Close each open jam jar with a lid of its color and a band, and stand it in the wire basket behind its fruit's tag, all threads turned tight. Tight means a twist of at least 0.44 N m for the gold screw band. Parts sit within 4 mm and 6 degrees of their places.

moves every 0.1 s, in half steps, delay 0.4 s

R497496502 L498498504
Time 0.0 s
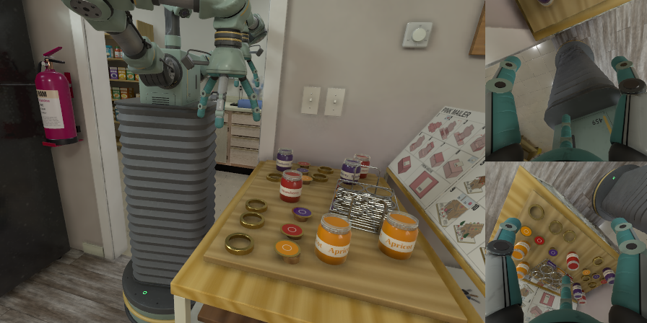C518 R491522401500600500510500599142t500418647i571541647m429541647e420460397 L496504517500600500490500401142t500582647i571459647m429459647e511444586

hold
R494494499
R488490493497500499500
R482486487496498500500
R475480480493498500500
R468476473491498501500e477494505
R461472468491498501500e470496505
R453470464491498501500e464496507
R445468459489500502500e459494510
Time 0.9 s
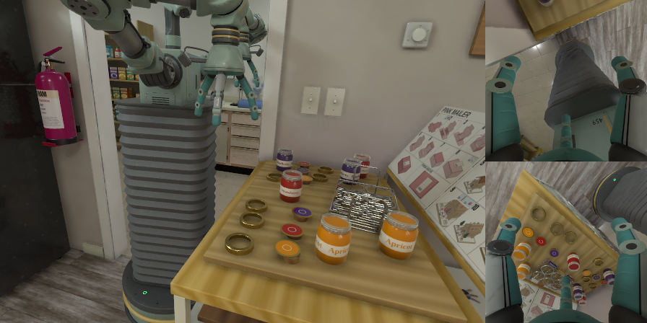C518 R489520399500600499510501600142t500418647i571541647m429541647e419460397 L496504517500600500490500401142t500582647i571459647m429459647e511444586

R437468457489500502500e453496511
R430470457490500504500e448500512
R424472459492500503500e441506512
R418478460495502503500e441512512
R412484463497504502500e439516513
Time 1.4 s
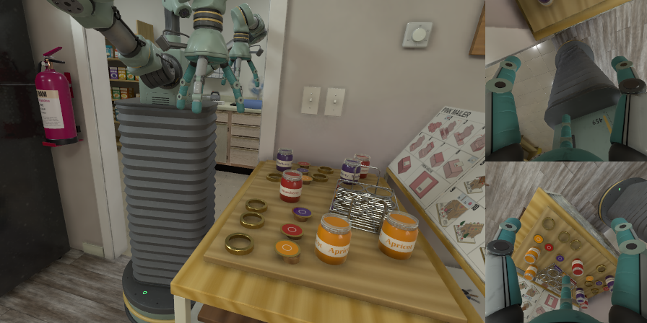C518 R479514390499600491509509599142t500418647i571541647m429541647e410458399 L496504517500600500490500401142t500582647i571459647m429459647e511445586

R412490466e439524513
R412496471501504502500e439530513
R414504477e444532512
R417512482506502501500e445538511
R420518487507502500500e450542511
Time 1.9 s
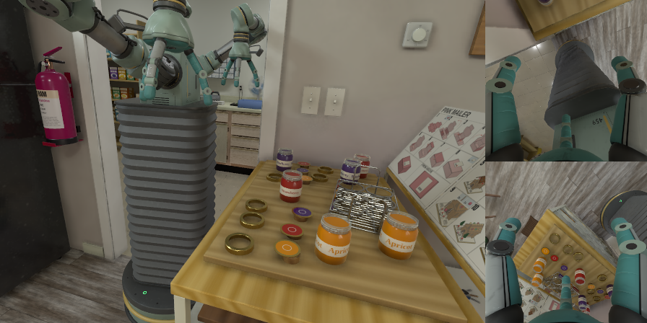C518 R461510380498599487510513599142t500418647i571541647m429541647e395460402 L496504517500600500490500401142t500582647i571459647m429459647e511445586

R428524491509502499500e456546509
R438526497509502499500e462546508
R448526500509500499500e469540508
R456524502509500499500e475536506
R462522503508500497500e480532506
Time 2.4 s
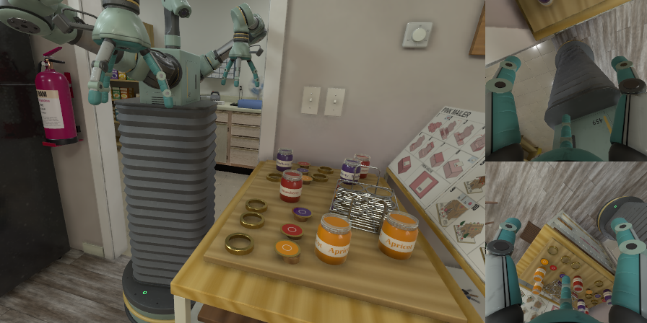C518 R442512374498600491512509599142t500418647i571541647m429541647e381468406 L496504517500600500490500401142t500582647i571459647m429459647e511445586

R472518504506500498500e483530504
R479514504504500500500e489522502
R486508504
hold
hold
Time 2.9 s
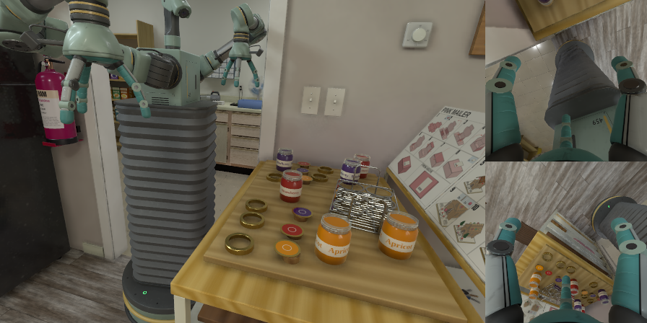C518 R431519374500600498512502599142t500418647i571541647m429541647e373478408 L496504517500600500490500401142t500582647i571459647m429459647e511445586

R499498503
hold
hold
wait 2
R498496504
R497494507
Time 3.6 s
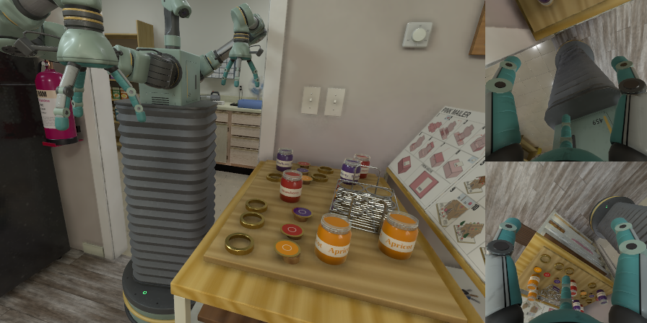C518 R429521374500600500512500599142t500418647i571541647m429541647e371481408 L496504517500600500490500401142t500582647i571459647m429459647e511445586

hold
R496494505
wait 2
R497498502t500501500i499500500m501500500
R488498503502500499500t500509500i492496500m508496500
R475500506t500512500i490494500m510494500
R457506506501502497500t500511500i491494500m509494500
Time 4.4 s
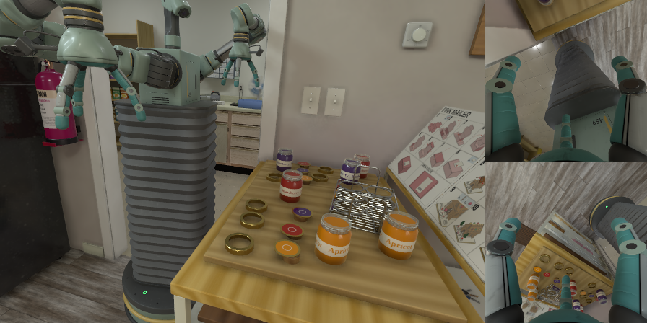C518 R429520374500600500512500599142t500418647i571541647m429541647e371481409 L496504517500600500490500401142t500582647i571459647m429459647e511445586

R443514508499504498500t500508499i491495499m509495499
R443530508500506500500t500506500i491495500m509495500
R455542507t500505500i491495500m509495500e469532522
R473542506500504500500t500506500i490494500m510494500e483532511 L498498501
R488532503t500507500i490494500m510494500e492528503
Rt500508500i491495500m509495500
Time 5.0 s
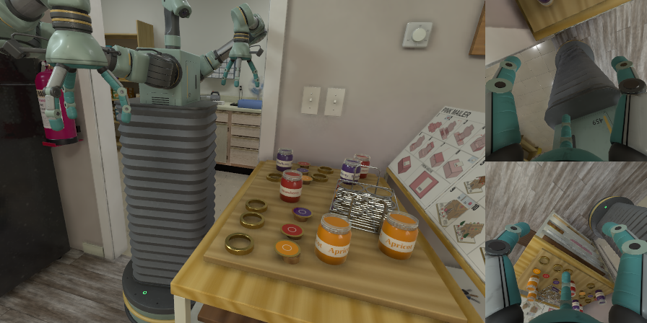C518 R423522375501600500513500599119t500432647i558534647m442534647e365481413 L496504517500600500490500401142t500582647i571459647m429459647e511445586

R499504503t500508500i496498500m504498500
Rt500508500i497498500m503498500
Rt500508500
Rt500505500i487493498m513493498
R497496502i499499500m501499500
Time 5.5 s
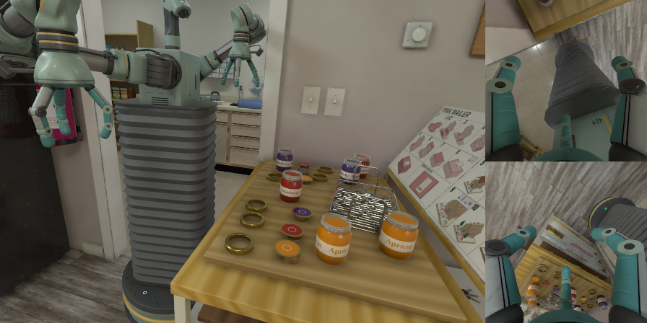C518 R417530376501600501516499599090t500442647i544525647m456525647e361487416 L496504516500600500490500401142t500582647i571459647m429459647e511445586

Rt500501500i502501500m498501500 B499500500
B491496500
B477491500
B465486501
B460485501
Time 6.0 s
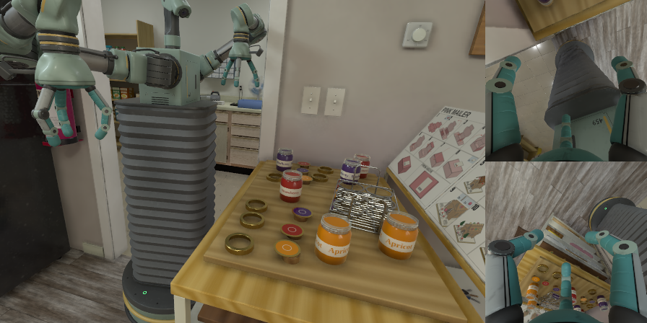C518 R417531376501600500516499599070t500452647i535521646m465521646e361488416 L496504517500600500490500401142t500582647i571459647m429459647e511445586

B464486500
B477491500
hold
hold
hold
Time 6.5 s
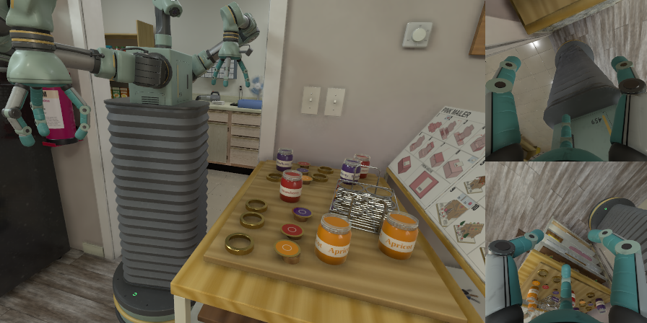C518 R403530372500600500516500599078t500453647i540523647m459523646e347488413 L483504513500600500490500401142t500582647i571459647m429459647e497444582

hold
hold
hold
hold
hold
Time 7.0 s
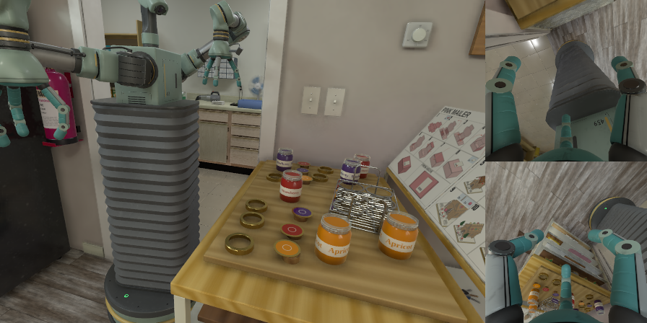C518 R399530371500600500515500599078t500453647i541523647m459523646e342487410 L479505512499600500490500400142t500582647i571459647m429459647e492445582

hold
hold
hold
hold
L493498500
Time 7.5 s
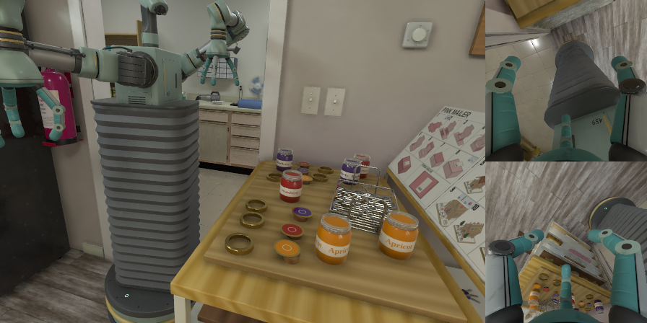C518 R396531370501600501516499599078t500453647i541523647m459523646e341488411 L475504511500600500490500401142t500582647i571459647m429459647e491444580

L494502499497506499500
L502510496494512502500
L508520495490518506500e513520509
L512528492487524509500e515524512
L511536488482530509500e520532516
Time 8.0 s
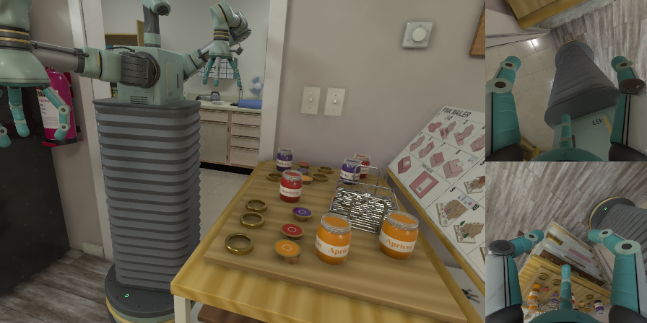C518 R398530370500600500516499599078t500453647i541523647m459523646e342487410 L477504512500600500490500400142t500582647i571459647m429459647e491445580

L511542484477536508500e525540520
L507548481472542508500e527548523
L506554480468546509500e529556527
L504558476462548508500e529564531
L502560477457550506500e529570534
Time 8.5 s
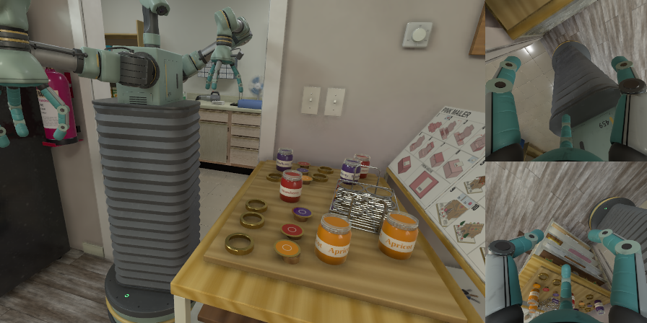C518 R398530370500600500516499599078t500453647i541523647m459523646e342488410 L479510509495600492475491404142t500582647i571459647m429459647e494449583

L498560475451550505500e526576538
L495560477447548503500e523580540
L490560478442546499500e520586542
L484556479439542494500e515588542
L484550482435538492500e510592546
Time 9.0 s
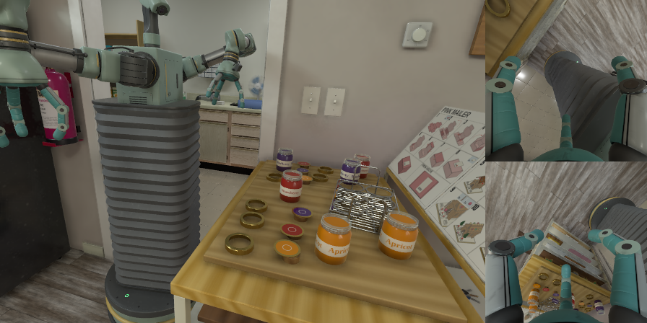C518 R398531370501600501516499599078t500453647i541523647m459523646e342487410 L480523503481594470444465425142t500582647i571459647m429459647e501462590

L484546486435532487500e505592544
L485540491434524485500e499592550
L484534494433516481500e494590549
L486530500436510477500e488590548
L487526506439504475500e482590547
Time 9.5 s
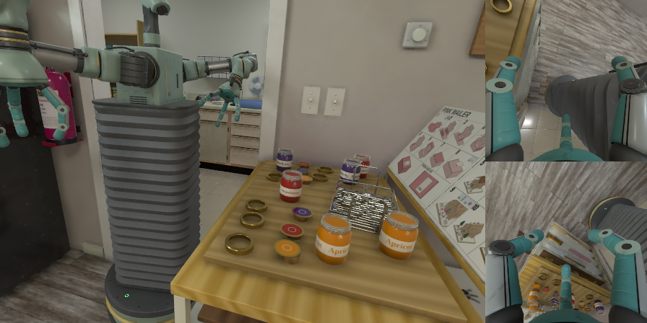C518 R398530370501600501516499599078t500453647i541523647m459523646e342487410 L478536496467574441423443472142t500582647i571459647m429459647e505482600

L490522511442496473500e478584547
L494520516448490471500e476576544
L497518521453486471500e473568543
L496516524460482471500e472564537
L500514526466480472500e470558536
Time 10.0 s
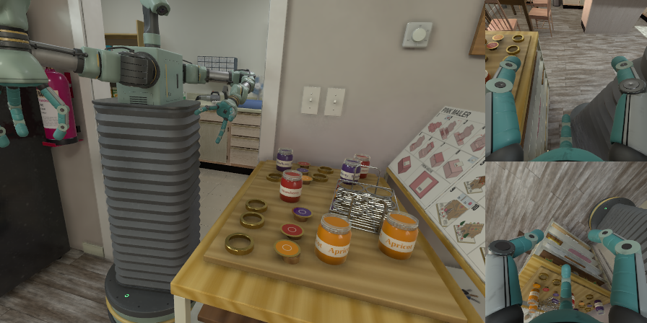C518 R398530370501600501516499599078t500453647i541523647m459523646e342487410 L475544494466541415413452511142t500582647i571459647m429459647e503502612

L501514528474478474500e471550533
L501512528478478476500
L501510528482480479500
L502508525485482481500
L502506522490484485500
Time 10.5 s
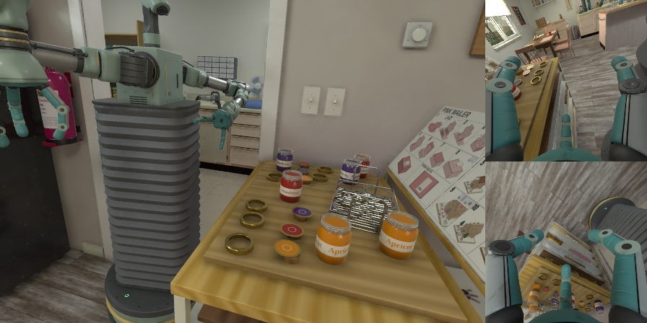C518 R398530370501600501516499599078t500453647i541523647m459523646e342488410 L475548498483514402403479514142t500582647i571459647m429459647e497518621

L499504517492488488500
L499502513495492492500
hold
hold
hold
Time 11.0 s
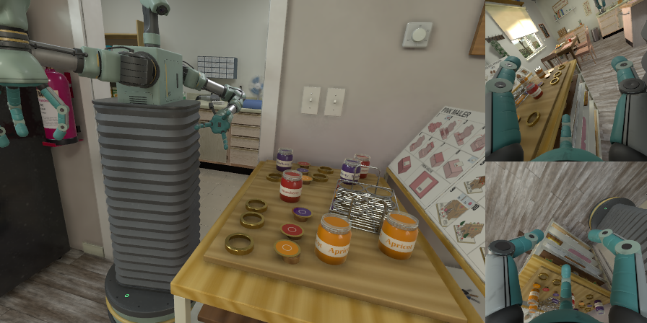C518 R398530370501600501516499599078t500453647i541523647m459523646e342488410 L476550503500502400400496500142t500582647i571459647m429459647e491526627

hold
hold
L498496504
L496496505
hold
L497496502
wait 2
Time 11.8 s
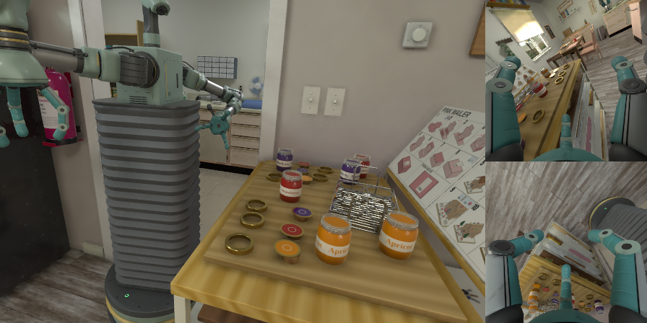C518 R398531370501600501516499599078t500453647i541523647m459523646e342488410 L477551505504500400400500496142t500582647i571459647m429459647e490528629

hold
Li495503500m505503500
Li486508504m514508504
Li485508504m515508504
Li486508503m514508503
Li490506501m510506501
Li492505500m508505500
Li493504499m507504499
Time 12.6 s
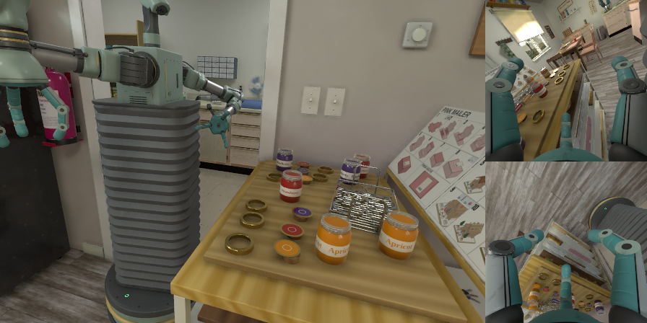C518 R398530370501600501516499599078t500453647i541523647m459523646e342487410 L476550505504500400400500496139t500582647i565462648m435462648e490528629

Li494504498m506504498
Li494503498m506503498
Li494503498m506503498
Li495503498m505503498
hold
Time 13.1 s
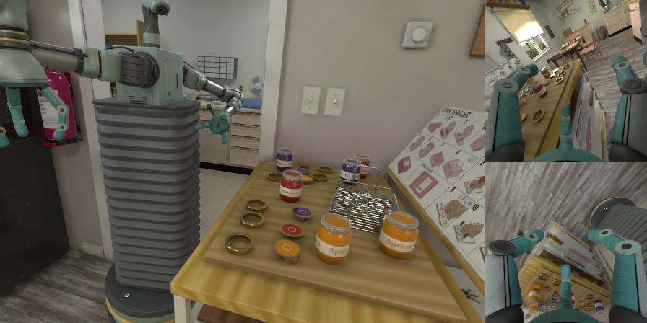C518 R398530370501600501516499599078t500453647i541523647m459523646e342487410 L476550505504500400400500496113t500582647i548472650m452472650e490528629

Lt500501500
hold
Lt500502500 B501498506
B503495517
B506491529
B508488540
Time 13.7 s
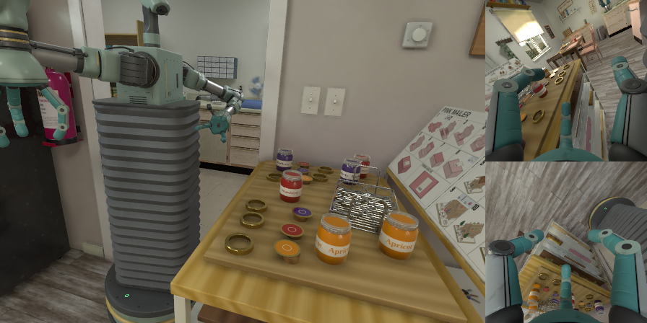C518 R398530370501600501516499599078t500453647i541523647m459523646e342487410 L476550505504500400400500496099t500582647i539477647m461477647e490528629

B511485550
B513482559
B515480566
B516479572
B516479576
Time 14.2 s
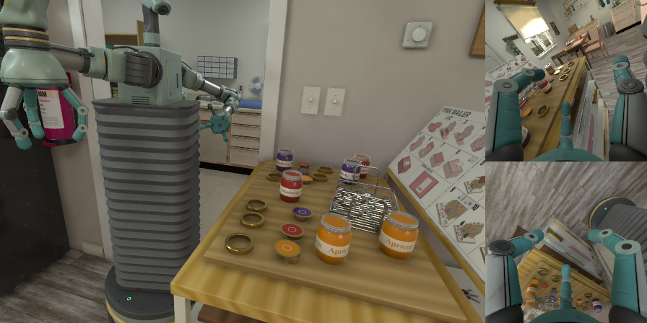C518 R412530367501600500508500600078t500453647i541523647m459523646e354488402 L480550508512500401401500488101t500584646i539477647m461477647e483528632

B517478578
B517478578
B517478576
B516479571
B514481565
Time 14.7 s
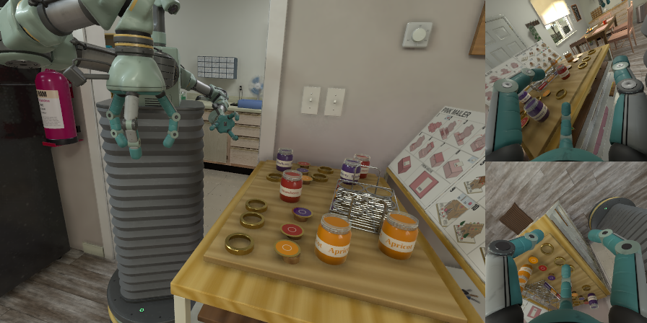C518 R461531364500600501483499598078t500453647i541523647m459523646e395487384 L491550517536500407407500464101t500584647i539477647m461477647e463528638

B512483558
B511485550
B509488540
B506492528
B503496516
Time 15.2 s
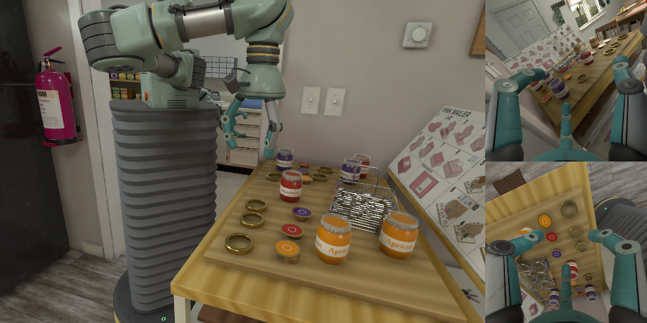C518 R513531375500600501456499590078t500453647i541523647m459523646e443487376 L500550530560500420420500440101t500584647i539477647m461477647e439528640

hold
hold
hold
hold
hold
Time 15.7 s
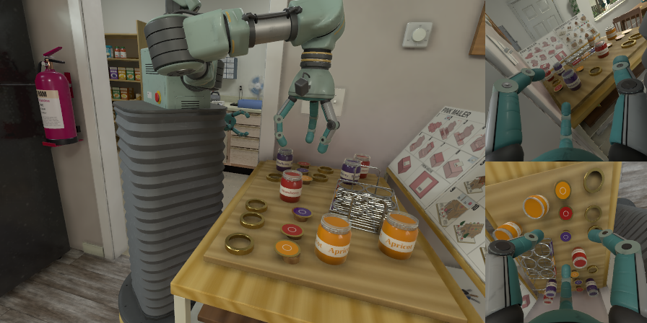C518 R536531386500600501445499583078t500453647i541523647m459523646e467487377 L503550538570500429429500430101t500584647i539477647m461477647e428528638

hold
hold
hold
hold
hold
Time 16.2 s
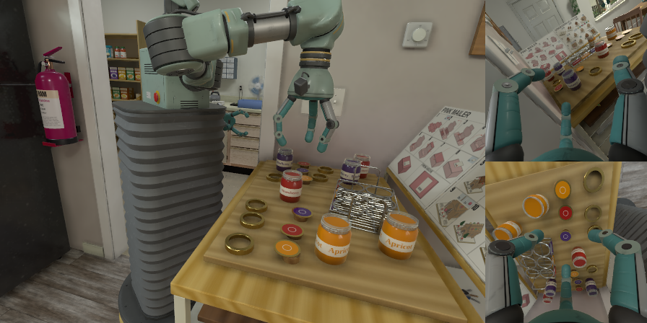C518 R535530386500600501445499583078t500453647i541523647m459523646e467488377 L502550538570500429429500430101t500584647i539477647m461477647e428528638

hold
hold
R495510496500502500500t500505500i496498500m504498500
R493524493498504501500
R492552491497510499500t500505500i496498500m504498500
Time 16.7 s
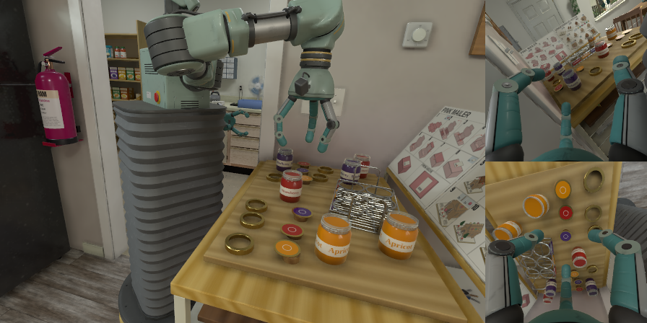C518 R535530386500600501445499583078t500453647i541523647m459523646e467487377 L502550538570500429429500430101t500584647i539477647m461477647e428528638

R492576491499514498500t500508498i490494498m510494498
R491598494500518500500t500501500i498499500m502499500e490572499 Le502500499
R492608495500520500500
R496612498500520500500
R496612498500520500500t500499500
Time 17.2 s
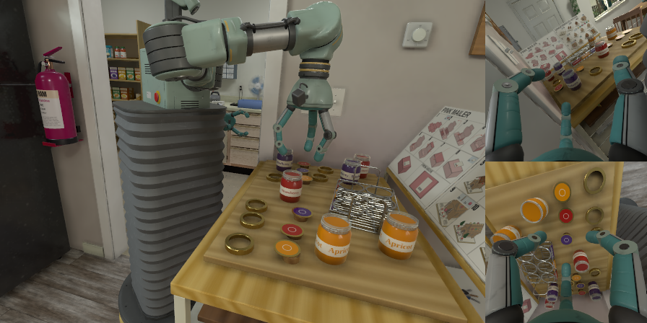C518 R535537384500600500448500585068t500458647i537521647m463521646e467490377 L502550538570500429429500430101t500584647i539477647m461477647e428528638

R496602500499518498500e496572509
R496588500499516498500i501500500m499500500e495566510
R496568500499512498500
R497552499500508500500
R498530501500504500500e501510502
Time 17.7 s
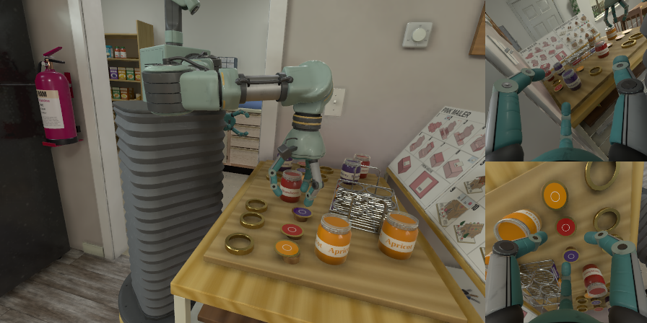C518 R534563383499600500462500593065t500459647i535520646m465520646e465507377 L502550538570500429429500430101t500584647i539477647m461477647e428528638

hold
hold
hold
hold
hold
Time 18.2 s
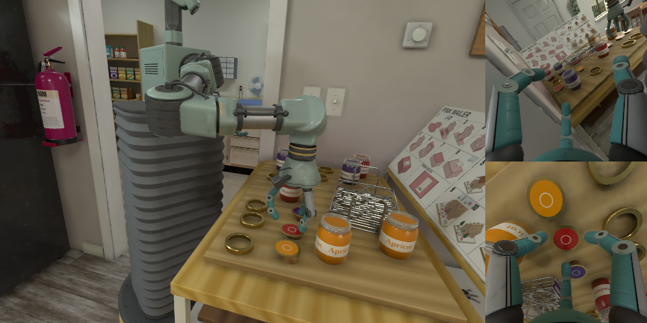C518 R534577383500600500469500595066t500459647i536520646m464520646e464517379 L502550538570500429429500430101t500584647i539477647m461477647e428528638

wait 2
R497504499
R497514499e502496499
R497526499e502498499
R497532499e503504501
R497528499
R497518499
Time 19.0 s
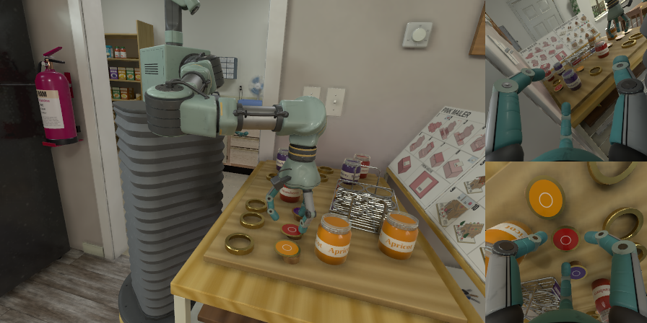C518 R534578383500600500469500595066t500459647i536520646m464520646e464517379 L502550538570500429429500430101t500584647i539477647m461477647e428528638

hold
hold
hold
Rt500504500i496498500m504498500
Rt500505500
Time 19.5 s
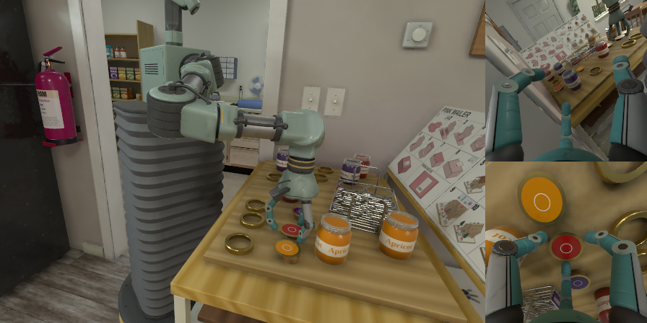C518 R534584383500600500469500595066t500459647i536520646m464520646e464517379 L502550538570500429429500430101t500584647i539477647m461477647e428528638

Rt500505500i496498500m504498500
Rt500501500i498499500m502499500
Rt500501500i498499500m502499500
Rt500501500
R498494501
R498484501
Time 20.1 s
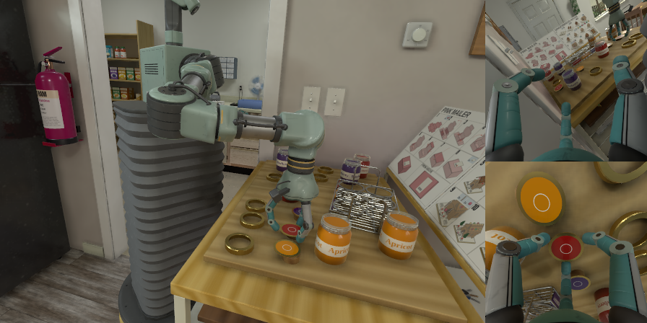C518 R534584383500600500469500595057t500463647i532518647m468518647e464518379 L502550538570500429429500430101t500584647i539477647m461477647e428528638

R498468501
R497440502500496500500
R498414504500488500500
R500406522500464500500e504442491
R505412544500442500500
R510428575502424499500
R514444596500416500500
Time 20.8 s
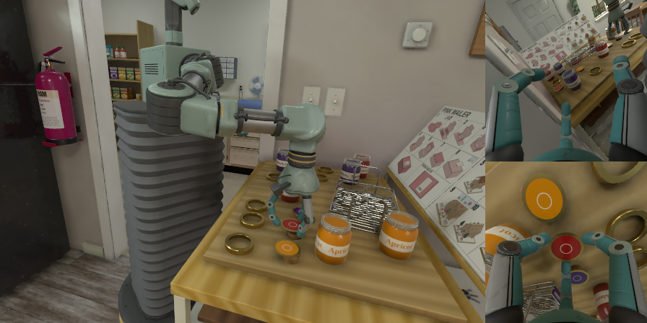C518 R534579383500600500469500595056t500464647i531518647m469518647e464514379 L502550538570500429429500430101t500584647i539477647m461477647e428528638

R515460609500412500500e554470499
R517470615500410500500
R516478618503412501500
R516484618503412501500 L497498499
R514490610502418499500e589494512
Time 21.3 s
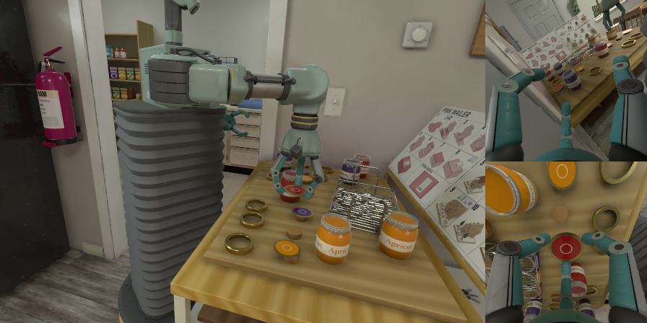C518 R536561395500600500430500571056t500464647i531518647m469518647e468501377 L502550538570500429429500430101t500584647i539477647m461477647e428528638

R514492600502426499500
R510496579500442500500
R507496555500458500500
R501502531502476499500
R499508513
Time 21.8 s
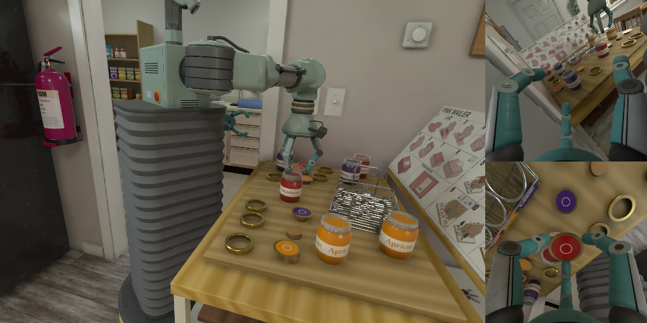C518 R540556422500600500400500508056t500464647i531518647m469518647e486496378 L502550538570500429429500430101t500584647i539477647m461477647e428528638

hold
R497502499
hold
hold
hold
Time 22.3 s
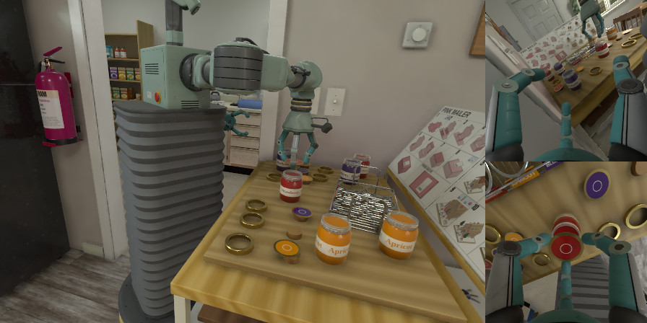C518 R542557434500600500403500476056t500464647i531518647m469518647e496496381 L502550538570500429429500430101t500584647i539477647m461477647e428528638

R497506499
R497518499
R497530499
R497534499
R497528499
R496518500
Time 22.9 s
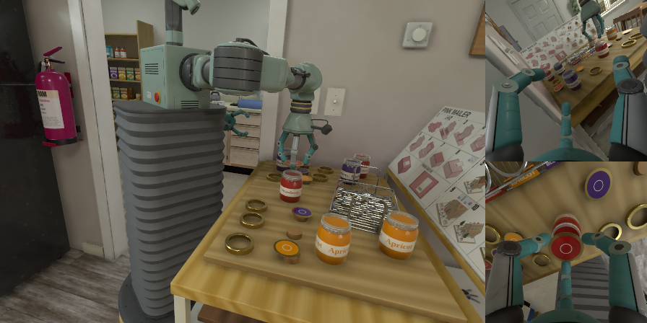C518 R542558434500600501403500477056t500464647i531518647m469518647e496496381 L502550538570500429429500430101t500584647i539477647m461477647e428528638

R497508502
hold
hold
hold
Ri499500500
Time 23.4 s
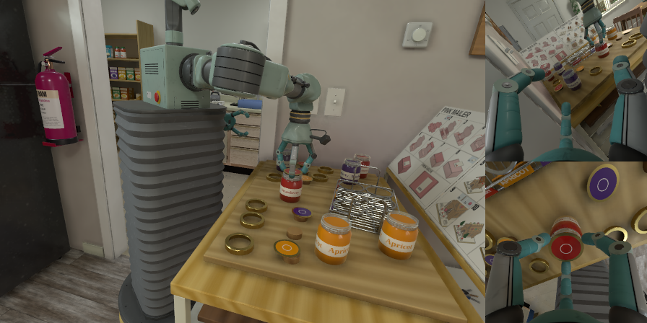C518 R542565434500600501403500477056t500464647i531518647m469518647e497497381 L502550538570500429429500430101t500584647i539477647m461477647e428528638

Ri499500500m499500500
Rt500498500i501501500m498501500
R496496500t500497500i502501500m497502500
Rt500495500i503502500m496502500
R497494499t500492500i507504500m493504500
R497482499t500492500i507504500m493504500e503504501
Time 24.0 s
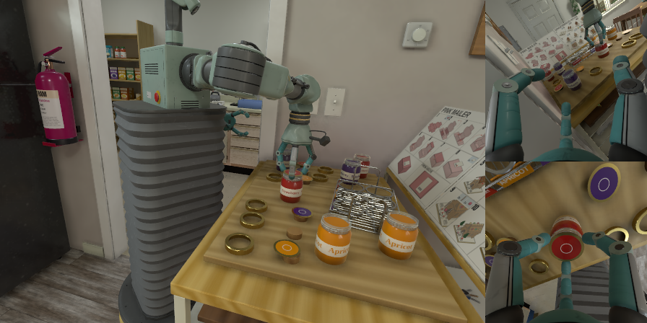C518 R542566434500600501403500477057t500464647i532518647m469518647e497497381 L502550538570500429429500430101t500584647i539477647m461477647e428528638

R496468498500496500500e500502500
R489456490500480500500
R477450479500460500500
R451458460500436500500
R426472443500416500500e399462484
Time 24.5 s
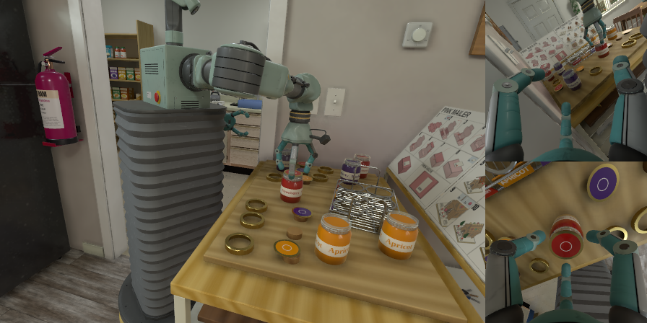C518 R542564434500600501403500477074t500454647i539522647m461522647e497497381 L502550538570500429429500430101t500584647i539477647m461477647e428528638

R408492438499406498500e377466486
R401514442499404498500e373466494
R410544456500404500500e396472500
R425572468500404500500e431482506
R448590481500406500500e472496504
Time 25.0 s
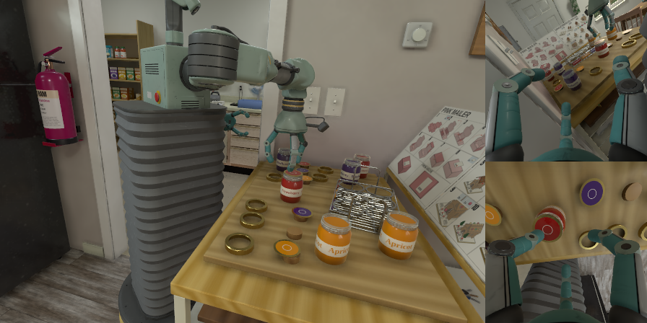C518 R533556426500600500422500437077t500453647i540523647m460523647e484492378 L502550538570500429429500430101t500584647i539477647m461477647e428528638

R467594490498412501500e506506498
R482576495500432500500
R492552498500454500500
R494526499500476500500
hold
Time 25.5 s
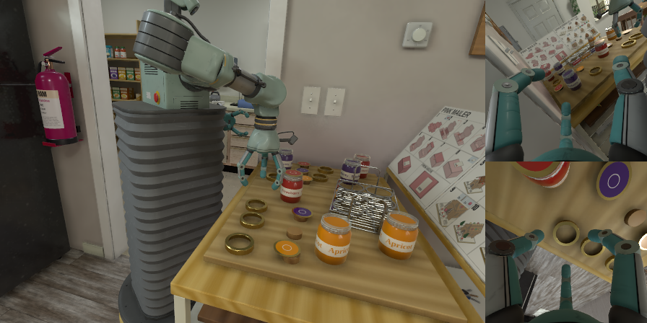C518 R516570417500600500488500401078t500453647i541523647m459523647e463486378 L502550538570500429429500430101t500584647i539477647m461477647e428528638

hold
hold
hold
hold
hold
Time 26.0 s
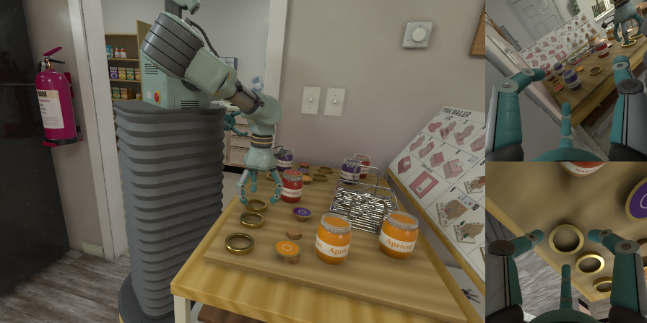C518 R514580417500600500516500401078t500453647i541523647m459523647e466488377 L502550538570500429429500430101t500584647i539477647m461477647e428528638

R498498501
R500498500
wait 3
R498510501i499500500m501500500
R497522502t500501500i498499500m502499500
R496530500t500502500
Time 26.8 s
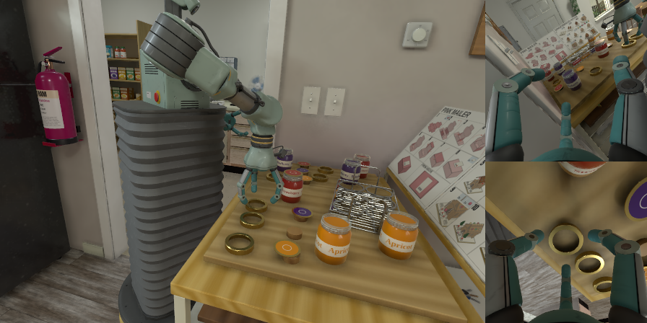C518 R515580417499600500516500401078t500453647i541523647m459523647e467488377 L502550538570500429429500430101t500584647i539477647m461477647e428528638

R496528500
R497518499t500502500
hold
hold
hold
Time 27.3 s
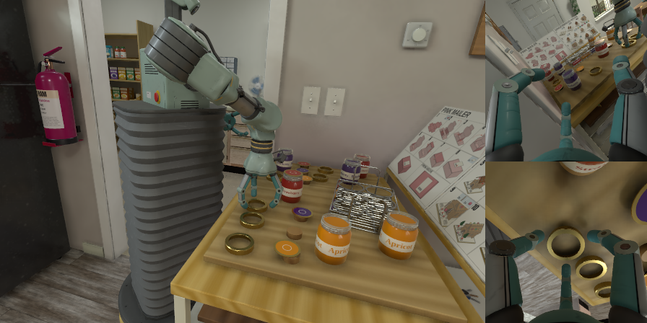C518 R515584417500600500516500401075t500454647i539523647m461523647e468490377 L502550538570500429429500430101t500584647i539477647m461477647e428528638

Rt500505500i496497500m504497500
hold
Rt500505500i496498500m504497500
Rt500503499i496498499m504498499
Rt500507499i491495498m508495498
Rt500509498i488493497m512493497
R497494502
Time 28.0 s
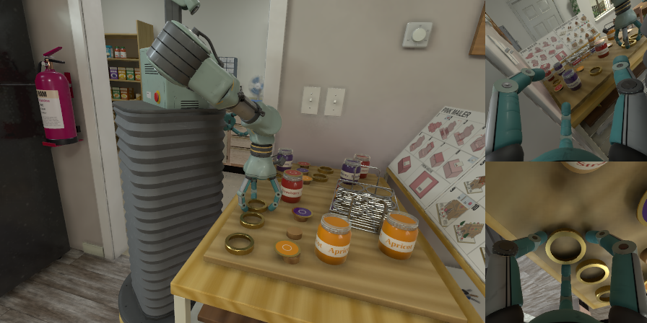C518 R515586417500600500516500401067t500459647i536521647m464521647e469491377 L502550538570500429429500430101t500584647i539477647m461477647e428528638

R498484501t500506498i492496498m508495498e493500500
R497464499t500504499i495498499m506497499
R497436499500498500500t500503499i497498499m504498499
R502416503500478500500t500503500i497499500
R514406507500442500500i496498499m504497499e504430510
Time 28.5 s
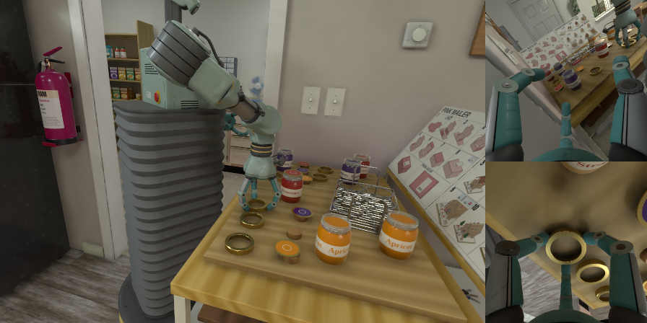C518 R515586417499600500516500401061t500462646i533519646m466519646e469491377 L502550538570500429429500430101t500584647i539477647m461477647e428528638

R536412515500412500500t500505499i494497499m506496499e534432512
R559426526500398500500e564444511
R579446538500394500500t500504499i495497499m505496499e593464512
R588466548502392499500i496498499m504497499e606484513
R585480555502392499500t500503499e611498517
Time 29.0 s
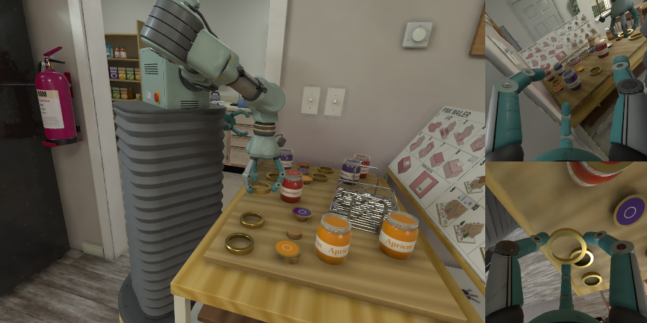C518 R517570417500600500537500407062t500461647i534519646m466520646e467482378 L502550538570500429429500430101t500584647i539477647m461477647e428528638

R574490557500398500500e608510521
R557494552500414500500
R536498538500438500500t500505499i495497499m506496499
R520500523502464499500t500506499i493496498m508495498
R506506510501484497500
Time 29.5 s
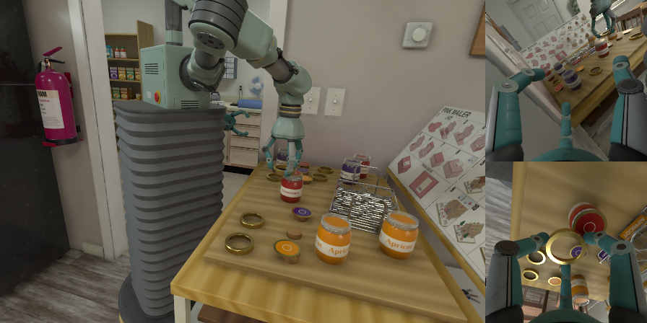C518 R535560427500600500594500467062t500461646i533519646m466519646e486474381 L502550538570500429429500430101t500584647i539477647m461477647e428528638

R499508503
Rt500505499i494497499m507496499
Rm506496499
Ri495497499
hold
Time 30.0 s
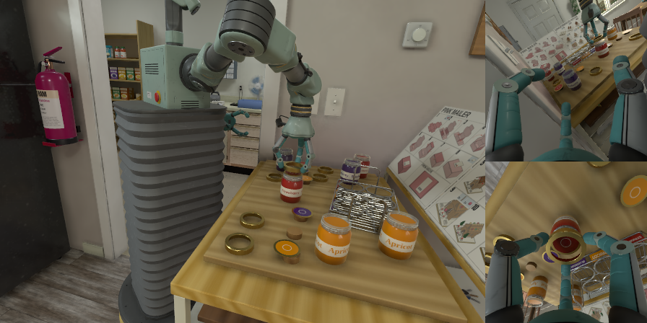C518 R543561434500600500600500504061t500462646i533519646m466519646e500476384 L502550538570500429429500430101t500584647i539477647m461477647e428528638

Rt500504499
R498500501t500503499i497498499m504497499
R497506499t500502500i498499500m503498500
R499512498t500502500i499499500
R499516498t500501500m502499500
R497516499i499499500
R497514502i499500500
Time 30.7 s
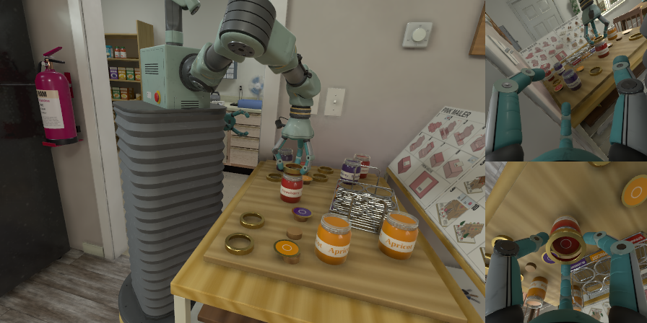C518 R543562434500600500600500504062t500461646i533519646m466519646e500476384 L502550538570500429429500430101t500584647i539477647m461477647e428528638

R497510502m501499500
Rt500501500
hold
Ri501500500
hold
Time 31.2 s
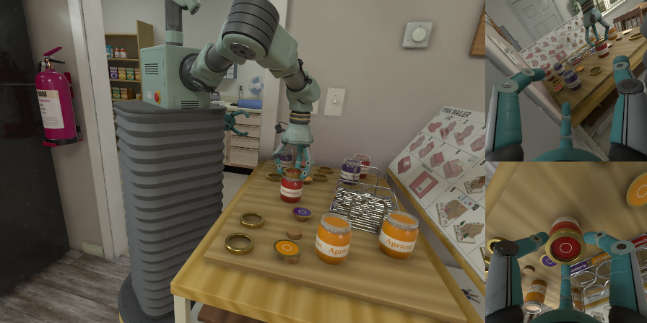C518 R543566434500600500600500504063t500461646i534519646m465519647e501477385 L502550538570500429429500430101t500584647i539477647m461477647e428528638

Ri499500500
R497502499501510502500t500509498i489494497m512494497
R497504499501530502500t500521494i475486490m526485490
R498506501500554500500t500532487i463479479m539478479e503518498
R498506501500574500500t500534486i460478477m541476477
R498504501500592500500t500532487i462479479m539477479
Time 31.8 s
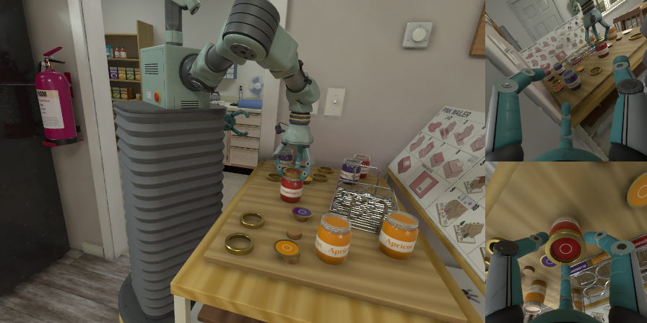C518 R543566434500600500600500504063t500461646i534519646m465519647e502477385 L502550538570500429429500430101t500584647i539477647m461477647e428528638

R500504500500608500500
R500504500500618500500t500530488i463479480e498524494
R499504498500624500500
R499504498499624498500
R499504498499624498500e497524495
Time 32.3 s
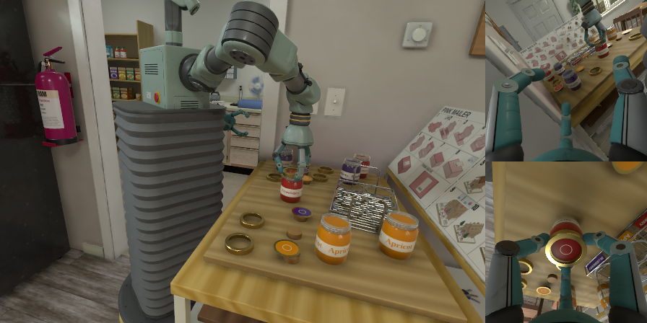C518 R543567434500600500589500454058t500464645i532518645m467519645e502480384 L502550538570500429429500430101t500584647i539477647m461477647e428528638

R499504498499624498500m538478480
R499504498500626500500
R498504497500626500500e494524494
R496504498500626500500
R496504498499624498500
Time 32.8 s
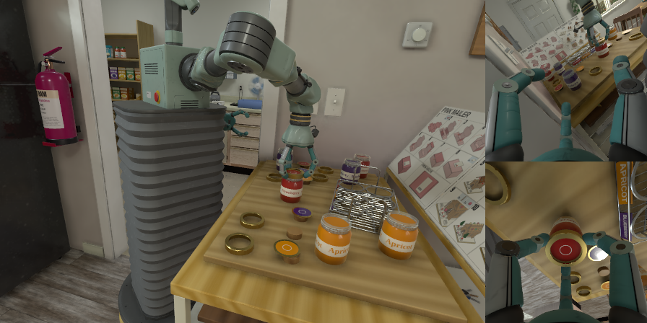C518 R543567434500600500512500401058t500464645i532518645m467519645e501484383 L502550538570500429429500430101t500584647i539477647m461477647e428528638

R496504498500624500500e495524496
R496504498500624500500
R496504498498626501500
R494504499498626501500e502526499
R494504499498626501500
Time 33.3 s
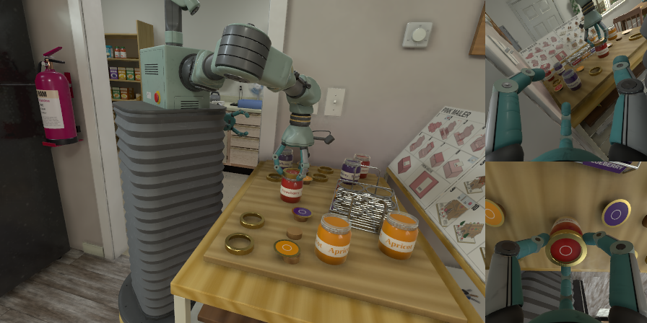C518 R543567434500600500423500436058t500464645i532518645m467519645e499489382 L502550538570500429429500430101t500584647i539477647m461477647e428528638

R494504499500624500500
R494504499500624500500e499528498
R496504500500624500500
R496504500501626502500i462480480
R496504500501626502500e498530501
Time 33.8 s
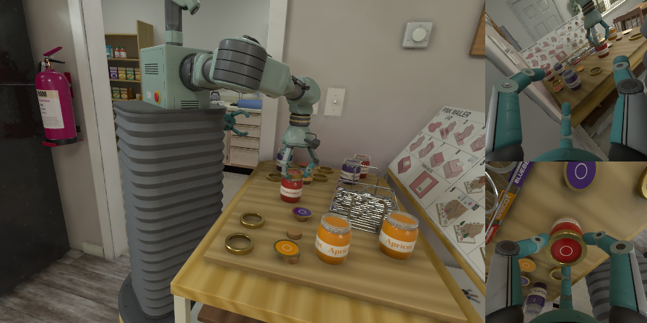C518 R543567433500600500404500529058t500464645i532518645m467519645e497494381 L502550538570500429429500430101t500584647i539477647m461477647e428528638

R496504500501626502500
R497504502499618503500
R497504502498608501500e503526501
R497504502500592500500
R497504502500576500500
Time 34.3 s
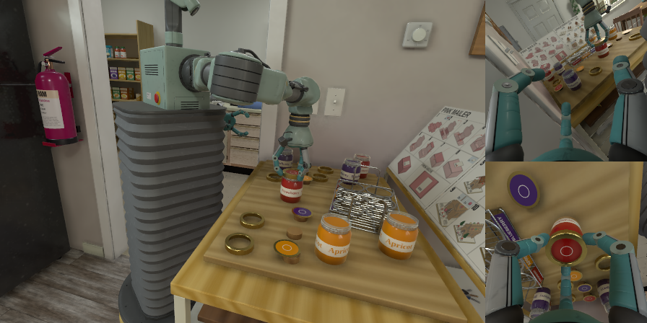C518 R542567434501600500472500596058t500464645i532518645m467519645e496500381 L502550538570500429429500430101t500584647i539477647m461477647e428528638

R497504499501552502500
R497504499501528502500
hold
hold
Ri462480480m539479480
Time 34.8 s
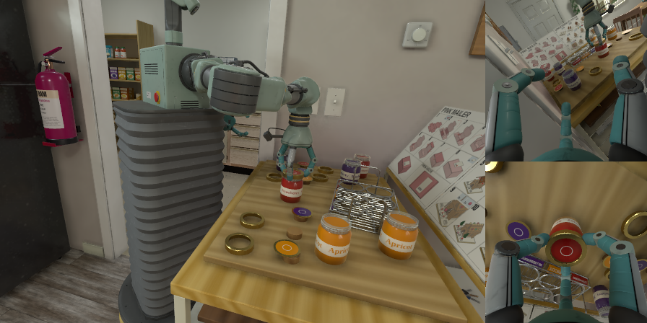C518 R542567434501600499545500589058t500464645i532518645m467518645e496506381 L502550538570500429429500430101t500584647i539477647m461477647e428528638

hold
R497498502
R497486502
R497470502500486500500e502496499
R498450501500458500500e504486500
R496438505500428500500e510474501
R496432509500404500500e515464502
R497430514500390500500t500529488i463481480m538479480e518462503
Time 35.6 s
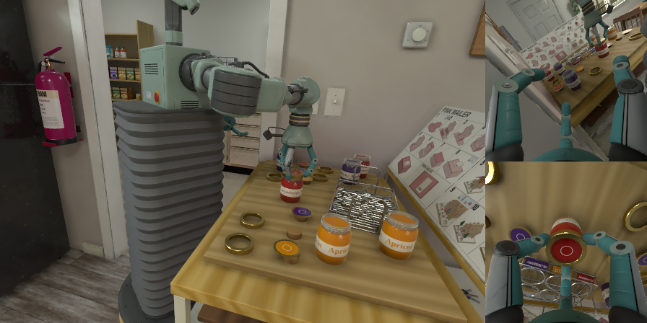C518 R542567434500600500552500586058t500464645i532518645m467519646e496506381 L502550538570500429429500430101t500584647i539477647m461477647e428528638

R500430519500382500500e525464505
R502434525500380500500e531466511 Le503498498
R503438534500380500500e536470512
R503444538500380500500e545476519
R503448546500380500500
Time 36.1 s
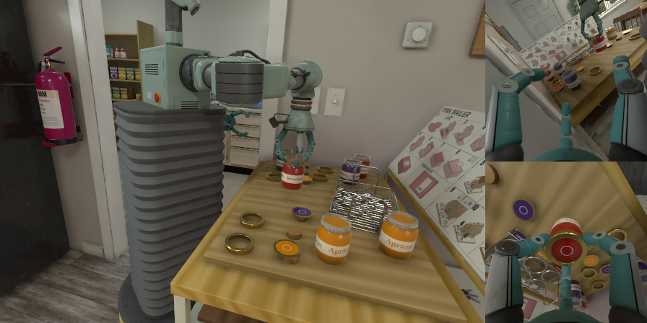C518 R543555435500600500497500600058t500464645i532519645m467519646e498500381 L502550538570500429429500430101t500584647i539477647m461477647e428528638

R505452549500380500500
R506456553500380500500
R505462556500380500500 L498496494
R504468559500380500500 L504496481
R506472561500380500500 L515492457
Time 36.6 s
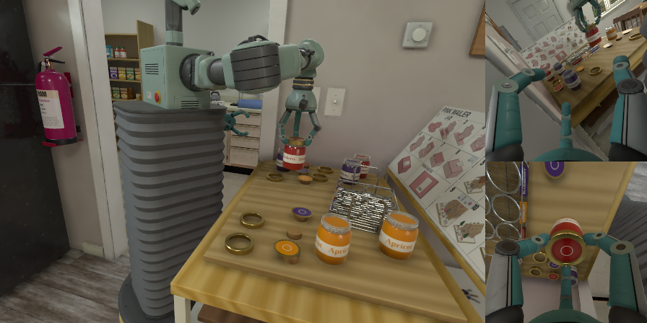C518 R544541443500600500416500554058t500464645i532519645m467519646e506494384 L502550538570500429429500430101t500584647i539477647m461477647e428528638

R508476561500380500500 L530488431500498500500
R508480561501380502500 L544484413500494500500
R507482562501380502500 L556484402500490500500
R506484565502380499500 L566482403502484499500
R506486565502380499500e560508561 L574482408500480500500e616516400
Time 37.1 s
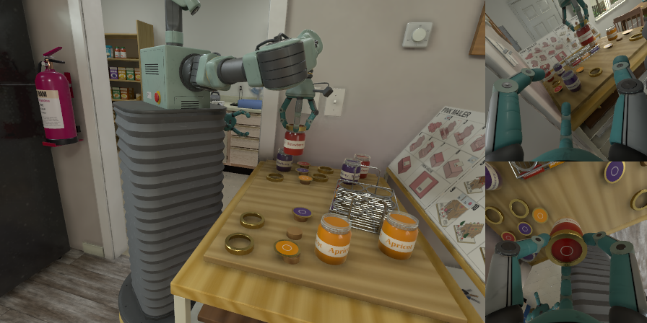C518 R546534456500600500408500462058t500464645i532519645m467519646e521492393 L504550535570500429429500430101t500584647i539477647m461477647e432528636

R504488566502380499500e555500560 L582482417500476500500e613500394
R504490566500380500500e550494560 L590484426500474500500e602496392
R505492563500384500500 L597486436500472500500e593484393
R506494561500390500500 L602488444500472500500e576486397
R505492552502406499500 L600488452500478500500e559486410
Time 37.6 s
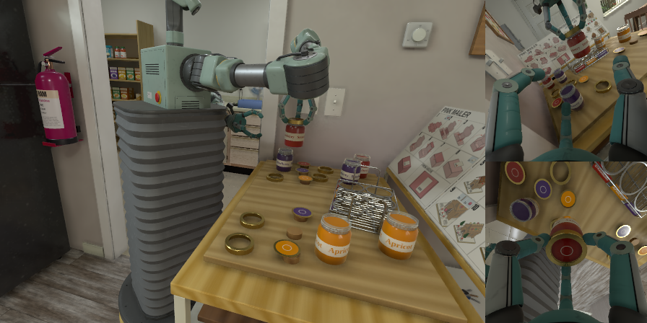C518 R548531471500600500479500402058t500464645i532519645m467519646e537496406 L518547514576500436436500424101t500584647i539477647m461477647e460533619

R500494538502430499500 L589492457
R498494523502458499500 L569496467500494500500
L545494478500498500500
R497494502500494500500 L523496488
L508496495
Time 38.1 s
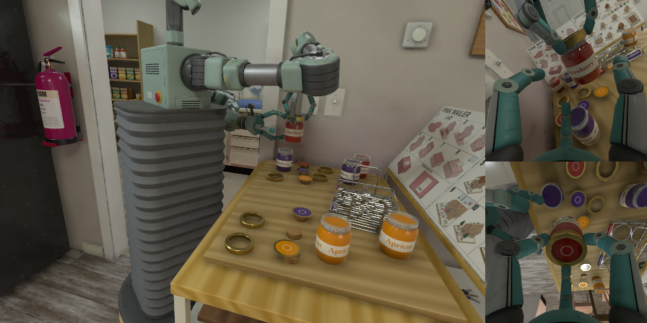C518 R550530485500600500564500423058t500464645i532519645m467519646e547494419 L542544499588499452452500412101t500584647i539477647m461477647e480530595

hold
hold
hold
hold
Rt500529489i462481480m539480480
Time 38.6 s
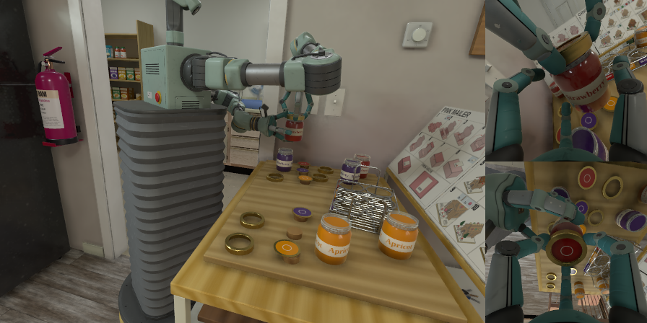C518 R551530487500600500577500436058t500464645i532519645m467519646e548494421 L553544494589500455455500411101t500584647i539477647m461477647e484528587

R494494502
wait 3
Lt500494500i492505500m508505500
Rt500527490i463481481m538480481 Li490506503m510506503
Lt500492500
Lt500488501i491505503m509505503
Lt500485501i489506501m511506501
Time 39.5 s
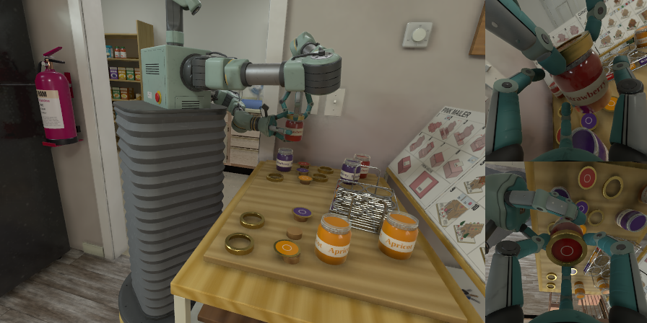C518 R550530488500600500577500436058t500464645i532519645m467520646e548494422 L553544494589500454454500411100t500584647i539477647m461477647e484528587

Lt500485500i488507500m512507500
Lt500486499i486508498m514508498
Lt500483498i485509497m515509497
Lt500479497i485509495m515510495
Lt500474496i487509495m513510495
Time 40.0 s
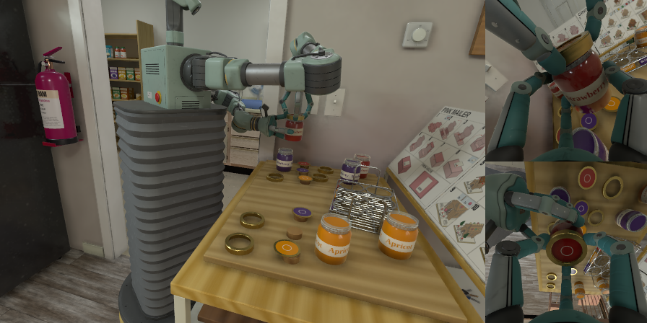C518 R551530488500600500577500436058t500464645i532519645m467520646e548494422 L553544494589500454454500411066t500567648i525486651m475486651e484528587

Lt500467495i488509495m512510495
Lt500466497m511511496
Lt500469498i489511496m510512496
R494496499497502499500i463483482m537480482
R493496497497514499500
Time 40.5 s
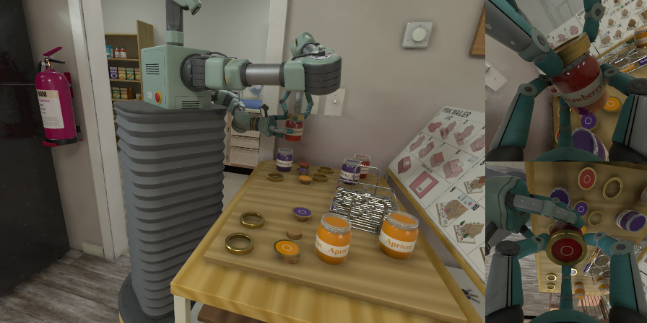C518 R551530488500600501577501436058t500464646i532519645m467520646e548494422 L553544493589500454454500411059t500561644i521485652m479484652e485528587

R493496497497532499500
R493498497498564501500
R495498496498592501500t500526490i463484482m535480482
R495498496498612501500
R495496496498622501500
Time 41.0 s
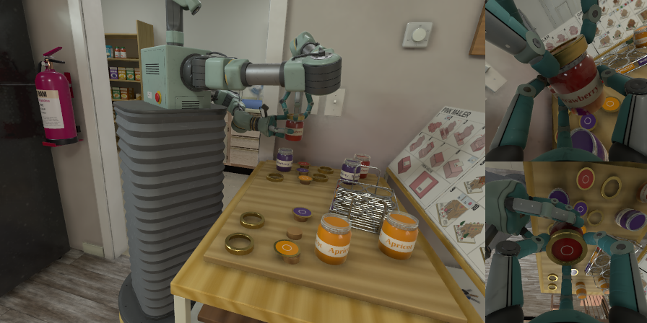C518 R551530488500600501574500432058t500464646i533518646m468520646e549494422 L553544493589500454454500411060t500558645i522483653m479481652e485528587

R495496496498626501500t500526491i464485483m534481483
R495498496498628501500
R493498497497628502500e501504502 Le499498503
R493498497497626502500
R492496495497626502500e501500502
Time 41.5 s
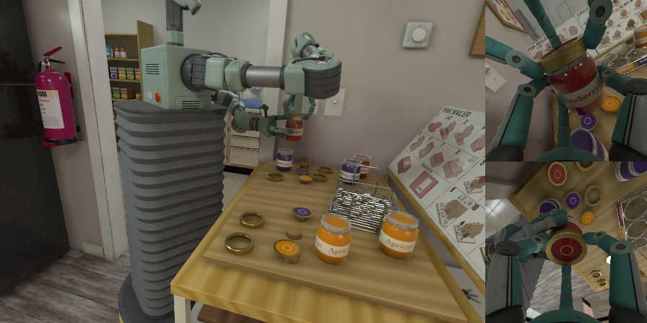C518 R551530488500600501505501400058t500464646i532518646m467519646e549496422 L553544493589500454454500411060t500558645i522483653m479481652e485528587

R492498495498626501500e500502500
R492498495498628501500e499498498
R492498495497626502500e500498500
R493496497497622502500e502498503
R493496497497614502500i467484484m536483483 L500496507
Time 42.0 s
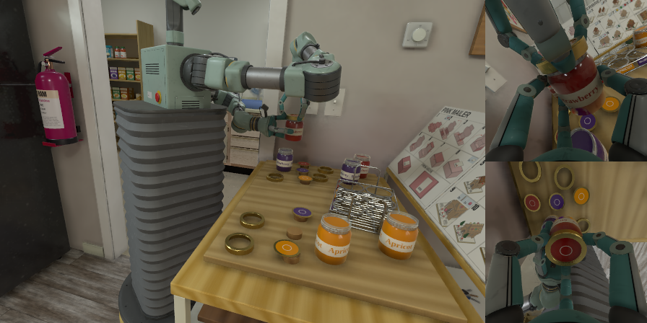C518 R551530488500600501419501442058t500463646i531519646m467519646e549498423 L553544493589500454454500411060t500558645i522483653m479481652e485528587

R493498497497590502500e502498499
R493496497498564501500
R493496497498534501500i468482484m537482483
hold
R493496497497504502500t500525491i469481484
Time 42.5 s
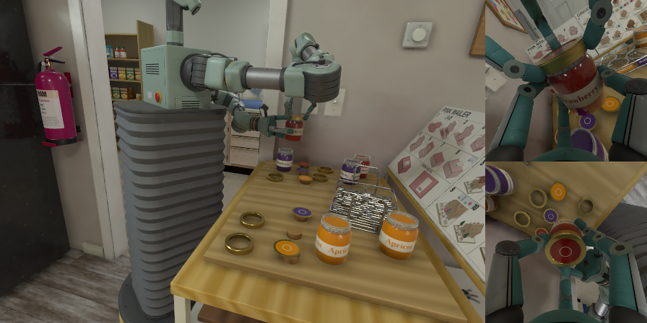C518 R551530488501600501405500532058t500464646i530520646m465519646e549498423 L553544493589500454454500411060t500558645i521482653m479481653e485528587

Rt500524492m536482484
hold
R493496497498504501500t500524491i469482484
R493496497498514501500
R492496495498530501500
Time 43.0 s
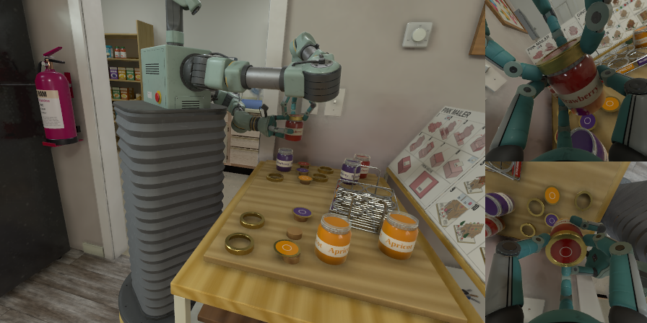C518 R551530488501600501414500551058t500464646i530520646m466520646e549498422 L553544493589500454454500411060t500558645i521482653m479481653e484528587

R492496495497558502500e502494499
R492496498497576502500
R493496497497572502500
R493496497498556501500
R493496497498532501500
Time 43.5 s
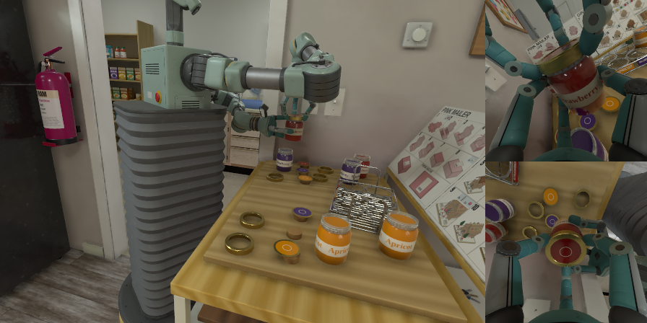C518 R551530488501600502421500561058t500464646i530520646m466520646e549498423 L553544493589500454454500411060t500558645i521482653m479481653e485528587

hold
hold
hold
R493496497497512502500
R493496497497526502500t500523492m534480483e501494502
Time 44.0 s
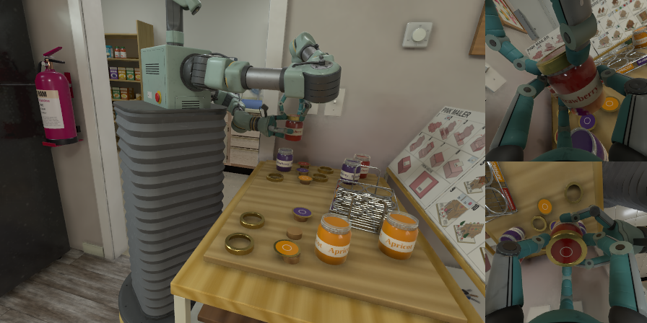C518 R551530488501600501453499588058t500464646i531519646m467521646e549498423 L553544493589500454454500411060t500558645i521482653m479481653e485528587

R493496497498546501500e500490496
R493496497498560501500
R493496497498558501500i465486484m532478484
R493494497498546501500
R494494499498528501500i461489483m529474484
hold
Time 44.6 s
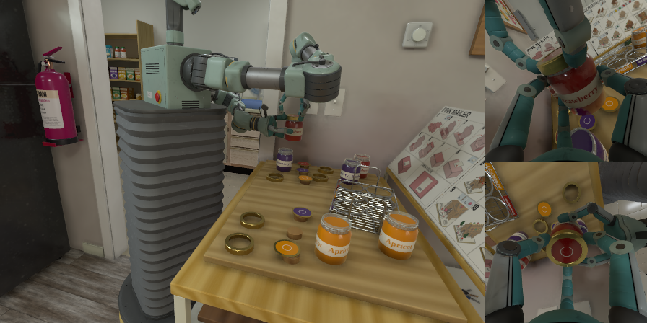C518 R551530488501600501466500594058t500465646i533518646m468522645e549498423 L553544493588500453453500412059t500557645i521482653m479481653e484528587

R493496497t500522492i461490484m528473485
Rt500521492i461491484m527473485
hold
Rm527472485 Lt500511500i507496500m492496500
Rt500522492i460492483m527471484 Lt500504503i513494500m487494500
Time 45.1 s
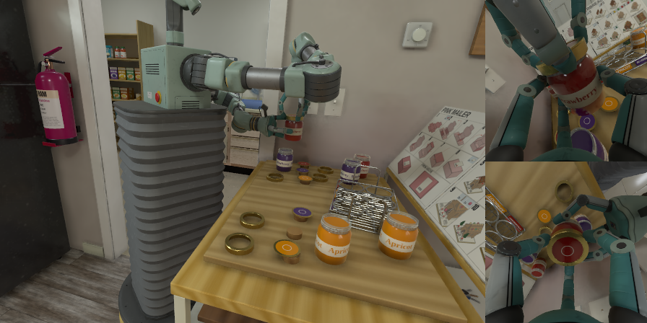C518 R551530488501600501493499600058t500465646i536516646m471524645e549498423 L553544493588500452452500412059t500557645i522482653m479480653e485528588

Lt500499504i510497498m490498498
Rt500524491i465487483m533479484 Lt500493505i511495498m489496498
Ri470484484m537483484 Lt500494504i506497499m494497499
R493496500499502503500i472483485m539484484 Lt500499503i503497500m497497500
Lt500508500
Rt500525491i471482484m539484483 Lt500518496i499500500
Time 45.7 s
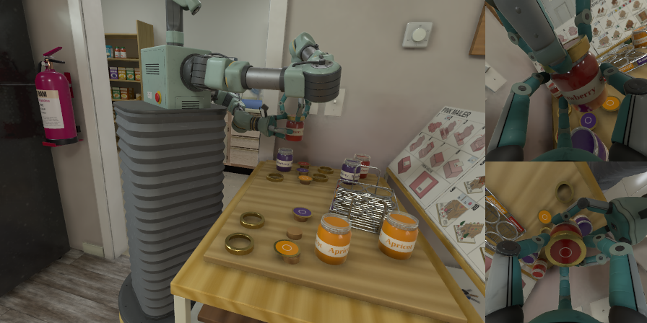C518 R551531487501600500494500600059t500464646i527522645m462516646e549498423 L553544494588500453453500412076t500563647i531478652m470477652e484528588

Lt500526491
R496494500 Lt500520493i501501499m499501499
Lt500508498i502501498m497502498
Rt499524491i471481484m539484483 Li503501497m496502497
Lt500497502i503501497m497502497
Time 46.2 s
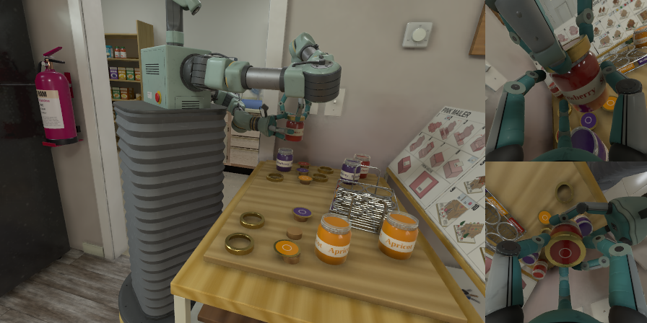C518 R550531487500600500495500600059t500464646i527522645m462517646e549498423 L553544494589500454454500411088t500570650i536475651m465474651e484528588

Rt499524491i471481484m540483482 Lt500497502
Li502500498
Lt500498501i501500499m499500499
R499494498t499525491i469481484m539482482 L494498502
R508494490 L483498506
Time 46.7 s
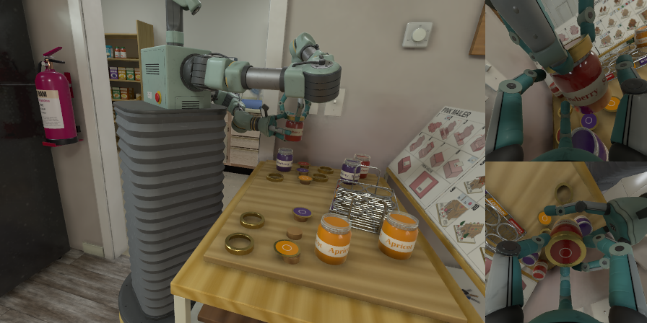C518 R550531487500600500495500600058t500464646i528521645m464519646e549498423 L553544494589500454454500411100t500587645i537477648m463477648e484528587

R524494478 L468498516
R545494459 L442496528500502500500
R564494445 L418496538500504500500
R579494430t499524492m537482483 L400496548500512500500
R586494426 L393496552500520500500
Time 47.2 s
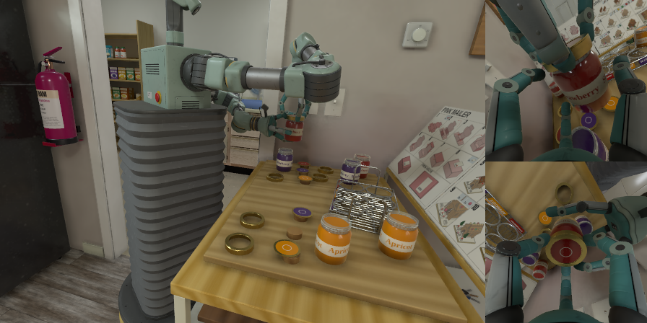C518 R551531487500600500495500600058t500464646i531519646m466520646e549498422 L553544494589500454454500411100t500584646i539477647m462478647e484529588

R591496423499498498500 L393496559499526498500
R591496423 L397498566499528498500
R591494423t499524492i469483485m535483484 L404498576499526498500
R590494421 L412498585500524500500
R590494421 L419496592502520499500
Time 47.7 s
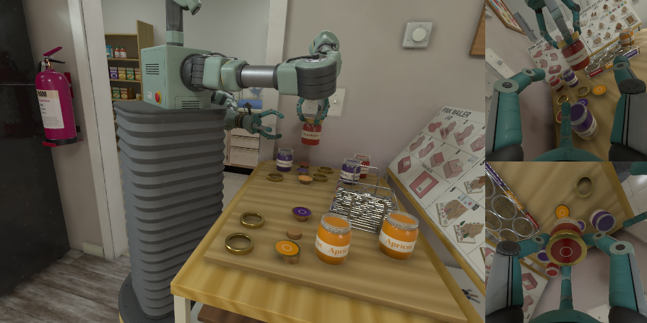C518 R567531474499600500495500600058t500464646i531519646m466520646e543496413 L534544503586500449449500414100t500584646i539478647m461477647e477530601

R591496423499498498500t499523492m535482483 L427496597502516499500
R589502424 L438498597500510500500
R587514428 L449498592500506500500e392468565
R578536433 L466500569500504500500
R569560444 L478498543
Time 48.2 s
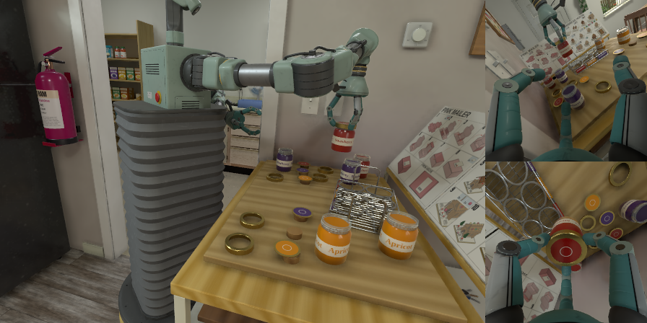C518 R589531455499600500494500600058t500464646i532519646m467520646e540495410 L513544520574500433433500426100t500584646i539478647m461477647e458522625

R550582459 L489498519
R530588476501498497500
R512572490
R502546499
R497518502
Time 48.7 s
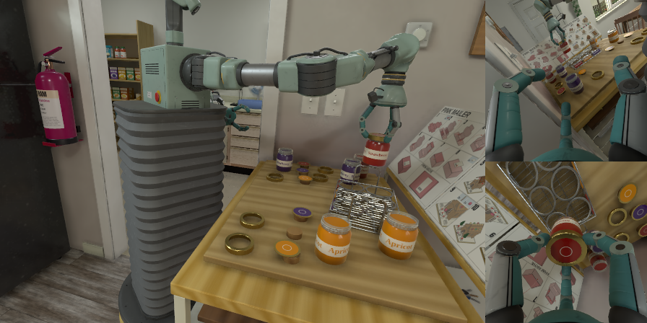C518 R609538439499600500493500600058t500464646i532519646m467520646e544495415 L502544538571500429429500429100t500584646i539478647m461477647e436516639

R495502503
hold
hold
hold
R498498501
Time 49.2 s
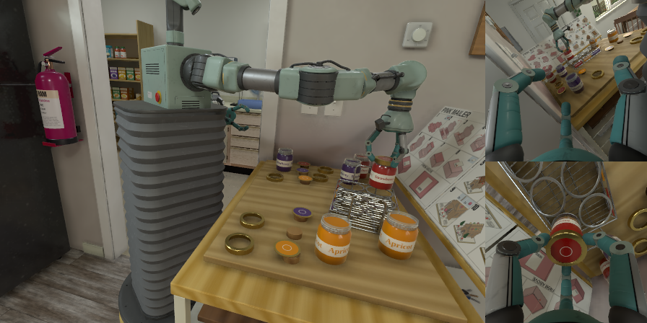C518 R613553435500600500493500600058t500464646i532519646m467520646e545501416 L502544539571500429429500429100t500584646i539478647m461477647e434516640

R499504503t499523492i469484486
R499514503
R499524503
R498532501
R497536502
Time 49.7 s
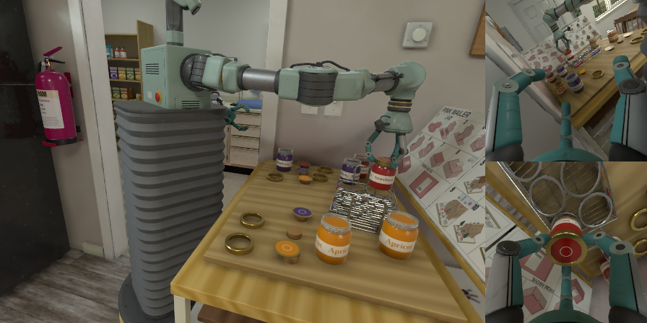C518 R613554435500600500493500600058t500464646i532519646m467520646e545501416 L502544539571500429429500429100t500584646i539478647m461477647e434516639

R496534500
R496528500
R496518500
R496510500
R496502500
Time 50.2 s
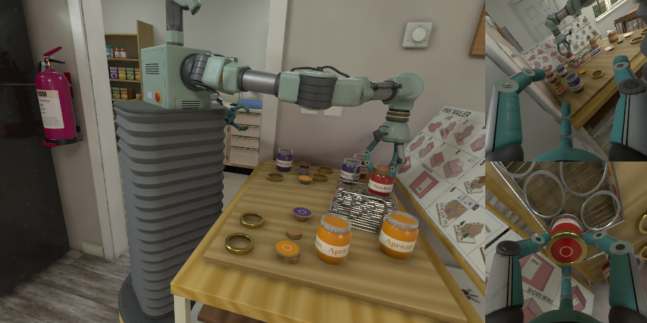C518 R614562436500600500492500600058t500464646i532519646m467520646e545504417 L502544539571500429429500429100t500584646i539478647m461477647e434516639

hold
hold
hold
R497500499t499517495i476488491m527486490
Rt500506499i491496498m510495498
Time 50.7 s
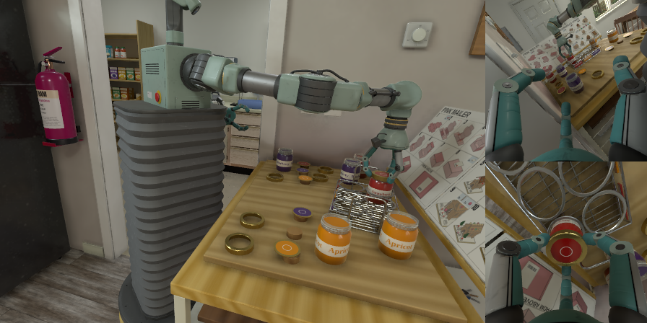C518 R614566436500600500493500600058t500464646i532519646m467520646e545506417 L502544539571500429429500429100t500584646i539478647m461477647e434516639

R497498499t500499500i501500500m499500500
R496496500t500498500i501501500m498501500
R496484500t500497500i502501500m498501500
R494472499t500496500i503502500m497502500
R486460493500498500500t500493500i506503500m495503500
R472458482i505502500m496502500 L496498500
R446464461500494500500m498500500
R425470441500492500500
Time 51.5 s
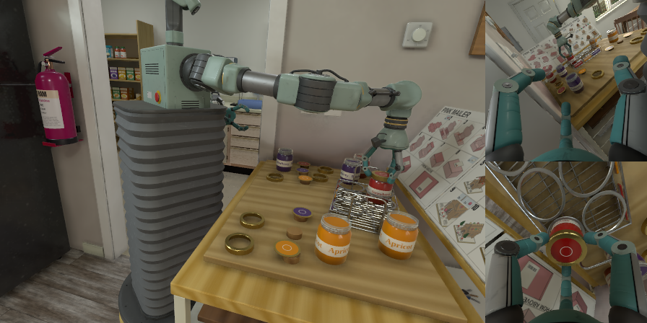C518 R614566436500600500493500600064t500461646i534520646m464521646e545506417 L502544539571500429429500429100t500584646i539478647m461477647e435516639

R409478428500492500500
R402484425500492500500
R401490423501490502500
R401492423501490502500e411456436
R401494423501490502500
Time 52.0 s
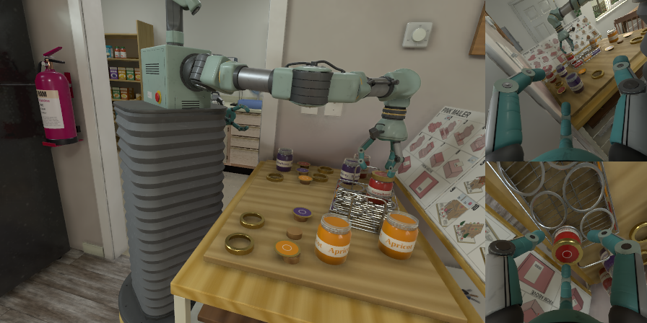C518 R606558429500600500489500599075t500454646i540522646m460523646e538501407 L502544539571500429429500429100t500584646i539478647m461477647e435516639

R402494425500492500500
R401496423500492500500
R401496423500492500500e405468463
R400498422500490500500e404474469
R401498423500490500500e405482473
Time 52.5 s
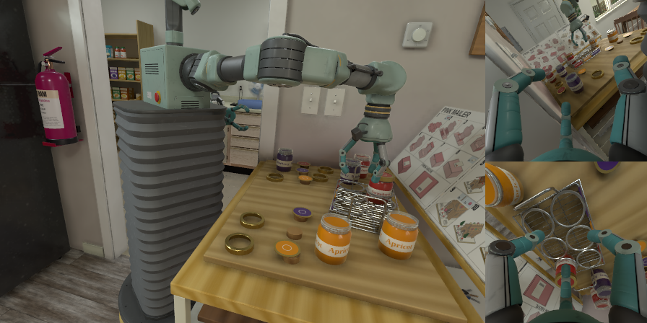C518 R584556411500600500482500598075t500454646i540522646m460523646e517490390 L502544539571500429429500429100t500584646i539478647m461477647e434516639

R401502423501490502500
R402506425501490502500
R402514425500492500500
R404520424500492500500e412498492
R406532427500492500500e423508495
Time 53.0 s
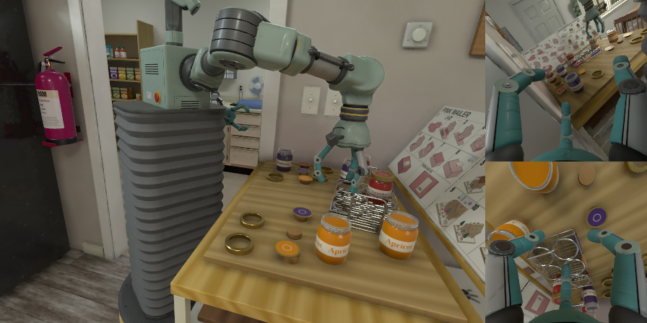C518 R562556393501600500475500597075t500454646i540522646m460523646e493482381 L502544539571500429429500429100t500584646i539478647m461477647e434516639

R413546430498490501500e431516497
R426562443498490501500e450528496
R443572456500492500500
R464564473500494500500
R482548487
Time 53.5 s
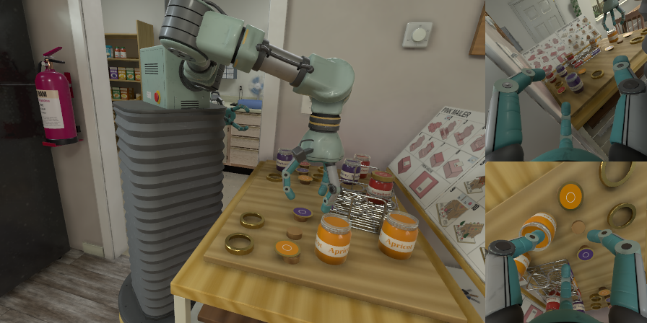C518 R540561375500600501468499595075t500454646i540522646m460523646e472480378 L502544539571500429429500429100t500584646i539478647m461477647e434516639

R493524497
hold
hold
hold
hold
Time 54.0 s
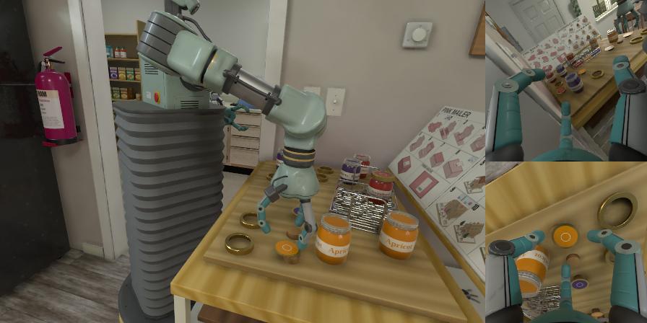C518 R528575366500600501462499593075t500454646i540522646m460523646e465487377 L502544539571500429429500429100t500584646i539478647m461477647e435516639

hold
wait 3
R498506501t500504500i496498500m504498500
R500516500i494497500m506497500
R500528500t500516497i480489495m520489495
R499534498t500504500i496498500m505498500
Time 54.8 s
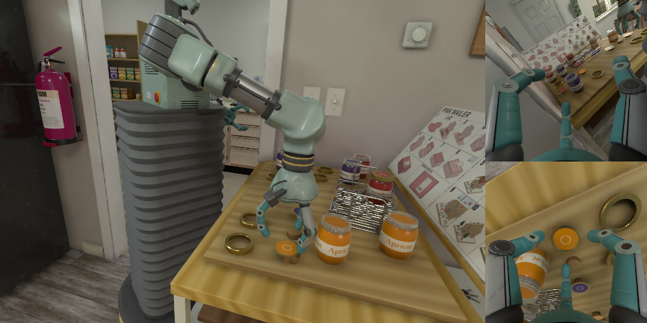C518 R528577366500600500462500593075t500454646i540522646m460523646e465488377 L502544539571500429429500429100t500584646i539478647m461477647e435516639

R497530499t500498501i504502501m497502501
R497518499
R497506502i505503501
hold
hold
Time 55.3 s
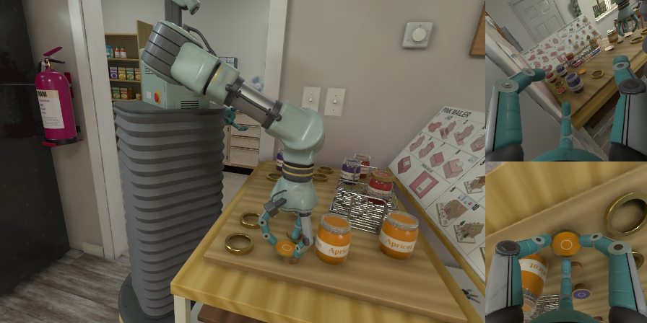C518 R528582365500600500462500593052t500464646i529516645m472517645e466491377 L502544539571500429429500429100t500584646i539478647m461477647e435516639

R497498499
Rm499500500
Rt500504500i496498500m503498500
Rt500505500m504497500
Rt500505500i496498500
Rt500501500i499500500m501500500
R497496502500498500500
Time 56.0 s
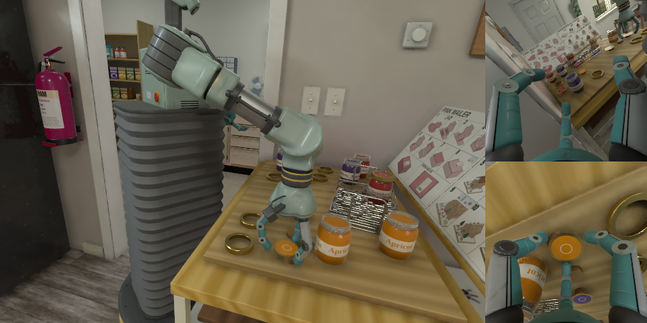C518 R528584365500600500462500593065t500459647i535520646m465520647e467492377 L502544539571500429429500429100t500584646i539478647m461477647e434516639

Rm499501500
R498494501i501500500
R498482501500494500500
R500462500500484500500e498482501
R504430500500458500500t500502500i499499500m501499500e493458504
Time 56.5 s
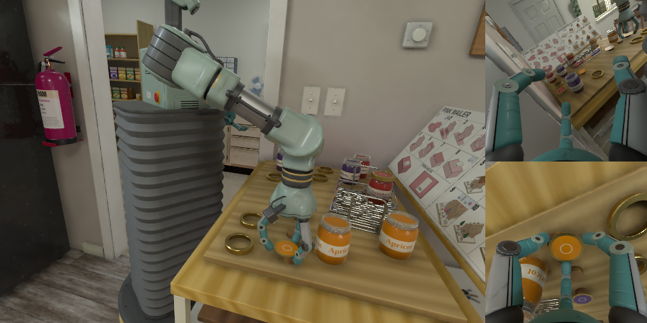C518 R528584365500600500462500593059t500462647i532519647m468519647e467492377 L502544539571500429429500429100t500584646i539478647m461477647e435516639

R514404500500432500500e502444506
R537392502500412500500i498499500
R560396504500404500500t500502500m502499500
R585420503500404500500
R596444502500408500500t500501500
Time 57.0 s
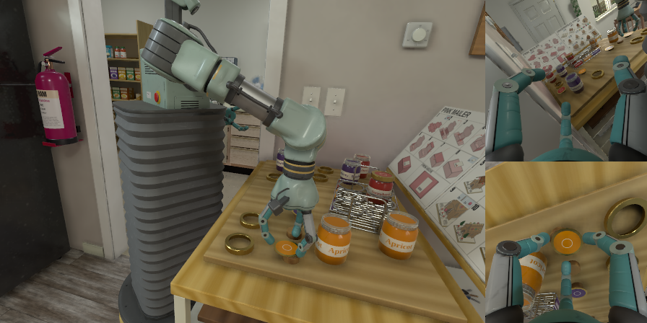C518 R529578365500600500452500587059t500463647i533519647m467519647e466489377 L502544539571500429429500429100t500584646i539478647m461477647e434516639

R585470503502426499500
R559486503502448499500
R529500501499474498500e527514502
R507504500499490498500
R498504501
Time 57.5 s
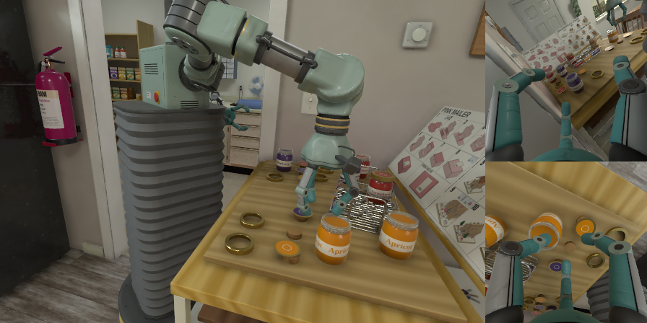C518 R544558366500600500406500533054t500465647i531518646m470518647e479476379 L502544539571500429429500429100t500584646i539478647m461477647e435516639

hold
hold
R497498499
hold
R493498500500498500500t500496500i503502500m497502500
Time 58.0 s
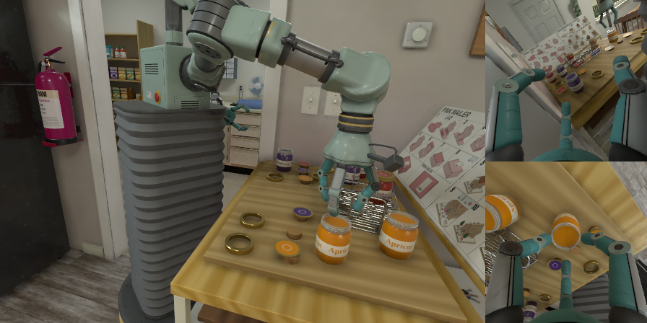C518 R552558366500600500400500510054t500465647i531518646m470517647e486478380 L502544539571500429429500429100t500584646i539478647m461477647e434516639

R479498501500488500500t500494500i505503500m495503500
R462498500500472500500m495503500
R430502498500448500500
R404508498500428500500
R393524500500418500500t500499500e412494497
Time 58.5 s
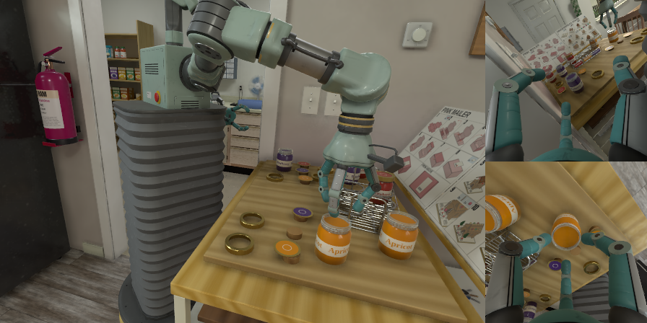C518 R552558366500600500400500510055t500464647i531518647m469518647e486478380 L502544539571500429429500429100t500584646i539478647m461477647e434516639

R403540500502418499500e424508496
R435562499502436499500e458528494
R466574498500458500500e490538492
R488570500500478500500
R498552501 L500498500
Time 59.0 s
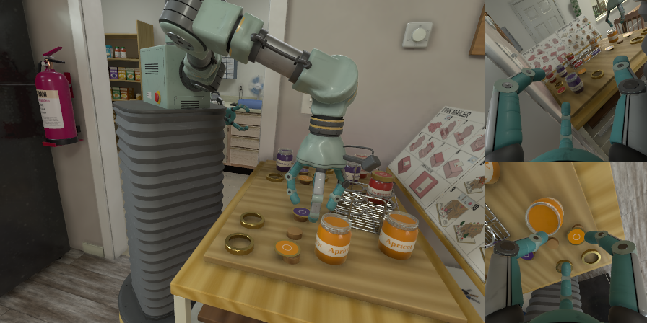C518 R536560366500600500405500468066t500459647i536520646m465520647e472475379 L502544539571500429429500429100t500584646i539478647m461477647e434516639

R497526499
R496508500
hold
hold
hold
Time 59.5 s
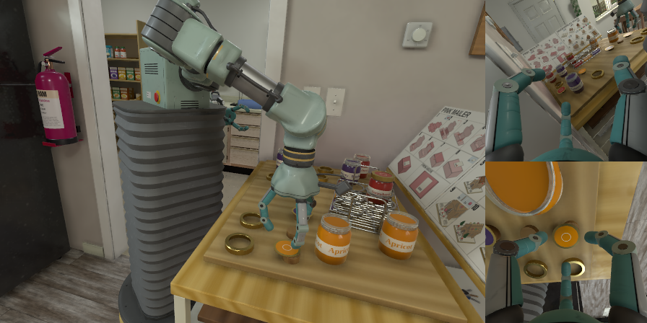C518 R528575366500600500421500438066t500459647i536520646m464520647e467482378 L502544539571500429429500429100t500584646i539478647m461477647e435516639

hold
hold
hold
R498498501
hold
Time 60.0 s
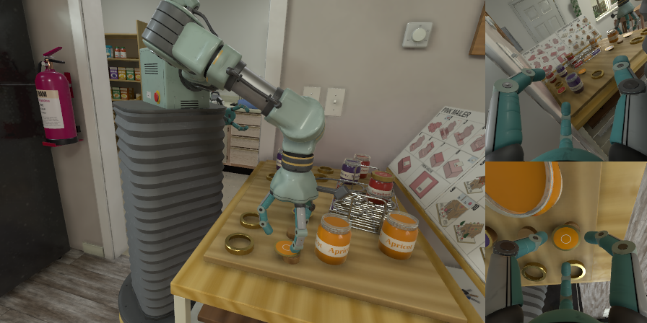C518 R528577366500600500421500439066t500459647i536520646m464520647e467483378 L502544539571500429429500429100t500584646i539478647m461477647e434516639

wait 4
R497496499
hold
hold
hold
R497506499
R498516501
R498528501
R498534501
R496530500
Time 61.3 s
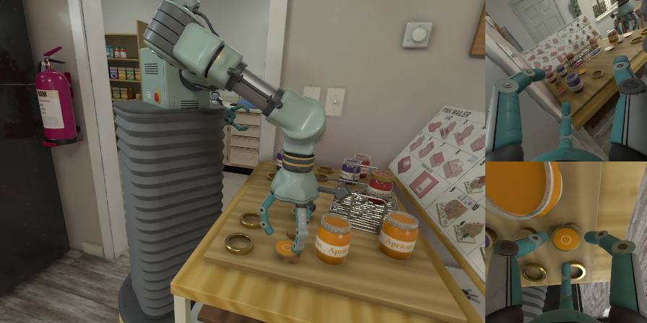C518 R528577366500600500421500439066t500459647i536520646m464520647e468483378 L502544539571500429429500429100t500584646i539478647m461477647e435516639

R496518500
hold
R498500501
hold
hold
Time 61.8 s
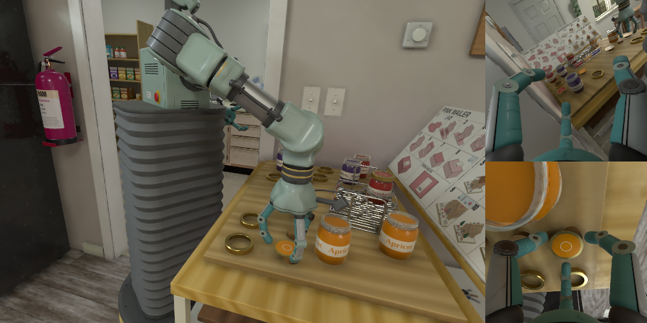C518 R528583366500600500421500439066t500459647i536520646m464520647e469487377 L502544539571500429429500429100t500584646i539478647m461477647e435516639

hold
Rt500506500i496498500m504498500
hold
Ri496498500m504498500
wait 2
Rt500501500i498499500m501499500
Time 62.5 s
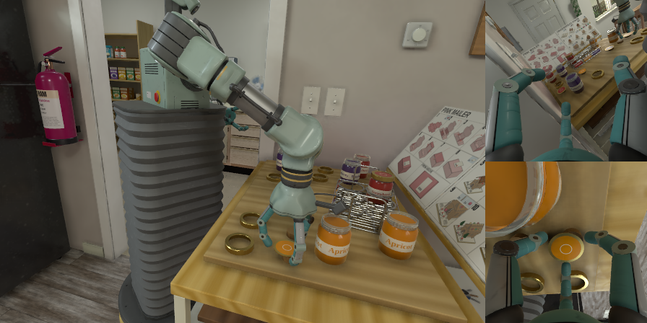C518 R528584366500600500421500439064t500460647i535520646m465520647e470487377 L502544539571500429429500429100t500584646i539478647m461477647e434516639

R496488500500498500500
R497474502500496500500
R501446502500488500500e495474503
R510416501500474500500t500501499e497456507
R526396500500462500500e508446509
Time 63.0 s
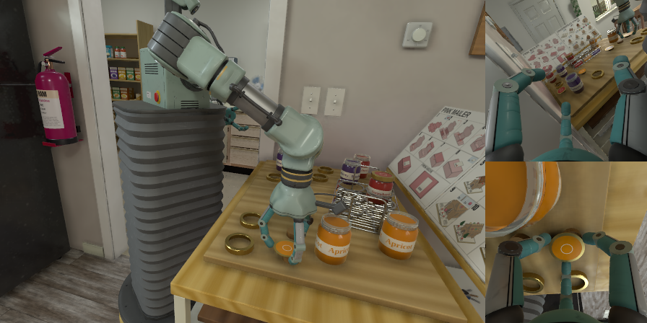C518 R528584365500600500421500439057t500464647i532519647m469518647e470487377 L502544539571500429429500429100t500584646i539478647m461477647e435516639

R549390502500456500500e531444511
R575406502500454500500e559460510
R596432502500454500500e582482509
R595458503500462500500
R573478503500472500500
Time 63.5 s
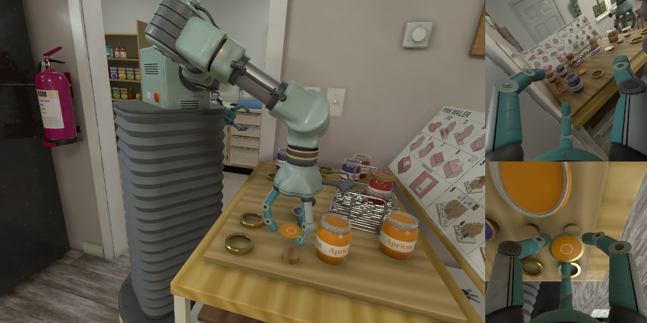C518 R530571366500600500431500428056t500465646i532518647m468518647e469480378 L502544539571500429429500429100t500584646i539478647m461477647e434516639

R543492501500482500500
R517502501
R502506499
R496504500
hold
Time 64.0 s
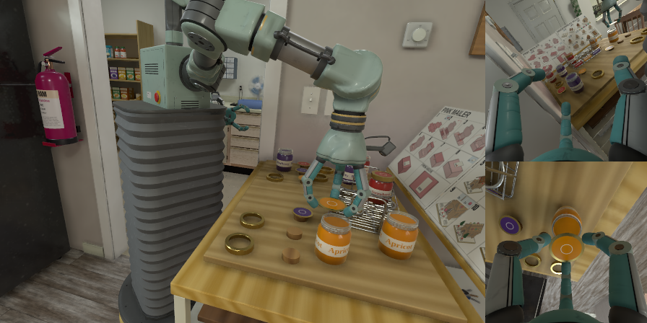C518 R550557366499600500457500410056t500465646i532518647m468518647e485475381 L502544539571500429429500429100t500584646i539478647m461477647e435516639

hold
hold
R498508501
R497518502m502499499
R497530502
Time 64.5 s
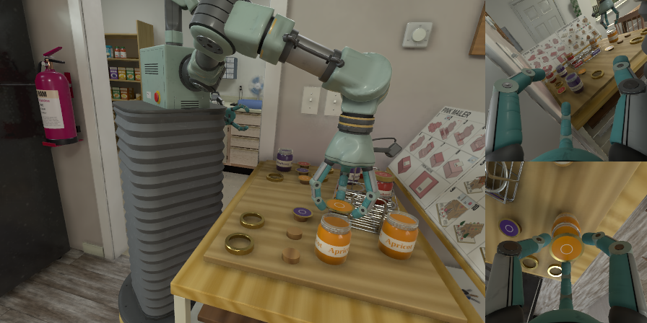C518 R552558366500600500461500408056t500465646i532518647m468518647e487476381 L502544539571500429429500429100t500584646i539478647m461477647e434516639

R497534502
R498530501m501500500
R498520501
hold
R497500502m501499500
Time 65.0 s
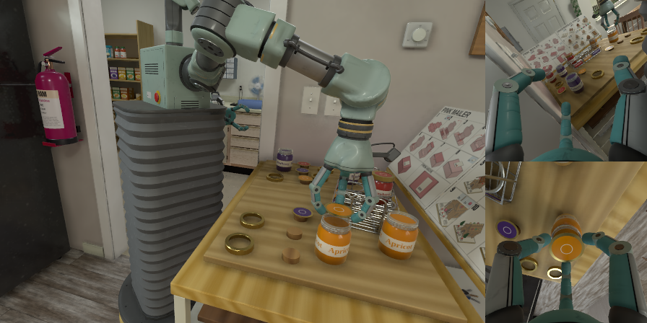C518 R552561366500600500461500408056t500465646i532518647m469518646e488477381 L502544539571500429429500429100t500584646i539478647m461477647e434516639

hold
hold
hold
Ri499500500
Rt500499500i500501500m499501500
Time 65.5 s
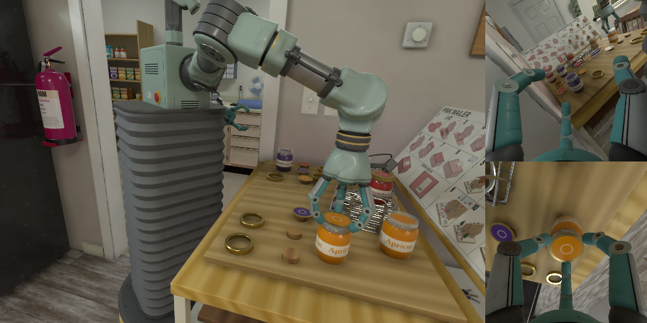C518 R553566367500600500461500408056t500465646i532518647m469518646e489479380 L502544539571500429429500429100t500584646i539478647m461477647e434516639

Rt500498500i502501500m498502500
Rt500496500i503502500m496502500
R497494499t500495500i504503500m495502500
R497482499t500491500i507504500m492504500
R496468500500498500500
R482456502500494500500
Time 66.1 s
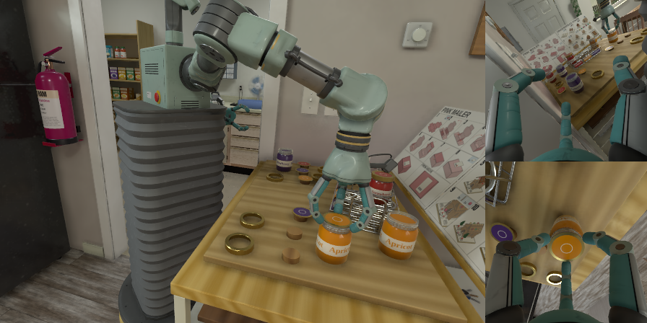C518 R553566367500600500461500408059t500463646i533519647m468519646e489479380 L502544539571500429429500429100t500584646i539478647m461477647e434516639

R462454503500488500500e458478498
R428460506500482500500
R399470510499478498500
R379480511500474500500
R373490513502474499500
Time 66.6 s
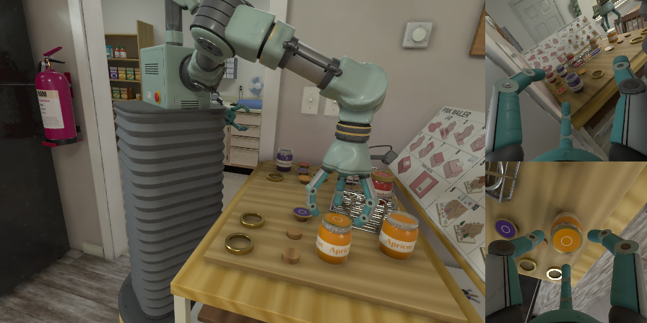C518 R551561367499600500463500407076t500454646i540523647m460523646e488477381 L502544539571500429429500429100t500584646i539478647m461477647e434516639

R373504513503472501500
R377520512500472500500e395496515
R389544512500472500500e425486517
R402566510500474500500e473466517
R426586507501474502500e524464508
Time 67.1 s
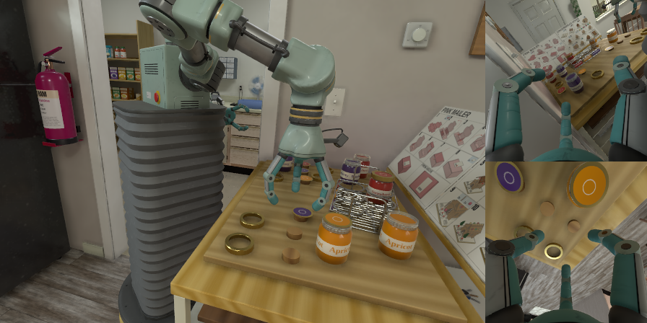C518 R527556369500600500481500402077t500454646i540523647m460523646e466470381 L502544539571500429429500429100t500584646i539478647m461477647e434516639

R451592505501476502500e550486496
R475580502500482500500e553502490
R487554499500488500500e547506491
R494526499e530502495
R496508500500496500500
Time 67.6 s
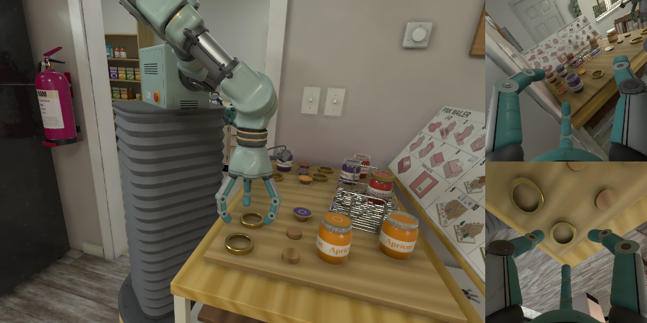C518 R505570371500600500503500400077t500454646i540523647m460523646e453464384 L502544539571500429429500429100t500584646i539478647m461477647e435516639

hold
hold
hold
R497510499i499500500m501500500
R497524499t500501500i498499500m502499500
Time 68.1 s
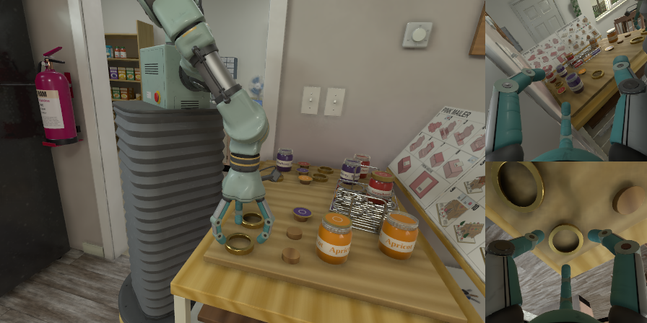C518 R503580371500600500511500401077t500454646i540523647m460523646e461465383 L502544539571500429429500429100t500584646i539478647m461477647e435516639

R496532500t500502500
R497530502
R498518501t500500501
Rt500501500
hold
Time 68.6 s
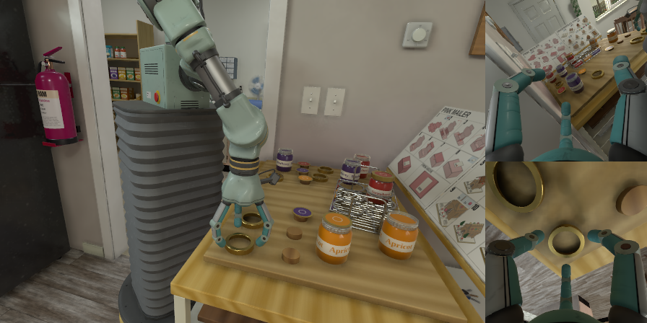C518 R502583371500600500511500401075t500454646i540523647m461523646e462466382 L502544539571500429429500429100t500584646i539478647m461477647e435516639

hold
Rt500505500i496498500m504498500
hold
Rt500504500i496498500m504498500
Rt500502500i496498500m503498500
Rt500506499i491495498m507496499
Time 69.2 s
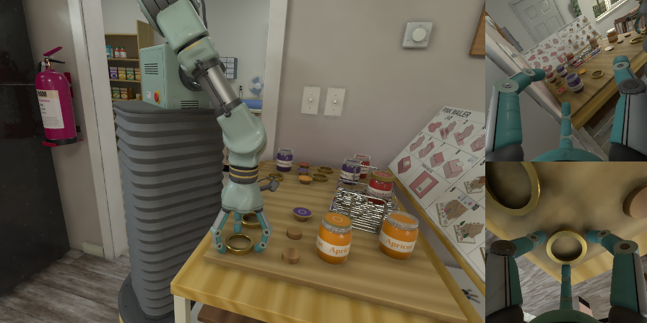C518 R502586371500600500511500401073t500456646i539522647m461522646e464469381 L502544539571500429429500429100t500584646i539478647m461477647e435516639

Rt500509498i487493497m511493497
R497490499t500509498i490494497m511493497
R497474499500498500500t500506498i493496498m508495498
R502446499500492500500t500505499i495497499m506496499
R509416499500484500500t500503499i497498499m504497499
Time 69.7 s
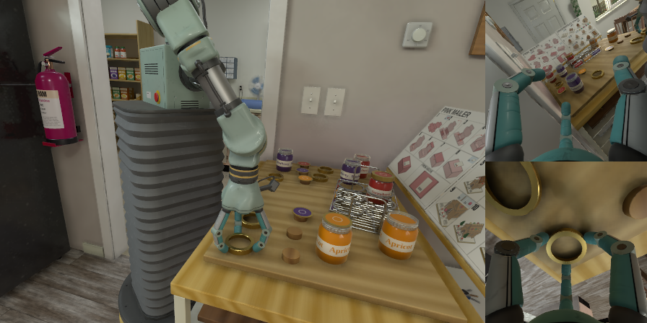C518 R502586371500600500511500401062t500462646i534519646m466520646e464469381 L502544539571500429429500429100t500584646i539478647m461477647e435516639

R531398499500478500500
R554396496500474500500m505497499
R583414492502472499500t500506499i494496499m507496498
R605440490502472499500t500508499i492495499m509494498
R621466489502472499500
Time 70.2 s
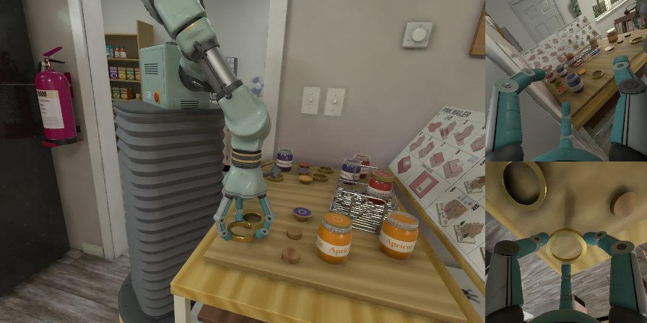C518 R504575371500600500517500402061t500461646i534519646m466519646e462463383 L502544539571500429429500429100t500584646i539478647m461477647e435516639

R627484487500472500500e592532488
R627494487499474498500t500505499i494497499m506495499
R623498488499474498500t500503499i496498499m504497499
R603498491499478498500t500502499i498499499m502497499
R575498495499484498500t500502500i499499500m502498500
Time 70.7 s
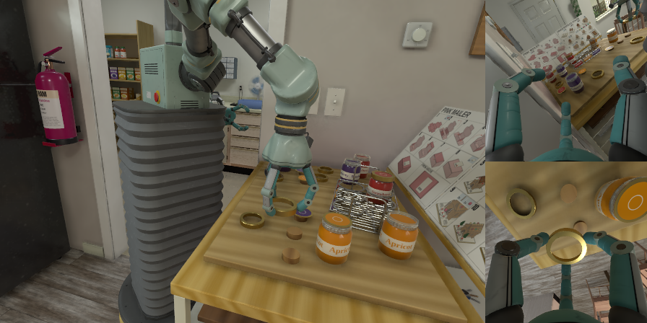C518 R526560369500600501539501408061t500462646i534519646m467519646e471457386 L502544539571500429429500429100t500584646i539478647m461477647e435516639

R543500496499490498500
R518504498t500506499i494496499m507495499
R502506499m507495498
R497504499t500506499
Rt500505499i496498499m505497499
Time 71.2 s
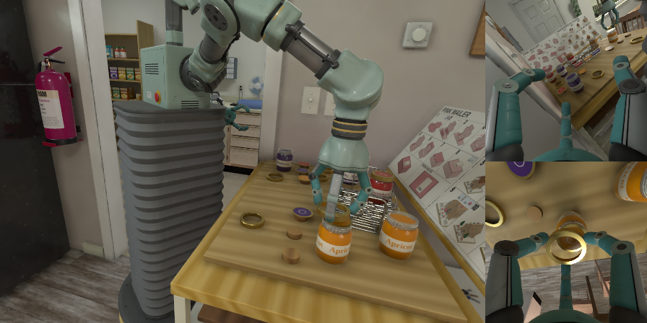C518 R551560367500600500554500416062t500461646i534520646m466519646e491466385 L502544539571500429429500429100t500584646i539478647m461477647e434516639

Rt500504499i498499499m503497499
Rt500503500i499499500m502498500
hold
R498500501t500502500i499499500m502498500
R498504501
R499512503m502499500
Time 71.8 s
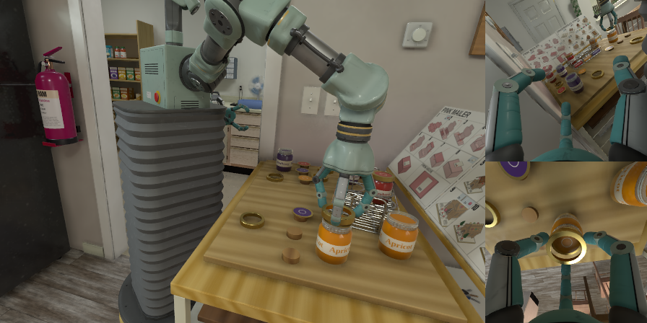C518 R552562366500600500556500417062t500461647i534519646m466519646e494468385 L502544539571500429429500429100t500584646i539478647m461477647e434516639

R498516501
R498518501
R497514499i499500500
R497508499m501499500
Rt500501500
R497504499
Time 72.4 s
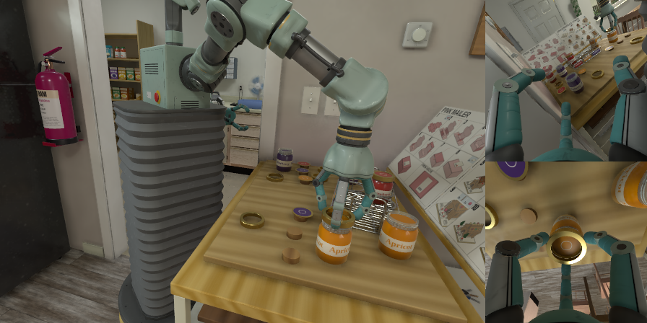C518 R553564367500600500555500417063t500461647i534520647m466520647e495469385 L502544539571500429429500429100t500584646i539478647m461477647e434516639

hold
hold
hold
R497506499500520500500t500509498i490494498m510493497
R497508499500544500500t500521493i475486491m525485490
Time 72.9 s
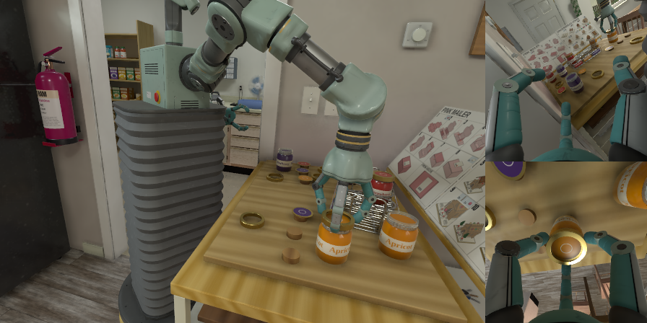C518 R553566367500600500555500417063t500461647i535520647m466520647e495470385 L502544539571500429429500429100t500584646i539478647m461477647e435516639

R497508499500568500500t500532487i463479481m537478480
R498508501500586500500t500533486i461479479m538477479e508502502
R498506501500602500500t500532487i463479480m536477480e509498504
R497506499500616500500t500529489i466481483m533478483
R497506499500624500500t500528489
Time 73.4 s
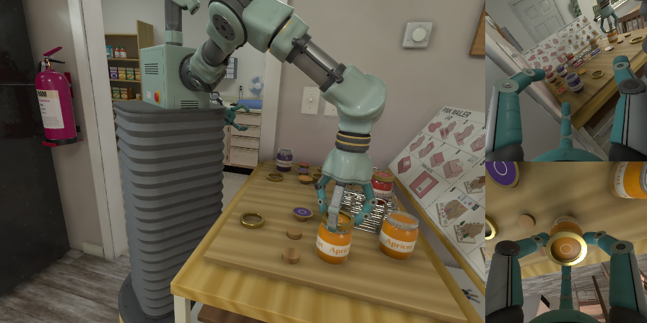C518 R553566367500600500541500409059t500463646i533518646m468519646e496470385 L502544539571500429429500429100t500584646i539478647m461477647e435516639

R497506499500626500500
R498506501500626500500t500529489i465481483m534478482e513496506
R498506501500626500500
R497506499501628502500
R497506499501628502500
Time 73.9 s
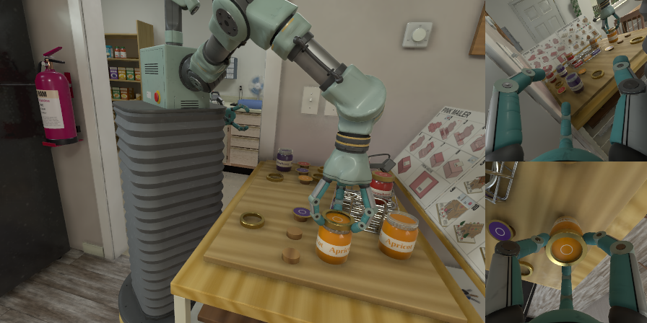C518 R553566367501600500457500410058t500463646i532519646m468519646e498468386 L502544539571500429429500429100t500584646i539478647m461477647e435516639

R497506499500628500500
R498506501500626500500
R497506499500626500500
R497506499501626502500m533477483e522494512
R497506499501628502500
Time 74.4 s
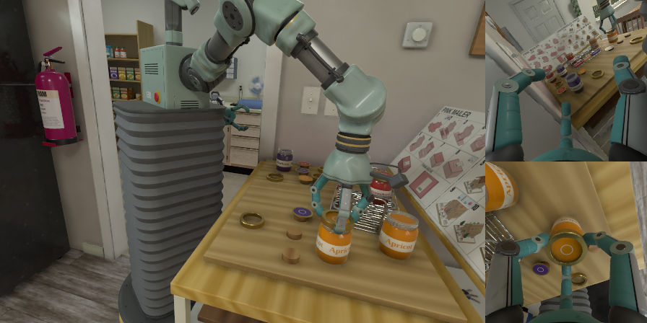C518 R553567367500600500401500488058t500464646i532519646m468519646e500466388 L502544539571500429429500429100t500584646i539478647m461477647e435516639

R498506501500628500500
R498506501500628500500
R497506499500626500500
R497506499500626500500
R497506499500626500500
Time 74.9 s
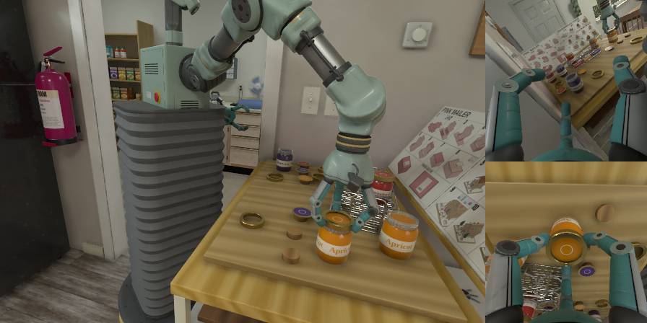C518 R553567366500600500437500578058t500464646i532519646m468519646e505463391 L502544539571500429429500429100t500584646i539478647m461477647e435516639

R497506499500628500500e528496518
R497506499502628499500
R497506499502628499500
R497506499500624500500
R497506499500616500500
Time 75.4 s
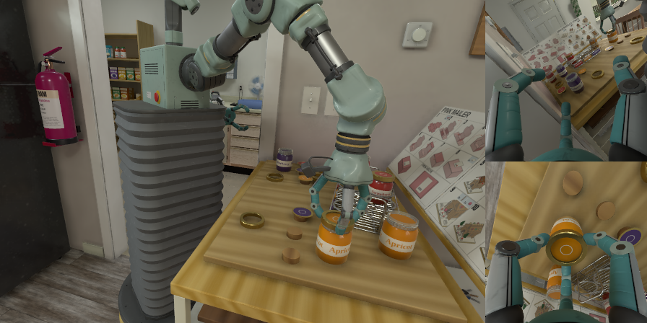C518 R553567366500600499532501595058t500464646i532519646m468519646e511460395 L502544539571500429429500429100t500584646i539478647m461477647e435516639

R497506499500602500500
R497506499502586499500
R497506499500568500500i466480483m533477482
R497506499500542500500
R497506499500520500500
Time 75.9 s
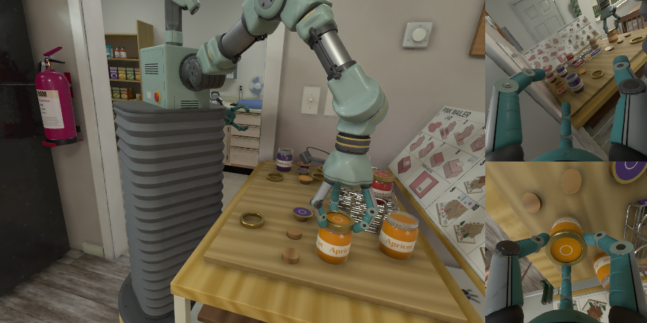C518 R553567367500600500596500528058t500463646i532519646m468519646e517458400 L502544539571500429429500429100t500584646i539478647m461477647e435516639

hold
hold
R497494499
R497478499500494500500
R498452501500468500500
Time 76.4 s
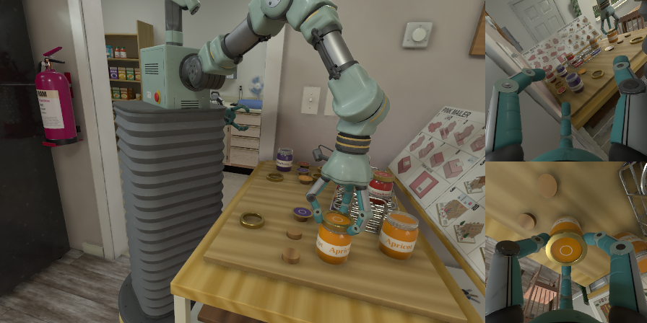C518 R553567367500600500599500489058t500463646i532519646m468519646e521458403 L502544539571500429429500429100t500584646i539478647m461477647e435516639

R497422507499438498500e463450505
R496404519499408498500e448440505
R493396530500390500500
R495400544500382500500
R496410553500380500500
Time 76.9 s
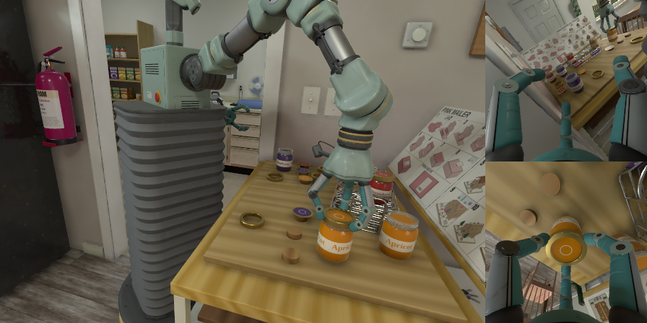C518 R553563366499600500600501500058t500463646i532519646m467519646e520456404 L503544538571500429429500429100t500584646i539478647m461477647e435516639

R498426568500378500500
R497436578501378502500
R496446586501378502500
R494454591502378499500i467479484m534477482
R495464596502378499500
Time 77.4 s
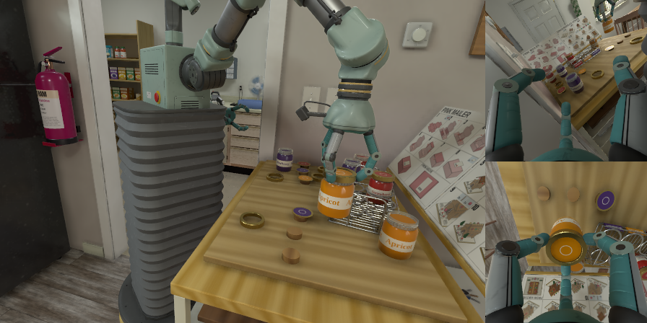C518 R553542375500600499562500578058t500463646i532519646m467519646e507441406 L502544539571500429429500429100t500584646i539478647m461477647e434516640

R494472599500380500500
R495480600500380500500
R495484600501380502500e488500493
R495490600503378501500e488518474
R495492600503378501500e492538458
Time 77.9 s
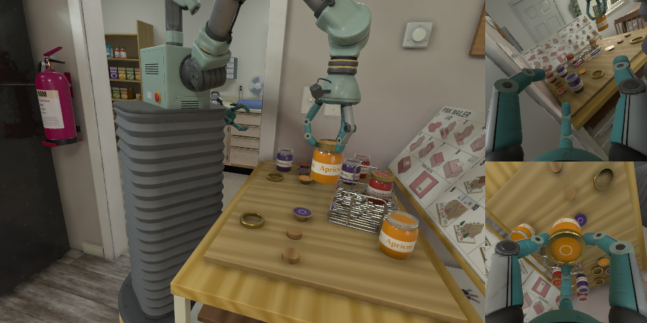C518 R552532396500600500469500595058t500463646i532519646m467518646e497432409 L502544539571500429429500429100t500584646i539478647m461477647e434516639

R494494599502378499500t500529489i468480484m533477483e503538465
R494494599502380499500 L498496497
R495494600500380500500 L501496487
R495494603500380500500 L509498473
R496494602500378500500 L522498445500498500500
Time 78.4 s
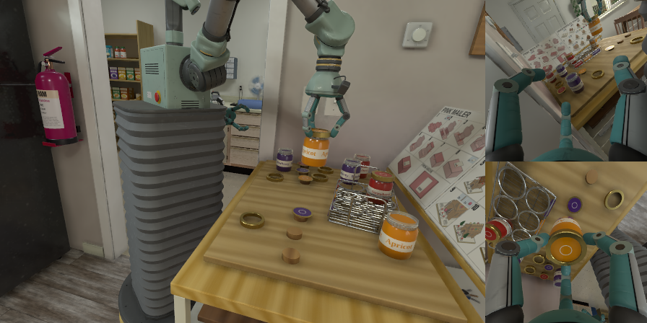C518 R552530419500600500404500527058t500463646i532519646m467518646e493433406 L502544539571500429429500429100t500584646i539478647m461477647e435516639

R495496600502380499500 L538498421500496500500
R494496599503380501500 L550498404500492500500
R494496599503380501500t500528489i469480485 L561498399502488499500
R494494599501378502500 L571498403502484499500e611534398
R494494601502378499500 L578498410500480500500e598534394
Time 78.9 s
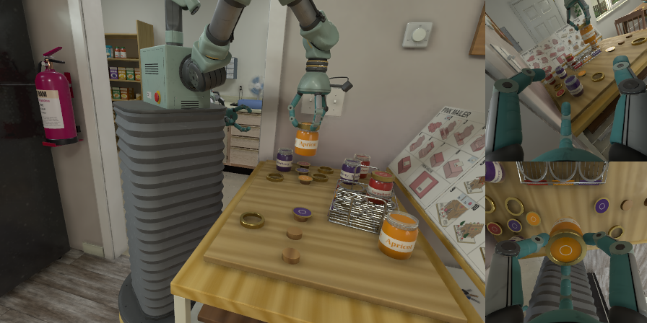C518 R551530443500600499424499435058t500463646i532519646m467518646e500437406 L505544532571500430430500429100t500584646i539478647m461477647e441517637

R494494601502378499500 L587496421500474500500e586534393
R493494600502380499500 L593496431500472500500e571534393
R493494593501390502500 L602496440500472500500e560526397
R496494583501402502500 L604498448500474500500e553514404
R495494567503420501500 L596498453500482500500
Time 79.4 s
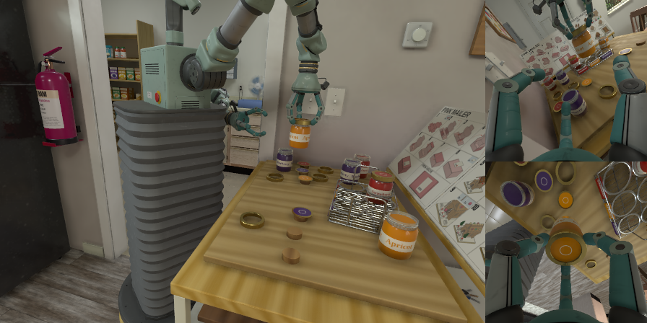C518 R551530466500600499512499401058t500463646i532519646m467518646e514440412 L523544510579500438438500421100t500584646i539478647m461477647e467525616

R496494550502438499500 L581498460
R495494529502464499500 L558496472
Rm534478482 L535494485
L515496493
hold
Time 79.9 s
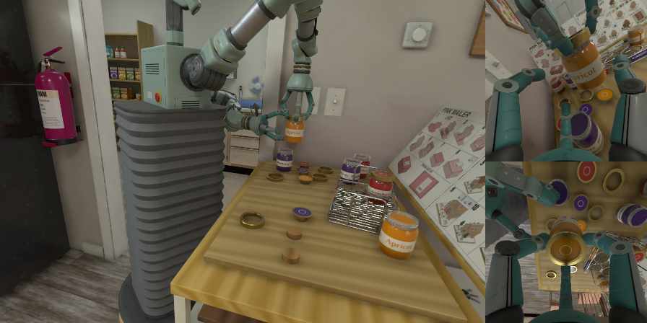C518 R551530485500600499580500440058t500463646i532519646m467518646e527439426 L546544497589500454454500411100t500584646i539478647m461477647e481530593

hold
hold
hold
hold
L497496502
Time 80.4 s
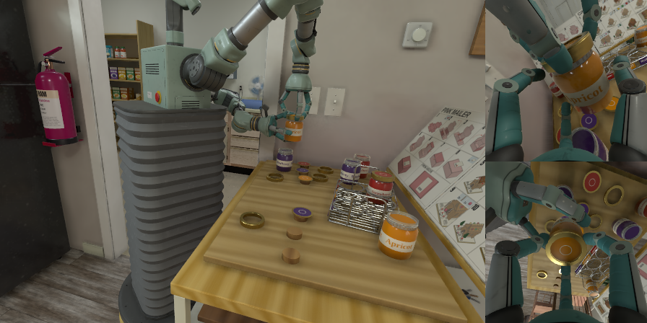C518 R550530487500600500586500449058t500463646i532519646m467518646e529439429 L553544494589500454454500411100t500584646i539478647m461477647e485528587

hold
Ri470480486
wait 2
L497498502t500492501i486508500m513508501
Lt500491501i492505503m508505503
Lt500490501i492505503m508505503
Lt500488500i491505502m509505502
Lt500486500i489506501m511506501
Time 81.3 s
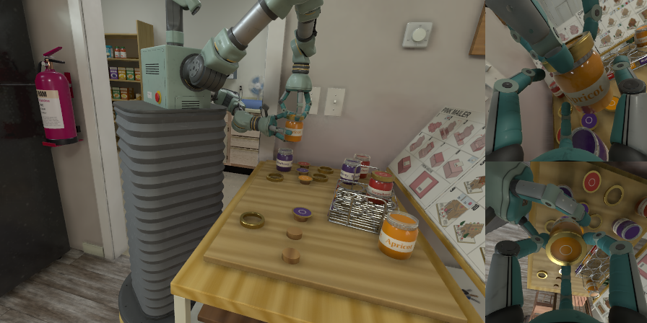C518 R551530487500600500586500448058t500463646i532518646m467519646e529439428 L553544494589500454454500411100t500584646i539478647m461477647e484528587

Lt500485499i488507499m512507499
Lt500482499i487508498m514508498
L497496502t500479498i486509497m514509497
Lt500474497i486510496m514510496
Lt500469496m512510495
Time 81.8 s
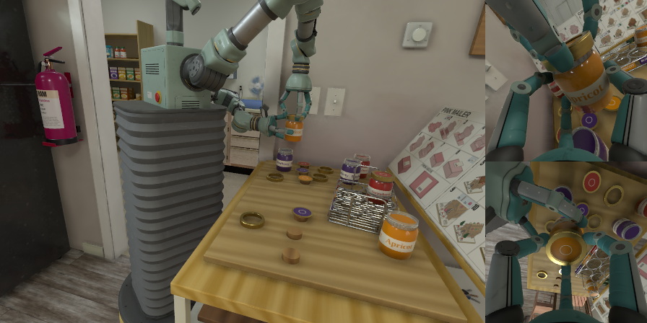C518 R551530487500600500586500448058t500463646i533518646m468519646e529439428 L553544494589500454454500411067t500568647i525486650m475486650e484528587

Lt500465495
Rt499529489m533477481 Lt500466495i488511495m511512495
Lt500468497m510513495
R495496496498502501500
R495496496498514501500i468483486m532476482
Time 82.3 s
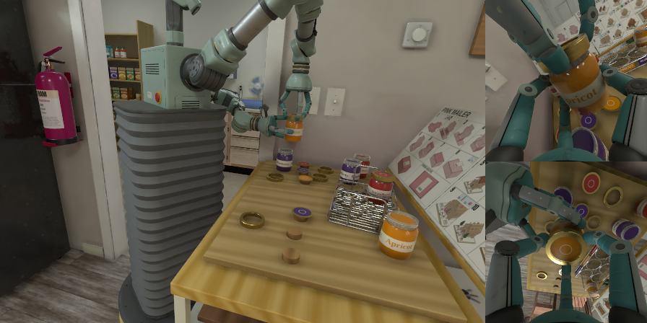C518 R551530488500600501586500448058t500463646i533517646m469519646e529439428 L553544493589500454454500411057t500560645i520485652m480484652e485528587

R493496497498534501500
R493496497497564502500
R493496497497592502500i468484486m530476482
R493496497497612502500
R493496497497622499500e501496509
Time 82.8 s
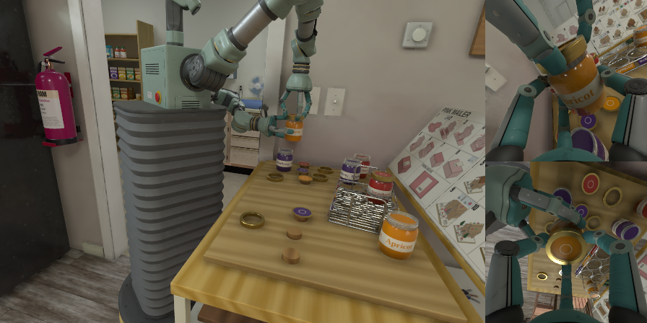C518 R551530488500600501584501446058t500463646i534517646m470519646e529439428 L553544493589500454454500411058t500557645i520483652m480482652e485528587

R495496496497626499500i468484486m531475482
R495496496498628501500
R495496496498628501500t500531489i467484485m532475481e504500507
R493496497498628501500e508508502
R493498497497628502500
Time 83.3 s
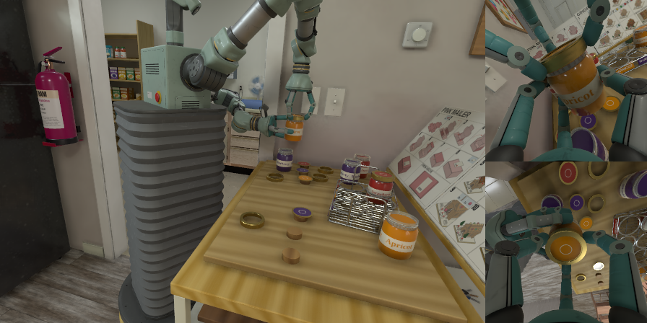C518 R551530488500600501530501405058t500462646i534517646m469518646e528437430 L553544493589500454454500411058t500557646i520482652m480482652e485528587

R495498496497628502500t499530489i470484487m531478483
R495496496498628501500e505502504
R493496497498626501500i472484487m532479483
R493496497498626501500e505502504
R495498496498626501500
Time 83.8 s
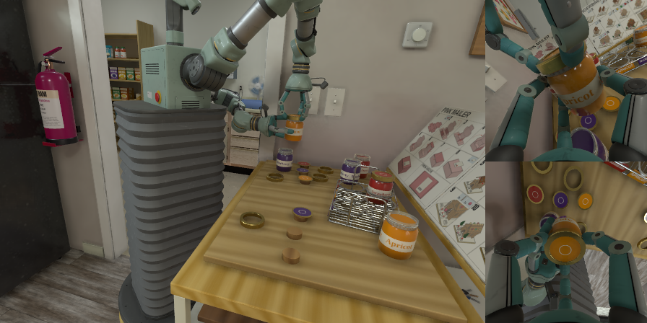C518 R551530488500600501435501424058t500461646i532517646m467516646e528437429 L553544493589500454454500411058t500557646i520482652m480482652e485528587

R495496496498628501500i474483487m533481483e506508501
R495496496498628501500
R495496496498628501500t499529489i476482488m533481484
R495496496496626500500e504500507
R495496496497624502500t499527490i477483489m530480486e508508502
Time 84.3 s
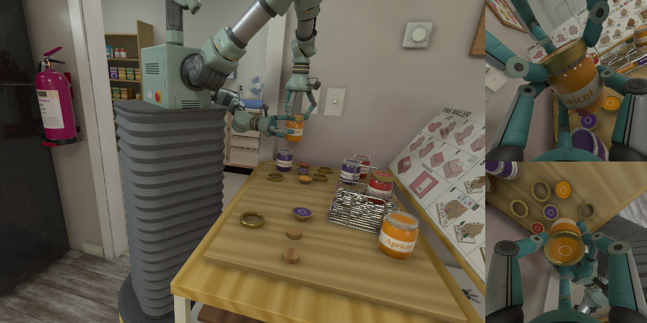C518 R551530488500600501401500514058t500461646i530518646m465516646e528437430 L553544493589500454454501411058t500557646i520482652m480481652e485528587

R493496497498616501500t499527490i473485489m530476484
R492496495498594501500t499527489i466489487m527472483
R491496494498568501500t500525491i462494488m521468485
R491496496498542501500t500523492i460500489m513466488
R491496496t500522492i458504490m508464489 Lt500499502
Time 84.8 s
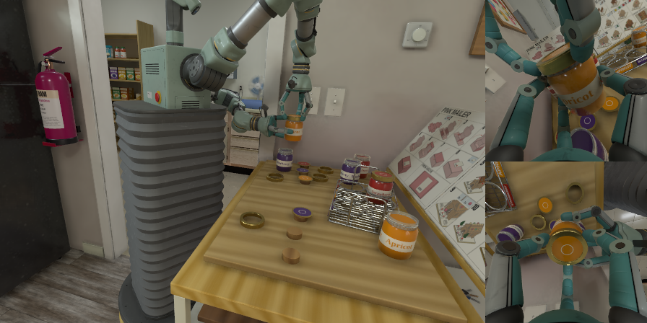C518 R551530488500600501456499590059t500464646i538514647m472522645e528437430 L553544493588500453453501412058t500557645i521483652m480481652e485528587

Rt500520493i459507491m505463490 Lt500499504
Rt500519494i459509491m504464491 Lt500497505i486513494
Rt500519494m508467490 Lt500488505i489508495
Rt500520493i463501490m515467487 Lt500502502i510495501m491494501
Ri465499490m518467486 Lt500500503i512495500m489493500
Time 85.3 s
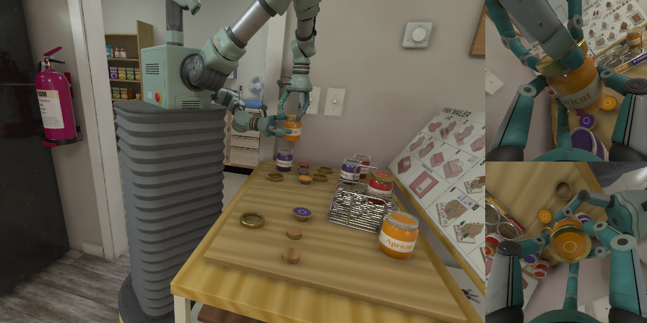C518 R551531488501600501498499600059t500465646i545508646m482527644e527436431 L552544493586500449449501414059t500558645i522483653m481481652e484527589

Rm516470488 Lt500501502i510498498m490496498
R496494500497508499500i476490491m526479488 Lt500504501i511498498m489495498
Rt500520493i484485493m531485488 Lt500511498i511498497m490495499
Ri488484494m533488489 Lt500515496i515495499m494496501
Ri487484494m534488489 Lt500514496i509494499m497498500
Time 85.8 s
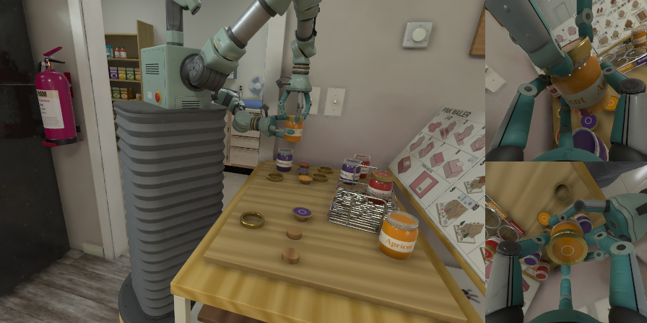C518 R551531487500600501501499600059t500464646i528523646m462515647e527436430 L553544494588500453453500412067t500565650i524485652m474484652e484527588

Lt500511497i502496499m499499498
Rt499520493i482484492m535484486 Lt500505498i498498498m498499497
Li498499498m498499497
Rt499520493i481484492m531485488 Lt500499500
R496494500500498500500 Lm499500498
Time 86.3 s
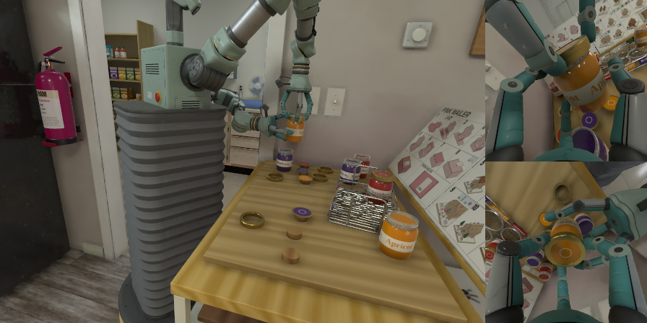C518 R551531487500600500504500600059t500464646i526523646m460514647e527436431 L553544494589500454454500411096t500580647i541480650m463478651e484528587

Rt499520493m532485487 Li500500499
hold
hold
Rt499520493m529484488
R497494499
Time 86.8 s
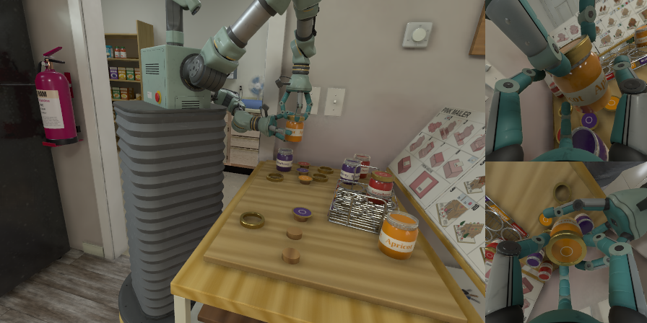C518 R551531487500600500504500600059t500464646i530521647m464517647e527436431 L553544494589500454454500411100t500585646i539478647m462478647e484528587

R505494490500494500500t499519493m529484487 L485496507
R515496476500488500500 L473496513
R534496450500476500500 L445498526
R552494429502466499500t499521493i476486490m531484486 L423498535500504500500
R564494411502458499500t499522492i474485489m532483485 L403498545500512500500
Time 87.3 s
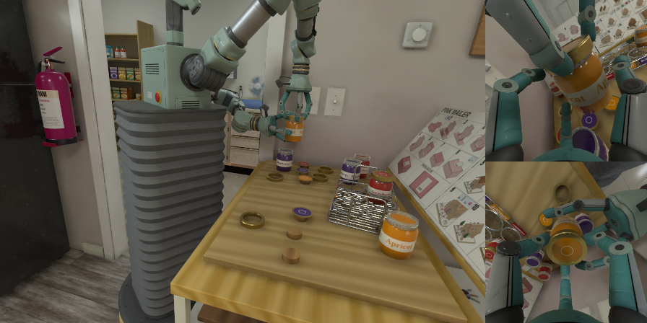C518 R551531487500600500503500600059t500464646i532520647m465518647e527436431 L553544494589500454454500411100t500585646i539478647m461478646e484528587

R571494403499454498500t499522492 L394496549499520498500
R573494399497452499500t499522492m532482485 L392496557499526498500
R574494400497450499500t499522492 L394496565499528498500
R574494400499450498500 L404496576500526500500
R573496399499452498500t499522492i472486489m530483486 L408498583500524500500
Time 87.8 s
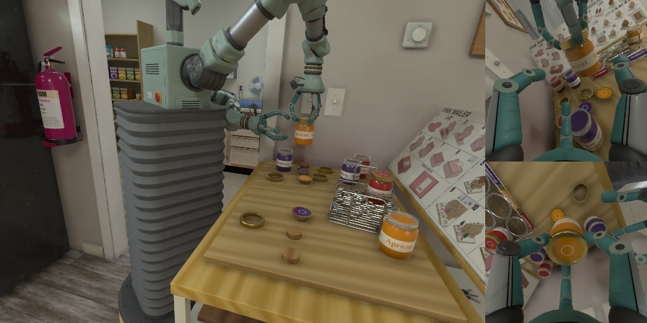C518 R560531475500600501483499599059t500464646i533519647m467519646e525441421 L541544500588500452452500412100t500585646i539478647m461478646e479530596

R575500398499452498500 L418498591500520500500
R573504399499450498500 L426498595500516500500
R573510399499450498500 L437498598500512500500
R572518401499450498500 L446498594e385472569
R570532405499452498500 L462498574e411476547
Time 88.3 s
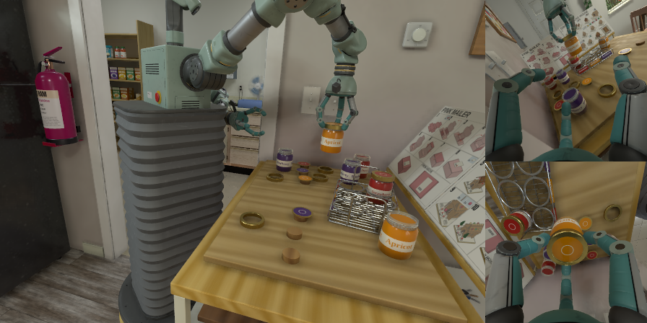C518 R578531452499600501447499585059t500464646i534519647m468519646e524448412 L517544515577500436436500423100t500585646i539478647m461478646e464524620

R566546410499452498500 L476498548
R556564424499452498500 L489498524
R540576441499454498500
R523568466499464498500 L497498502
R509550485498476497500t499521492i472487488m530482486
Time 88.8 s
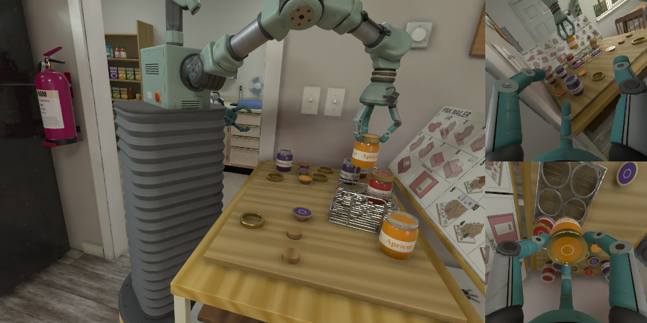C518 R596536429499600501418499558059t500464646i534519647m468519646e530458411 L503544536571500430430500429100t500585646i539478647m461478646e438517638

R499524498499486498500
R494504502
Rt499522492i471486488m532482485
Rt499522492i470486487m533481484
hold
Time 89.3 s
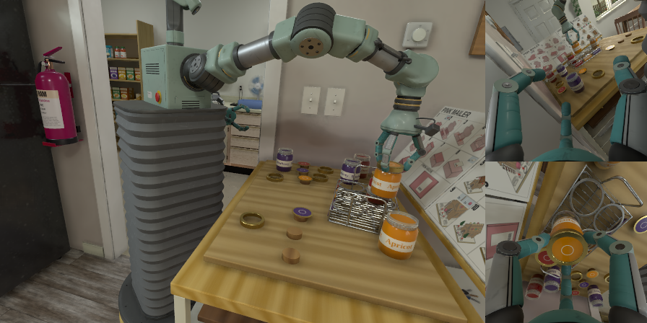C518 R606552416499600500405499530059t500464646i534519647m468519646e538472412 L503544539571500430430500429100t500585646i539478647m461478646e434516640

Rt499522492m531482486
hold
hold
R492490503
hold
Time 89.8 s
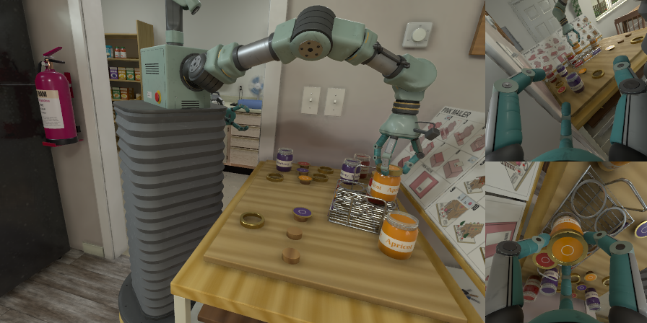C518 R606553416499600500404499527058t500465646i533519647m467519646e538473412 L502544539571500430430500429100t500585646i539478647m461478646e434516640

hold
hold
R494498502
R494504502
R495514503
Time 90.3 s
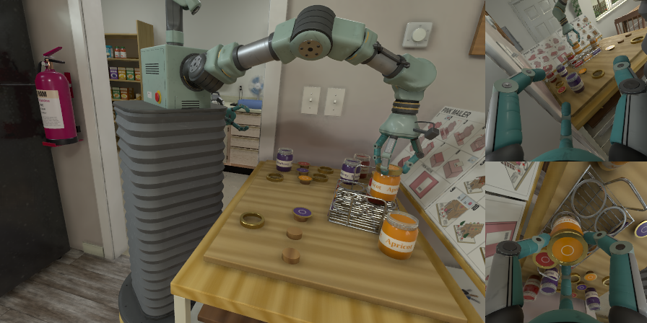C518 R606553417500600500404500527058t500465646i533519647m467519646e538473412 L502544539571500430430500429100t500585646i539478647m461478646e434516640

R497524502
R497530502
R496534500
R496532500
R494528502
R494518502
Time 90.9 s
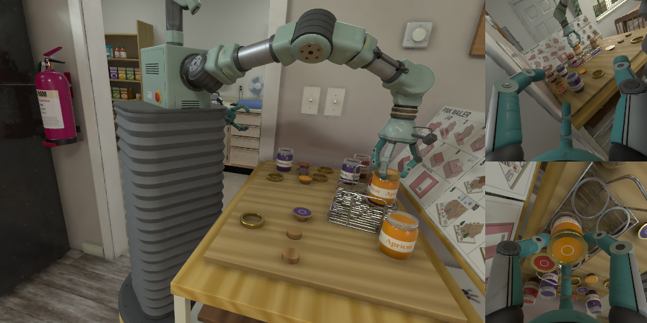C518 R606557417499600500404499527058t500465646i533519647m467519646e539474412 L502544539571500430430500429100t500585646i539478647m461478646e434516640

R494510502
Rt499521493m532483486
hold
hold
hold
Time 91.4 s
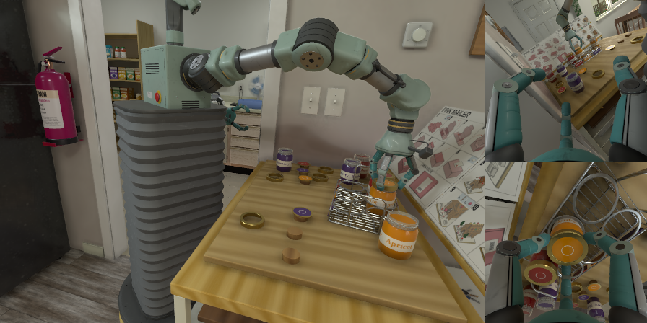C518 R606565417499600500404499527058t500465646i533519647m467519646e540479413 L502544539571500430430500429100t500585646i539478647m461478646e434516640

hold
R496498500t499516495i477490492m525487491
Rt500506499i492496498m509495498
R494496499t500499500i501500500m499500500
R494494499t500498500i501501500m498501500
R494484499t500497500i502501500m498501500
R496470500t500496500i503502500m497502500
R496444500t500493500i505503500m495503500
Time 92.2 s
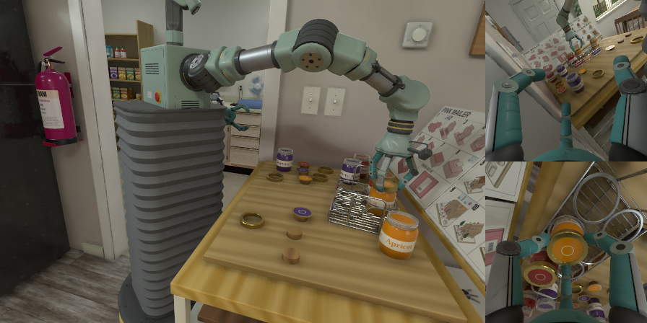C518 R606566417500600500404500527059t500464646i534520647m467520646e541479413 L502544539571500430430500429100t500585646i539478647m461478646e434516640

R494420502i504502500m496502500e490468499
R494400502i502501500m498501500
R494392502
R496392500
R496402500
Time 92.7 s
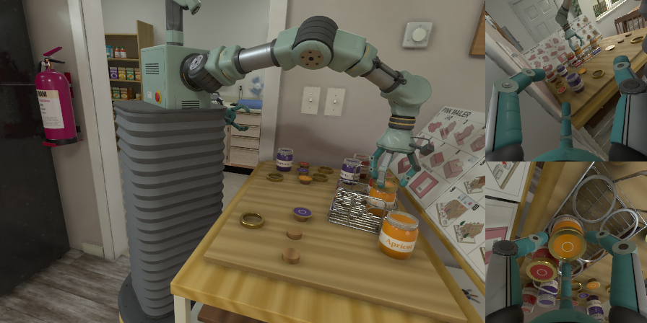C518 R606562417500600500404500527070t500458646i538522647m462522646e540477412 L502544539571500430430500429100t500585646i539478647m461478646e434516639

R496426500
R496450500500500500500
R496474500
R496488500
hold
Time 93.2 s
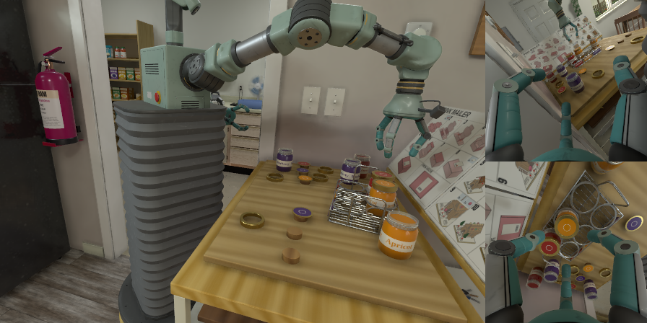C518 R606539417500600500404500527075t500455646i539523647m461523646e536466413 L502544539571500430430500429100t500585646i539478647m461478646e434516640

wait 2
R493494500
R490490499
R486486497500502500500
R483482496498504501500
R478480495
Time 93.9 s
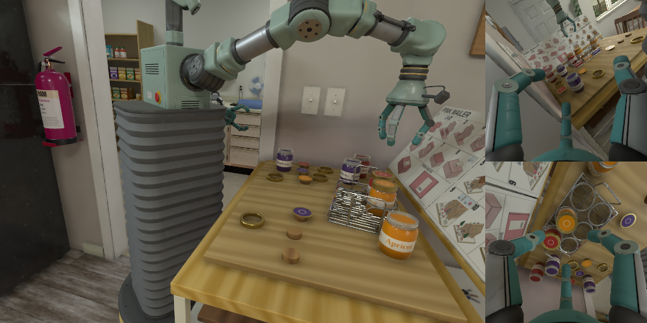C518 R606533417500600500404500527075t500455646i539523647m461523646e535462415 L502544539571500430430500429100t500585646i539478647m461478646e434516640

R474476493497504499500e485490488
R469474492497504499500e479490482
R465470489497506502500e478490483
R461470487497506502500e475486483
R457468485497508502500e471486481
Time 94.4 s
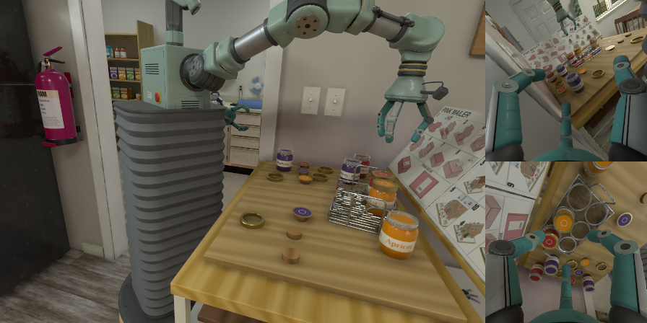C518 R603530416499600499404500529075t500455646i539523647m461523646e533460413 L502544539571500430430500429100t500585646i539478647m461478646e434516640

R451470484497508502500e463486476
R448470481496510500500e459488474
R444472479496510500500e456490471
R440476477496512500500e455496470
R437480476498512501500e453500468
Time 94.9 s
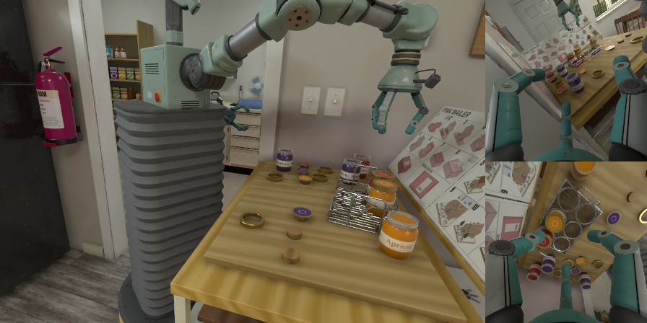C518 R596524413499600497406500533075t500455646i539523647m461523646e526457408 L502544539571500430430500429100t500585646i539478647m461478646e434516640

R436486477498512501500e451506465
R434490478498512501500e451510465
R435494480498512501500e451514465
R433500481498512501500e451520465
R435504484500512500500e451526465
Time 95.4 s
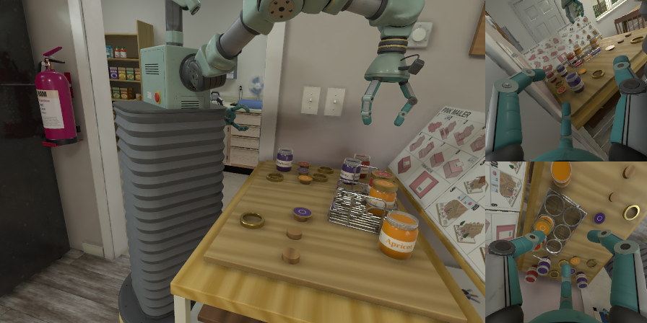C518 R584519408498600495409501541075t500455646i539523647m461523646e515455400 L502544539571500430430500429100t500585646i539478647m461478646e434516640

R436510486500512500500e452532466
R440512491500512500500e456536469
R442516494501512502500e460538471
R446518497503512501500e461540473
R451522501503510501500e462542474
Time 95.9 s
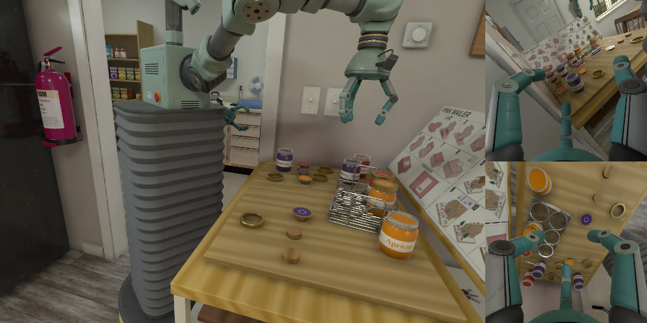C518 R569519403498600494413501550075t500455646i539523647m461523646e501459391 L502544539571500430430500429100t500585646i539478647m461478646e434516639

R454524503503508498500e466546477
R459522507503508498500e473548480
R462522508503508498500e475546483
R466520510e481544486
R471520511502504499500e482540487
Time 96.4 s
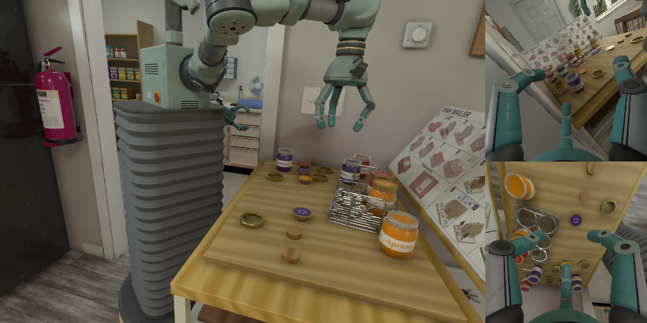C518 R557523402497600496418500558075t500455646i539523647m461523646e491468384 L502544539571500430430500429100t500585646i539478647m461478646e434516640

R477516512503504498500e487532491
R479514511503504498500e488530493
R482512509e491528494
R485508507502502499500e498522497
R490504506
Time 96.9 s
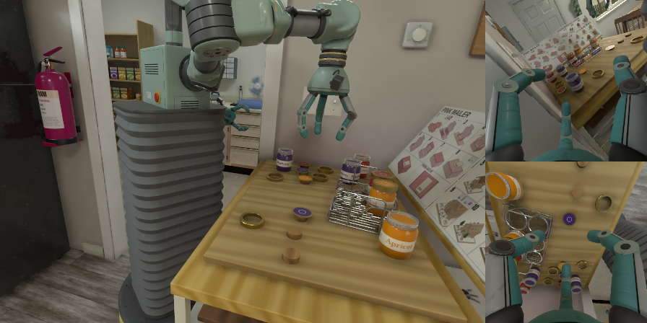C518 R549529404499600498421500562075t500455646i539523647m461523646e484479380 L502544539571500430430500429100t500585646i539478647m461478646e434516640

R493502504
hold
hold
hold
hold
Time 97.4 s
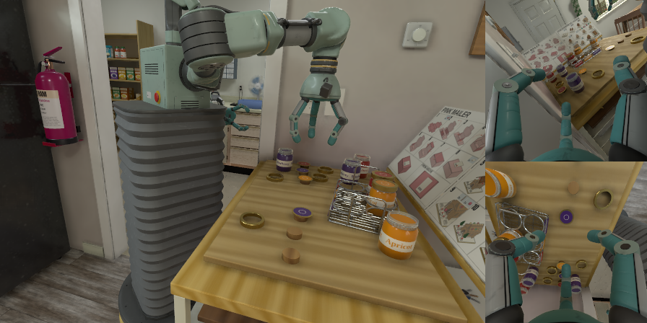C518 R546532406500600500423500564075t500455646i539523647m461523646e482484378 L502544539571500430430500429100t500585646i539478647m461478646e434516640

hold
R497498499
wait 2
R498500501i499499500m501500500
R498510501500490500500t500503500i496498499m504498500
R497524499500474500500t500514498i482490496m518490496
R496550500500446500500t500502500i497498500m503498500
R497572499502424499500t500514498i484491496m516490496e495522496
R497592499502404499500t500496502i507504502m493503502e498524497
R497602499502396499500t500496501e501522497
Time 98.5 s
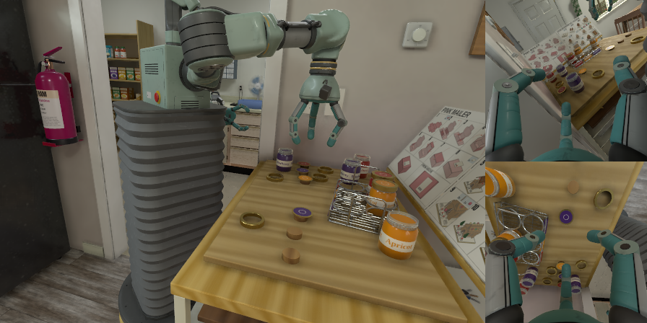C518 R546533406500600500422500562073t500455646i538522647m461523646e482485378 L502544539571500430430500429100t500585646i539478647m461478646e434516639

R497608502499390498500t500492501e506518498
R497604502499390498500e512516500
R497594502499400498500e517514501
R496582500500414500500e524512504
R497564499500432500500e517508501
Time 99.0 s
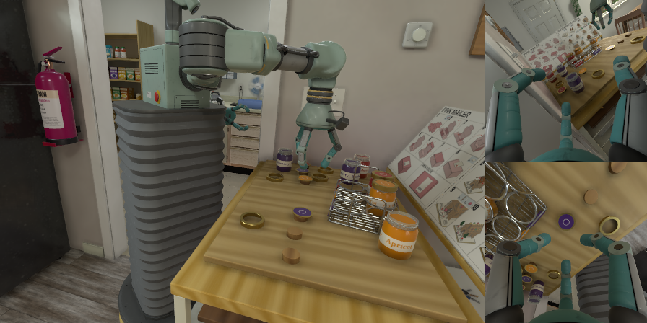C518 R546551405500600501400500506058t500462647i532518646m468518646e481488378 L502544539571500430430500429100t500585646i539478647m461478646e434516639

R497550499500446500500
R498526501501468497500
hold
R496498500500498500500
hold
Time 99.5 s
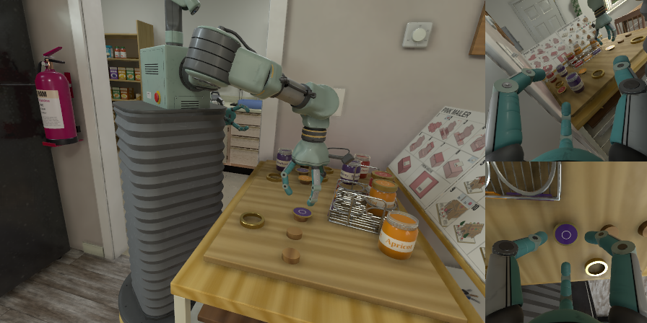C518 R546573406499600500423500436066t500459646i536521647m464520647e485492378 L502544539571500430430500429100t500585646i539478647m461478646e434516640

R497496499
hold
hold
hold
hold
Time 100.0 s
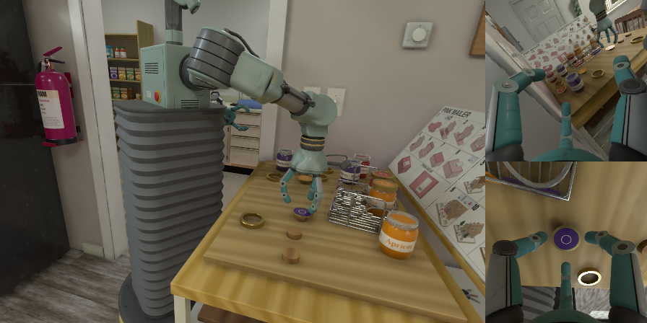C518 R546577406500600500433500426066t500459646i536521647m464520647e486492378 L502544539571500430430500429100t500585646i539478647m461478646e434516639

R498506501
R497516502499500498500
R498528501
R496534500
R497528499
R497518499
R498508501
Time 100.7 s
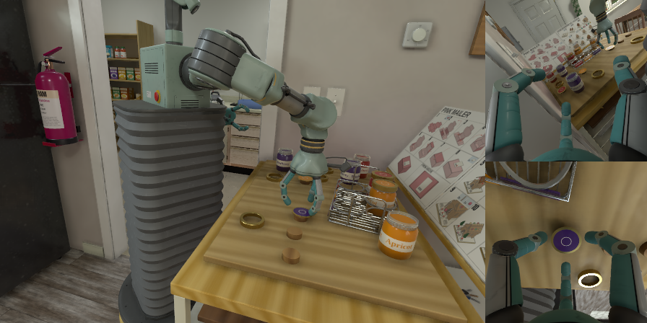C518 R546579406500600500433500426066t500459646i536521647m464520647e487492378 L502544539571500430430500429100t500585646i539478647m461478646e434516639

hold
hold
R497496499
hold
Rt500504500i496498500m504498500
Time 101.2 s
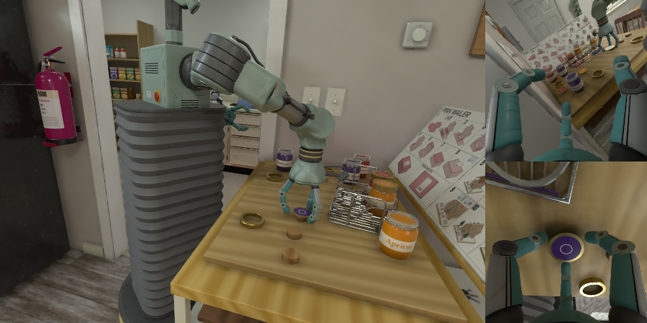C518 R546585406500600500433500426066t500459646i536521647m464520647e489494379 L502544539571500430430500429100t500585646i539478647m461478646e434516639

Rt500505500i495497500m505498500
Rt500505500m505498500
Rt500501500m502499500
R496494500t500501500i498499499m502499499
R497482502500498500500t500501500
R499466503500494500500e492492498
R505438508500484500500e496486500
R514416517500476500500
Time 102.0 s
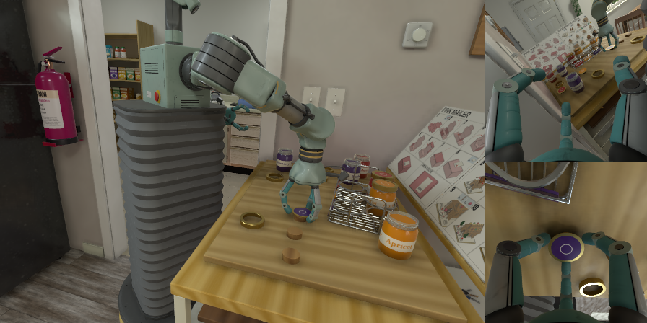C518 R546585406500600500433500426057t500463647i532518647m469518647e489494379 L502544539571500430430500429100t500585646i539478647m461478646e434516639

R529406538500468500500
R546410556500464500500
R561426573500462500500
R569442582500462500500e591504527
R575458587500462500500e600516533
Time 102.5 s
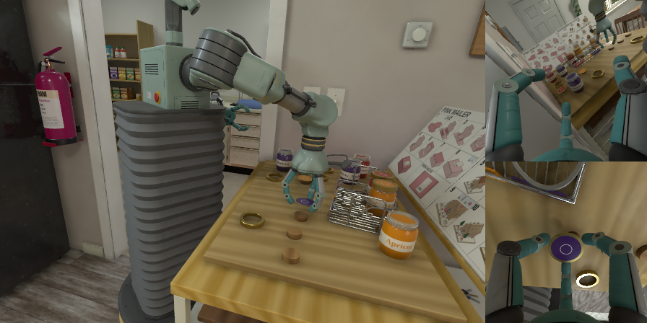C518 R547575407500600500440500420056t500464647i531518646m469518646e487491379 L502544539571500430430500429100t500585646i539478647m461478646e434516640

R577468591500462500500e605522542
R578478592500462500500e609526551
R578486592500462500500
R579490594502462499500
R579494594502462499500
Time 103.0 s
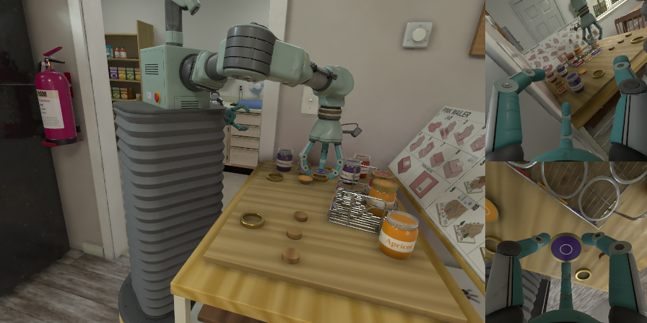C518 R561559423500600500466500406056t500464647i531518646m469518646e504489384 L502544539571500430430500429100t500585646i539478647m461478646e434516640

R579496594500462500500
R578496592499462498500
R579496594499462498500
R578496592501462497500
R576496589502464499500
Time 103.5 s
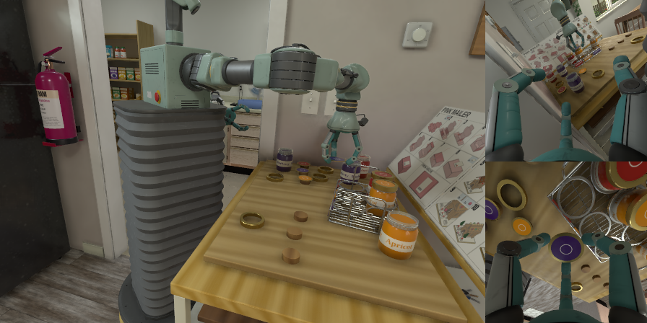C518 R580556445500600500496500400056t500464647i531518646m469518646e528495398 L502544539571500430430500429100t500585646i539478647m461478646e434516639

R569496582500466500500
R553496564499474498500
R535498544501482497500
R516502521501490497500
R503506508
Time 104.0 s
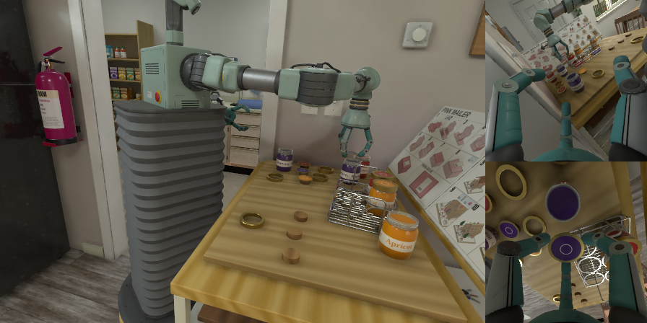C518 R599556467499600500527501404056t500464647i531518646m469518646e547502419 L502544539571500430430500429100t500585646i539478647m461478646e434516639

R496506500
hold
hold
hold
R497506499
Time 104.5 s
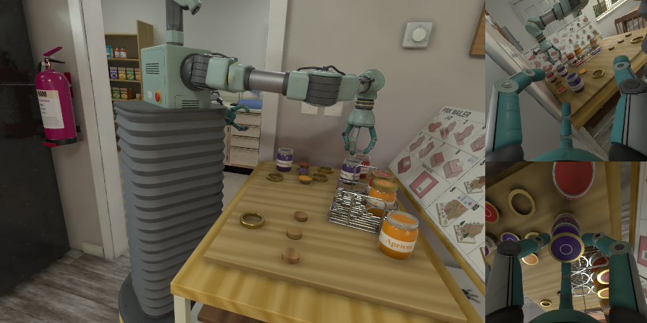C518 R608557476500600500540500408056t500464647i531518646m469518646e553503431 L502544539571500430430500429100t500585646i539478647m461478646e434516639

R494518499
R494532499
R494538499
R497532499
R497522499
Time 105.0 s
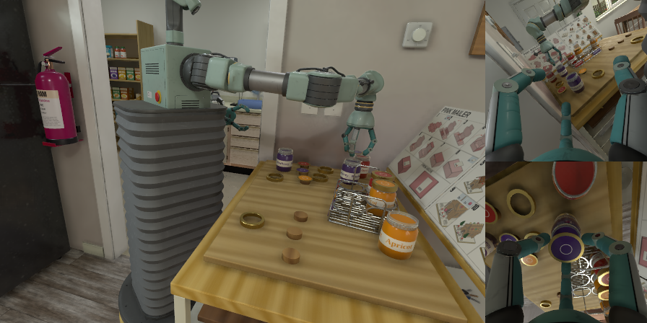C518 R607559476500600500540500408056t500464647i531518646m469518646e553503431 L502544539571500430430500429100t500585646i539478647m461478646e434516639

hold
hold
hold
Rm502499500
hold
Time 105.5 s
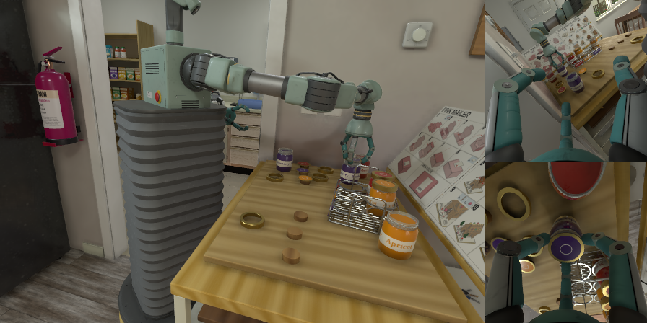C518 R607566476500600500540500408056t500464647i531518646m469518646e553507431 L502544539571500430430500429100t500585646i539478647m461478646e434516639

Rm501499500
Rm501500500
Rt500499500i501500500m499500500
Rt500497500i502501500m498501500
Rt500496500i503502500m497502500
Rt500495500i504503500m496503500
R496494500t500492500i508504500m493504500
R496482500
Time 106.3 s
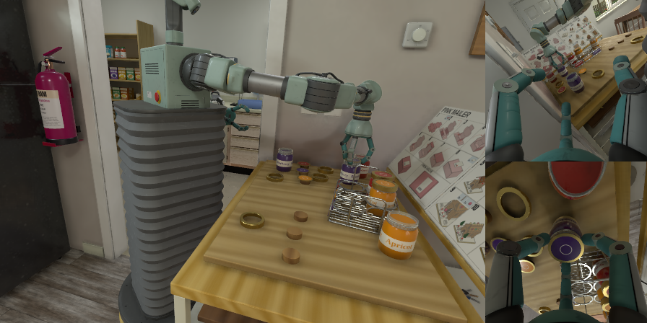C518 R607566476500600500540500408057t500463647i531518646m468518646e553507431 L502544539571500430430500429100t500585646i539478647m461478646e434516639

R494468502500498500500
R487456501500486500500m498501500
R472450504500472500500
R443456508500454500500
R416468513500440500500
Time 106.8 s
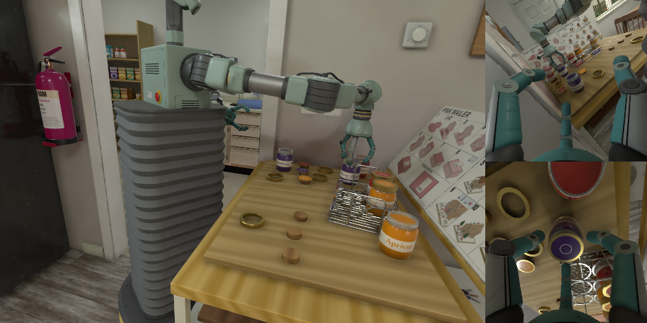C518 R607565476500600500540500408074t500454647i539523646m461522646e553507431 L502544539571500430430500429100t500585646i539478647m461478646e434516639

R403490515500434500500
R403512515500432500500
R416544513500430500500
R434570512501430502500
R457590506499430503500
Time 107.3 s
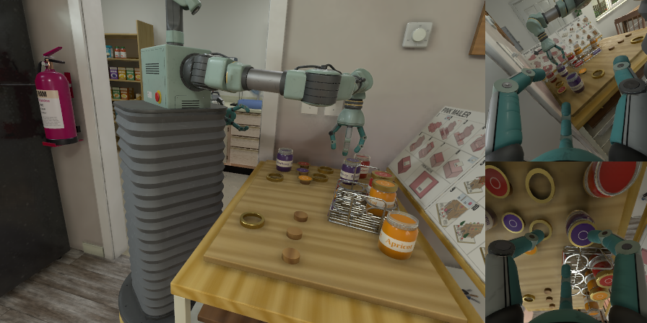C518 R596557478500600500567500425076t500453647i540523646m460523646e550502425 L502544539571500430430500429100t500585646i539478647m461478646e434516639

R473592506499434503500
R486572504500450500500
R494548502502466499500
R497522499
R496506498500494500500
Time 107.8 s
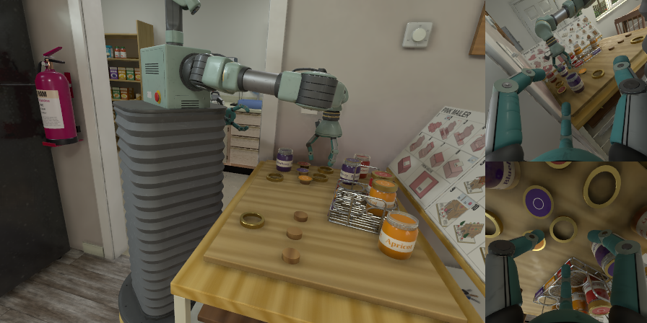C518 R581571480500600500596500473076t500453647i540523646m460523646e546505419 L502544539571500430430500429100t500585646i539478647m461478646e434516639

hold
hold
hold
R496510500m501500500
R496522500t500501500i499499500m502499500
R496530500t500502500
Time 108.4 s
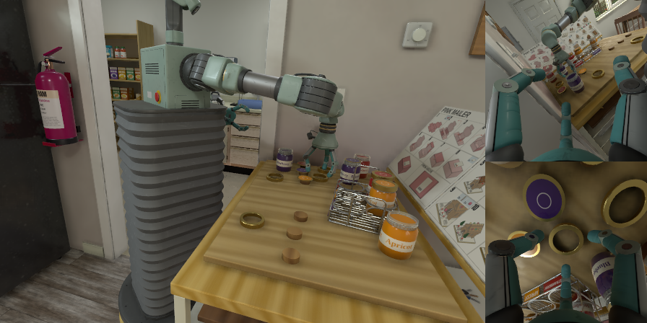C518 R580580480500600500600500493076t500453647i540523646m460523646e546508419 L502544539571500430430500429100t500585646i539478647m461478646e434516639

R497528499
R496518500t500501500
R496508500t500501500
hold
hold
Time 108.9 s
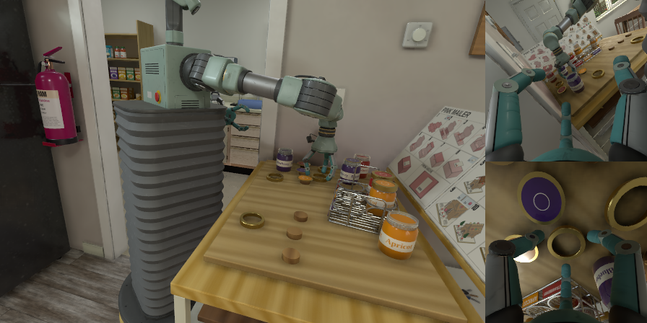C518 R580584480499600500600501493074t500454647i539522646m461522646e546509420 L502544539571500430430500429100t500585646i539478647m461478646e434516639

Rt500504500i497498501m503498501
Rt500505500i496498501m504498501
Rt500505500i496498500
Rt500501500i498499500m503499500
Rt500505499i494496499m508495498
Rt500509498i489494498m512493497
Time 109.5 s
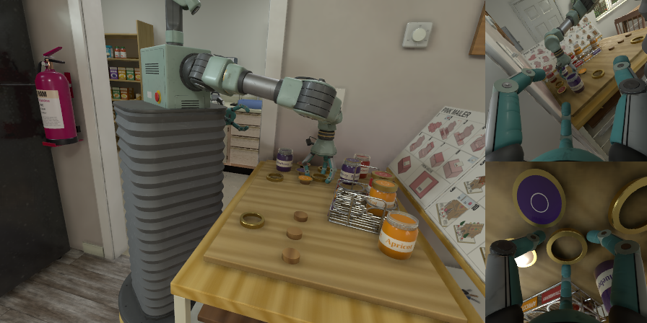C518 R580586480500600500600500493072t500456647i539522646m462522646e546511420 L502544539571500430430500429100t500585646i539478647m461478646e434516639

R498496501t500510498i488493497m512493497
R497482499t500507498i490494497m509495498
R497464499t500505499i493495498m506496499
R500432500t500503499i496497499m504497499
R506406498500502500500t500503500i497497500m503498500
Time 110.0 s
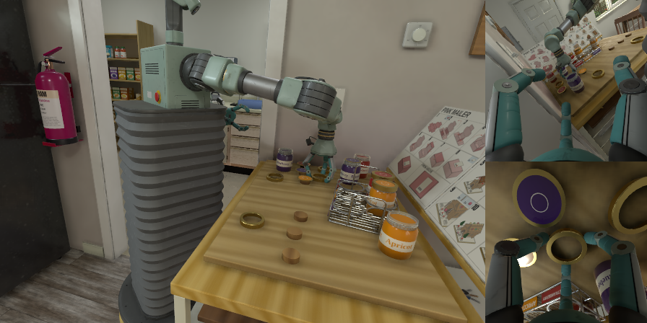C518 R580586480500600500600500493062t500462646i534520646m466520646e546511420 L502544539571500430430500429100t500585646i539478647m461478646e434516639

R519390497500504500500t500502500
R533394496500506500500t500504499i496497499m504498499
R555420493t500504499
R572452490500504500500t500503499i497498499m503499499
R591478487m502499500
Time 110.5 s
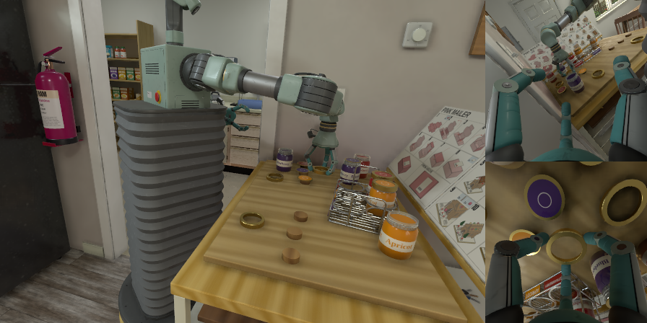C518 R580576480500600500600500492062t500461646i534520646m466519646e546507419 L502544539571500430430500429100t500585646i539478647m461478646e434516639

R600490486499504498500i496497499m503498499
R582496488t500505499i494496498m505497499
R556498490499502498500t500506499i493496498m506496499
R526502495m506496499
R509506499
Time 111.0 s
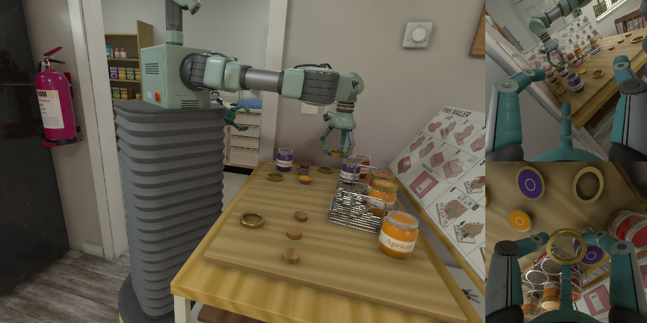C518 R594560478499600501599501489062t500461646i534519646m466520646e549502423 L502544539571500430430500429100t500585646i539478647m461478646e434516639

Rt500505499i494496499
R496502500t500504499i495496499m505497499
Ri496497499
Rm504497499
hold
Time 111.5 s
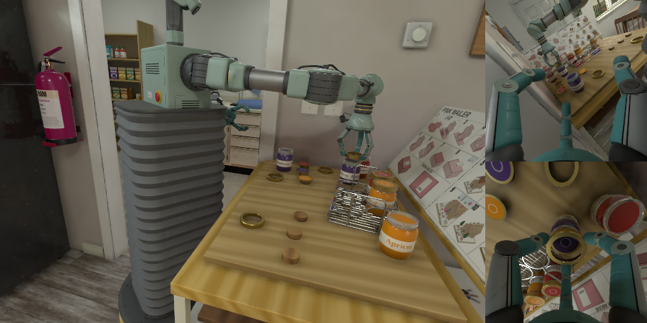C518 R607561476499600500599501487061t500462646i533519646m466520646e553502431 L502544539571500430430500429100t500585646i539478647m461478646e434516639

R497498499
R494502499t500503500i497497500m503498500
R493508497t500502500i498498500m502499500
R494514499t500501500i499498500m501499500
R496516500i499499500
R496516500m500499500
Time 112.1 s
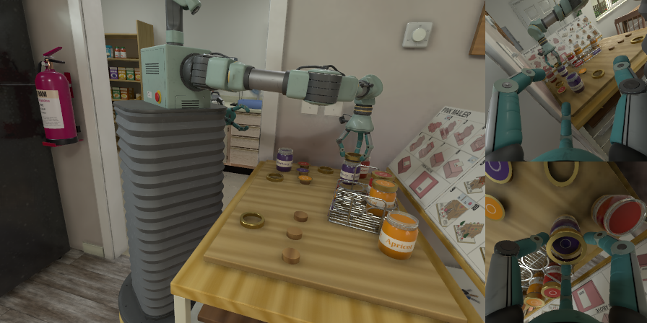C518 R607562476500600500599500487062t500462646i534519646m466520646e553502430 L502544539571500430430500429100t500585646i539478647m461478646e434516639

R497512499t500501500
R497506499m499500500
hold
Ri499500500
R497502499
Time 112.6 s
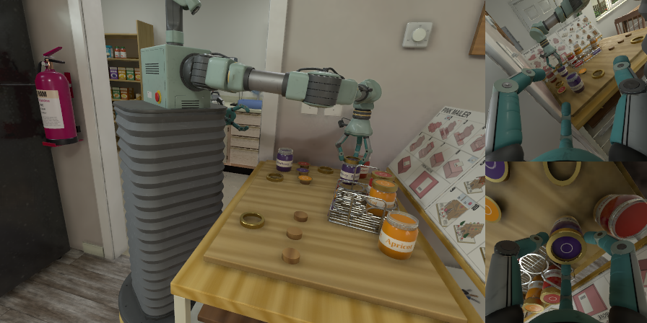C518 R607566476500600500599500487063t500461647i535519647m466520647e553504430 L502544539571500430430500429100t500585646i539478647m461478646e434516639

hold
R497500499500504500500t500504499i497497499m505498499
R497502499500522500500t500515496i483490495m518490495
R497504499500546500500t500526491i469482486m532482486
R497506499499570498500t500534485i460477477m540476477
R497506499497588499500t500533486i461478478m539477478
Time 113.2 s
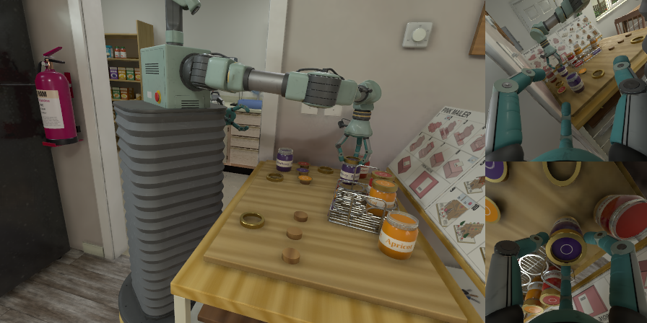C518 R607566476500600500599500487063t500461647i534520646m465520647e553504430 L502544539571500430430500429100t500585646i539478647m461478646e434516639

R497504499498606501500t500531487i462479480m537477480
R496504500500620500500t500530488i463480480m536476480
R496504500500628500500t500529489i464480481m535476481
R496504500500630500500
R496504500500630500500
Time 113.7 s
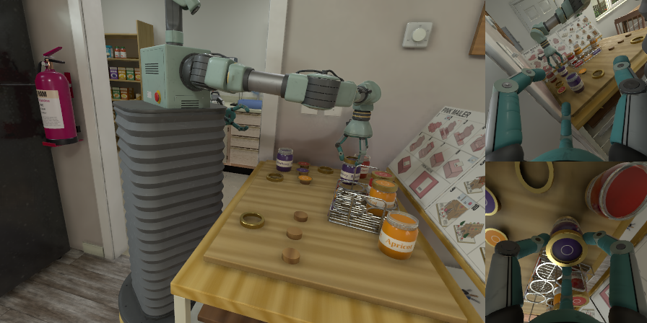C518 R607567476500600500583500444058t500464645i533518645m468520646e553505430 L502544539571500430430500429100t500585646i539478647m461478646e434516639

R496504500500628500500
R496504500498628501500t500528489i464480482m534477482
R496504500499630503500
R496504500500630500500
R496504500500630500500
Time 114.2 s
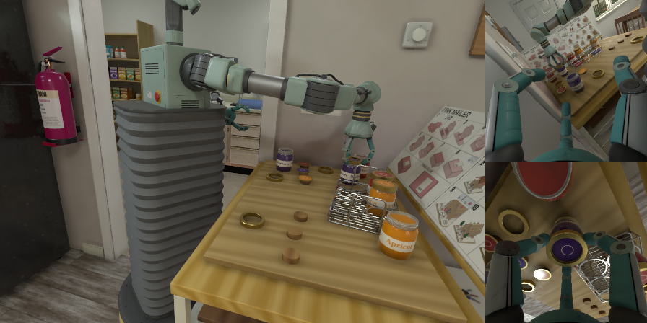C518 R607567476501600500496500400058t500464645i532518645m468520646e552508430 L502544539571500430430500429100t500585646i539478647m461478646e434516639

R496504500500630500500e500528512
R496504500501630502500
R494504502500630500500
R494504502500630500500
R494504502500630500500e505512511
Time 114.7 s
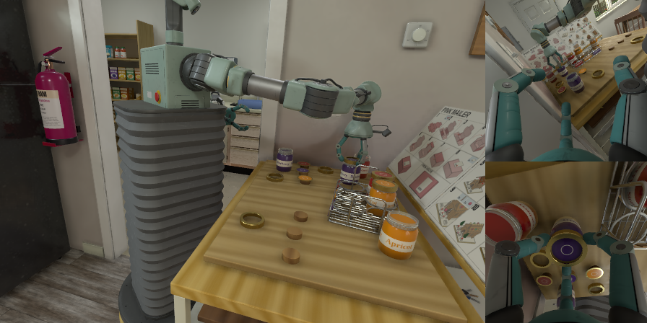C518 R607567476501600500413500451058t500464645i532518645m468520646e552511431 L502544539571500430430500429100t500585646i539478647m461478646e434516639

R494504502501630502500t500529489i464481482m534476481e502506506
R495504503501630502500
R495504503500628500500e502504506
R495504503500628500500e505500508
R497504502500630500500
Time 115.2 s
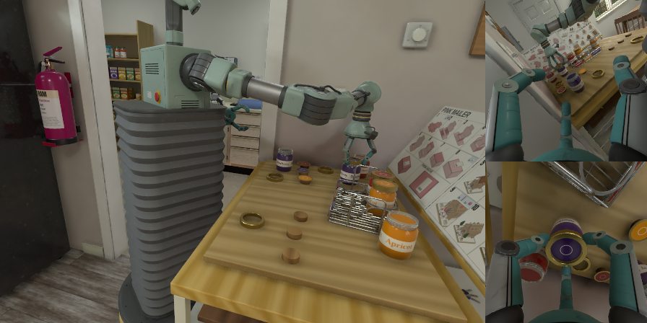C518 R607567476501600500414501550058t500464645i532518645m468520646e552515432 L502544539571500430430500429100t500585646i539478647m461478646e434516639

R497504502501630502500e503504508
R497504502500628500500
R497504502500618500500e503498505
R497504502500606500500
R496504500500588500500
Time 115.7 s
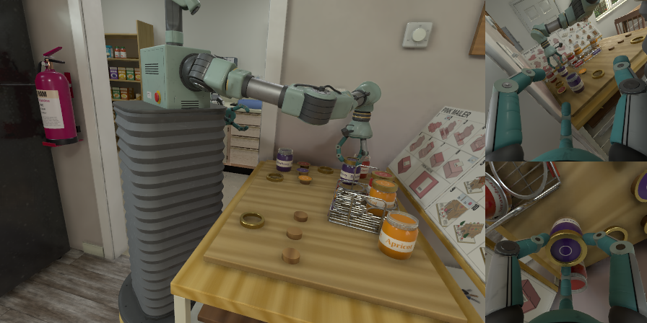C518 R607567476500600500498500600058t500463646i532518645m467519646e552515432 L502544539571500430430500429100t500585646i539478647m461478646e434516639

R496504500500570500500
R496504500500544500500
hold
hold
hold
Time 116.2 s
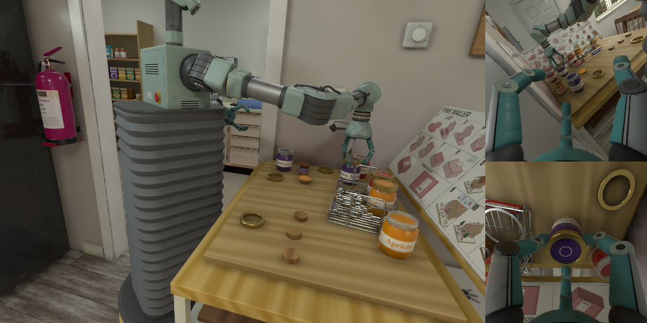C518 R607567476500600500574500568058t500464645i531519645m467519646e552515432 L502544539571500430430500429100t500585646i539478647m461478646e434516639

R497490499
R497476499500494500500
R496454500500468500500
R494434502502434499500i466480482m536478481
R486424504502402499500
R482420505500384500500
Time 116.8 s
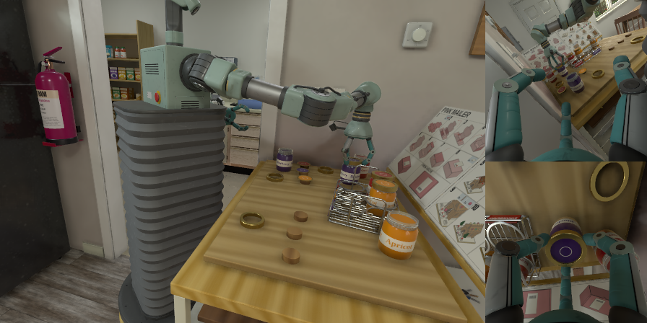C518 R607567476500600500582500557058t500464646i531519645m467519646e552516432 L502544539571500430430500429100t500585646i539478647m461478646e434516639

R473420506499376498500
R468424506500372500500
R459432507500372500500
R454438510500372500500
R444444512500372500500
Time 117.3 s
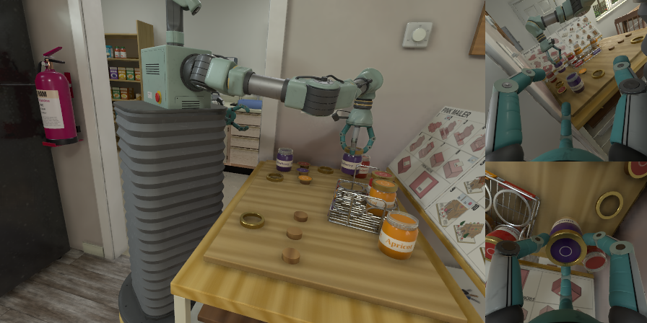C518 R606555476500600500540500592058t500463646i532518645m467519646e553507430 L502544539571500430430500429100t500585646i539478647m461478646e434516640

R439450513500372500500 L496496498
R433456514500372500500 L501496487
R431462515500372500500 L509496470
R431468515500372500500 L523498443
R429472515500372500500 L536498420500496500500
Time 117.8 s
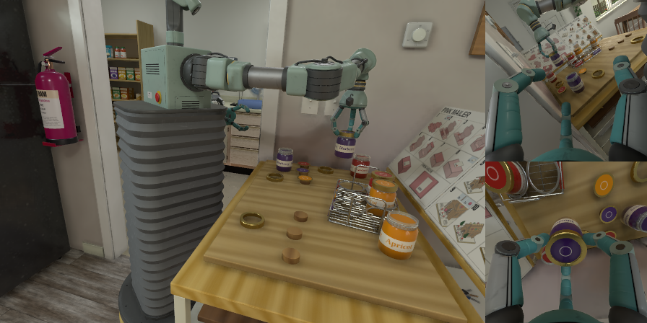C518 R597540478500600500443500582058t500463646i532518645m467519646e551497426 L502544539571500430430500429100t500585646i539478647m461478646e434516640

R428476513498372501500 L550498404500492500500
R426480514498372501500 L561498399500488500500
R424484515501374502500 L571498403500484500500e612532400
R424486518501374502500 L578496410502480499500
R424488518500372500500 L587496421502474499500
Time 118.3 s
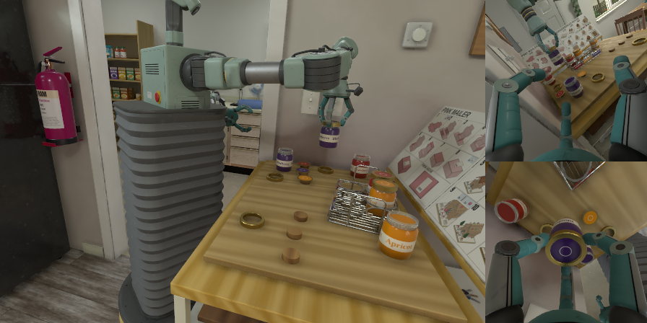C518 R582533481501600500400501493058t500463646i532518645m467519646e548492421 L507544530571500430430500429100t500585646i539478647m461478646e446519634

R425490517500372500500t500529489i467480483 L593496431500472500500
R427492516500376500500 L602498440500472500500
R431494515501386502500 L603498446500474500500
R444494512501410502500 L596498453500482500500
R460494509500438500500 L581496463
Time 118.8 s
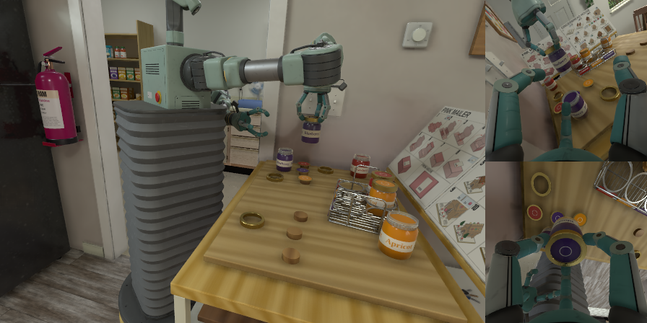C518 R565530485500600500455500411058t500463646i532518645m467519646e547489419 L525544508580500440440501420100t500585646i539478647m461478646e470527611

R479494504500466500500 L558496475
L535496485
L516496492
hold
R496494500
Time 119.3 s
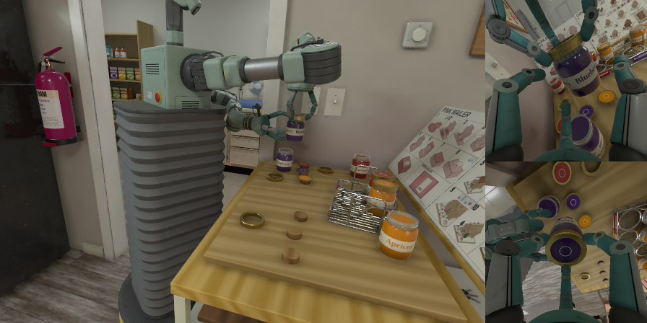C518 R552530487500600500534500406058t500463646i532518646m467519646e547487420 L548544496589500454454500411100t500585646i539478647m461478646e482530591

hold
hold
Lt500491501i487507501m512507501
Lt500490501i492505503m508505503
Lt500489501i492505503m509505503
Lt500487501i491505503m509505503
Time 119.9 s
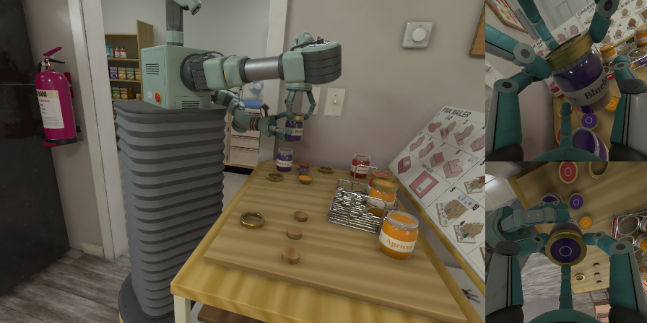C518 R551530488500600500540500408058t500463646i532518646m467519646e547487420 L553544494589500454454500411100t500585646i539478647m461478646e484529587

Lt500485500i489506501m511506501
Lt500486499i487507499m513507499
Lt500484498i485508497m514508497
Lt500481497i485510496m515509496
Lt500476497m513510496
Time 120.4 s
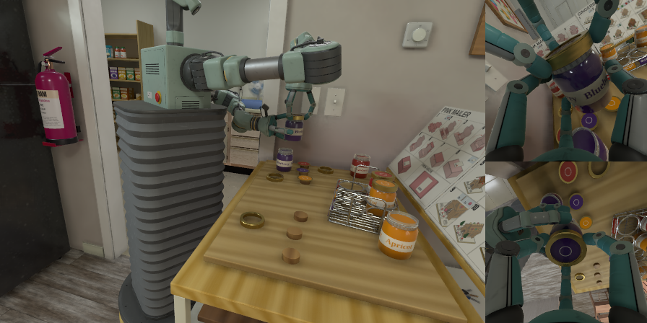C518 R551530488500600500540500408058t500463646i532518646m467519646e547487420 L553544494589500454454500411075t500570648i529484650m471484650e484529587

Lt500470496i488509496
Lt500465496m511510496
Lt500468497i489510495m510511496
Lt500471498i489511495
R493496497497502499500
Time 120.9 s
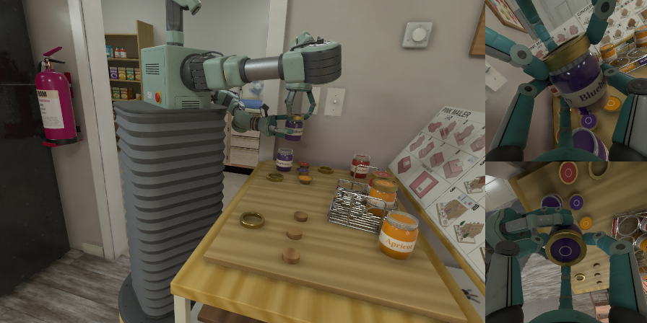C518 R551530488500600501540501408058t500463646i532518646m467519646e547487420 L553544493589500454454500411059t500562645i521486652m479486651e484529587

R493496497497516499500
R495496496498534501500i465482483m534478481
R496496498497568502500
R495496496497596502500
R495496496498616501500
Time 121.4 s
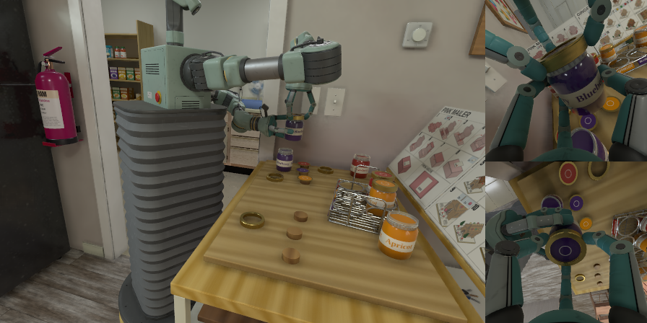C518 R551530488501600501539501408058t500463646i533517646m468519646e547487420 L553544493589500454454500411059t500559645i521483652m479482652e484529587

R495496496498626501500
R495496496498630501500
R493496497497630502500
R493496497497630502500
R493496497497630502500i467482484m534479482
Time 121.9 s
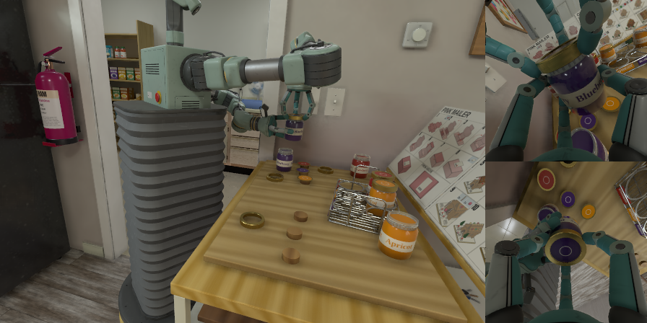C518 R551530488500600501476501403058t500462646i532517646m467518646e547489420 L553544493589500454454500411059t500558645i521483652m479482652e484529587

R492496495498630501500e500504500
R492496495498630501500e501506502
R492496495498630501500
R493496497498630501500
R493498497497630502500t500529489i470481485m536480483
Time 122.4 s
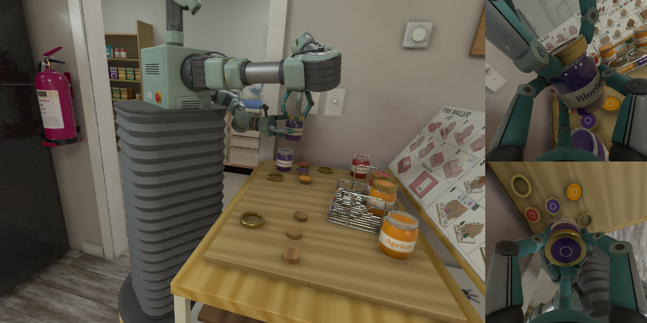C518 R551530488500600501404500471058t500463646i531518646m466518646e548492421 L553544493589500454454500411059t500558645i521483652m479482652e484529587

R494498499497630502500
R493496500498626501500
R492496498498618501500t500527490i470480485m535480483
R492496498498594501500
R493496497498566501500t500526490i470481485m533479484
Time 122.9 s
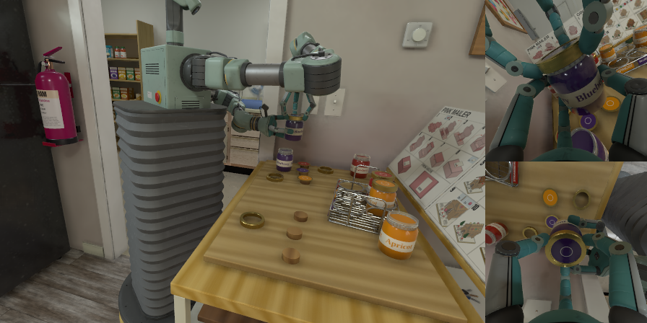C518 R551530487500600501426499567058t500463646i530519646m465518646e548494421 L553544493589500454454501411059t500558645i521483652m479482652e484528587

R493496497498536501500t500525491
Rt500524491i467485485m528476485
Ri466487485m526475485
Rt500523491i466488486m525474486
hold
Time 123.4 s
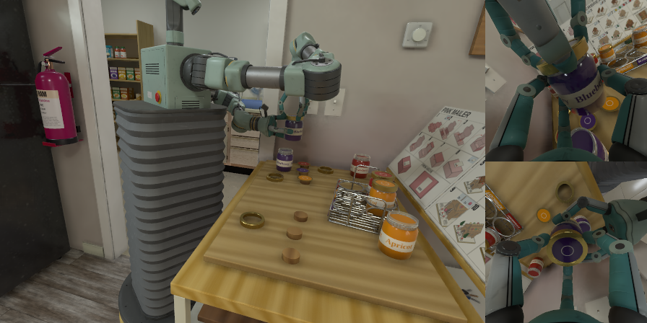C518 R550530488500600501490499600058t500464646i534516646m470522646e549497422 L553544493588500453453501412059t500558645i521483652m479482652e484528587

R493496497497506499500
R493496497497520499500t500524491i467485485
R493496497498534501500
R493496497498544501500
R496496498498544501500i465488485m526473485
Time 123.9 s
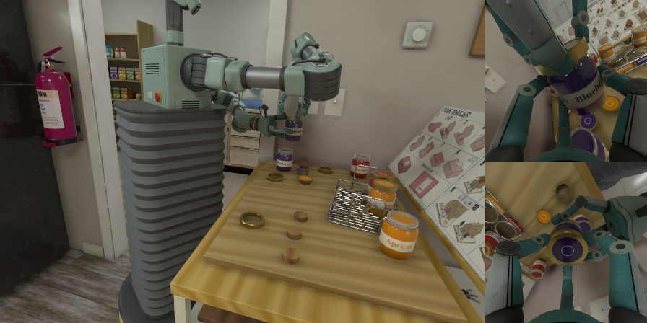C518 R550530488500600501493499600058t500464646i534518646m469521646e549497423 L553544493588500453453501412059t500558645i521483652m479482652e484528587

R496496498498532501500
hold
R493496497i464490485m524471485
hold
Ri463492485m523470485
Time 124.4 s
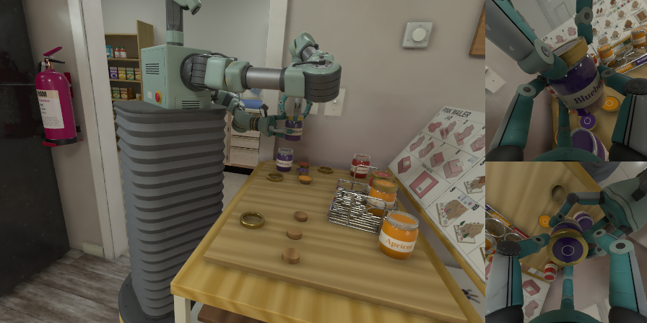C518 R550530488500600501517499599058t500464646i535516646m470523646e549498423 L553544493588500452452501412059t500558645i521482652m479481652e484528587

Lt500511500i508495501m492496501
Lt500504503i513494500m487494500
Ri463492485m523470485 Lt500499504i510496498m490497498
Ri471484486m532476484 Lt500494504i511495498m489495498
Rt500526490i476481487m537480483 Lt500496504i506497499m494497499
Ri479479488m540483484 Lt500500502i503498500m497498500
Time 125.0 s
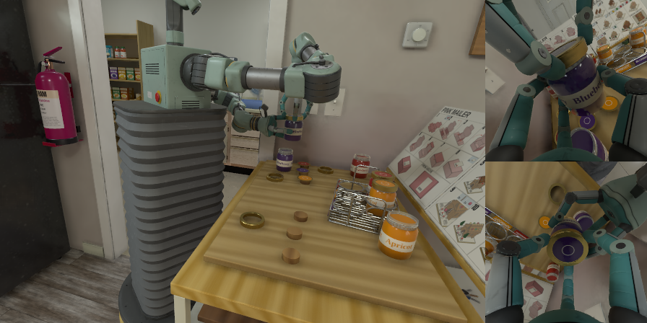C518 R550531488500600501519499598058t500464646i535517646m470522646e549498423 L553544493587500451451501413061t500559645i522482653m478481653e484528588

R493494500 Lt500507501i500500501
Rt500525490i478479487m539483484 Lt500516497
Lt500523493
Rm538481483 Lt500520493i500500499
Lt500510497i502501497m498501498
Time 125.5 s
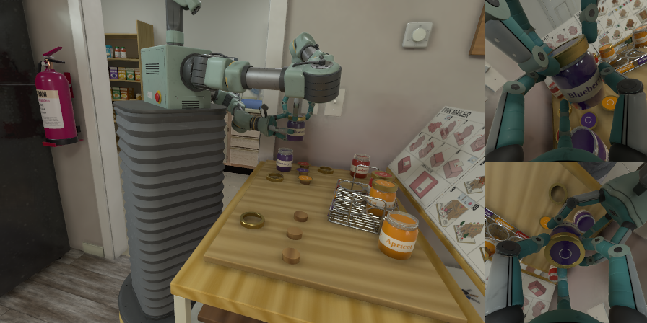C518 R551531487501600500522499598059t500464646i525522645m460515646e549498423 L553544494588500453453500412083t500563650i536476651m465475651e484528588

Ri473480486 Lt500501501i504500497m497501497
Lt500497502i504501497m496501497
Lt500496501i502501497m497501497
R497494499 L494498502t500497501i501501498
R504494488 L485498507
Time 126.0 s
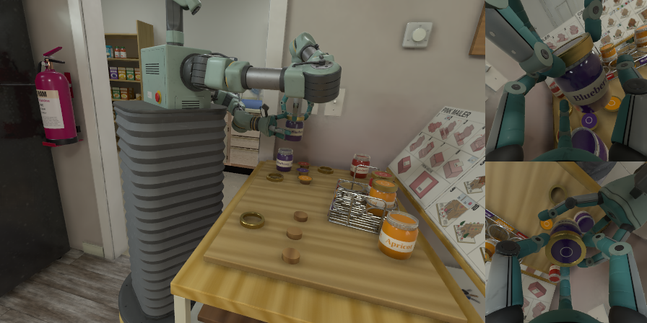C518 R550531487500600500522500598058t500464646i529520646m464518646e549498423 L553544494589500454454500411100t500589643i535476651m465476651e484528587

R512494471500498500500 L469498515
R524494442500496500500 L443496527
R535494418500494500500t499527490m536481483 L419496537500504500500
R544494398499494498500 L401496546500512500500
R549496390499494498500 L393496552499520498500
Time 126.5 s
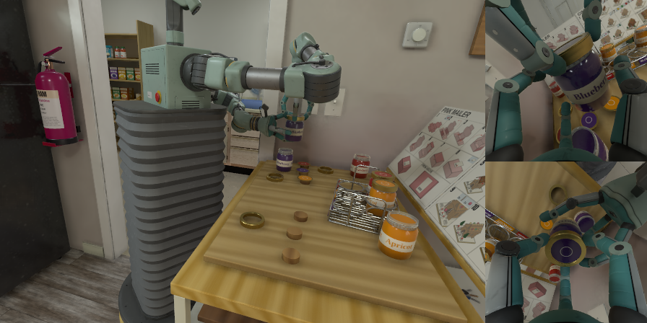C518 R551531487500600500522500598058t500463646i530519646m465518646e549498422 L553544494589500454454500411100t500585646i538478647m461477647e484529588

R552496388499494498500 L393496559499526498500
R553494390499494498500 L397498566499528498500
R553494390499494498500 L404498576500526500500
R552494388499494498500t499526490i472481486m534481483 L411498583500524500500
R554496387499494498500 L418498591500520500500
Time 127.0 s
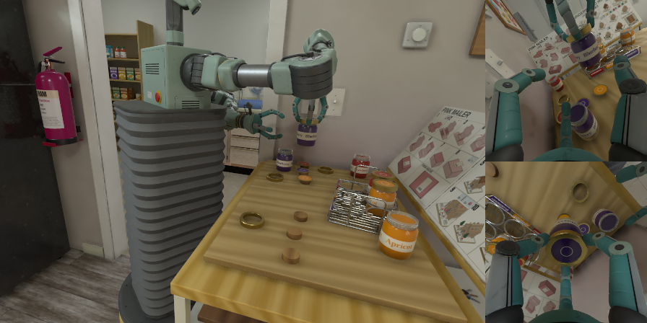C518 R560531468500600500518500598058t500463646i531519646m466519646e537495406 L535544503586500449449500414100t500585646i539478647m461477647e476530601

R554498387499494498500 L426498595500516500500
R552502388499492498500 L437498598500512500500e386462582
R550506389499492498500 L448498593e392468565
R550512389499494498500 L464498570
R551520391499494498500 L477498546
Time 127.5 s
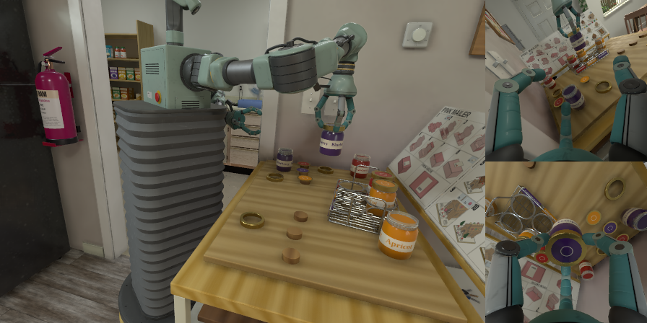C518 R573531442500600500513500599058t500463646i532518646m467519646e525493395 L513544520575500433433500425100t500585646i539478647m461477647e458523625

R552534396498494501500t499527490i470482485m534479483 L490498521
R547550403497492499500
R539568423499492498500
R527576442499494498500 L497498502
R514566467499496498500
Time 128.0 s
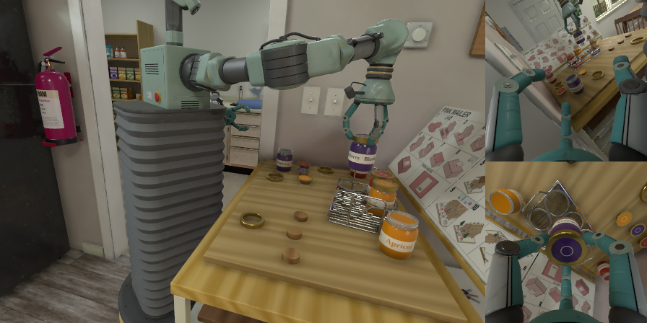C518 R586534416500600501508499600058t500463646i532518646m467519646e521491393 L502544538571500430430500429100t500585646i539478647m461477647e435516639

R503546486
R499522498
R497506502
hold
hold
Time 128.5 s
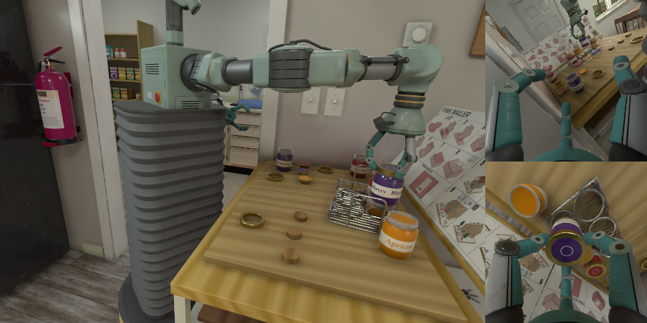C518 R595550398499600500503500600058t500463646i532518646m467519646e525493395 L502544539571500430430500429100t500585646i539478647m461477647e434516640

Rt499526490i471483486m533479483
hold
R496498500
R497504499
R497514499
R498524501
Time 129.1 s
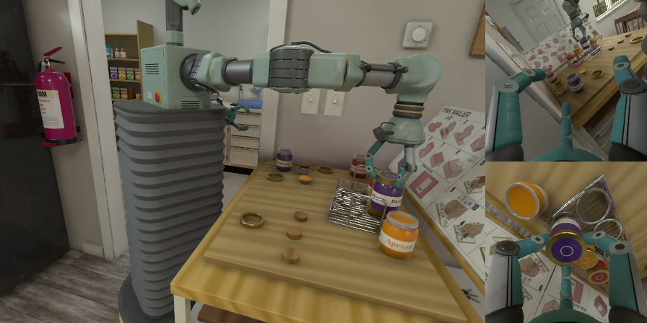C518 R596553398500600500503500600058t500463646i532518646m467519646e525494395 L502544539571500430430500429100t500585646i539478647m461477647e434516640

R497532502
R497536502
R496534500t499527490i470482486m534479482
R496528500
R496520500
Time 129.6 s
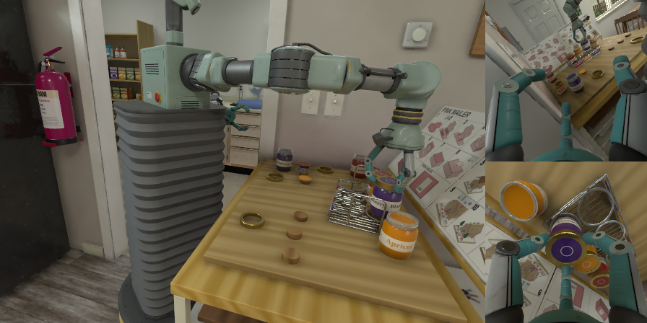C518 R596558398500600500503500600058t500463646i532518646m467519646e525494395 L502544539571500430430500429100t500585646i539478647m461477647e434516640

R496510500
R496502500
hold
hold
hold
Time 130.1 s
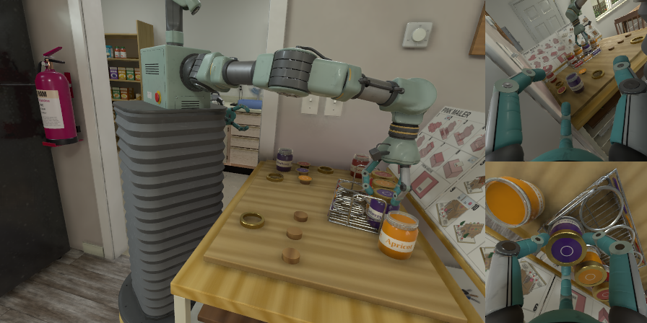C518 R596566398500600500503500600058t500463646i532518646m467519646e526495396 L502544539571500429429500429100t500585646i539478647m461477647e434516640

R498498501500498500500t500514496i484491495m518488494
Rt500499500i499500500m501500500
Rt500499500i501501500m499501500
R496494500t500498500i502501500m498501500
R496484500t500497500i503501500m498502500
R495470503t500494500i506503500m495503500
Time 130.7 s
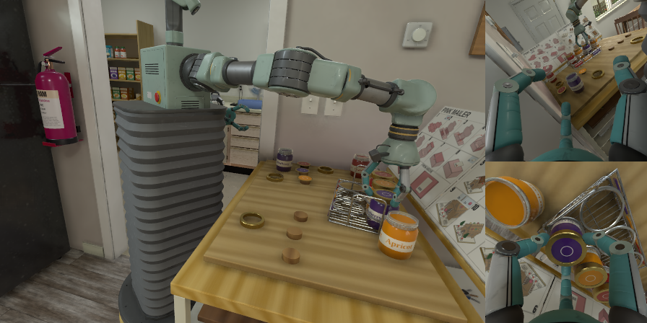C518 R596566398500600500502500600059t500463646i532518646m467519646e526496396 L502544539571500430430500429100t500585646i539478647m461477647e434516640

R493460514500494500500i505503500
R486460530500488500500m497501500
R478464562502476499500e490498492
R469472589502468499500e492500491
R465480608500462500500e497504495
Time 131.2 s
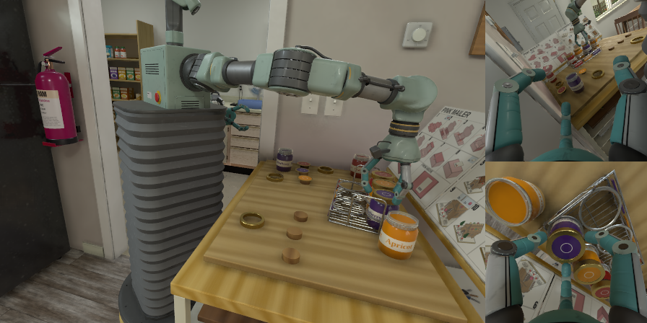C518 R596563398500600500502500600071t500457646i537521646m462522646e526495396 L502544539571500430430500429100t500585646i539478647m461477647e434516640

R462484615500460500500
R461488617500460500500
R458492617500460500500
R458494617501458502500
R460496619501458502500
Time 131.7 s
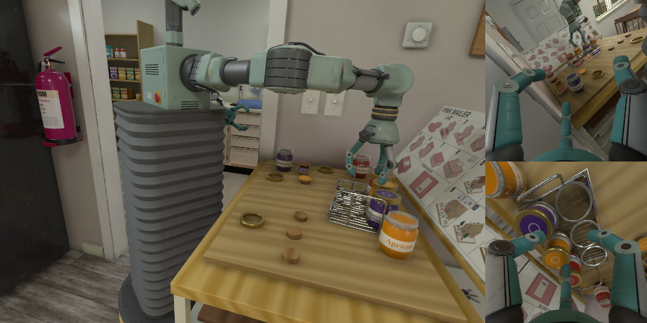C518 R590557416500600500480500598075t500455646i539522646m460523646e523494394 L502544539571500430430500429100t500585646i539478647m461477647e434516640

R460498619501458502500
R460500619502460499500
R460502619502460499500
R460506619500460500500
R460512616500458500500
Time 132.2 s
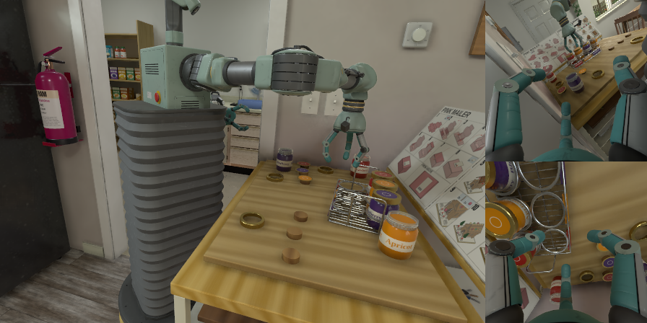C518 R581556443500600499448500586075t500455646i539522646m460523646e527495397 L502544539571500430430500429100t500585646i539478647m461477647e434516640

R462520615501458502500e559520567
R461534610501458502500e555524571
R465544605500460500500
R468562587500462500500
R475572566502464499500
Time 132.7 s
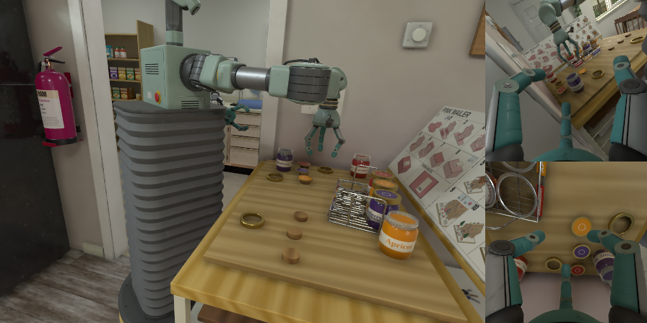C518 R573558470500600500423500564075t500455646i539522646m460523646e538500407 L502544539571500430430500429100t500585646i539478647m461477647e434516639

R483566540502472499500
R491548520502482499500
R496524505500490500500
R497508499
hold
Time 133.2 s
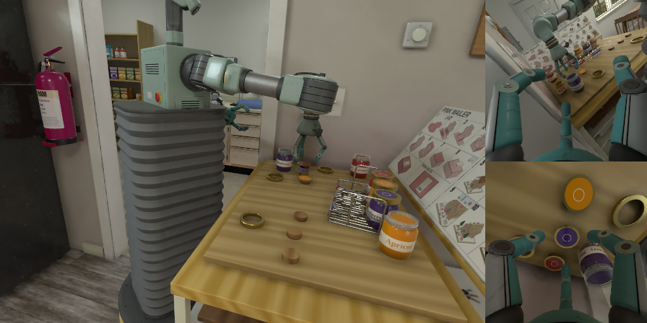C518 R566572491500600499407500537075t500455646i539522646m460523646e548507422 L502544539571500430430500429100t500585646i539478647m461477647e434516639

hold
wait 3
R497506502t500501500i499500500m501500500
R497516502t500509499i488493498m512493498
R497528502t500503500i497499500m503499500
R497534499t500509499i489494498m511494498
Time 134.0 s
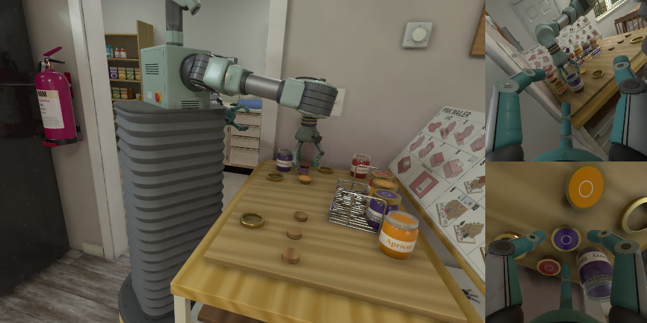C518 R566577492500600500405500531075t500455646i539522646m460523646e549510424 L502544539571500429429500429100t500585646i539478647m461477647e434516639

R497530499t500498501i503502501m498502501
R498520501502500499500t500498501
hold
hold
Rm499500500
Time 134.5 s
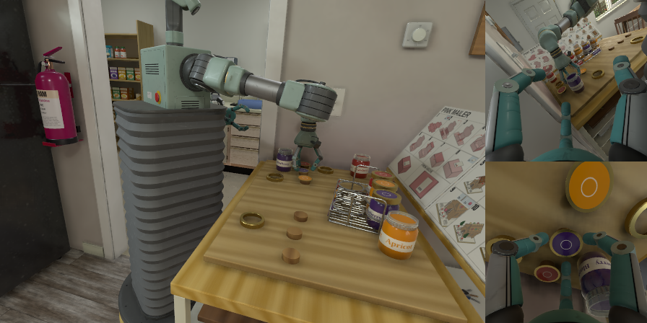C518 R566582492500600500405500531057t500462645i531518645m469518645e549512425 L502544539571500430430500429100t500585646i539478647m461477647e434516639

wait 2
Rt500505500i496498500m504497500
hold
Rt500505500i496497500m504498500
Rt500501500i499499500m501499500
Rt500501500i499499500m501499500
Rm501499500
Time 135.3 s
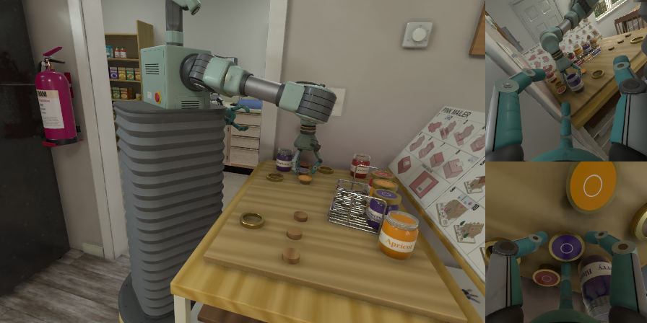C518 R566584493500600500405500531064t500460647i535520646m465520646e549514425 L502544539571500430430500429100t500585646i539478647m461477647e434516639

R496490500
R496478500t500501500i498499500
R497454499
R498426501m501500500
R497402502500482500500i499499500
R492388503500448500500
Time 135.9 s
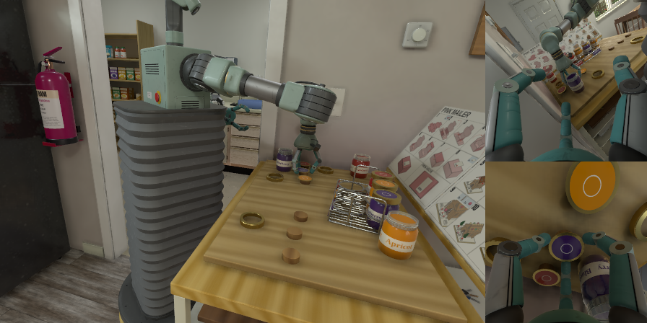C518 R565584493500600500405500531056t500464647i532519647m469518646e549514425 L502544539571500430430500429100t500585646i539478647m461477647e434516639

R485388507500418500500
R474394514500404500500m501499500
R460414526498404501500
R443442537498410501500
R434476542500416500500
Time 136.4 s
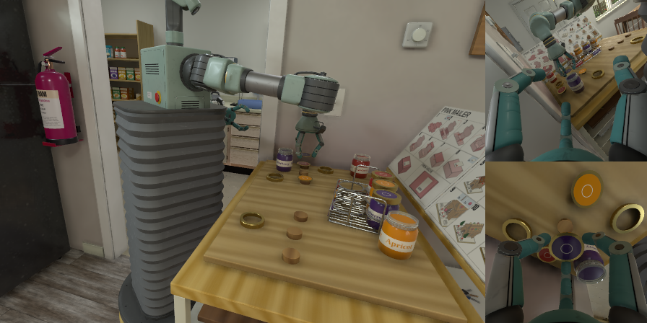C518 R565565493500600500401500512056t500464647i532518647m469518647e549507424 L502544539571500429429500429100t500585646i539478647m461477647e434516639

R433504543500420500500
R443522534500430500500
R464530521500446500500
R482528509500466500500
R492522503
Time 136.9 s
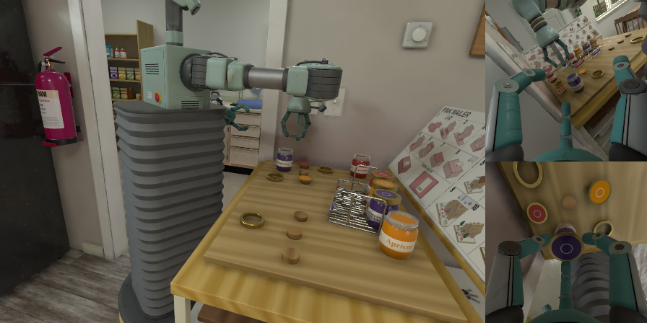C518 R554551500500600500418500443056t500464647i532518647m469518647e553499429 L502544539571500430430500429100t500585646i539478647m461477647e434516639

R496514500
hold
hold
hold
hold
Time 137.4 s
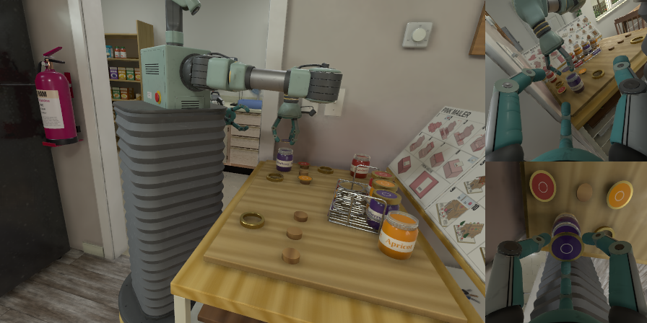C518 R548557504500600500441500419056t500464647i532518647m469518647e555501434 L502544539571500430430500429100t500585646i539478647m461477647e434516639

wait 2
R497506499
R497518499
R497530499
R497534499
R497530502
R496520500
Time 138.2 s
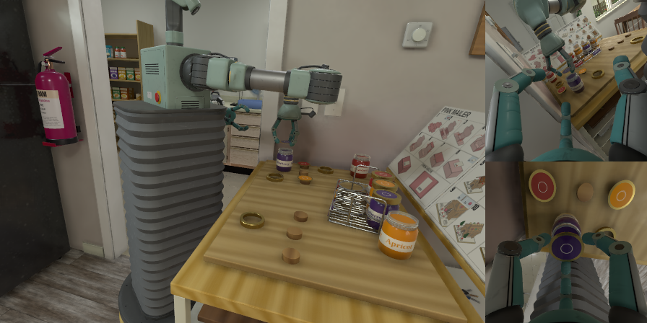C518 R548559504500600500441500419056t500464647i532518647m469518647e555502434 L502544539571500430430500429100t500585646i539478647m461477647e434516639

hold
R497500499
hold
hold
hold
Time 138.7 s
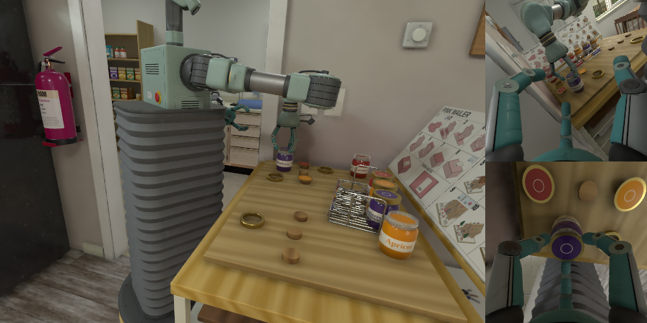C518 R548566504500600500441500419056t500464647i532518647m469517647e554505434 L502544539571500430430500429100t500585646i539478647m461477647e434516639

hold
R499498498
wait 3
Rm501500500
Rt500499500i501500500m501500500
Rt500498500i501501500m499501500
Rt500497500i503502500m497502500
Rt500496500i504502500m496502500
R497496499t500492500i507504500m493504500
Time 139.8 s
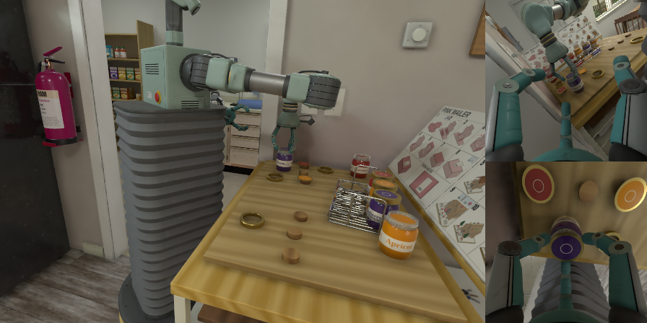C518 R548566504500600500441500419056t500464647i532518647m468517647e554505434 L502544539571500430430500429100t500585646i539478647m461477647e434516639

R497484499t500492500i507504500m493505500
R497472499500496500500
R499464491500484500500
R499466479500468500500
R496472453500442500500
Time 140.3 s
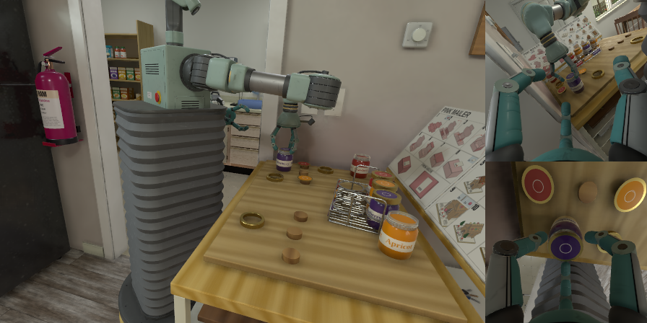C518 R548566504500600500441500419069t500457647i537521647m463520647e554505434 L502544539571500430430500429100t500585646i539478647m461477647e434516639

R485482429500418500500
R470496408500402500500
R452512403500398500500
R444536412500398500500
R445558429500402500500
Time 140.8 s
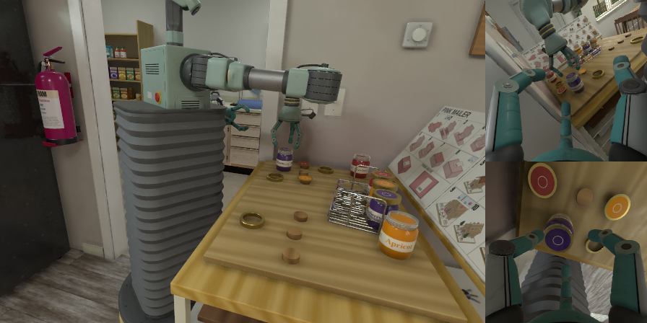C518 R548559498500600500464500407078t500453647i541523647m459523647e553501430 L502544539571500429429500429100t500585646i539478647m461477647e434516639

R456578450498404501500
R470584467498410501500
R483572485500428500500
R491548494500450500500
R494524499500474500500
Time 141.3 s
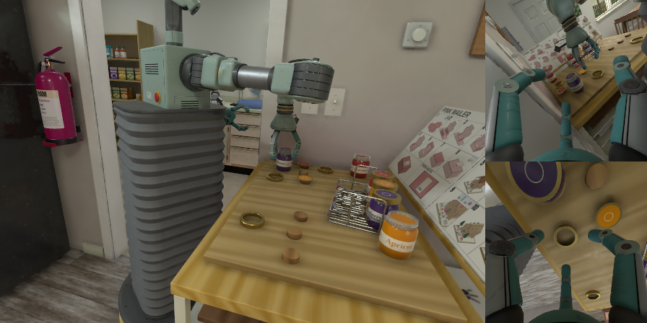C518 R538567478500600500542500409078t500453647i541523647m459523647e540500410 L502544539571500429429500429100t500585646i539478647m461477647e434516639

hold
hold
hold
hold
hold
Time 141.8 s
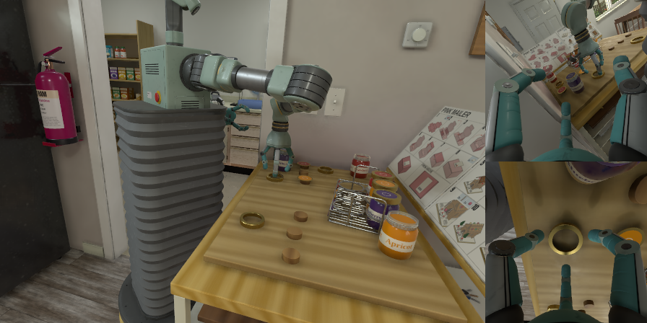C518 R535580475500600500577500436078t500453647i541523647m459523647e538503407 L502544539571500430430500429100t500585646i539478647m461477647e434516639

R498496501
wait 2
R497510502t500502500i498499500m502499500
R497522502
R497532502e512504511
R498530501t500502500i498499500m502499500
R498518501t500501500i499500500m501500500
hold
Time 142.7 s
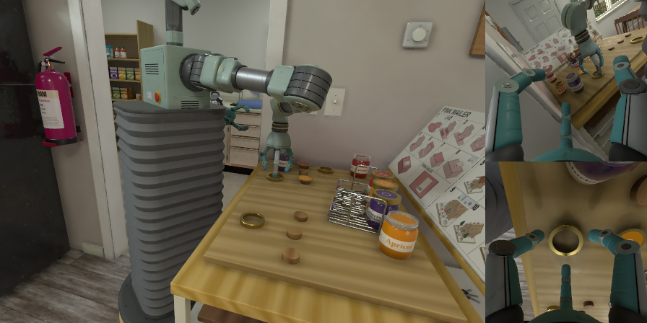C518 R535581475500600500577500436076t500454647i540523647m460523647e538503408 L502544539571500430430500429100t500585646i539478647m461477647e434516639

hold
hold
Rt500505500i496498500m504498500
Ri496497500m504497500
Rt500505500i496497500m504497500
Ri498498499
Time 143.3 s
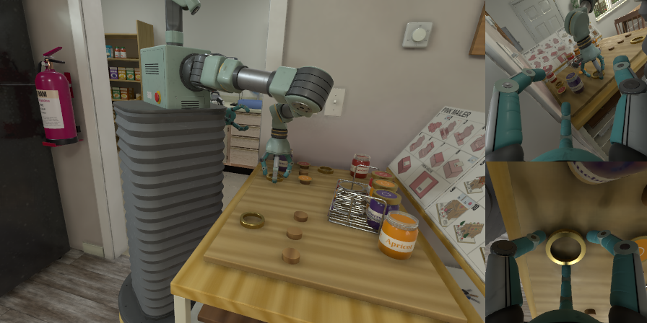C518 R535586476500600500577500436073t500456647i539523647m462523647e540504409 L502544539571500430430500429100t500585646i539478647m461477647e434516639

R497496499t500506499i493496499m506496499
R497484499500494500500t500509498i489494498m511494497
R498468501500484500500m510493497
R500440507500458500500t500505499i494497499m507495498
R504418514500430500500t500503499i497498499m504497499
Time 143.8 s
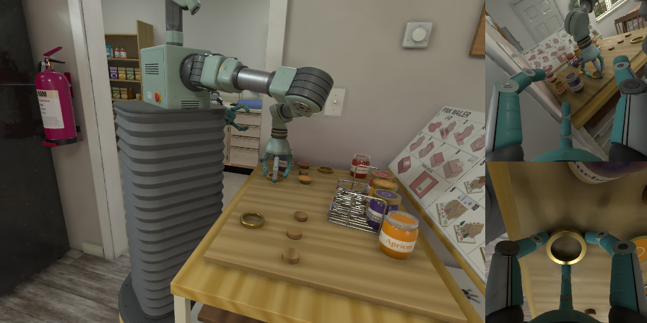C518 R535586476500600500577500436064t500461647i536520646m465521647e539504409 L502544539571500430430500429100t500585646i539478647m461477647e434516639

R512404530500406500500t500502499i498499499m503498499
R519402548500392500500i499500500m502498500
R529418572500386500500t500502500i499500500
R538440589500386500500t500504499i496498499m505497499
R543466596500390500500t500505499i495497499m506496498
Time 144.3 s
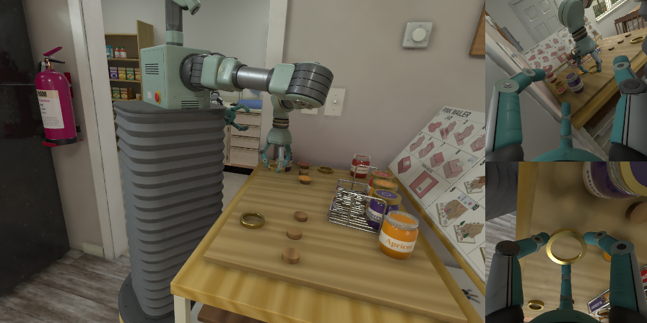C518 R536575477500600500593500463062t500462647i534519646m466520646e539502408 L502544539571500429429500429100t500585646i539478647m461477647e434516639

R540482593500398500500t500504499e553478597
R530492573500422500500i496498499m504496499e538480578
R520496549502448499500m504497499
R508504523502472499500
R501508509
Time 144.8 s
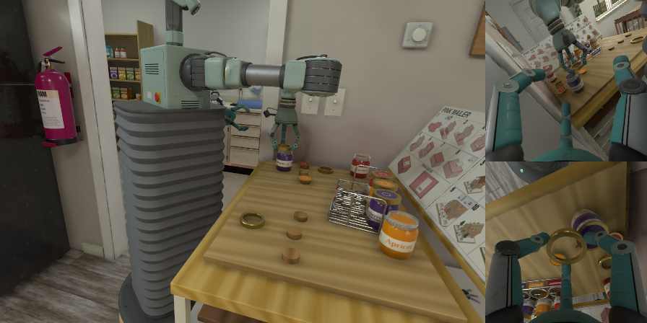C518 R544560495500600500587500549061t500462646i534520646m466520646e549496423 L502544539571500430430500429100t500585646i539478647m461477647e434516639

hold
R497504499
hold
R497498499
hold
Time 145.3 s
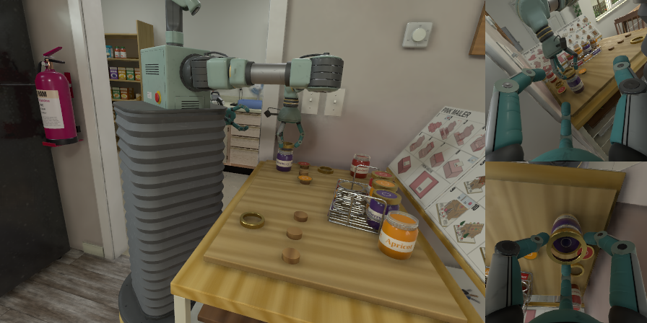C518 R548561504500600500567500574062t500462646i534520646m466520646e555494434 L502544539571500429429500429100t500585646i539478647m461477647e434516639

hold
R497502499t500502500i498499500m503498500
R497508499t500501500i499499500m502498500
R497516499
R497518499i500499500m502499500
R497518499t500501500i499500500m501499500
R497514499i500501500
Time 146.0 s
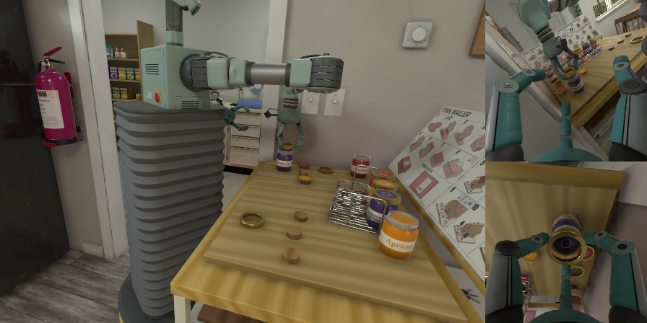C518 R548562504500600500567500574062t500462646i534520646m466520646e555494434 L502544539571500430430500429100t500585646i539478647m461477647e434516639

R497506499i499500500
hold
hold
R497504499500522500500t500503499i495498499m504497499
R497506499500544500500t500514496i482490494m518489494
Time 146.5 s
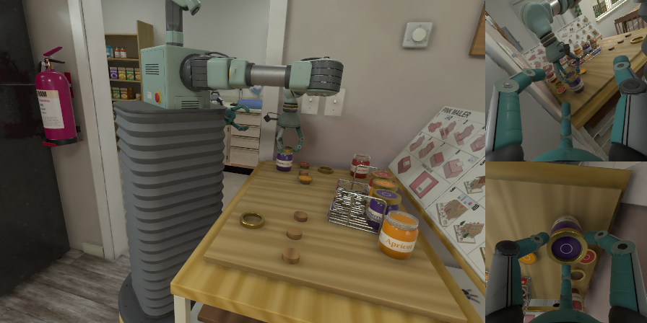C518 R548566504500600500567500574063t500462647i535520646m466520647e555496434 L502544539571500430430500429100t500585646i539478647m461477647e434516639

R497506499500570500500t500526491i468482486m532481486
R497506499500586500500t500534486i460477478m540477477
R497504499500606500500t500533486
R497504499500618500500t500532486i461479479m538478478
R497504499498626501500t500530488i462479481m537478480
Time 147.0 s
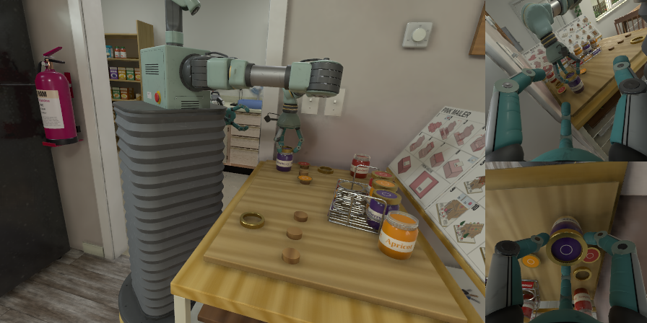C518 R548566504500600500579500562059t500463646i534519645m467519646e555497434 L502544539571500430430500429100t500585646i539478647m461477647e434516639

R496504498498628501500t500529488i462480481m536478481
R496504498500628500500
R496504498500628500500i463481482
R496504498500628500500
R498504497498628501500t500528489m535479482
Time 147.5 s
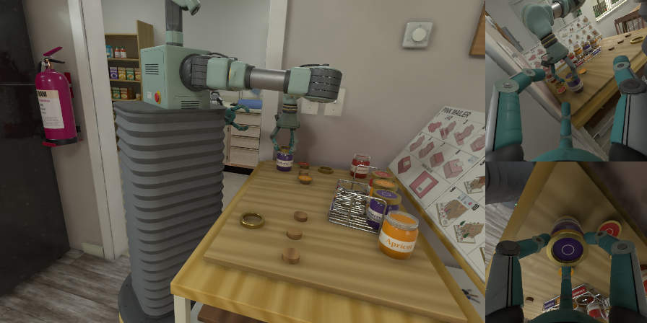C518 R548567504500600500598500479058t500465645i534518645m468519645e555501434 L502544539571500430430500429100t500585646i539478647m461477647e434516639

R496504498498628501500
R496504498498628501500
R496504498500628500500
R496504498500628500500
R496504498500628500500
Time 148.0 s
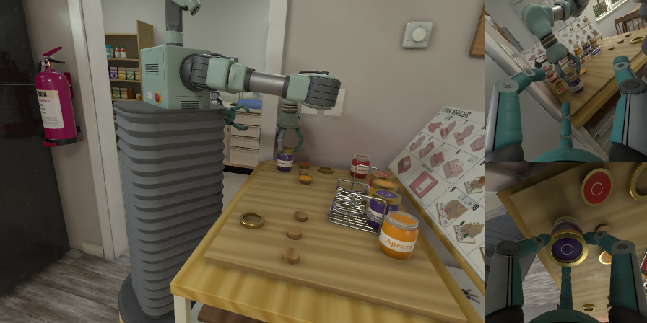C518 R548567504500600500534500406058t500465646i533519645m468519645e554506434 L502544539571500430430500429100t500585646i539478647m461477647e434516639

R495504496498628501500
R496504498498628501500
R496504498500628500500
R496504498500628500500
R496504498500628500500
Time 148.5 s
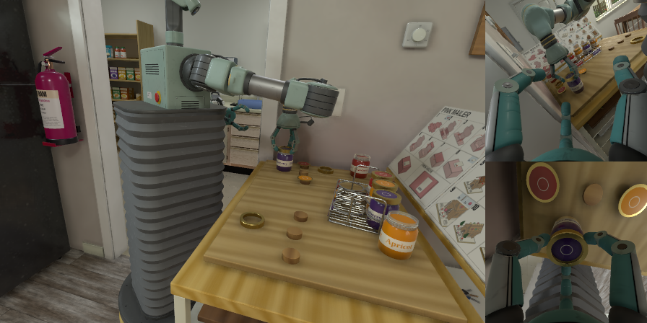C518 R548567504501600500438501421058t500465646i533519645m468519645e554511434 L502544539571500429429500429100t500585646i539478647m461477647e434516639

R496504498501628502500
R494504499501628502500
R494504499500628500500
R494504499500626500500e494524506
R494504499500616500500i462481481m537480481
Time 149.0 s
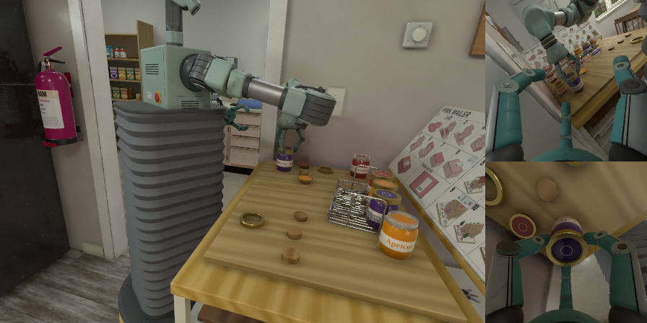C518 R549567504500600500401500511058t500465646i533519645m468519645e553517435 L502544539571500429429500429100t500585646i539478647m461477647e434516639

R494504499500604500500e498510504
R494504499500588500500
R496504500500570500500e500506504
R496504500501542502500
hold
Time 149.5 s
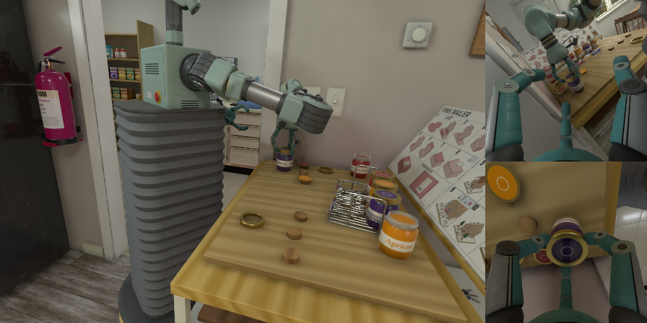C518 R549567504500600500453500589058t500465645i533519645m468519645e551522435 L502544539571500429429500429100t500585646i539478647m461477647e434516639

hold
hold
R496492500
R496478500500496500500
R497464499500470500500
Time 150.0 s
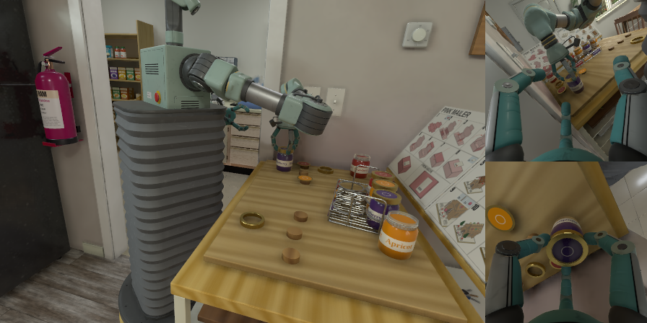C518 R548567504500600500491500600058t500465645i533519645m468519645e551523435 L502544539571500429429500429100t500585646i539478647m461477647e434516639

R497452499499440498500
R496450498499412498500
R496450498500396500500i463481482
R498450497500386500500
R499450498500380500500m537480482
R498450497500376500500
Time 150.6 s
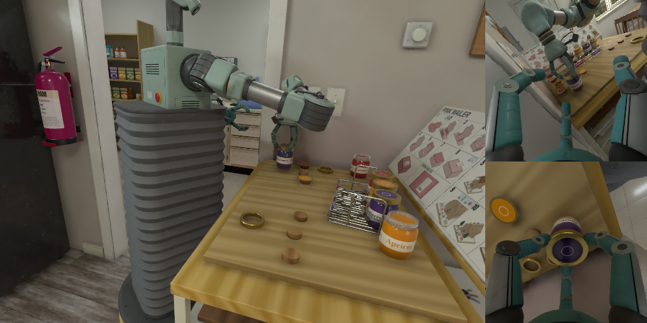C518 R549563504500600500474500597058t500465645i533519645m468519646e552519435 L502544539571500430430500429100t500585646i539478647m461477647e434516639

R497450495500376500500 L499498498
R497450492500376500500 L503498486
R497452492500376500500 L509496470
R498452489500376500500t500526490m537481482 L523496443
R499454487500376500500 L536496420500496500500
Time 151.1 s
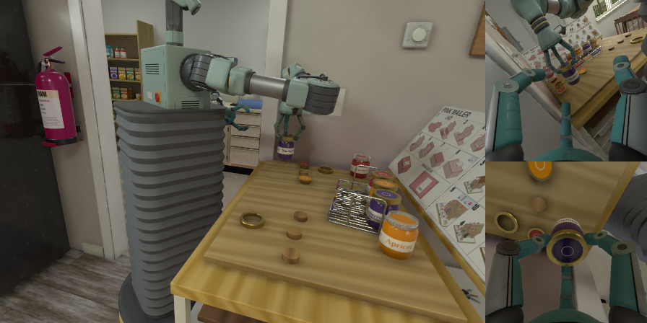C518 R549552503500600500408500539058t500465645i533520645m467519646e554507435 L502544539571500430430500429100t500585646i539478647m461477647e434516639

R499454484500376500500i464481483m536481482 L550498404500492500500
R500454481500376500500 L560498397500488500500
R500456478500376500500 L571498403500484500500
R498458475500376500500 L579498409502478499500
R498464471500376500500 L587496421502474499500e586530393
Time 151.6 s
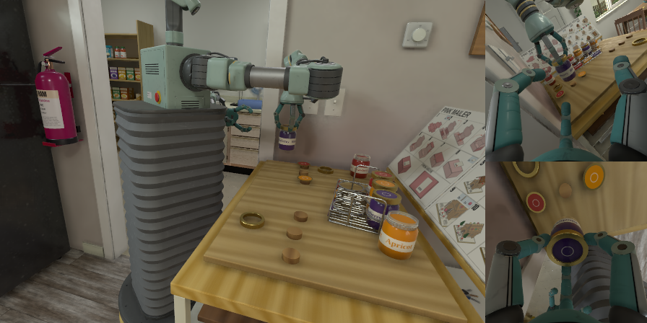C518 R549542501500600500417500444058t500465645i533520645m467519646e554497432 L507544530571500430430500429100t500585646i539478647m461477647e446519634

R498468468500378500500 L594496428500472500500e576526392
R499476465500386500500 L602496440500472500500
R500482467500396500500 L604498448500474500500
R499488472500416500500 L595498456500482500500
R499492479500436500500 L581496463
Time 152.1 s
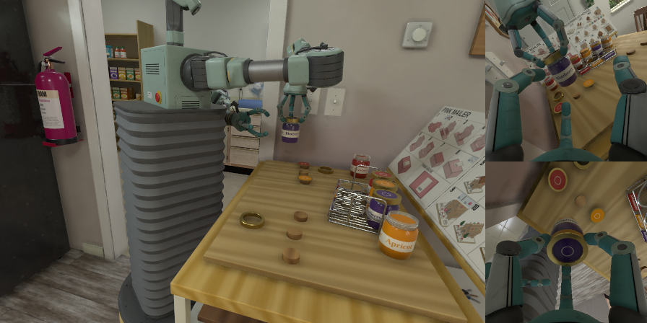C518 R549533496500600500502500400058t500465645i533520645m467519646e551489427 L525544508580500440440500420100t500585646i539478647m461477647e470528611

R498494489500462500500 L558496475
L537496483
hold
L503496498
hold
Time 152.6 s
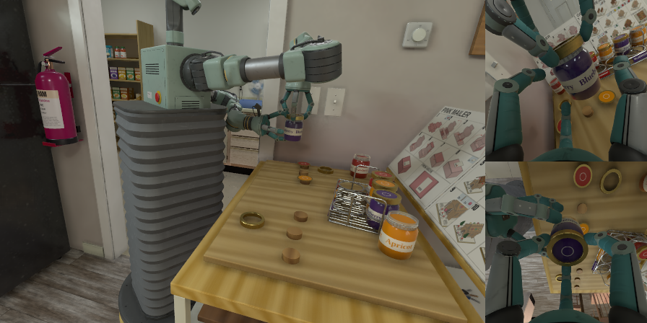C518 R550530488500600500570500429058t500465645i533520645m467519646e547487420 L548544496589500454454500411100t500585646i539478647m461477647e482530591

Rm537482482
hold
Lt500494501i491505500m509506500
Lt500490501i491505503m508505503
Lt500490501i492505503m508505503
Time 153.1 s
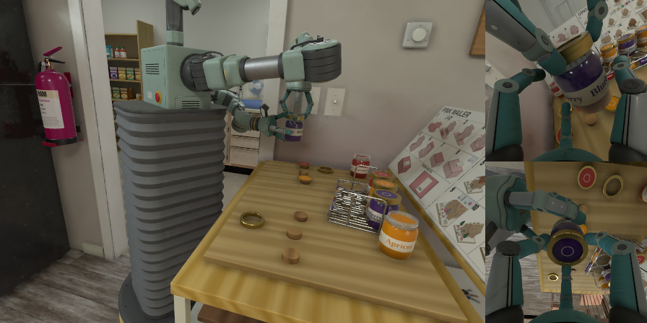C518 R550530488500600500575501434058t500465645i533520645m467519646e547486420 L553544494589500454454500411100t500585646i539478647m461477647e484529587

Lt500487501i491505503m509505503
Rt500524491i464482483m535482483 Lt500486500i489506501m511506501
Lt500486499i488507499m512507499
Lt500485498i486508498m514508498
Lt500481498i486509497m514508498
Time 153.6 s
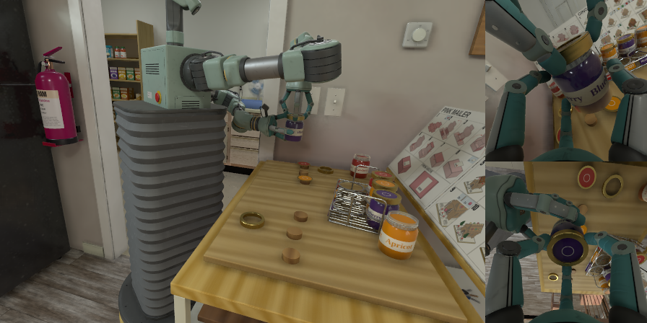C518 R550530488499600500575501434058t500465645i533520645m468520646e547487420 L553544494589500454454500411080t500574647i530482650m469482650e484529587

Lt500476497i485510496m514509497
Lt500470496i486510495m514511495
R494496499 Lt500466496
R494496499497500499500 Li487511495
Lt500469498m512513495
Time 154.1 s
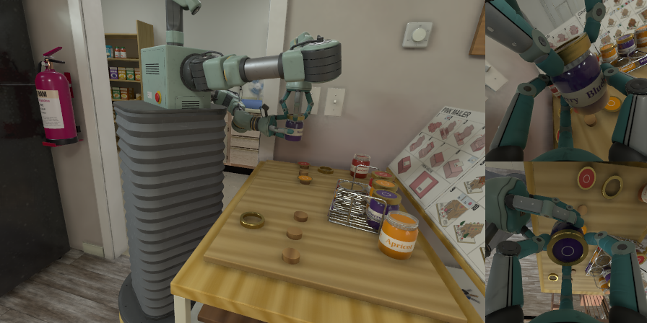C518 R550530488500600501575501434058t500465645i533520645m468520646e547487420 L553544494589500454454500411059t500562645i521486652m479486652e484529587

R493496497
R493496497498502501500
R493496497498514501500
R493496497498532501500 L499498506
R496496498498564501500i464484484
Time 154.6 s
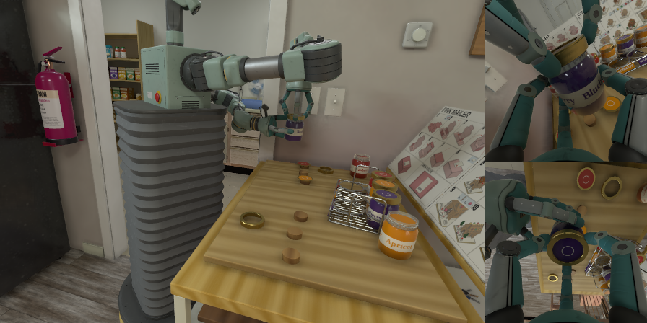C518 R551530488500600501575500434058t500465645i534520645m468520646e547486420 L553544493589500454454500411059t500558645i521483652m480482652e484529587

R496496498498592501500
R496498498498612501500
R494498499498622501500
R494496499497626502500i463484482
R496496498497626502500
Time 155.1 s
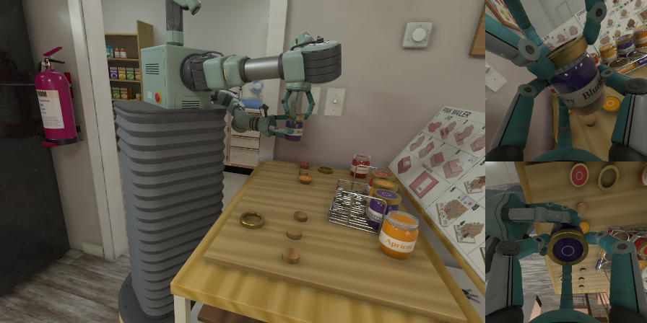C518 R551530488500600501556501417058t500465645i534519646m469520646e547487420 L553544493589500454454500411059t500558646i521483652m479482652e484529587

R496496498498626501500
R495498496497626499500
R495498496498626501500
R495496496498626501500
R495496496498626501500
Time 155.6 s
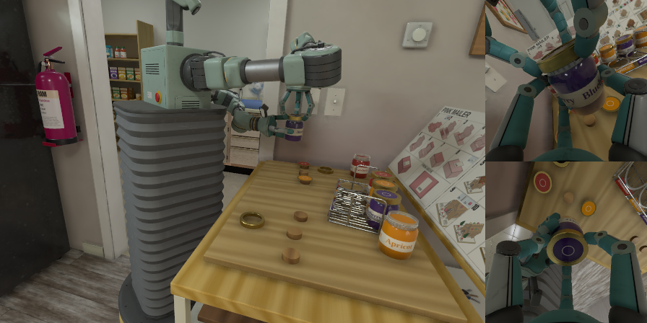C518 R551530488500600501464501407058t500465646i534519646m468520646e548489421 L553544493589500454454500411059t500558646i521483653m480482652e484529587

R495496496497626502500
R493496497497626502500
R492496495498628501500
R492498495498628501500e501510502
R492498495498626501500e501508502
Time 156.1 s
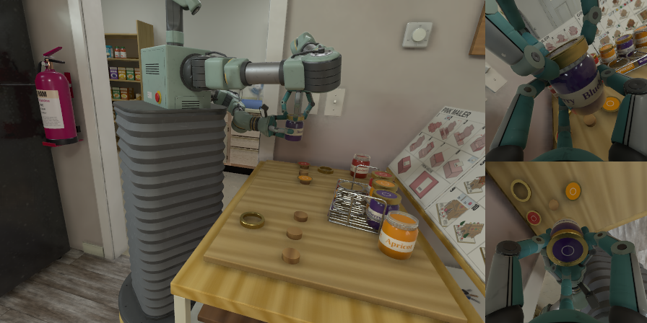C518 R551530488500600501402501479058t500465646i533520646m468520646e548492421 L553544493589500454454501411059t500558646i521483653m480482652e484529587

R492496495497622502500
R493496497497612502500
R493496497498588501500
R492496498498562501500t500523492i465482484m535482484
R493496497498534501500t500522492i465484484m534481484
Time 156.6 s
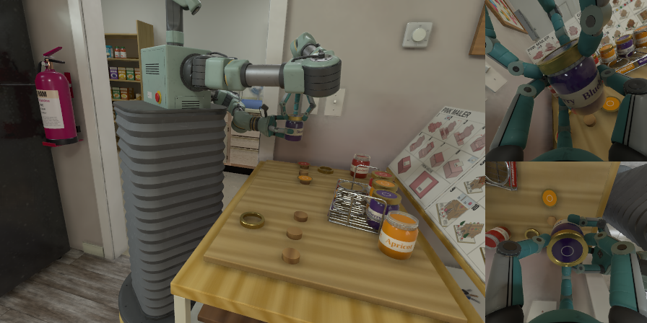C518 R551531488500600501430499571058t500465646i532521645m467520646e548495421 L553544493589500454454500411059t500558646i521483652m479482652e484529587

Ri464486484m532479484
R493496497498508501500t500520493i463488484m529477485
Ri463489485m527477486
hold
Rt500519493i463491485
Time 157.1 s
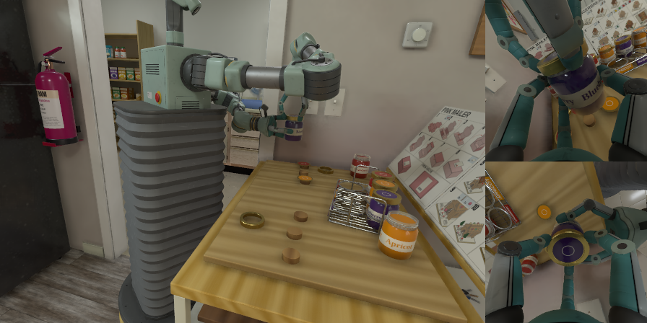C518 R551531488500600501475499597058t500466646i536518646m471524646e549497422 L553544493588500453453500412059t500558646i521483653m479482653e484529587

R493496497498514501500m526477487
R493496497498522501500
R493496497498530501500i463492485
R494496499497530499500
R494496499497522499500
Ri463488484
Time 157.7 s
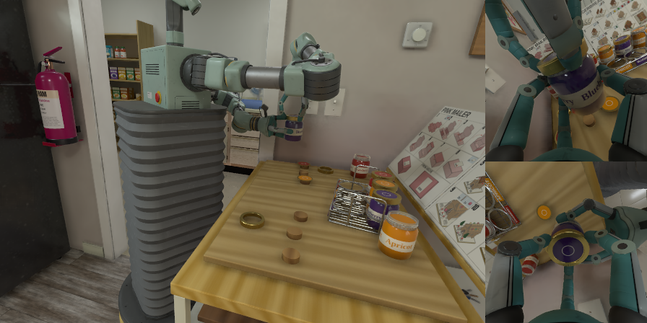C518 R551531487500600501477499597058t500466646i536518646m470523646e549497422 L553544493588500452452500412059t500558646i521482653m479481653e484528588

R493496497m529478485
Ri464489485
hold
Lt500511499i506497500m494497500
Lt500504503i513494500m487494500
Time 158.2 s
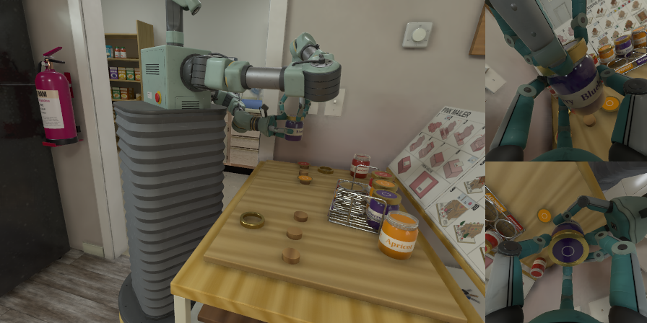C518 R551531488501600501492499600058t500466646i534521646m468522646e549498422 L553544493588500452452500412059t500557646i521482653m479481653e484528588

Lt500499504i510497498m490497498
Rt501520493i467486484m532482486 Lt500493505i511495498m489496498
Ri470484485m535485486 Lt500495504i507497499m493497499
Lt500501502i504497500m496497500
Ri471483485m537486486 Lt500510500i501499501m499499501
Lt500520495i499500501
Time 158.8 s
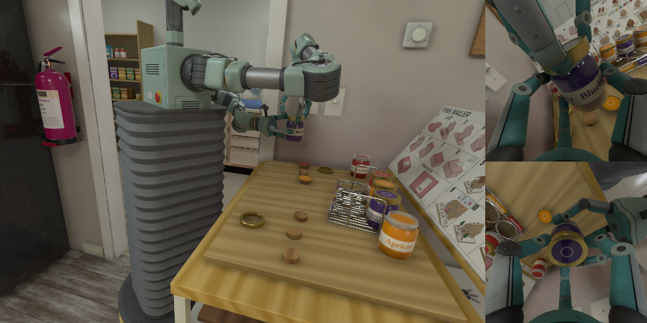C518 R551531487501600500493500600059t500466646i529524645m463517646e549498422 L553544494589500453453500411075t500563648i530479652m470478652e484528588

Lt500528489m501500500
Ri471482485m537486485 Lt500518493i501501498m499501498
Lt500507498i503501497m497501497
Lt500497503i505500497m496501497
Ri470482485m537485484 Lt500495503i503501497m497501497
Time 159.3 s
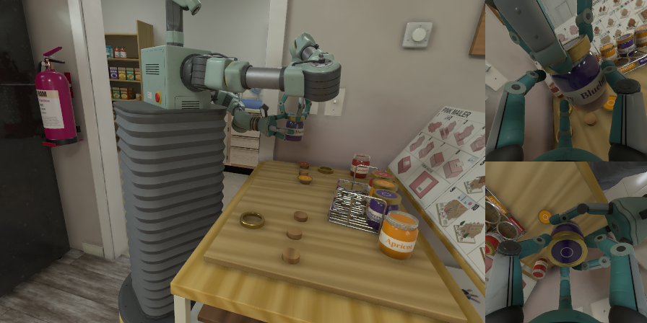C518 R551531487501600500494500600059t500466646i529523645m464518646e549498422 L553544494589500454454500411090t500572650i536476652m464475652e484529588

hold
L494496502t500497501
L485496507i501500499m499500499
R497494499 L471496514
R500494488500498500500i469482485m536485484 L443498527500502500500
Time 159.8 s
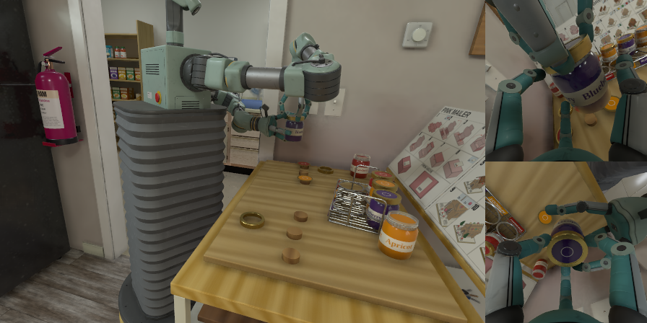C518 R551531487500600500494500600058t500466646i531522645m465519646e549498422 L553544494589500454454500411101t500587645i538477649m462477648e484529587

R505494471500494500500 L419498537500504500500
R514494441500490500500 L400498548500512500500
R524494416500486500500 L392496550499520498500
R531494397500484500500 L394496556499526498500
R533496389500482500500 L398496563500528500500
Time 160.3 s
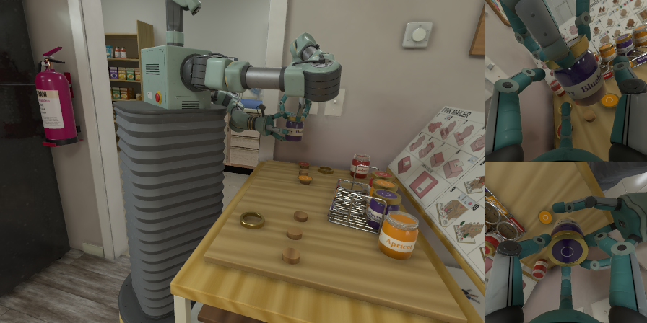C518 R551531487500600500494500600058t500466646i532521645m466520646e549497422 L549544496589500454454500411100t500584646i539478647m461477647e483530591

R534496386499480498500 L404498576500526500500
R534496383499480498500 L409498584500524500500
R535496385499480498500m536486484 L419498592500520500500
R535498385500480500500 L427498597500516500500
R534502386499478498500 L438498599499510498500
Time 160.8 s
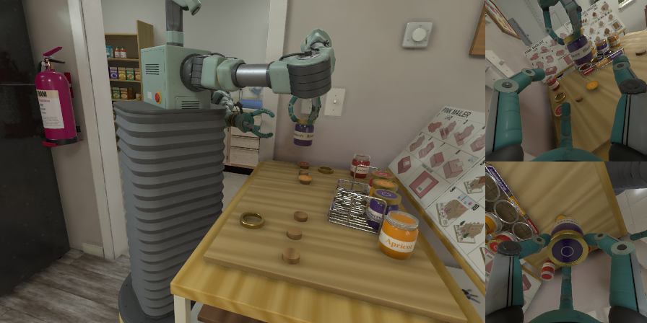C518 R557531467500600501483499599058t500466646i532521645m467520646e536495405 L525544508581500441441500419100t500584646i539478647m461477647e471528610

R534508386499478498500 L448498593499508498500e387470568
R534514386499480498500i467484485m534485485 L464498570e415476545
R535522387499480498500 L479498545
R533536391499480498500 L490500521
R531550400497480499500
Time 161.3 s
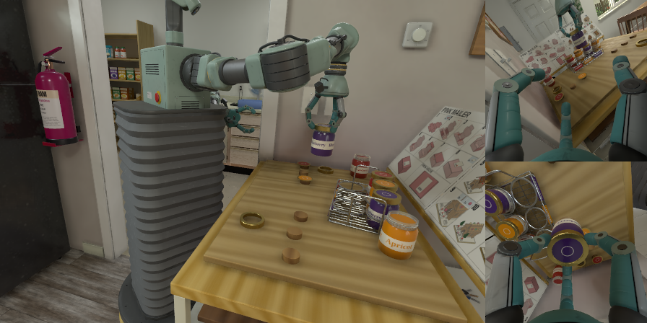C518 R567531440500600501467499594058t500466646i533520645m468521646e519492392 L507544529572500431431500428100t500584646i539478647m461477647e447520633

R524566418497480499500e495512496 L497498502
R516574440499482498500
R507564467499486498500
R500544486500492500500
R498520497500496500500
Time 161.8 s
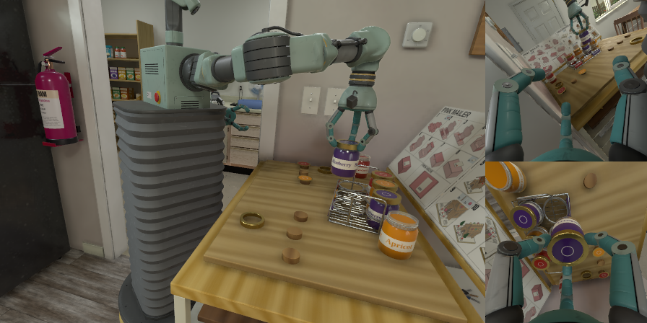C518 R575539415500600501452499588058t500466646i533520645m468521646e511490387 L502544539570499429429500430100t500584646i539478647m461477647e434517639

hold
hold
R497496502
hold
hold
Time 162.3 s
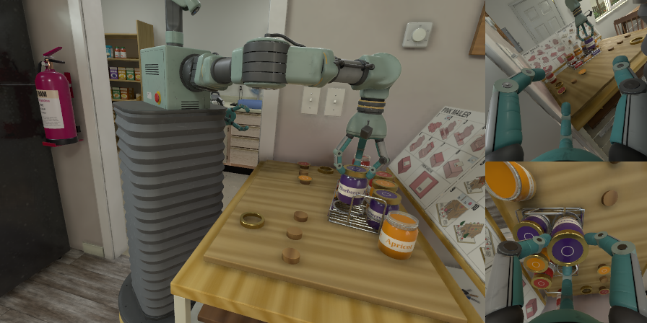C518 R578553406499600500443499582058t500466646i533520645m468521646e510492386 L502544539570499429429500430100t500584646i539478647m461477647e433517640

R497498502
R497504502i467485485m533484485
R496516505
R496524505
R497532502
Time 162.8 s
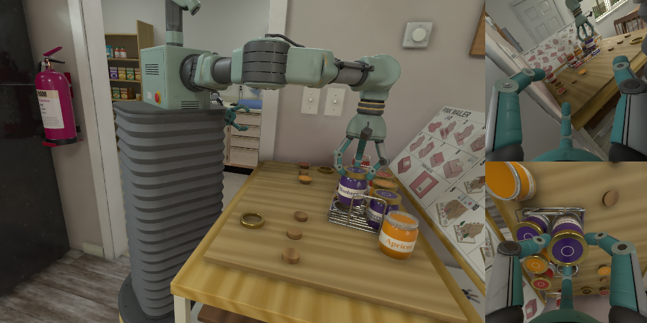C518 R578554406500600500443500582058t500466646i533520645m468521646e510492386 L502544539571499429429500429100t500584646i539478647m461477647e434517640

R497534499
R497534499
R496530500
R496522500
R496512500
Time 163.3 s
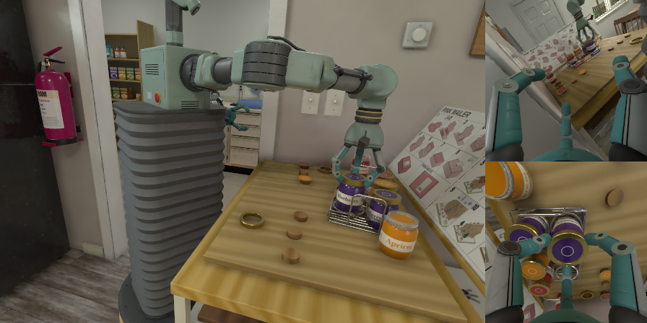C518 R578560407499600500443500582058t500466646i533521645m467521646e511493386 L502544539571499429429500429100t500584646i539478647m461477647e434517640

hold
hold
hold
R498498501
hold
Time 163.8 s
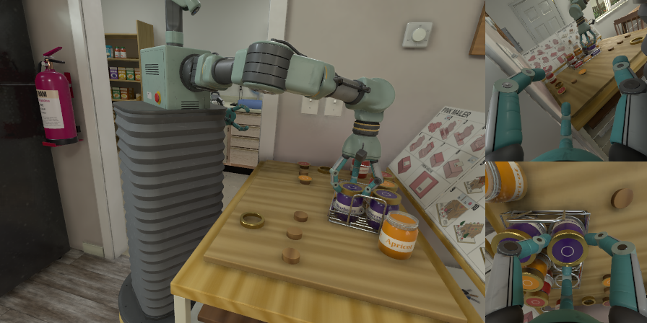C518 R578566407500600500443500582058t500466646i533521645m467521646e511494387 L502544539570499429429500430100t500584646i539478647m461477647e434517640

R498500501t500515495i474488490m527488490
Rt500505499i491496498m510496498
R496498500t500499500i501500500m499500500
Rt500498500i501501500m498501500
R496496500t500497500i502501500m498502500
R497484499t500496500i503502500m497502500
R497468502t500492500i506503500m494503500
R496460517499496498500i504502501m496501500
R493458538499490498500i502500501
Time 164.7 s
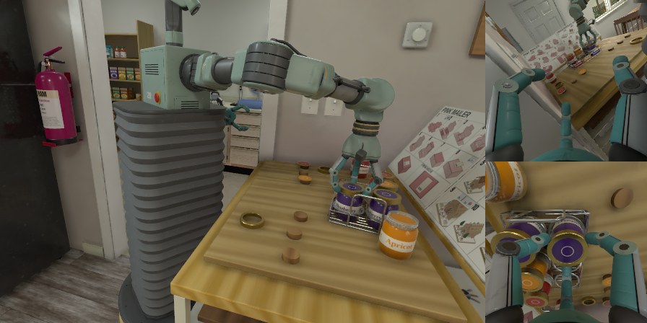C518 R578566407500600500443500582063t500463646i535522646m465522646e511494387 L502544539571499429429500429100t500584646i539478647m461477647e434517640

R493466571500484500500t500498501
R493472600500478500500m500499500
R492480621500476500500
R489486628500474500500
R489490631501474502500
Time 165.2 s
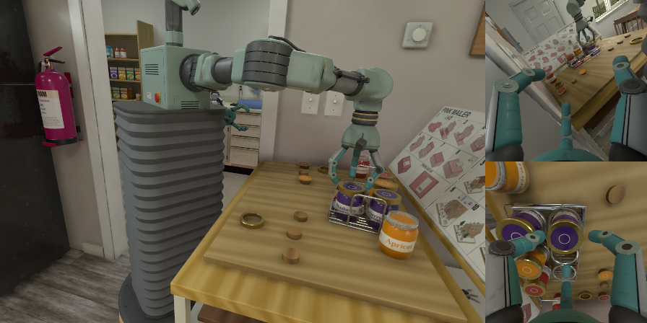C518 R577560411500600500440500580076t500455646i540524646m460524646e511493387 L502544539570499429429500430100t500584646i539478647m461477647e434517640

R489492628501474502500
R489494628500474500500
R489496628502474499500
R489498631502474499500e576518567
R490498630500474500500e576512577 Le503498498
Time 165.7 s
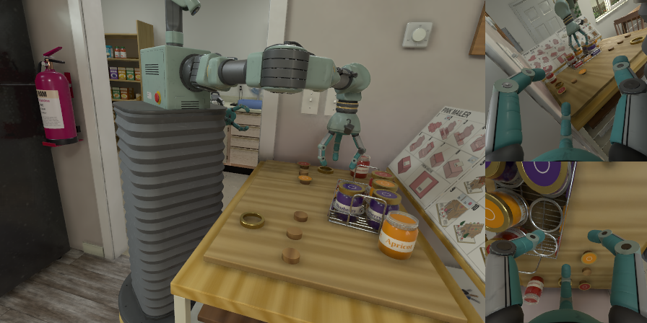C518 R576556439500600500426500567076t500454647i540523646m460523646e521494392 L502544539571499429429500429100t500584646i539478647m461477647e434517640

R490500630500474500500
R491504627500474500500
R489512628502476499500
R488518626502476499500
R489530624502474499500
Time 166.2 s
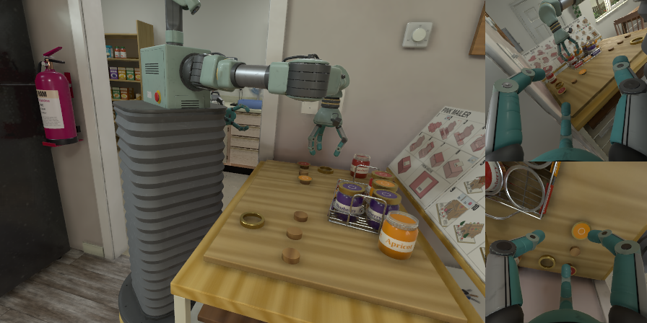C518 R574556469500600500413500550076t500454647i540523646m460523646e537498406 L502544539570499429429500430100t500584646i539478647m461477647e434516639

R491542615500474500500
R492562598500476500500
R493574578500478500500
R492568548502482499500
R495550522502486499500
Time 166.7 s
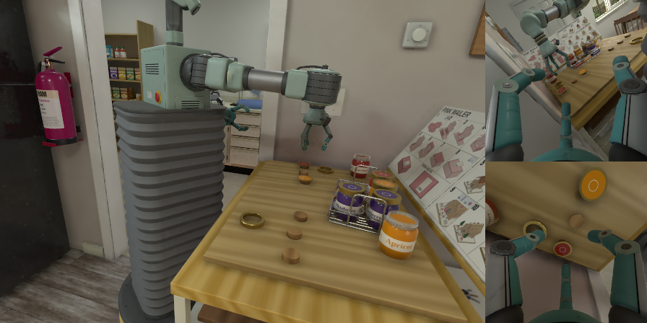C518 R572561498500600500405500531076t500454647i540523647m460523646e552502428 L502544539571499429429500429100t500584646i539478647m461477647e434516639

R496526505
R497510499
hold
hold
hold
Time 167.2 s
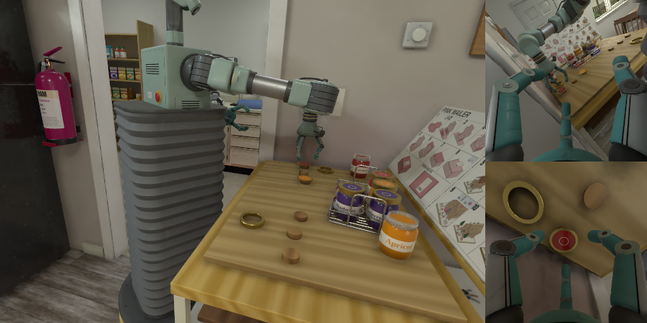C518 R571576512500600500401500516076t500454647i540523647m460523646e557510443 L502544539570499429429500430100t500584646i539478647m461477647e434516639

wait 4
R498504504t500504499i497498500m504498500
R500514507t500505499i494496499m506497499
R500528512t500516497i481488496m519489496
R499534510t500503500i496497500m504498500
R498530508t500497501i503502501m496502501
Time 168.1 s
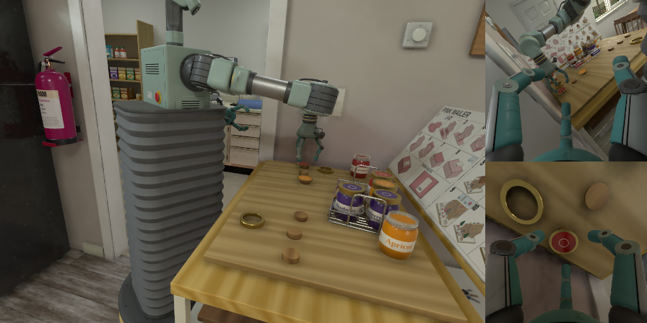C518 R571577512500600500401500516075t500455647i540523647m460523646e557511443 L502544539570499429429500430100t500584646i539478647m461477647e434516639

R498520504i508505502
Rm495503501
hold
hold
Rt500504500i496498500m503498500
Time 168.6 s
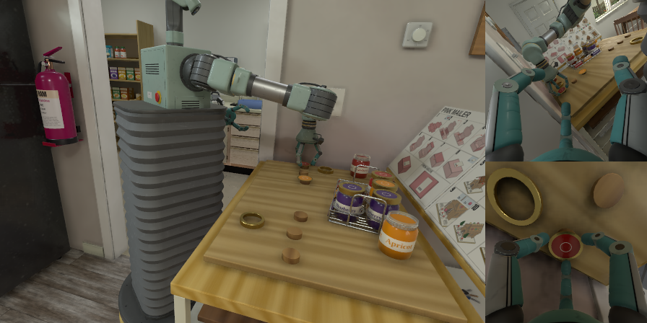C518 R572584514500600500401500516060t500461646i533519646m467519646e557515446 L502544539571499429429500429100t500584646i539478647m461477647e434516639

Rt500505500m504498500
Rt500505500i496498500m504498500
Rt500501500m502499500
Rt500501500i498499500
Rt500501500m501499500
R497496499
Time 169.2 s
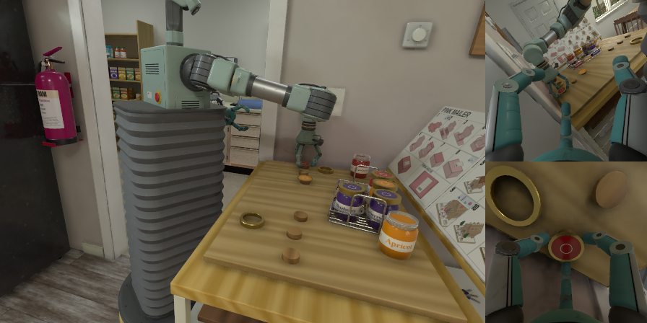C518 R572584514500600500401500516059t500463647i532519647m467519647e557515446 L502544539570499429429500430100t500584646i539478647m461477647e434516639

R496484498t500502500
R497466492500496500500
R501440476500488500500
R506420458500480500500
R524410444500474500500m502499500
R547412439500470500500
R571424445500468500500
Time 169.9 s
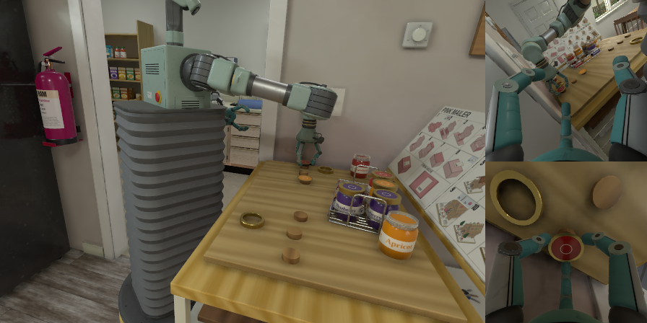C518 R572581513500600500401500514056t500464647i531518647m468518647e557514445 L502544539570499429429500430100t500584646i539478647m461477647e434516639

R591438453500468500500
R604452462498468501500
R612464471500468500500m501500499
R616476481500468500500
R617484487499468498500
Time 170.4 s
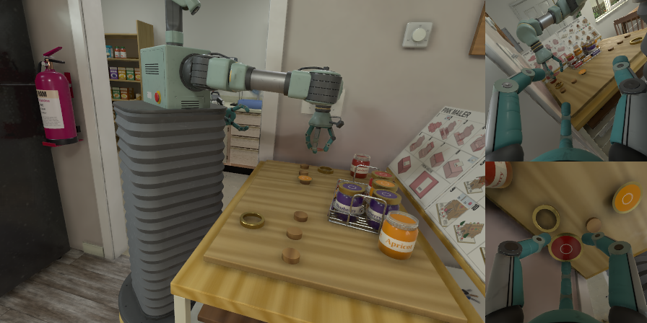C518 R582562501500600500400500492056t500464647i531518647m469518647e555503436 L502544539570499429429500430100t500584646i539478647m461477647e434516639

R607492493499470498500
R596494498501474497500m501499500
R578496500501478497500
R559496500498484497500
R536500501498490497500
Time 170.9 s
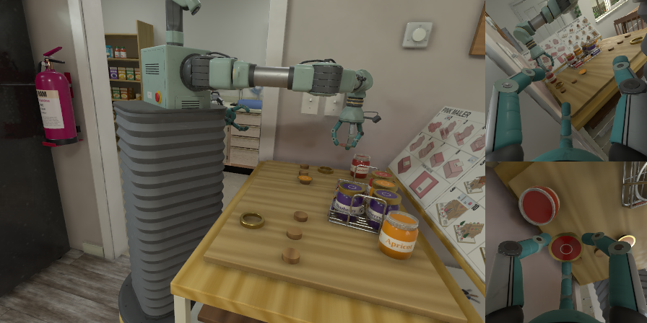C518 R609556495499600500405499468056t500464647i531518647m469519646e558497444 L502544539571499429429500429100t500584646i539478647m461477647e434516639

R514506500
R500508500i498499499
hold
hold
Ri499499500
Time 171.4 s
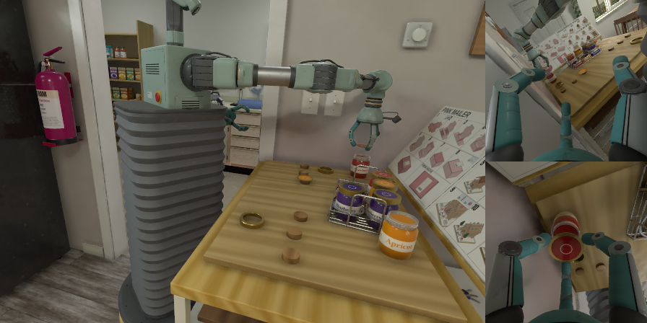C518 R625557495499600500411499455056t500464647i531518647m468519646e561496463 L502544539571499429429500429100t500584646i539478647m461477647e434516639

hold
hold
hold
hold
R492496498
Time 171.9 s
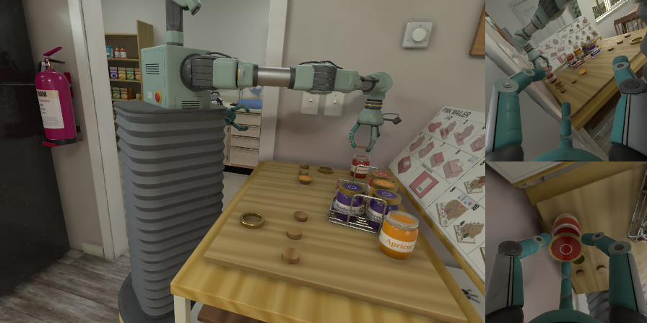C518 R625558495500600500411500455056t500464647i531518646m468519646e561496464 L502544539570499429429500430100t500584646i539478647m461477647e434516639

hold
hold
hold
R494506502
R494518502
R493530500
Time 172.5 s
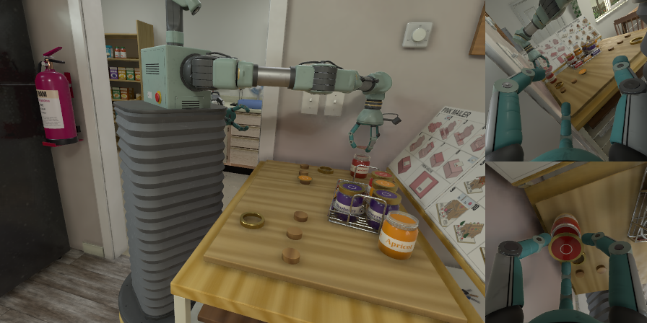C518 R625558495500600500411500455056t500464647i531518647m468519646e561496463 L502544539570499429429500430100t500584646i539478647m461477647e434516639

R493534500
R494528499
R494520499
hold
hold
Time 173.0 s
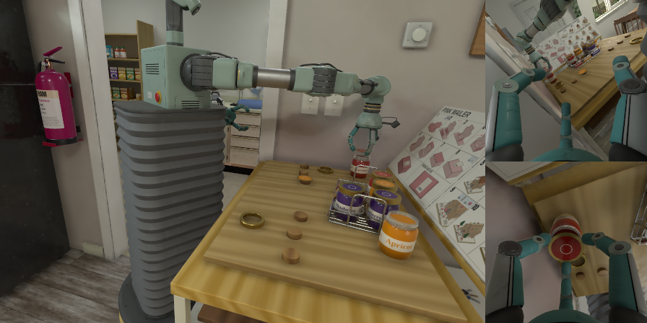C518 R625562495500600500411500455056t500464647i531518647m468519646e561498463 L502544539570499429429500430100t500584646i539478647m461477647e434516639

hold
hold
hold
R496498500
hold
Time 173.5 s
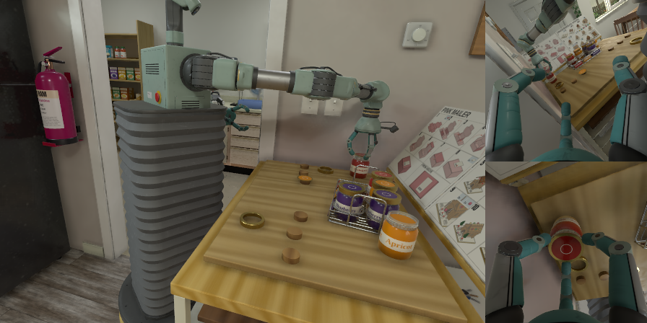C518 R625566495500600500411500455056t500465647i531518647m468519646e561501463 L502544539570499429429500430100t500584646i539478647m461477647e434516639

hold
Ri500499500m501499500
R497498499500498500500i500500501m500499500
Rt500498500i501501500m499501500
Rt500497500i503501500m498501500
R496496500t500495500i504502500m497502500
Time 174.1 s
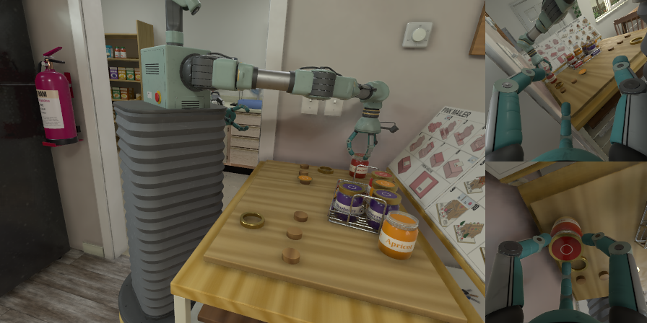C518 R624566495500600500411500455056t500465647i531519647m468519646e561501464 L502544539570499429429500430100t500584646i539478647m461477647e434516639

R496494500t500491500i507503500m493503500
R494480499t500491500i507504500m492504500
R491464501m495502500
R479452504502490499500
R462448510500480500500i502500500
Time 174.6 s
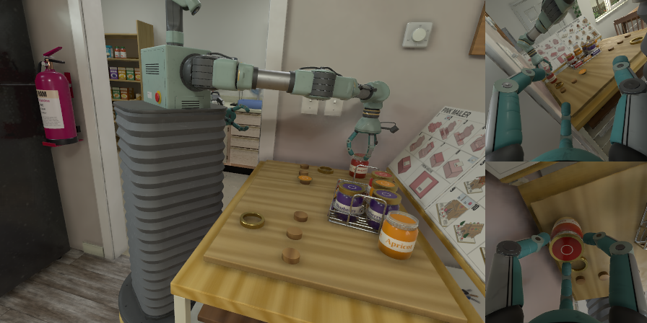C518 R625566495500600500411500454062t500462647i533520647m466521647e561501464 L502544539570499429429500430100t500584646i539478647m461477647e434516639

R433458517500470500500
R408470523500464500500e488476434
R391490527500458500500e486486433
R384506529500454500500e490502447
R395532529501454502500e490520466
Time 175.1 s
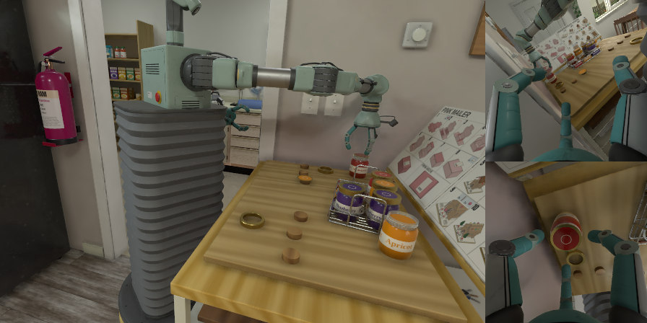C518 R622559496500600500414500449077t500453647i540524647m459524647e561497459 L502544539570499429429500430100t500584646i539478647m461477647e434516639

R418554524501458502500
R448584515499468503500 L497500499501500502500
R474598507501478502500
R490588504
R496566500500496500500 L497498499
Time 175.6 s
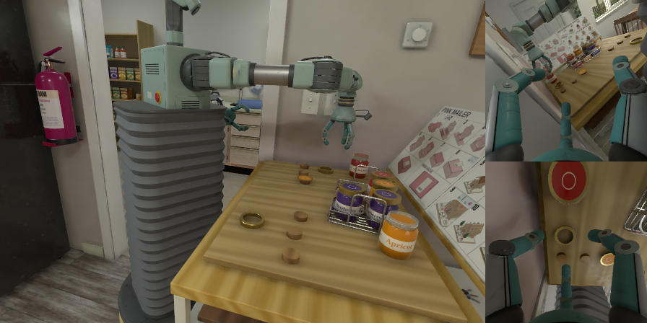C518 R600558502501600500435501424078t500453647i540523647m459524647e558495444 L502543539570499429429500430100t500584646i539478647m461477647e434516639

R496534500
hold
R497500499
hold
hold
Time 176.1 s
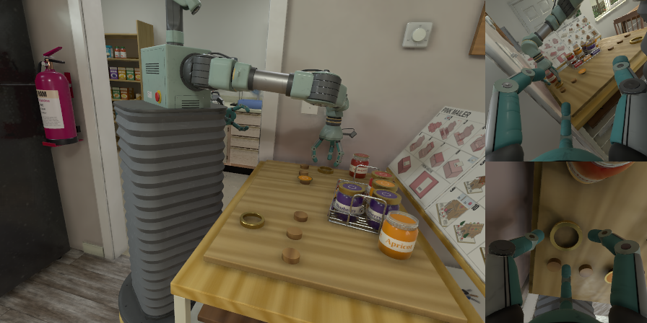C518 R593578504500600500448500414078t500453647i540523647m459524647e558504444 L502544539570500429429500430100t500584646i539478647m461477647e434516639

hold
hold
hold
R498496501
hold
hold
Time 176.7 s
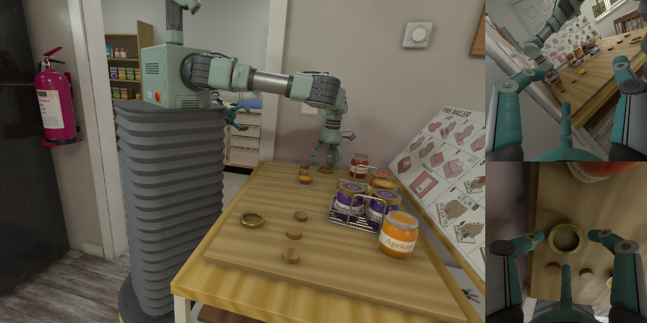C518 R593580504500600500448500414078t500453647i540523647m459524647e558505444 L502544539570500429429500430100t500584646i539478647m461477647e434516639

hold
R498508501t500501500i498499500m501499500
R498522501
R497530499t500502500m502499500
R497530499
R498518501t500501500m501500500
Rt500501500m501499500
hold
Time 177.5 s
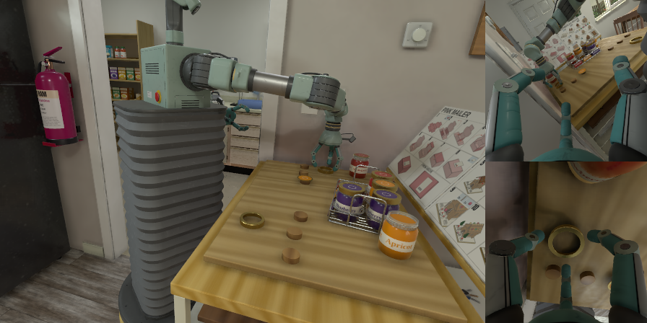C518 R593583504500600500448500414076t500454647i539522647m460523647e558506445 L502544539570500429429500430100t500584646i539478647m461477647e434516639

hold
R497498499t500505500i496497500m504498500
Rm504498500
Rt500505500m504498500
Rt500501500i498499500m502499500
Rt500505499i493496499m506497499
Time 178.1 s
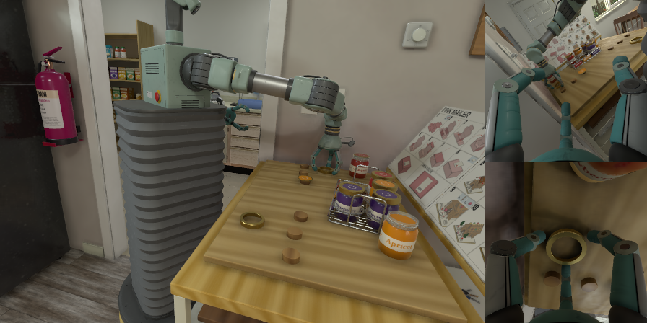C518 R594586504500600500448500414073t500456647i539523647m461522647e558509446 L502544539570500429429500430100t500584646i539478647m461477647e434516639

Rt500509498i489493498m511494498
Rt500510498i487493497m512493497
Rt500507498i492495498m509494498
R497490499t500504499i495497499m506495499
R497478499t500503499i497498499m504496499
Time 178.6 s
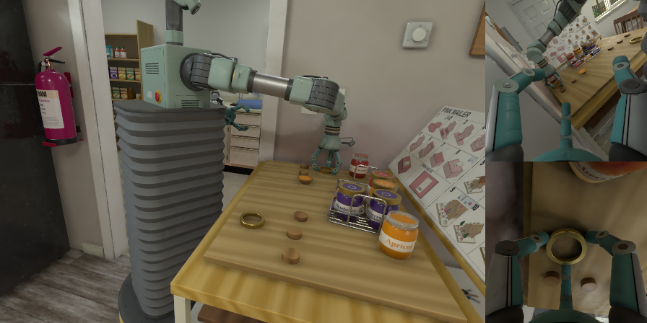C518 R594586504500600499448500414063t500462647i535520647m466520646e558509446 L502544539570500429429500430100t500584646i539478647m461477647e434516639

R498452501t500502500i498499500m502497500
R498424501t500501500i499500500m502498500
R497408499500498500500
R499408498500494500500m502498499
R516420495500484500500i500499499
R542436487500472500500
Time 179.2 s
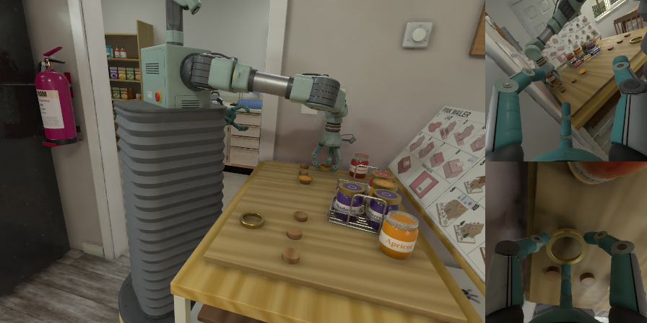C518 R594581504500600500448500414062t500462647i534520647m466519647e558507445 L502544539570500429429500430100t500584646i539478647m461477647e434516639

R572454480500460500500t500503499i499498499m503498499
R594470473500452500500t500505499i496497500m505497499
R602480470500448500500t500506498i494497499m507495498
R599488472500448500500t500507498i493496499
R582490476499456498500t500506499i494497499
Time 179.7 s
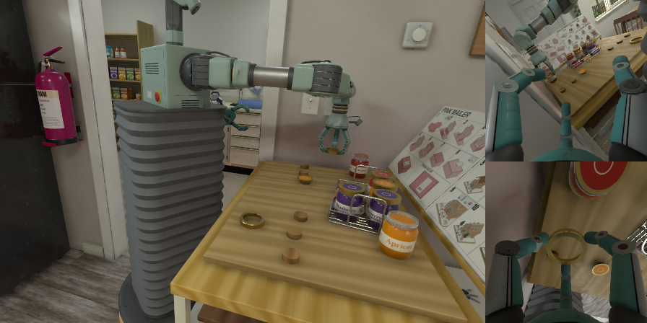C518 R599563502500600500460500409063t500461647i535520646m466519646e558497444 L502544539570500429429500430100t500584646i539478647m461477647e434516639

R561492480499468498500t500505499i495497499m505495499
R535498487501480497500t500504499m505496499
R515506493i496497499
R502508499499496498500m504496499
R497504499m505496499
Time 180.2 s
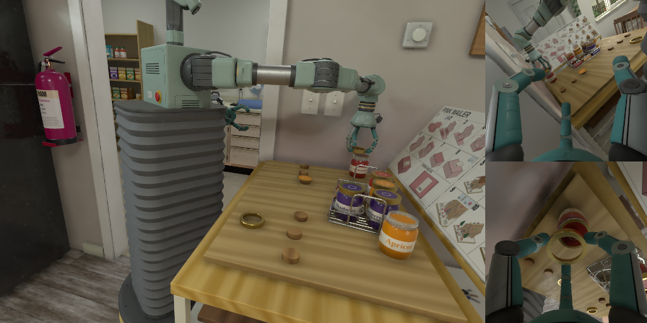C518 R621560496499600500496500400061t500462646i534520646m466519646e561495458 L502544539570500429429500430100t500584646i539478647m461477647e434516639

R496498500499500498500t500505499i495497499
Rt500506499m506496499
hold
R494496499
R493500500t500504499i497498499m504497499
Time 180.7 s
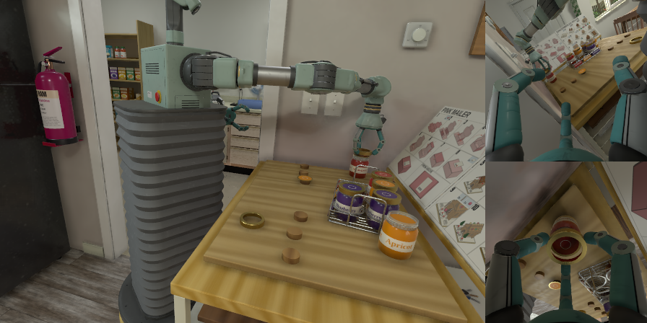C518 R625562495499600500503500400062t500462646i534520646m466519646e561496464 L502544539570500429429500430100t500584646i539478647m461477647e434516639

R490504499t500502500i499498500m503497500
R488510500i500499500m502498500
R490516499t500501500
R491518501m501499499
R494516502i500500501
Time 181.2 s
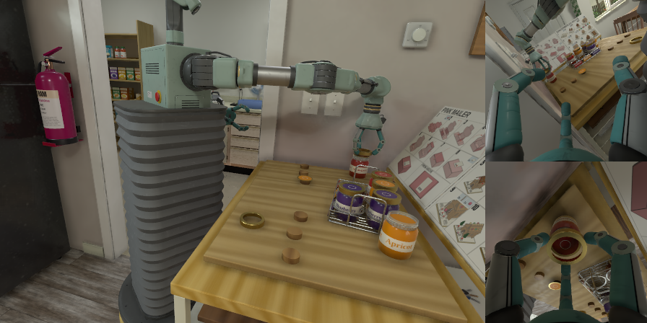C518 R625562495500600500503500400062t500462646i534520646m466519646e561496464 L502544539570500429429500430100t500584646i539478647m461477647e434516639

R496508500i499500500m501500500
Rt500501500
hold
Ri500499500m501499500
hold
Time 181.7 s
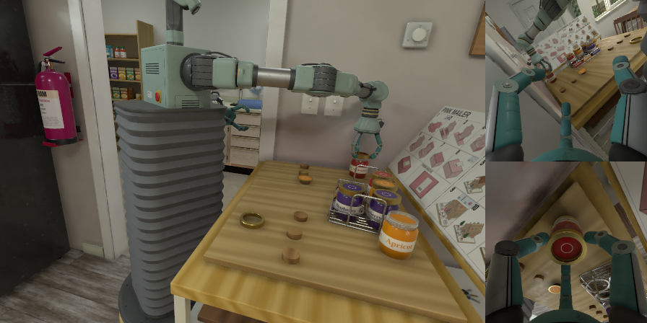C518 R624566495500600500502500400063t500462646i535520647m465519646e561498462 L502544539570500429429500430100t500584646i539478647m461477647e434516639

hold
R496504500500518500500t500509498i490494497m510494497
R497506499500540500500t500521494i475486491m525485491
R497508499500568500500t500532487i462479480m538478480
R496506498500590500500t500533485i460477477m540476477
R496506498498610501500t500532486i461477478m539477478
R496506498498622501500t500529489i464478482m535479482
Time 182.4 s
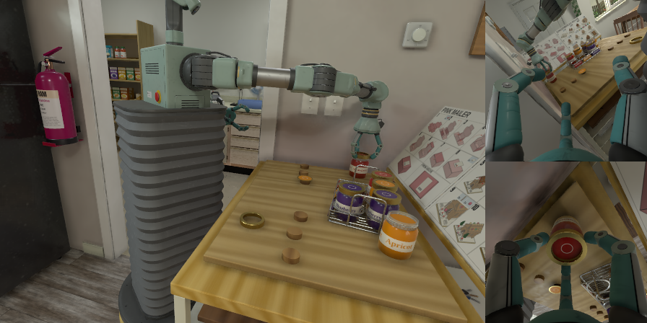C518 R624566495500600500500500400062t500462646i535519646m466520646e561498463 L502544539570500429429500430100t500584646i539478647m461477647e434516639

R496506498498626501500t500528489
R496506498500628500500
R496506498500630500500i465479482
R496506498500630500500
R495506496498630501500
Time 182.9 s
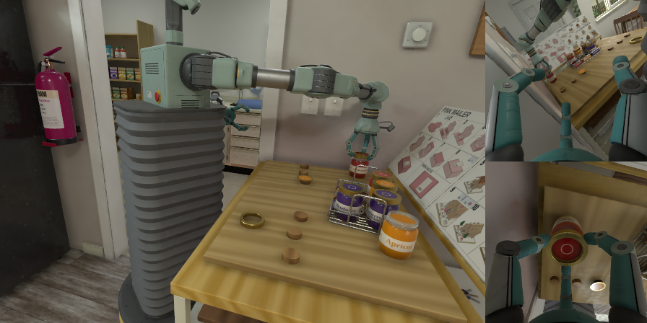C518 R624566495500600500434500425058t500465645i533519645m468519645e561499463 L502544539570500429429500430100t500584646i539478647m461477647e434516639

R495506496498630501500
R495506496498630501500
R493506497500630500500
R493506497500628500500
R494506499500628500500
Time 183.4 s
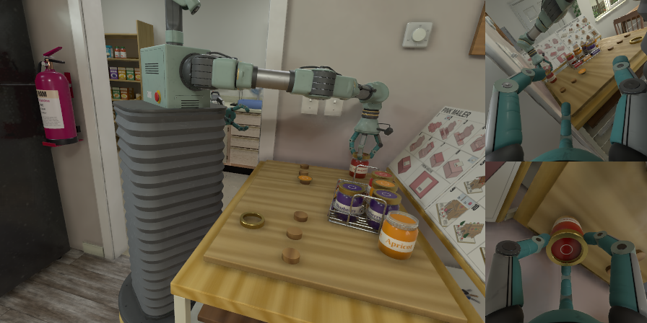C518 R624567495500600501402500518058t500465645i533519645m468519645e561501463 L502544539570500429429500430100t500584646i539478647m461477647e434516639

R494506499498630501500
R494506499498630501500
R493506500500630500500m535481483
R493506500500628500500
R493506500500620500500
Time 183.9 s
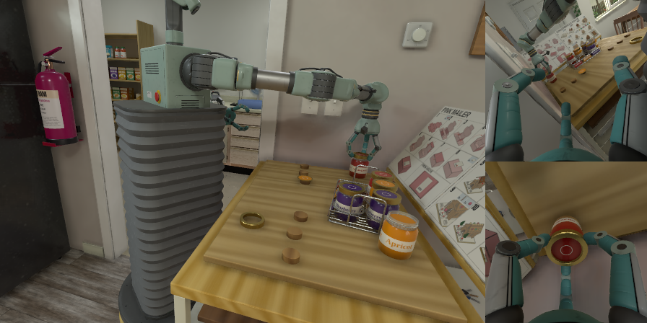C518 R624567495500600500464500593058t500465645i533519645m468518645e561502462 L502544539570500429429500430100t500584646i539478647m461477647e434516639

R494506499501610502500
R496504500500590500500
R496504500498568501500
R494504502498540501500
hold
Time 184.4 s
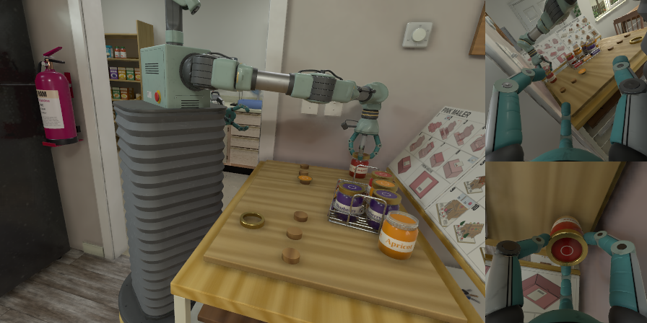C518 R624567495501600500560500580058t500465645i533519645m468518645e561504462 L502544539570500429429500430100t500584646i539478647m461477647e434516639

hold
hold
R496492500
R496480500500494500500
R496460500500472500500
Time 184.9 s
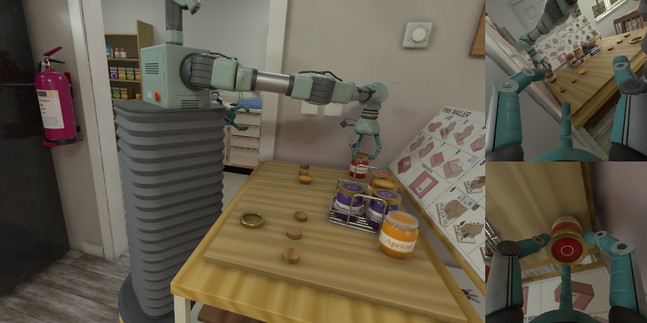C518 R624567495500600500590500543058t500465645i533519645m468518645e561504462 L502544539570500429429500430100t500584646i539478647m461477647e434516639

R493442500500442500500
R487432499500412500500
R483428499500394500500
R478430500500384500500i465477481m535481482
R476432499500382500500
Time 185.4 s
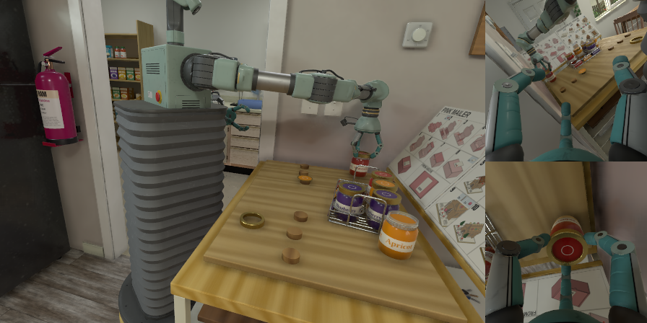C518 R624564495500600500585500552058t500465646i533520646m468518645e561503462 L503544539570500429429500430100t500584646i539478647m461477647e434516639

R470438498501380502500
R465440497501380502500
R457444496500378500500
R453448497500378500500
R447454496500378500500
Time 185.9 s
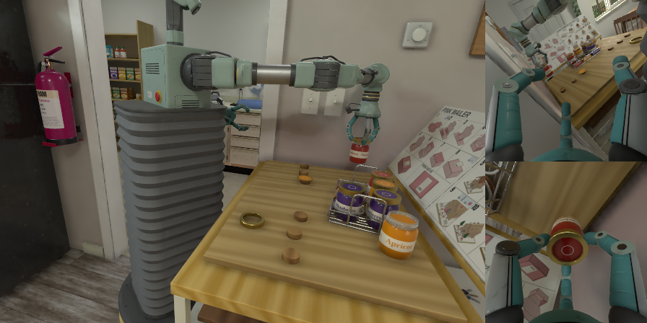C518 R621549495500600500515500599058t500464646i534520646m468519645e561494457 L502544539570500429429500430100t500584646i539478647m461477647e434516639

R445458495500380500500
R444462493500380500500
R442466494500380500500
R440470496500380500500
R437474495500378500500
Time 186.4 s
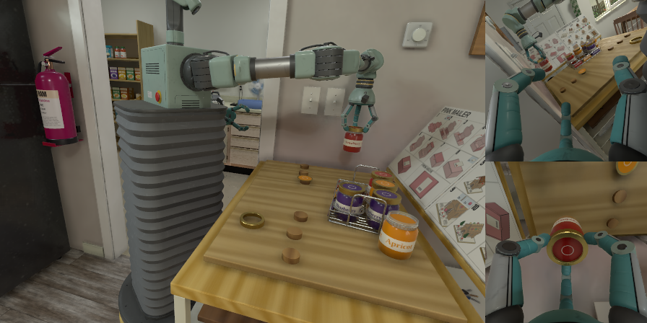C518 R611539494500600500426500568058t500464646i534519646m468519645e558486447 L502544539570500429429500430100t500584646i539478647m461477647e434516639

R436478496498378501500
R435480494498380501500 L498496497
R435482494500380500500m535482483 L501496487
R435484494501380502500 L509496470
R435486494501378502500 L523498443499498498500
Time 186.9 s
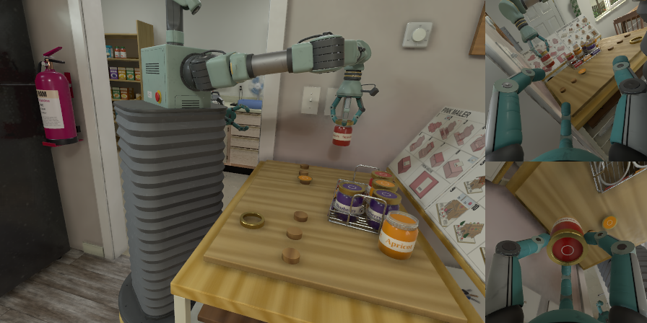C518 R598533492501600500403501477058t500464646i534519646m468519645e554481437 L502544539570500429429500430100t500584646i539478647m461477647e434516639

R436488493498380501500 L536498420499496498500
R436490493500380500500 L550498404500492500500
R435492494500380500500 L560496400500488500500
R435492494501378502500 L571498403500482500500
R435492494500378500500 L578498410502478499500
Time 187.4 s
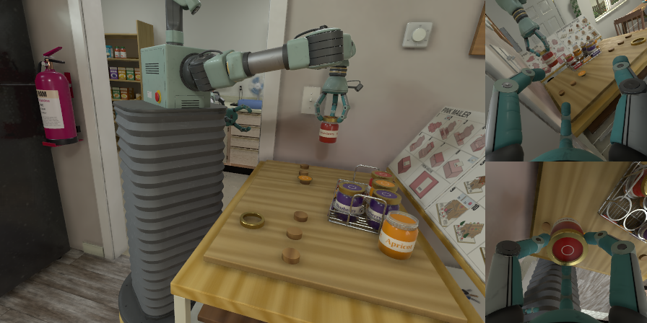C518 R584530491500600500464500407058t500464646i534519646m469519645e551478429 L506544532571500429429500429100t500584646i539478647m461477647e441517637

R433494495500380500500 L587498421500474500500
R434494497500380500500 L595496430500472500500e577526394
R434494497498380501500 L602496440500472500500
R436494496500380500500 L604496448500474500500
R437494495500384500500 L595496456500482500500
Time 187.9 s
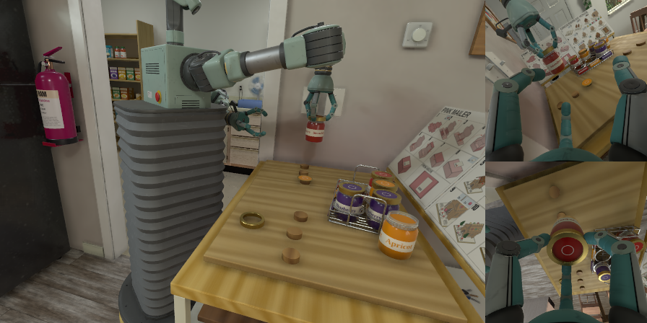C518 R570530489500600500557500418058t500464646i534519646m469519645e547478423 L523544510579500438438500421100t500584646i539478647m461477647e466526616

R442494494500394500500e491492489 L581496463
R455494496500416500500e493492493 L557496473
R467492500500442500500e496492498 L537496483
R481494500498470501500
hold
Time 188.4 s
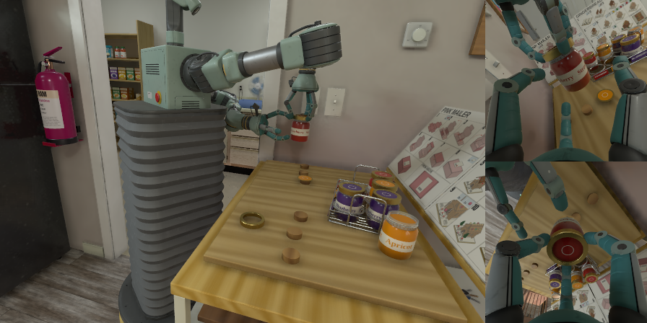C518 R555530488500600500600500499058t500464646i534519646m469519645e545478419 L546544497589500454454500411100t500584646i539478647m461477647e481531593

hold
L497498499
R496494500
hold
L496496500
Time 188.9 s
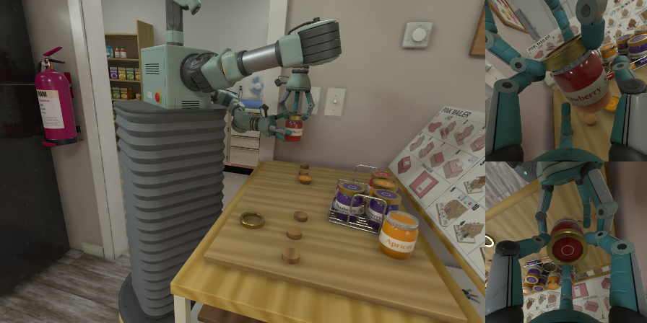C518 R550530487500600500594500533058t500464646i534519646m469519645e544476418 L553544494589500454454500411100t500584646i538477647m461477647e484529587

hold
R495494503
hold
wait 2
L496496498t500494501i491506500m508505500
Lt500490501i492505503m509506503
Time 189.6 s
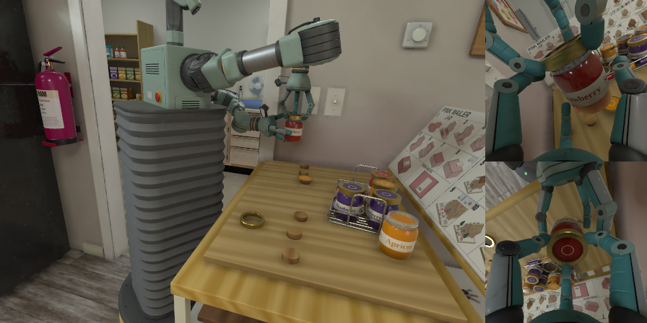C518 R550530487500600500595500533058t500464646i534519646m469519645e544476418 L553544494589500454454500411100t500584646i539477647m461477647e484529587

Lt500489501i492505503m508505503
Lt500488501i492505503m509505503
Lt500486500i490507501m510506501
R496494500 Lt500486499i488507500m512507500
Lt500486498i487508498m513508498
Lt500483497i486509497m514508497
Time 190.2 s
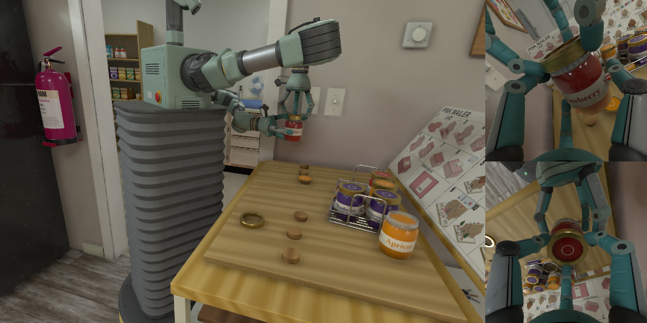C518 R550530487500600500595500533058t500464646i534519646m469519645e544476418 L553544494589500454454500411080t500573648i531482650m469482649e484529587

Lt500478497i486510496m515509496
Lt500472496m513509496
R496494500500500500500t500527490m533480484 Lt500469497i487510496m512510496
Lt500470498m511511496
Lt500473500i488511496
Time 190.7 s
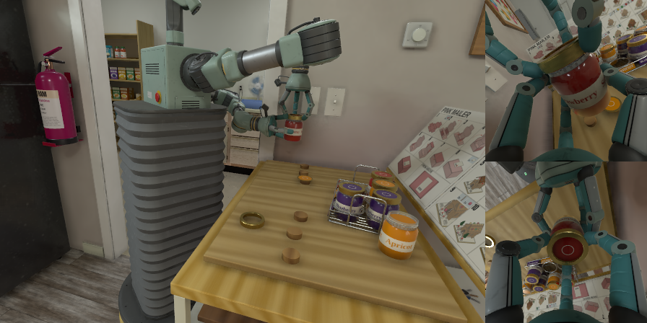C518 R550530488500600500595500533058t500465646i535519646m469519646e544476418 L553544493589500454454500411061t500562645i523486652m478486651e484529587

R493496497498502501500
R493496497498514501500t501526490i464479482m532480484
R493496497498532501500
R494496499498562501500i465480483m531481485 L500496507
R494496499498590501500
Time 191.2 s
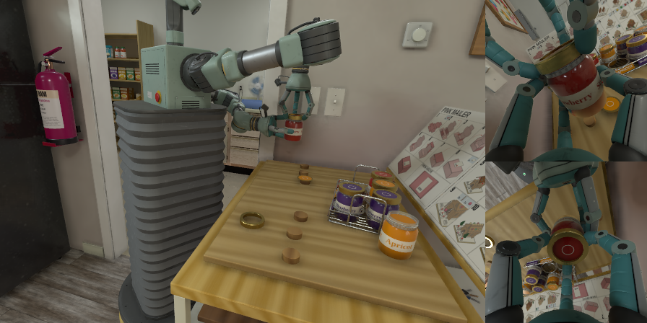C518 R550530488500600501595499533058t500465646i535519646m470520646e544477418 L553544493589500454454500411060t500557646i523482653m478481652e484529587

R494496499498610501500
R493496500498620501500
R493496500498624501500
R494496499498626501500t501526490m529480485e503504505
R494496499498626501500
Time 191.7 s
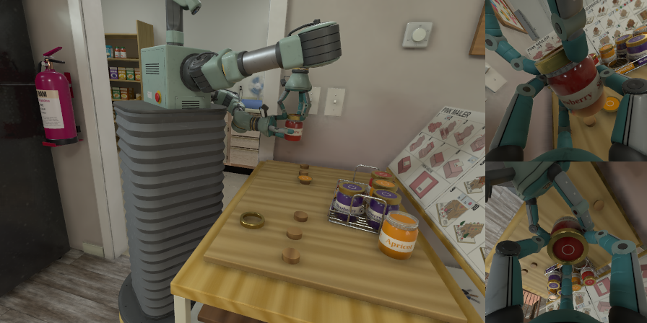C518 R550530488500600501600500490058t500464646i535519646m470520646e544477418 L553544493589500454454500411060t500557646i523482653m479481652e484529587

R494496499498626501500t501526490i463481482
R494496499497626499500
R496496498497626499500t501527490i462481481
R496496498497626499500e503504501
R495496496498626501500t501529489i462480480m532482484
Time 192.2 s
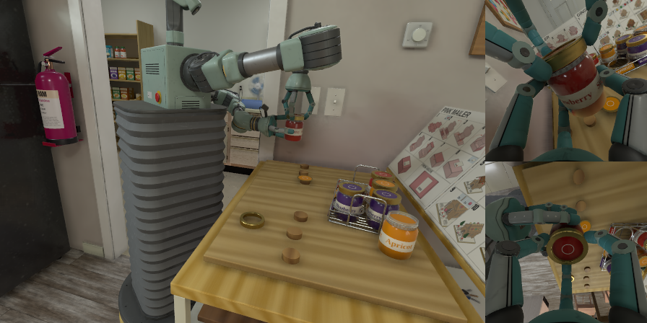C518 R550530488500600501547501412058t500464646i535518646m470519646e545479419 L553544493589500454454501411060t500557646i524482653m479481652e484529587

R495496496498626501500
R495498496498626501500
R496498498497626499500
R496496498497626499500e503504505
R495496496497626499500
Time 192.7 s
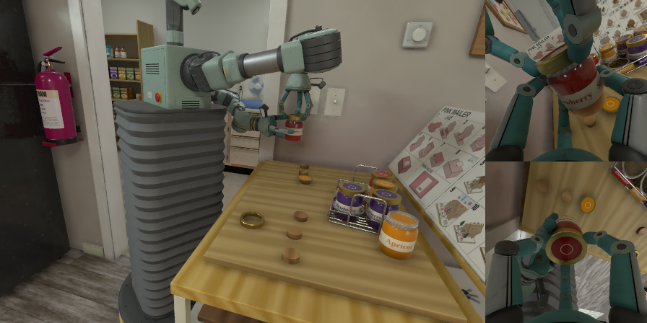C518 R550530488500600501452501412058t500463646i533518646m468517646e545481419 L553544493589500454454501411060t500557646i523482653m479481652e484529587

R495496496498624501500
R495496496498624501500i465478480m534485485
R495496496497626502500
R495496496497626502500e503506501
R495496496497626502500
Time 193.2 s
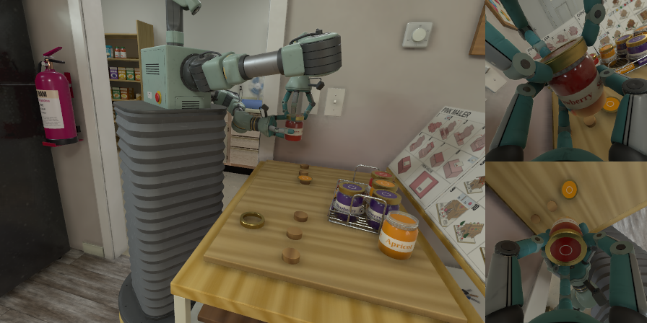C518 R551530488500600501400500492058t500463646i532519646m467516646e546483419 L553544493589500454454500411060t500557646i523482653m479481652e484529587

R494496494497620499500t501527490i468477482m534485485
R492496495497612499500
R492496495498590501500
R493496497497564502500t501526490i465480482m530480485e502498503
R493496497497536502500t501526490i463483482m528477485
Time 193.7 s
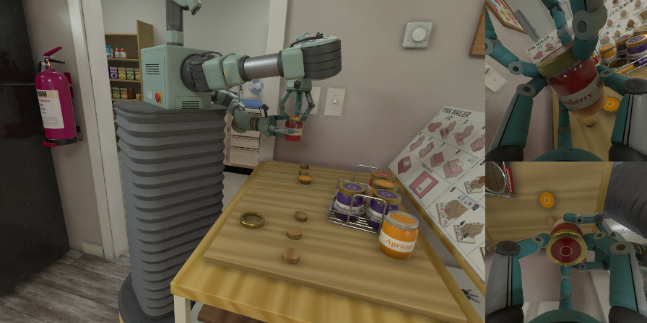C518 R551530488500600501438499579058t500464646i532520646m467518646e546485419 L553544493589500454454500411060t500557646i523482653m479481652e484529587

Rt501525491i461486483m524474487
Rt501524491i460489483m521472487
Rt501524491i460490483
Rt501524492i459491484m519471488
Rt501524492m519471488 Lt500511499i507496500m492496500
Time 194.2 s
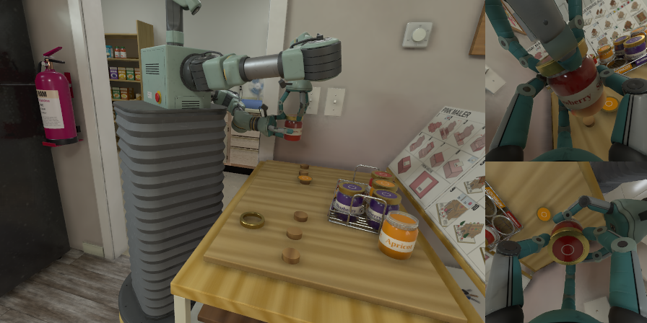C518 R551530488500600501486499599059t500465646i539513646m475525645e546486419 L552544493588500452452500412060t500557646i524482653m479481653e484528587

Rt501524492i459492484m519470488 Lt500504502i513493499m487494499
Rt501524492m519471488 Lt500499504i510497498m490497498
Rt501524491i467484483m528480487 Lt500492505i511495498m488495498
Rt501523492i474481486m532487488 Lt500492504i505498499m494497499
Rt501523492i478480487m534490489 Lt500498503i502498500m497498500
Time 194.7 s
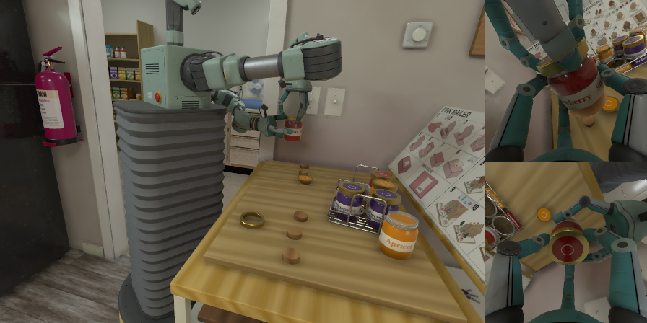C518 R551531488500600501486500599059t500464646i535517646m470520646e546485419 L553544493588500452452501412066t500562646i525481653m476481652e484528588

Rt501522492i478479487m534491489 Lt500506501i499500501
Rt501522492i478479487 Lt500516497m501500501
Lt500526492
Lt500530487
Lt500516493i501501498m499501498
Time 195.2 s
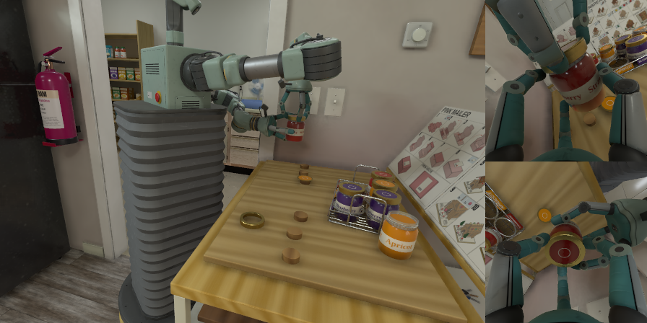C518 R551531488501600500488500599059t500463647i526522645m461514646e546485419 L553544494588500453453500412083t500562651i537476651m464475651e484529588

Rt501523492i475479487m531488488 Lt500501500i503500497m497501497
Lt500492505i504499497m496501497
Li502500497m497501497
Lt500495503
Ri474480487m529487489 Lt500497501i501501498
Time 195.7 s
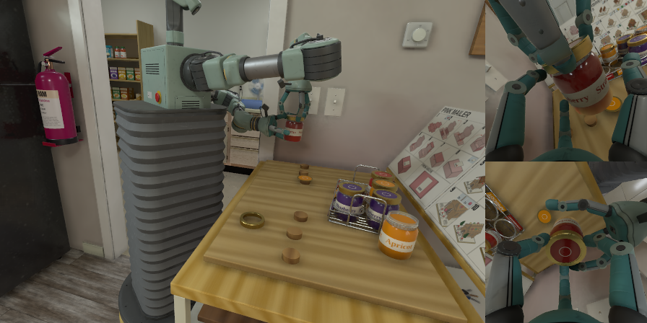C518 R550531487500600500489500599059t500464646i530521645m464516647e546486419 L553544494589500454454500411103t500594641i536477651m465476651e484529587

R499494498 L494496502
R506494491500492500500 L484496505
R518494479500480500500 L471498514
R536494460500460500500 L443498527
R556494443500442500500 L419498537500504500500
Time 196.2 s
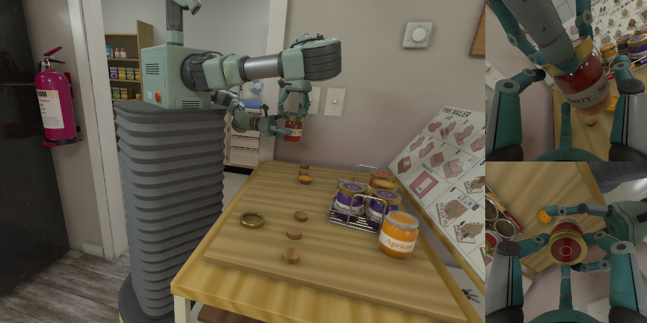C518 R550531487500600500489500599059t500464646i533519646m467518646e546486419 L553544494589500454454500411100t500585646i538478647m462477647e484529587

R571494429501428497500 L401496546500512500500
R578496422501422497500 L393496552500520500500
R581498419499418498500 L393496559500526500500
R583500418499416498500 L397498566500528500500
R581504419499416498500 L404498576499526498500
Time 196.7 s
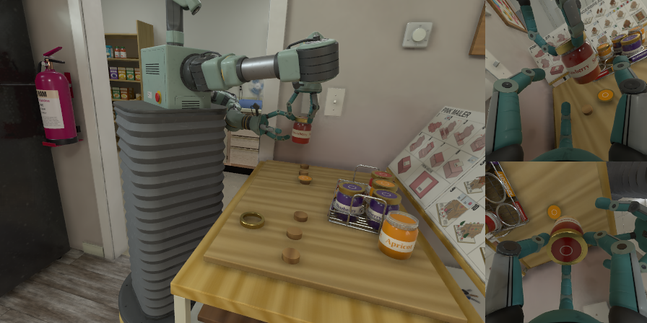C518 R559531479499600500462500592059t500464646i534519646m468519646e543487414 L542544499588500453453500412100t500584646i539478647m461477647e481531593

R581508419499418498500 L411496583499524498500
R580514420499418498500 L418496591500520500500
R576522423499418498500 L426498595500516500500
R563534436499424498500 L437498598500512500500
R546546454499436498500 L447498591e387472568
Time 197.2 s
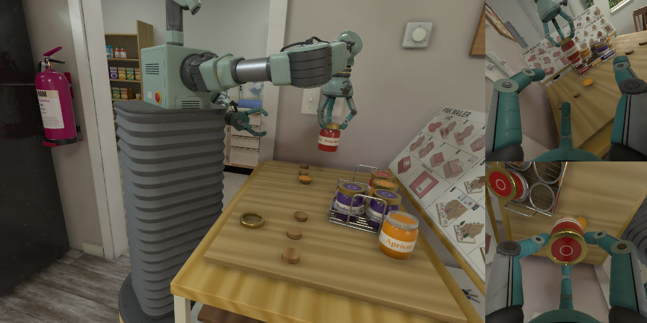C518 R579532460500600501414499550059t500464646i534518646m468519646e537490407 L519544513578500437437500422100t500584646i539478647m461477647e467526615

R524560475499458498500 L463498571e415476545
R508570490 L477498546
R499562498 L488498522
R498544501
R497520502
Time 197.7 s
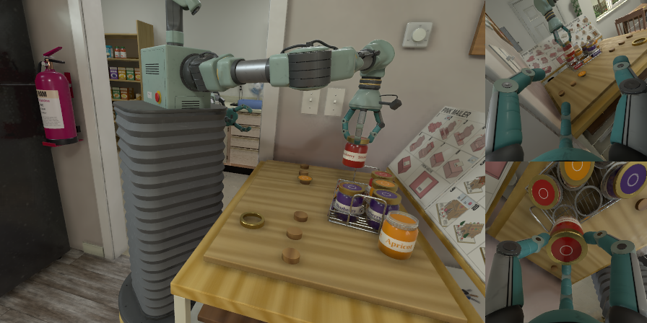C518 R595541446499600500400499495059t500464646i534518646m468519646e537492406 L504544535571500430430500429100t500584646i539478647m461477647e441518636

Rt501523492i471482487m526485489
hold
hold
hold
R498494501500498500500
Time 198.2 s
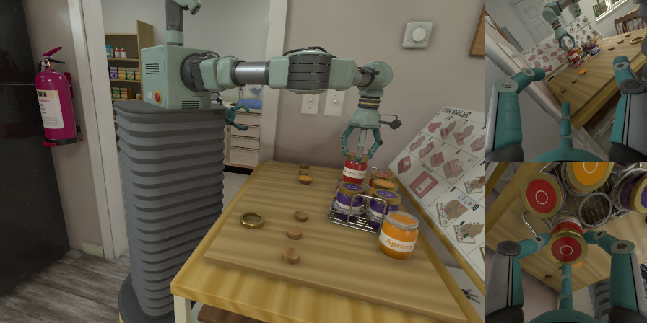C518 R596553445500600500401500490059t500464646i534518646m468519646e536494406 L502544539571500429429500429100t500584646i539478647m461477647e434517640

R497494499
hold
R496492500 L500498500
hold
hold
hold
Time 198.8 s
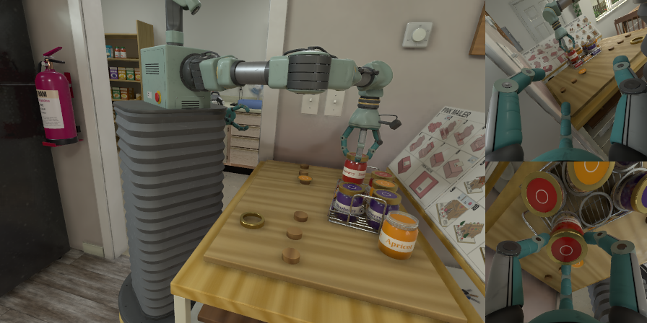C518 R596553445500600500401500489059t500464646i534519646m468519646e536494406 L502544539571500430430500429100t500584646i539478647m461477647e434517640

R497498502
R496504505
R496514505
R496524505
R497530502
R497534502
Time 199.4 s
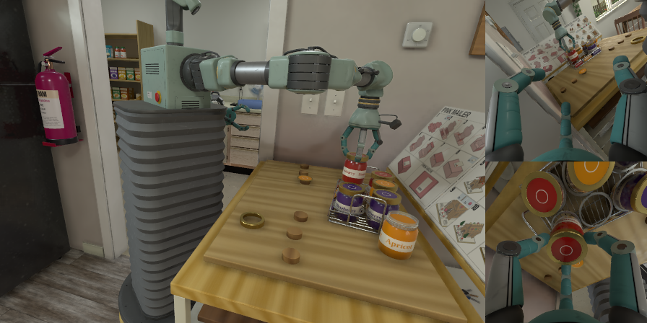C518 R595553445500600500401500489059t500464646i534519646m468519646e536494406 L503544539571500429429500429100t500584646i539478647m461477647e434517639

R496532500
R496528500
R496520500
R497510499
R497502499
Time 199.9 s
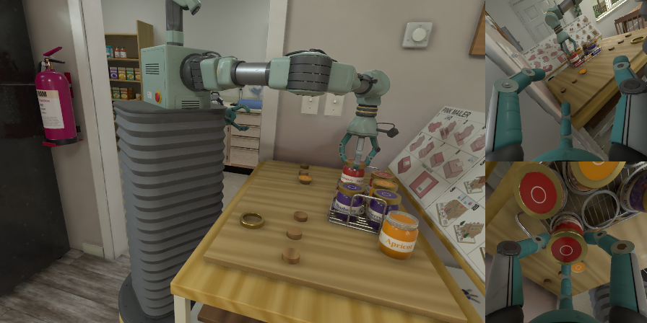C518 R596560446500600500401500489059t500464646i534519646m468519646e537495406 L503544539571500430430500429100t500584646i539478647m461477647e434517639

hold
hold
hold
R496500500t500512497i485490496m514492496
Rt500499500i499500500m501500500
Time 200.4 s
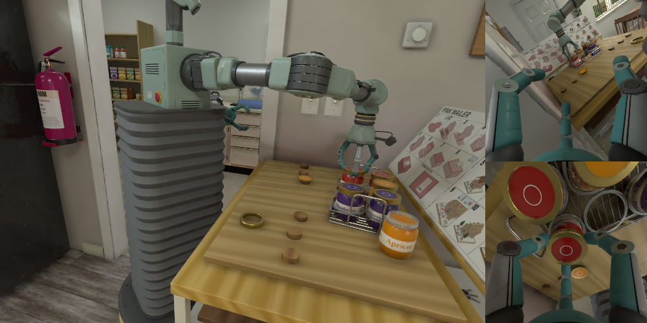C518 R596566446500600500401500489059t500464646i534519646m468519646e537496406 L502544539571500429429500429100t500584646i539478647m461477647e434517639

R496498500t500498500i501501500m499501500
R497496499t500498500i502501500m498501500
R498482501t500497500i502501500m497502500
R495468503t500493500i505503500m494503500
R483454511500496500500i505503500
R466450522500492500500i503502500
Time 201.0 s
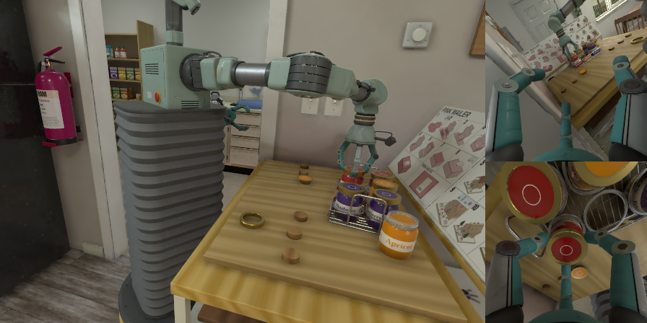C518 R595566446500600500401500489062t500462647i536520646m467519647e537496406 L502544539571500430430500429100t500584646i539478647m461477647e434517639

R441458545500488500500i500501500
R417470563500486500500i499500500
R401486575500484500500
R398500577500482500500
R402524573500482500500
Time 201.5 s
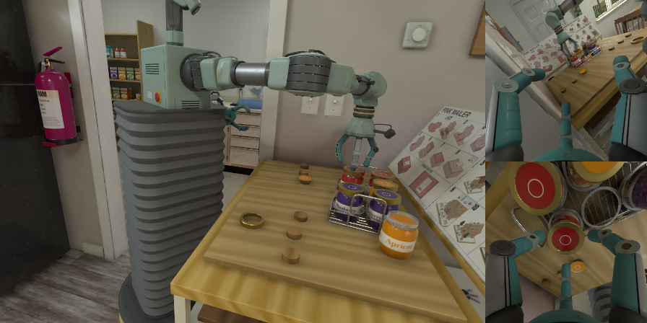C518 R593559447500600500401500487075t500455646i541523646m461522647e536496405 L503544539571500429429500429100t500584646i539478647m461477647e434517639

R413548565501482502500e514498515 Le503500498
R434576549501482502500e519500519
R455588534501484502500
R473578517501488502500
R485556507500492500500
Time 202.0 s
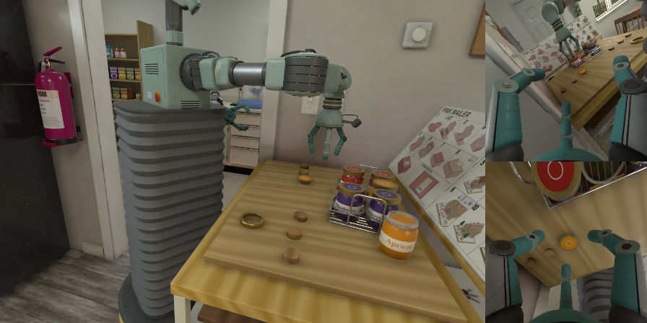C518 R572558463501600500403501474076t500454646i540523646m460523647e535496404 L502544539571500429429500429100t500584646i539478647m461477647e434517639

R494528502502496499500
L494496499
hold
hold
hold
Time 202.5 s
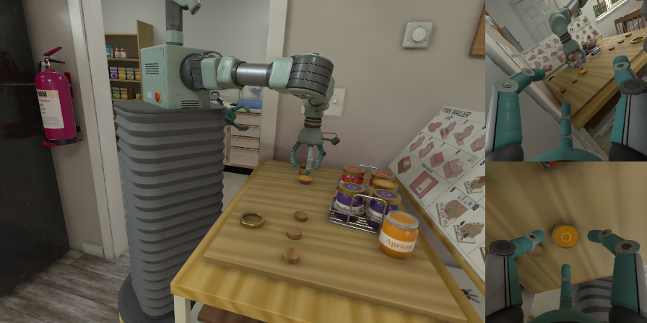C518 R563575471500600499407499463076t500454646i540523646m460523647e538497408 L503544539571500430430500429100t500584646i539478647m461477647e434516639

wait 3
R500496500
hold
hold
R497498499
hold
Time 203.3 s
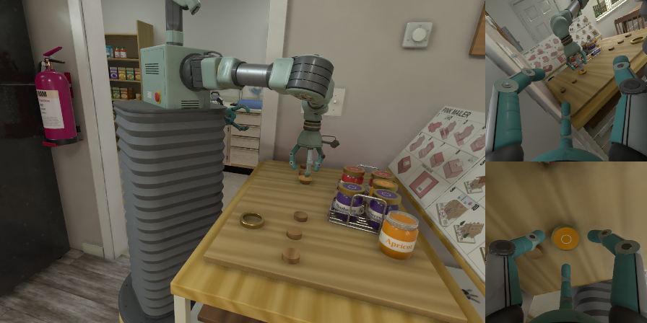C518 R563577471500600500407500463076t500454646i540523646m460523647e538498408 L502544539571500430430500429100t500584646i539478647m461477647e434516639

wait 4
R496504500t500501500i499499500m501499500
R496514500t500510499i488493498m513493498
R496528500t500503500i497498500m503499500
R498534501t500509499i489494499m511494498
R497530499t500499501i502501501m497502501
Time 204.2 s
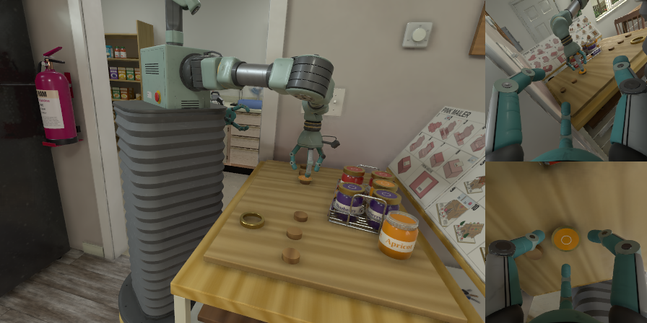C518 R563577471500600500407500463075t500454646i540523646m460523647e538498407 L502544539571500429429500429100t500584646i539478647m461477647e434516639

R497518499
Ri505503501
R497500499
hold
hold
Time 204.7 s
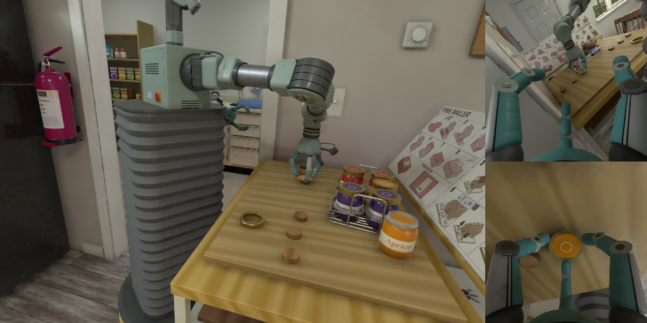C518 R563584471500600500407500463059t500461646i532518646m468519646e539499409 L502544539571500430430500429100t500584646i539478647m461477647e434516639

Rt500506500i496497500m504497500
hold
Ri495498500m504497500
Rt500502499i498499499
R497490502t500502499
R498476501500498500500m502499499
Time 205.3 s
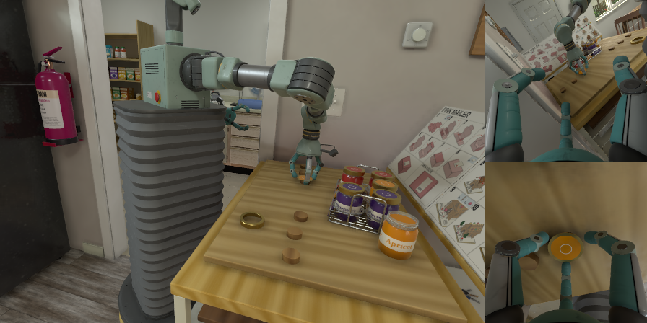C518 R563584470500600500407500463061t500462647i534519647m466519647e540499409 L502544539571500429429500429100t500584646i539478647m461477647e434516639

R500454496i499499500
R500428486500496500500t500501500
R506412468500494500500i498499500
R512406445500492500500
R519418422500490500500m501500500
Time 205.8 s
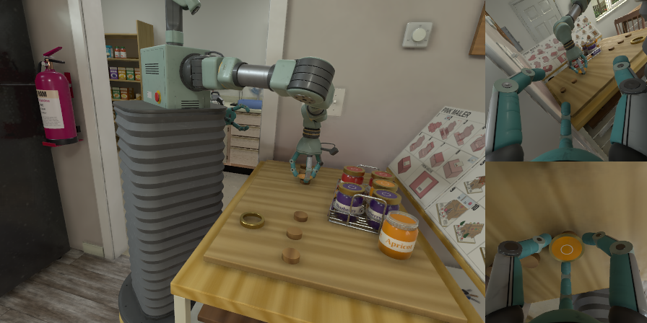C518 R563582471500600500408500462056t500465646i532518646m468518647e539499409 L502544539571500429429500429100t500584646i539478647m461477647e434516639

R525432406498490501500
R529450396498490501500
R530462391498490501500e450518466
R529474386499490498500e453520468
R529480386499490498500e459516474
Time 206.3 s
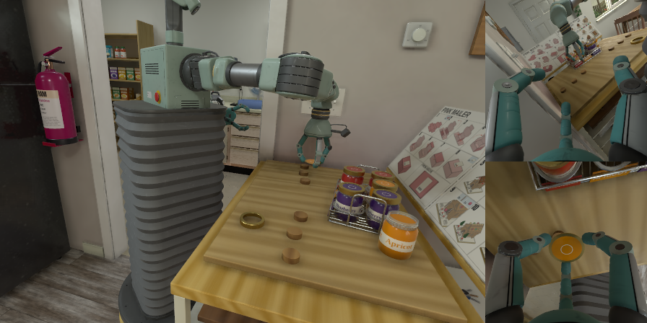C518 R566564459500600501410500457056t500465647i532518646m468518646e531498400 L502544539571500429429500429100t500584646i539478647m461477647e434516639

R529486386499490498500e469510482
R531492385498490501500m501499500
R531494385497490499500
R530496383499490498500
R530496383499492498500
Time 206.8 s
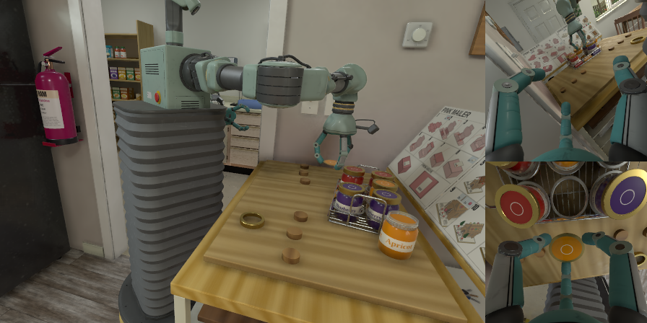C518 R574557433500600501413500450056t500465647i532518646m468518647e518501391 L502544539571500429429500429100t500584646i539478647m461477647e434517639

R530496383499492498500
R530496383497490499500e515496509
R531496385497490499500i499500500
R530496388499490498500
R527498395499492498500
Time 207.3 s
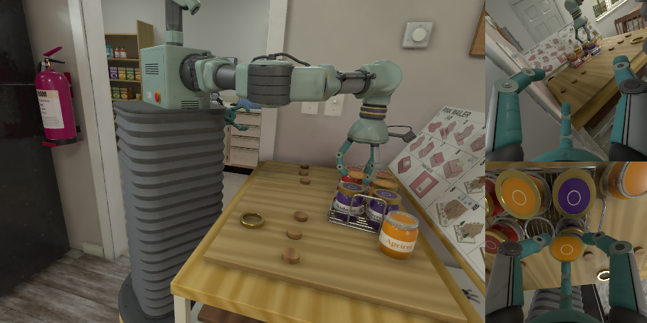C518 R582556406500600501417500444056t500465647i532518646m468518647e514501388 L502544539571500429430500429100t500584646i539478647m461477647e434516639

R523496409499492498500
R516496435
R508498461m502499500
R501504483
R497506495
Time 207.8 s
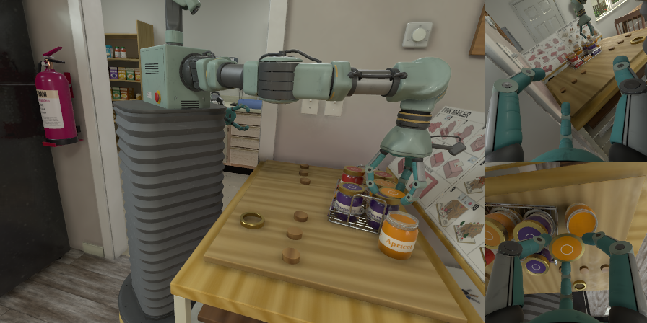C518 R590556380500600501421500438056t500465647i532519646m468518647e519499391 L502544539571500430430500429100t500584646i539478647m461477647e434516639

Rm502499499
hold
Ri498499500
hold
hold
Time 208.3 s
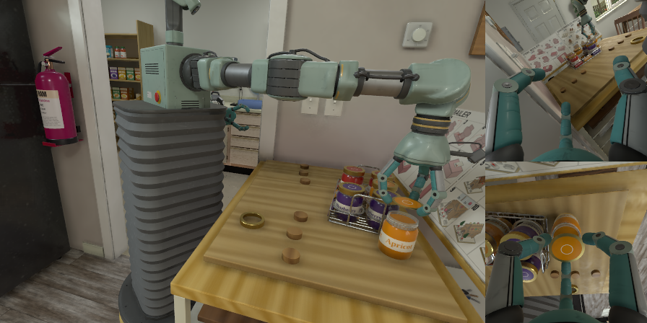C518 R592558373500600500422500437056t500465647i532519646m468518647e524498395 L502544539571500430430500429100t500584646i539478647m461477647e434516639

Ri499499500
hold
R497496502500498500500
hold
Ri498499499
Rm501500500
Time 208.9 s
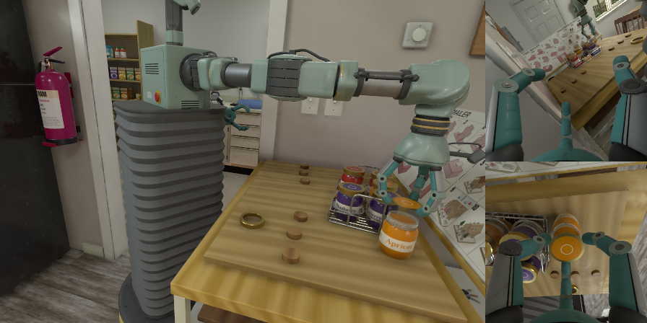C518 R592558373500600500422500437056t500465647i532518647m469518646e524498395 L502544539571500430430500429100t500584646i539478647m461477647e434516639

hold
hold
R496506500
R495518503
R495530503m502499500
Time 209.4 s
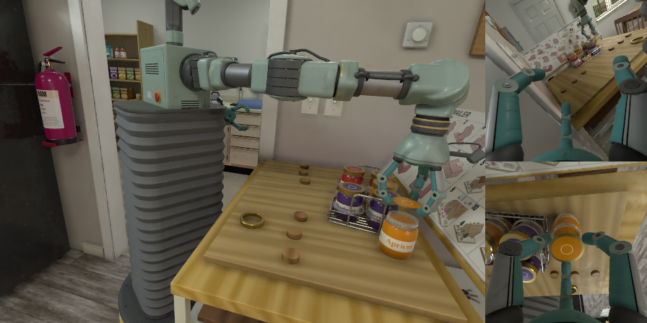C518 R592558373500600500423500436056t500465647i532518646m469518646e524498395 L502544539571500429429500429100t500584646i539478647m461477647e434516639

R497534502
R496528500
R496518500
R496508500
hold
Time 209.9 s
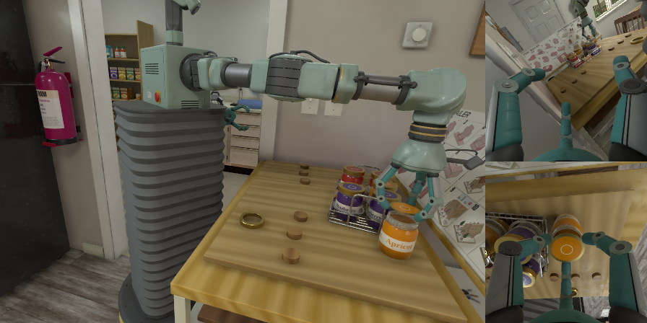C518 R591562373500600500423500436056t500465647i532518646m468518647e524498395 L502544539571500429430500429100t500584646i539478647m461477647e434516639

hold
hold
hold
Ri499500500m501499500
Rt500499500i500500501m501500500
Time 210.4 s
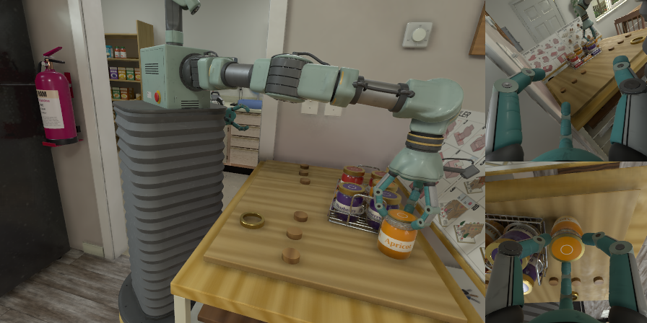C518 R591566373500600500423500436055t500465647i531518646m469518647e525499395 L502544539571500429429500429100t500584646i539478647m461477647e434516639

Rt500498500i502501500m499501500
Rt500497500i503501500m497502500
R497496499t500496500i504502500m496502500
R497492502t500492500i507504500m493504500
R497480502t500491500m493504500
R494468502i505503500
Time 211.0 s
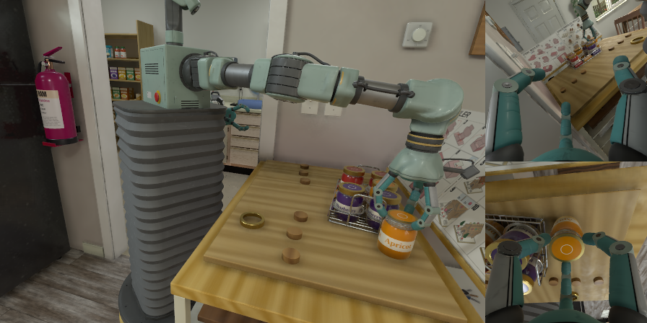C518 R591566373500600500423500436058t500464647i532519646m468519647e525499395 L502544539571500429429500429100t500584646i539478647m461477647e434516639

R483460506500498500500
R466458510
R436464519500494500500e430516457
R407470526500494500500
R387478532500492500500
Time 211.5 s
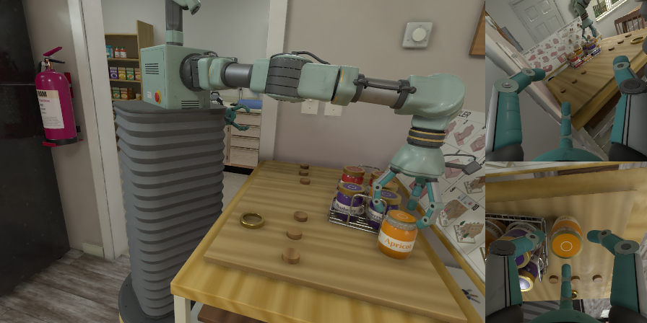C518 R591563373500600500423500436076t500454647i540523646m460523647e524498395 L502544539571500429429500429100t500584646i539478647m461477647e434516639

R380484534500492500500
R378490535501490502500
R379494537501490502500e395512473
R381496536501490502500e394514480
R381498536503492501500e392518486
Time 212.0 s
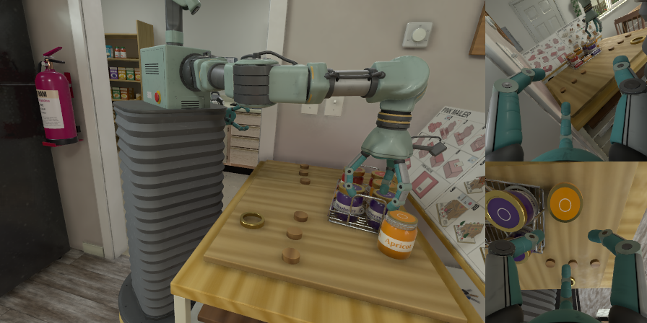C518 R574556378501600499426500433077t500453647i540523646m459524647e506501384 L502544539571500429429500429100t500584646i539478647m461477647e434517639

R380502534503492501500
R378510535503492501500
R381518536501490502500e392516505
R387526535501490502500e400520511
R409530528501492502500e419524514
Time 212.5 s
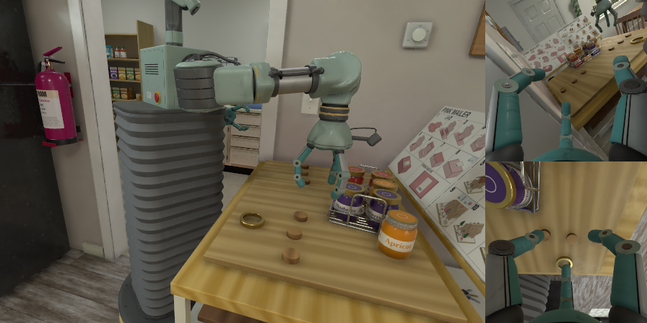C518 R546556386501600499431500427077t500453647i540523646m459524647e479504377 L502544539571500429429500429100t500584646i539478647m461477647e434517639

R430534521501494502500
R448534515501496502500e450508511
R451540512500496500500e461448506
R454560513500494500500e474408500
R456572514500494500500e486416497
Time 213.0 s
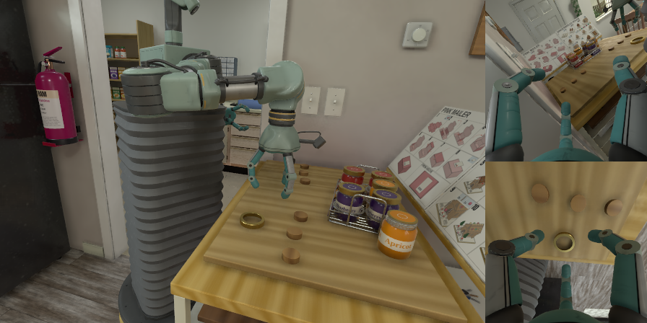C518 R521561393500600500437500423077t500453647i540523646m459524647e454508379 L502544539571500430430500429100t500584646i539478647m461477647e434517639

R470566509502494499500e502454499
R486548504e512476497
R496524500e511492498
R497508499e509496499
Re503502501
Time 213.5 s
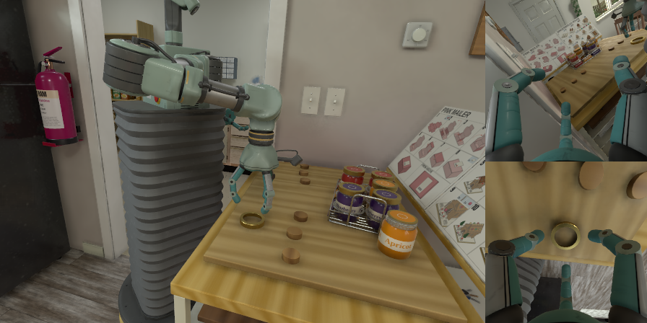C518 R511575396499600499440499420077t500453647i540523646m459524647e446498380 L502544539571500429429500429100t500584646i539478647m461477647e434517639

hold
hold
R497508499t500501500i499499500m501499500e511492498
R499522498m502499500e521490496
R499530498t500502500i498499500e523492495
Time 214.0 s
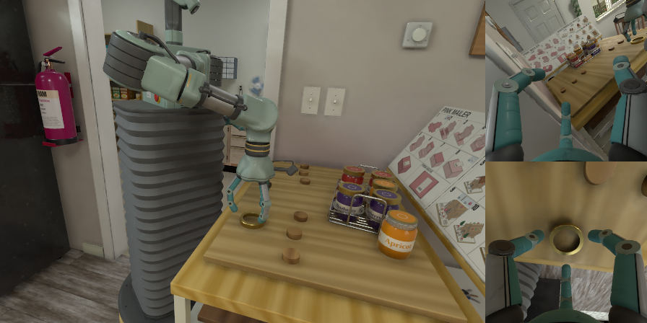C518 R511580396500600500441500419077t500453647i540523646m459524647e447495380 L502544539571500429429500429100t500584646i539478647m461477647e434516639

R497528499e519502497
R497518499t500501500i499500500
hold
hold
hold
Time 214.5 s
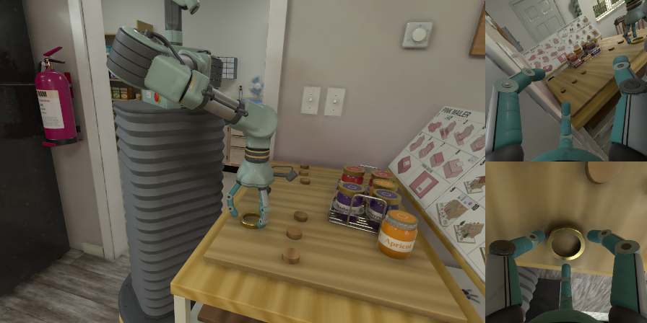C518 R511584396500600500441500419075t500455647i539523646m461523647e450494379 L502544539571500430430500429100t500584646i539478647m461477647e434516639

hold
hold
R499498498
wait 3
Rt500504500i497498500m504498500
Rt500505500i496497500
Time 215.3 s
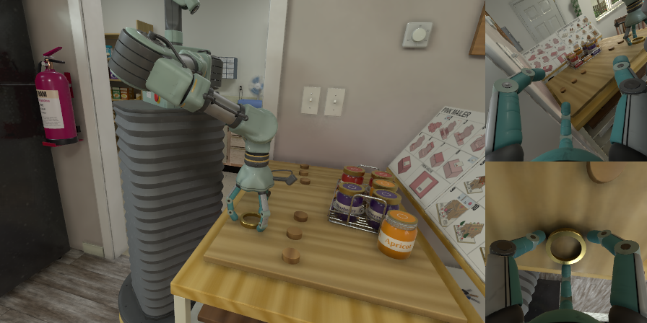C518 R511586396500600500441500419074t500455647i539523646m461523647e451494379 L502544539571500430430500429100t500584646i539478647m461477647e434516639

Rt500505500m504497500
Rt500501500i498499500m502499500
Rt500505499i494497499m507496498
Rt500509498i489494498m511493497
Rt500510498i489493497m512493497
R498484501t500508498i490494498m510494498e504478500
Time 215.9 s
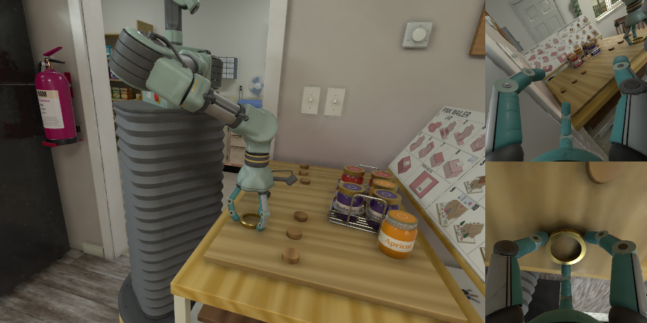C518 R511586396500600500441500419066t500460647i535520646m464521647e451494379 L502544539571500430430500429100t500584646i539478647m461477647e434516639

R498468501500498500500t500506498i492496498m508495498e514452500
R502440499500496500500t500505499i494497499m506496499e519420504
R510418496500494500500t500504499i495498499m505497499e515412509
R528402492500492500500i495497499e518422510
R546400487500490500500
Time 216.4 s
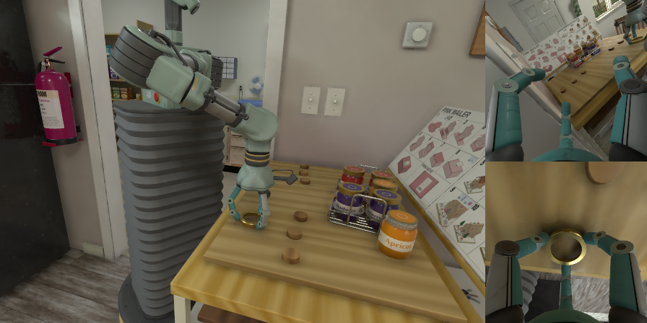C518 R511585396500600500441500419061t500462646i533519646m466520646e451493379 L502544539571500429429500429100t500584646i539478647m461477647e434516639

R568408480500490500500t500505499m507496499
R584424475502490499500i494497499
R598442471502490499500
R605458468500490500500e589496498
R610472468500490500500e596508498
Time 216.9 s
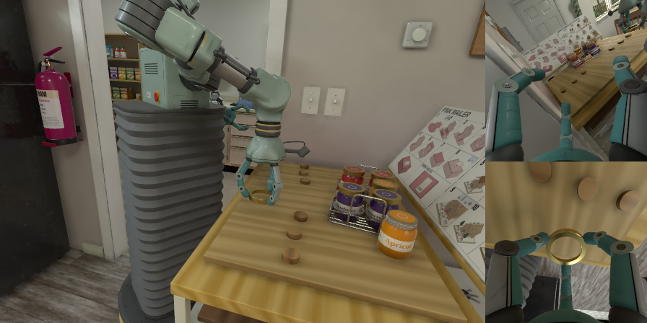C518 R517565394500600499446499416061t500461646i533519646m466520646e455476380 L502544539571500430430500429100t500584646i539478647m461477647e434516639

R610482468500490500500e601514502
R612488467499490498500i495497499m505496499e601516506
R612494467499490498500e606526510
R612498467499490498500t500504500m505497499
R612500467499490498500
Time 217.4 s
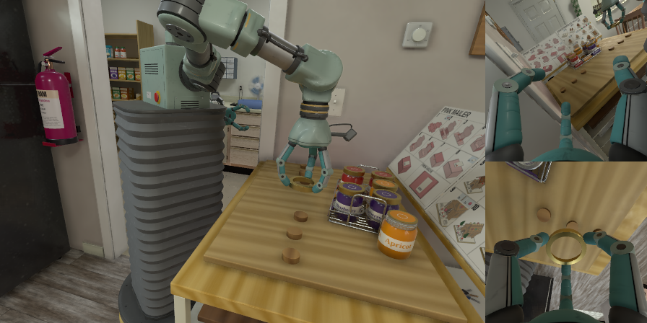C518 R541555387499600500453500412061t500462646i533519646m466520646e473471380 L502544539571500429430500429100t500584646i539478647m461477647e434517639

R612502467499490498500
R612506467499490498500t500504499i496498499m504497499
R605512468499492498500t500503499i497499499m503498499
R595518470497492499500t500502500i498499500m502499500
R564522478497494499500i499499500
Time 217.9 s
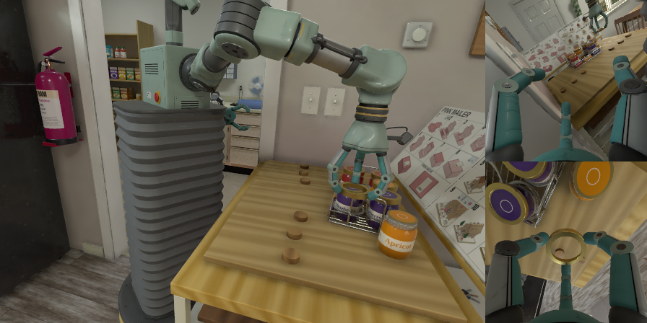C518 R568554379500600501461500408061t500461647i533519646m466520646e498477383 L502544539571500430430500429100t500584646i539478647m461477647e434517639

R536524486t500503499i497498499m504497499
R512518492
R501512497m503498499
R497506499499500498500m504497499
Rt500506499i494496499m507496499
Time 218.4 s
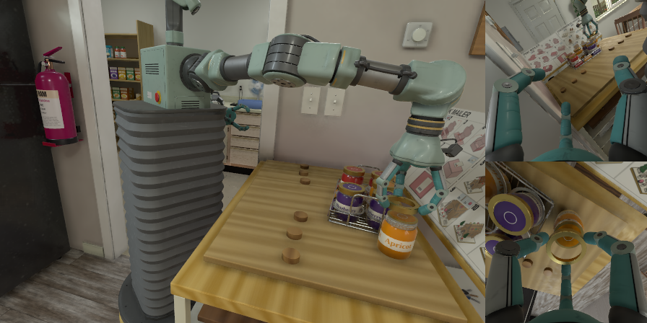C518 R590559373499600501467500406063t500461647i534519646m465520647e522490394 L503544539571500430430500429100t500584646i539478647m461477647e434517639

Rt500507498i492495498m509495498
hold
R496496500t500506499i493496499m507495499
hold
Ri493497499m506495499
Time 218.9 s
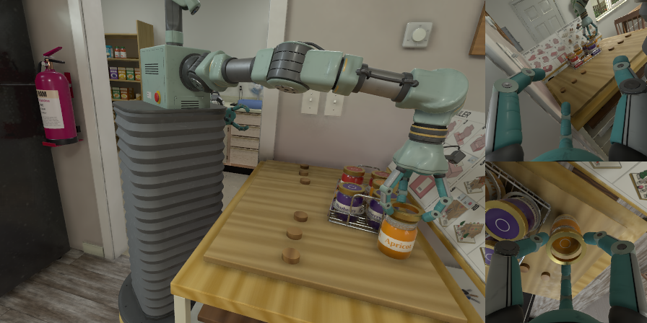C518 R591562373500600500467500406061t500461646i533519646m466520646e525493396 L502544539571500430430500429100t500584646i539478647m461477647e434517639

R494496502t500505500i494497499m506496499
R492496503t500504499i496498499m505497499
Rt500503499i497498499m504498499
Rt500502499i498499499m502498499
Rt500501500i499499500
Rt500504500i496498500m504497499
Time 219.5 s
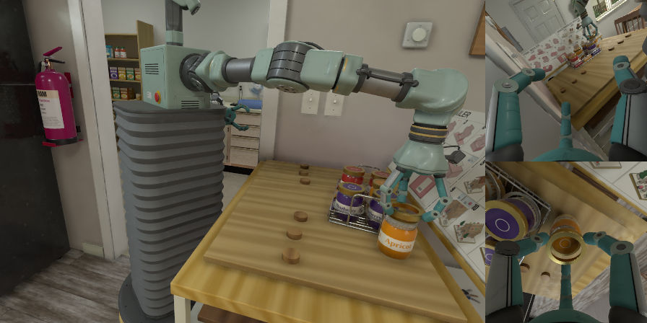C518 R591562373500600500467500406061t500462647i533519646m466519647e525493396 L502544539571500429429500429100t500584646i539478647m461477647e434517639

Rt500507498i492496498m508495498
R497498499t500506499i494496499m507496499
R498504501t500504499i496497499m505497499
R497512502t500502500i498498500m504498500
R497516502t500502500i498499500m503498500
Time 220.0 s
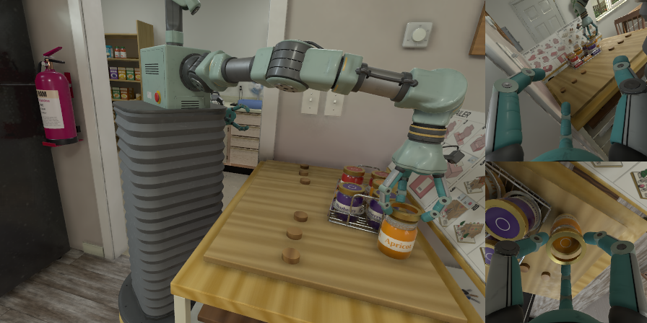C518 R591562373500600500467500406062t500461647i533519646m466520646e525492395 L502544539571500430430500429100t500584646i539478647m461477647e434517639

R497516502t500501500i499499500m502498500
R497514502
R496510500m501499500
R496504500i499500500
Rt500501500
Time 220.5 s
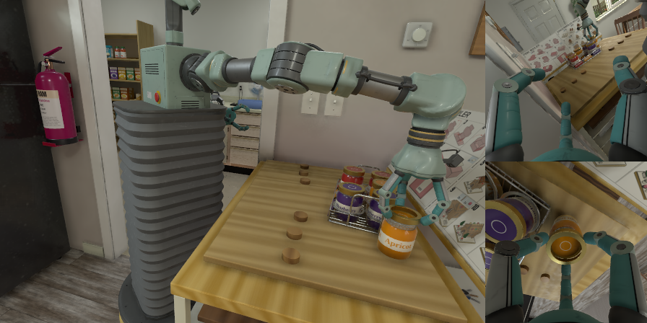C518 R591564373500600500467500406062t500461647i534519647m466520647e525493396 L502544539571500430430500429100t500584646i539478647m461477647e434517639

hold
hold
R497502502500512500500t500509498i490494497m511494497
R496502500500530500500t500521493i475486490m525485490
R496504500500560500500t500532487i463479480m538478480
R496502498500586500500t500534485i461478477m539476477
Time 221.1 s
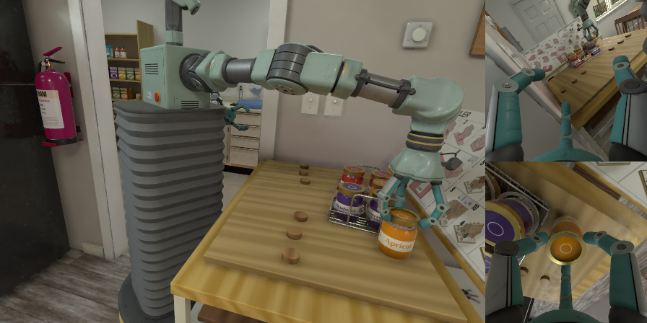C518 R591566373500600500467500406063t500461647i534519646m465520647e526494396 L502544539571500430430500429100t500584646i539478647m461477647e434517639

R490502488500598500500t500532486i462479478m538476478
R486502478500600500500t500531487i463479479m537476479
R483502473498602501500t500530488i464480482m536477481
R485504476498606501500i464480481m536477480
R489506486498612501500
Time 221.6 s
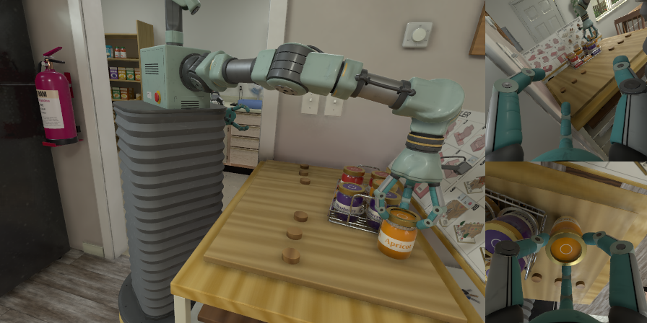C518 R591566373500600500438500421058t500463646i532518645m468520646e526494396 L502544539571500429429500429100t500584646i539478647m461477647e434517639

R490506492498618501500
R493508500500620500500
R493508500501622502500
R494508499501622502500
R496508500499624503500
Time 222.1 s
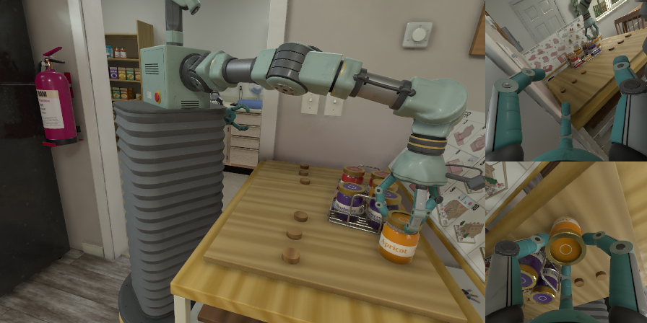C518 R590566368500600500400501493058t500463646i532518645m467519646e526494396 L502544539571500430430500429100t500584646i539478647m461477647e434517639

R496508500499622503500
R496508500498622501500
R496508500500622500500e500510500 Le498500501
R496506500500624500500
R496506500501624502500
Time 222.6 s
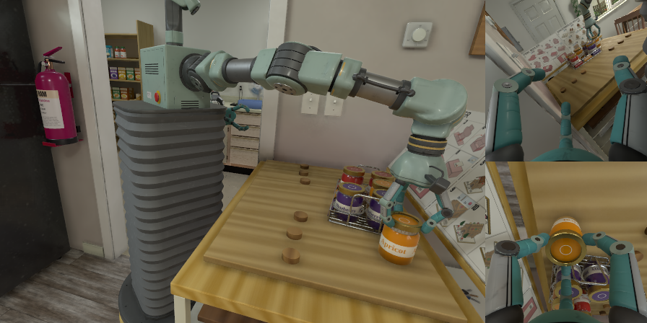C518 R589566368501600500437500578058t500463646i531518645m467519646e526494396 L502544539571500430430500429100t500584646i539478647m461477647e434517639

R496508500501622502500
R496508500501622502500
R497506499500622500500
R497506499500624500500
R497508499500622500500
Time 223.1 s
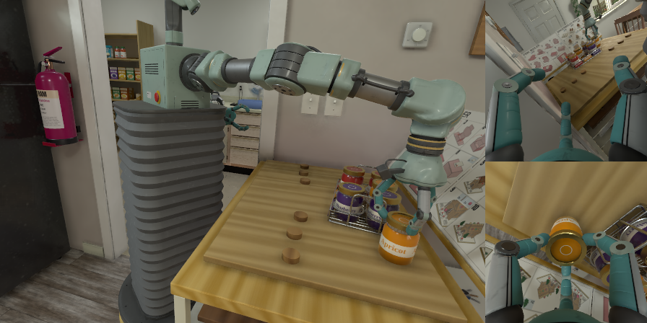C518 R589566368501600500530500595058t500463645i531518645m467519646e525494395 L502544539571500429429500429100t500584646i539478647m461477647e434517639

R497508499501614502500
R497506499501602502500
R497506499500582500500
R497506499500562500500
R494506499500536500500
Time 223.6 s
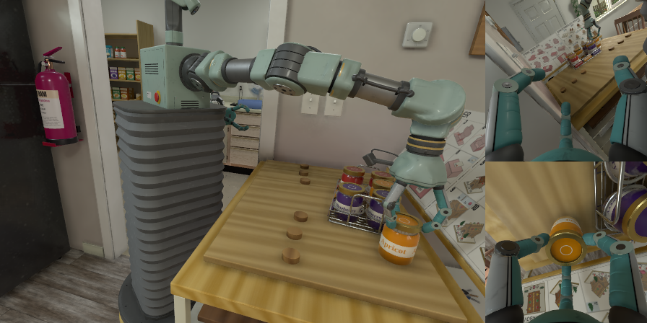C518 R589567368501600500596499529058t500464645i532518645m467520646e525494396 L502544539571500430430500429100t500584646i539478647m461477647e434517639

Ri464480481m536476480
hold
hold
R497494499
R496478500500494500500
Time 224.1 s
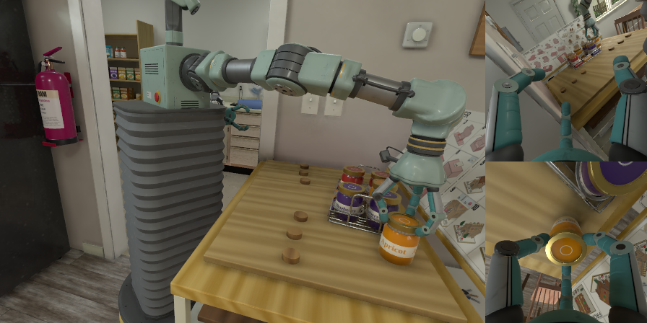C518 R589567368500600500595500469058t500464645i532518645m468520646e526494396 L502544539571500430430500429100t500584646i539478647m461477647e434517639

R497452502500468500500
R495424503500434500500e488486493
R492406510500404500500
R490398514500386500500
R488400522500376500500
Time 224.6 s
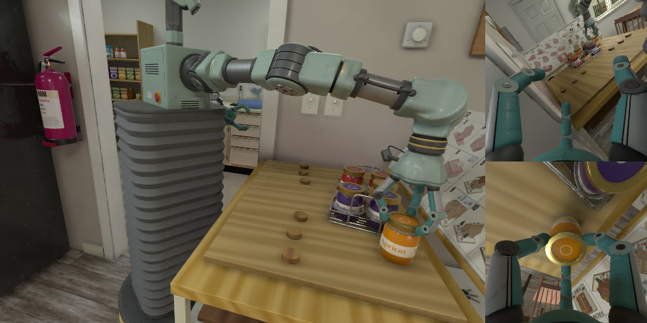C518 R589565368500600500596500471058t500463645i531518645m467519646e525494396 L503544538571500429429500429100t500584646i539478647m461477647e434517639

R487406527500374500500
R484414541502374499500
R479422552502374499500
R474436567500372500500e466460488
R470452579500374500500
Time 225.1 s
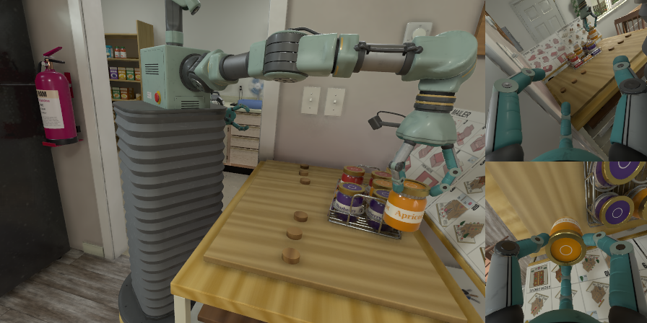C518 R588545371500600500587500550058t500463645i531518645m467519646e522488393 L502544539571500430430500429100t500584646i539478647m461477647e434517640

R467470585500374500500
R466484588500374500500
R467492590501374502500
R468494592503374501500e486488497
R467494590503376501500e492492498
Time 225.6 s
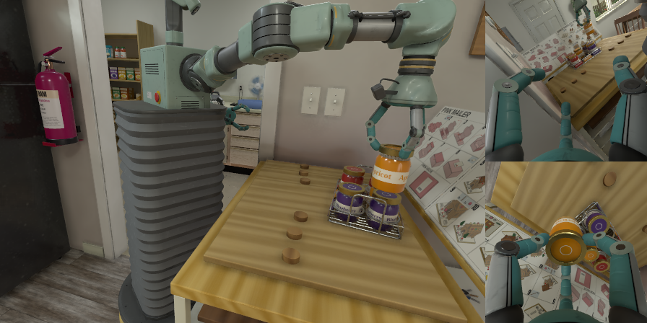C518 R584531385500600499503501600058t500463645i531519645m467519646e514477391 L502544539571500429429500429100t500584646i539478647m461477647e434517639

R467496590502376499500e494494499
R466494591500376500500e499490503
R466494591500374500500
R467494590501374502500
R467496590501374502500 L497498499
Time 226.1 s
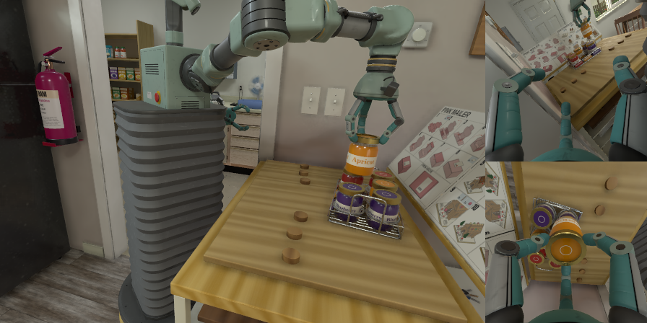C518 R577530406500600500417500555058t500463645i531519645m467519646e508472389 L502544539571500430430500429100t500584646i539478647m461477647e434517639

R468496592503374501500e524502511 L501498487
R467496590502374499500e526508512 L509498470
R467494590502376499500 L523498443
R469496589500376500500 L536498420500496500500
R469496589501376502500 L550496404500492500500
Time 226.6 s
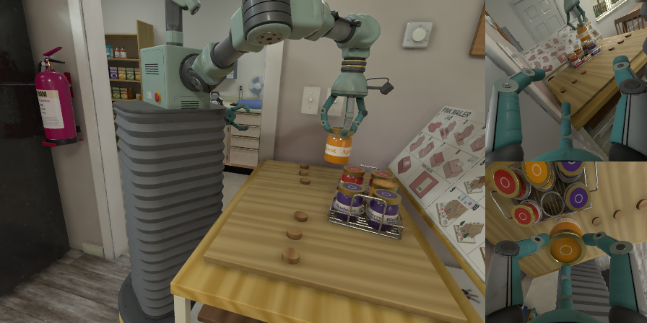C518 R570530427500600499409499458058t500463645i531518645m467519646e509469390 L502544539571500430430500429100t500584646i539478647m461477647e434517639

R469496589501374502500 L561498402502488499500
R467494590503374501500e552516529 L572498404502484499500
R465494589502374499500e551504536 L579498412500478500500
R465494589502376499500 L586496419500474500500
R467494590500376500500 L592496429500472500500
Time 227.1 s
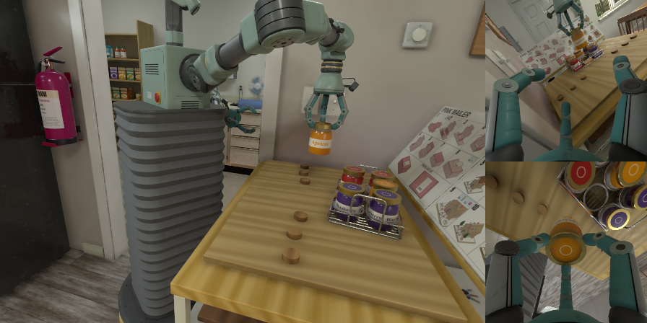C518 R563530448500600499487499401058t500463645i531518645m467519646e516470394 L511544523573500432432500427100t500584646i539478647m461477647e451521630

R468494592501374502500 L602496440500472500500
R468494592501376502500 L604496448500474500500
R470494583503390501500 L595496456500482500500
R474494571503406501500 L581496463
R477494557503420501500 L558498472
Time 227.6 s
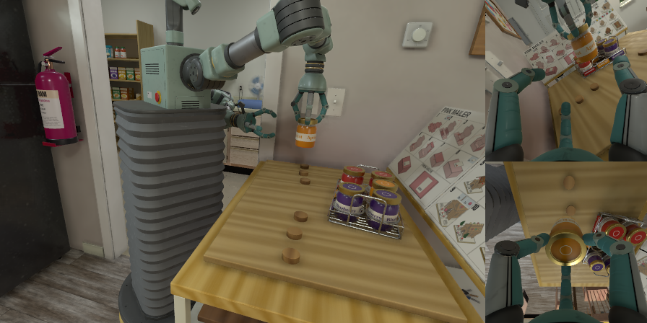C518 R556530468500600499577499436058t500463645i531519645m467519646e527467403 L532544503584500446446500416100t500584646i539478647m461477647e473530606

R482494547503434501500e520482542 L536496482
R486494530502458499500 L516496492
hold
hold
hold
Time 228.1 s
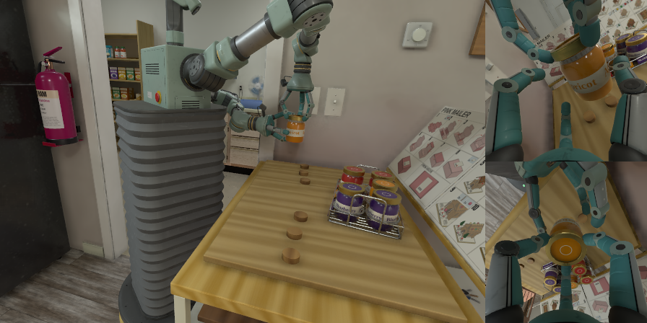C518 R551530485500600499599500512058t500463645i531519645m467519646e534455418 L552544494589500454454500411100t500584646i539478647m461477647e483530589

hold
hold
R498496501
R499496503
R500496500
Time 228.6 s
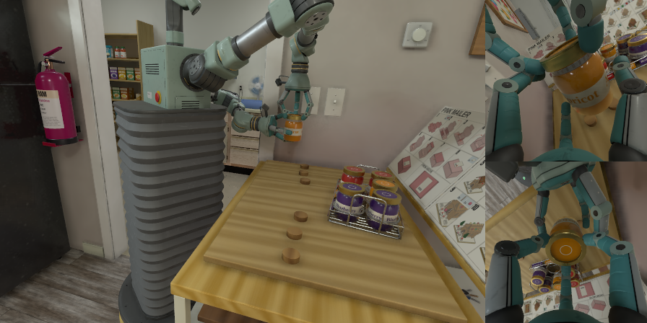C518 R550530488500600500597500525058t500463645i531519645m467519646e535453421 L553544494589500454454500411100t500584646i539477647m461477647e484530587

hold
R497496499
hold
hold
Lt500490501i487508500m514508500
Li492505503m508505503
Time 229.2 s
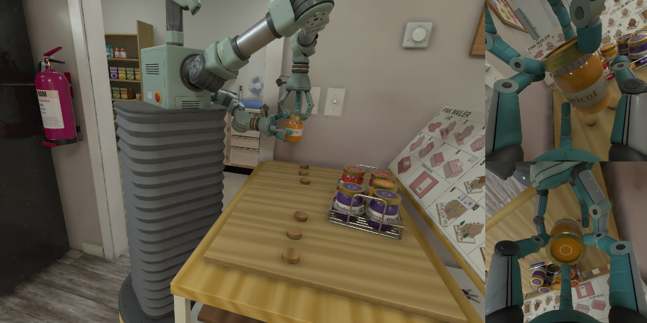C518 R550530488500600500597500525058t500463645i531518645m467519646e535454421 L554544494589500454454500411100t500584646i539477647m461477647e484530587

Lt500489501i492505503m508505503
Ri465478481m537476479 Lt500486500i492505502m508505502
Lt500485500i490506501m511507501
Lt500487499i488507500m512507499
Lt500483498i487508499m513508498
Lt500479497i487509497m515510496
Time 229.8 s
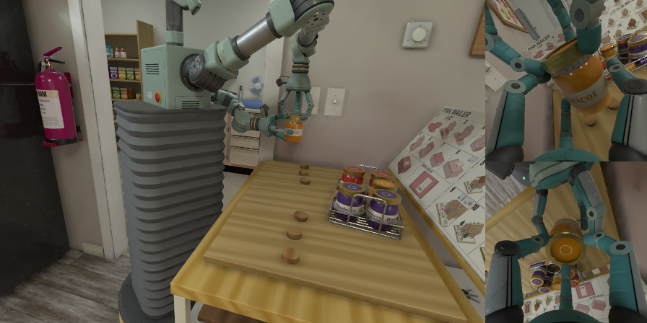C518 R550530488500600500597500524058t500463645i531519645m467519646e535454421 L553544494589500454454500411080t500574647i531482649m470482649e484530587

Lt500474497i486510496
Lt500469496m513511496
R494496499498500501500 Lt500467497m511512496
Ri465479482 Lt500469498
hold
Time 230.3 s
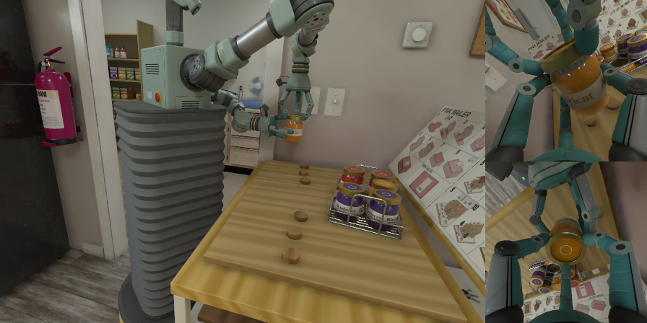C518 R551530488500600500597499524058t500463645i531518645m467519646e535454421 L553544493589500454454500411061t500562645i522486652m478485652e484530587

R493496497498502501500
R493496497498514501500
R493496497498532501500
R494496499498562501500i465480482m535475480
R494496499498588501500
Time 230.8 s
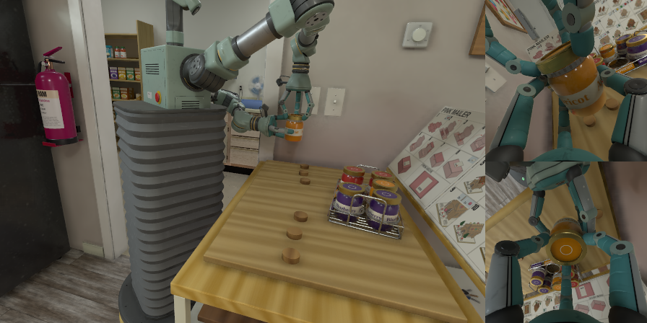C518 R551530488500600501597499524058t500463645i532518645m467520646e535454421 L553544493589500454454500411060t500557646i522482653m478481653e484530587

R494496499498610501500e505504504
R495496496497620502500
R495498496498624501500
R495498496498624501500
R493496497498624501500e506506501
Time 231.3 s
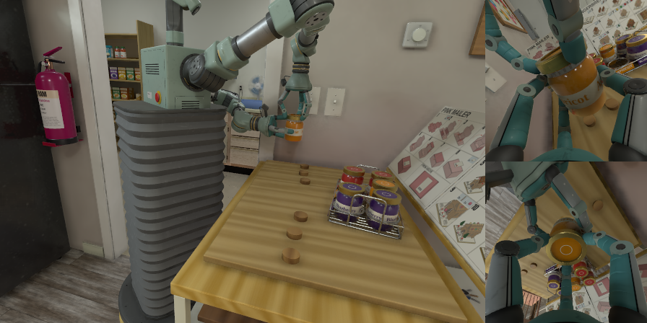C518 R551530488500600501600500491058t500463645i532518645m468520646e535454421 L553544493589500454454500411060t500557646i522482653m478481653e484530587

R493496497497624502500
R493496497497624502500i464481481m535475479
R495498496498624501500
R493498497498624501500t500532488i463481481m536475478
R493496497498624501500t500533487i463481480m537475477e506508501
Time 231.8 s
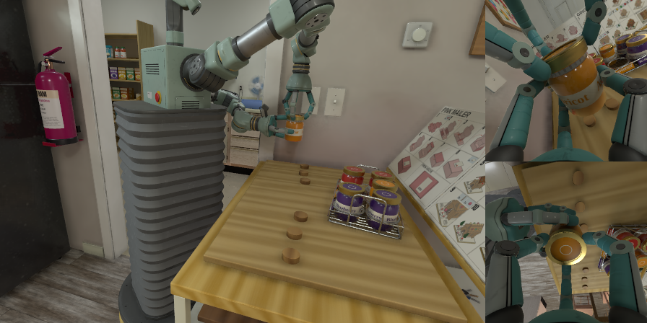C518 R551530488500600501549501413058t500463646i532517645m468519646e536455421 L553544493589500454454500411060t500557646i522482653m478481653e484530587

R493496497497624502500
R493496497498624501500t500532487i465481481m537476478
R493498497498624501500
R492498495498624501500
R492496495497624502500e506508501
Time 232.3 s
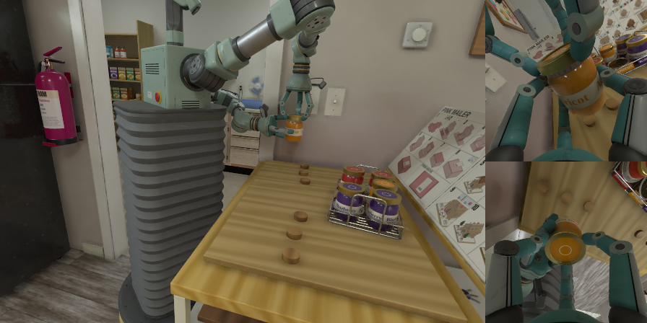C518 R551530488500600501455501411058t500462646i531517645m467518646e536456420 L553544493589500454454500411060t500557646i522482653m478481653e484530587

R493496497497626502500
R493496497498626501500
R493496497498624501500
R492496498498624501500
R492496498498624501500i467479481m538478479
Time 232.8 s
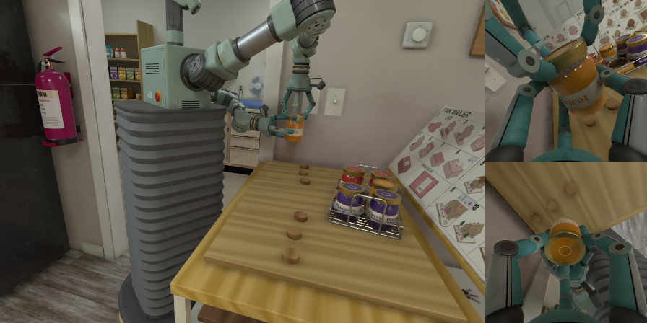C518 R551530488501600501401501488058t500462646i530518645m466517646e536457420 L553544493589500454454500411060t500557646i522482653m478481653e484530587

R494496499498620501500e507508503
R494496499497610502500
R494496499497588502500i468478482
R493496497498562501500t499530488i468480483m536477480
R493496497498534501500
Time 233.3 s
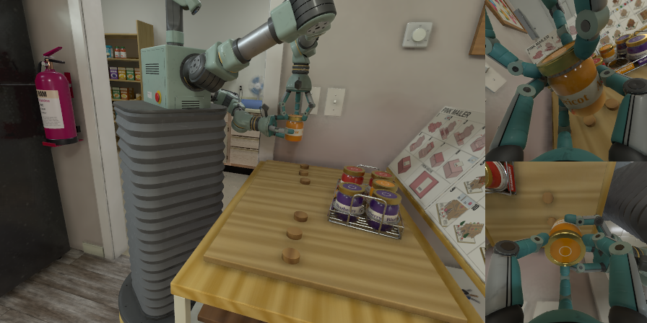C518 R551530488501600501435500576058t500463646i530519645m465517646e537458419 L553544493589500454454500411060t500557646i522482653m478481653e484530587

R493496497498516501500t500529489i464484483m532473481
Ri463486483
Rm530471482
Rt500528489i463487484m528471483
R493496497498506501500
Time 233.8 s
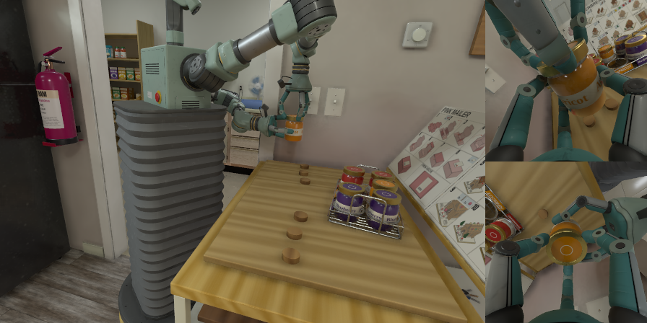C518 R551530488501600501490499600058t500464646i535515646m471522645e537459419 L553544493588500453453500412060t500557646i522482653m478481653e484529587

R493496497498516501500i464488485m527471484
R493496497498528501500
R493496497498536501500
R493496497498536501500t500527490i463489485m527470483
R493496497498528501500
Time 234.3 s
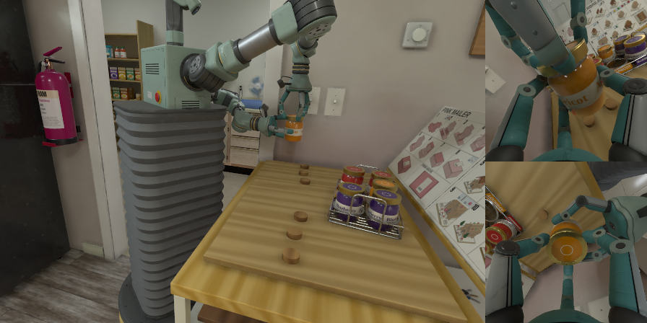C518 R551530488500600501492499600058t500464646i535516646m470522645e537459420 L553544493588500452452501412060t500557646i522482653m478481653e484529587

Ri462492485m525468483
Rt500526490i462493485m523467484
hold
hold
Ri461494485m522466484 Lt500509501i515491500m485491500
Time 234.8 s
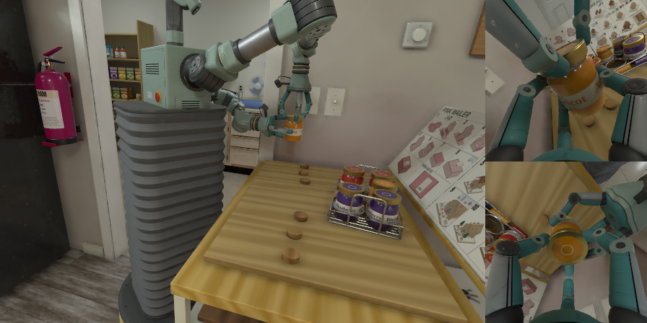C518 R551530488500600501511499599058t500464646i536515646m472523645e537459419 L553544493587500451451500413060t500556646i522482653m477480653e484529588

Lt500502503i510497498m490497498
Ri461494484m522465484 Lt500498504i511498498m489499498
Ri471485485m533474483 Lt500494504i510497497m490498497
Ri479481488m539480484 Lt500496504i505497500m495497500
Rt500526491i484479490m543484484 Lt500502502i501498500m499498500
Ri485478490m543485484 Lt500511499i498500501m502499501
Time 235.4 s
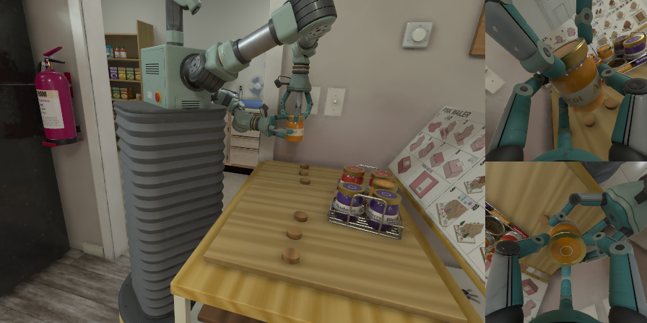C518 R551531488500600501512499599059t500464646i527522646m462516646e537459419 L553544493588500452452501412074t500562647i529478653m470477653e484529588

Lt500520495
Rt499526490i480479488 Lt500526491
Lt500517495i501500499m500501499
Rt499525491m537480483 Lt500506499i502500497m498502497
Rt499525491i477482488m536481483 Li504500497m496501497
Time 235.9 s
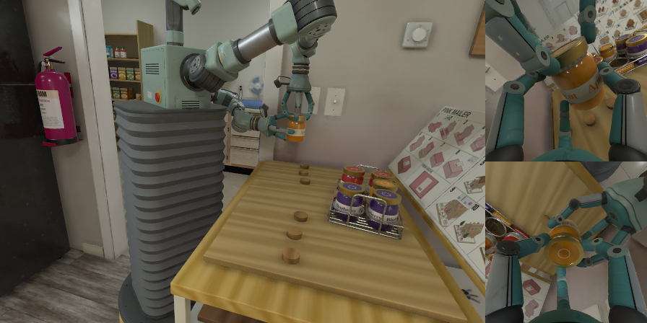C518 R551531487501600500514500599059t500463646i523522645m459514646e537459419 L553544494589500454454500411085t500564651i536476651m464475651e484529588

Li503501497m497501497
Lt500498501
Rt499526491i476482488m536480483 Lm499501498
R497496499 L494496502i501500499m499500499
R502496489 L484496508
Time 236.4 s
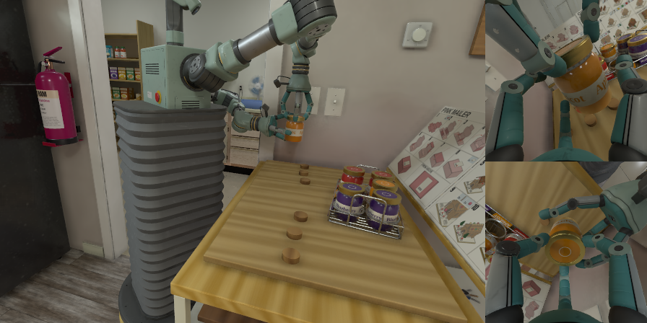C518 R550531487500600500515500599058t500463646i528520646m464517647e537459419 L554544494589500454454500411099t500587645i536477649m464477649e484529587

R512494474500498500500 L468498516
R526494448500496500500 L442498528500502500500
R540494425499492498500e477550441 L418498538500506500500
R548494408499492498500e471560436 L400496548499512498500
R552496400499490498500 L393496552499520498500
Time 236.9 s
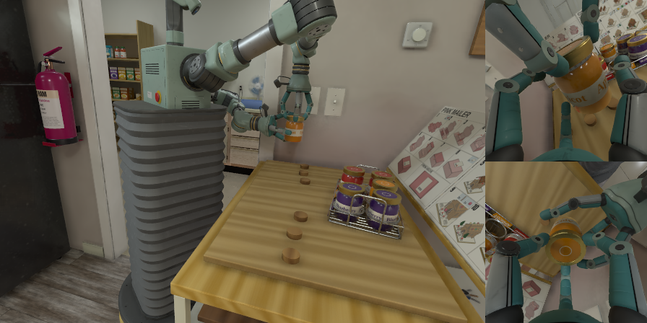C518 R551531487500600500515500599058t500463646i531518646m466519646e537459419 L553544494589500454454500411100t500585646i538478647m462477647e484530588

R555498396499490498500 L393496559500526500500
R555500396497490499500 L397498566500528500500
R555504396497492499500 L404498576500526500500
R553508397497492499500 L411498583499522498500e417458601
R552516396499490498500 L419498592499520498500e403456598
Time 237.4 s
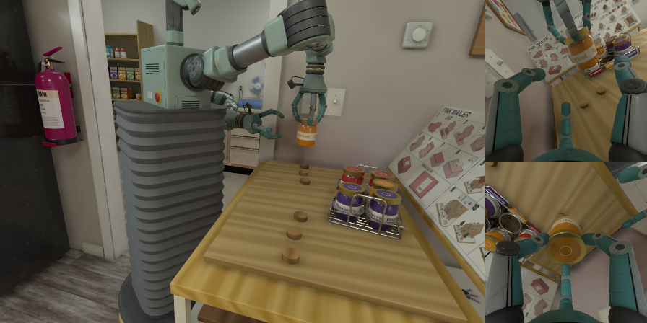C518 R560531470500600501509499600058t500463646i531518646m466519646e531471406 L535544503586500448448500414100t500585646i539478647m461477647e476531601

R550524397499490498500 L427498597500516500500e390460592
R548538400497490499500 L439498598502512499500e382466583
R544550410497492499500 L448498590e388472567
R536566427497492499500 L466500569e415480545
R526572448499492498500 L479500545500502500500e446490523
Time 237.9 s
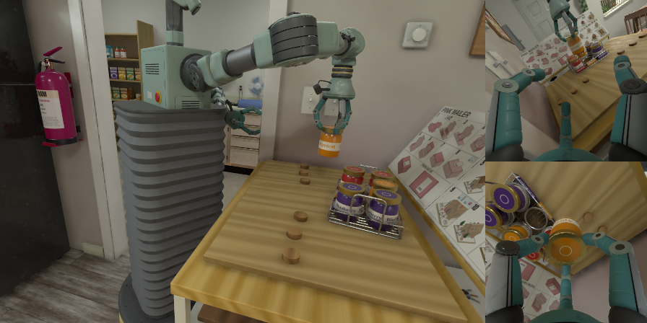C518 R574533447500600501502499600058t500463646i531518646m466519646e524479397 L513544520574499433433500426100t500585646i539478647m461477647e458523625

R513562473499494498500 L491498520e474496512
R504542488499496498500
R498518497t499526490i475483488m533480483
hold
Rt499526490m534479482
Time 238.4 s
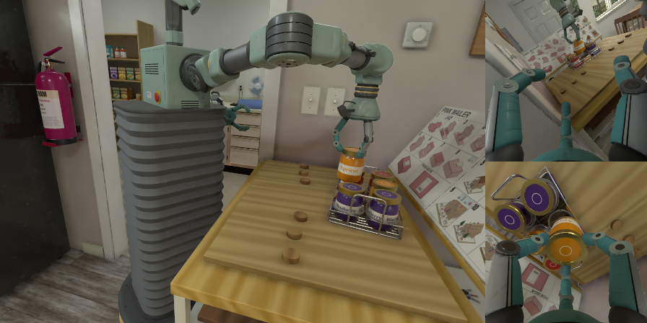C518 R584547428499600500494500600058t500463646i531518646m466519646e522480395 L502544538571500429429500429100t500585646i539478647m461477647e435517639

hold
R496494500t499527490i473484488m534478482
hold
hold
hold
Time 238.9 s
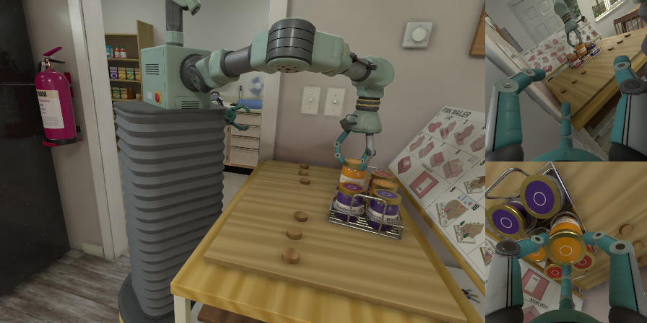C518 R586553426500600500492500600058t500463646i532517646m468519646e523482395 L502544539570500429429500430100t500585646i539478647m461477647e434517640

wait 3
Rt499527490i472485488m533477482
hold
hold
R497498499t499527490m532477483
R497504499
R499516498 L496498500
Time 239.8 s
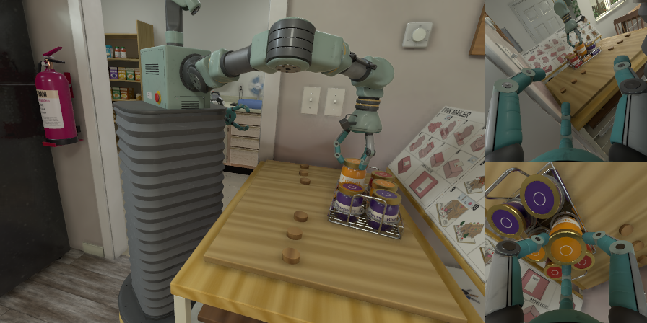C518 R586553426500600500493500600058t500463646i532518646m468519646e523482395 L502544539570500429429500430100t500585646i539478647m461477647e434517639

R499526498
R499534498
R497536499
R496534500
R496528500
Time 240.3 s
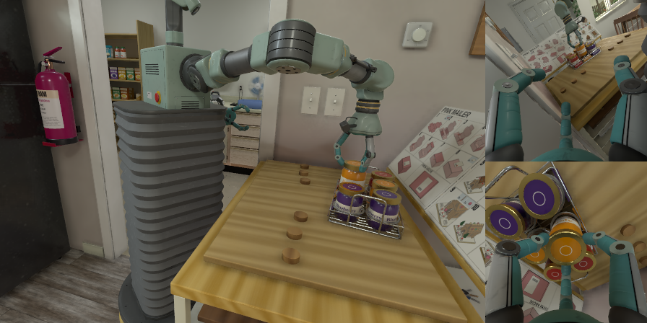C518 R586555426500600500493500600058t500463646i532518646m467519646e523483395 L502544539570500429429500430100t500585646i539478647m461477647e434517639

R496520500
R497512502
hold
R496498500
hold
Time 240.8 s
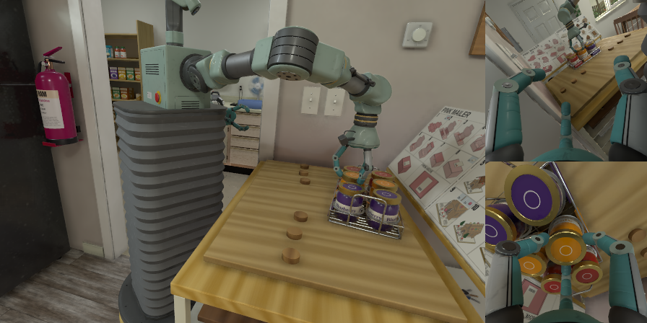C518 R586564426500600500493500600058t500463646i532518646m467519646e525486396 L502544539570500429429500430100t500585646i539478647m461477647e434517640

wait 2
R496498500t499514496i485492496m517488494
Rt500499500i499500500m501500500
Rt500499500i501501500m499501500
R497496499t500498500i502501500m498501500
R497486499t500497500i503501500m498501500
R497472502t500494500i506503500m495502500
R494444502
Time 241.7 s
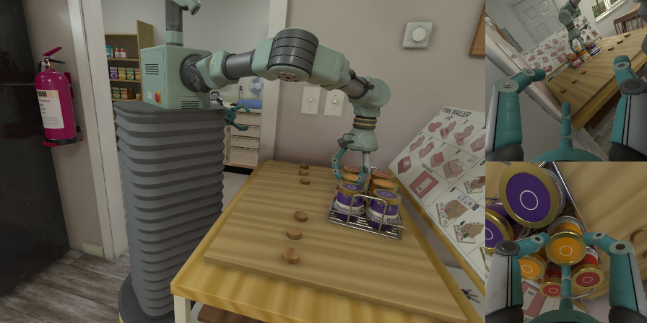C518 R586566426500600500493500600061t500461646i533519646m466520646e525487396 L502544539570500429429500430100t500585646i539478647m461477647e434517639

R489422505
R477404508m499501500
R461402513
R439410520
R422428526
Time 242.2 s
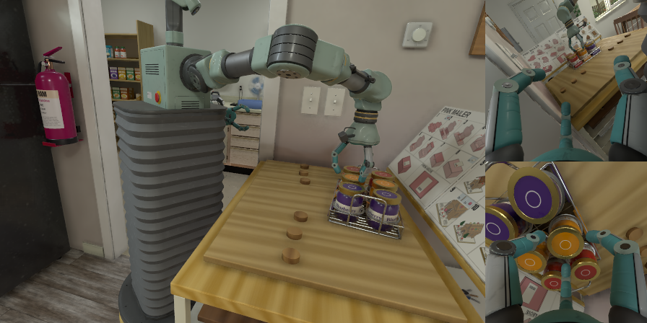C518 R586560426500600500493500600073t500455646i539522646m461522646e524485396 L502544539570500429429500430100t500585646i539478647m461477647e434517639

R414450529
R417470530
R432484524
R453492516
R474496507
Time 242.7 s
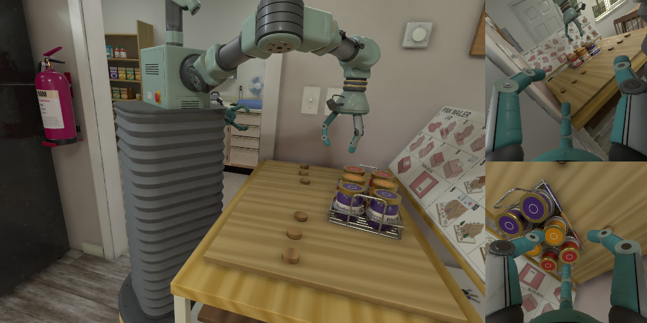C518 R574540430500600500492500600075t500455646i539522646m461523646e516473393 L502544539570500429429500430100t500585646i539478647m461477647e434517640

hold
hold
hold
hold
hold
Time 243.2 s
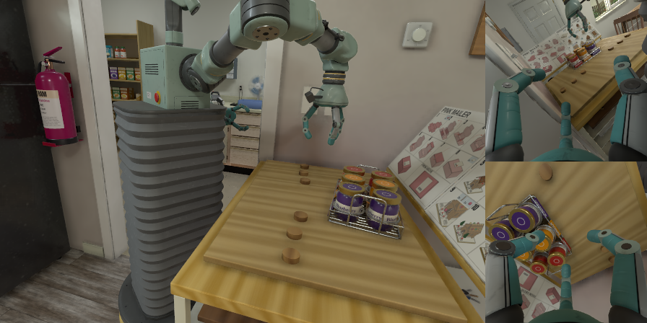C518 R563538434500600500493500600075t500455646i539522646m461523646e508467391 L502544539570500429429500430100t500585646i539478647m461477647e434517639

hold
hold
hold
hold
hold
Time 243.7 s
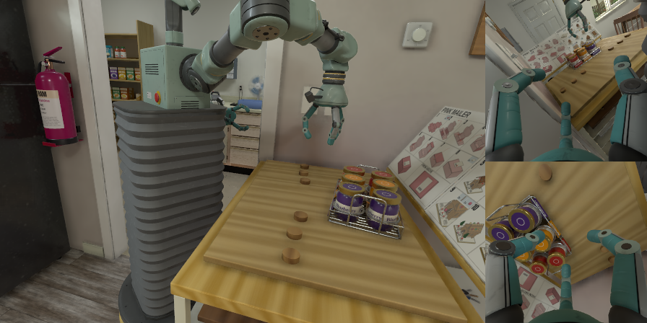C518 R563538434500600500493500600075t500455646i539522646m461523646e508467391 L502544539570500429429500430100t500585646i539478647m461477647e434517639

hold
hold
hold
hold
hold
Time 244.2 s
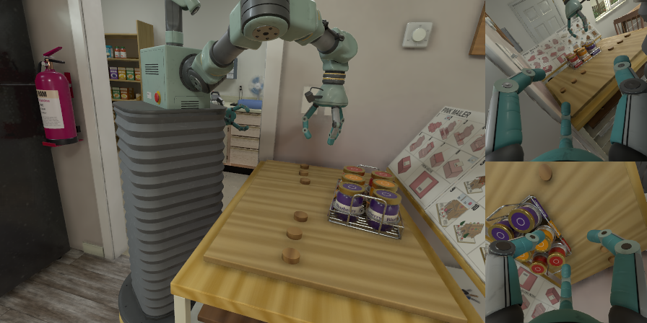C518 R563538434500600500493500600075t500455646i539522646m461523646e508467391 L502544539570500429429500430100t500585646i539478647m461477647e434517639

done
